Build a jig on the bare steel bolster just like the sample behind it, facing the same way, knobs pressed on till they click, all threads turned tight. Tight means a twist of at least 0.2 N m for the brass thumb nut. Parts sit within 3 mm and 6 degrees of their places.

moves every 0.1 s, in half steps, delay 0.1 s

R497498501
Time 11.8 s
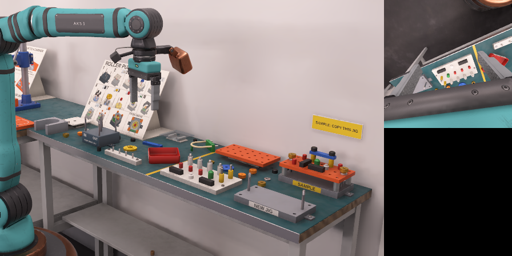C516 R468588614500600500443500582110

E510508
E535527
E570554
E602580
E621595
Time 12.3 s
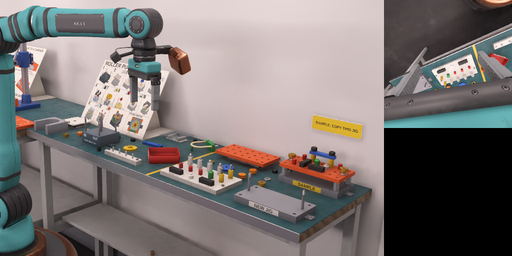C516 R468588614500600500443500582110

E621595
E601578
E566551
hold
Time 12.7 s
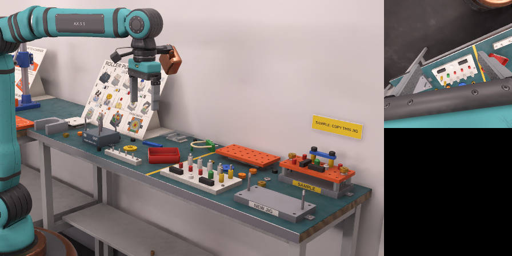C516 R468588614500600500443500582110

hold
hold
hold
hold
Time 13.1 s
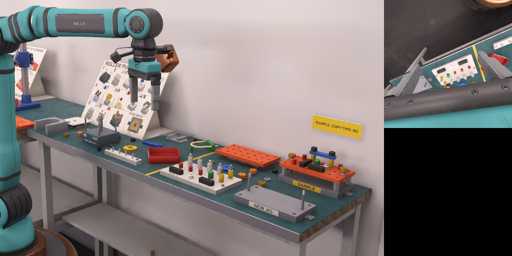C516 R468588614500600500443500582110

hold
B500499500
B502491500
B505477500
B508461500
B510448500
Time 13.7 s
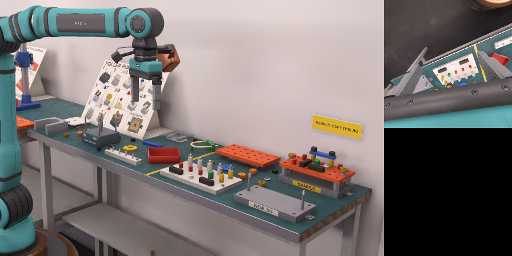C516 R470588612500600500443500582110

B512442500
B512443499
B510451499
B507464500
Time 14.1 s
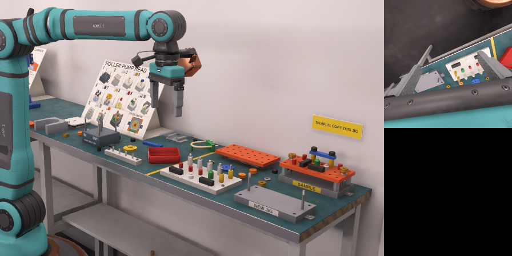C516 R487588596500600500443500582110

B504480500
hold
hold
hold
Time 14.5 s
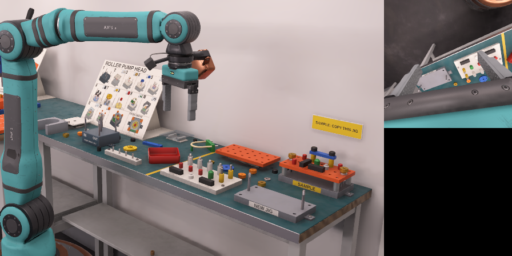C516 R494588589500600500443500582110

hold
hold
hold
hold
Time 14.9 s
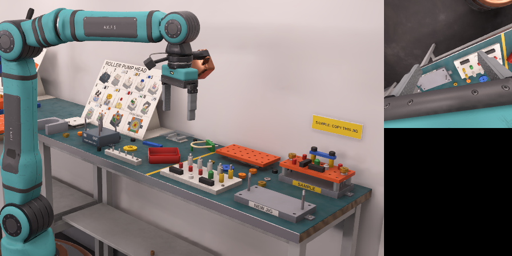C516 R494588589500600500443500582110

R500498510
R509500523500498500500
R519504547500494500500
R532510573500490500500
R544518604500486500500
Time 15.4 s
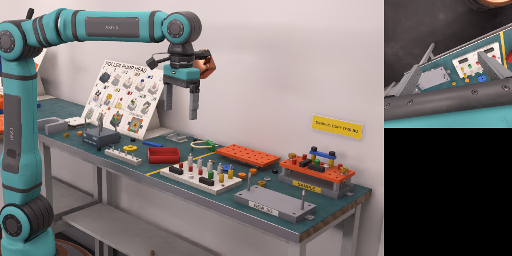C516 R495589593500600500442500581110

R554526630501482498500
R562532648501480498500
R565538654501480498500
R564540649501480498500
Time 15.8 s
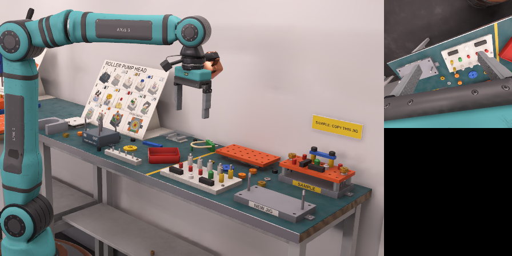C516 R503592609500600500436500577110

R559540634501482498500
R544536606501486499500
R531532580501490499500
R518526550
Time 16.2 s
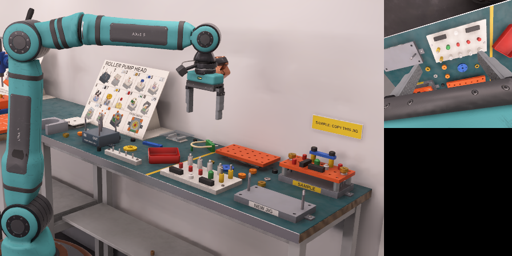C516 R512599630500600499429500570110

R510518527
hold
hold
hold
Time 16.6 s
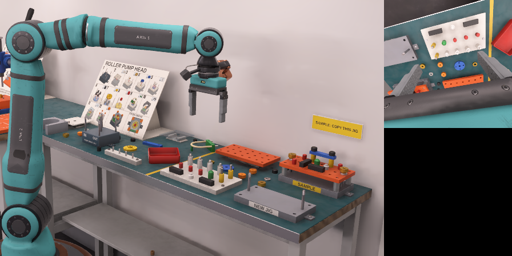C516 R515602636500600500427500568110

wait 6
R494496500
hold
hold
R496496501 E492504
E469515
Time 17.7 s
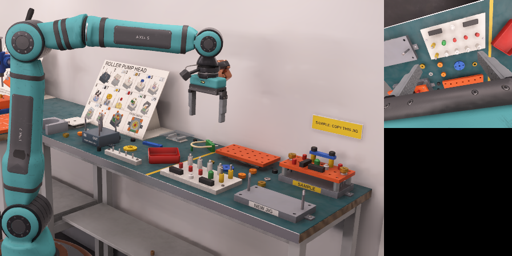C516 R515602636500600500427500568110

E436531
E401548
E374562
E360568
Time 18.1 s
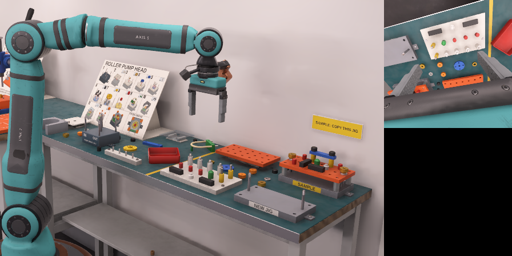C516 R515602637500600500427500568110

E363567
E383557
E417541
hold
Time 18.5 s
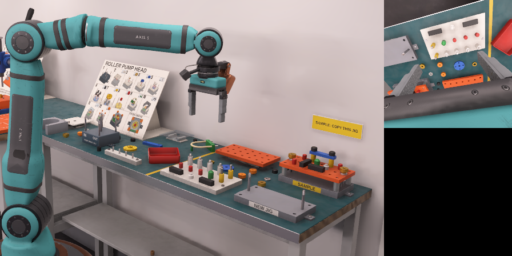C516 R515602637500600500427500568110

hold
hold
hold
hold
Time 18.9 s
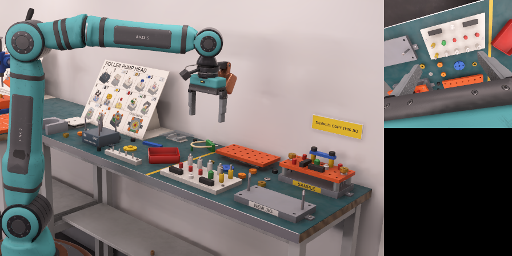C516 R515602637500600500427500568110

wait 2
R500510503
R505528506
R515556510
R526580516500500500460
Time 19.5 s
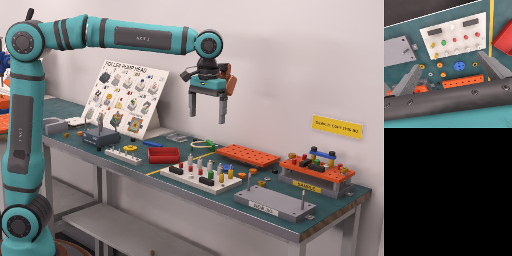C516 R515605637500600500427500568110

R539602521500500500460
R546616526500500500460
R547618527500500500460
R540612525500500500462
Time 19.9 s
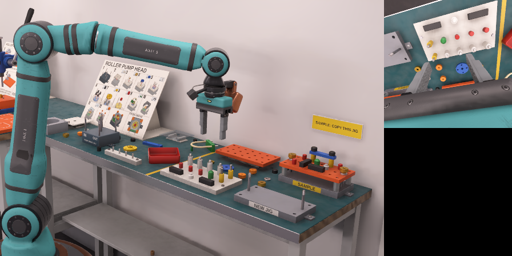C516 R521620640500600500427500568058

R529590519
R521566513
R511540509
R504518504
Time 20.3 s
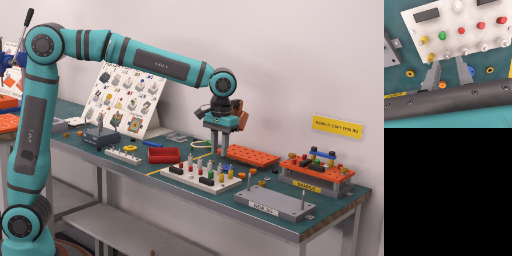C516 R526634643499600500427500568030

hold
hold
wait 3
R499510501
R500522500
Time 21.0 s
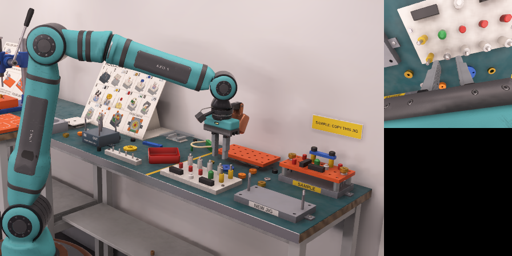C516 R527636643500600500427500568030

R500540500
R500550500
R497552500
R497548500
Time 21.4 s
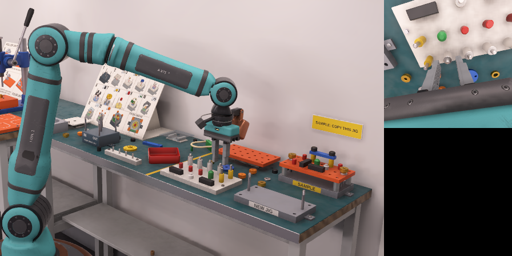C516 R527642643500600500427500568030

R497536500
R497522500
hold
hold
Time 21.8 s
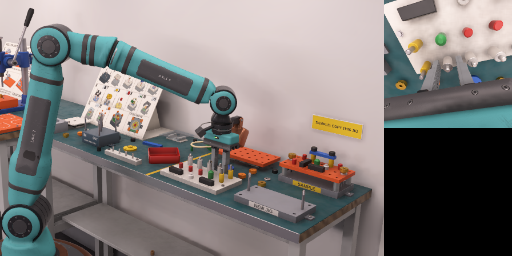C516 R527648643500600500427500568030

R497500500
R499498501501498499469
hold
hold
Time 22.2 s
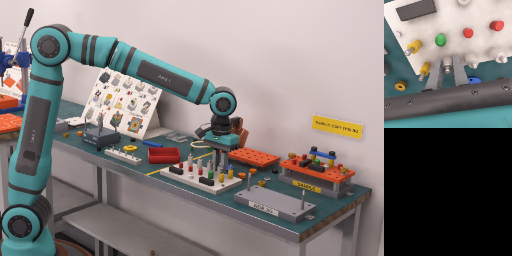C516 R527649643500600500427500568017

hold
R497496500
R497486500
R497472500
R497452500
R497436500
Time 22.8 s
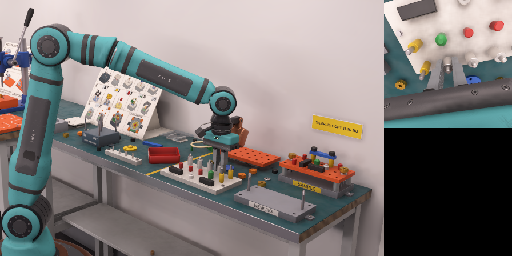C516 R527648643500600501426500568017

R499430501
R499434501
R499450501
R497464500
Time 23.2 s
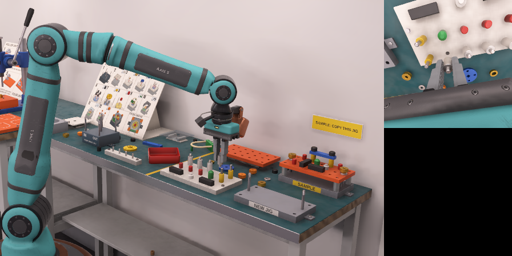C516 R527640643500600501426500568017

hold
hold
hold
hold
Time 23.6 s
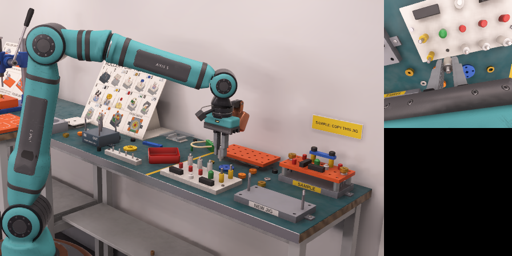C516 R527634643500600501426500568017

R503486492
R511474479
R527460453
R543456428
R561466398
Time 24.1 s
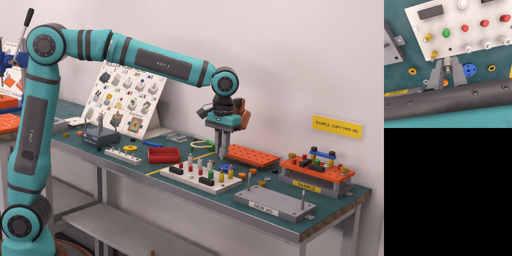C516 R528632642500600501426500568017

R576478376
R587488358497500500500
R593494350
R594496345
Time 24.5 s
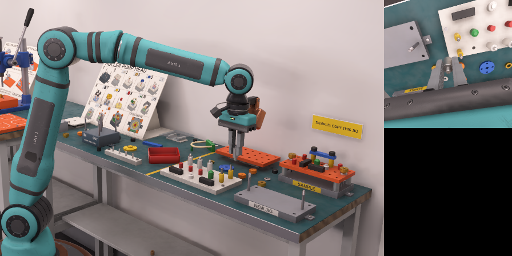C516 R540628624500600501426499568017

R594498345
R594500345
R593506347
R591524351
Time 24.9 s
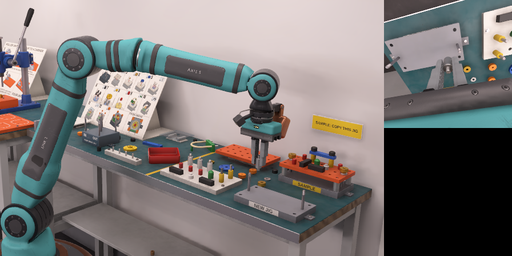C516 R553627603500600500426500568017

R585544359
R573564378
R558572403
R540568434
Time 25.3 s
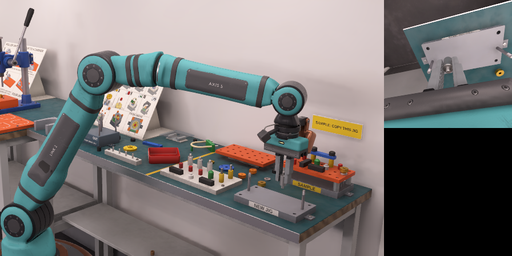C516 R568633578500600500426500568017

R523554460
R509534481
hold
R499504499
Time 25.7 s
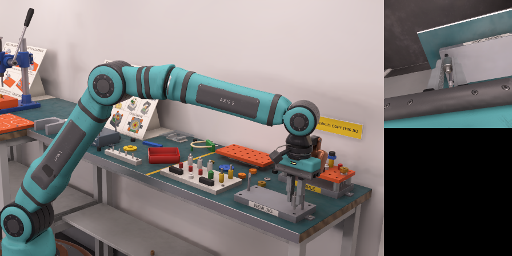C516 R574643569500600500426500568017

hold
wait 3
R497498500
R497500500
R497504500
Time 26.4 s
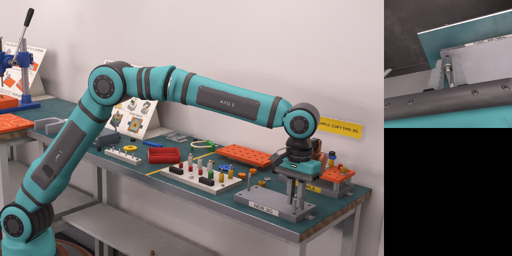C516 R574644569500600500426500568017

R497506500
R497508500
R497508500
R497508500
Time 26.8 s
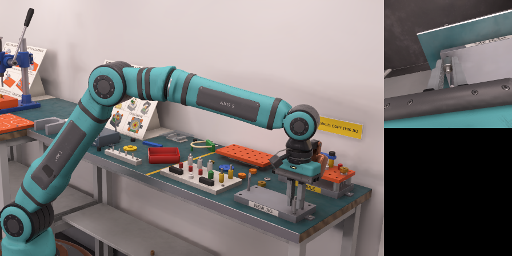C516 R574645569500600500426500568017

R497510500
R497510500
R497508500
R499506501
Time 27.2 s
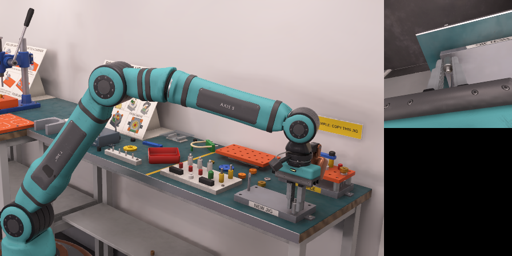C516 R574647569500600500426500568017

hold
hold
R499502501500500500510
R499502501500500500506
hold
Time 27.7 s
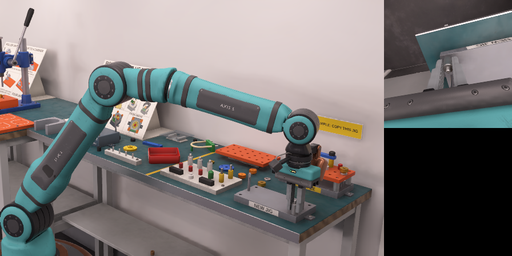C516 R574648569500600500426500568017

hold
R497492500
R497482500
R496468501
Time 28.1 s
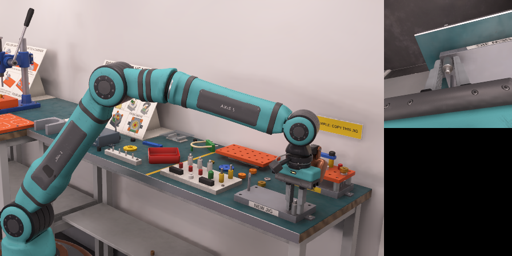C516 R574648569500600500426500568023

R494446505
R490430512
R479422530
R464424552500500500507
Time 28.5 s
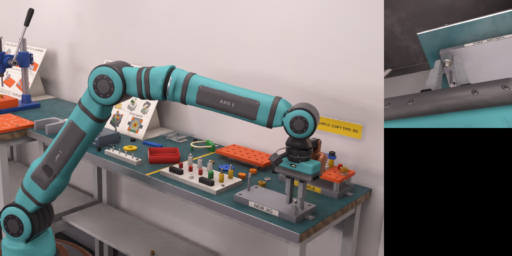C516 R573642569500600500426500568023

R441442584
R425462610
R410482632
R402490645
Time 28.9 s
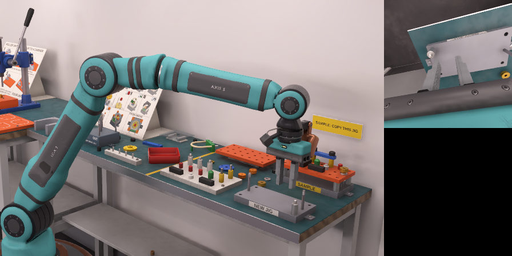C516 R567633580500600500426500568030

R396494650
R395496651
R393496653
R394498654
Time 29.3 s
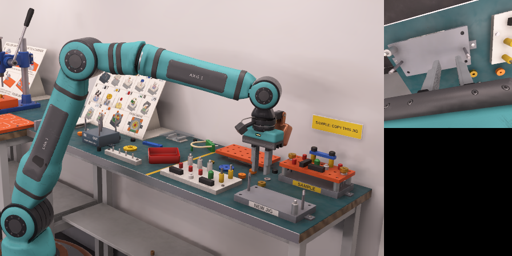C516 R552632602500600499426501568030

R394496654
R396496653
R399496650
R404500640
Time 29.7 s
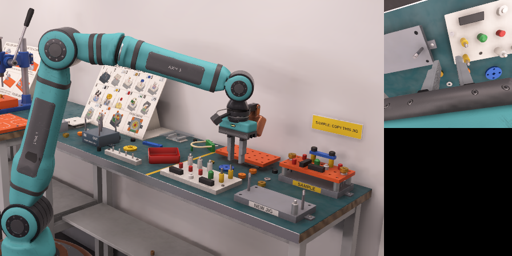C516 R536632625500600499426501568030

R417510622
R432524598
R453532567
R470534541
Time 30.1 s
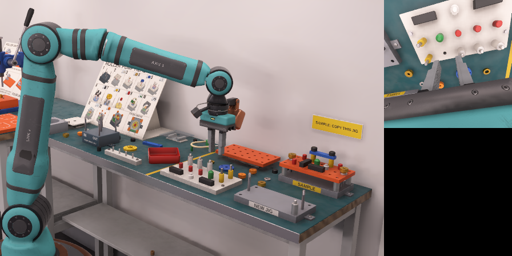C516 R524633644500600499426501568030

R484524521
R493512510
hold
hold
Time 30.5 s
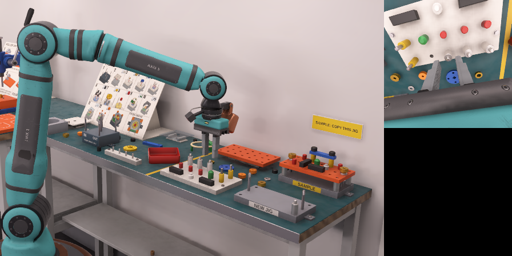C516 R519638650500600499426500568030

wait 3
R497508500
R497518500
R497532500501500499500
R499540501
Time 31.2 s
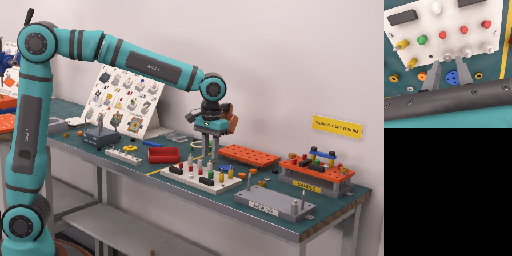C516 R519639651500600500426500568030

R499542501
R497540500
R497530500
R497518500
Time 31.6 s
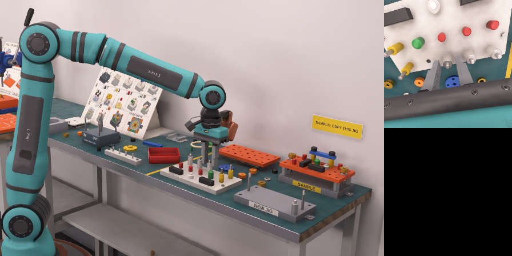C516 R519646651500600500426500568030

hold
R499502501
hold
R499498501500500500470
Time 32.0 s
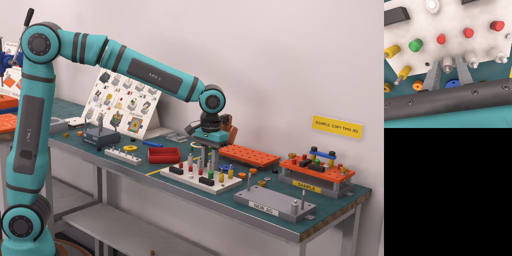C516 R519649651500600500426500568030

R497498500
hold
hold
R497492500
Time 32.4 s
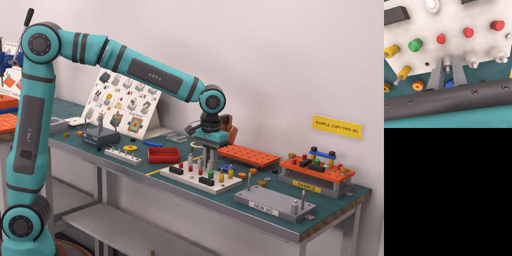C516 R519649651500600500426500568017

R497480500
R499462501
R499442501
R497432500
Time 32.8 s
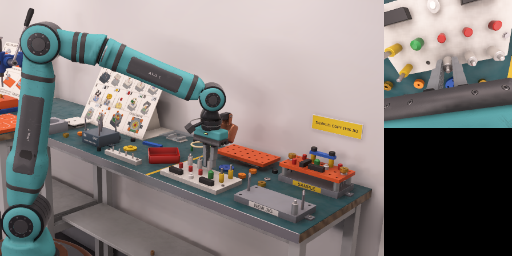C516 R519646651500600500426500568017

R497432500
R497442500
R499458501
R499472501
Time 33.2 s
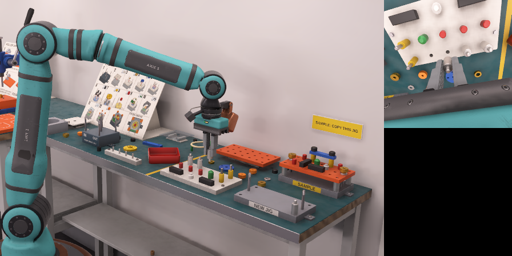C516 R519636651500600500426500568017

hold
hold
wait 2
R505488493
R515482484
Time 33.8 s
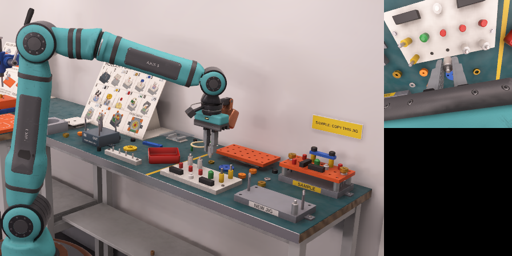C516 R519634651500600500426500568017

R533478465
R553482446
R575488422
R596492403
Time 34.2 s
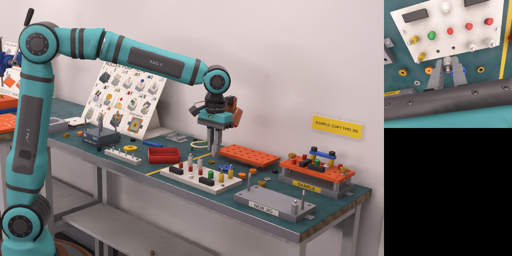C516 R523632647500600501426500568017

R611496390
R618496380
R621496378
R621498378
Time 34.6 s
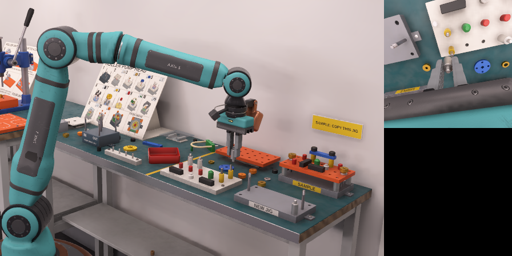C516 R539631631500600501426499568017

R621498378
R621498378
R621498378
R621500378
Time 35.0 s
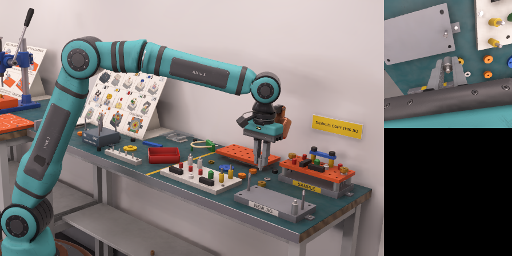C516 R558631612500600501426499568017

R615512383
R609526391
R592546407
R574556427
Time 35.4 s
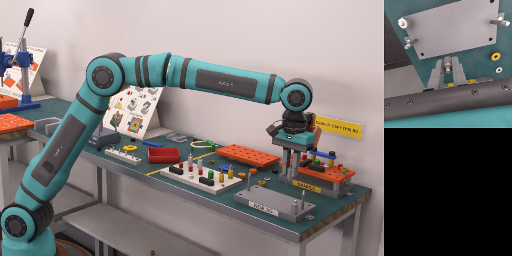C516 R577633594500600501426499568017

R549556450
R527546470
R512528486
hold
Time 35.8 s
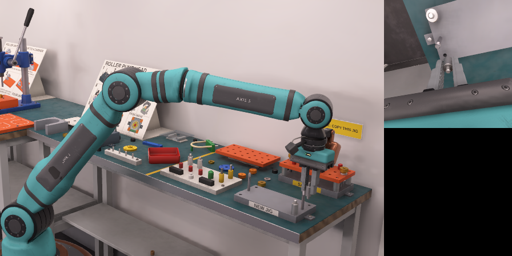C516 R587642584500600501426499568017

hold
hold
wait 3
R497498500
R497500500
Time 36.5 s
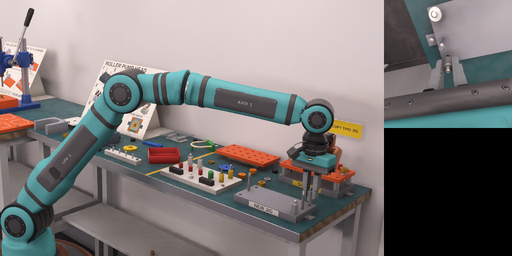C516 R588644584500600500426500568017

R497502500
R497506500
R497508500
R497508500
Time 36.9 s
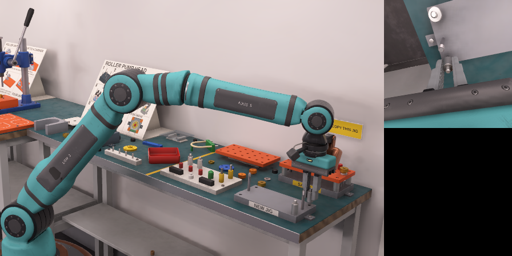C516 R588645584500600500426500568017

R497508500
R497508500
R497508500
R497508500
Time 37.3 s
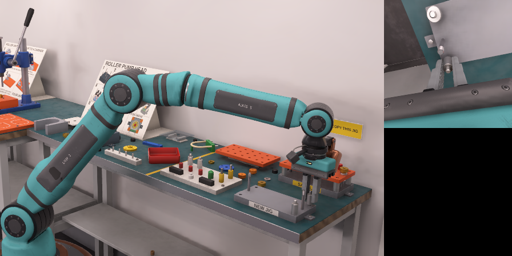C516 R587647584500600501426500568017

hold
hold
hold
R497502500500500500510
R497502500500500500506
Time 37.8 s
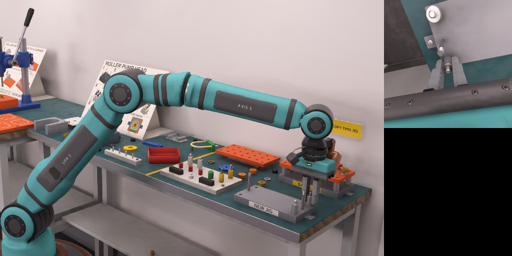C516 R588648584500600500426500568017

hold
hold
R497488503
R497478503
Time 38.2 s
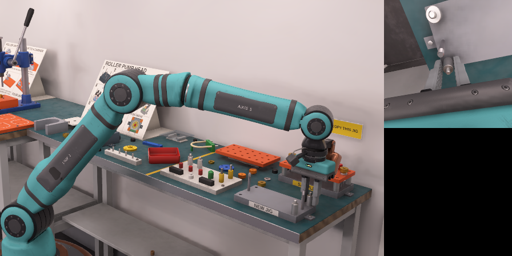C516 R587648583500600501426500568023

R496462504
R493444504
R482436513
R468438530
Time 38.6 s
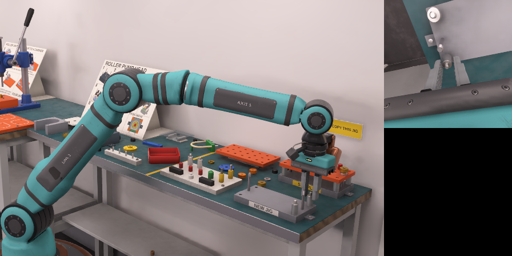C516 R587643584500600500426500568023

R445452553500500500507
R422468575
R403482595
R385490608
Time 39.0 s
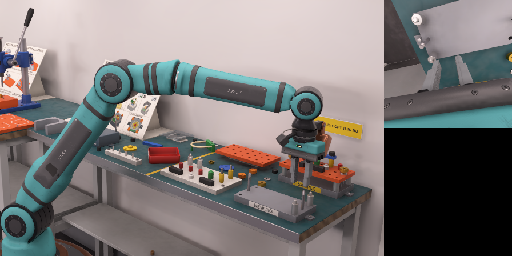C516 R579636592500600500426500568030

R376494619
R370496625
R370496625
R370498625
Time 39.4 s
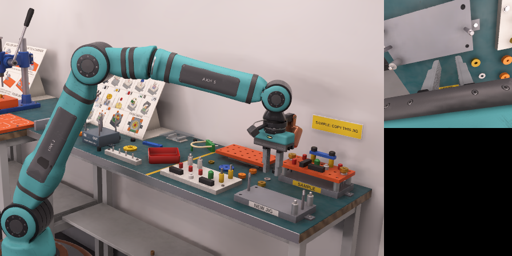C516 R561636610500600500426500568030

R370496625
R370496625
R369496626
R370496625
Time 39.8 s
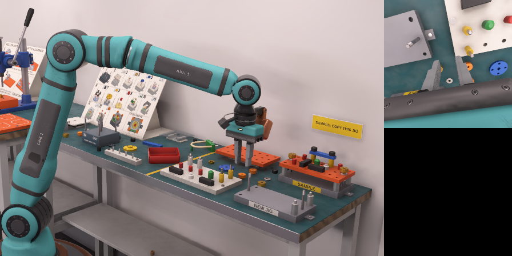C516 R542636629501600500426500568030

R372498621
R376498617
R390498604
R407498588
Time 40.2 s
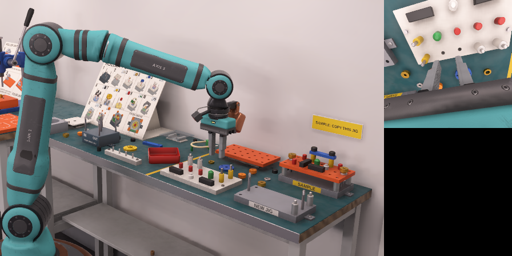C516 R522636647501600500426501568030

R432504565
R457512542
R475514523
R488510511
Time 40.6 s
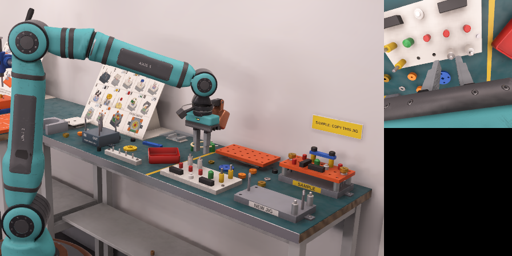C516 R512637657501600500426500568030

R493504504500502500500
hold
hold
R499496501500500500500
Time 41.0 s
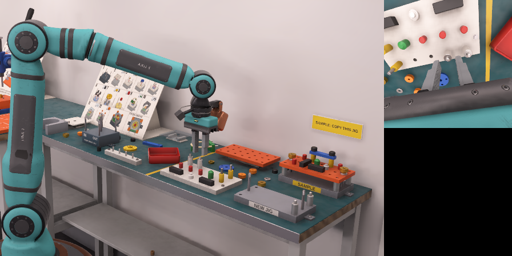C516 R511638658500600500427500568030

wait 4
R497508500
R497518500
R497534500
R499542501
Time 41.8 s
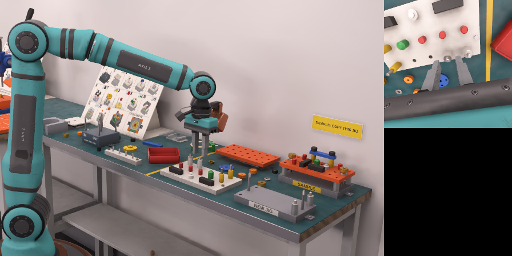C516 R511640658500600500427500568030

R499542501
R499538501
R497528500
R497520500
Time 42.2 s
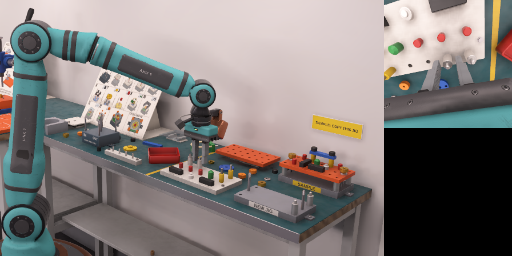C516 R511647658500600500427500568030

hold
hold
hold
R499498501500500500470
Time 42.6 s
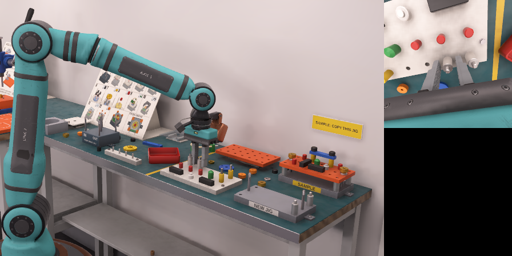C516 R511649658500600500427500568030

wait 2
R497498500
R497496500
R497486500
R497472500
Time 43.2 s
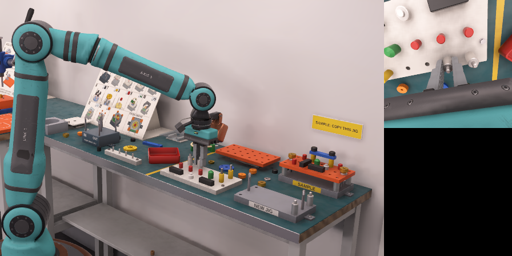C516 R511649658500600500427500568017

R497452500
R497438500
R497432500
R499434501
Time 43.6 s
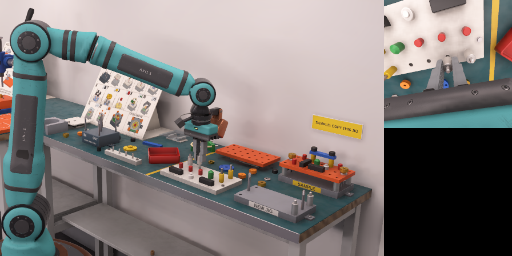C516 R511645658500600500427500568017

R499448501
R499464501
R497480500
hold
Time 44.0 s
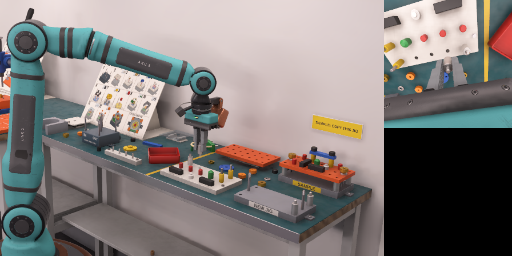C516 R511635658500600500427500568017

hold
hold
hold
R502488493
R508482482
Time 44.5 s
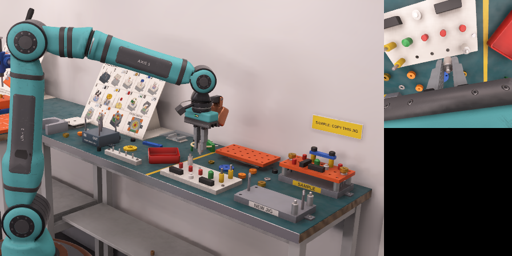C516 R511634658500600500427500568017

R518478458
R529482435
R544488407
R556492385
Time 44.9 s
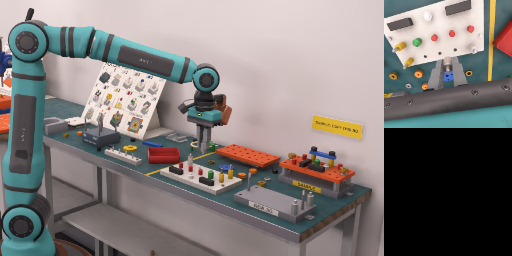C516 R514632652500600500427500568017

R564496366
R569496357
R570498350
R570500350
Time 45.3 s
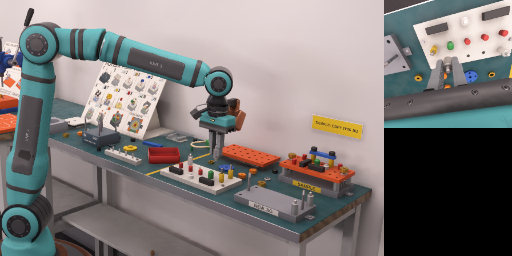C516 R525631632500600501427499568017

R569514357
R563528368
R552546389
R540556411
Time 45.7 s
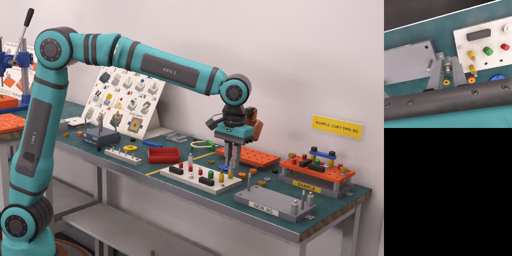C516 R534633613500600501427499568017

R526554440
R515544467
R506528483
hold
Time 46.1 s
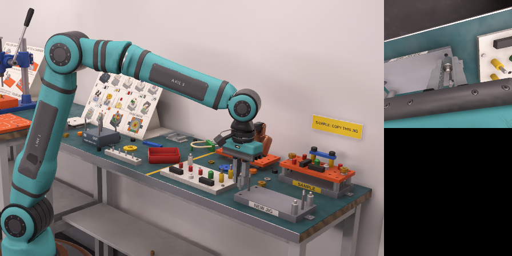C516 R540642601500600500427500568017

hold
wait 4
R497498500
R497500500
R497504500
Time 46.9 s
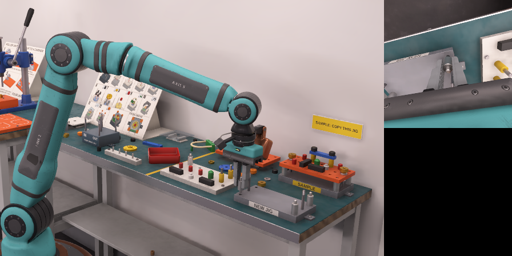C516 R540644600500600500427500568017

R499506501
R499508501
R499508501
R497510500
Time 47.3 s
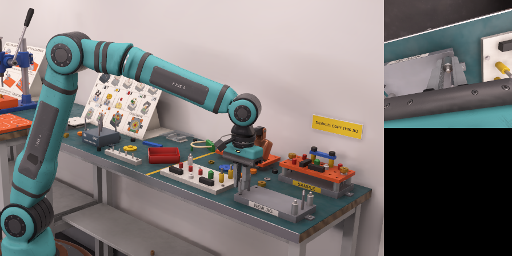C516 R540645600500600500427500568017

R497510500
R497510500
R497508500
hold
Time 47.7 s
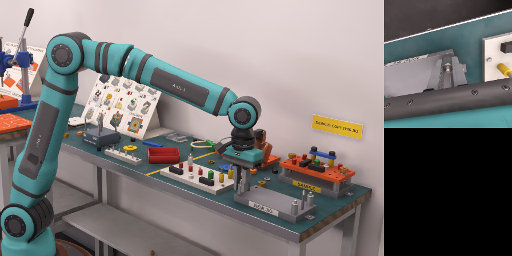C516 R540647600500600500427500568017

R497502500
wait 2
R497502500500500500510
R497502500500500500506
hold
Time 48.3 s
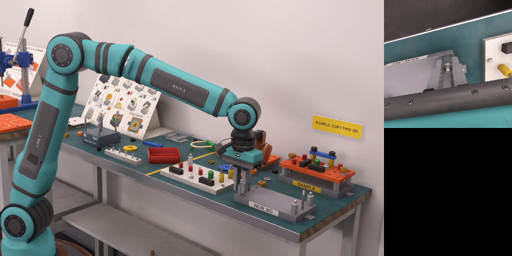C516 R540648600500600500427500568018

hold
R497490503
R497480503
R497464503
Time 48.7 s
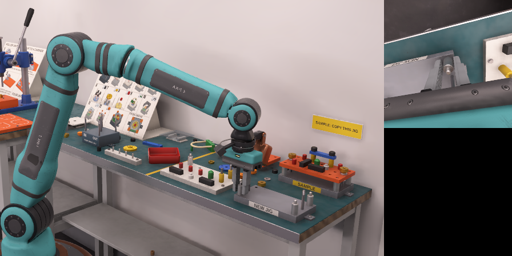C516 R540648600500600500427500568023

R496446504
R490438515
R479438533
R464450558500500500507
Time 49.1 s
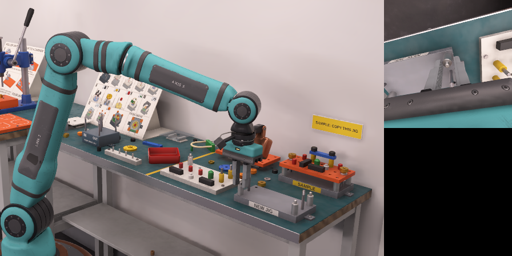C516 R540642601500600500427500568023

R449468586
R435482610
R425492630
R419496641
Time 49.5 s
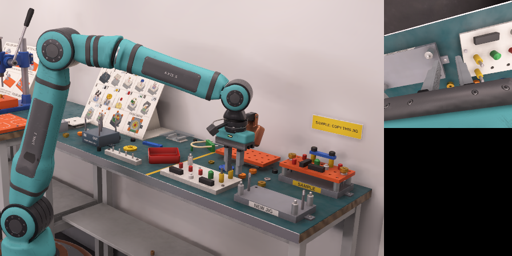C516 R534636612500600500427500568030

R414496648
R413496650
R411498651
R413498647
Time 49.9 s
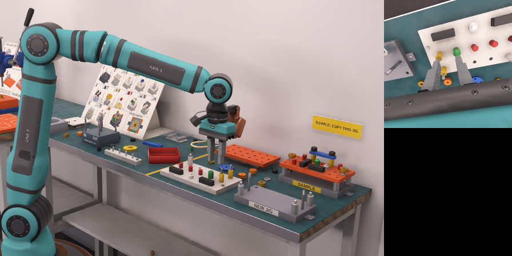C516 R522636634500600500427500568030

R417498640
R428498625
R440500603
R456506576
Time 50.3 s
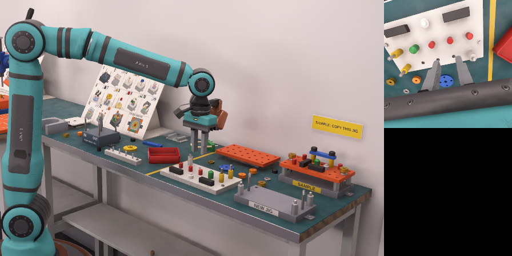C516 R510636653500600500427500568030

R471512549
R482514528
hold
hold
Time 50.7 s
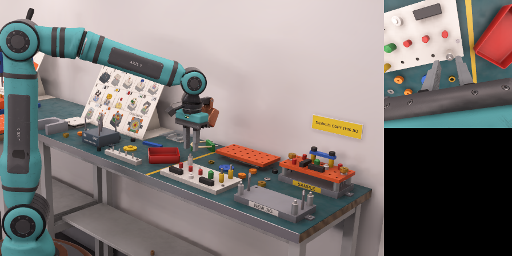C516 R504638665500600500427500568030

hold
R499498501
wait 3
R497508500
R497520500
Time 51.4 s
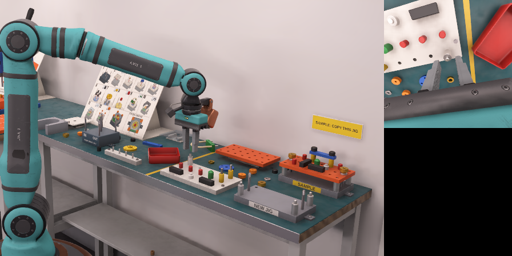C516 R503638666500600500427500568030

R499534499
R500542500
R500544500
R499538501
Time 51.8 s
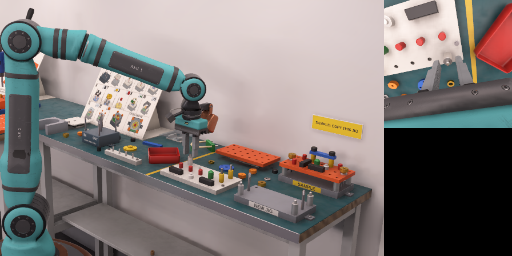C516 R503644666500600500427500568030

R497528500499498499500
R497518500
R497510500
R499504501500500500500
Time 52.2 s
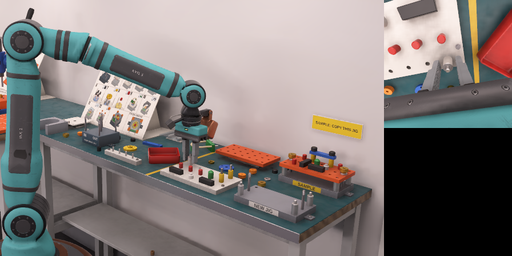C516 R503648666500600500426500568030

R497500500
hold
R497496500500500500470
hold
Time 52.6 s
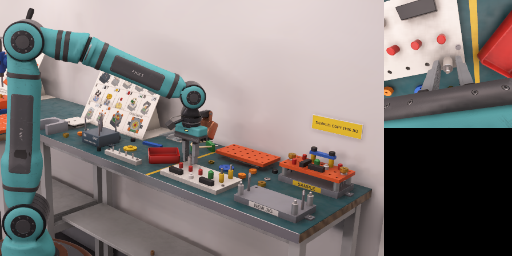C516 R503649666500600500426500568029

hold
hold
R499490501
R497480500
R497462500
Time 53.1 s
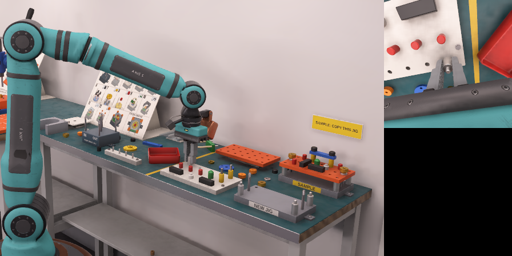C516 R503649666500600500426500568017

R497444500
R497432500
R497432500
R499442501
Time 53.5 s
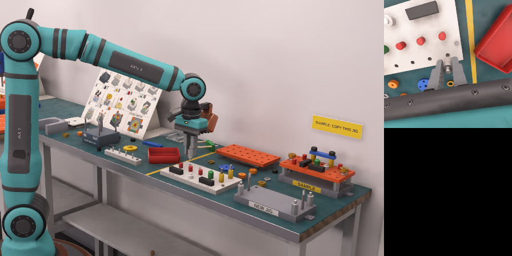C516 R503641666500600500426500568017

R499458501
R499474501
hold
hold
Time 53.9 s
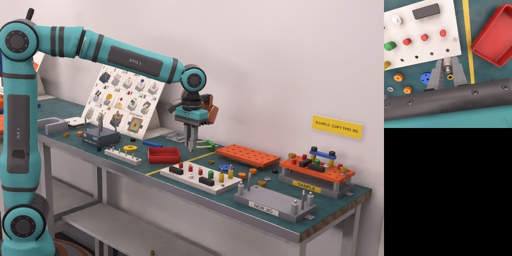C516 R503635666500600500426500568017

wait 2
R506488492
R516480482
R536478462
R555480441
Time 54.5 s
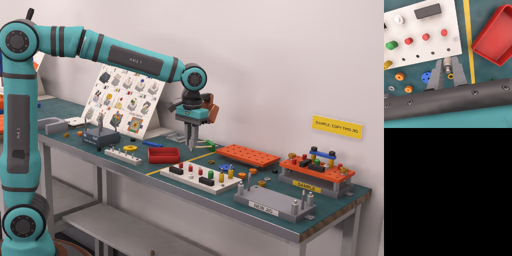C516 R504634665500600500426500568017

R580488416
R599492398
R614496384
R620498376
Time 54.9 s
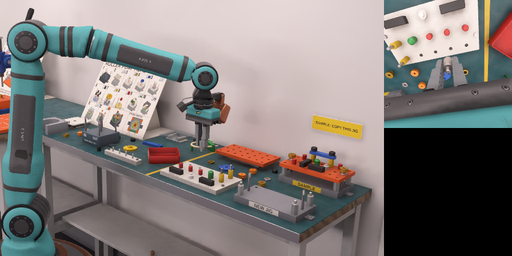C516 R515631654500600500426499568017

R623498373
R621500372
R620510376
R612524383
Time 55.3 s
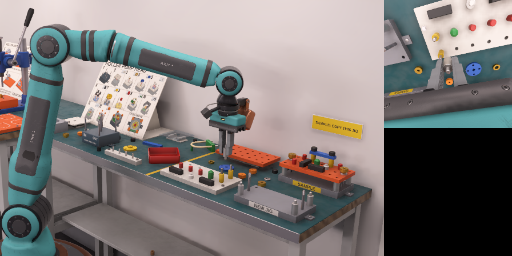C516 R533631636499600501426499568017

R596544401
R577556421
R550556445
R531548469
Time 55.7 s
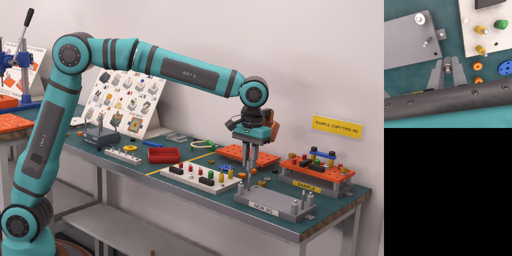C516 R550637619499600500426499568017

R513530485
hold
hold
hold
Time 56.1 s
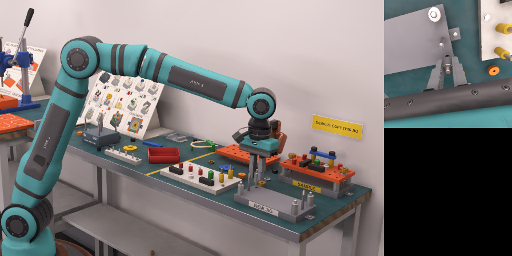C516 R554643615500600500426500568017

R497498500
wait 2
R497498500
R497500500
R497504500
R497506500
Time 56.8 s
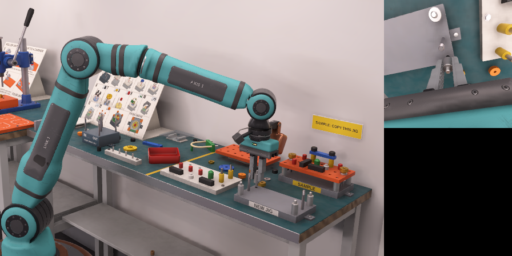C516 R554644615500600500426500568017

R497508500
R497508500
R497510500
R499510501
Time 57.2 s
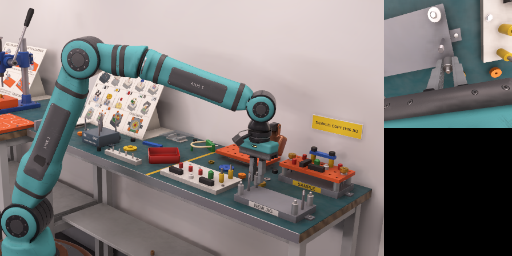C516 R554646615500600500426500568017

R499510501
R499508501
R497506500
hold
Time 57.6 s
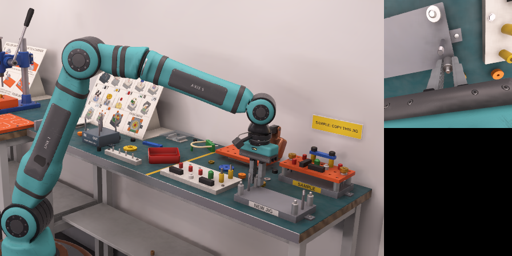C516 R554647615500600500426500568017

hold
R497500500500500500510
R497500500500500500506
R497500500
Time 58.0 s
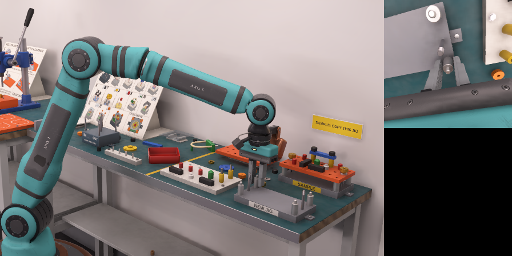C516 R554648615500600500426500568027

hold
R496494501
R497484500
R499472501
R498454504500498500500
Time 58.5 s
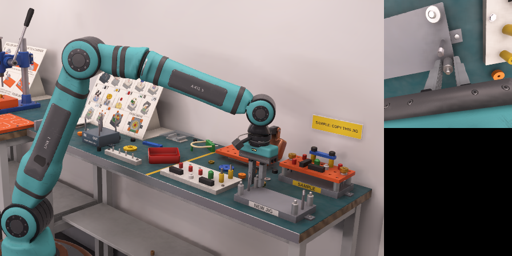C516 R554648615500600500426500568023

R498440510500494500500
R497436530500482500500
R499442552500468500540
R500460585500450500540
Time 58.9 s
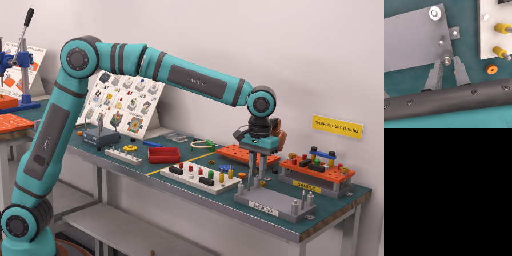C516 R554642616500600500425500566023

R500476612500432500540
R499490639500418500540
R499494655500406500540
R500496663500402500520
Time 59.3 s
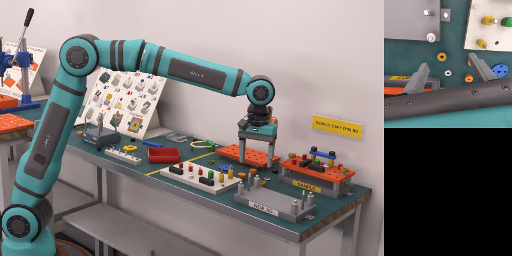C516 R554636631500600500408500539089

R500496666502400499500
R500498668502398500500
R500498668502398500500
R500500661502402500500
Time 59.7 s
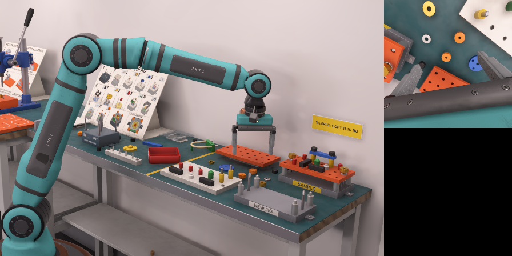C516 R554636656500600499401500488109

R499504651500408500500
R498518629500422500500
R498532605500438500500
R498540570502458501500
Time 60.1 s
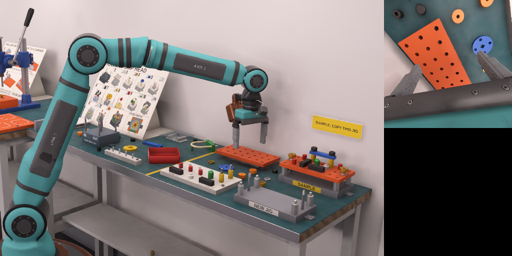C516 R555636677500600499416500446109

R497538543503474500500
R496524521
hold
R498502504
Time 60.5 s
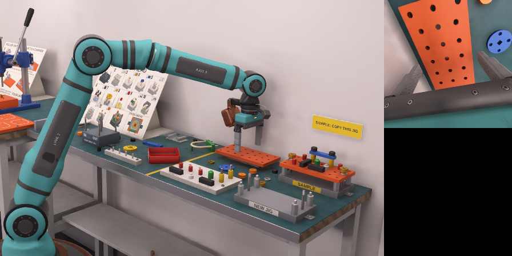C516 R555643688500600500432500427109

R499498501
hold
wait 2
R496500498504500496500
R497502497510502491500
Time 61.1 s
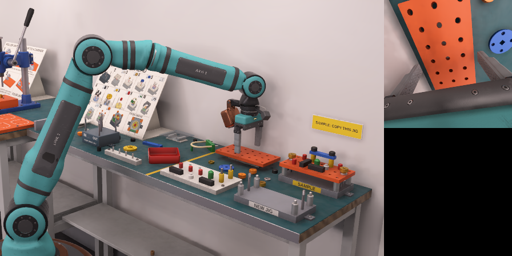C516 R555644689500600500432500426109

R496508496513502488500
R497512497510502488500
R497516500
R499516501
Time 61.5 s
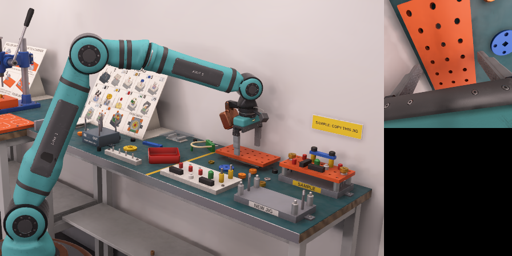C516 R555645688505600506432508427109

R498510504501500499500
R501504504
R501502504499500501500
R501502504496500504500
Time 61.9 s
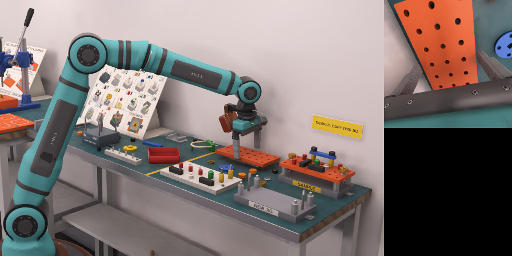C516 R555647689507600507432510427109

R500504503493500507500
R499506501490500510500
R497510500490500510500
R497510500491500508500
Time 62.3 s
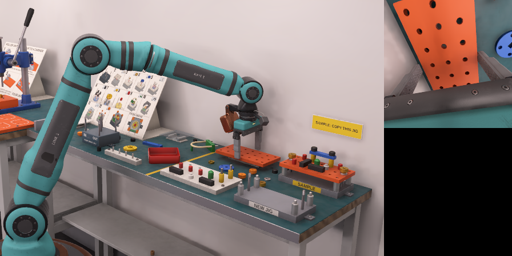C516 R555648689504600505432506427110

R497508500
R497502500497500503460
R497500500499500501460
R497498500500500500460
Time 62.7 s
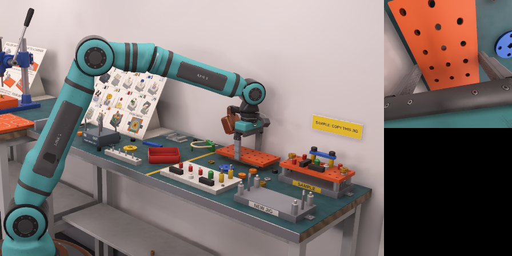C516 R555650689500600500432500427107

R497498500500500500490
R497496500500500500490
R497484500500500500490
R497468500
R499442496
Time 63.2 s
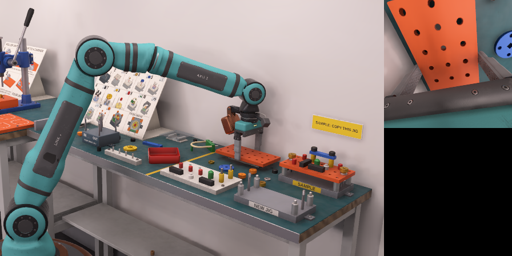C516 R555650689500600500432500427108

R499422487
R501408466
R503408439
R506422401
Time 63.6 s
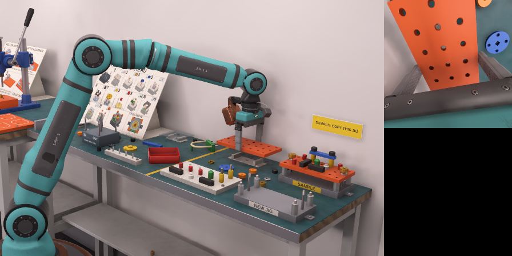C516 R555641688500600500432500427108

R510444370
R511468345
R513482329
R514490322
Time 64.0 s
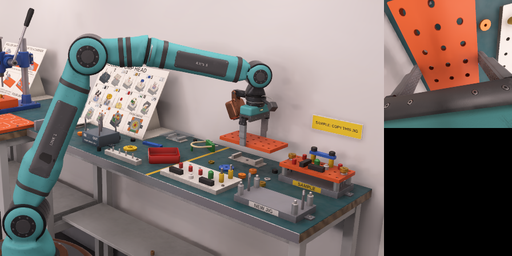C516 R557631667500600501432500427108

R513494318
R515496317
R513496315
R513496315
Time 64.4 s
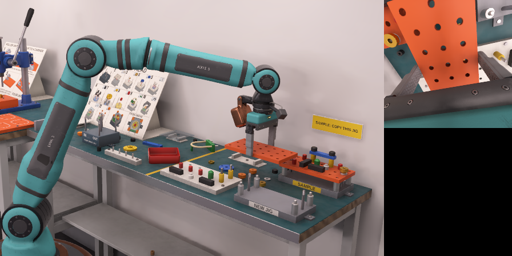C516 R560630640500600501432500427108

R513496318
R514496322
R513498332
R512498355
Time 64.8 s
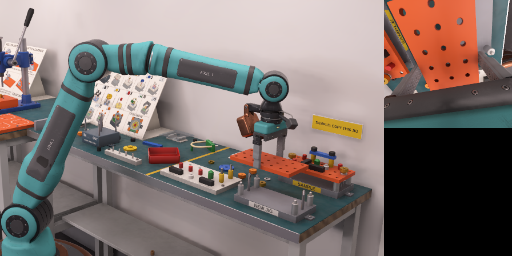C516 R562631612500600501432500427108

R508502383
R504510419
R502516452
R499512476
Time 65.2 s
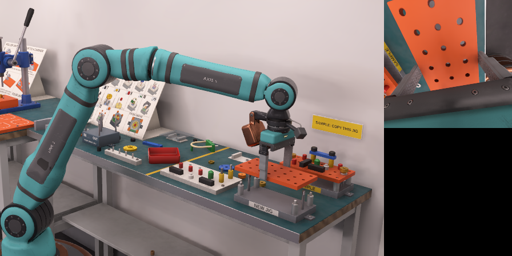C516 R564632594500600501432500427108

hold
hold
hold
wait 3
R497496500
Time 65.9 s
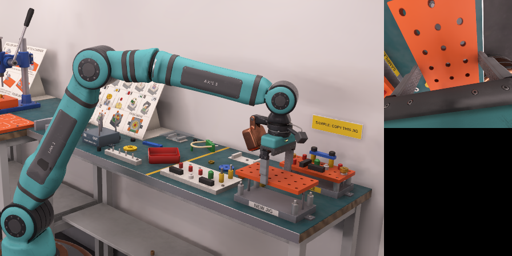C516 R564634592500600500432500427108

R497500500
R497502500
R499506501
R499506501
R497508503
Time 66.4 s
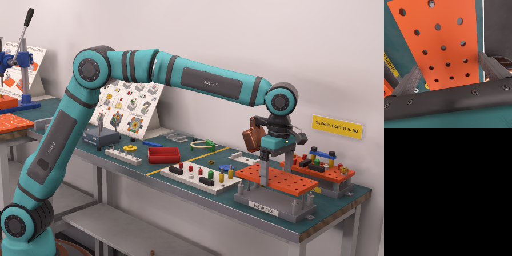C516 R564635592500600500432500427108

R496510501
R496512501
R497514500
R497514500
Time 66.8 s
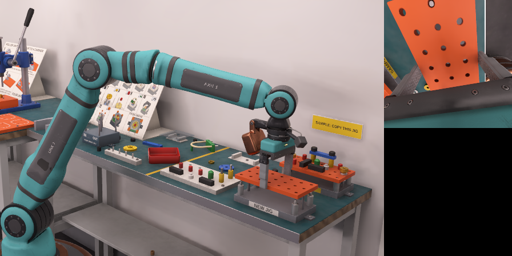C516 R564637592500600500432500427108

R497514500
R497514500
R497514500
R497514500
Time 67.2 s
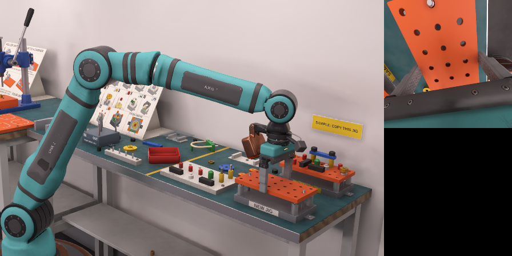C516 R564640592500600500432500427108

hold
hold
hold
hold
R499500501500500500510
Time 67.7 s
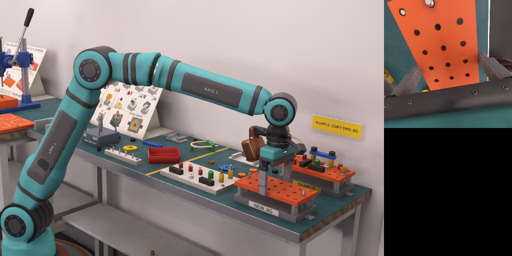C516 R564642592500600500432500427108

hold
hold
R499486501
R497472506
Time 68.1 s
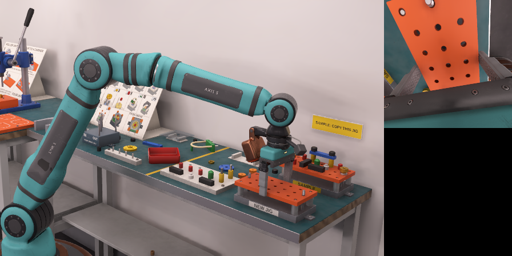C516 R564642592500600500432500427110

R498452518500502500500
R499438540500504500460
R501434571500510500460
R503438602500514500460
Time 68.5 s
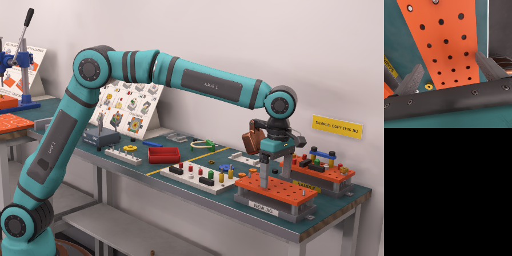C516 R564636595500600500431500428091

R505458632500520500460
R505476654500522500472
R506496665500524500500
R506514665501524499500
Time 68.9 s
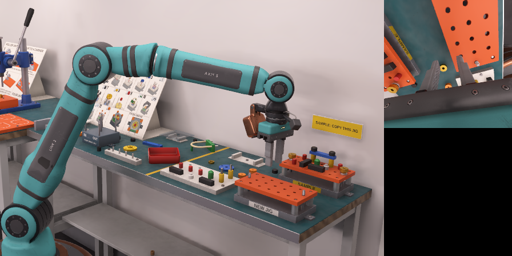C516 R565630611500600500425499434034

R506538650501522498500
R503558626501518498500
R501574594501514498500
R500580563
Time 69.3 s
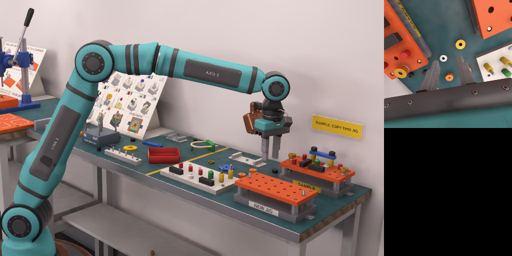C516 R566636637500600499417500444034

R498572535
R498556518
R497534508
R498516503500500500500
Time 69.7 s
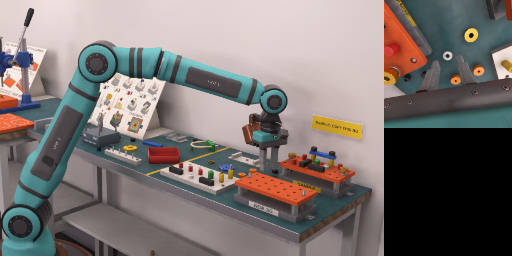C516 R567647643500600500416500446034

R497504501
hold
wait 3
R498506499
R498516499
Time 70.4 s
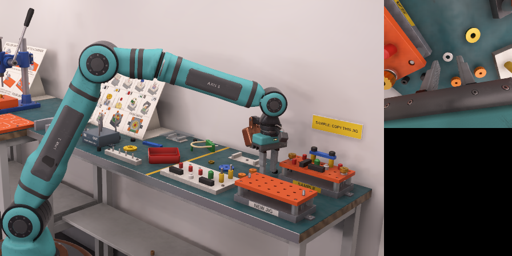C516 R566648643500600500416500446034

R498526499
R497530501
R497524501
R497518501
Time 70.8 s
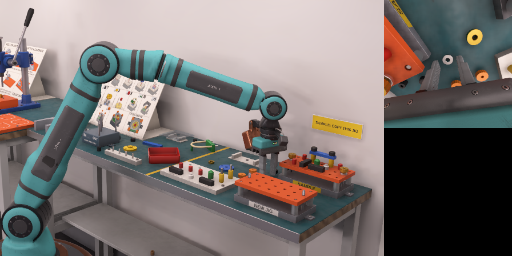C516 R567652643500600500416500446034

hold
R497504501500500500466
hold
hold
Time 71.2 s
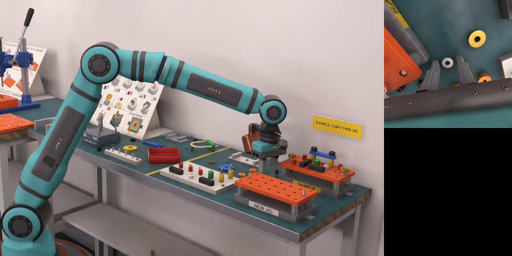C516 R566655643500600500416500446034

hold
R498494499
R498484499
R498468499
R499442497500504500500
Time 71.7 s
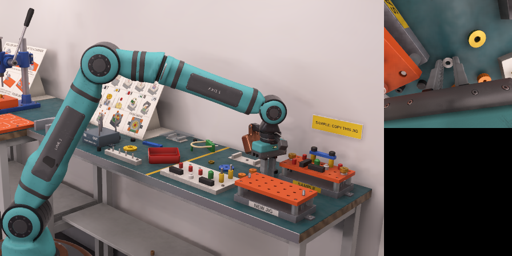C516 R566655643500600500416500446019

R500420488500508500500
R506406468500520500500
R511402441500534500500
R518412406500552500500
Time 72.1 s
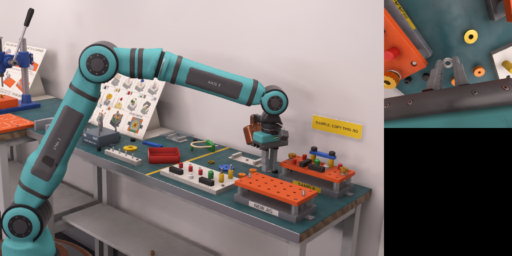C516 R567645642500600500414500449019

R523430374500570500500
R529454349500584500500
R532474334498592499500
R535490325498598500500
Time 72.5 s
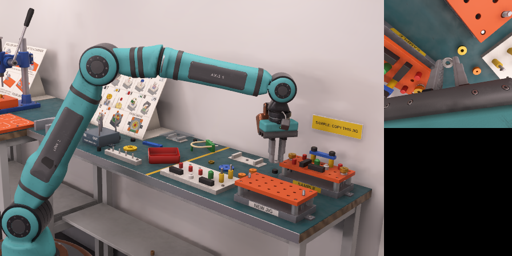C516 R570633625499600500402500479019

R535494322498598498500
R532498326498596498500
R531496336498590498500
R526498359497578499500
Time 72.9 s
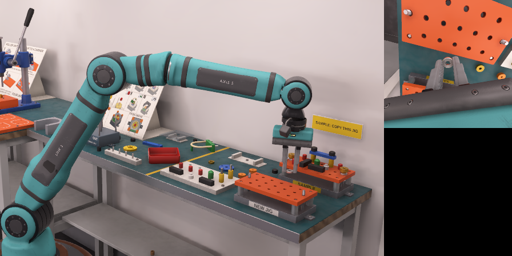C516 R576632602499600500403499524019

R521498387500564500500
R513504425500544500500
R506510454500528500500
hold
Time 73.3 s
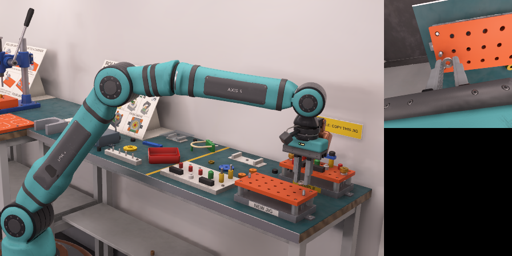C516 R580632579500600500423499564019

R501504492
hold
R499498499499500499500
hold
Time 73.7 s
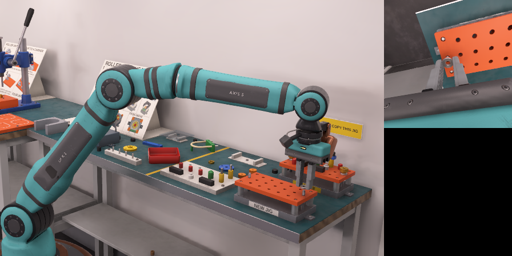C516 R581634576500600500427499568019

hold
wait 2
R499498501
R499500501
R499504501
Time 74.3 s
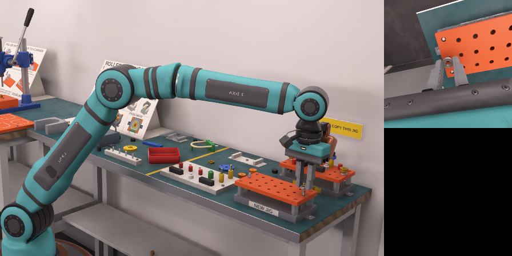C516 R581634576500600500427500568019

R499506501
R499508501
R496510501
R496512501
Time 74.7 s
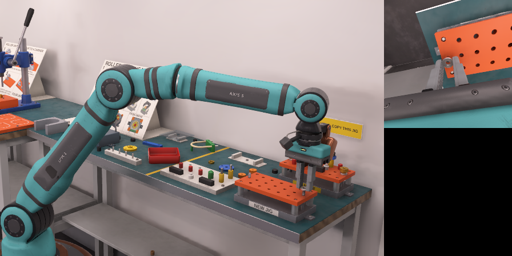C516 R581635576500600500427500568019

R496514501
R497514500
R499514501
R499510501
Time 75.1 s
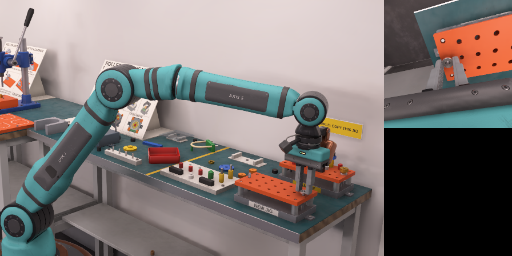C516 R581637576500600500427500568019

hold
R497500500
hold
hold
R497498500500500500510
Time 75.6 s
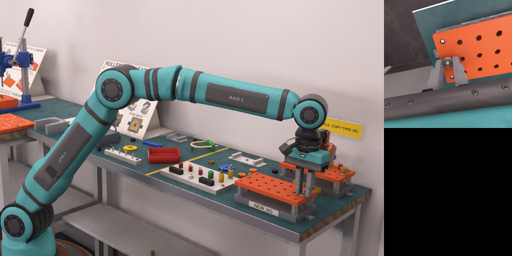C516 R581639577500600500427500568019

R497498500500500500507
hold
hold
R496488501
R496478501
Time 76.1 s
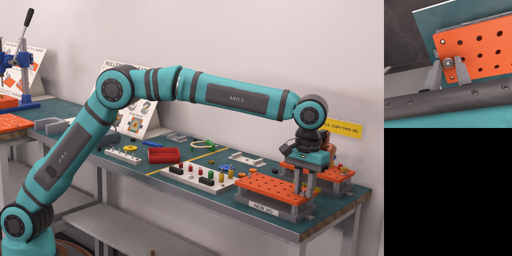C516 R581639576500600500427500568026

R490460510
R478442523
R459432544500500500508
R435430568
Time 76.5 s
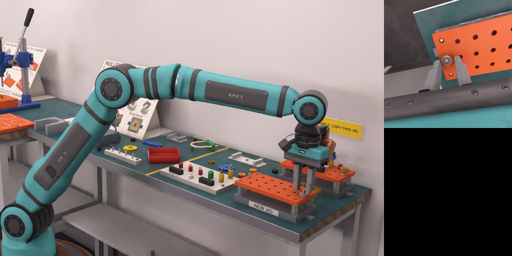C516 R580635577500600500427500568026

R412444590
R393464611
R379482623
R375492630
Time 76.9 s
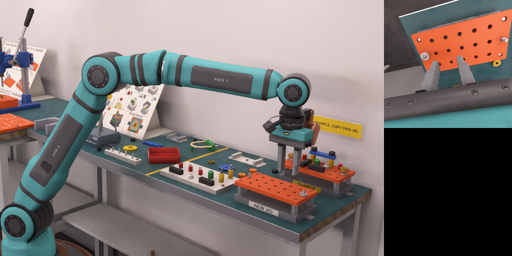C516 R569627589500600500427500568034

R372496633
R372496633
R372496633
R372496635
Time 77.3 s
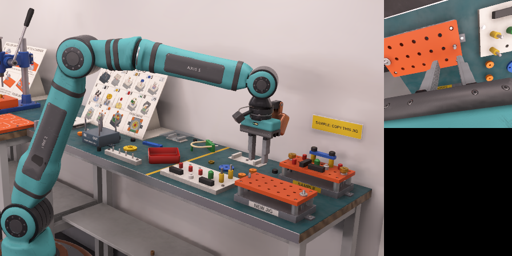C516 R550626609500600499427500568034

R372496635
R371496634
R372496633
R372496633
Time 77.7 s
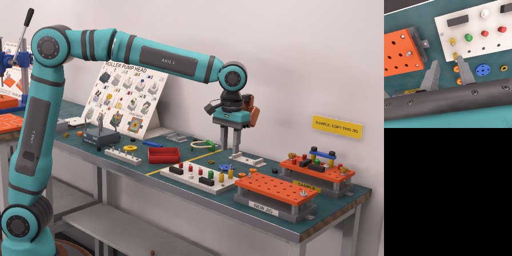C516 R531626630500600499427501568034

R372498633
R372498633
R372496633
R373496634
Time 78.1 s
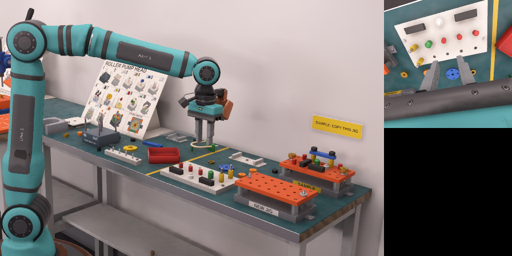C516 R512626650500600499427501568034

R373496634
R373496634
R373496634
R372496635
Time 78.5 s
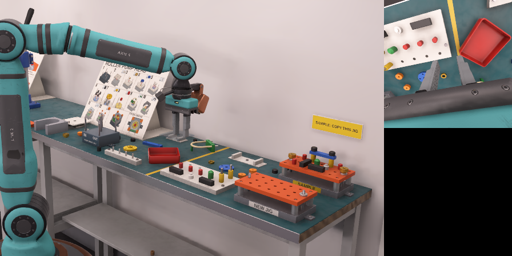C516 R495626668500600499427501568034

R372498635
R373496634
R372496633
R372496633
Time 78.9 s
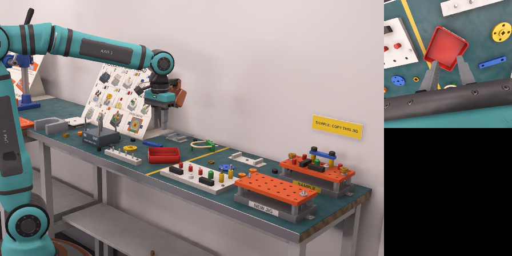C516 R473626691500600499427501568034

R372496633
R373496634
R373498634
R373498634
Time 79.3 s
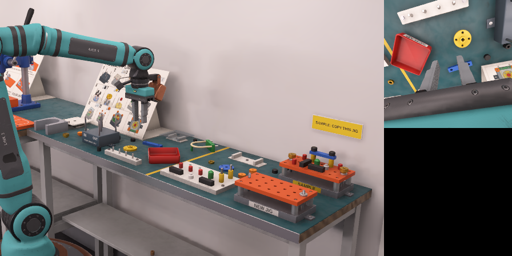C516 R454626711501600499427501568034

R372498635
R372496635
R373496637
R373496637
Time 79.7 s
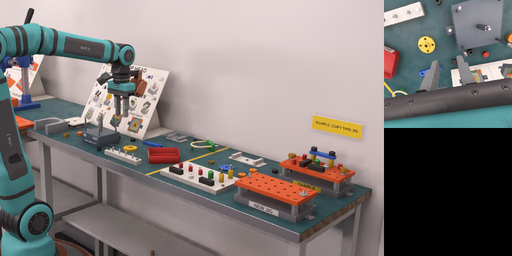C516 R435626731501600499427501568034

R372500635
R372502635
R375516633
R379536629
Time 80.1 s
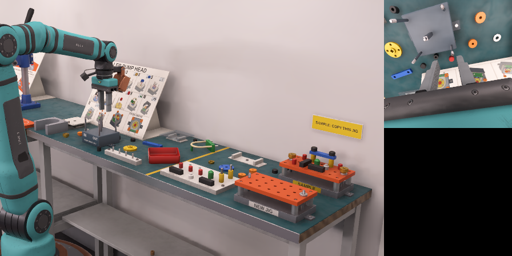C516 R416626752501600499427501568034

R391556615
R407572597
R431574572
R454566548
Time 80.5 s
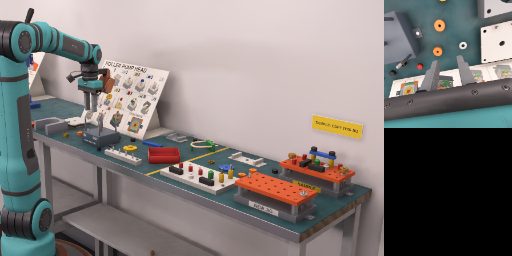C516 R398633770501600499427501568034

R475546529
hold
hold
hold
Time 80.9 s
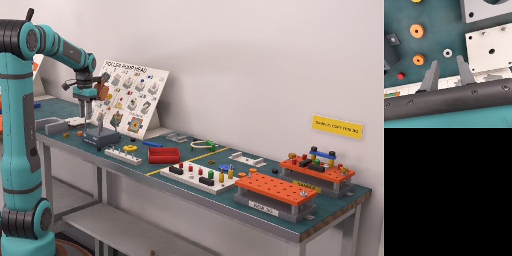C516 R393642776500600499427501568034

hold
hold
R500498497
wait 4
R502498496
hold
hold
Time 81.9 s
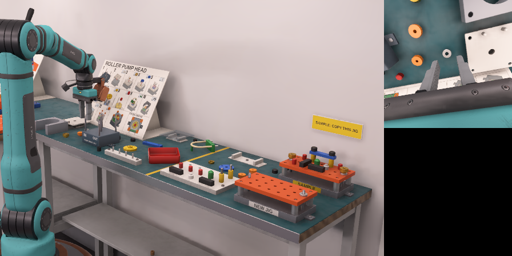C516 R393643777500600500427500568034

hold
hold
R500492497500494500500
R500486497500484500500
R500486497500466500500
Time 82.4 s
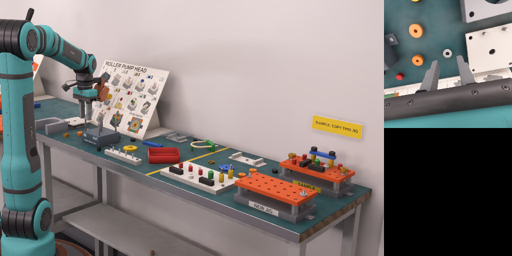C516 R393642776500600500426500567034

R500490497500450500500
R500494497500428500500
R500496497500412500500
R501498497500402500500
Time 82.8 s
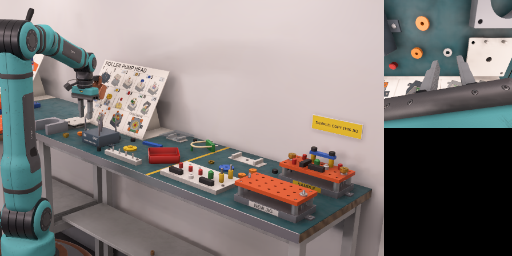C516 R393641776500600499411500545034

R500502496501400502500
R501514496502406501500
R501528496502418500500
R500536496500438500500
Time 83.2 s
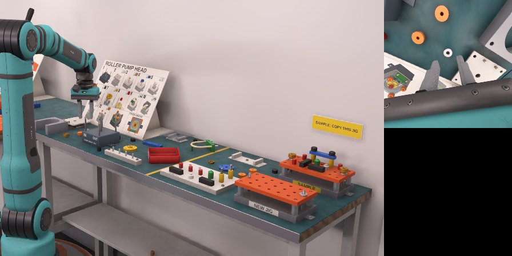C516 R393642776500600500400500494034

R500540498500458500500
R500536498500476500500
R500534498
R499532498
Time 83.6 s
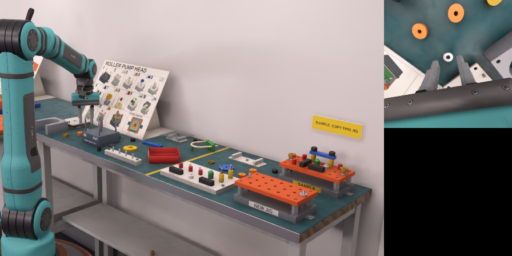C516 R393649776500600500404500471034

R499532498
R499526497
R501518498
hold
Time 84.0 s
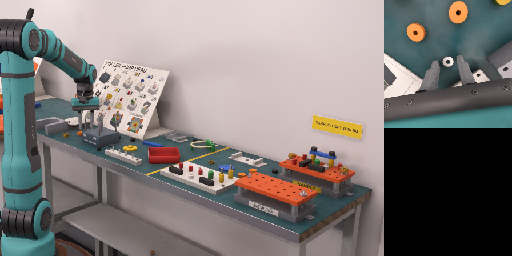C516 R393654776500600500405500470034

R501502498500500500466
R499500497
hold
hold
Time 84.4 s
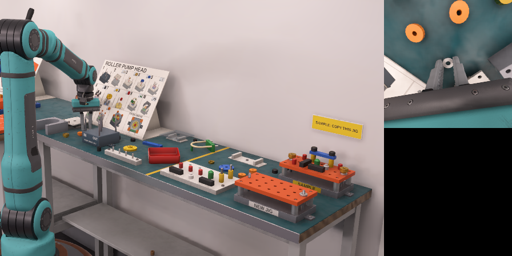C516 R393654776500600500405500470020

hold
hold
R499486497
R501470496
R502442494
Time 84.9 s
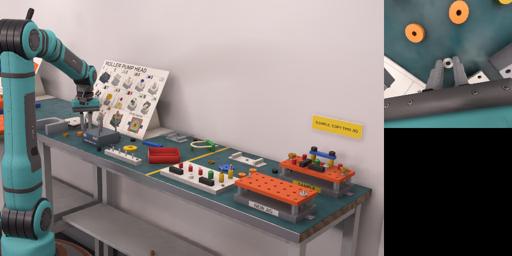C516 R393654776500600500405500470019

R507420490500502500500
R520400477500504500500
R536392457500508500500
R560392433500512500500
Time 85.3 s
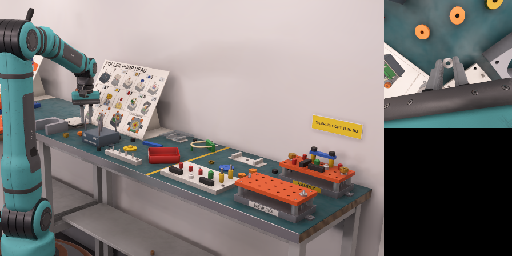C516 R394645775500600500404500471019

R581400409500516500500
R599422390500520500500
R610446377500522500500
R616470368498524498500
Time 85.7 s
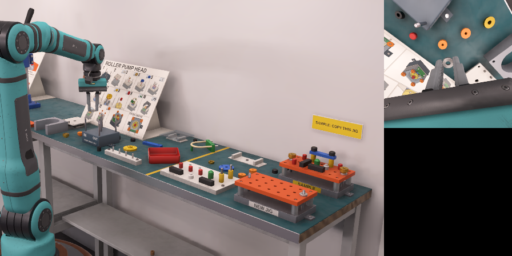C516 R405629764499600500402499478019

R620486366498524498500
R619494365498524498500
R620498364498522498500
R619498365498522498500
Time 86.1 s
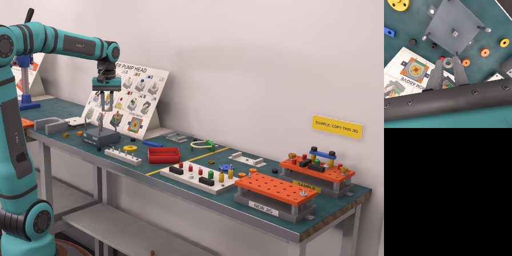C516 R423626744499600501400499490019

R619500365498522498500
R619500366498524498500
R621500365498524498500
R621500365498524498500
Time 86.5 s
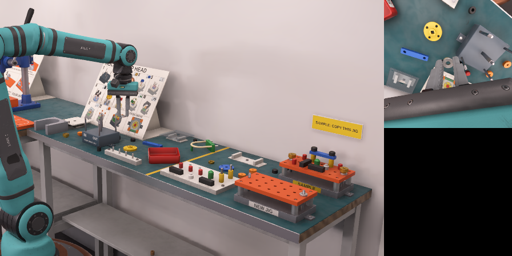C516 R441626724499600501400499502019

R621500365498524498500
R621500365498524498500
R621500365498524498500
R621500366498524498500
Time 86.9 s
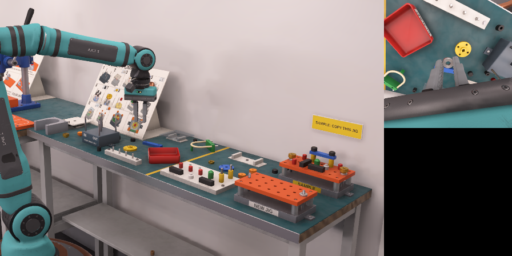C516 R459625704499600501401499515019

R619500366498522498500
R620498365497522497500
R620500364498522499500
R620500364498524499500
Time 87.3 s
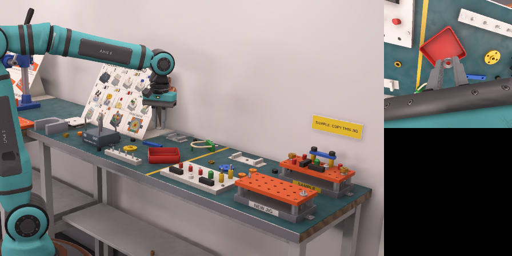C516 R477626684499600501404499527019

R621500366497524499500
R620500365497524499500
R620500366497524499500
R619500365497524499500
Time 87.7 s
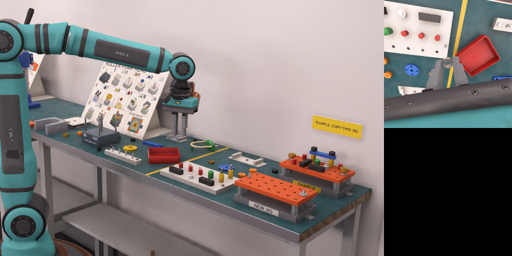C516 R494625666499600501407499537019

R620500365497524499500
R621500366497522499500
R621500366497522499500
R620502368497522499500
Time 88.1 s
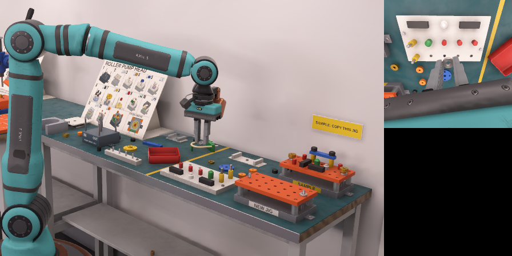C516 R514625644499600501414499550019

R618502368497524499500
R614504372497524499500
R608508379499522498500
R593522397499518498500
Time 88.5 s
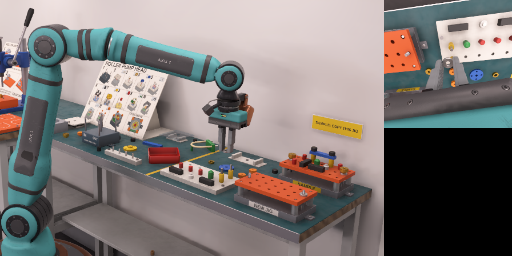C516 R530625626499600501419499559019

R573536418499514498500
R550544444
R529540466499506499500
R515528484
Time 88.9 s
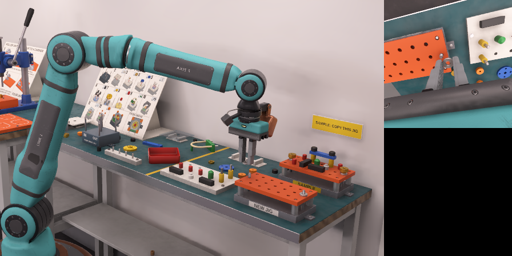C516 R544629610499600501425499567019

hold
hold
hold
R497498500
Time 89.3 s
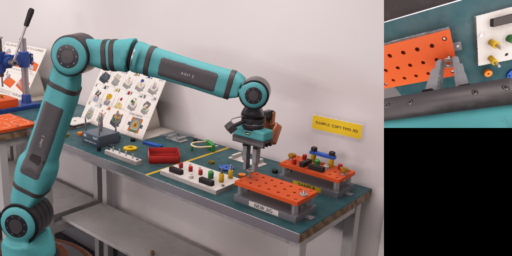C516 R547634607500600500427500568019

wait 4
R496496504
hold
hold
hold
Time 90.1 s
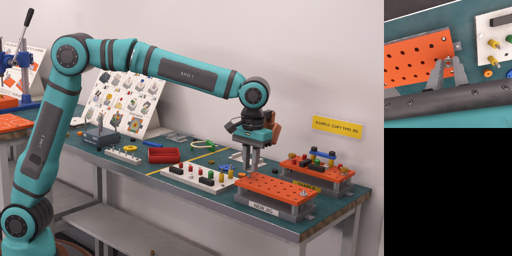C516 R547634608500600500427500568019

hold
R497498500
R497500500
R497504500
R497506500
R497508500
R497510500
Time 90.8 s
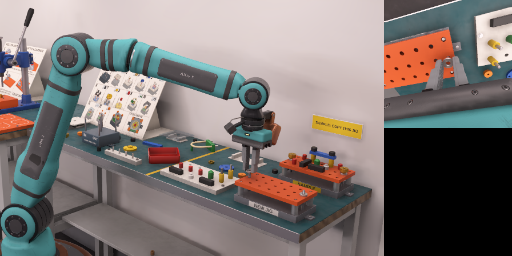C516 R547634608500600500427500568019

R497512500
R499514501
R499516501
R497514503
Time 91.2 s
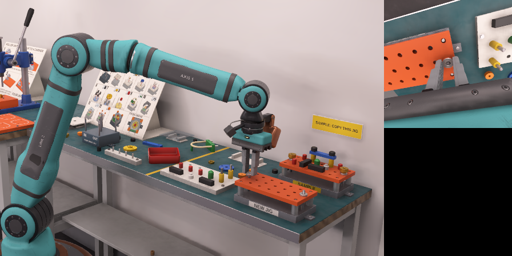C516 R547636608500600500427500568019

R496510501
hold
hold
hold
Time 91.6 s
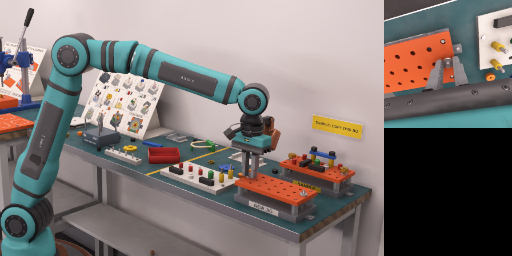C516 R547639608500600500427500568019

hold
R499498501500500500510
R499498501500500500507
hold
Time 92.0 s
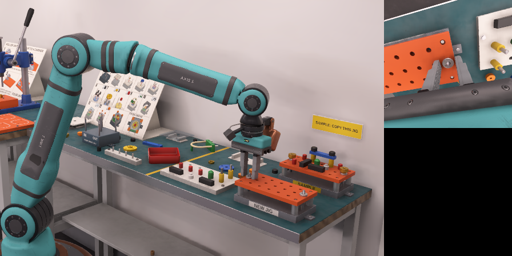C516 R547639608500600500427500568029

R497498500
R497492500
R497482500
R501468507
R509456519
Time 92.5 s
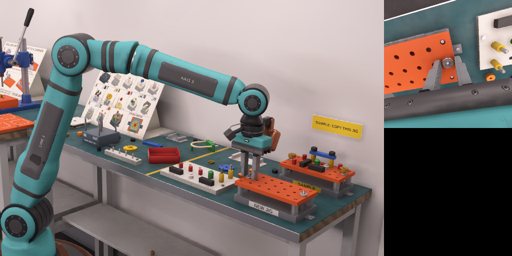C516 R547639608500600500427500568026

R521458540500500500511
R536472562
R548502581
R553532590
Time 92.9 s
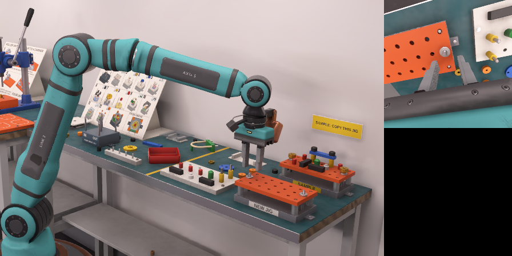C516 R550633612500600500427500568037

R551554587
R540566572
R527564549
R513556529
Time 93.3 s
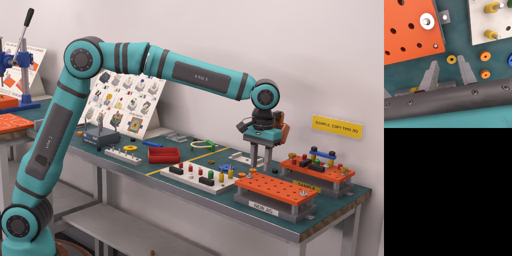C516 R557638624500600500427500568037

R504538513
hold
hold
R499500501
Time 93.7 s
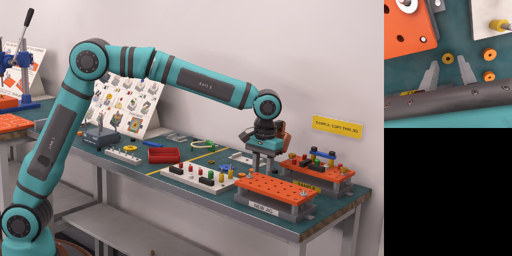C516 R560647629500600500427500568037

hold
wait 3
R497506500
R497516500
R499526501
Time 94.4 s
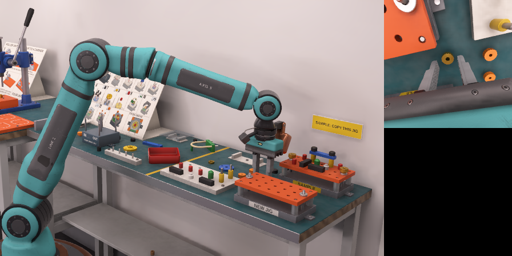C516 R560648629500600500427500568037

R499530501
R499526501
R497518500
hold
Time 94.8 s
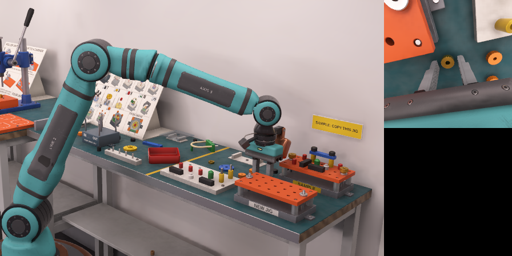C516 R560653629500600500427500568037

R497502500500500500463
hold
hold
hold
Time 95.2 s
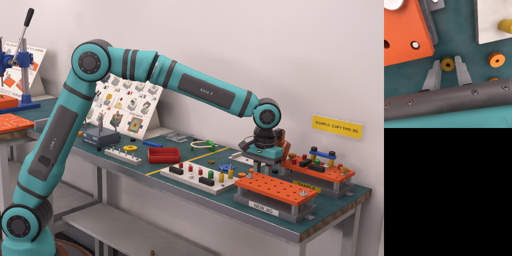C516 R560654629500600500427500568025

R497494500
R497486500
R499470499
R500448494499496499500
R505428487499488499500
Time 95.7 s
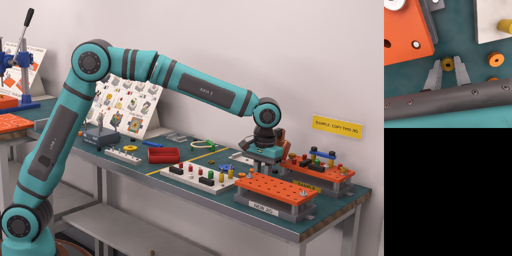C516 R560653629499600500427500568024

R510412472500474500500
R515406454500460500500
R524412433500442500500
R531424414500428500500
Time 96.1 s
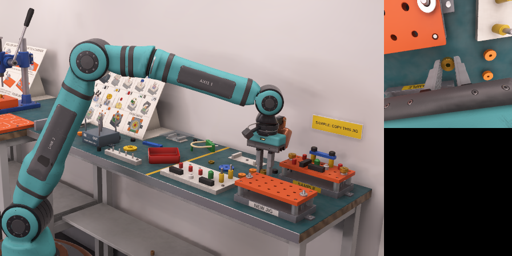C516 R561641626500600500420500560024

R538446400500414500500
R541468391500408500500
R542486388498404501500
R541494388498402500500
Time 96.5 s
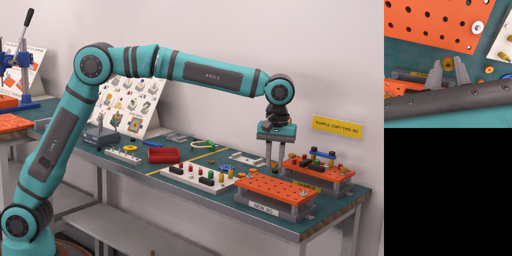C516 R567632612500600501403500523024

R542496385498402500500
R543496387500402500500
R540496391500406500500
R538498401498414499500
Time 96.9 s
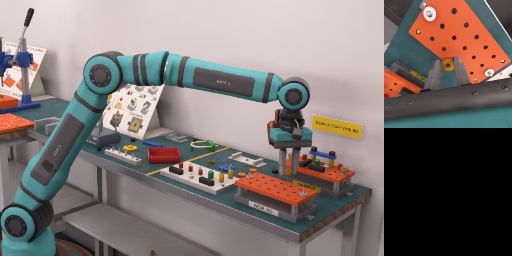C516 R574631594500600500404500471024

R529498415498426499500
R524500433498442499500
R514504453498460499500
R508508473500476500500
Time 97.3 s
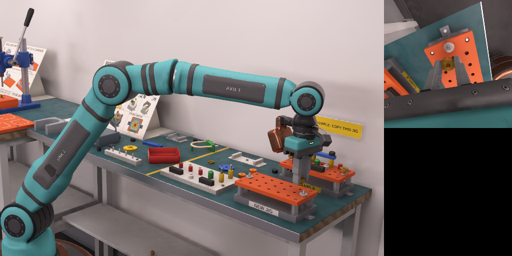C516 R579632580500600500425500434024

hold
hold
R499500499
hold
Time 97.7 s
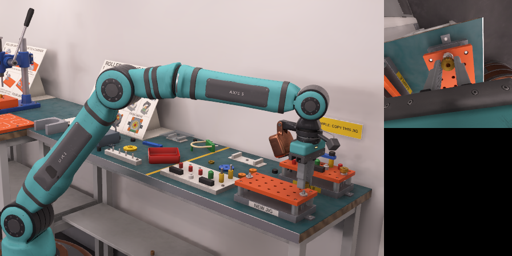C516 R581633577500600500432500427024

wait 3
R497498500
R497500500
R497504500
R499506501
R499508501
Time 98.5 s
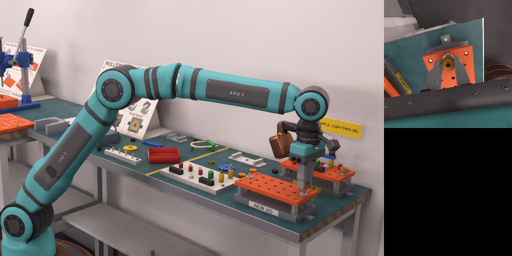C516 R581634576500600500432500427024

R499508501
R497508500
R497508500
hold
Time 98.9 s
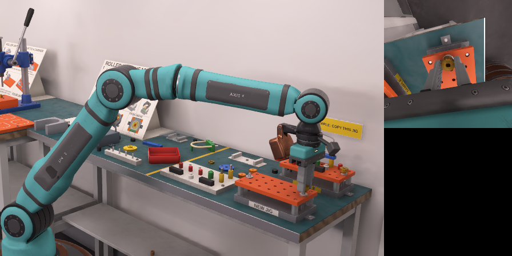C516 R581636576500600500432500427024

hold
hold
R499500501500544500500
R499500501500590500500
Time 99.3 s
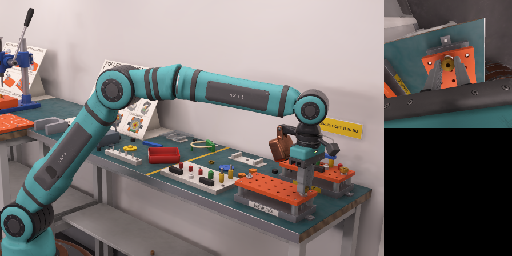C516 R581636576500600500432500427024

R499500501500630500500
R497500500500646500500
R497500501501650498500
R498500501501652498500
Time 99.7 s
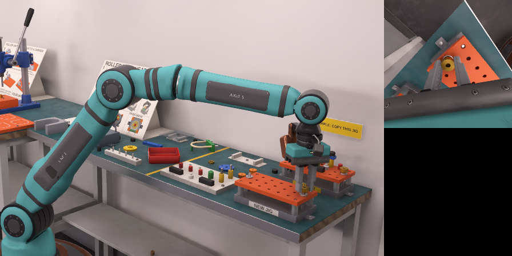C516 R581636576499600500404499472024

R498500502500652498500
R498500502500652500500
R498500501500652500500
R498500501500652500500
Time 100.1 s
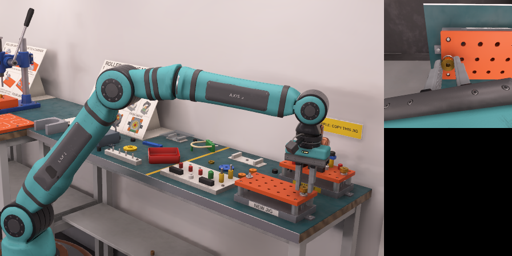C516 R581636576500600500413500549023

R497500500500652500500
R497500500500652500500
R497500501500654500500
R498500501500654500500
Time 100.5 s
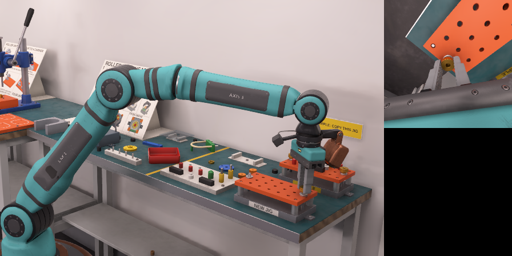C516 R581636576500600500484500599023

R498500502500654500500
R498500500500652500500
R498500501500652500500
R498500501500652500500
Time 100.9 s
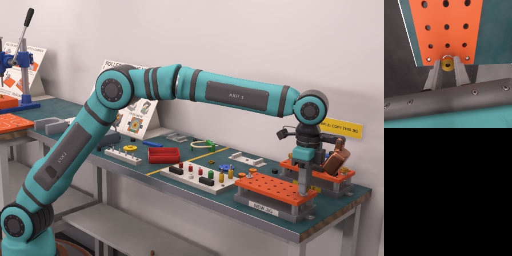C516 R581636576500600500561500579023

R499500501500652500500
R497500500500652500500
R497500501500652500500
R498500502500652500500
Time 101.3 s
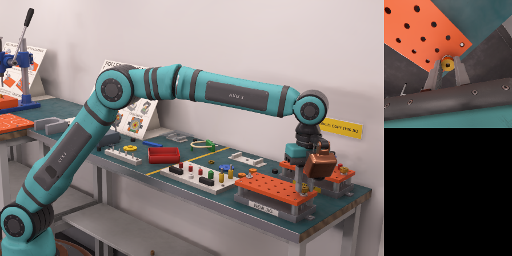C516 R581636576500600500598500521023

R498500502500652500500
R498500502500654500500
R498498501500654500500
R498498501502654499500
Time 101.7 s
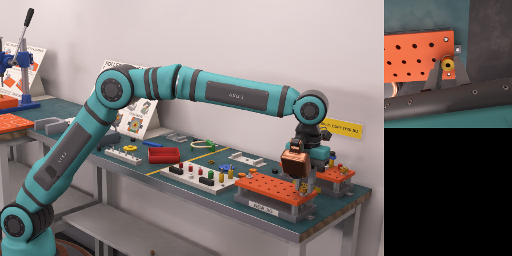C516 R581636576500600500583500444023

R499498501501652499500
R499498502501644498500
R497498501500606500500
R498498502500564500500
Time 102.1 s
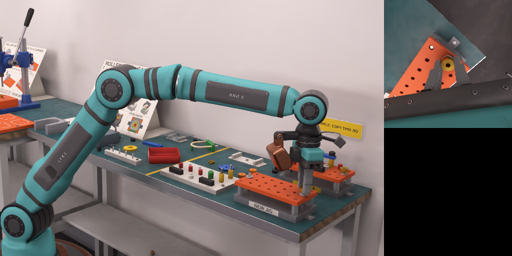C516 R581636576500600500509500400023

hold
hold
hold
hold
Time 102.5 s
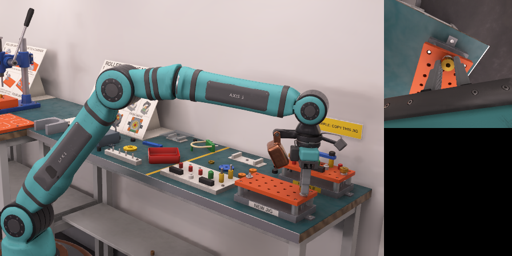C516 R581636576500600500490500401023

R498498500500500500513
hold
hold
hold
R496496500500492500500
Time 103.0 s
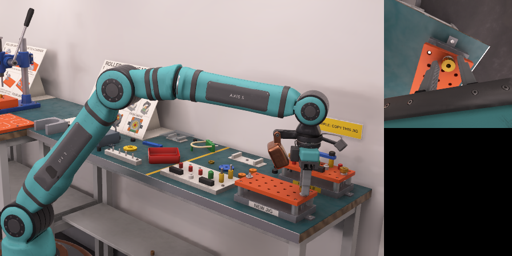C516 R581637576500600500490500401036

R498496500502454500500
R498496500502408500500
R498496500500370500500
R498496502500352498500
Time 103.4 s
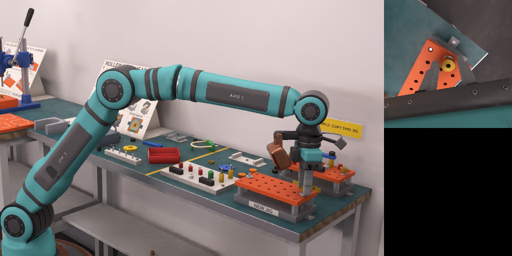C516 R581637576500600500516500401036

R498496501500346498500
R497496501500344500500
R497496500500342500500
R497496500499342498500
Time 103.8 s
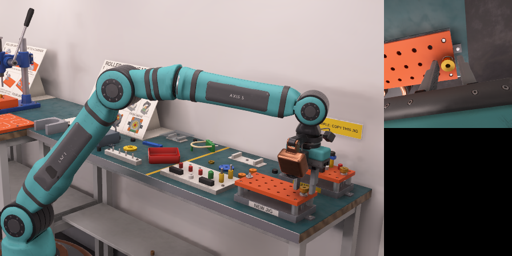C516 R581637576500600500582501443036

R496496502499342498500
R496496501499344498500
R496496500500344500500
R498496500500344500500
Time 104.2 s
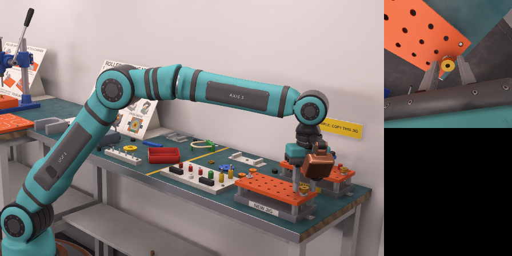C516 R581636576500600500597500523036

R498496499500344500500
R497496501500342500500
R497496500500342500500
R497496500500342500500
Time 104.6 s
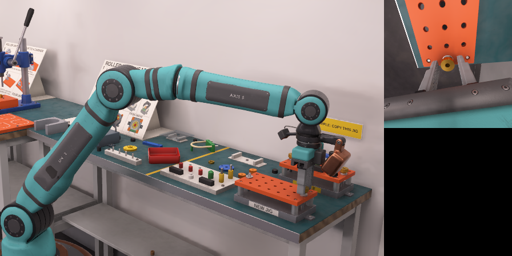C516 R581636576499600500557500582036

R498496501502344499500
R498496500502344500500
R496496500502344500500
R496496499500344500500
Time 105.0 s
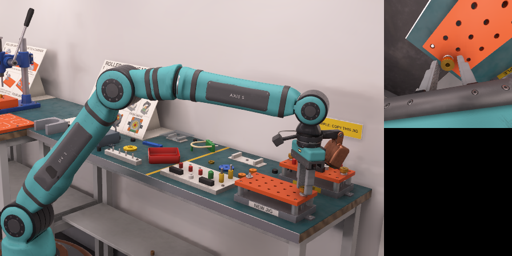C516 R581636576500600500467500595036

R497496501500344500500
R497496500500344500500
R498496501500342500500
R498496501500342500500
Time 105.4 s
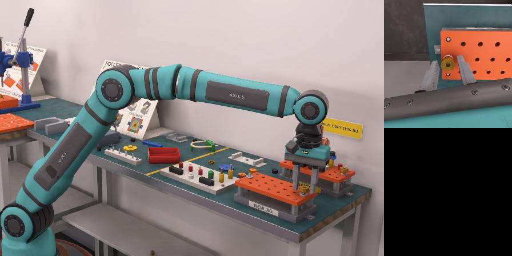C516 R581636576500600500413500549036

R498496501500342500500
R498496500500344500500
R498498500500344500500
R497496501500352500482
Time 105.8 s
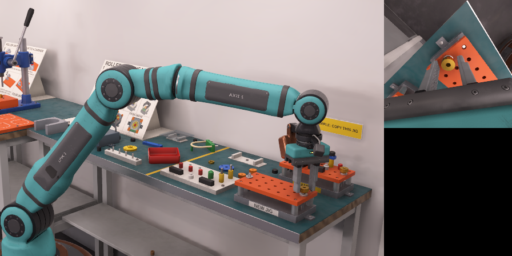C516 R581636576500600500409500458036

R497496501500390500500
R497496500500434500500
hold
R498496501500500500500
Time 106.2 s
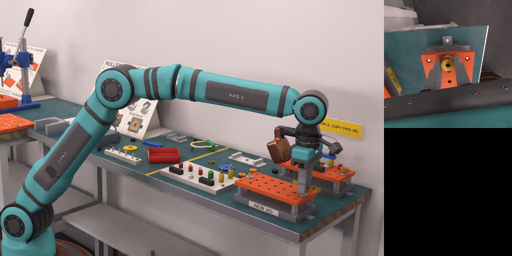C516 R581636576500600500445500417024

R498496501500544500493
R498496501500592500504
R497496502500630500500
R496496501500648500500
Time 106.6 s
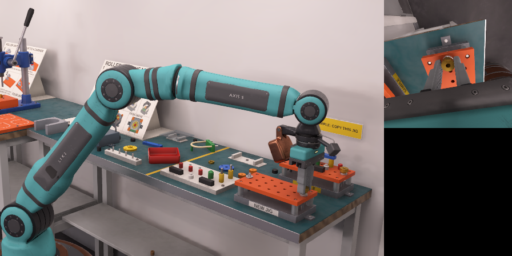C516 R581636576500600500434500425023

R497496500500654500500
R497496501500656500500
R498496501500656500500
R498496502500656500500
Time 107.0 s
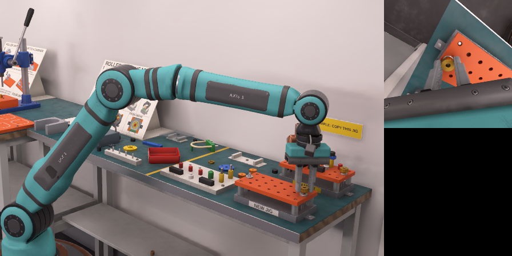C516 R581636576500600500400500494023

R498496502500656500500
R498496501499658498500
R498496501499658498500
R499496501499658499500
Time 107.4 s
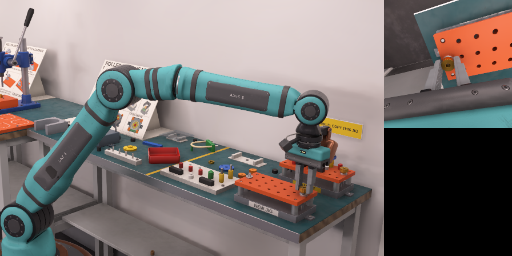C516 R581636576499600500436500577023

R499496502500656500500
R497496501500656500500
R498496502500656498500
R498496500498658498500
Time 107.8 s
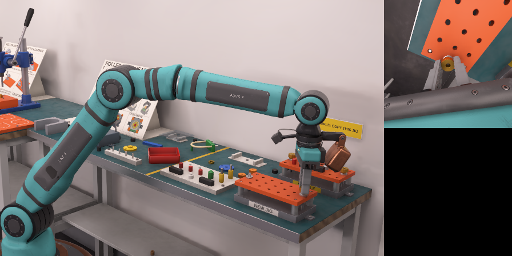C516 R581636576499600500514500599023

R498496500500658498500
R498496501500658500500
R498496501500656500500
R497496500500656500500
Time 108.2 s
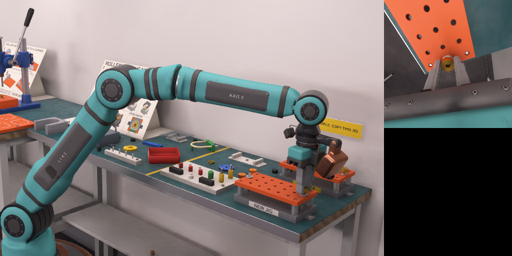C516 R581637576500600500583500556023

R497496501500656500500
R498496501500656500500
R498496500500656500500
R498496500500656500500
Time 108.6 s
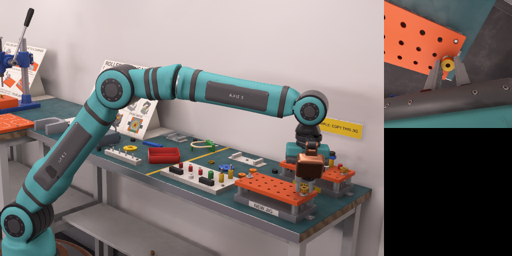C516 R581637576500600500597500476023

R498496501500658500500
R498496501500658500500
R497496500500658500500
R497496501500650500500
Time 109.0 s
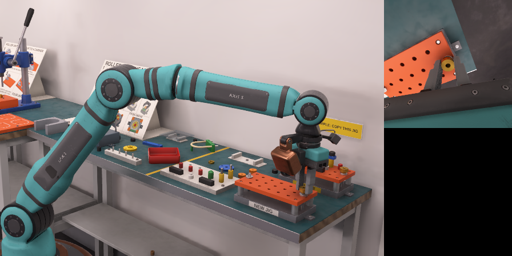C516 R581637576500600500556500417023

R497496501500610500500
R498496502500564500500
hold
hold
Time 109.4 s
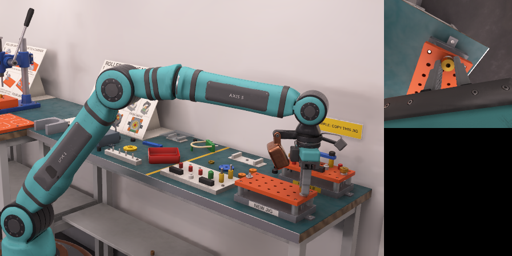C516 R581637576500600500492500400023

hold
hold
R496496500500500500513
hold
hold
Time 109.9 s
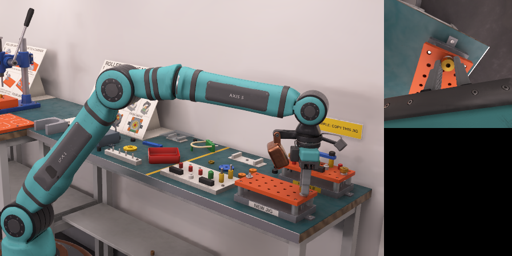C516 R581637576500600500491500400029

hold
R498496500500494500500
R498496500500454500500
R498496500500410500500
R498498500500370500500
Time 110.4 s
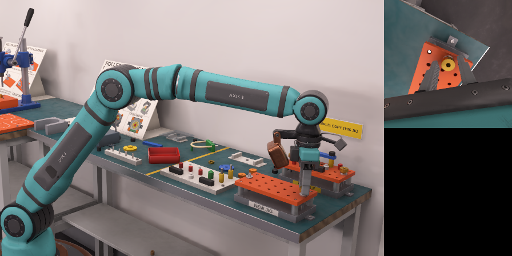C516 R581637576500600500495500400036

R498498500500352500500
R498498501500346500500
R497496501500344500500
R496496502500344500500
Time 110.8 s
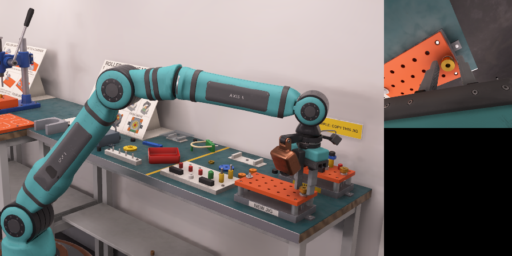C516 R581637576500600500562500421036

R497496500500344500500
R498496501500344500500
R498496501500342500500
R496496500500342500500
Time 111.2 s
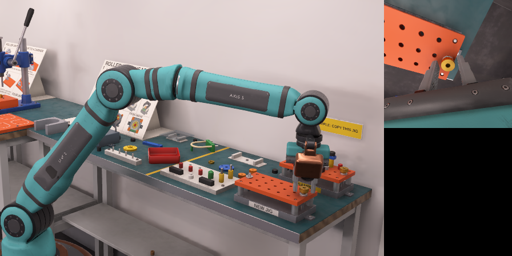C516 R581637576500600500598500482036

R496496501500342498500
R496496501501344498500
R497496501501344498500
R497496500500344500500
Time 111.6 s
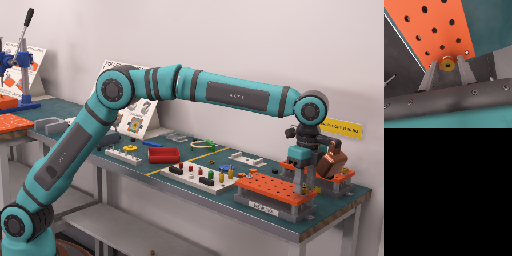C516 R581637576500600500572500569036

R497496499500344500500
R498496501500344500500
R498496500500344500500
R498496500500344500500
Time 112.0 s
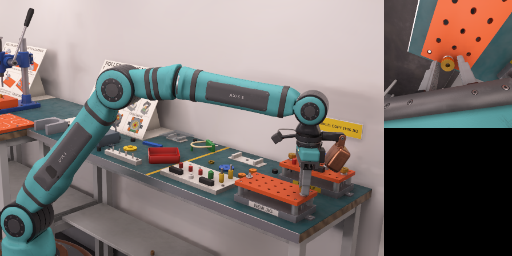C516 R581637576500600500498500600036

R498498500500342500500
R497498501500342500500
R497496500500342500500
R497496500500344500500
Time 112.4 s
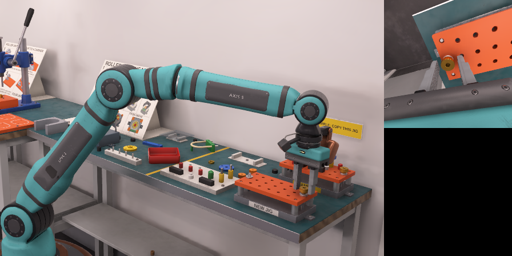C516 R581637576500600500424500566036

R497496499500344500500
R498496501500344500500
R498496500500344500500
R498496502500344500500
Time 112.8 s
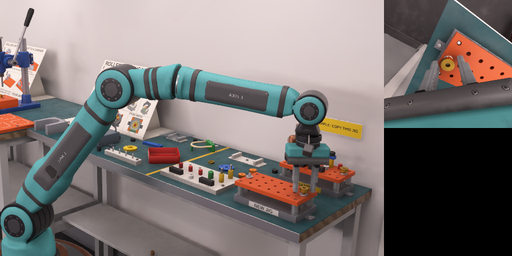C516 R581637576500600500401500488036

R497496501499350502482
R497496501499390502500
R497498500500434500500
hold
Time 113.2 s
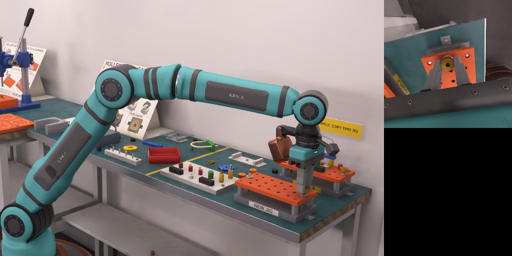C516 R581637576500600500438500421024

R498498501500500500494
R498498501500544500500
R498498501500592500500
R498498501500630500500
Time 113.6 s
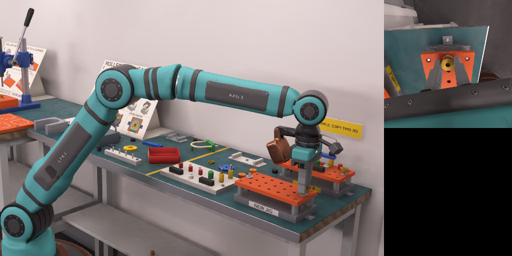C516 R581637576500600500444500417023

R498498501500648500500
R497498500500654500500
R497498501500656500500
R498498499500656500500
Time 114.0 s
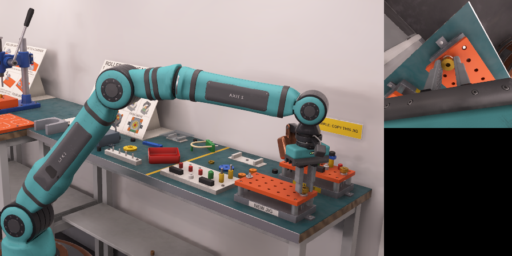C516 R581637576500600500403500474023

R498498500500658500500
R498498500500658500500
R498498501500658500500
R497498499500656500500
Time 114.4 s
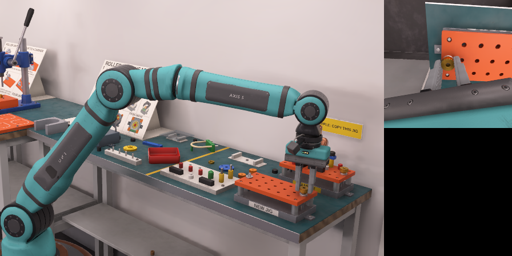C516 R581637576500600500416500554023

R497498500500656500500
R497498501500656500500
R497498501500658500500
R496498501500658500500
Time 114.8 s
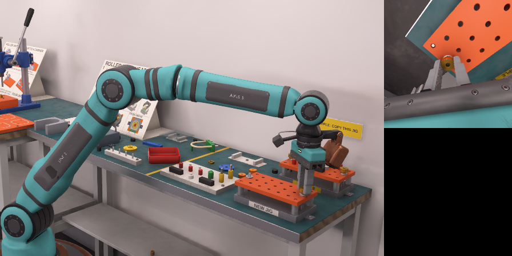C516 R581637576500600500483500599023

R496498502500658500500
R496498501500656500500
R496498502500656500500
R497498502500656500500
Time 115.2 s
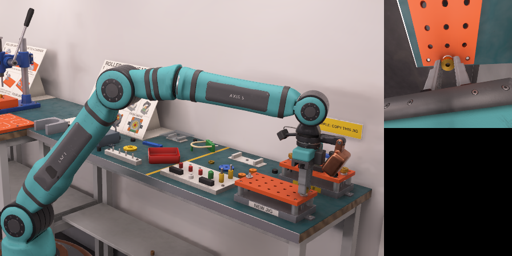C516 R581637576500600500562500578023

R496498502500656500500
R497498501500658500500
R498498501500658500500
R498498502500658500500
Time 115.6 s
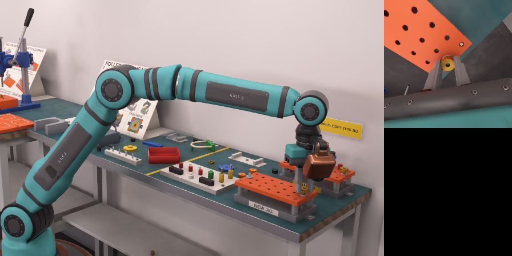C516 R581637576500600500600500507023

R498498502500656500500
R499498503500656500500
R498498501500656500500
R499498501500656500500
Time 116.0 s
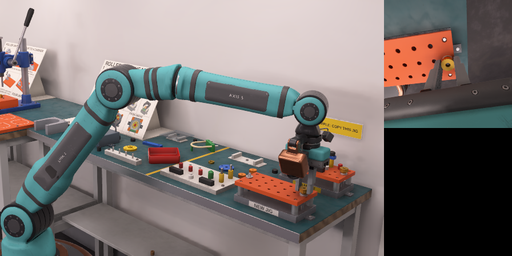C516 R581637576500600500572500431023

R499498502500650500500
R499498502500610500500
R498498502500566500500
hold
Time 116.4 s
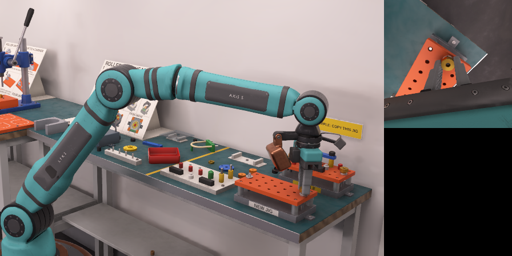C516 R581637576500600500502500400023

hold
hold
hold
R498496502500500500513
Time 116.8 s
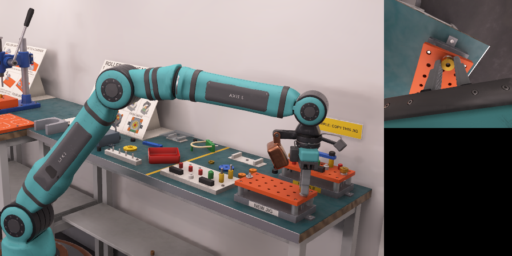C516 R581637576500600500490500401023

hold
hold
R498496500
R498496498500492500500
R498496498500454500500
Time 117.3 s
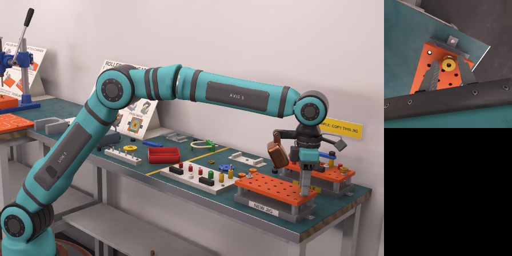C516 R581637577500600500489500401036

R498496500500408500500
R496496500502370500500
R496496502500352500500
R496496501500346500500
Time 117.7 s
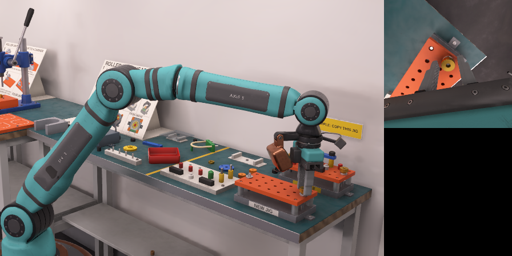C516 R581637576500600500516500401036

R497498501500344500500
R497496500500342500500
R497498500500342500500
R498496501502342499500
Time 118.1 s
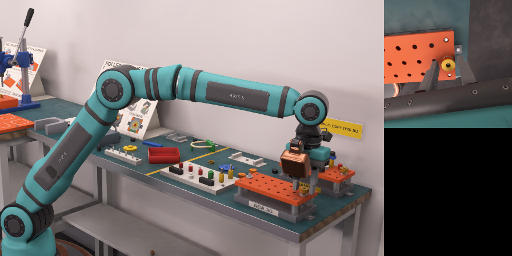C516 R581637576499600500582500443036

R498496501499344498500
R498496500500344498500
R498496500500344498500
R497496501500342500500
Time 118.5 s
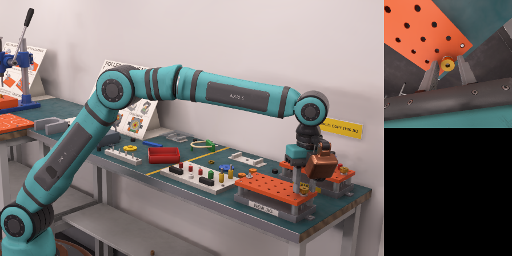C516 R581637576500600500594500533036

R497496501500342500500
R497498500500342500500
R497496499500344500500
R497496499500344500500
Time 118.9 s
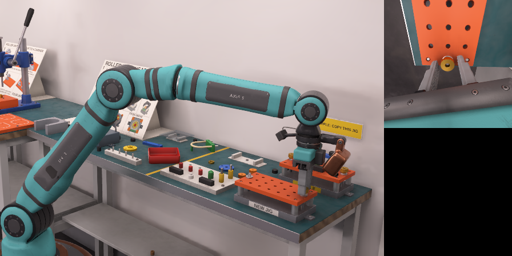C516 R581637576500600500548500588036

R498496500500344500500
R498496500500344500500
R498496501500344500500
R497496501500344500500
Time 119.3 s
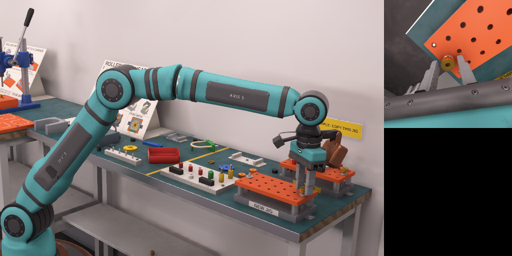C516 R581637576500600499458500591036

R497496500502342501500
R497496500501342502500
R497498499500342500500
R498498501500344500500
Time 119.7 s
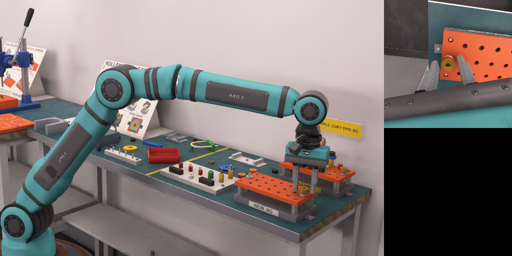C516 R581637576500600500404500529036

R496496500500344500500
R498496502500344500500
R497496501500350500482
R497496501500390500500
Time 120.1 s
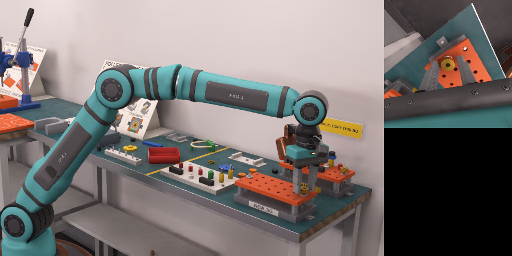C516 R581637576500600500414500449036

R497496500500434500500
hold
R498496501500500500500
R498496501500546500493
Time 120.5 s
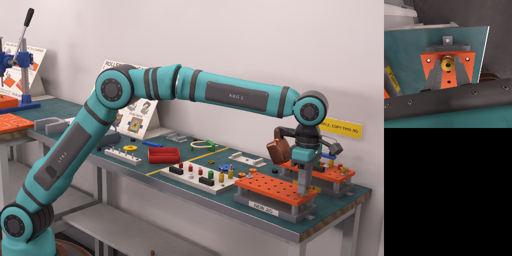C516 R581637576500600500447500415024

R498496501500592500504
R498496501500630500500
R499496501500648500500
R497496500500654500500
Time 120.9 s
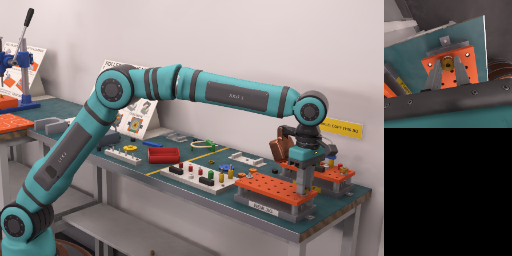C516 R581637576500600500421500438023

R497496501500656500500
R498496501500656500500
R498496500500656500500
R498496500500656500500
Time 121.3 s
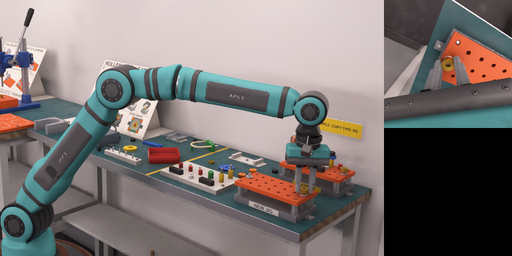C516 R581637576500600500401500515023

R498496501500656500500
R498496501500658500500
R497496500500658500500
R497496501498658499500
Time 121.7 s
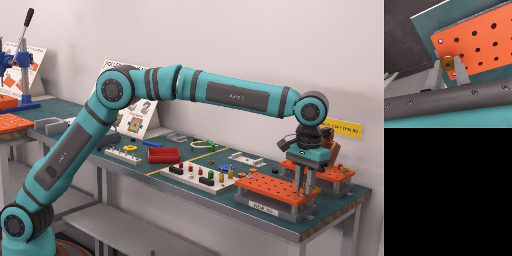C516 R581637576500600500445500583023

R497496501498656499500
R498496502500656500500
R498496502500656500500
R498496500500656500500
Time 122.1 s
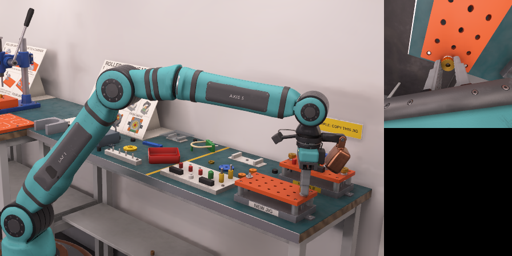C516 R581637576500600500515500599023

R498496501500656500500
R498496501500658500500
R497496500500658500500
R497496501500658500500
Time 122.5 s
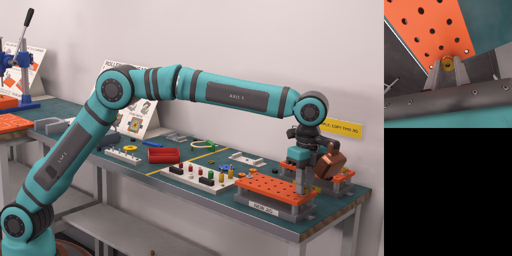C516 R581637576500600500588500547023

R498496501500656500500
R498496502500656500500
R498496502500656500500
R498496501500656500500
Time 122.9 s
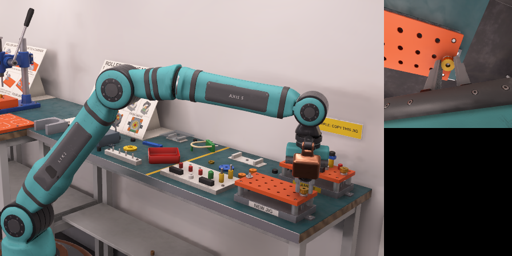C516 R581637576500600500597500476023

R498496501500656500500
R499496501500658500500
R497496501500650500500
R497496501500612500500
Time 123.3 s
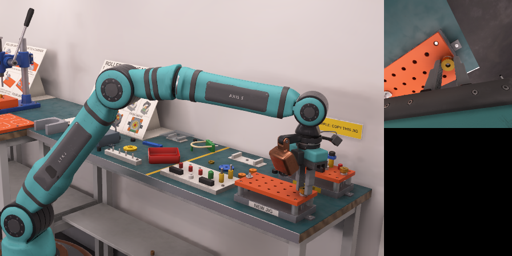C516 R581637576500600500539500408023

hold
hold
hold
hold
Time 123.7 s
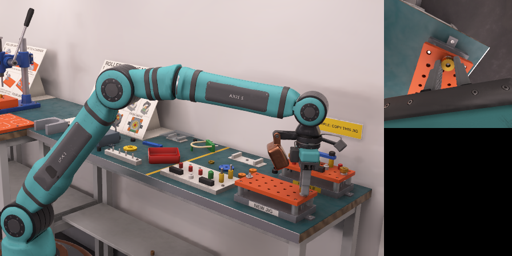C516 R581637576500600500491500400023

hold
R498496502502500500513
hold
hold
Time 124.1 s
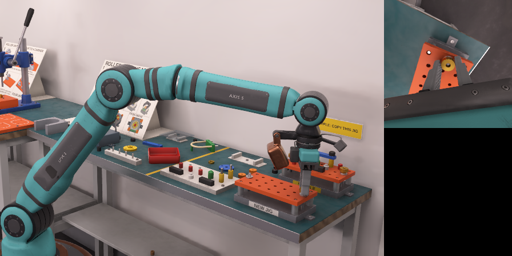C516 R581637576500600500491500400036

hold
R496498498500494500500
R496496498500456500500
R496496500500412500500
R498496500500376500500
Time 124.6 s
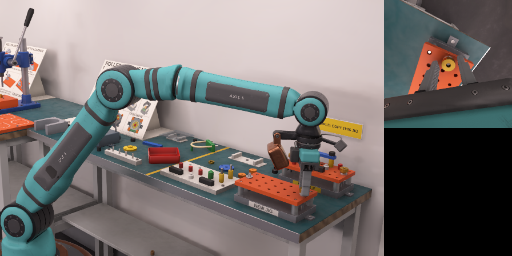C516 R581637576500600500495500400036

R498496502500358500500
R498498500498352500500
R497496501499350497500
R497496500500350497500
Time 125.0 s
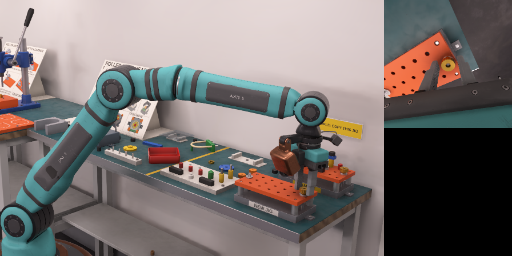C516 R581637576499600500559501419036

R497496500500350500500
R497496499500348500500
R498498501500348500500
R498496502500348500500
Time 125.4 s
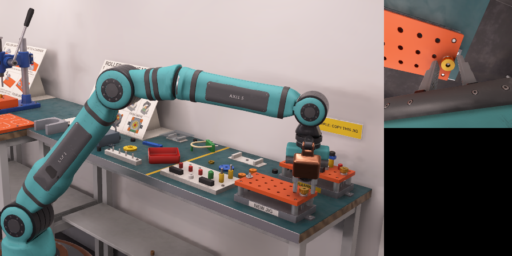C516 R581637576500600500597500476036

R496496502500350500500
R498496501500350500500
R497496501501350498500
R497496500501350498500
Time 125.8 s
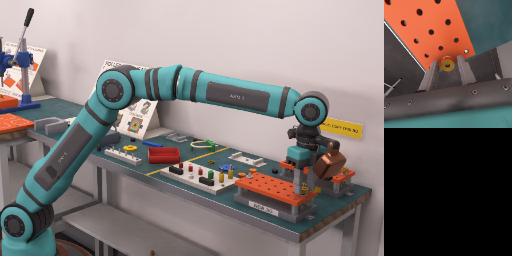C516 R581637576499600500579501562036

R497496500502350499500
R497496499500350500500
R497496499500350500500
R498498500500350500500
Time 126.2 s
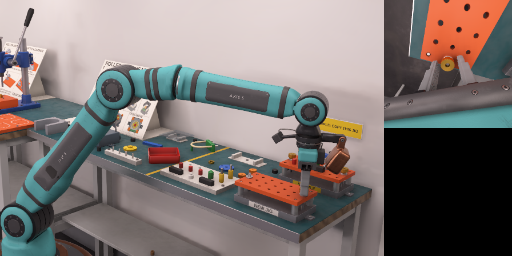C516 R581637576500600500510500599036

R498496500500348500500
R498496501500348500500
R497496501500348500500
R497496500500350500500
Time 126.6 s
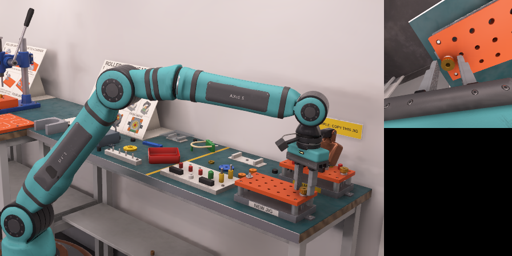C516 R581637576500600500436500576036

R497498500500350500500
R497496499500350500500
R498496501500356500482
R498496500500394500500
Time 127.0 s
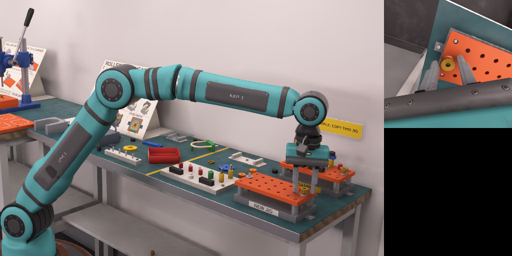C516 R581637576500600499400500507036

R498496502500438500500
hold
R497498501500500500500
R497498501500544500492
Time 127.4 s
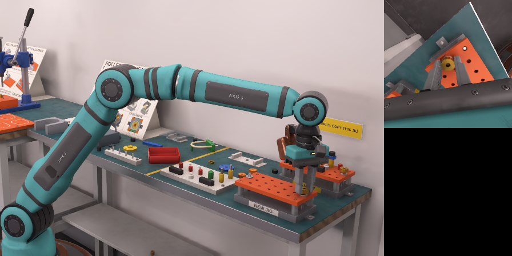C516 R581637576500600500408500462025

R497498501502590501500
R497498501502630501500
R498498502502648500500
R498498500500654500500
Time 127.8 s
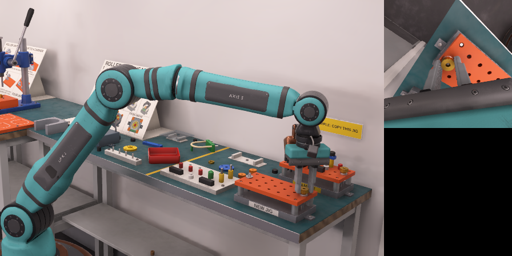C516 R581637576500600500400500495025

R498498500500656500500
R498498501500656500500
R498498501500656500500
R497498500500656500500
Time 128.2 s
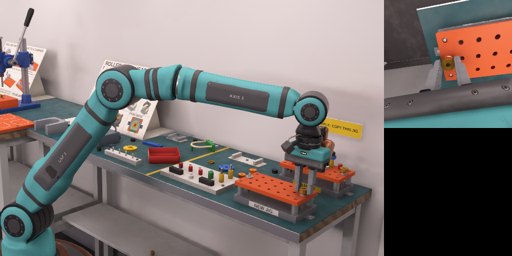C516 R581637576500600500422500562025

R497498501500656500500
R497498501500658500500
R498498502500658500500
R498498502500658500500
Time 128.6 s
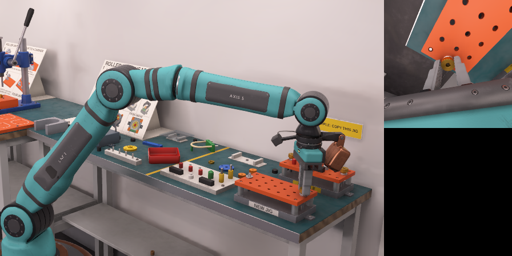C516 R581637576500600500503500600025

R496498501500656500500
R496498502500656500500
R498498501500656500500
R497498500500656500500
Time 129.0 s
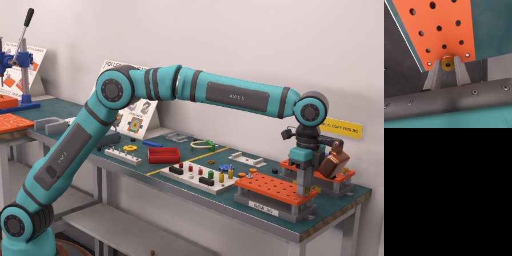C516 R581637576500600500569500572025

R497496501500656500500
R498496501500656500504
R498496500500650500504
R498496500500612500500
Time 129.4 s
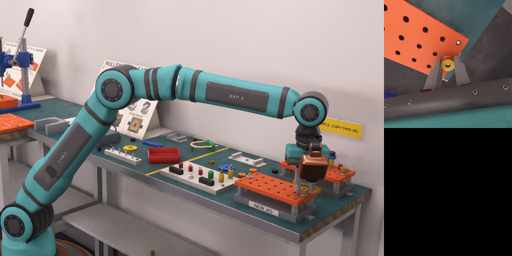C516 R581637576500600500599500488023

hold
R498496501500528500500
hold
hold
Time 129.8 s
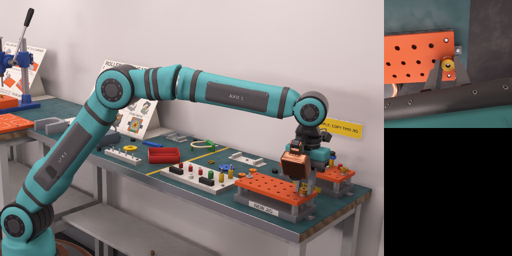C516 R581637576500600500583500444023

hold
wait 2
R497496500500536500500
R497496500500564500500
R497496500500566500500
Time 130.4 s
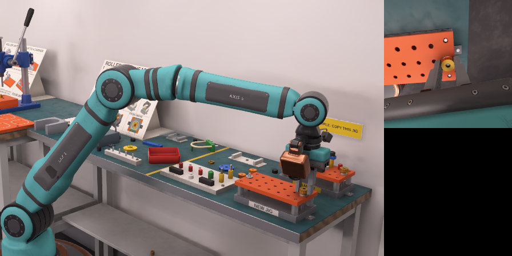C516 R581637576500600500582500443023

hold
hold
hold
hold
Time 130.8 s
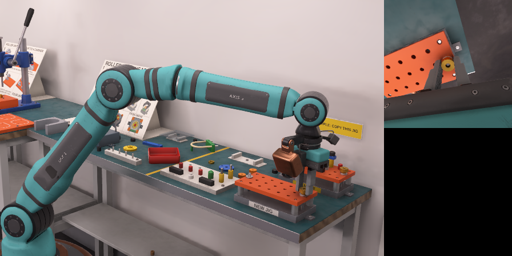C516 R581637576500600500562500422023

hold
R497496500500536500500
R497496500500564500500
R497496500500566500500
hold
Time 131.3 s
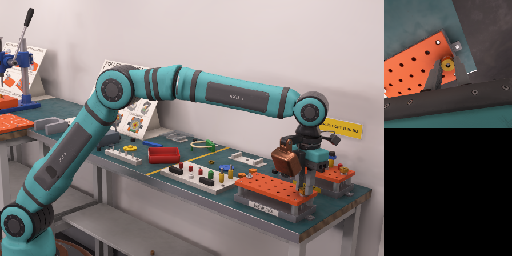C516 R581637576500600500552500415024

R497496501500520500500
hold
hold
hold
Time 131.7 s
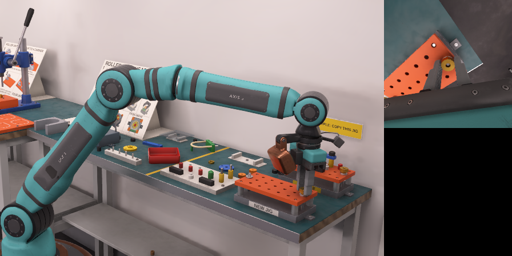C516 R581637576500600500535500406025

R497496501500502500511
hold
hold
hold
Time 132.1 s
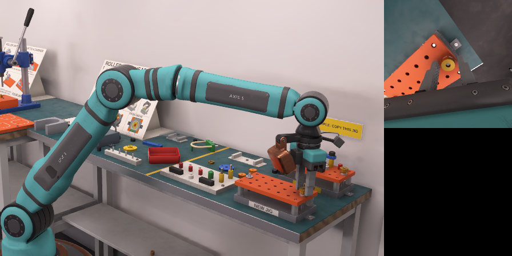C516 R581637576500600500535500406036

R497494501
R494484504
R487468508500496500500
R470444523500492500500
R449424541500488500503
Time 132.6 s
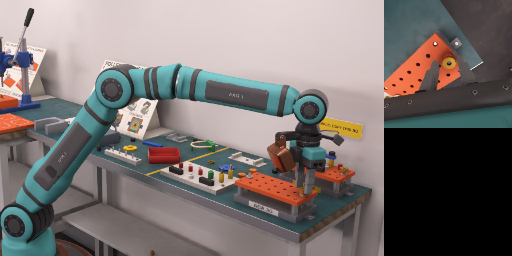C516 R580635577500600500535500406036

R421410566501482498500
R397408586501476498500
R377424602500470500500
R365444612500466500500
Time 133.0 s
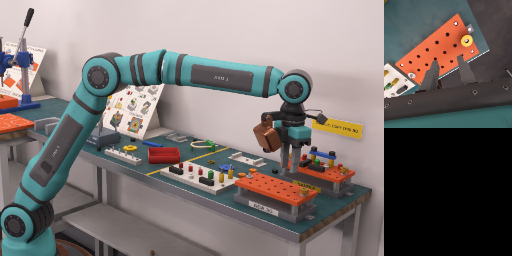C516 R569623587500600500544500410036

R359466617500464500500
R358482619500464500500
R357492620500466500500
R358496620500466500500
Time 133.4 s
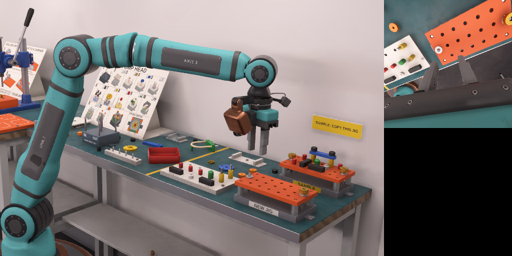C516 R548617604501600500560500420039

R357496619502466501500
R356496619502464501500
R357496618501464501500
R357498620501464501500
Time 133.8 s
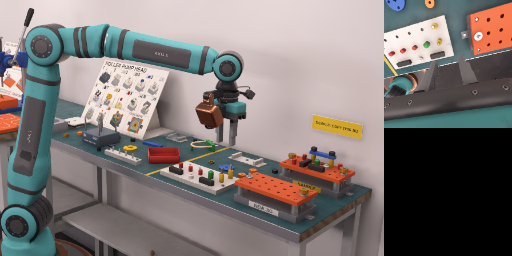C516 R527617623501600500573500432039

R358496620500464500500
R357498619500464500500
R357496619500464500500
R358496619501466502500
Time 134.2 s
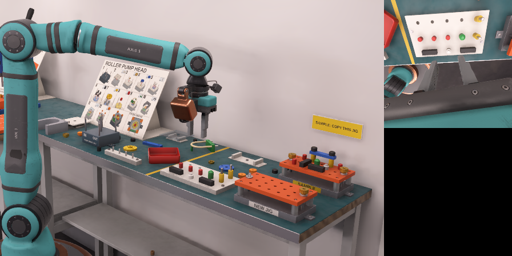C516 R508617639501600500584499445039

R357496619501466502500
R358498620501466502500
R358498620503464501500
R357498620503464501500
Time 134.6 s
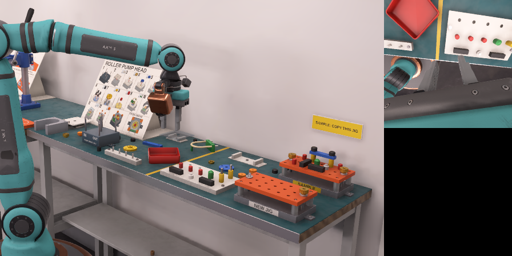C516 R484618659500600499593499464039

R358496620503464501500
R359496619503464501500
R359496619502464501500
R359496619502466502500
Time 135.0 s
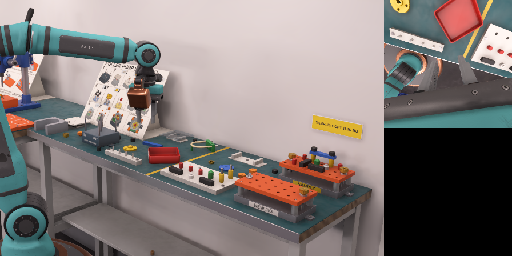C516 R462618678500600500598500482039

R360498615502466502500
R366496613502468502500
R369498609502468502500
R374496607502468502500
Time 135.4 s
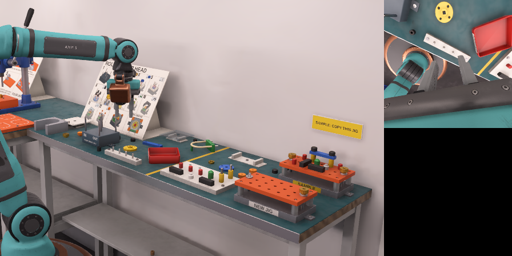C516 R441618695500600500600500500039

R376496606502468502500
R375496605502468502500
R377498604502470502500
R375500605502470502500
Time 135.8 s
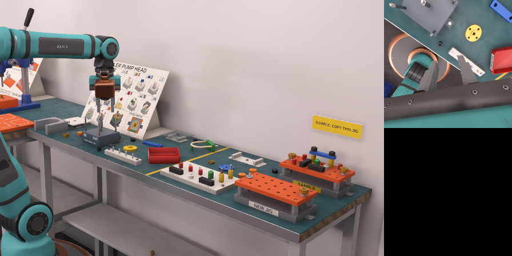C516 R422617711500600499599500517039

R376504605502470502500
R373522608502468502500
R368542611501468502500
R368568613501466503500
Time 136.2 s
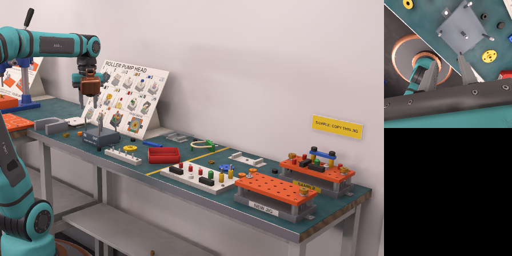C516 R404619727501600499595500532039

R370590612501468503500
R383602599504472502500
R402604582504476502500
R429590558504484502500
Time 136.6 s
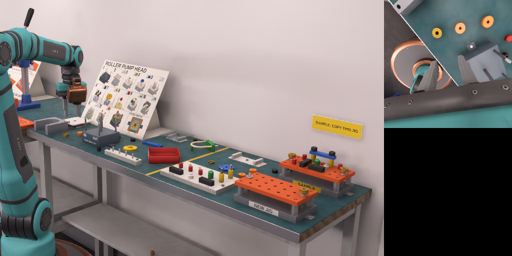C516 R385633743501600499588500547039

R454570536501490503500
R476544521
R489522510
R495508504502498501500
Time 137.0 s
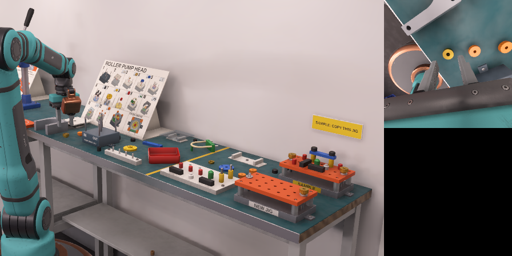C516 R378644749500600500585500553039

hold
hold
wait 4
R502498497
hold
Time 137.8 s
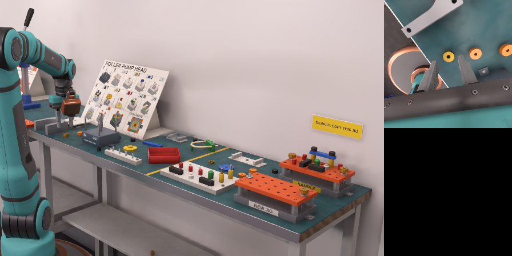C516 R377644750500600500585500553039

hold
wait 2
R499508497
R499518497
R499532497
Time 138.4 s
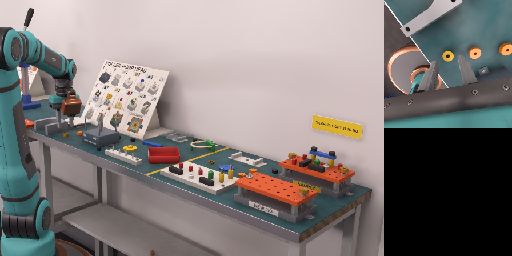C516 R378644749500600500585500553039

R500538500
R500540500
R498536499
R498528499
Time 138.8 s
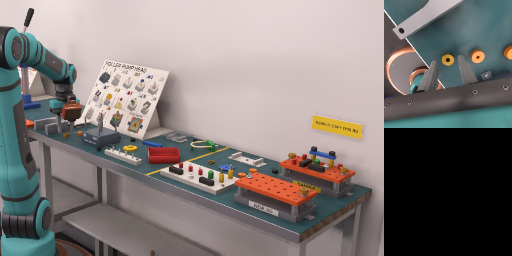C516 R378650749499600500585500553039

R498518499
hold
R499502497500500500461
R499500497
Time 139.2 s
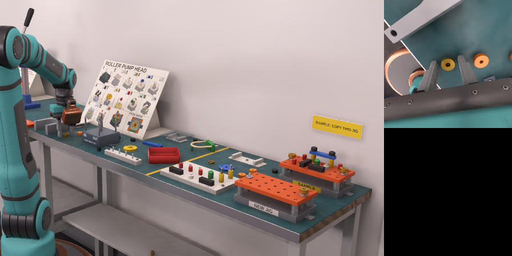C516 R378654749500600500585500553039

hold
hold
R498496499
R498486499
R498470499
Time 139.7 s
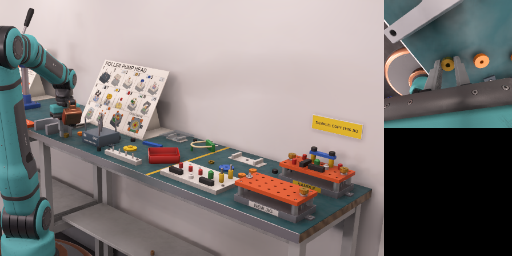C516 R378654749499600500585500553023

R501444498
R502422497
R513402487500494500500
R525392475500486500500
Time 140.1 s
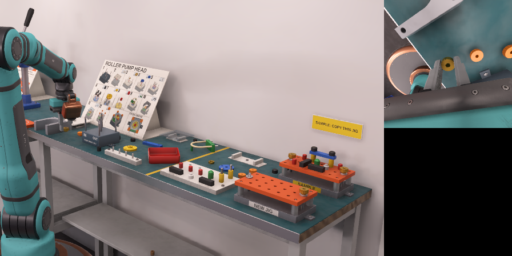C516 R378646749499600500585500553023

R549392456500472500500
R571402439500458500500
R596424416500444497500
R614446402500434497500
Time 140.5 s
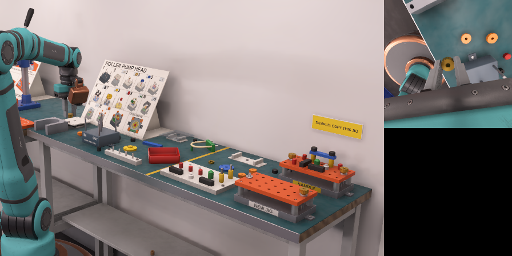C516 R385630743499600500576501565023

R625470392500428497500
R628486391499426499500
R625494390499426498500
R624498392498428497500
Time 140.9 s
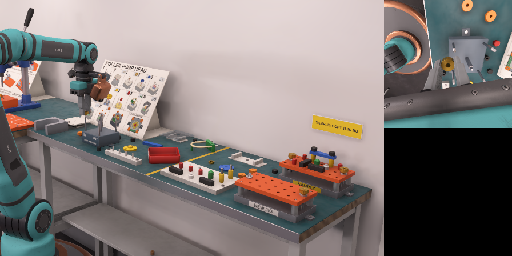C516 R404625728498600501547500588023

R624498392500428496500
R623500393499428496500
R624500395499428496500
R624500394497430496500
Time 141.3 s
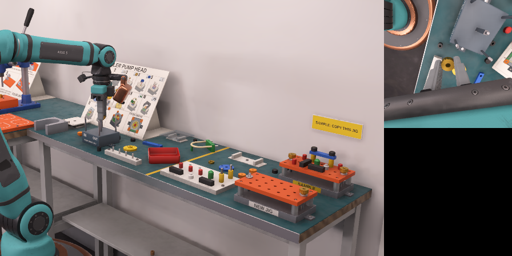C516 R423625712499600501510499599023

R624500393498428498500
R628500391498426498500
R632500388498424498500
R634500385499422498500
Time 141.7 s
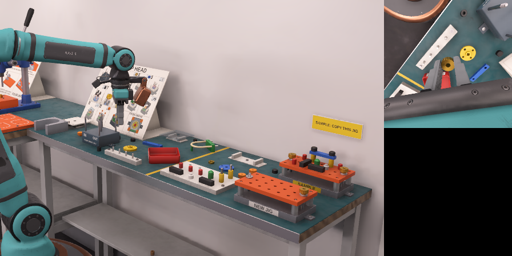C516 R442625696499600501472499596023

R635500384499422497500
R636500382499422497500
R636500381498422499500
R636500381498422499500
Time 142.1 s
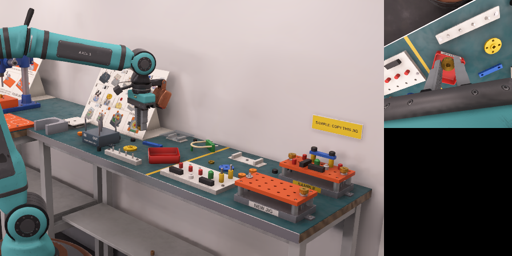C516 R463625679499600501436499577023

R635500382499422499500
R636500382499422499500
R635500383498420497500
R636502383496420498500
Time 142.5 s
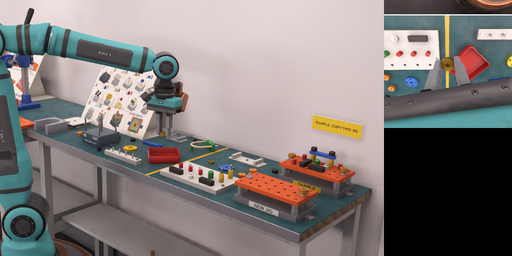C516 R483625661499600501411499545023

R635502384497420499500
R635502384497422499500
R636500384498422500500
R635500384500422498500
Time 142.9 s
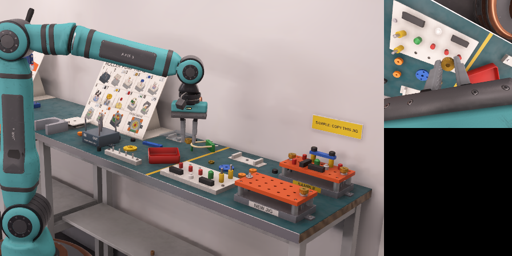C516 R504625644500600500400500505023

R636500385498422500500
R635500386498422498500
R633502387498422500500
R628504392498426499500
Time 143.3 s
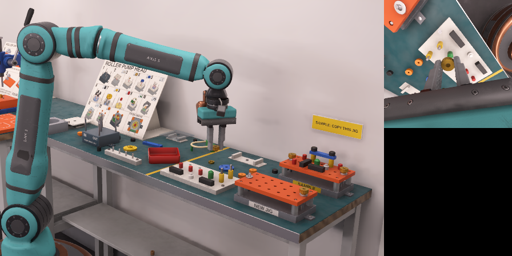C516 R525625626500600500407500464023

R616514401498432499500
R598528418498444499500
R572540438498456499500
R546542460498472499500
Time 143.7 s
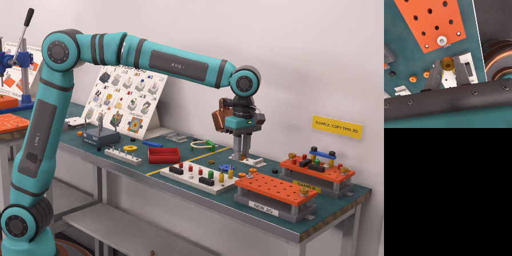C516 R542627612500600500425500434023

R526536478499484499500
hold
hold
hold
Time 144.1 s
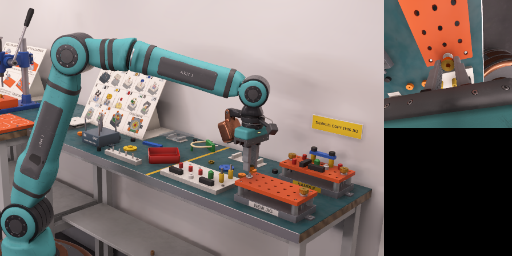C516 R547633608500600499431500427023

R499498499
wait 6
R497496503
hold
hold
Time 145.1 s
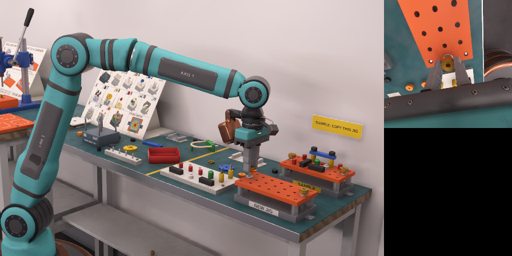C516 R547633607500600499432500427023

R496496501
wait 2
R497498500
R497500500
R499504501
R499506501
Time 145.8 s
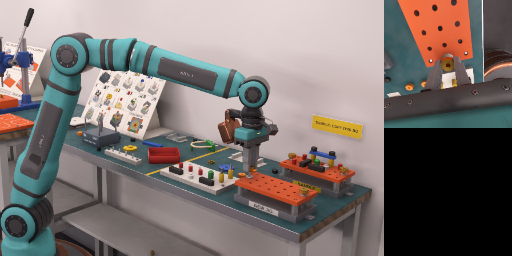C516 R547633608500600499432500427023

R499508501
R497510500
R497510500
R497508500
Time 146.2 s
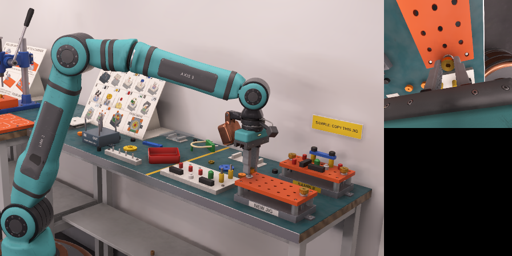C516 R547635608500600499432500427023

hold
hold
R497500500500544500500
R497500500500588500500
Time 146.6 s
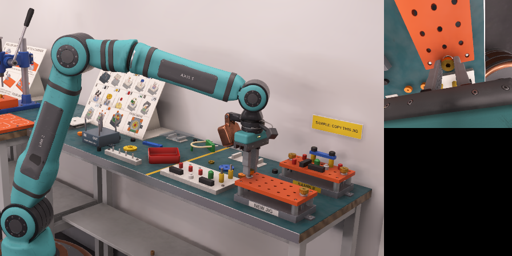C516 R547636608500600499431500427023

R497500500500626500500
R497500500500642500500
R497500501500648500500
R498500501500650500500
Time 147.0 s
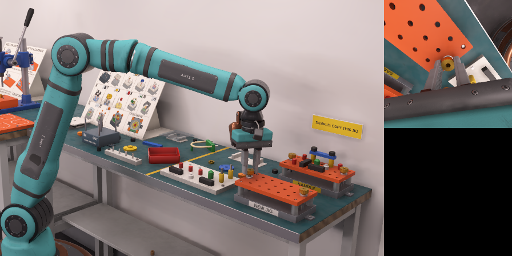C516 R547636608500600500402500480023

R498500502500650500500
R498500502500650500500
R498500501500650500500
R498500501500650500500
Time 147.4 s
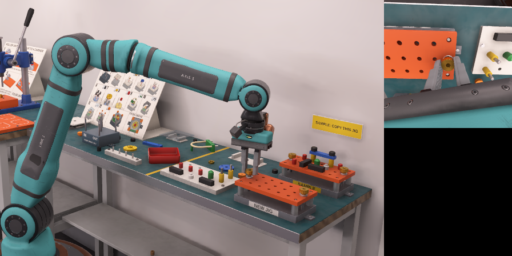C516 R547636608499600500417500555023

R498500501500650500500
R497500500500650500500
R497500501500650500500
R498500501500650500500
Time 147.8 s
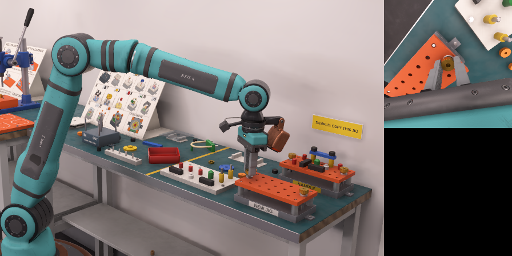C516 R547636608499600500481500598023

R498500502500650500500
R498500500500650500500
R498500501500650500500
R498500501500650500500
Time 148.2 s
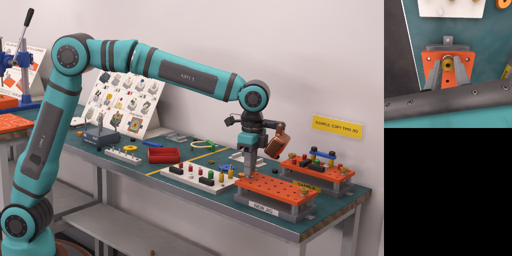C516 R547636608500600501556500583023

R498500501500650500500
R497500500500650500500
R497500501500650500500
R498500501500650500500
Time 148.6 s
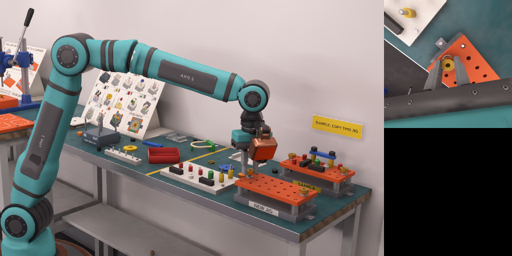C516 R547636608500600501598500518023

R498500500500650500500
R498500500500650500500
R498500501500650500500
R498500501500650500500
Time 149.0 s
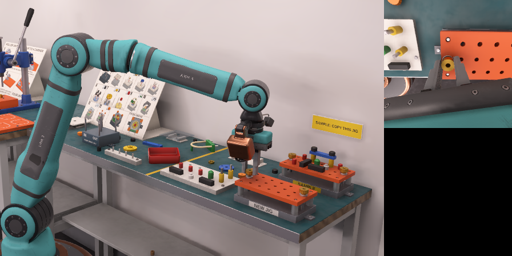C516 R547636608500600500582500443023

R497498500500650500500
R497498500500642500500
R497498501500606500500
hold
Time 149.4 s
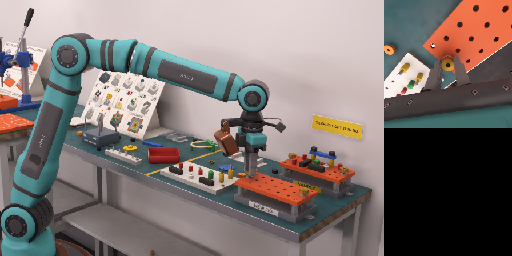C516 R547636608500600500519500402023

R498498502500526500500
hold
hold
hold
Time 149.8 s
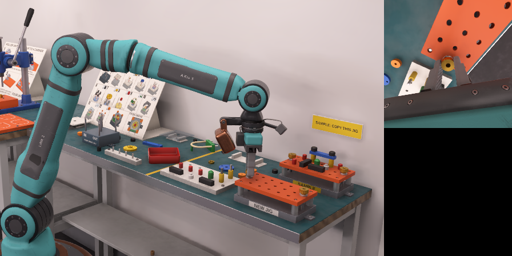C516 R547636608500600500501500400023

R498498500500500500513
hold
hold
R496498500
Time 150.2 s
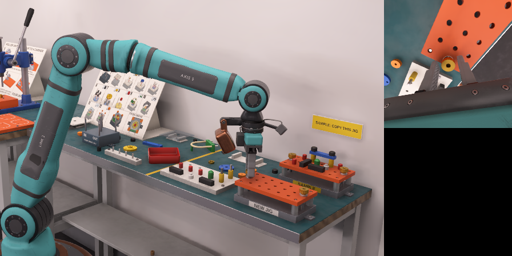C516 R547636608500600500501500400036

R496496500500492500500
R496498500500454500500
R498496500500408500500
R498496502500370500500
R498496502500352500500
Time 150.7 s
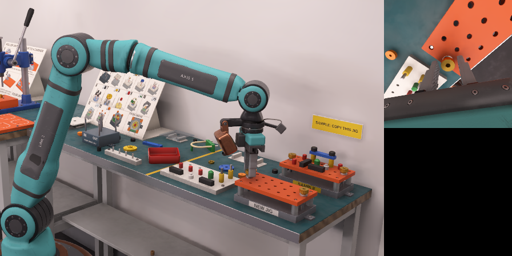C516 R547637608500600500518500402036

R497496501500346500500
R497496501500344500500
R497496500500344500500
R497498499500344500500
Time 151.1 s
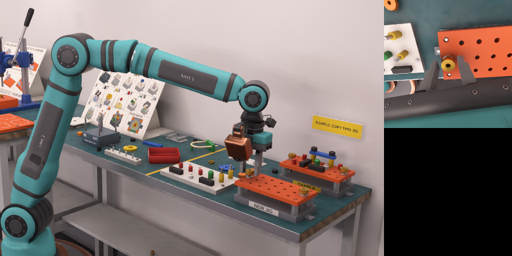C516 R547636608500600500588500453036

R498498501500344500500
R498498500500344500500
R498496502500342498500
R496496501500342498500
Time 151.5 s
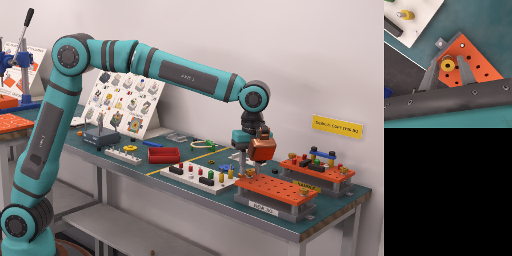C516 R547637608499600500597501523036

R496496500501342498500
R497496500500344500500
R497496500500344500500
R498496501500344500500
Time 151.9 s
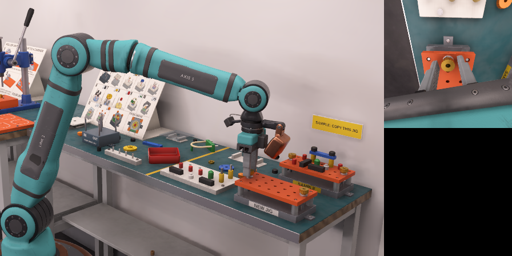C516 R547636608500600500538500592036

R498496501500344500500
R498496500500344500500
R498496500500344500500
R498496499500342500500
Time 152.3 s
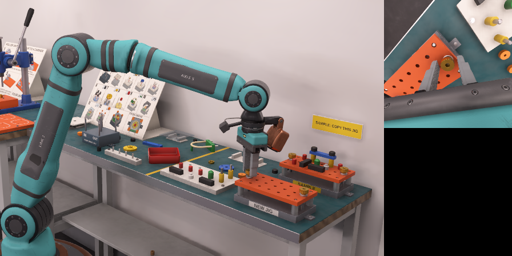C516 R547636608500600500458500591036

R497498501500342500500
R497498500500342500500
R497498500500344500500
R497496499501344502500
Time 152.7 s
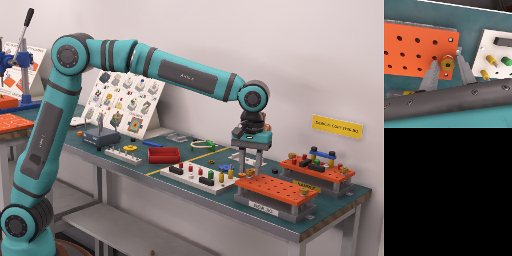C516 R547636608500600499404500529036

R498496500500344502500
R498496500500344500500
R498496502500344500500
R497496501500350500482
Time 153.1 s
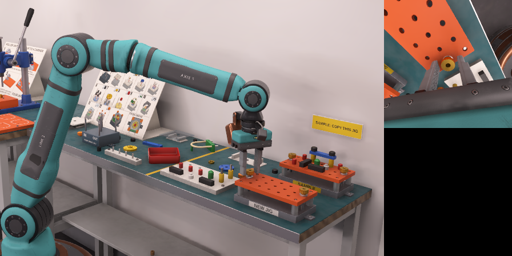C516 R547636608500600500414500449036

R497496500500390500500
R497496500500434500500
hold
R498498501500500500500
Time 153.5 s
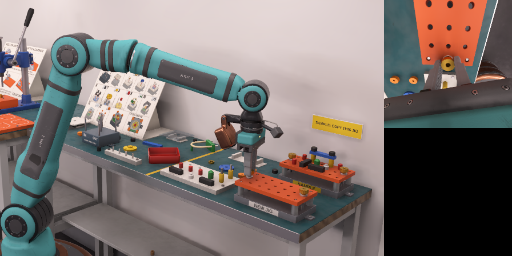C516 R547636608500600500454500411024

R498498501500544500493
R498498501500592500504
R498498501500630500500
R497498500500648500500
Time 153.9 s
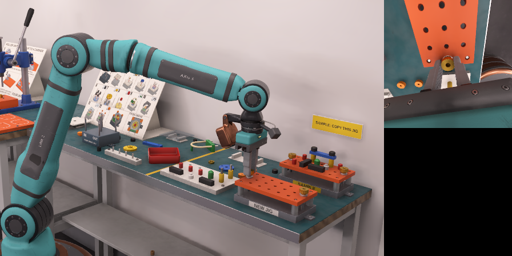C516 R547636608500600500435500424023

R497498500500654500500
R497498501500656500500
R497498501500656500500
R496498501500656500500
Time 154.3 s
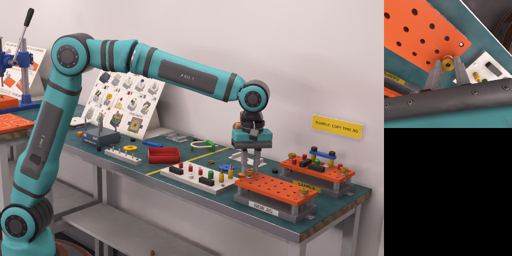C516 R547636608500600500400500495023

R496498500500656500500
R496498501500658500500
R496498500500658500500
R496498501500658500500
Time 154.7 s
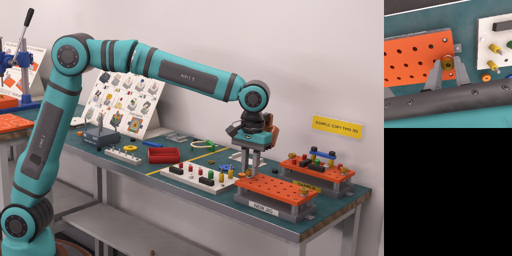C516 R547636608500600500422500562023

R497498500500656500500
R497498501500656500500
R496498501500656500500
R496498502500658500500
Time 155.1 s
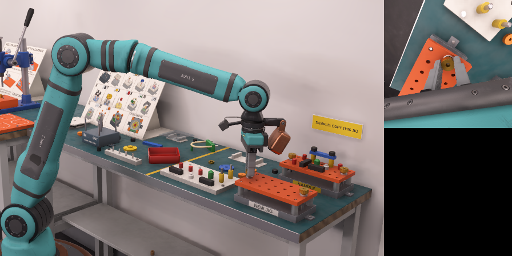C516 R547636608500600500504500600023

R496498501500658500500
R496498501500658500500
R497498502500656500500
R496498501500656500500
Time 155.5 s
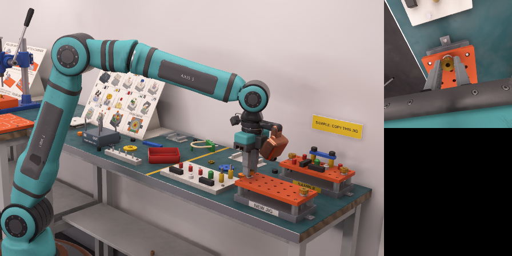C516 R547636608500600500577500564023

R497498501500656500500
R497498501500658500500
R498498502500658500500
R498498502500658500500
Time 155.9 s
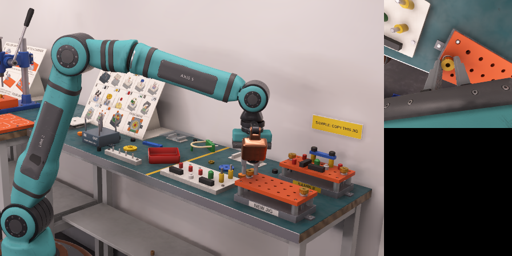C516 R547636608500600500599500486023

R496498501500656500500
R496498502500656500500
R498498501500656500500
R497498500500650500500
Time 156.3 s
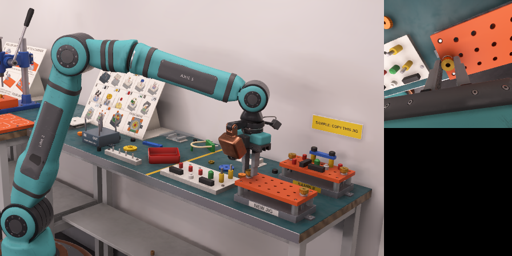C516 R547637608500600500556500417023

R497498501500612500500
hold
hold
hold
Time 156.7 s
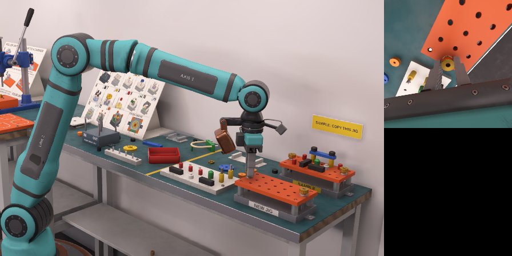C516 R547637608500600500504500400023

hold
hold
R498496500500500500513
hold
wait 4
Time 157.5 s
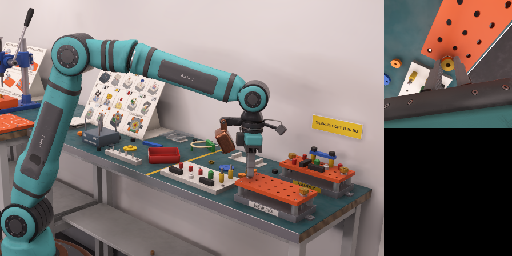C516 R547637608500600500500500400023

R496498502500494500500
R496498502500454498500
R496498502500408498500
R498496500500370500500
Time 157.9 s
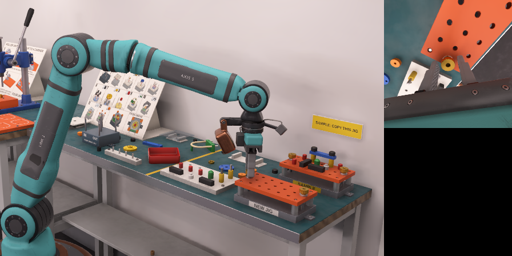C516 R547637608500600500502500400036

R498496500500352500500
R498496499500346500500
R497496501500344500500
R497496500500344500500
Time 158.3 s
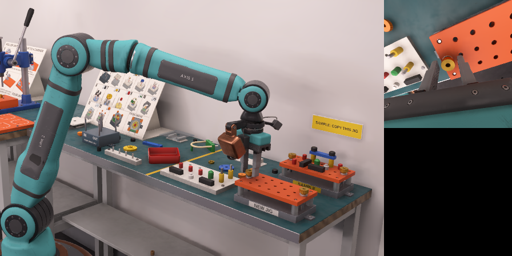C516 R547637608500600500561500421036

R498498501500344500500
R498498501499342498500
R498498500500342498500
R496496500500342498500
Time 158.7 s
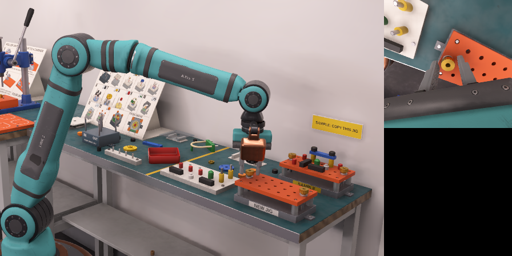C516 R547637608499600501600501502036

R496496501500344500500
R497496501500344500500
R497496500500344500500
R497496500500344500500
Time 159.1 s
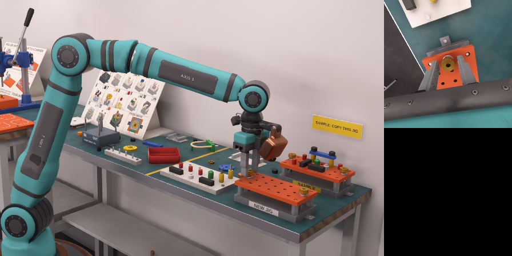C516 R547637608499600500573500569036

R497498499500344500500
R498498501500342500500
R498498500500342500500
R498496502502342500500
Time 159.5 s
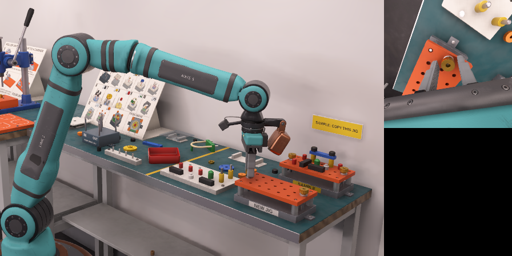C516 R547637608499600500488500599036

R497496501502344501500
R497496501500344500500
R497498500500344500500
R497496500500344500500
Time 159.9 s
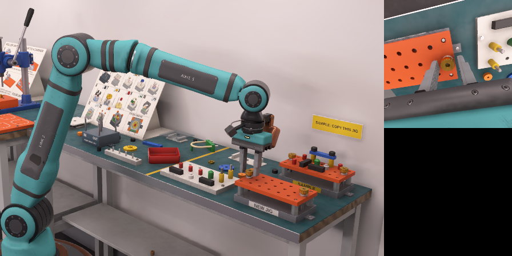C516 R547637608499600500418500558036

R497496499500344500500
R498496500500344500500
R498496500500342500500
R498498502500342500500
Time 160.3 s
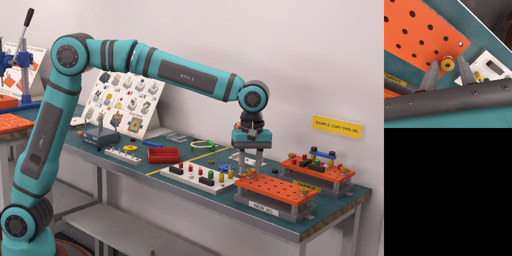C516 R547637608500600499402500478036

R497498501500350500482
R497498500500390500500
R497496500500436500500
hold
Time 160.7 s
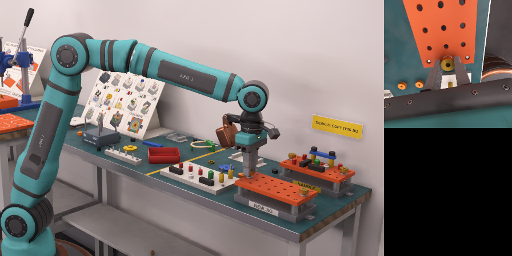C516 R547637608501600500447500415024

R498496501500500500500
R498496501500544500494
R498496501500590500500
R498496501500630500500
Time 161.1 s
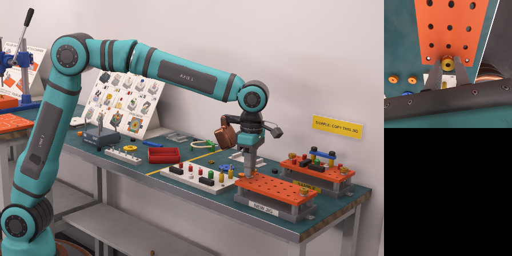C516 R547637608501600500456500410023

R497496500500648500500
R497496500500654500500
R497496501500656500500
R497496501500656500500
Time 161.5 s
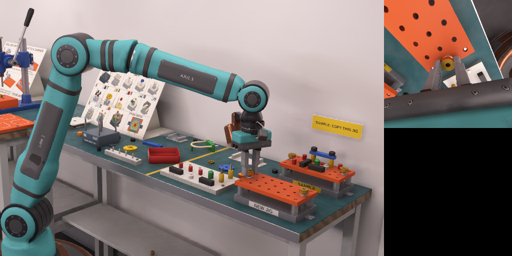C516 R547637608500600500407500464023

R496496499500658500500
R496496500500658500500
R496496501500658500500
R496496500500656500500
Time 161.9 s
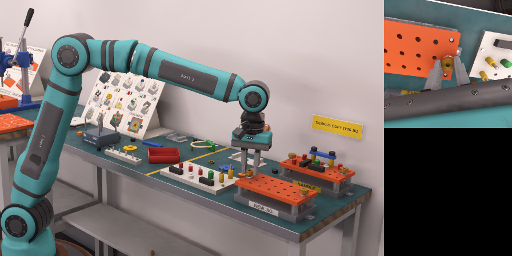C516 R547637608500600499411500545023

R496496501500656500500
R497496500500656500500
R496496500500656500500
R496496501500658500500
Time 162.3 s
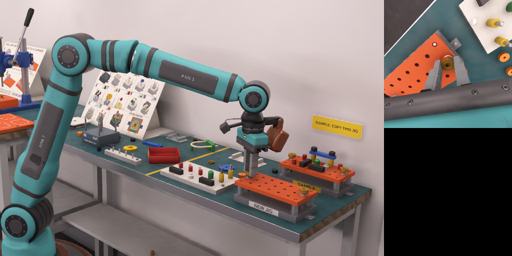C516 R547637608499600500473500596023

R496496502500658500500
R496496501500658500500
R496496501500656500500
R497496502500656500500
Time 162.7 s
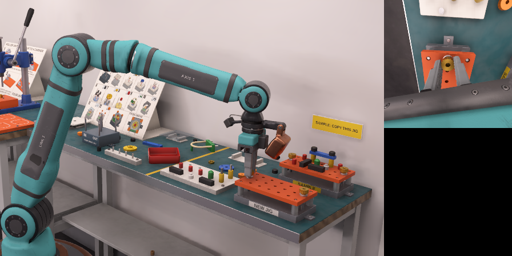C516 R547637608499600500554500584023

R496496501500656500500
R496496502500658500500
R497496501500658500500
R498496502500658500500
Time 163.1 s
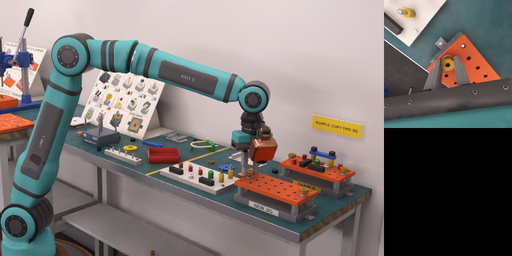C516 R547637607500600500599500517023

R498496502500656500500
R496496501500656500500
R496496502500656500500
R498496501500656500500
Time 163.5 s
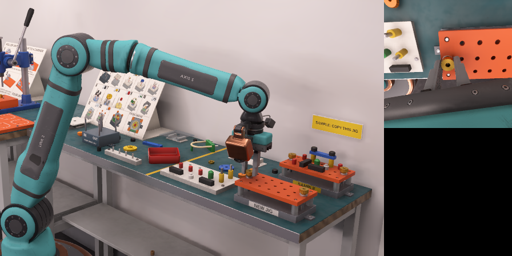C516 R547637607500600500585500447023

R499496502500650500500
R497496501500612500500
hold
hold
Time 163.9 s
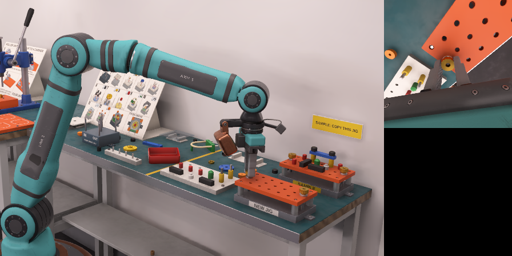C516 R547637608500600500519500402023

hold
hold
hold
R498496502500500500513
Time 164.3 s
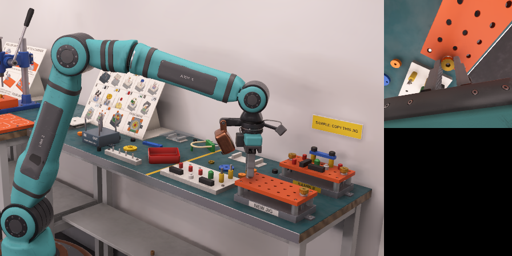C516 R547637608500600500500500400023

hold
hold
R498498500
R498498500500492500500
R498498500500454500500
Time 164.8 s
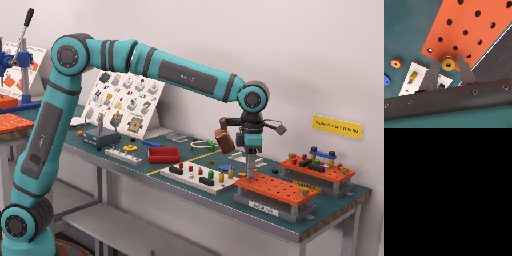C516 R547637608500600500500500400036

R498496500500410500500
R498496500500372500500
R498496500500352500500
R497498501500346500500
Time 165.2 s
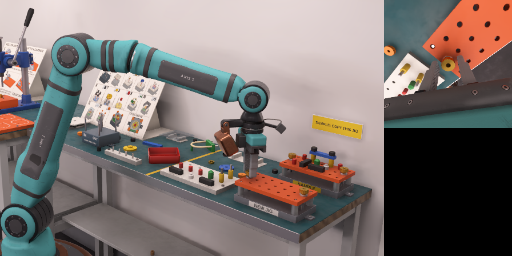C516 R547637608500600500535500406036

R497498501500344500500
R496496502499342499500
R496496501499342498500
R496496502499342498500
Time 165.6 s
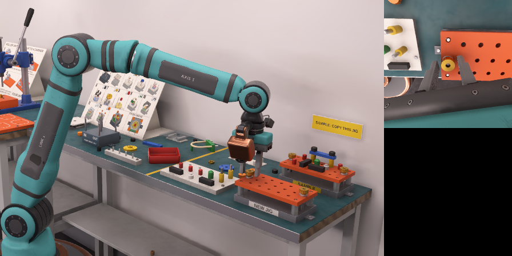C516 R547637608499600500592501462036

R498496500500344500500
R498498500500344500500
R498498500500344500500
R497498501500344500500
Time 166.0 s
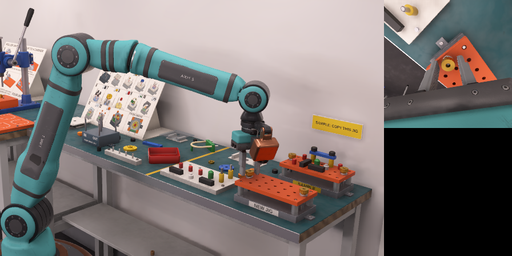C516 R547637608499600500590500543036

R497496500501344498500
R497496500502344499500
R497496499502342499500
R498496499500342500500
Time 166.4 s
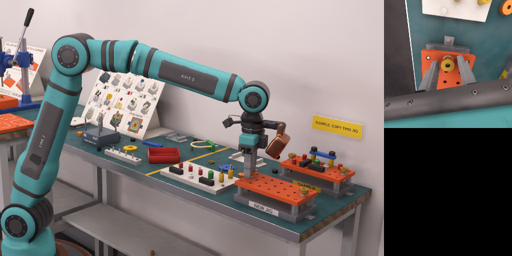C516 R547637608500600500539500592036

R498496500500342500500
R498496502500344500500
R497498501500344500500
R497498501500344500500
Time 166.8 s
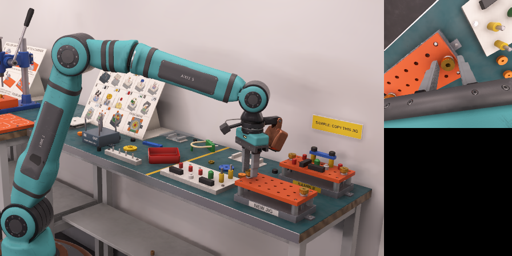C516 R547637608500600500448500586036

R497498500500344500500
R497496500500344500500
R498496501500344500500
R498496500500342500500
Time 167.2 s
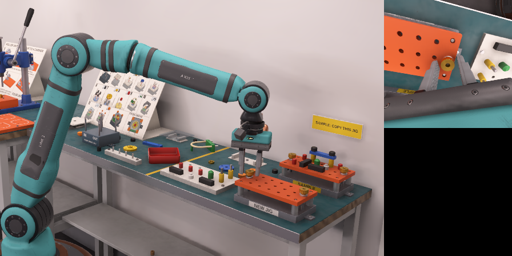C516 R547637608500600500405500530036

R498496500500342500500
R498496500500342500500
R497496501500352500482
R497498500500390500500
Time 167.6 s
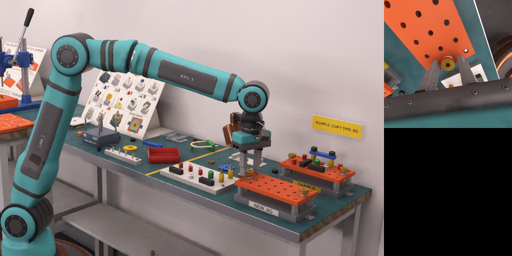C516 R547637608500600500420500440036

hold
hold
R498498501498500501500
R498498501498544501493
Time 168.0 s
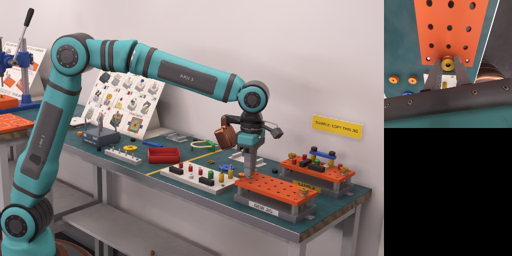C516 R547637608500600500456500410024

R498498501500590500504
R498498501500628500500
R497498500500648500500
R497498500500654500500
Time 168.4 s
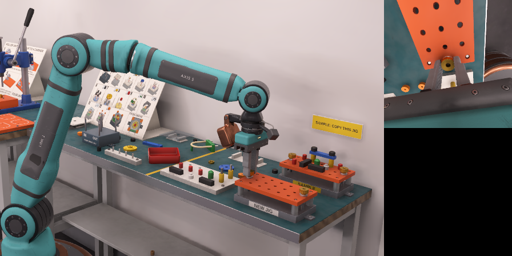C516 R547637608500600500428500430023

R497498501500656500500
R497498501500656500500
R496498501500658500500
R496498500500658498500
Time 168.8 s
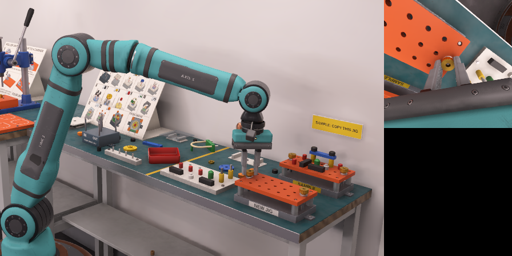C516 R547637608499600500400499505023

R496498501499658498500
R496498502500656500500
R496498501500656500500
R497498500500656500500
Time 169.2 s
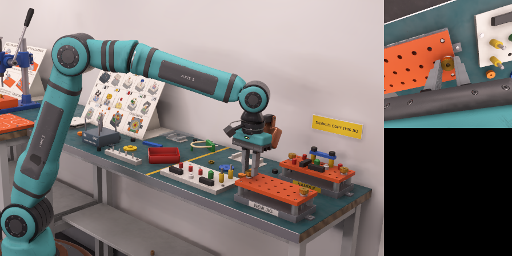C516 R547637608499600500437500578023

R497498501500658500500
R498498501500658500500
R496498502500658500500
R496498501500656500500
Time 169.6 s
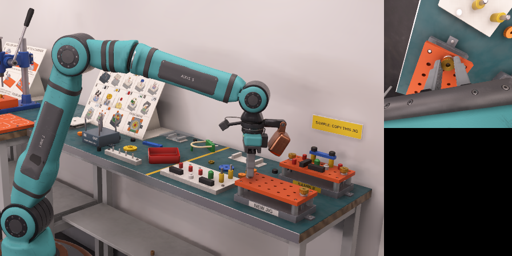C516 R547637608500600500515500599023

R496498501500656500500
R497498502500656500500
R497498500500656500500
R497498501500658500500
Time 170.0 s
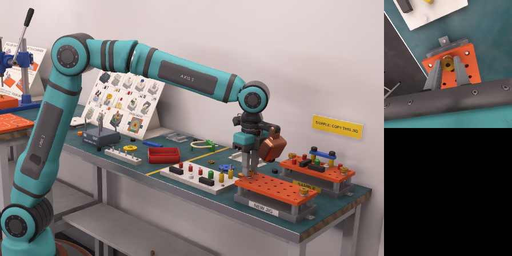C516 R547637608500600500583500555023

R497498501500658500500
R498498502500658500500
R498498502500656500500
R496498501500656500500
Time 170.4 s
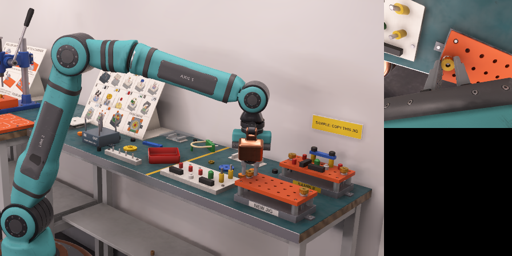C516 R547637608500600500597500475023

R496498502500656500500
R497498500500658500500
R497498500500650500500
R497498501500610500500
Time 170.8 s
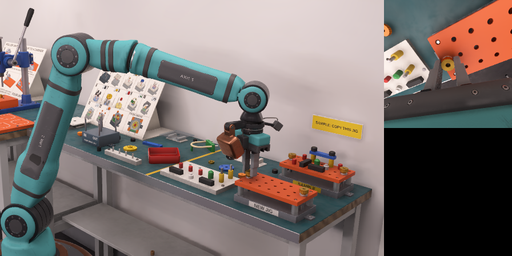C516 R547637608500600500547500412023

R498498501500564500500
hold
hold
hold
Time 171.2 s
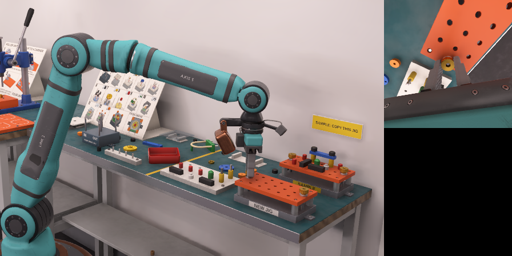C516 R547637608500600500501500400023

hold
R498498500500500500513
hold
hold
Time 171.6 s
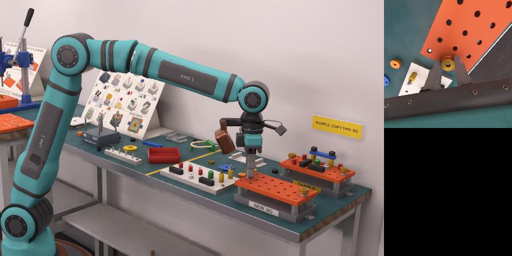C516 R547637608500600500500500400036

R496496500
R496496500500494500500
R496496502500456500500
R498496502500412500500
R498496502500372500500
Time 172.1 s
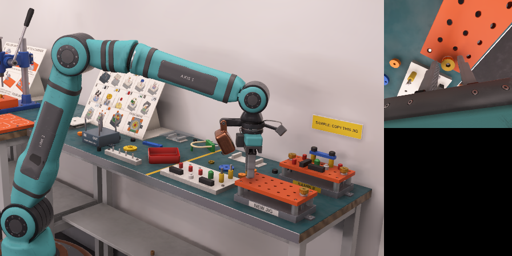C516 R547637608500600500504500400036

R498496500500354500500
R498496499500348500500
R497496501501348498500
R497498500501346499500
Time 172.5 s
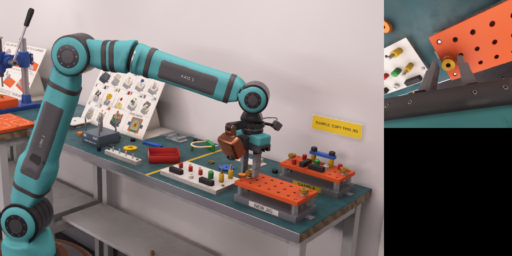C516 R547637608500600500560500420036

R496498501500346500500
R497498499500346500500
R498496500500346500500
R498496500500348500500
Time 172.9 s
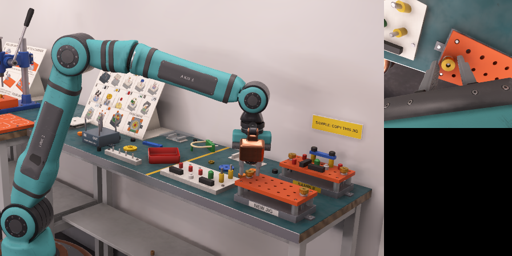C516 R547637608500600500600500499036

R498496502500346498500
R497496501501346498500
R497496501501346498500
R497496500500346500500
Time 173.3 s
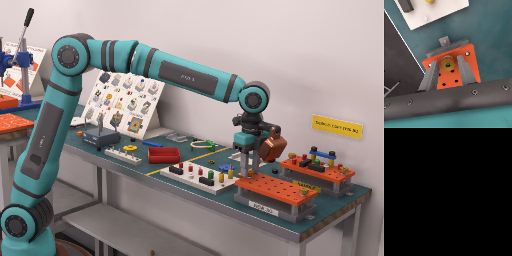C516 R547637608499600500576500565036

R497498499500348500500
R498498501500348500500
R498498500500348500500
R498496500500346500500
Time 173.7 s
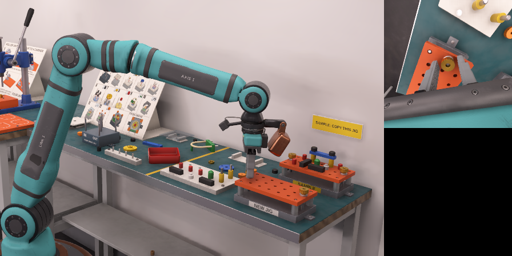C516 R547637608499600500495500600036

R498496499500346500500
R497496501500346500500
R497496500500346500500
R497498500500346500500
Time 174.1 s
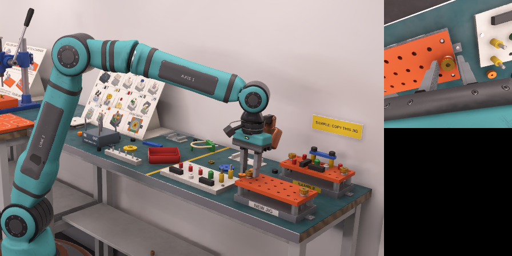C516 R547637608499600499424500564036

R497496499500346500500
R498498501500346500500
R498496500500354500482
R498496502500392500500
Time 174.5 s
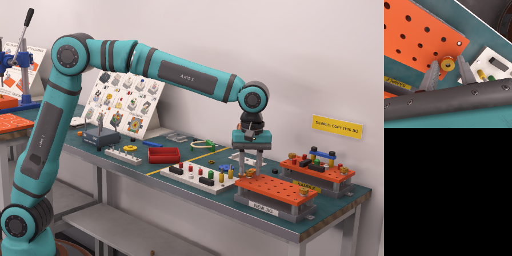C516 R547637608500600499401500488036

hold
R497496501500474500500
R497496501500500500500
R497496501500540500492
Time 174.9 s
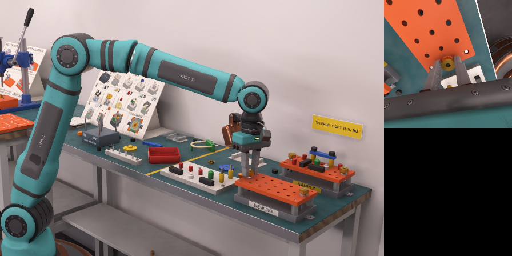C516 R547637608501600499417500445025

R497496501502584501500
R497496501502620501500
R497496501502638501500
R498496501500644500500
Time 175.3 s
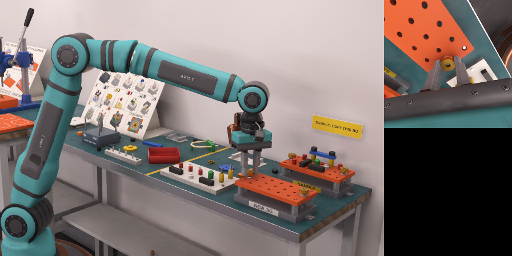C516 R547637608500600500406500465025

R496496500500646500500
R496496500500646500500
R496496501500646500500
R496496502500646500500
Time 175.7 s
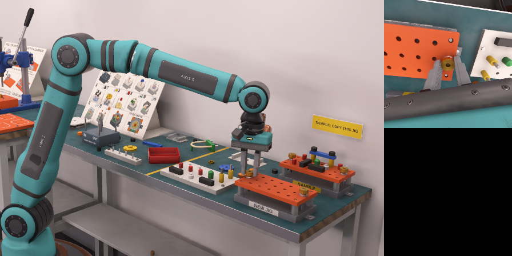C516 R547637608500600500412500548025

R496496501500646500500
R497496500500646500500
R497496501500644500500
R498496501500644500500
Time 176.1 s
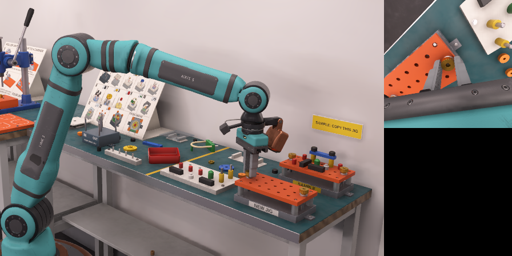C516 R547637608500600500471500596025

R496496502500646500500
R496496500500646500500
R496496501500646500500
R496496502500646500500
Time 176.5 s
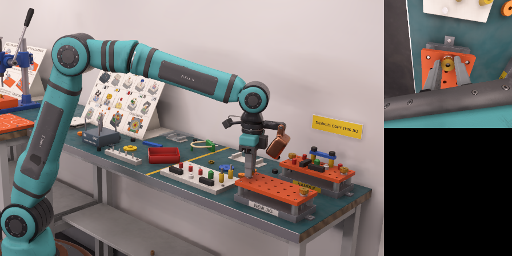C516 R547637608500600500546500589025

R496496501500646500500
R497496500500646500500
R497496501500646500500
R497496501500646500500
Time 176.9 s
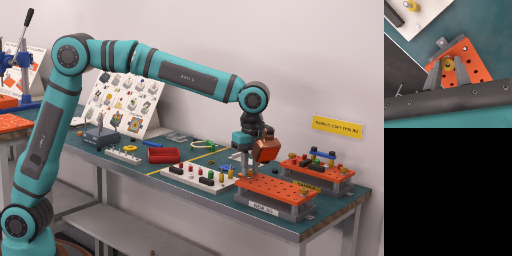C516 R547637608500600500595500532025

R498496500500640500500
R498498500500602500504
R496498501500560500500
R496498502500526500500
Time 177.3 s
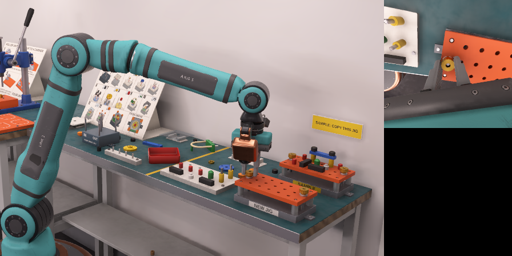C516 R547637608500600500592500460023

hold
hold
hold
hold
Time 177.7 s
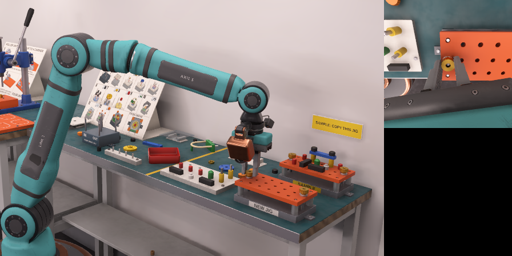C516 R547637608500600500587500451024

hold
R496498500500534500500
R496498500500562500500
R497496499500564500500
R497496500500544500500
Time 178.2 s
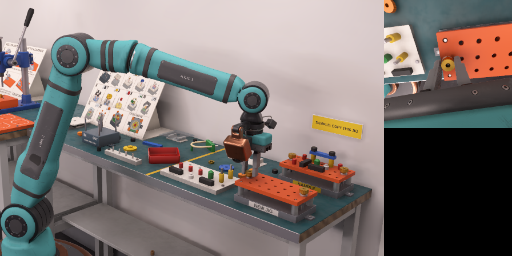C516 R547637608501600500577499437025

hold
hold
hold
hold
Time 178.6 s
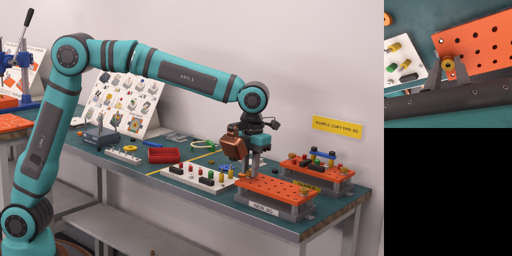C516 R547637608500600500568500427025

R497496500500502500511
hold
hold
hold
hold
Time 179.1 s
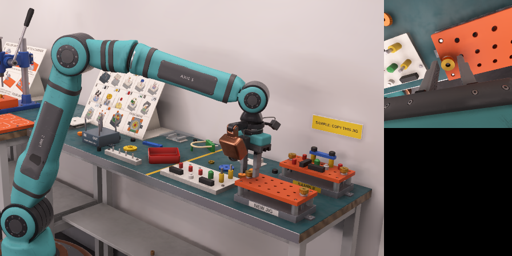C516 R547637608500600500568500426036

R496488502500496500500
R493476505500492500500
R485464508500482500500
R476458511500468500492
R463466517500450500500
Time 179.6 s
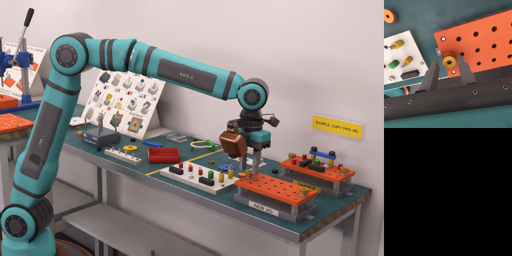C516 R546634608500600500571500430032

R453478522500432500500
R443490528500418500500
R436494531500408500500
R433496531500402500500
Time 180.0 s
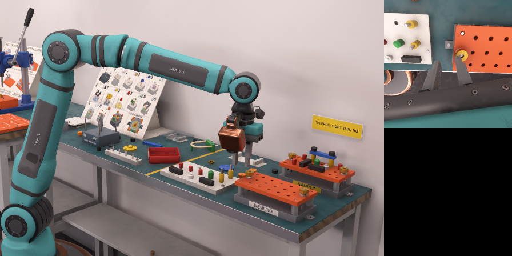C516 R539631611500600500591500459028

R432496530500400500500
R431498530500400500500
R433500530500400500500
R433514531500402500500
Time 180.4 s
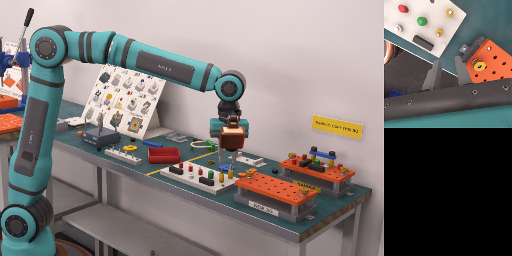C516 R529631616500600500599500511028

R434528531500404500500
R441546528500414500500
R449558525500426500500
R462558516500446500500
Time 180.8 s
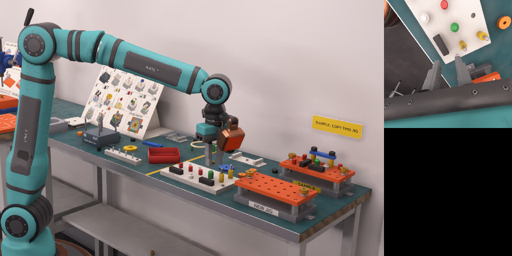C516 R520636621500600500582500557028

R473548512500464500500
R483530507500480500500
hold
hold
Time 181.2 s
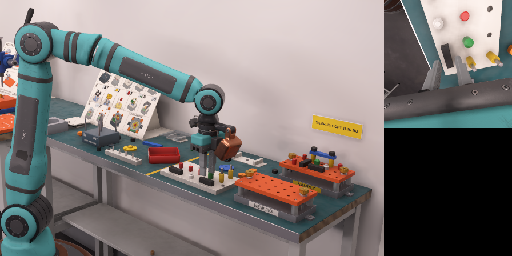C516 R516643622500600500569500572028

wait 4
R497506500
R497516500
R497526500
R497530500
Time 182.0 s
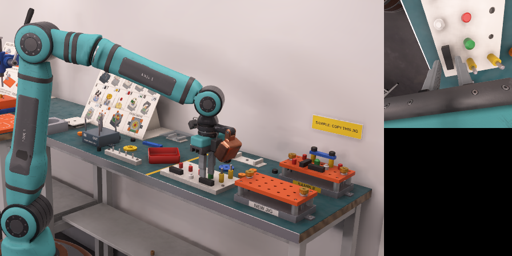C516 R516645623500600500568500573028

R497526500
R497518500
hold
R499502501500500500472
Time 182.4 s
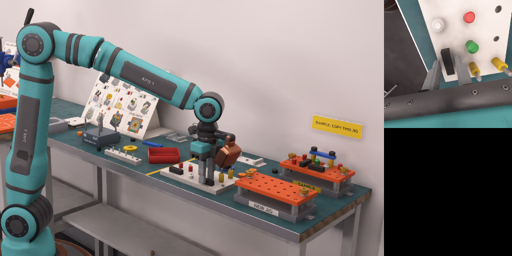C516 R516649622499600500568500573028

hold
hold
hold
R497496500
R497486500
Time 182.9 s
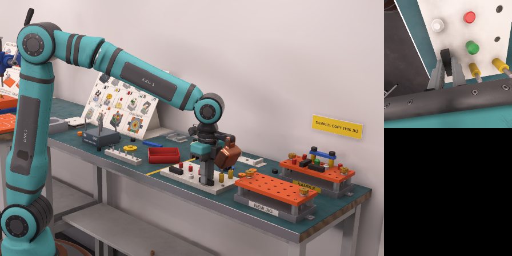C516 R516650623499600500568501573015

R499474499
R500452497
R504432496
R516420485
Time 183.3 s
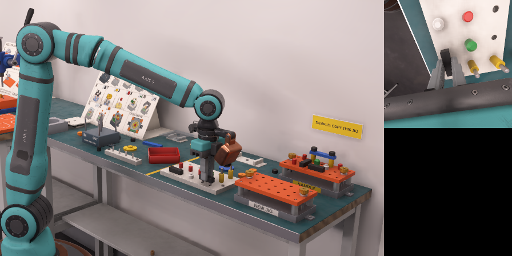C516 R516646622499600500568500573015

R534416471
R557428450
R580442430
R599462413
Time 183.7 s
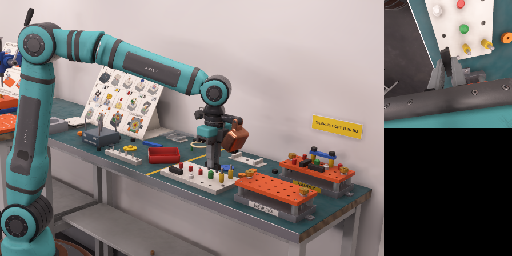C516 R520635619500600500568500573015

R614480399
R621492392
R623496391
R619498396
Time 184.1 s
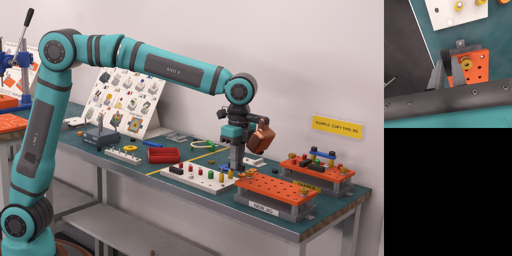C516 R537631605499600500568500573015

R609498403
R593502418
R573508435
R548514455
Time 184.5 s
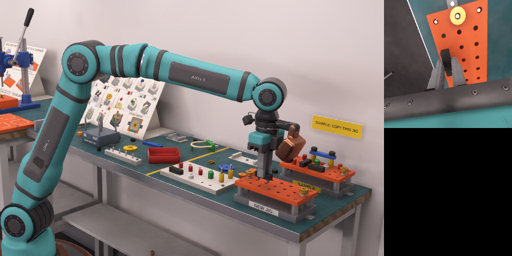C516 R556631588499600500568501573015

R528518474
R512514489
hold
hold
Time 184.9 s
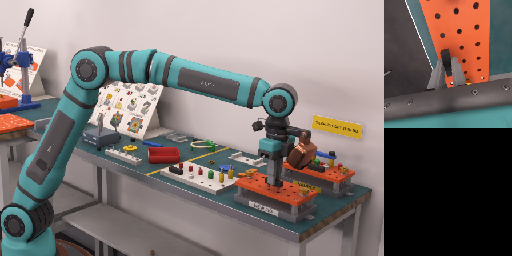C516 R561634584499600500568501573015

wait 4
R497498500
R499500499
R499504499
R499506501
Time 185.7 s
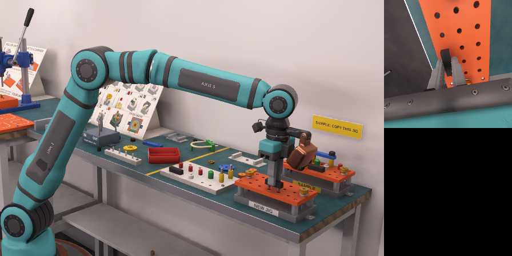C516 R561634584499600500568501573015

R499508501
R499508501
R497510500
R497510500
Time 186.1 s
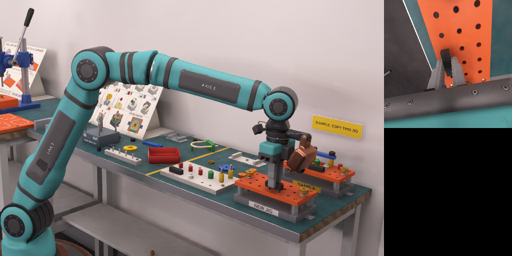C516 R562636584499600500568501573015

R497510500
R497508500
R497506500
hold
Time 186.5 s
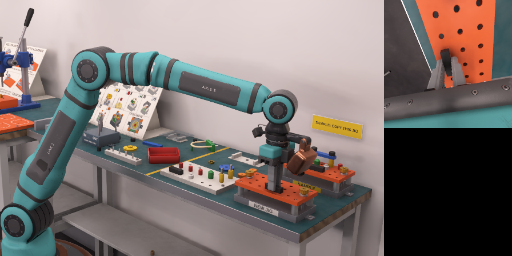C516 R562638583499600500568500573015

hold
R497502500500500500510
R497502500500500500506
hold
hold
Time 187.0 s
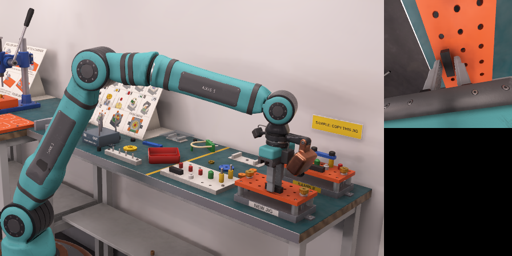C516 R562639583499600500568500573020

R497492503
R497484503
R494472505
R481458515
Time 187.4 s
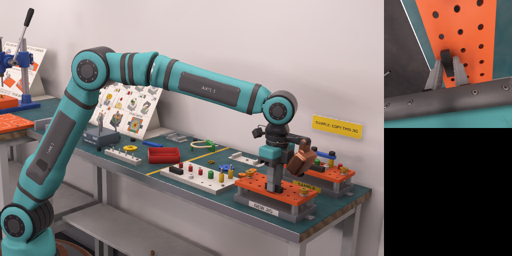C516 R561639584499600500568500573021

R465452527500500500507
R440458550
R417470572
R392484596
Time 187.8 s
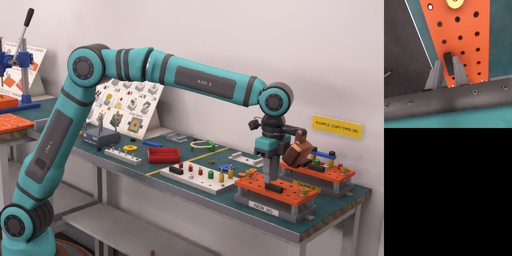C516 R558633587499600500568500573021

R375492609
R364496616
R360496620
R360496620
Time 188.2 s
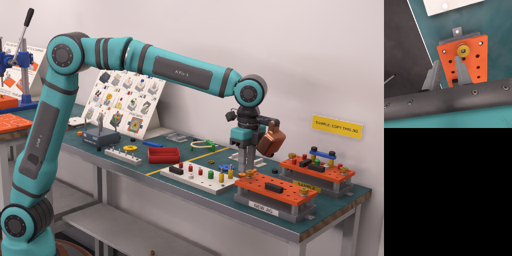C516 R541631602500600500568501573028

R360496623
R360496623501500499500
R360500623
R363510617
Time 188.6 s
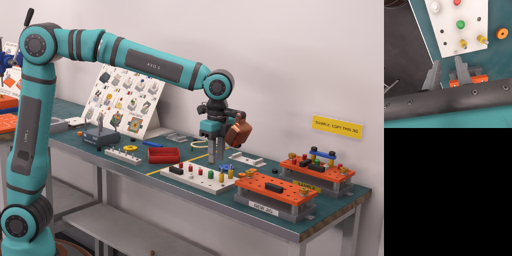C516 R522631618500600500568501573028

R370526610
R389546595
R410560579
R439560555
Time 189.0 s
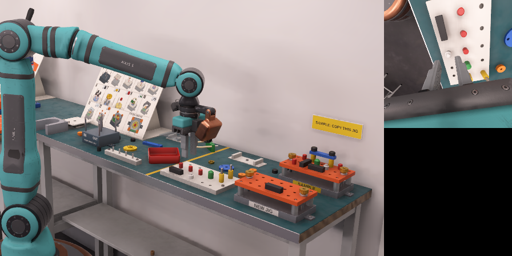C516 R502633636501600500568500573028

R462550533
R480532516
R490516507
hold
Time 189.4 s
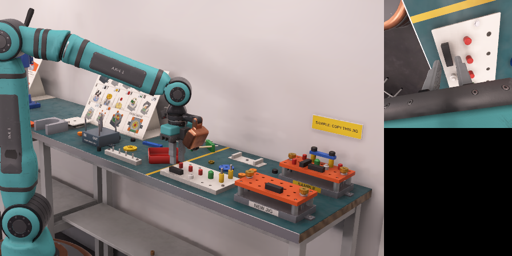C516 R492643645500600500568500573028

hold
hold
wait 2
R497506500
R497516500
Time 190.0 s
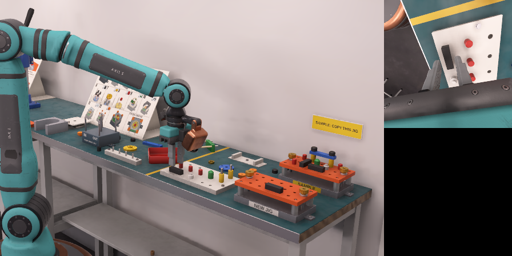C516 R492644645500600500568500573028

R497526500
R497530500
R497526500
R497520500
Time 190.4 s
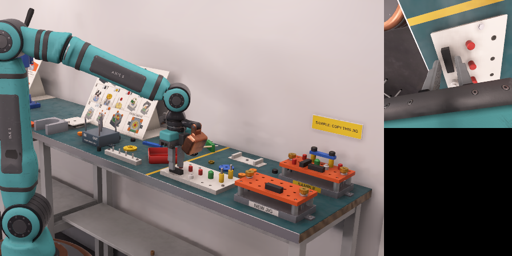C516 R492648645500600500568500573028

hold
R499504501500500500472
hold
hold
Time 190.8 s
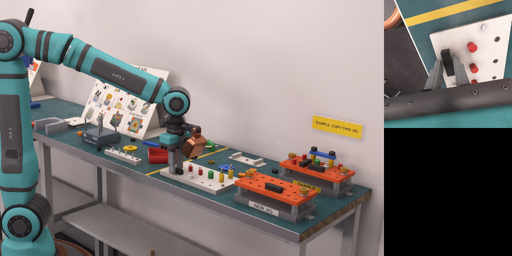C516 R492650645500600500568500573015

hold
R499496499
R499486499
R499470499
R500444497500498500500
R507422493500492500500
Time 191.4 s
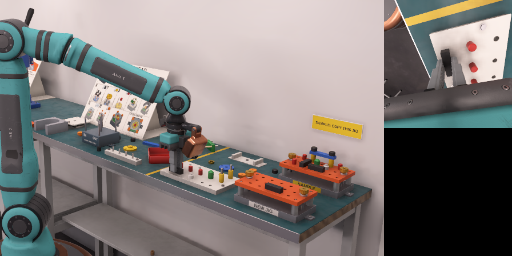C516 R492649645500600500568500573015

R523406481500482500500
R544400465500468500500
R572408442500448500500
R597424422500430500500
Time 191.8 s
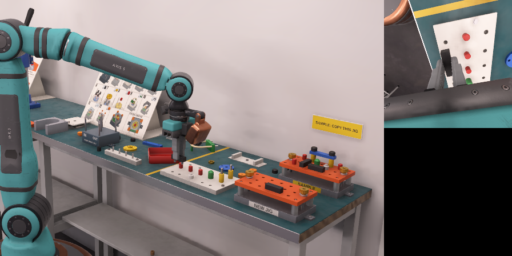C516 R495636643500600500563500578015

R617448406500416500500
R629470395499408498500
R635486388499402498500
R638496386498400499500
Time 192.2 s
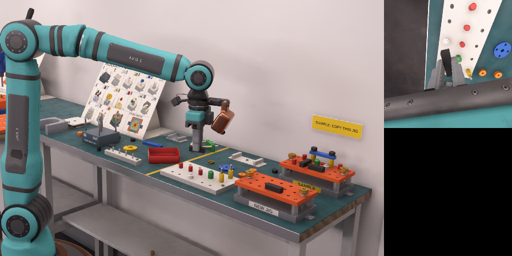C516 R511626630500600501527499596015

R639498386498400498500
R639500388498400498500
R634502391500402498500
R626506396500408500500
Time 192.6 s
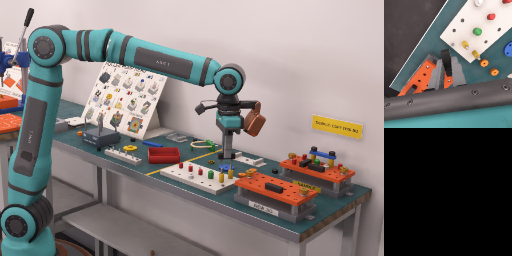C516 R532626613500600500475500597015

R607520412500422500500
R586534429498438499500
R558540453498456499500
R534538472498474499500
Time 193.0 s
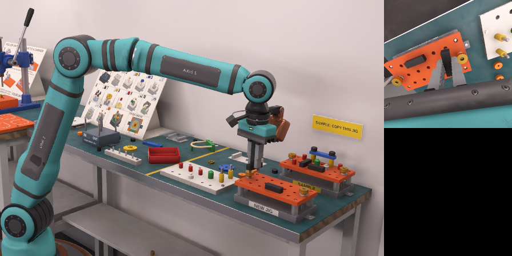C516 R549628600499600501438499579015

R515526487499486499500
hold
hold
hold
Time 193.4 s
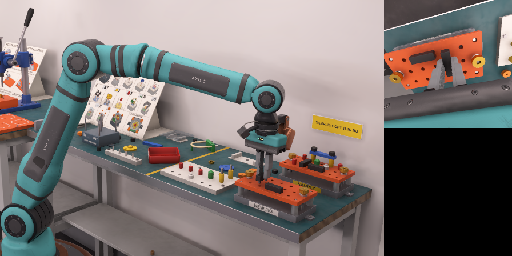C516 R555634595500600500427500568015

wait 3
R497498500
R497500500
R497504500
R497508500
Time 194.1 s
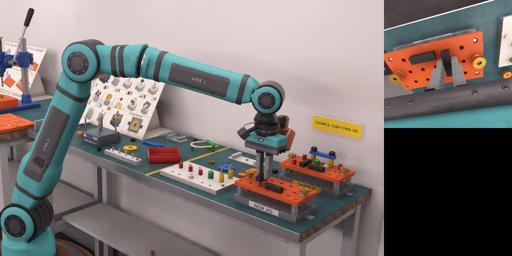C516 R555634595500600500427500568015

R497510500
R497510500
R497510500
R497508500
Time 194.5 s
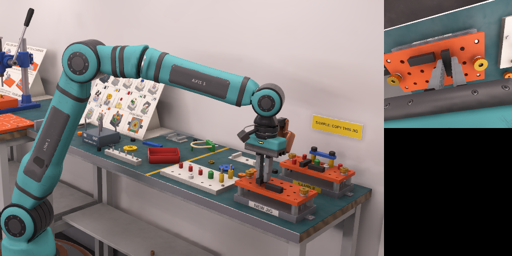C516 R555636595500600500427500568015

R499508501
R499508501
R499506501
hold
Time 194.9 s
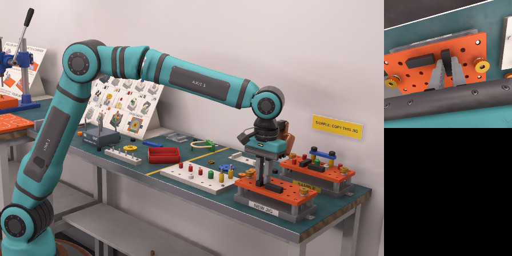C516 R555638595500600500427500568015

hold
R497502500500500500510
R497502500500500500506
hold
hold
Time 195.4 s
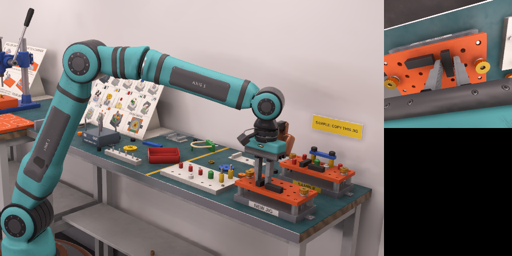C516 R555639595500600500427500568021

R497494500
R497486500
R497474503
R491460508
R484452518
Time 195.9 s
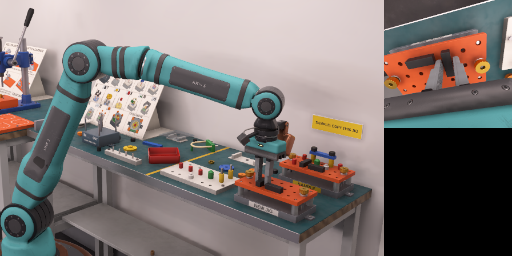C516 R555638594500600500427500568021

R468458533
R451470553500500500509
R428482578
R410490600
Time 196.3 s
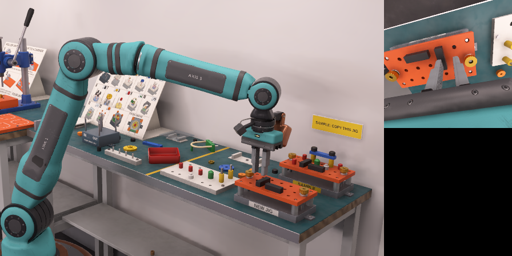C516 R553632597500600500427500568021

R395494616
R388498623
R389508622503500500500
R395520614
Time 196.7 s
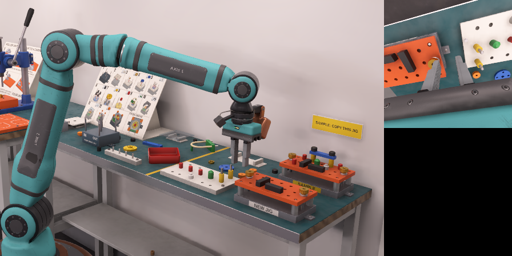C516 R540631612500600499427500568030

R410538597
R428550578
R451552553
R470544533
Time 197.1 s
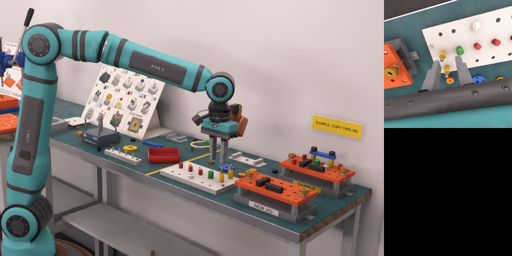C516 R523636631500600500427500568030

R485528516
R491514508
hold
hold
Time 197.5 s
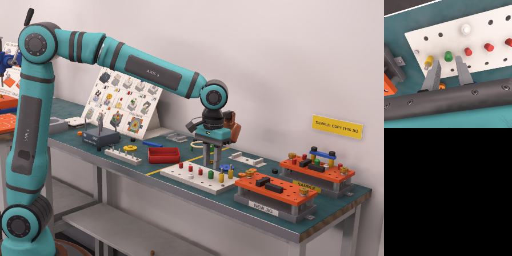C516 R520642635500600500427500568030

hold
hold
R497496500
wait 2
R497510500
R497522500
R497536500
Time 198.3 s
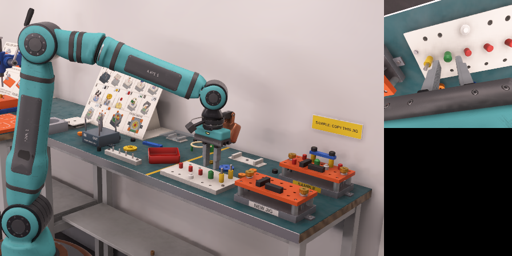C516 R520642635500600501427499568030

R497540500
R497534500
R499524501
hold
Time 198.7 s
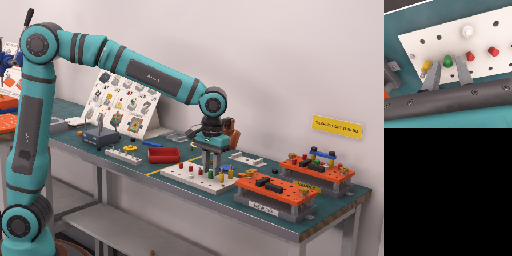C516 R520648635500600501427499568030

R499504501499500499470
R497500500
hold
R497498500
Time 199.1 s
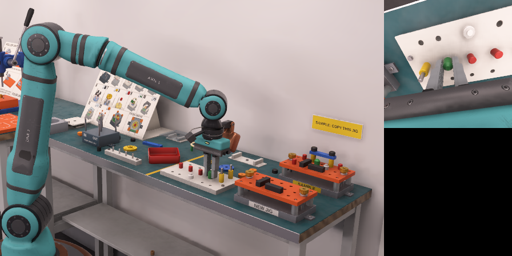C516 R520650635500600500427500568018

R497496500
R499486501
R499472501
R501448499
R504428493
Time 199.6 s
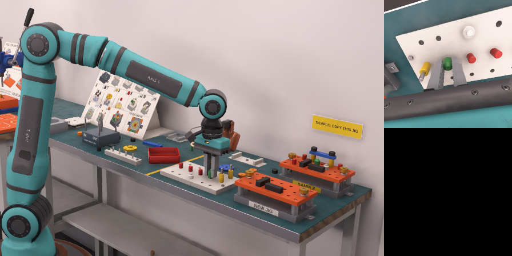C516 R520649635500600500427500568016

R518410481
R534402466
R557408444
R576420424
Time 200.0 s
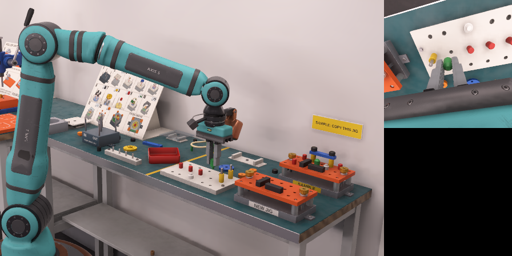C516 R522637633501600500427500568016

R596444403
R609464391
R617482383
R620494383
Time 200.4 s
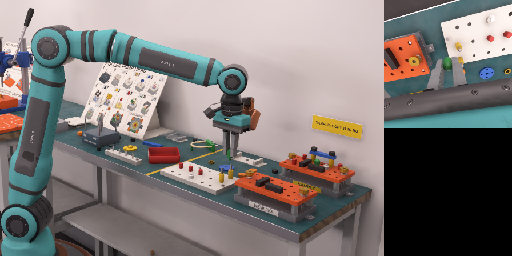C516 R533627622500600500427500568016

R616502387
R606508393
R591522410
R572534428
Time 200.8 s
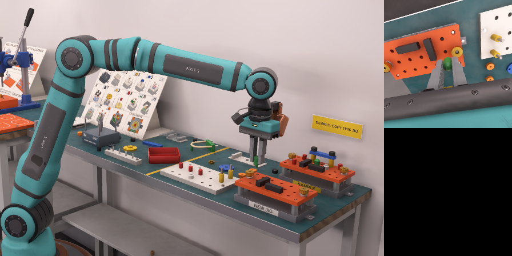C516 R554627602500600500427500568016

R548540452
R528536471
R512524486
hold
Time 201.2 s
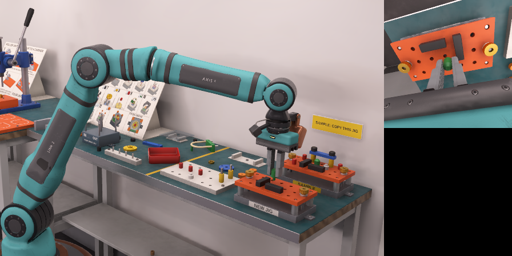C516 R563632593500600500427500568016

R499504499
hold
hold
hold
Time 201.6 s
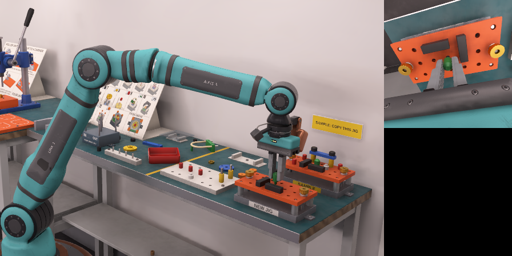C516 R564634592500600500427500568016

hold
R497498500
R497500500
R497504500
R499506501
R499508501
R499510501
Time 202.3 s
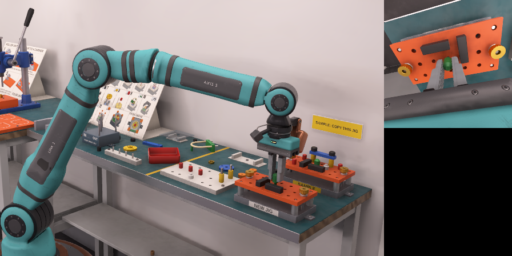C516 R564635592500600500427500568016

R497510500
R497510500
R497508500
R497508500
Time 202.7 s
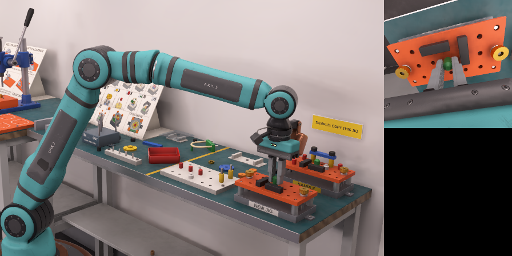C516 R564637592500600500427500568016

hold
hold
hold
R497502500500500500510
R497502500500500500506
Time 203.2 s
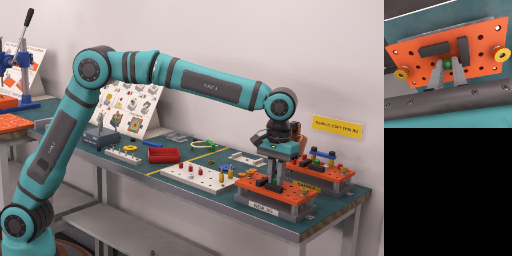C516 R564638592500600500427500568016

hold
hold
R499488501
R499478501
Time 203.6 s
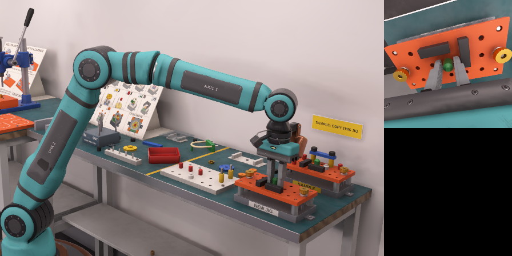C516 R564639592500600500427500568022

R493462504
R484446509
R464442523
R442448540
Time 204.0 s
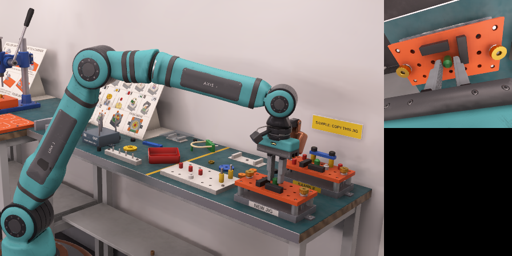C516 R564636592500600500427500568022

R414464558500500500508
R388478577
R368488590
R355492599
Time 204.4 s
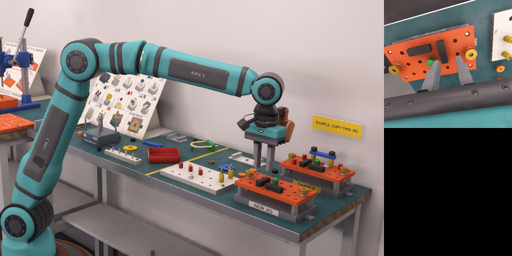C516 R555629598500600500427500568030

R351496604
R348500603
R352514602
R356532598
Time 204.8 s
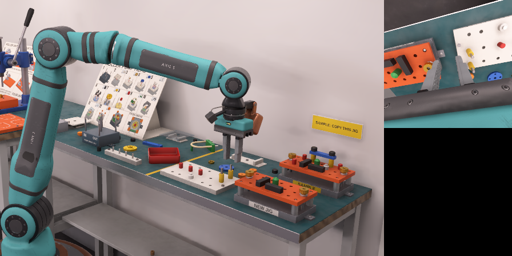C516 R531628615501600500427501568030

R369552589
R388568574501500501500
R417570555
R446562536
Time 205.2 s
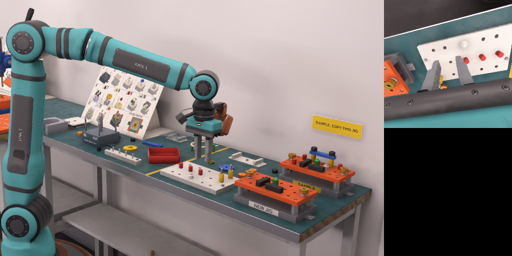C516 R511635629500600500427501568030

R470544520
R484524509
hold
hold
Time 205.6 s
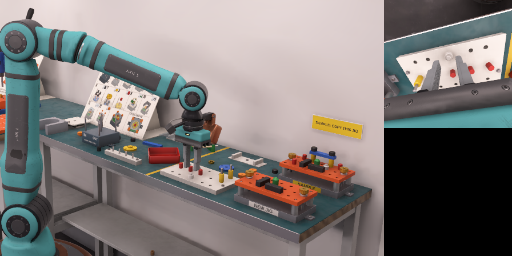C516 R504644634500600500427500568030

hold
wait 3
R497506500
R497516500
R497526500
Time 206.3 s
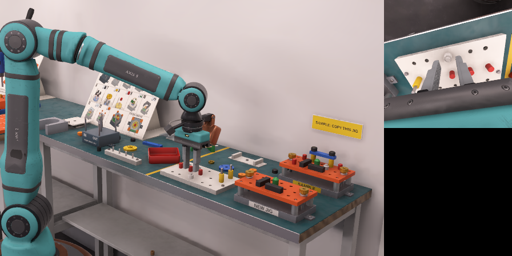C516 R504644634500600500427500568030

R497530500
R497526500
R497520500
hold
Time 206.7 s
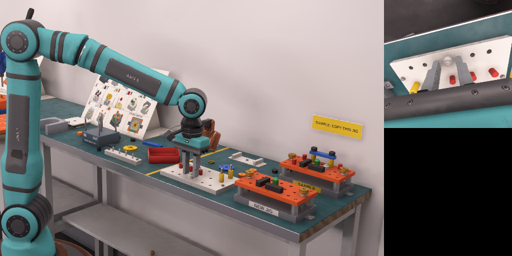C516 R504649634500600500427500568030

R499504501500500500470
hold
hold
hold
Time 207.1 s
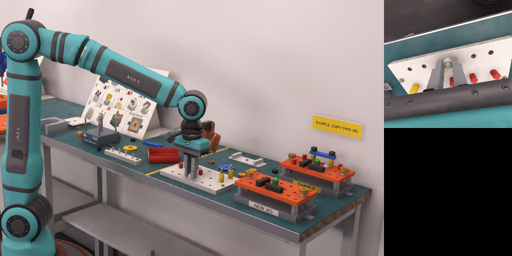C516 R504650634500600500427500568016

R497496500
R497486500
R497472500
R500446497
R504426496500502500500
R519406485500508500500
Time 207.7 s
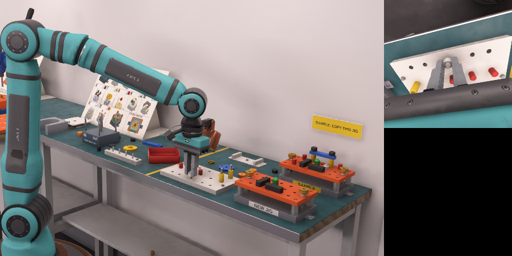C516 R504647634500600500427500568016

R536396474500514500500
R562394455500522500500
R585402438500528500500
R606420421500536500500
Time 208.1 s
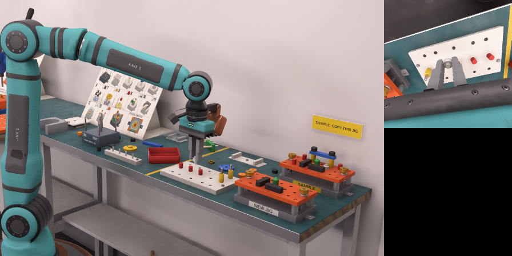C516 R509633630500600500431500572016

R622440411499542499500
R631464405498546499500
R634482402498548499500
R636494401498548499500
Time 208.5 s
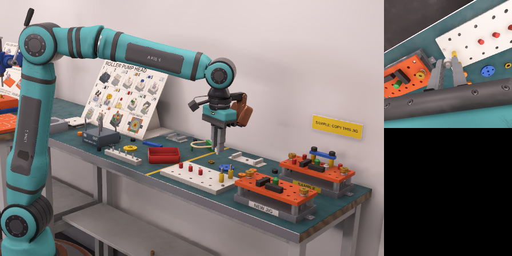C516 R526622618500600501447499585016

R636498401498548499500
R636500402498546499500
R634504404498546499500
R623518411500542500500
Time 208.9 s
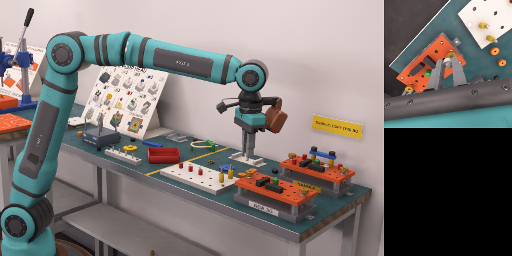C516 R544621605500600500467500594016

R606534422500538500500
R583552438500528500500
R561560456498522498500
R537556473
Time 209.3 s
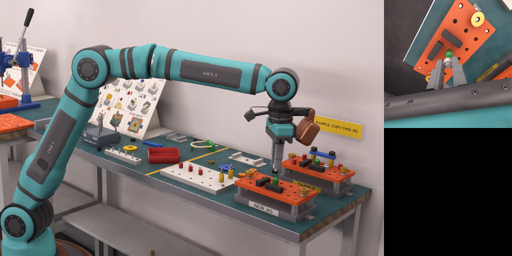C516 R563624591499600501489499599016

R517546487
R506528494
hold
R498504500500500500500
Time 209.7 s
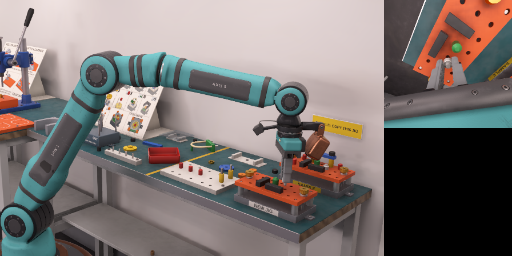C516 R570634587500600500496500600016

hold
hold
hold
R498496500
hold
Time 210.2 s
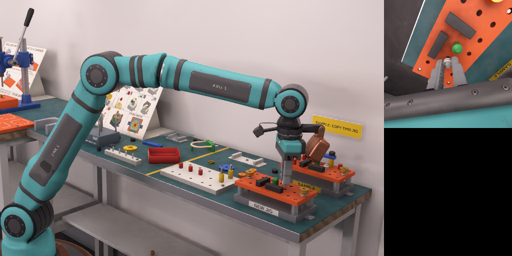C516 R570635587500600500496500600016

hold
R496498500
R496502500
R496506500
R498508500
R498508500
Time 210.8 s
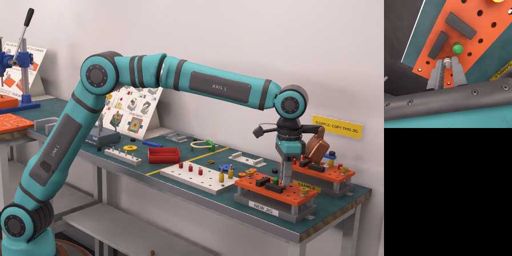C516 R570635587500600500496500600016

R498508502
R496510502
R496510502
R496510500
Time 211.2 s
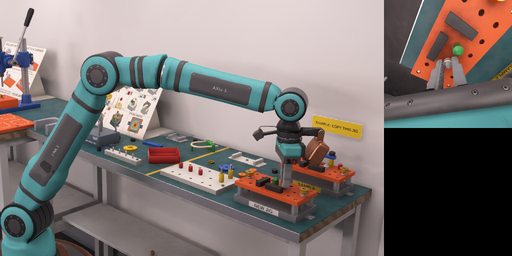C516 R570637587500600500496500600016

R498508500
R498506500
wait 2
R498502500500500500510
R498502500500500500506
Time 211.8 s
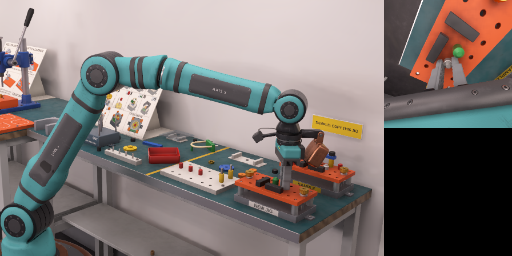C516 R570638587500600500496500600016

hold
hold
hold
R498484502
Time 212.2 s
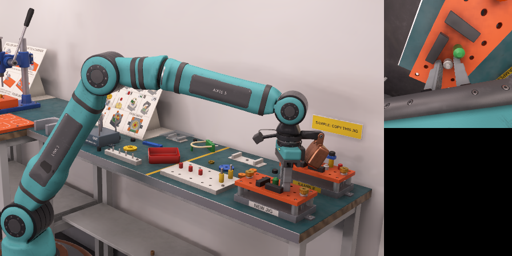C516 R570639587500600500496500600022

R496472502
R490452508500496500500
R479440517500490500500
R460442536500480500500
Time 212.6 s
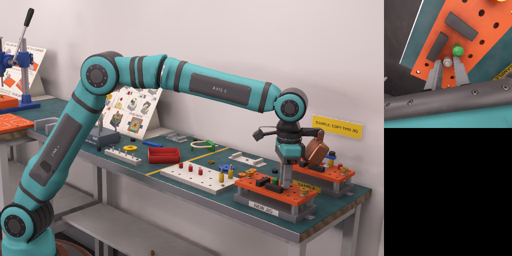C516 R570637587500600500496500600022

R441450557500470500506
R415468581500456500500
R395482602500444500500
R378490616500436500500
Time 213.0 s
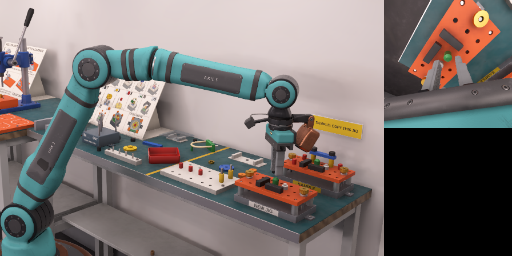C516 R562629594500600500482500598028

R371496622500434500500
R372500620502434501500
R379508614502438501500
R396522597502446501500
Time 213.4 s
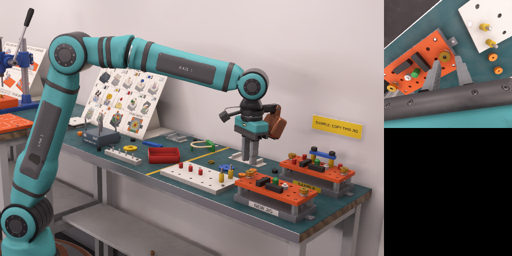C516 R544628612500600499450501587028

R416536580502456501500
R442544553502470501500
R465542533501482501500
R480528517
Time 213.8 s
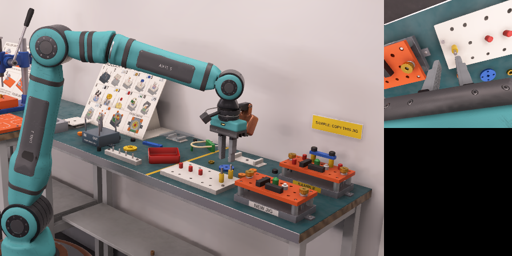C516 R530633625500600500429500571028

R490512507500496500500
hold
hold
hold
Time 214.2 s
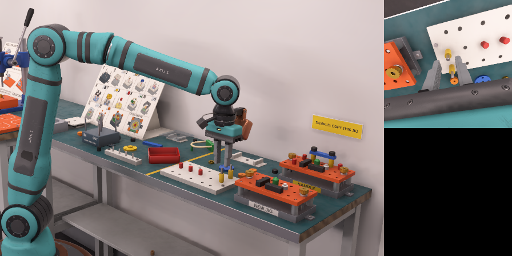C516 R528637627500600500427500568028

R499498501
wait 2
R497508500
R497522500
R497538500
R499550501
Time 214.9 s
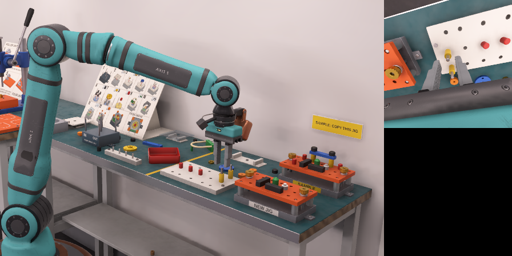C516 R528638627500600500427500568028

R497552500
R497546500
R497534500
R497522500
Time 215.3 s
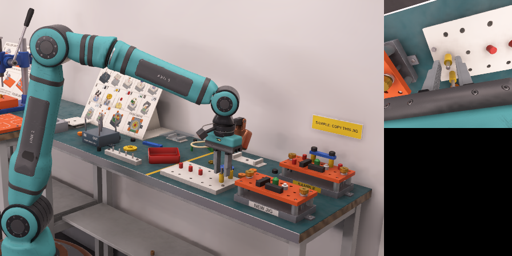C516 R528646627499600500427500568028

hold
hold
hold
R499498501501500499472
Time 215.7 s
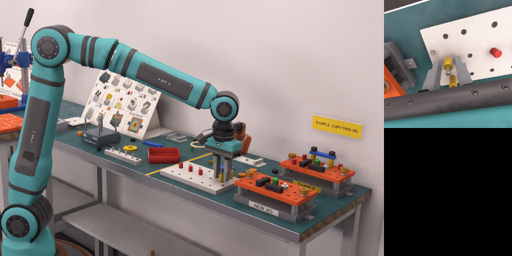C516 R528649627500600500427500568028

hold
hold
hold
R497496500
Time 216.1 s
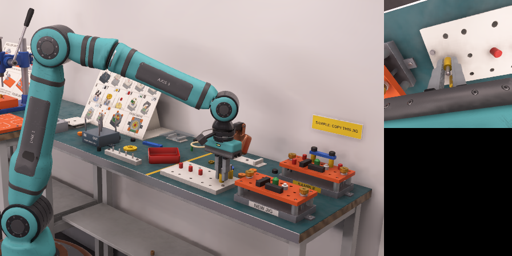C516 R528649627500600500427500568014

R497486500
R497472500
R497452500
R497436500
R497432500
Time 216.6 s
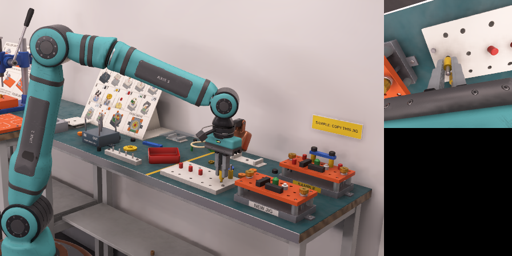C516 R528646627500600500427500568014

R496436501
R499450501
R499466501
R499480501
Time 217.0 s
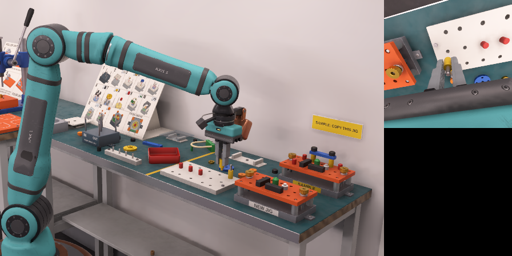C516 R528636627500600500427500568014

hold
R497494500
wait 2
R506486495
R519474485
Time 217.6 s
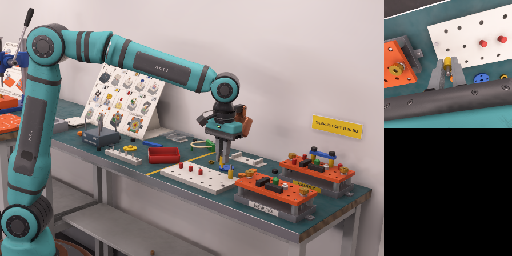C516 R528635627500600500427500568014

R541458468
R566452450
R593458430
R615470415
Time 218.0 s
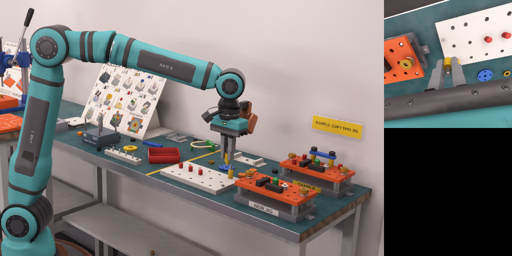C516 R533630624500600501427500568014

R631484403
R638492396
R637496397
R630502401
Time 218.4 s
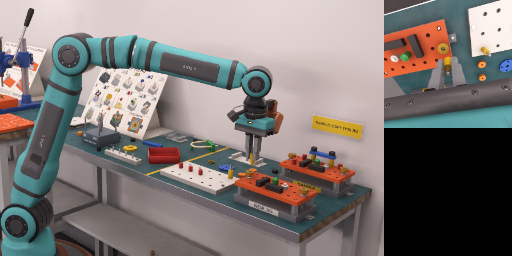C516 R549627612500600501427499568014

R611514416
R589526434
R560534455
R536534474
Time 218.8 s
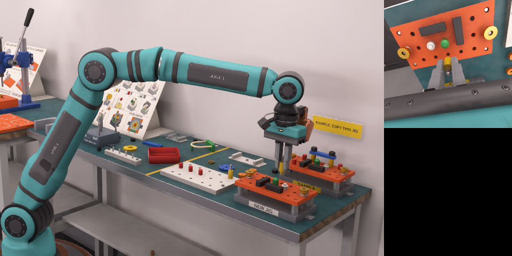C516 R569628597499600501427499568014

R515524486
R506512495
R500502497
hold
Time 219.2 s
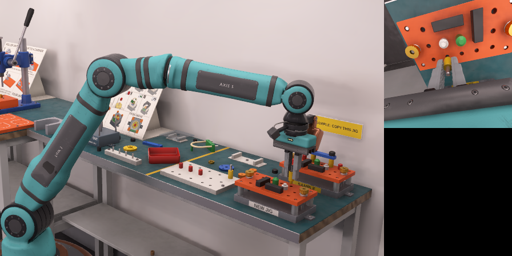C516 R575633593500600500427500568014

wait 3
R497498500
R497500500
R497504500
R497508500
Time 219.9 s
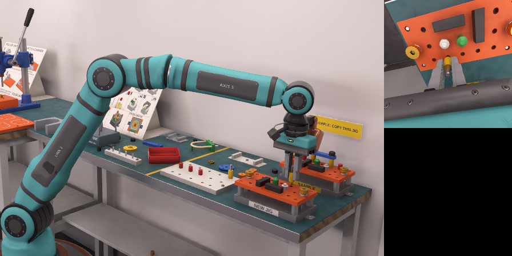C516 R575634592500600500427500568014

R497510500
R497510500
R497510500
R497510500
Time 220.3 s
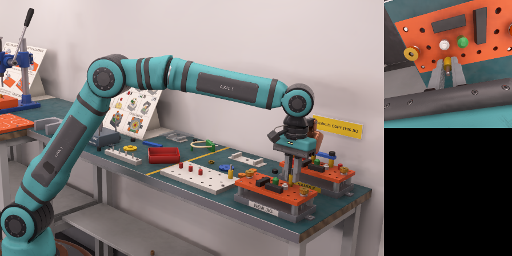C516 R575635592500600500427500568014

R497510500
R497508500
hold
R499502501
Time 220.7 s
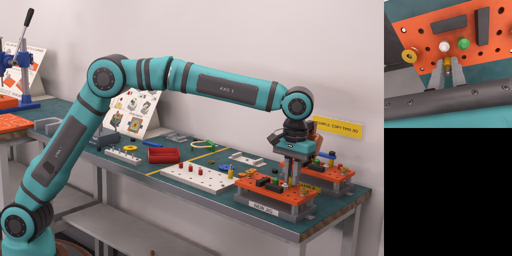C516 R575637592500600500427500568014

hold
hold
R499502501500500500510
R499502501500500500506
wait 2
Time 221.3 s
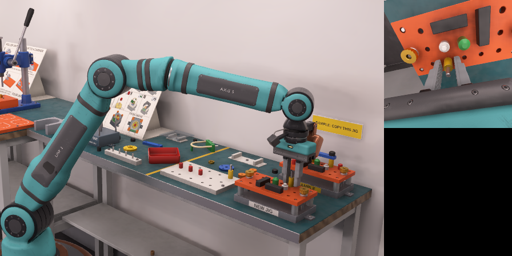C516 R575638592500600500427500568020

R496488501
R497478500
R497462500
R497444500
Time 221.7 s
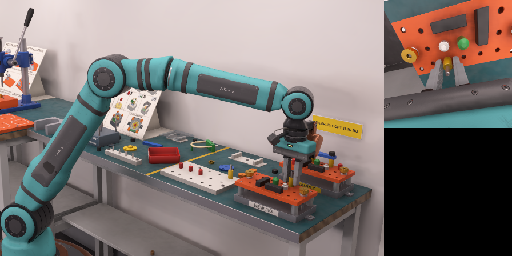C516 R575637592500600500427500568020

R490434507
R481432518
R463442537500500500508
R445460559
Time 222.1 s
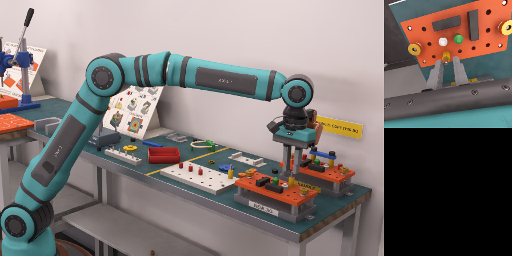C516 R575629593500600500427500568020

R423478582
R404488603
R390494616
R384496624
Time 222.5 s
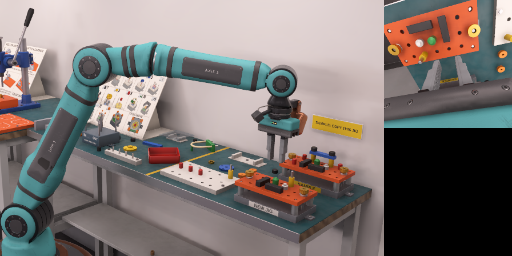C516 R565624604500600500427500568028

R384506624500500500500
R388520620
R400538607
R416552589
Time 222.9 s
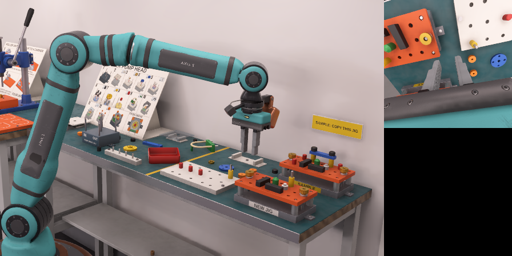C516 R546626625500600500427500568028

R437558567
R457552542
R476538525
R488520511
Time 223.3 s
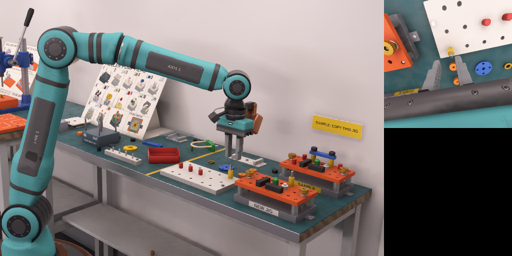C516 R536635635500600500427500568028

hold
R496500501
hold
hold
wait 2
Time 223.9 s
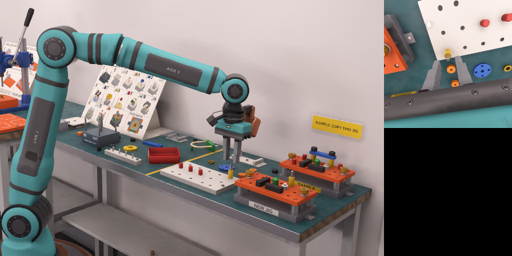C516 R536637636500600500427500568028

R497508500
R497522500
R497538500
R497550500
R499550501
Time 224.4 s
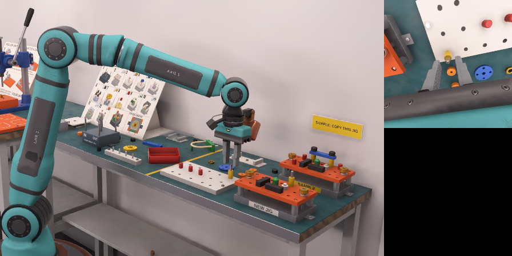C516 R536641636500600500427500568028

R499546501
R499534501
R497522500
R497510500
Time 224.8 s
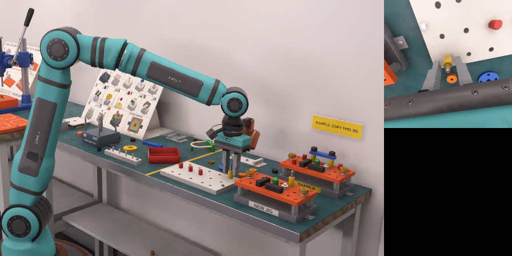C516 R536648636500600500427500568028

R497504500
hold
R497498500499500499472
hold
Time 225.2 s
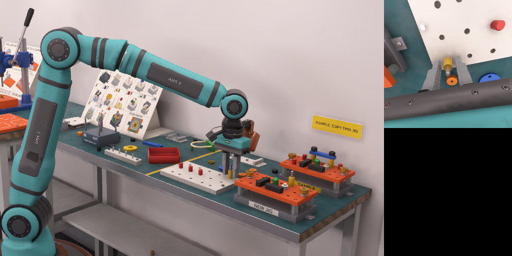C516 R536649636500600500427500568028

hold
R499498501500500500500
R499496501
R499486501
R497472500
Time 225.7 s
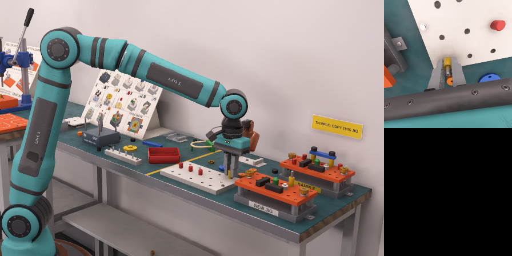C516 R536649636500600500427500568014

R497452500
R497436500
R497430500
R497434500
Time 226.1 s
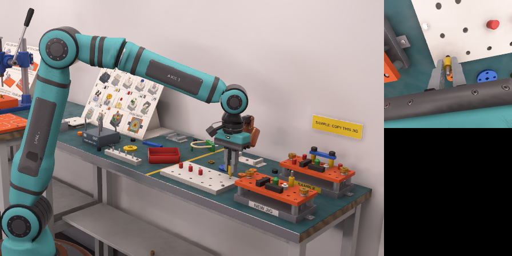C516 R536644636500600500427500568014

R497450500
R499464501
hold
hold
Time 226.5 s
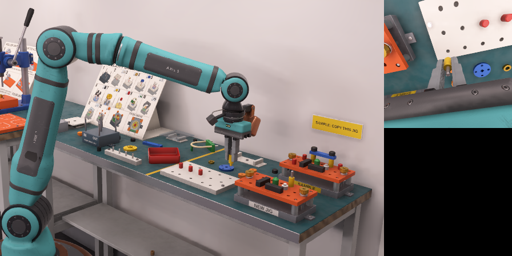C516 R536636636500600500427500568014

hold
hold
R504488493
R513480482
R531478460
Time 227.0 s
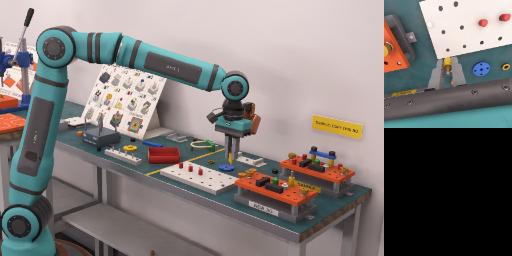C516 R536635636500600500427500568014

R549480438
R571488415
R589494396
R598496385
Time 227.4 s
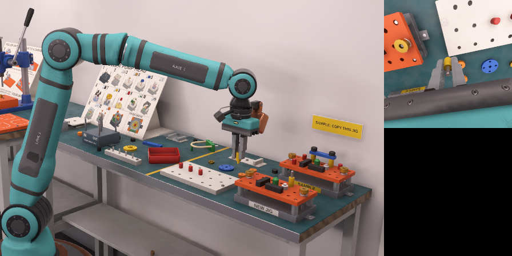C516 R541632630500600500427500568014

R596498386
R584498400
R567498419
R544504445
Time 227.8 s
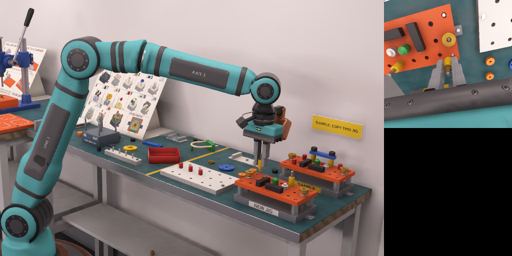C516 R557632611500600500427499568014

R525508466
R510508485
hold
hold
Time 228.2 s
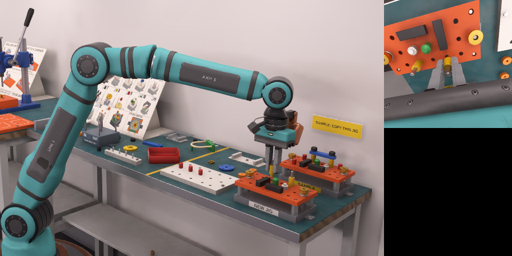C516 R563633604500600500427500568014

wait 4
R497500500
R497502500
R497506500
R497508500
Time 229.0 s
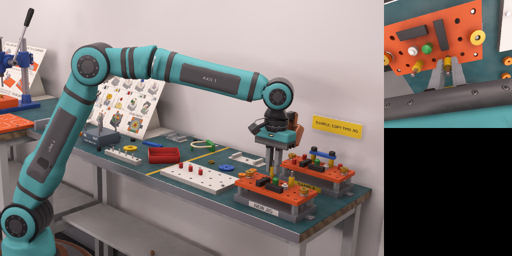C516 R563634603500600500427500568014

R497508500
R497510500
R497510500
R499510501
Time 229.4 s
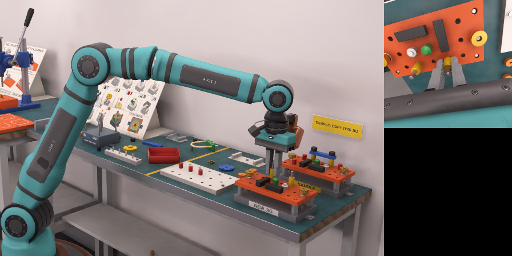C516 R564635603500600500427500568014

R499508501
R499508501
hold
R497502500
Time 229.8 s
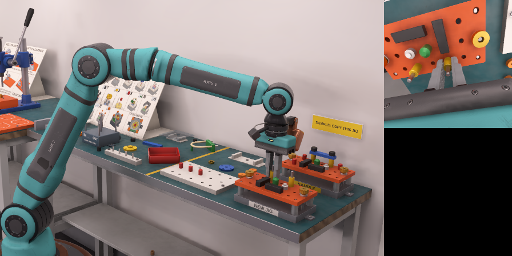C516 R564637603500600500427500568014

hold
hold
R497502500500500500510
R497502500500500500506
hold
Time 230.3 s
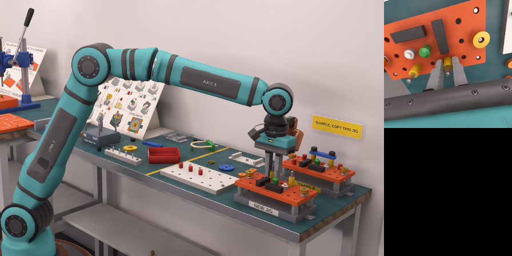C516 R564637603500600500427500568018

hold
R497488500
R497478500
R496460501
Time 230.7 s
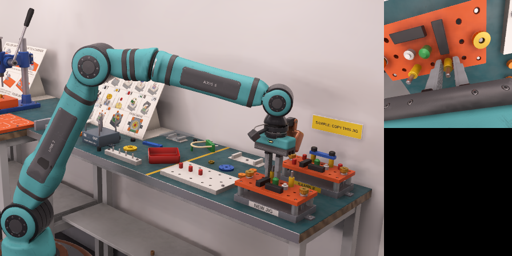C516 R564638603500600500427500568020

R494438503
R485420511
R469410523
R446410539500500500506
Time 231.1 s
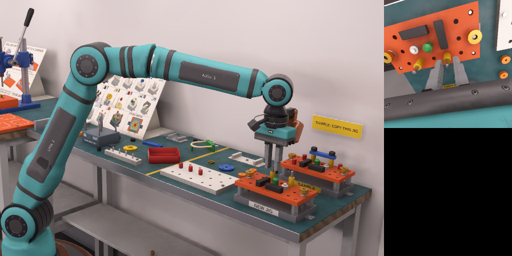C516 R563629604500600500427500568020

R422418557
R400440574
R384470586
R370508596
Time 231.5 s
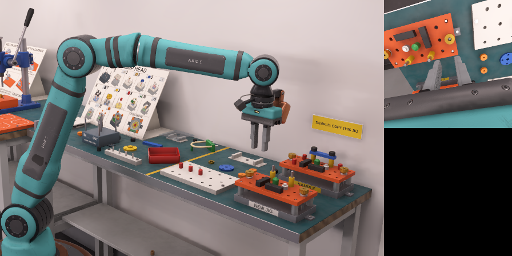C516 R551618612500600500427500568026

R365544601
R362572601
R365590598
R375598592
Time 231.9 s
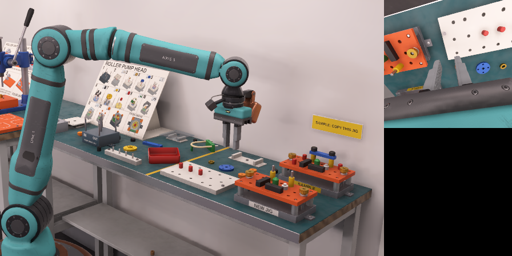C516 R532624628500600499427501568026

R391598580
R413586562
R438568544
R458544528
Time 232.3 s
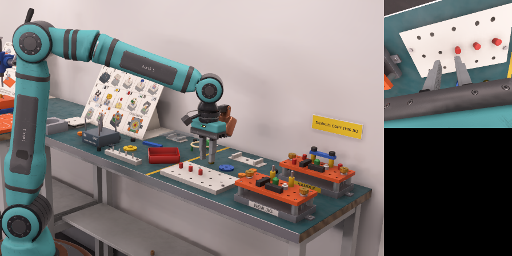C516 R515639639500600499427500568026

R477524516
hold
hold
hold
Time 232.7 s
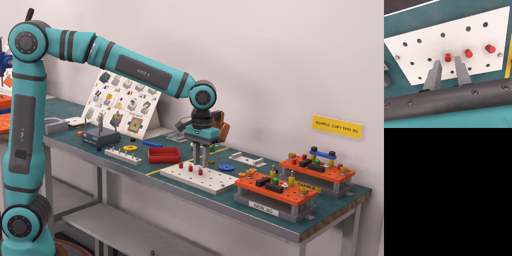C516 R512644642500600500427500568026

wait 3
R499506501
R497516500
R497526500
R497530500
R497526500
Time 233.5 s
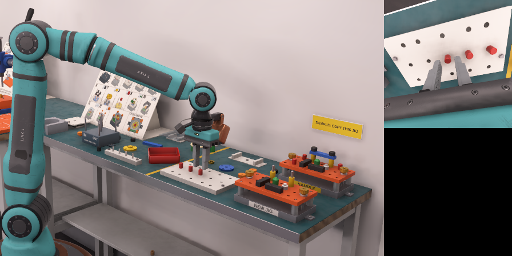C516 R512646642500600500427500568026

R499518501
R499510501
R499504501500500500474
R497500500
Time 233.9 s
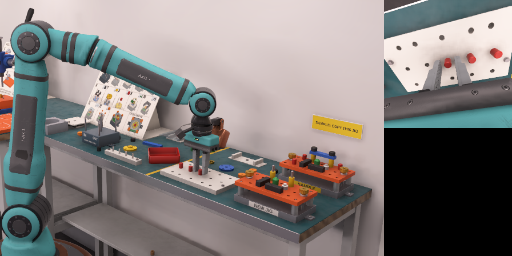C516 R512650642500600500427500568026

hold
hold
R497496500
R497484500
R497470500
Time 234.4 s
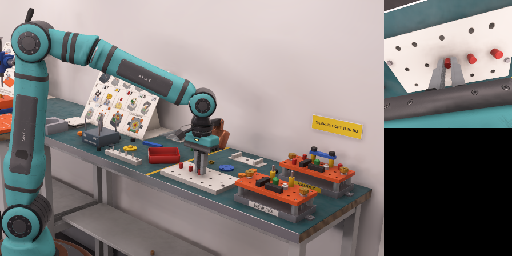C516 R512650642500600500427500568012

R501444499
R506422495501496499500
R522400482500490500500
R538388468500482500500
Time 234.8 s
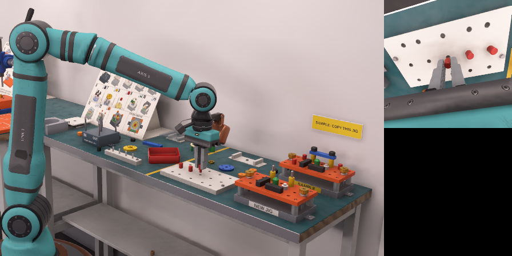C516 R512644642500600500427500568012

R565384447500472500500
R588390430500462500500
R608408414500452500500
R621428401499446498500
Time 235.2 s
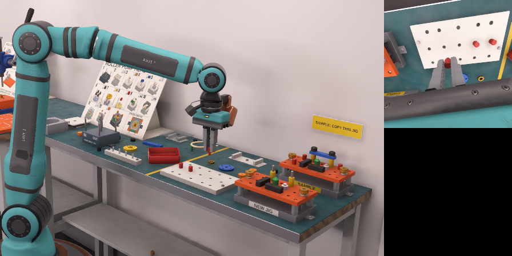C516 R520627636500600500419500558012

R630456395499442498500
R634476390499442498500
R635490389498440501500
R635496390498440501500
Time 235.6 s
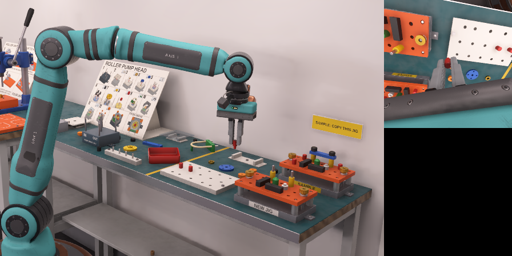C516 R539618620500600501405500533012

R635498391498440501500
R633500391500442498500
R629504396500444498500
R618512404500448498500
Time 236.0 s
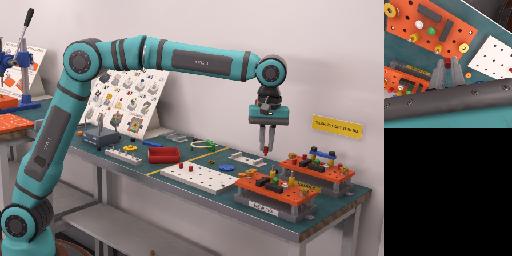C516 R560618604499600501400499502012

R599530420498456498500
R577550437498466500500
R551566457498476500500
R529572474
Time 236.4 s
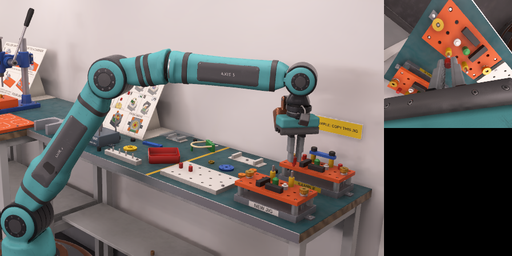C516 R577621590500600501403500477012

R513564489
R503552497
R500532500
hold
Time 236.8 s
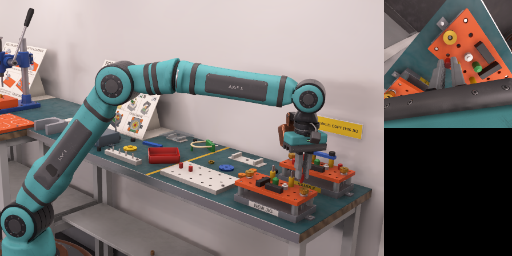C516 R581632587500600500404500471012

hold
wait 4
R496498501
R498500501
R498504501
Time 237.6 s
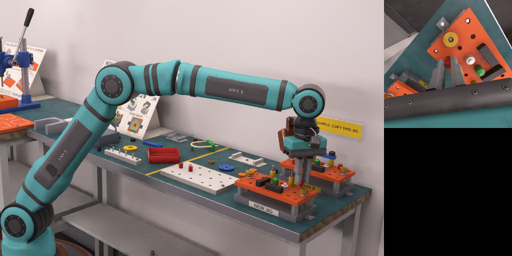C516 R581634587500600500404500471012

R498506501
R498508501
R498508501
R498508501
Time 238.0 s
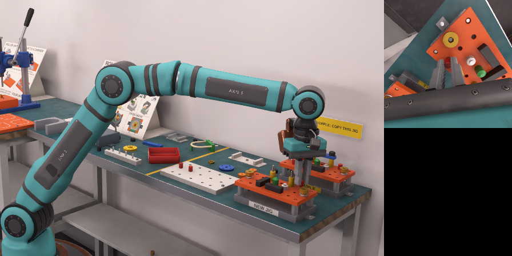C516 R581636587500600500404500471012

R498510499
R498510499
R498508499
R498506501
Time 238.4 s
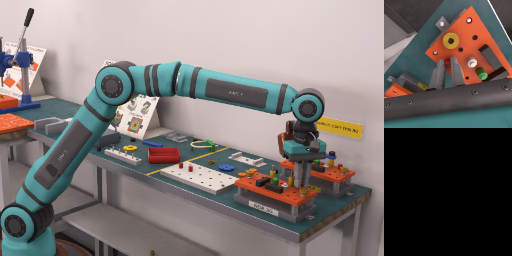C516 R581638587500600500404500471012

hold
hold
hold
R496502501500500500510
R496502501500500500506
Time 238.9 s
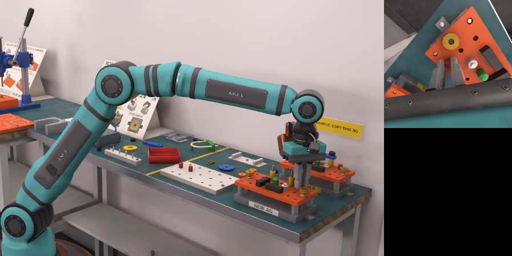C516 R581638587500600500404500471012

hold
hold
R498488499
R498478499
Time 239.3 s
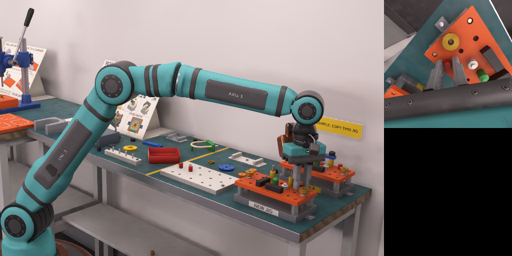C516 R581639587500600500404500471018

R498460499
R498440501
R489426507500502500500
R478422516500506500500
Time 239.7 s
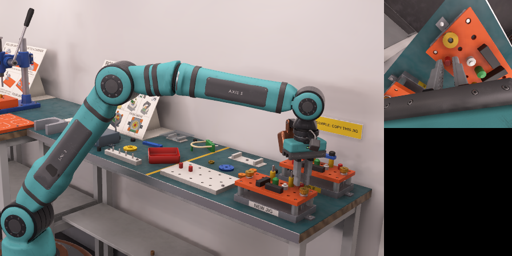C516 R581635587500600500404500471018

R459432532500514500508
R435450550500524500500
R412470569500534500500
R391484587500542498500
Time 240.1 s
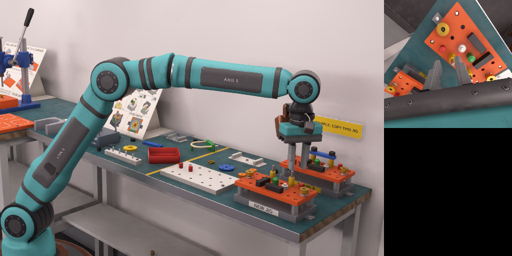C516 R577625591500600500403500476026

R375492600500548498500
R364496609500550500500
R360496610500552500500
R360496610502552500500
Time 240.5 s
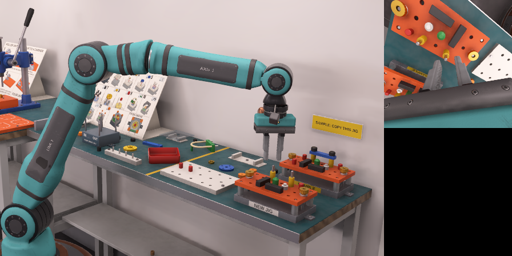C516 R560623605500600500400500500026

R361496610502552500500
R360496610502552500500
R360504611500554500500
R359516611500554500500
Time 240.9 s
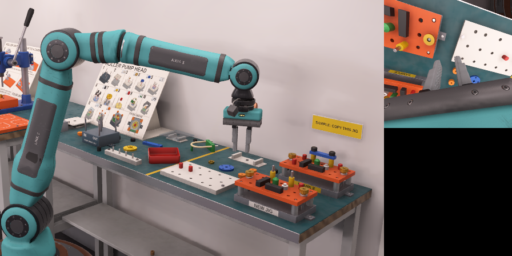C516 R539623622500600500404500527026

R362538607501552502500
R369560603503548501500
R384576592503544501500
R404584576502536499500
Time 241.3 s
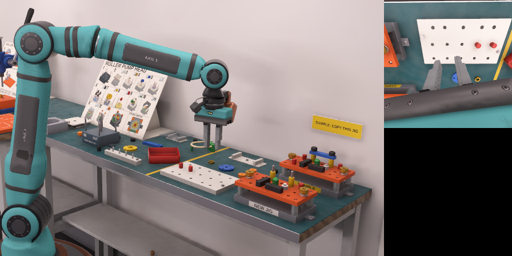C516 R520626636500600499414501550026

R427580557500528500500
R453566537
R473546521501510502500
R487524509
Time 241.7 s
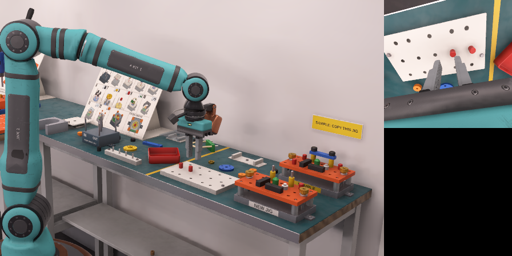C516 R505640648500600499425501567026

hold
hold
hold
hold
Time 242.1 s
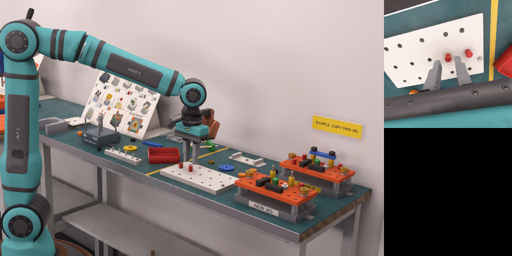C516 R504644650500600500427500568026

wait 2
R497506500
R497516500
R497526500
R499530501
R499526501
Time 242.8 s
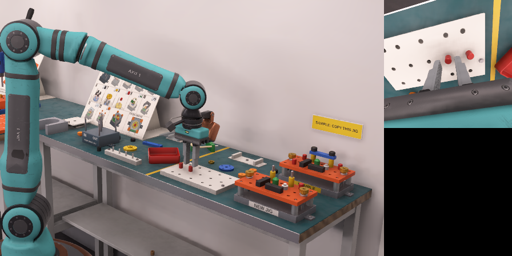C516 R504646650500600500427500568026

R499518501
R497510500
R497504500500500497474
hold
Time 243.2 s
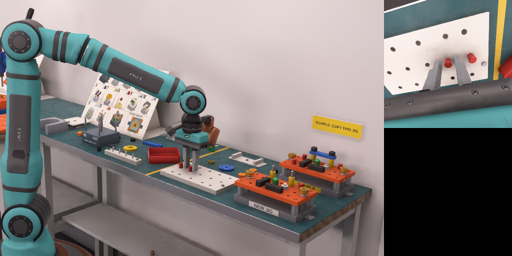C516 R504650650500600500427500568025

hold
hold
R497496500
R497484500
R497468500
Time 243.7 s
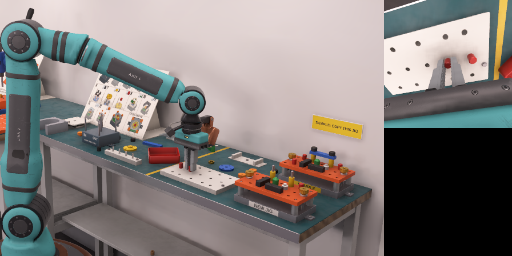C516 R504650650501600500427500568012

R500444497
R506424492
R521408475
R536404456
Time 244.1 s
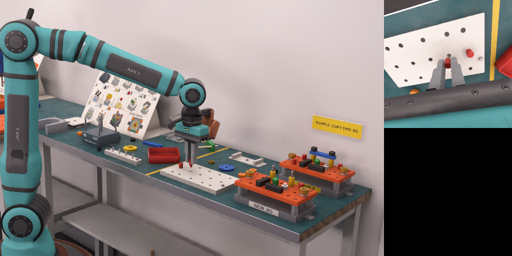C516 R504644649501600500427500568012

R558412427
R579430402
R595454382
R607476368
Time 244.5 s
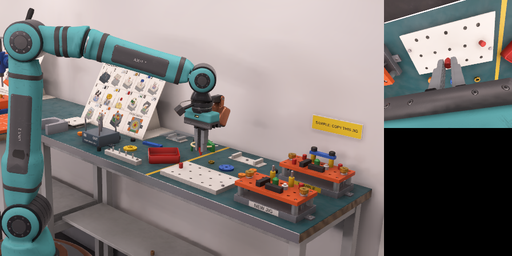C516 R513629638501600501427500568012

R611490361
R611496358
R607498362
R601502371
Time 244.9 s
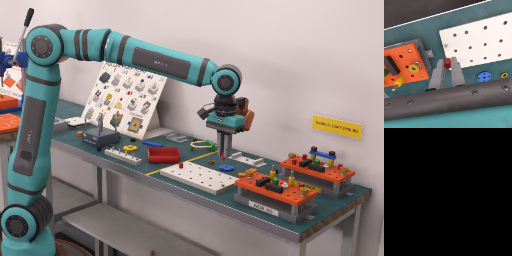C516 R530627618500600501427500568012

R587514388
R572528411
R547536439
R528536463
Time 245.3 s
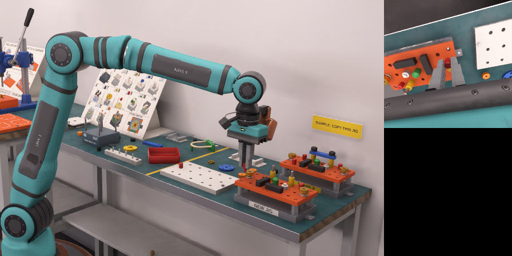C516 R544630601500600501427500568012

R512524481
hold
hold
R499500501
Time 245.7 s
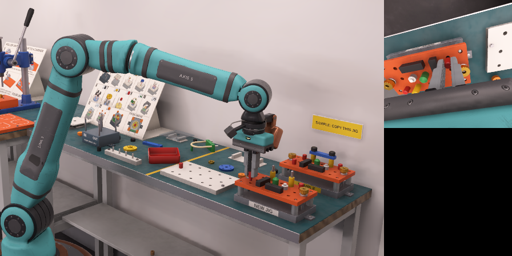C516 R547634597500600500427500568012

hold
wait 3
R497498500
R497500500
R497504500
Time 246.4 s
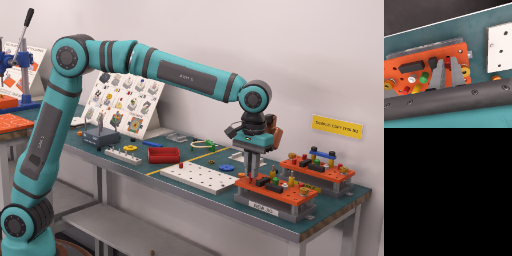C516 R547634597501600500427500568012

R497506500
R499508501
R499510501
R499510501
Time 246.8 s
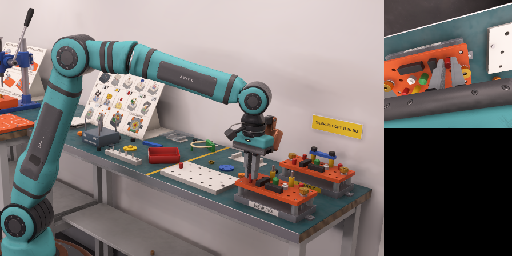C516 R547636597501600500427500568012

R497510500
R496510501
R496510501
hold
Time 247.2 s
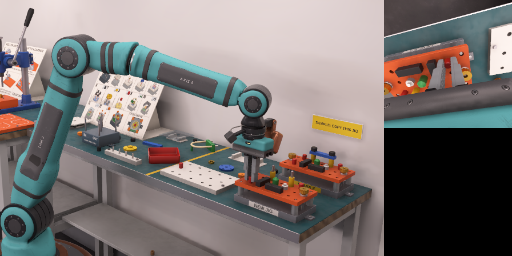C516 R547638597501600500427500568012

hold
hold
R497502500500500500510
R497502500500500500506
hold
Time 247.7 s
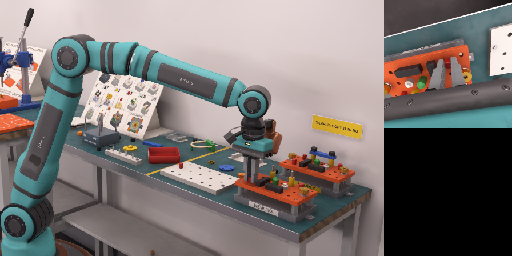C516 R547638597501600500427500568014

hold
R497488500
R499480501
R496468504
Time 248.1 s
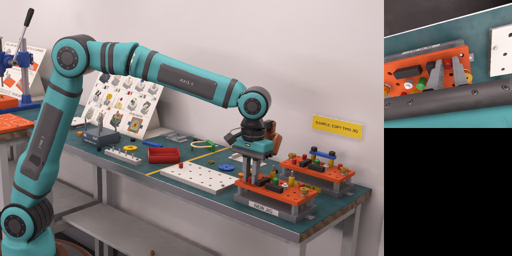C516 R547639597500600500427500568018

R490456510
R476456525
R462462541
R441476566500500500507
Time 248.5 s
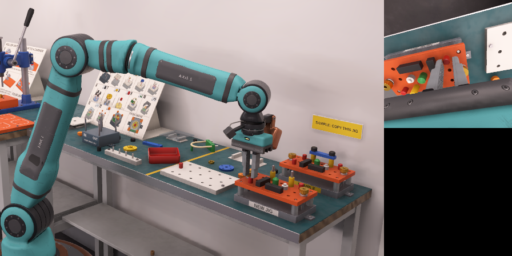C516 R546635598501600500427500568018

R422486589
R405492610
R395494622
R389496628
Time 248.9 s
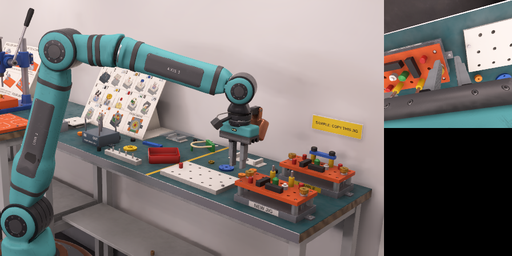C516 R536631610501600500427501568025

R388496629
R386498630
R386498630
R388508626
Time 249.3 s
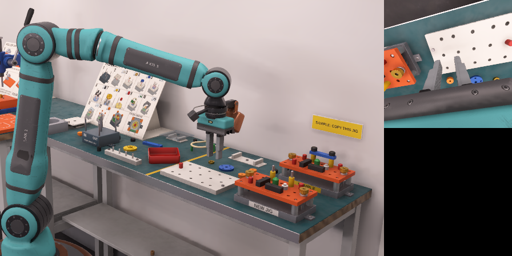C516 R519631630501600499427501568025

R394522621501500501500
R406540607
R422554589
R441558566
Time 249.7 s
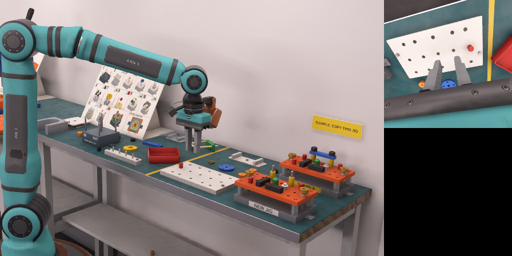C516 R503634648500600499427501568025

R462554541
R478538523
hold
R494508505
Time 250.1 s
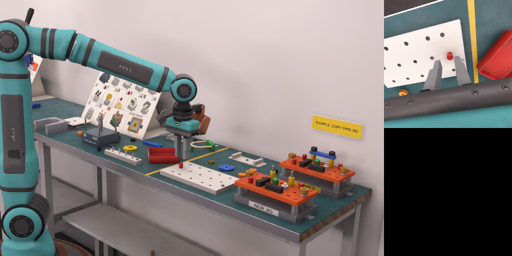C516 R496642657500600500427500568025

hold
hold
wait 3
R499506499
R499516499
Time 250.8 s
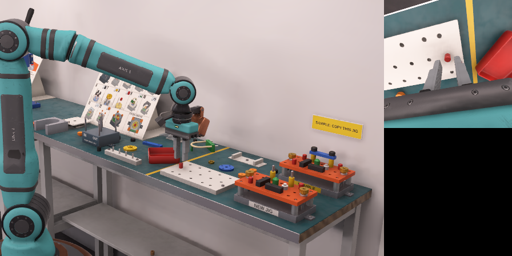C516 R495644657500600500427500568025

R499528499
R497530500
R497526500
R497520500
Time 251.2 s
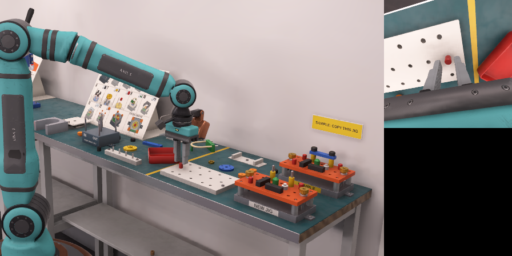C516 R496647657500600500427500568025

hold
R499504501500500500475
hold
hold
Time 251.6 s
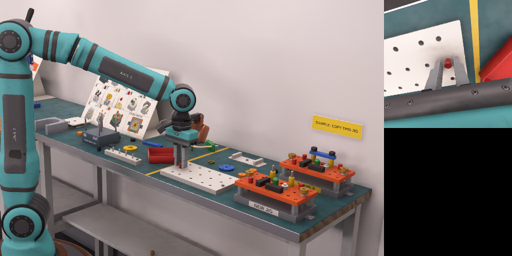C516 R496650657500600500427500568013

hold
R497496500
R497486500
R499470499
R500444497500498500500
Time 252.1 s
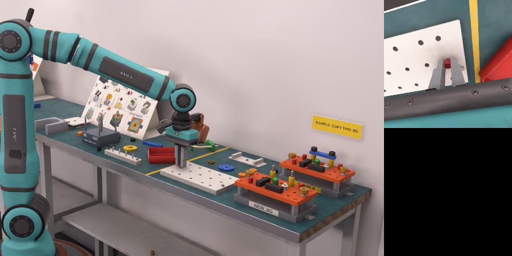C516 R496650657500600500427500568012

R507422493500494500500
R522406482500488500500
R541398468500478500500
R569404445500466500500
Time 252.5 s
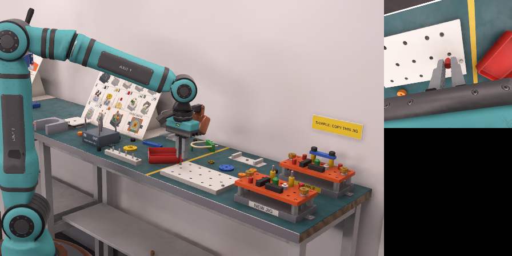C516 R496642657500600500426500567012

R592416426500454500500
R614440408500446500500
R627464398499438498500
R635482393497434499500
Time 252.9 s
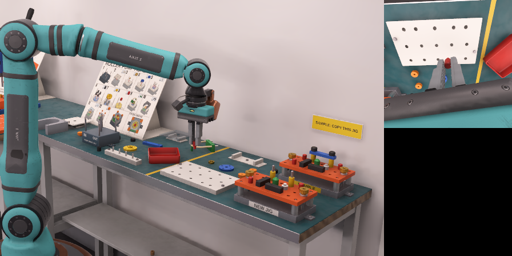C516 R507628649500600501415500553012

R639494391497432499500
R639498390497432499500
R637500390499434498500
R632504393500436498500
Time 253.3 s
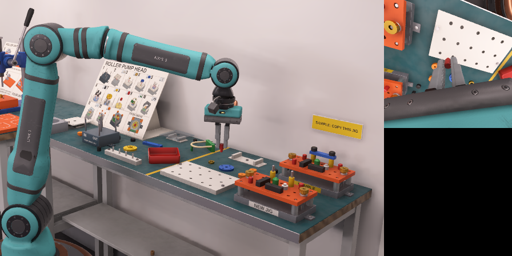C516 R530625631500600500401500516012

R623512401500440500500
R605530415498448500500
R585544434498458500500
R556548455498470498500
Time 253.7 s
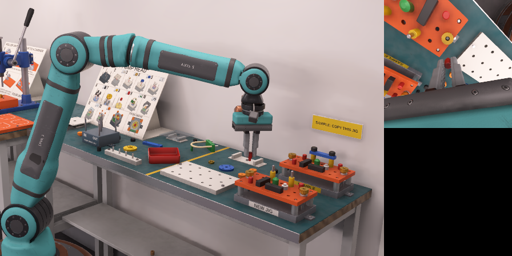C516 R550626615500600501401500483012

R533542473498482498500
R514528487
hold
hold
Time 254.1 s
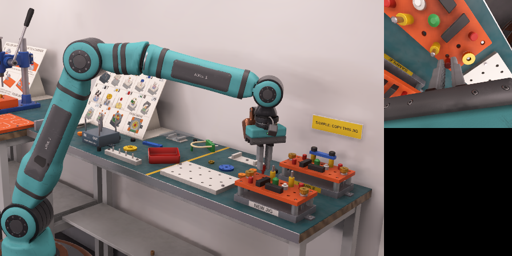C516 R557633609500600500404500471012

hold
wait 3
R498498499
R498500499
R498504499
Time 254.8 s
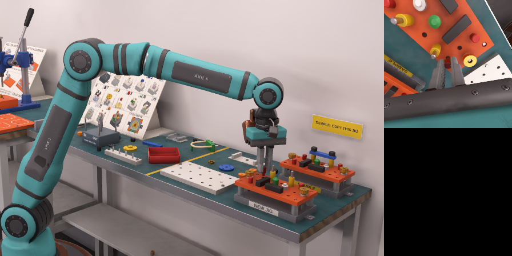C516 R558634609500600500404500470012

R498506499
R498508499
R497508501
R497510501
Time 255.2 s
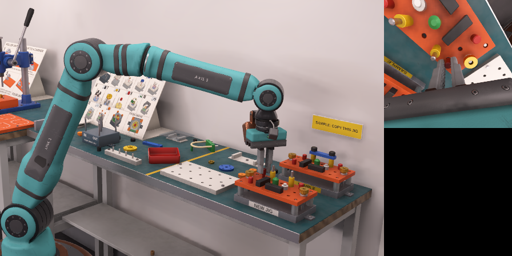C516 R558636609500600500404500470012

R497510501
R497510501
R498508499
R498506499
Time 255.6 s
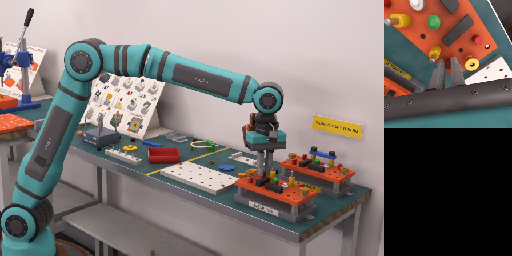C516 R558638609500600500404500470012

hold
hold
R498502499500500500510
R498502499500500500506
hold
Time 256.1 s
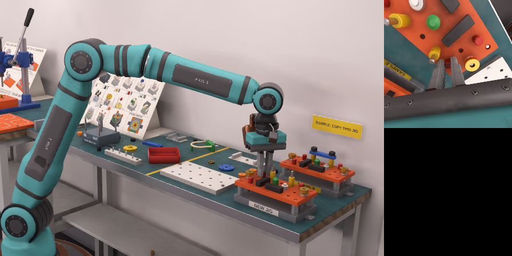C516 R558638609500600500404500470012

hold
R496492501
R495484503
R494470506
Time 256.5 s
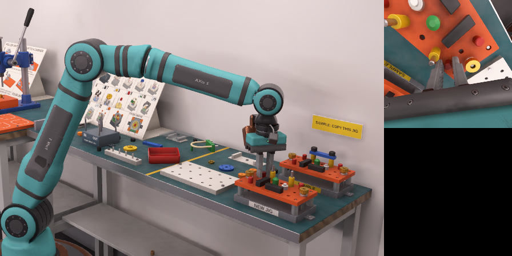C516 R558639609500600500404500470018

R484454518500496500500
R470442535500494500512
R449444562500490500500
R432454587500486500500
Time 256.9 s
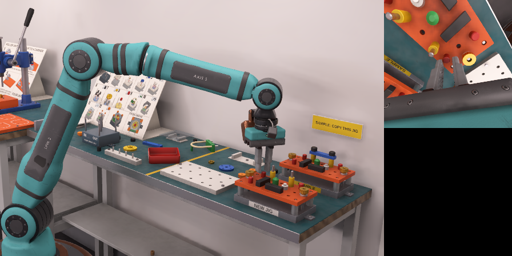C516 R556634611500600500405500469027

R413472614500482500500
R399484629500480500500
R390492642500478500500
R385496645500476500500
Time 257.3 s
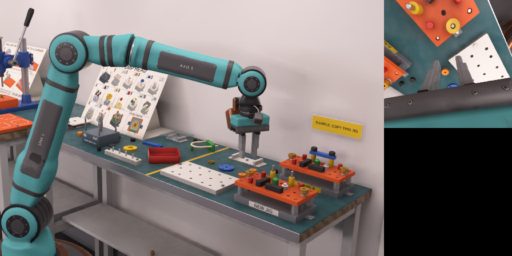C516 R545628626500600500408500461030

R385496648502476501500
R384498646502476501500
R385498647502476501500
R384498646502476501500
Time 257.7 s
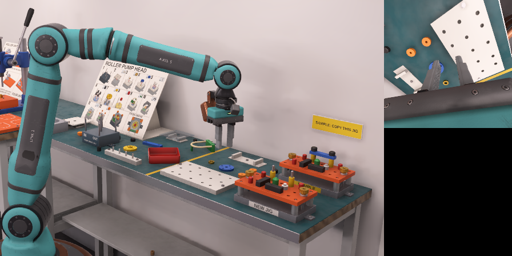C516 R528628648500600499413500450030

R386498648502476501500
R384496646502476501500
R383496648502476501500
R384496648502478501500
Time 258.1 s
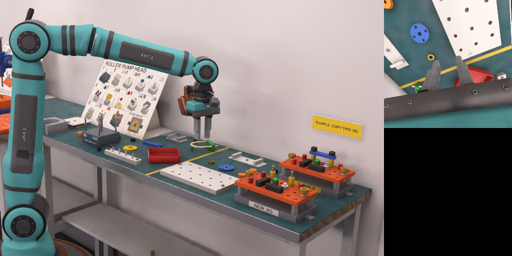C516 R511628670500600499420500440030

R385498649502478501500
R385500649502476501500
R386506647501476501500
R387518646501476501500
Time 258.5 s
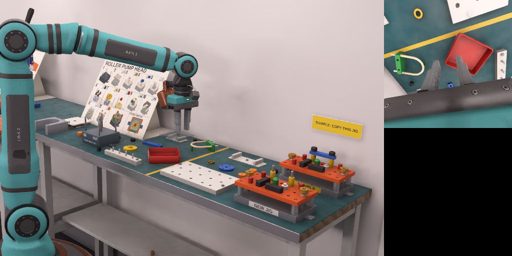C516 R496628690500600499427500432030

R388540643503478500500
R393562635503478500500
R409578618503482500500
R425586595501484502500
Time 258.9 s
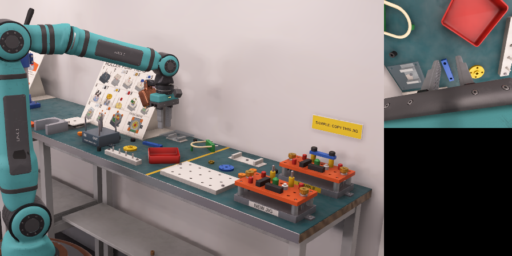C516 R477633715501600499437500422030

R449578565
R468562541501494502500
R485538520
R493518507503498500500
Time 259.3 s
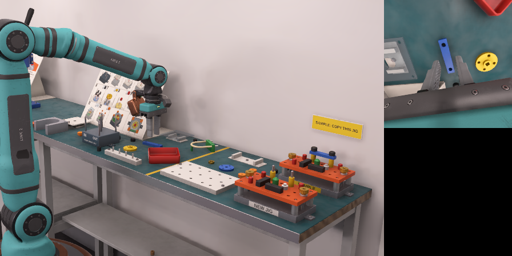C516 R467645727500600499442499418030

hold
hold
hold
hold
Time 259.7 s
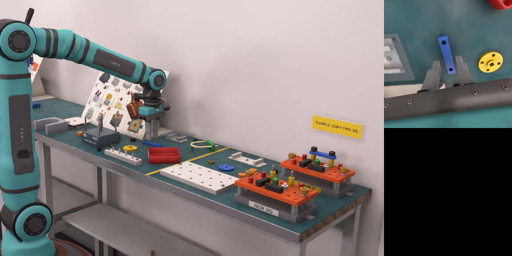C516 R466648728500600500443500418030

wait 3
R500500500
hold
hold
R501508497
R501516497
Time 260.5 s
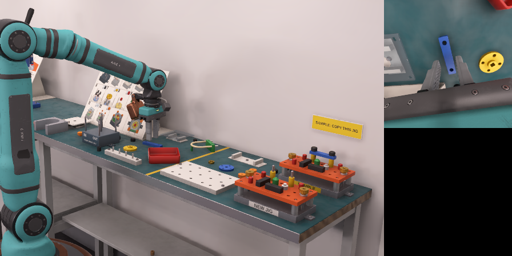C516 R467648728500600500443500418030

R499526496500498500500
R499530498
R499526498
R499520498
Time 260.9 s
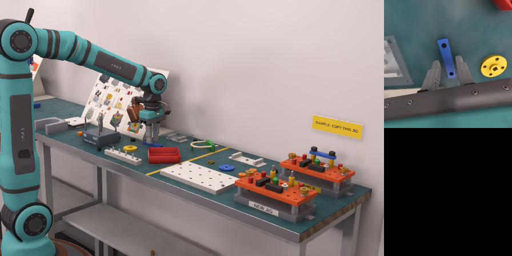C516 R467651728500600500444500417030

hold
R499504498500500500470
hold
hold
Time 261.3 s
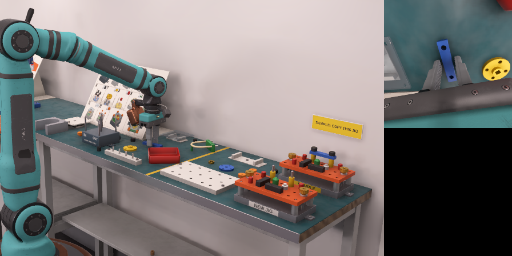C516 R467654728500600500444500417018

hold
R499496498
R499486498
R501470497
R504442492
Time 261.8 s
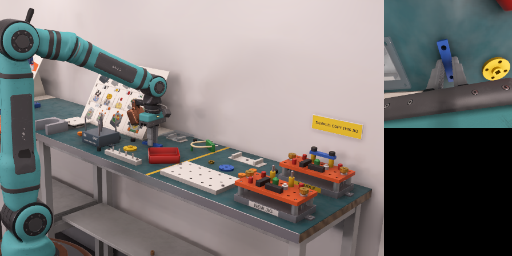C516 R467654728500600500444500417017

R512416482
R529394461500502500500
R547380437
R569376410500504500500
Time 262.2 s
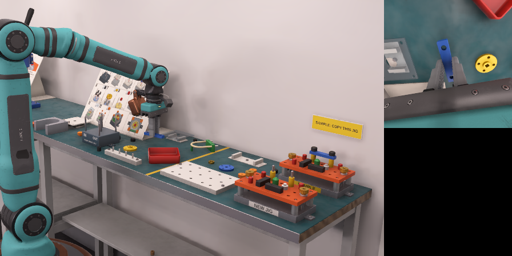C516 R469641725500600500444500417017

R585382388
R599398373497504499500
R605418363497504500500
R609446360497506500500
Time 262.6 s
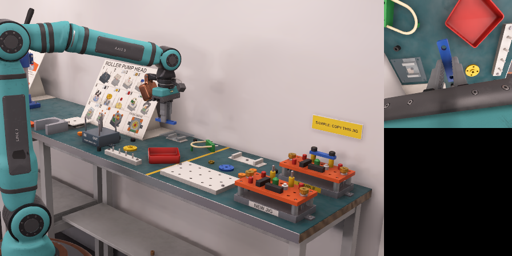C516 R482624709500600501442501418017

R610470358
R609488357497506500500
R611496357
R610498356499506498500
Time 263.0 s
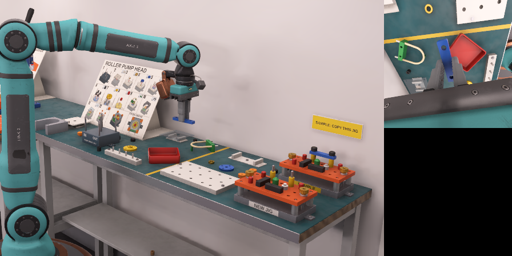C516 R499619688499600501440500420017

R610498357
R609500356499506498500
R609500357
R610500358496506498500
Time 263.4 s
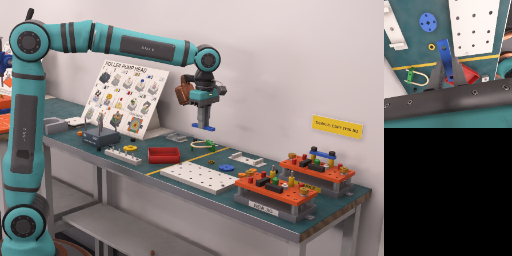C516 R516619666499600501438501422017

R609500357
R609500358497504500500
R609500359499504498500
R609500358499506498500
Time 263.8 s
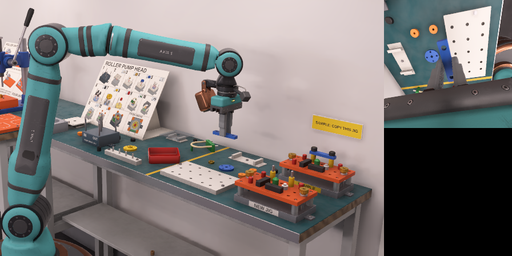C516 R533619645499600501436500423017

R611500358
R610500357499506498500
R609500359
R605502364497504500500
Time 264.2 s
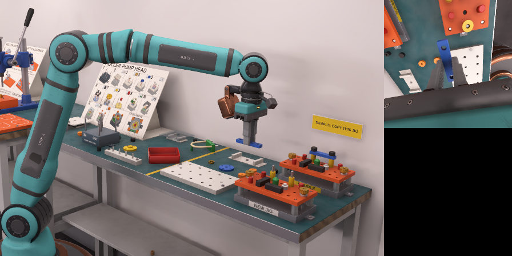C516 R550619623500600501434500425017

R599504373497504500500
R583514392
R567526413499504499500
R544534441
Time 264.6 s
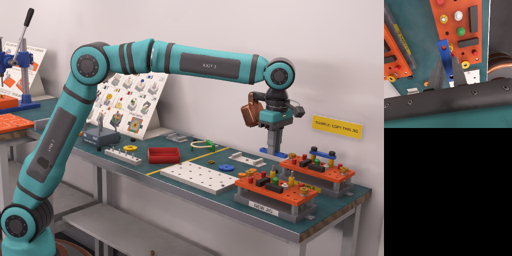C516 R565620604499600500433500426017

R524534464
R511524482
hold
hold
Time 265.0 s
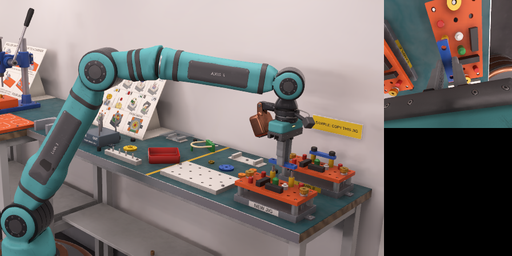C516 R569625598500600500432500427017

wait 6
R497496503
hold
hold
hold
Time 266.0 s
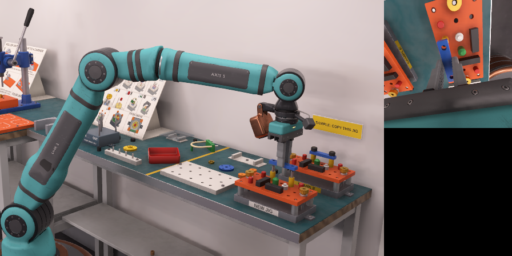C516 R570626598500600500432500427017

R497500500
R497502500
R497506500
R497508500
R497510500
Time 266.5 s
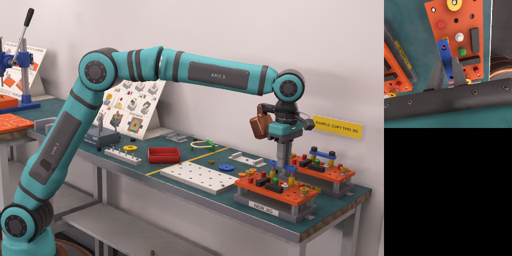C516 R570627598500600500432500427017

R497512500
R497512500
R499514501
R499514501
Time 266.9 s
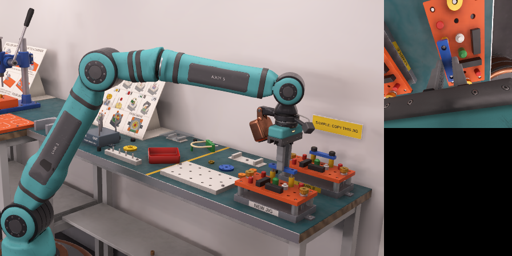C516 R569629598500600500432500427017

R499514501
R497514500
hold
hold
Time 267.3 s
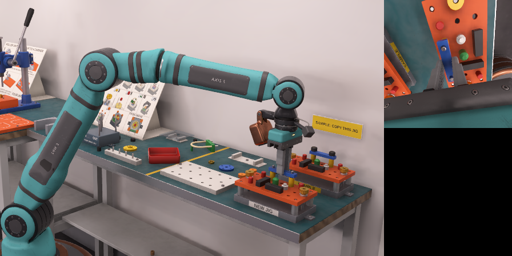C516 R570631598500600500432500427017

hold
R497500500500500500510
R497500500500500500506
hold
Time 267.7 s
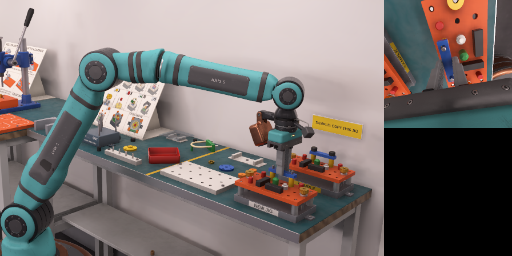C516 R570632598500600500432500427025

hold
R497494503
R497486503
R497476506
R498460515
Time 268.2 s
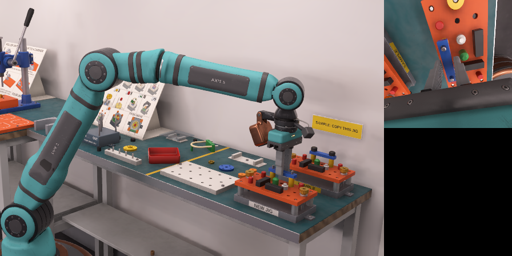C516 R570632598500600500432500427023

R500450533500504500509
R504450560500506500500
R507460587500510500500
R509474616500514500500
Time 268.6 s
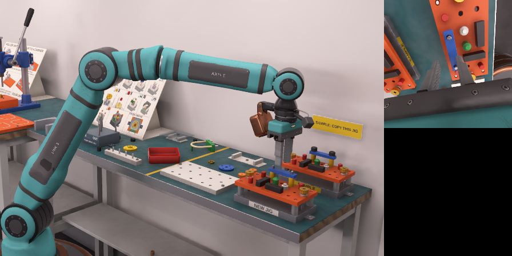C516 R570625603500600500431500428032

R511486640500518500500
R511496657500518500500
R511508664500520500500
R511528665501520499500
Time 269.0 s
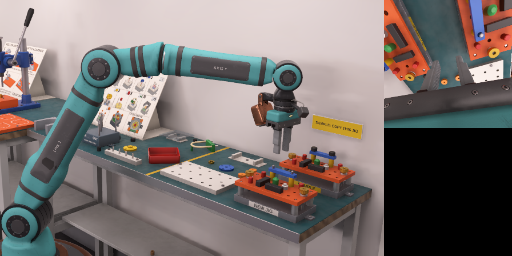C516 R572623624499600500424499434032

R512550662501520498500
R512572648501518498500
R510586630501514498500
R507592601501512498500
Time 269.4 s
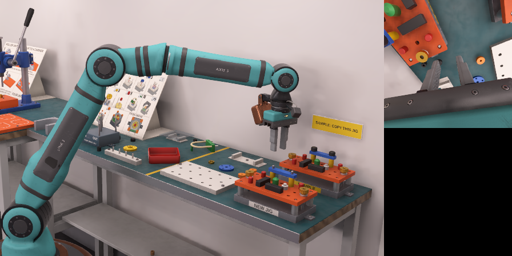C516 R574631648500600499418499443032

R502588574
R501574546
R500554526502502501500
R498532511
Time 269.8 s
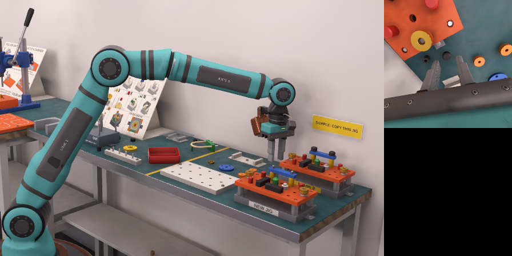C516 R575645660500600499416500446032

R498514503
hold
hold
hold
hold
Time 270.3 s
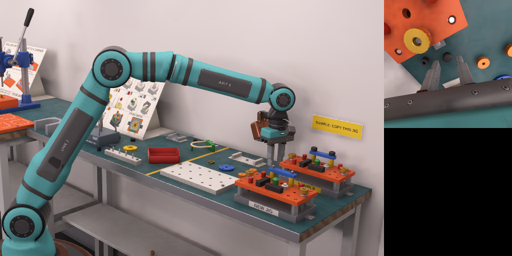C516 R575648661499600500416500446032

hold
R499506502
R499516502
R501526503
R499530502
R499526502
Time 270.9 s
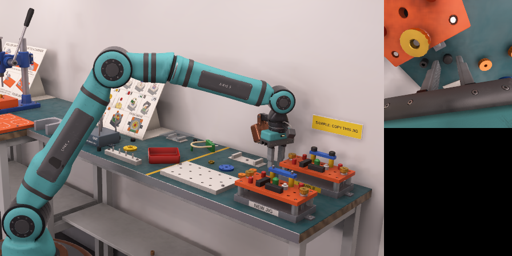C516 R576651661499600500416500446032

R498518499
hold
R498502499499500497468
hold
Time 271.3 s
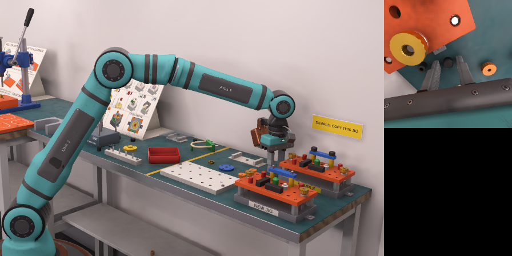C516 R576654661499600500416500446032

hold
R497496501500500500500
R497494501
R497484501
R497468501
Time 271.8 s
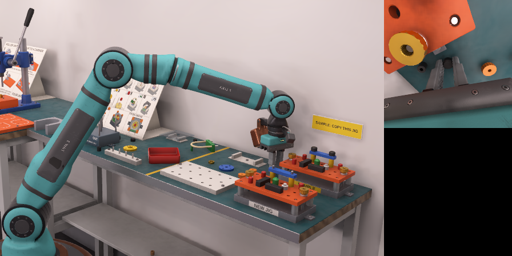C516 R576654661500600500416500446018

R498440496500502500500
R498416489500506500500
R498394466500516500500
R497384440500526500500
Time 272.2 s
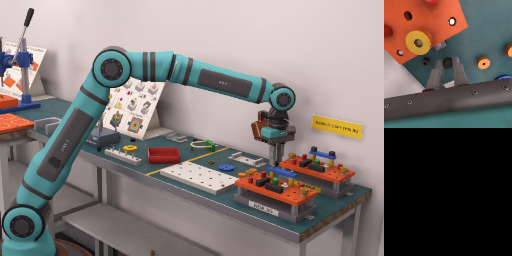C516 R576646660500600500415500448018

R497384403500542500500
R497394373500556500500
R496418347500568500500
R496444331500576500500
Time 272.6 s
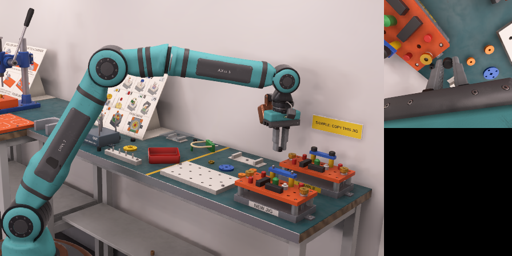C516 R576629646500600500405500468018

R495468322498578499500
R496484320498578500500
R497492325498576500500
R497496334498574500500
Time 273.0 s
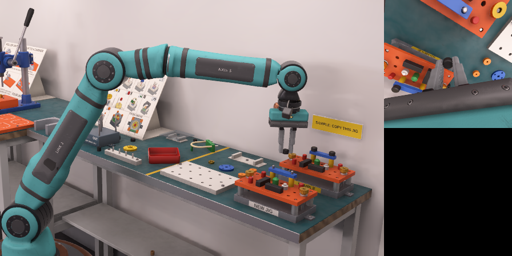C516 R576624619500600501400500508018

R495496357498564500500
R495498384498552500500
R495504422498534501500
R497510451500520500500
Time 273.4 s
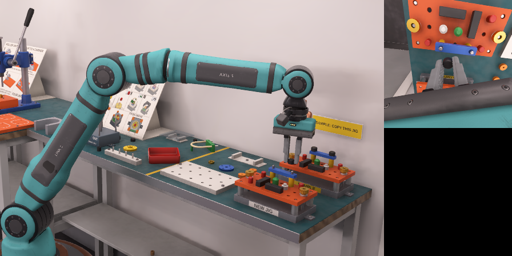C516 R575624597500600500409500541018

R498508477499510498500
hold
hold
hold
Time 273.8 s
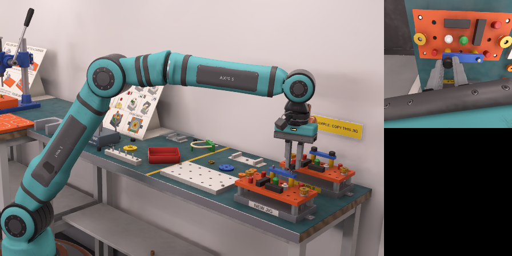C516 R575625593500600500412500547018

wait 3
R498498501
R497502499
R497506499
R497508499
R497508499
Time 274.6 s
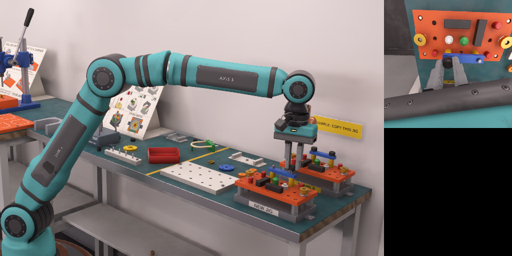C516 R575626592500600500412500547018

R496508502
R496508502
R496508502
R498508501
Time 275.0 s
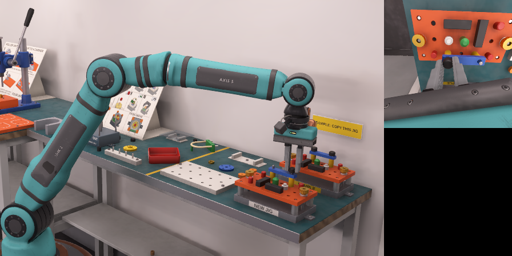C516 R575628592500600500412500547018

R497508499
hold
hold
R498504501
hold
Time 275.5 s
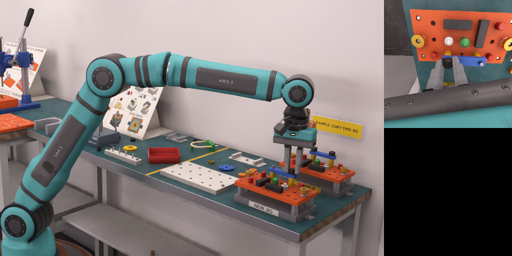C516 R575629592500600500412500547018

hold
R498508501
R498510501
R497514499
R497516499
R497518499
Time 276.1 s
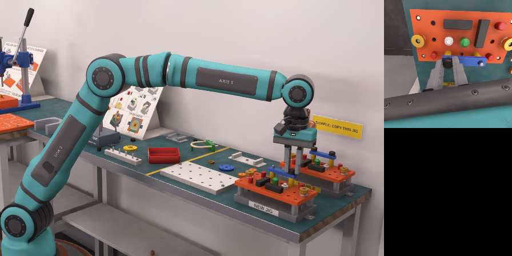C516 R575629592501600500412501547018

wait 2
R498516501
R498510501
R498504501
R498498501
R498492501
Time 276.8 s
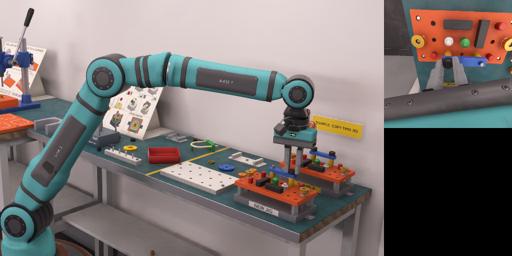C516 R575629592500600500412500547018

R498490501
R496488502
hold
hold
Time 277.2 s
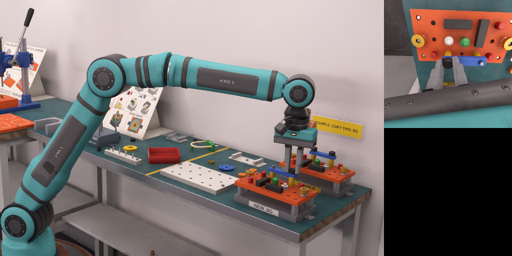C516 R575629593500600500412500547018

R497494499
hold
hold
hold
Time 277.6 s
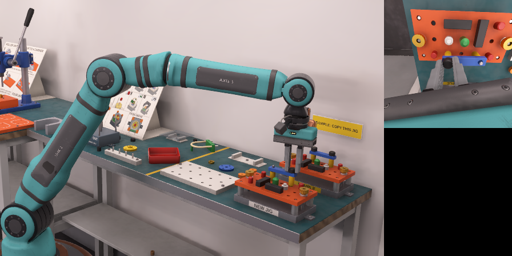C516 R575628592500600500412500547018

R498500501
R498502501
R498504501
hold
R496500500
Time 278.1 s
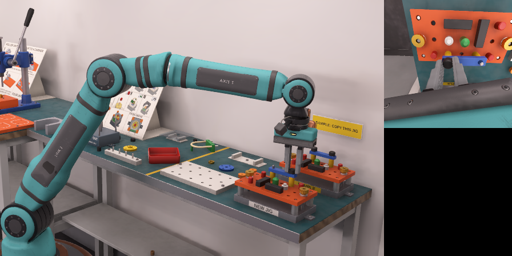C516 R575629592500600500412500547018

R496498500500500500510
R496498500500500500506
R498496501
R498488501
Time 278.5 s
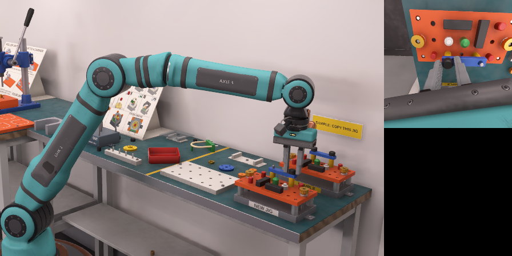C516 R575629592500600500412500547024

R496476505
R485466515500502500500
R470460529500506500508
R451468553500510500500
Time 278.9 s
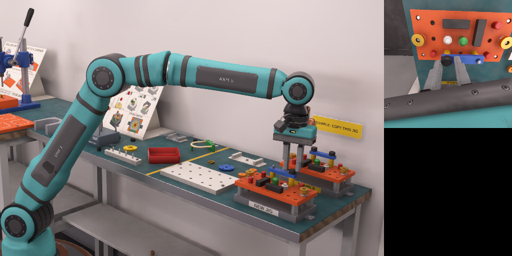C516 R575626593500600500412500547024

R432478576500516500500
R413490602500520500500
R398494618500524500500
R386496628500526500500
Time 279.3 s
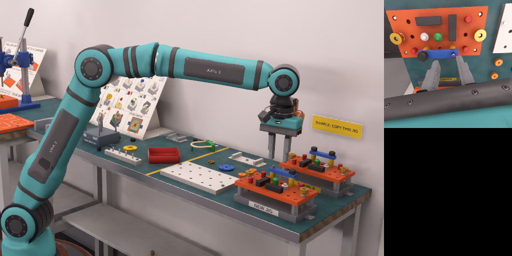C516 R565623605500600500416500554032

R382496632500526500500
R380496634500526500500
R381496633502526499500
R380496634502528499500
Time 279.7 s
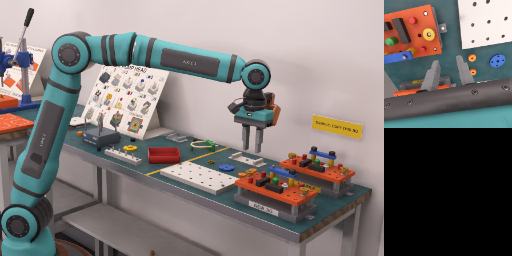C516 R550623622500600499423500564032

R381496634503528500500
R382496634501528501500
R381496635501526501500
R382498636501526501500
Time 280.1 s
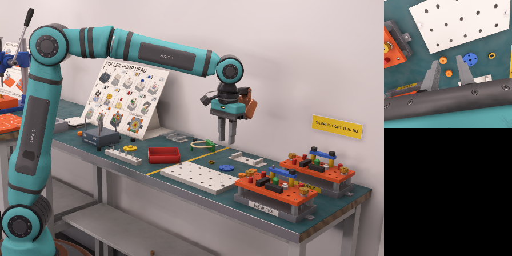C516 R532623643500600500433500575032

R381498635500526500500
R382498633500528500500
R382496634500528500500
R381496635503528499500
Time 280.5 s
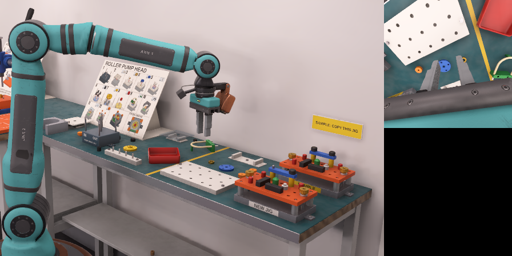C516 R514623663500600499445501583032

R382496636503526499500
R381496635502526501500
R381496635502526501500
R381498634502528501500
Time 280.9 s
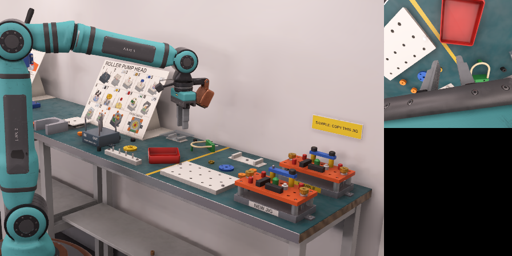C516 R494623687500600499459501591032

R381498634502528501500
R382498634502528501500
R382504635502526501500
R382520636502526501500
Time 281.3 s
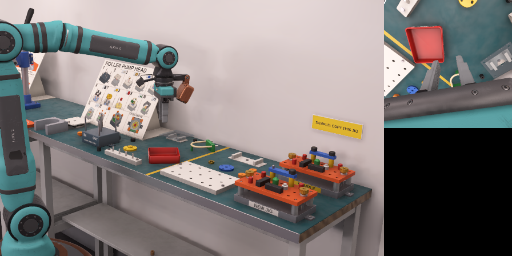C516 R476623707500600499473501596032

R384542635502526501500
R386568630502526500500
R395584623502524502500
R409594603504520503500
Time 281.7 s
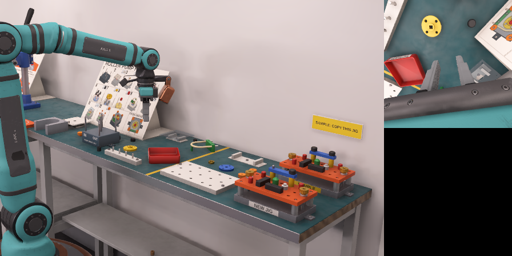C516 R458630727501600499486501599032

R427594584504516502500
R451580556502512500500
R469562534502508500500
R485536517
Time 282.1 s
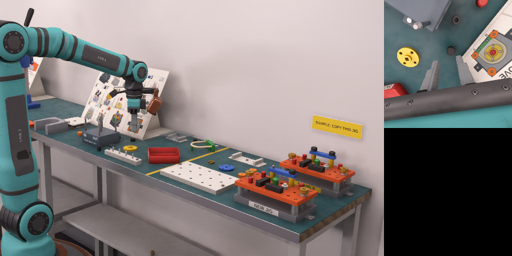C516 R447644740500600499495501600032

hold
hold
R498500500
hold
hold
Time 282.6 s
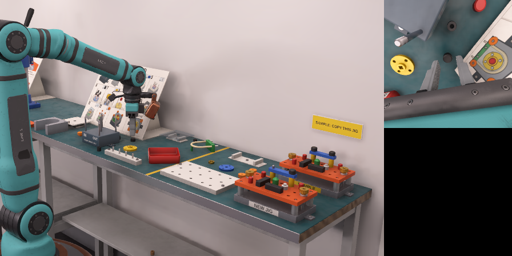C516 R446648741500600500496500600032

hold
hold
hold
R500498498
R502498496
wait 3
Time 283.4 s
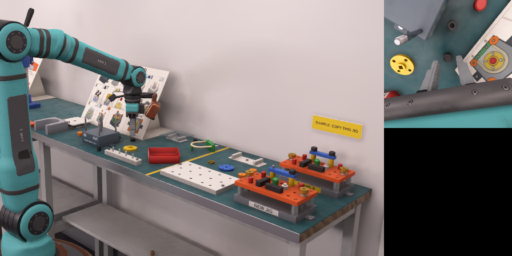C516 R446648741500600500496500600032

hold
R500498498500500500493
R500500498
R500508498
R500518498
R498526498
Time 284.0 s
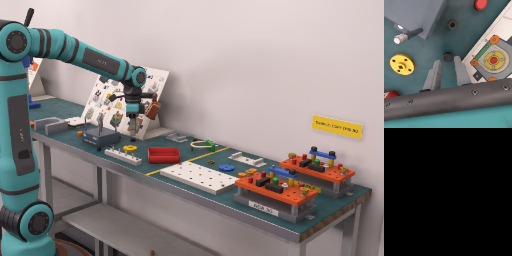C516 R447648741500600500496500600025

R498530498
R498526498
R500520498
hold
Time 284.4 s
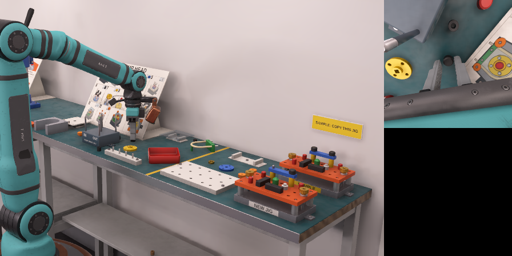C516 R447652741500600500496500600025

R498504498500500500475
R498500500
hold
hold
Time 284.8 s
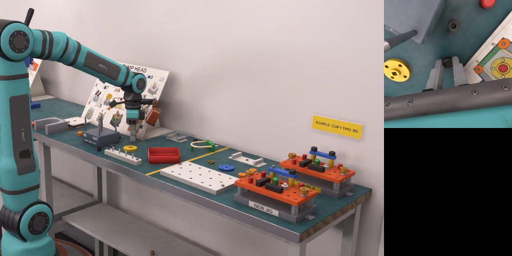C516 R447654741500600500496500600019

R500496498
R500484498
R500468498
R502442494
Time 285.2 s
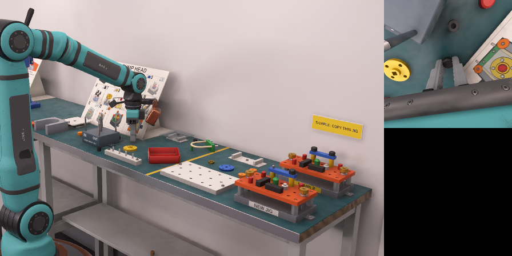C516 R447653741500600500496500600018

R506418488
R521396473500496500500
R538384453500494500500
R561386424500492500500
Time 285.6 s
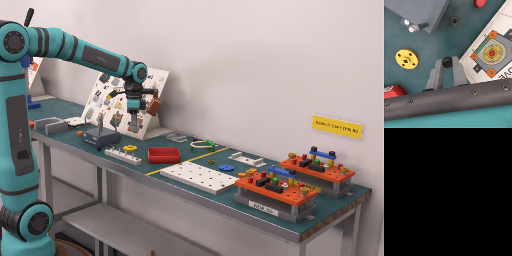C516 R448644740500600500496500600018

R583396400500490500500
R600420380500488500500
R610446368498486500500
R615470362498484498500
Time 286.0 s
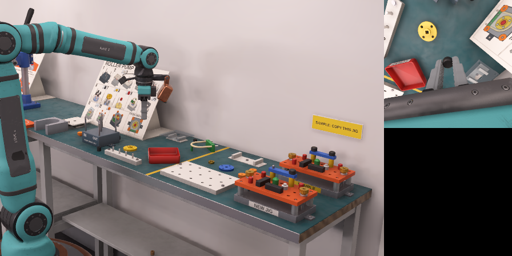C516 R461626725499600501490499599018

R616486358498484498500
R617494358498484498500
R617500356498486498500
R618500358498486500500
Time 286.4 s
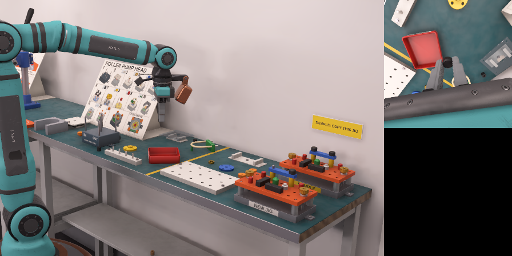C516 R476624706499600501483499599018

R619500358498484500500
R618500357496484499500
R619500357497484497500
R617502357497484497500
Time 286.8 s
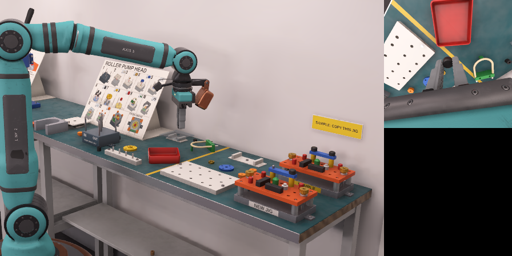C516 R497624682499600501474499597018

R619500357499484498500
R618500358498484499500
R618500357498486499500
R617502359498486499500
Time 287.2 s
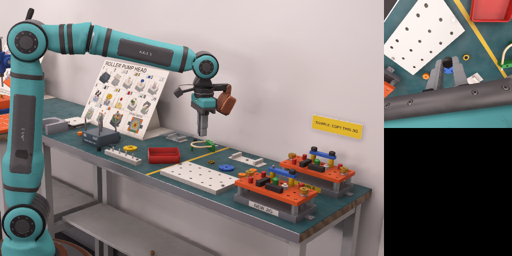C516 R513624664500600501467499594018

R617500358498484499500
R617500359498484499500
R617500358498484499500
R619500360498484499500
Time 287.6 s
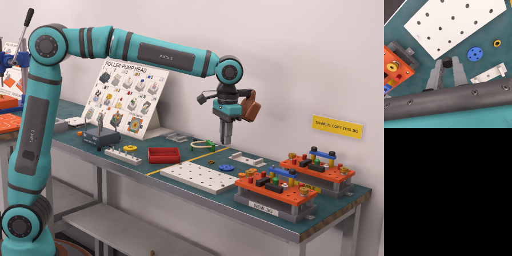C516 R533624639499600501459499591018

R618500361498484499500
R613500364498486499500
R607502371498486499500
R591500390498488499500
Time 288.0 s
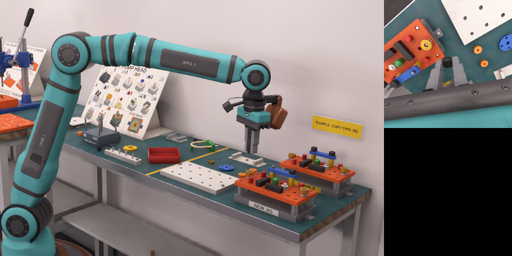C516 R551624618499600500452499587018

R573502411498490499500
R549504441
R529508464
R513508482
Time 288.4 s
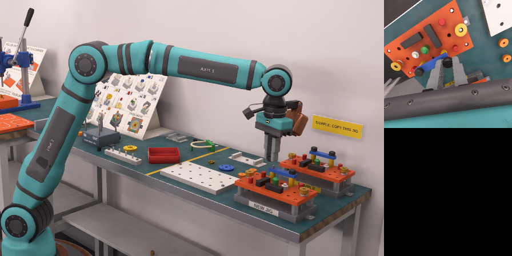C516 R562624605499600500447500585018

hold
hold
hold
hold
R497496501
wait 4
R496496502
hold
hold
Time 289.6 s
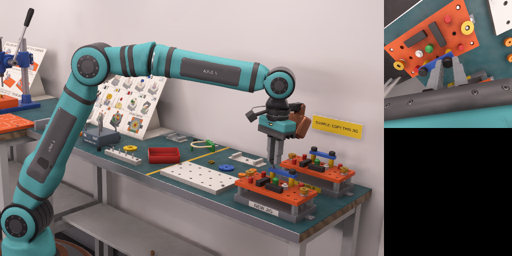C516 R564626603499600500447500585018

R496498502
R499500502
R499504502
R499506502
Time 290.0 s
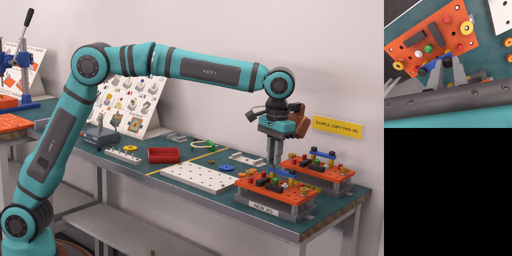C516 R564626604499600500447500585018

R497508501
R497510501
R497510501
R497508501
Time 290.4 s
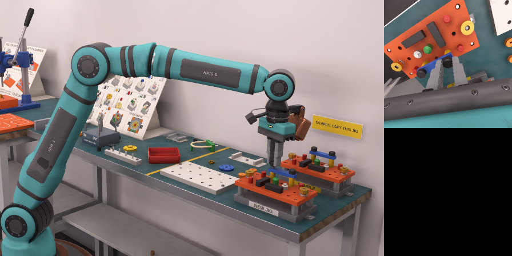C516 R564627604499600500447500585018

R497508501
R497506501
R497504501
hold
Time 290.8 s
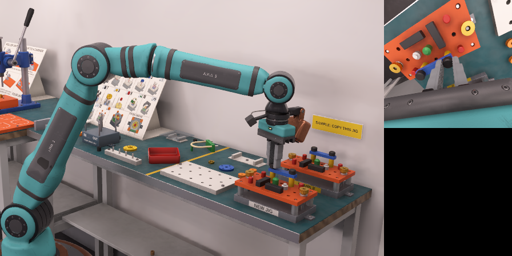C516 R564629604500600500447500585018

hold
R497508501
R497510501
R497514501
R497516501
hold
R497516501
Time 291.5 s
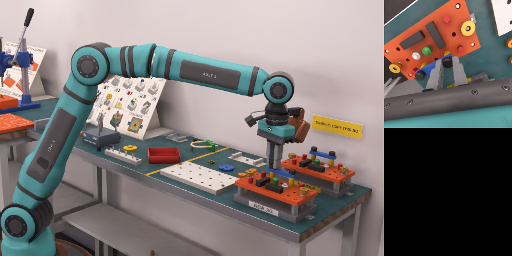C516 R564629604500600500447500585018

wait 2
R497510501
R497504501
R497498501
R497492501
R497490501
R497488501
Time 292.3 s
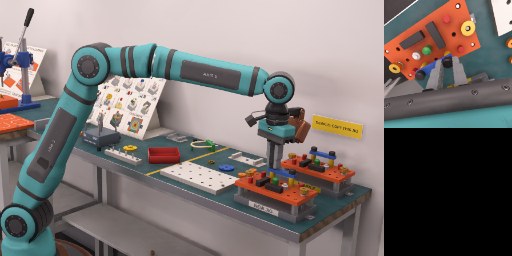C516 R564629604499600500447500585018

hold
hold
hold
hold
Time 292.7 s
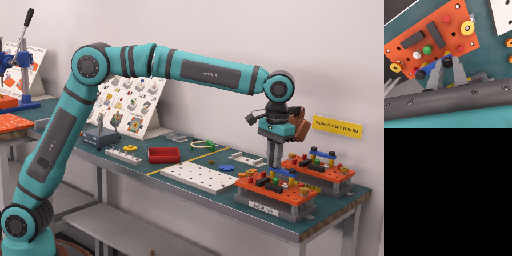C516 R564628604499600500447500585018

hold
R497498501
R497500501
R497502501
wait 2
R498498499500500500510
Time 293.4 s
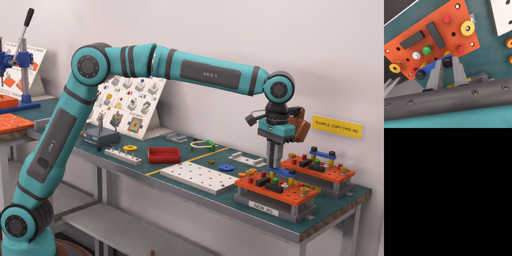C516 R564629604499600500447500585018

R498498499500500500506
hold
hold
R497494501
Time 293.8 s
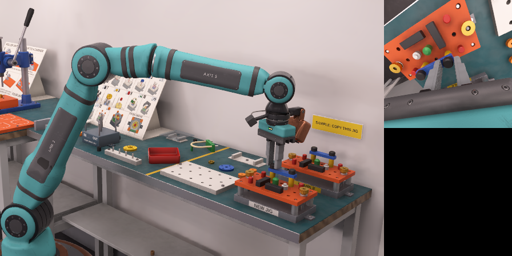C516 R564629604499600500447500585024

R497482501
R497466501
R497442501
R496422495
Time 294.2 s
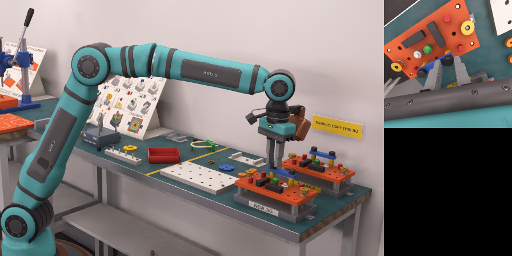C516 R564627604499600500447500585024

R494406480
R492400460501500498526
R491412438
R489434427
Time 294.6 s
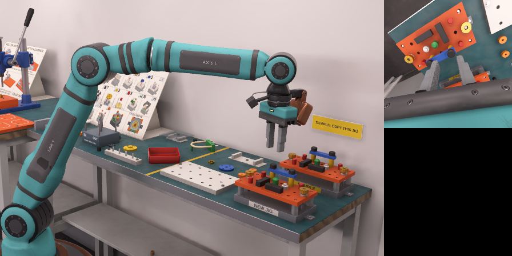C516 R563613600500600500447500585045

R490466437
R493492455
R493504477
hold
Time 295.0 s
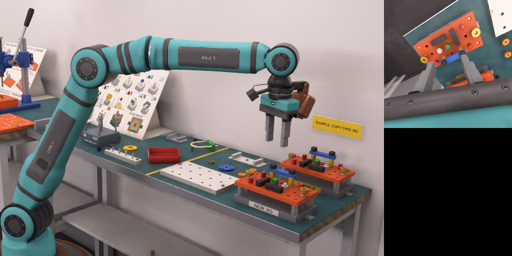C516 R562608591500600501447500585050

hold
hold
hold
hold
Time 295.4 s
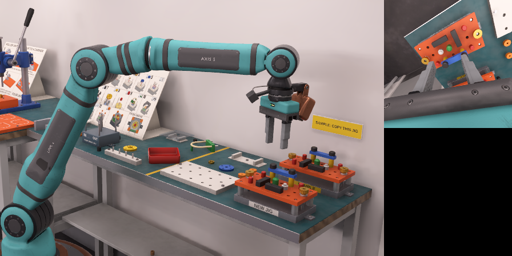C516 R562609590500600500447500585050

hold
hold
hold
hold
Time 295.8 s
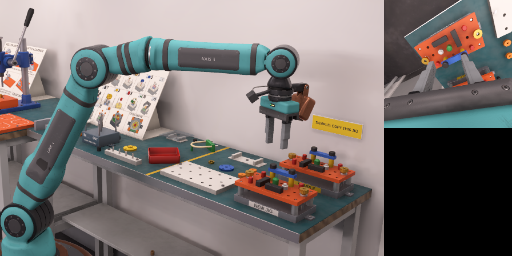C516 R562609590500600500447500585050

hold
hold
hold
hold
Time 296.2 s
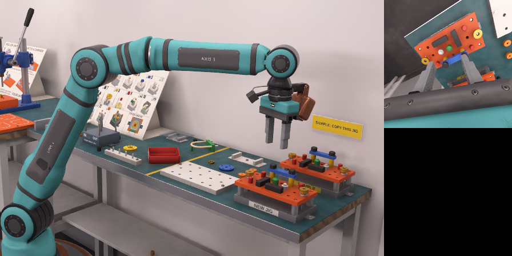C516 R562609590500600500447500585050

done
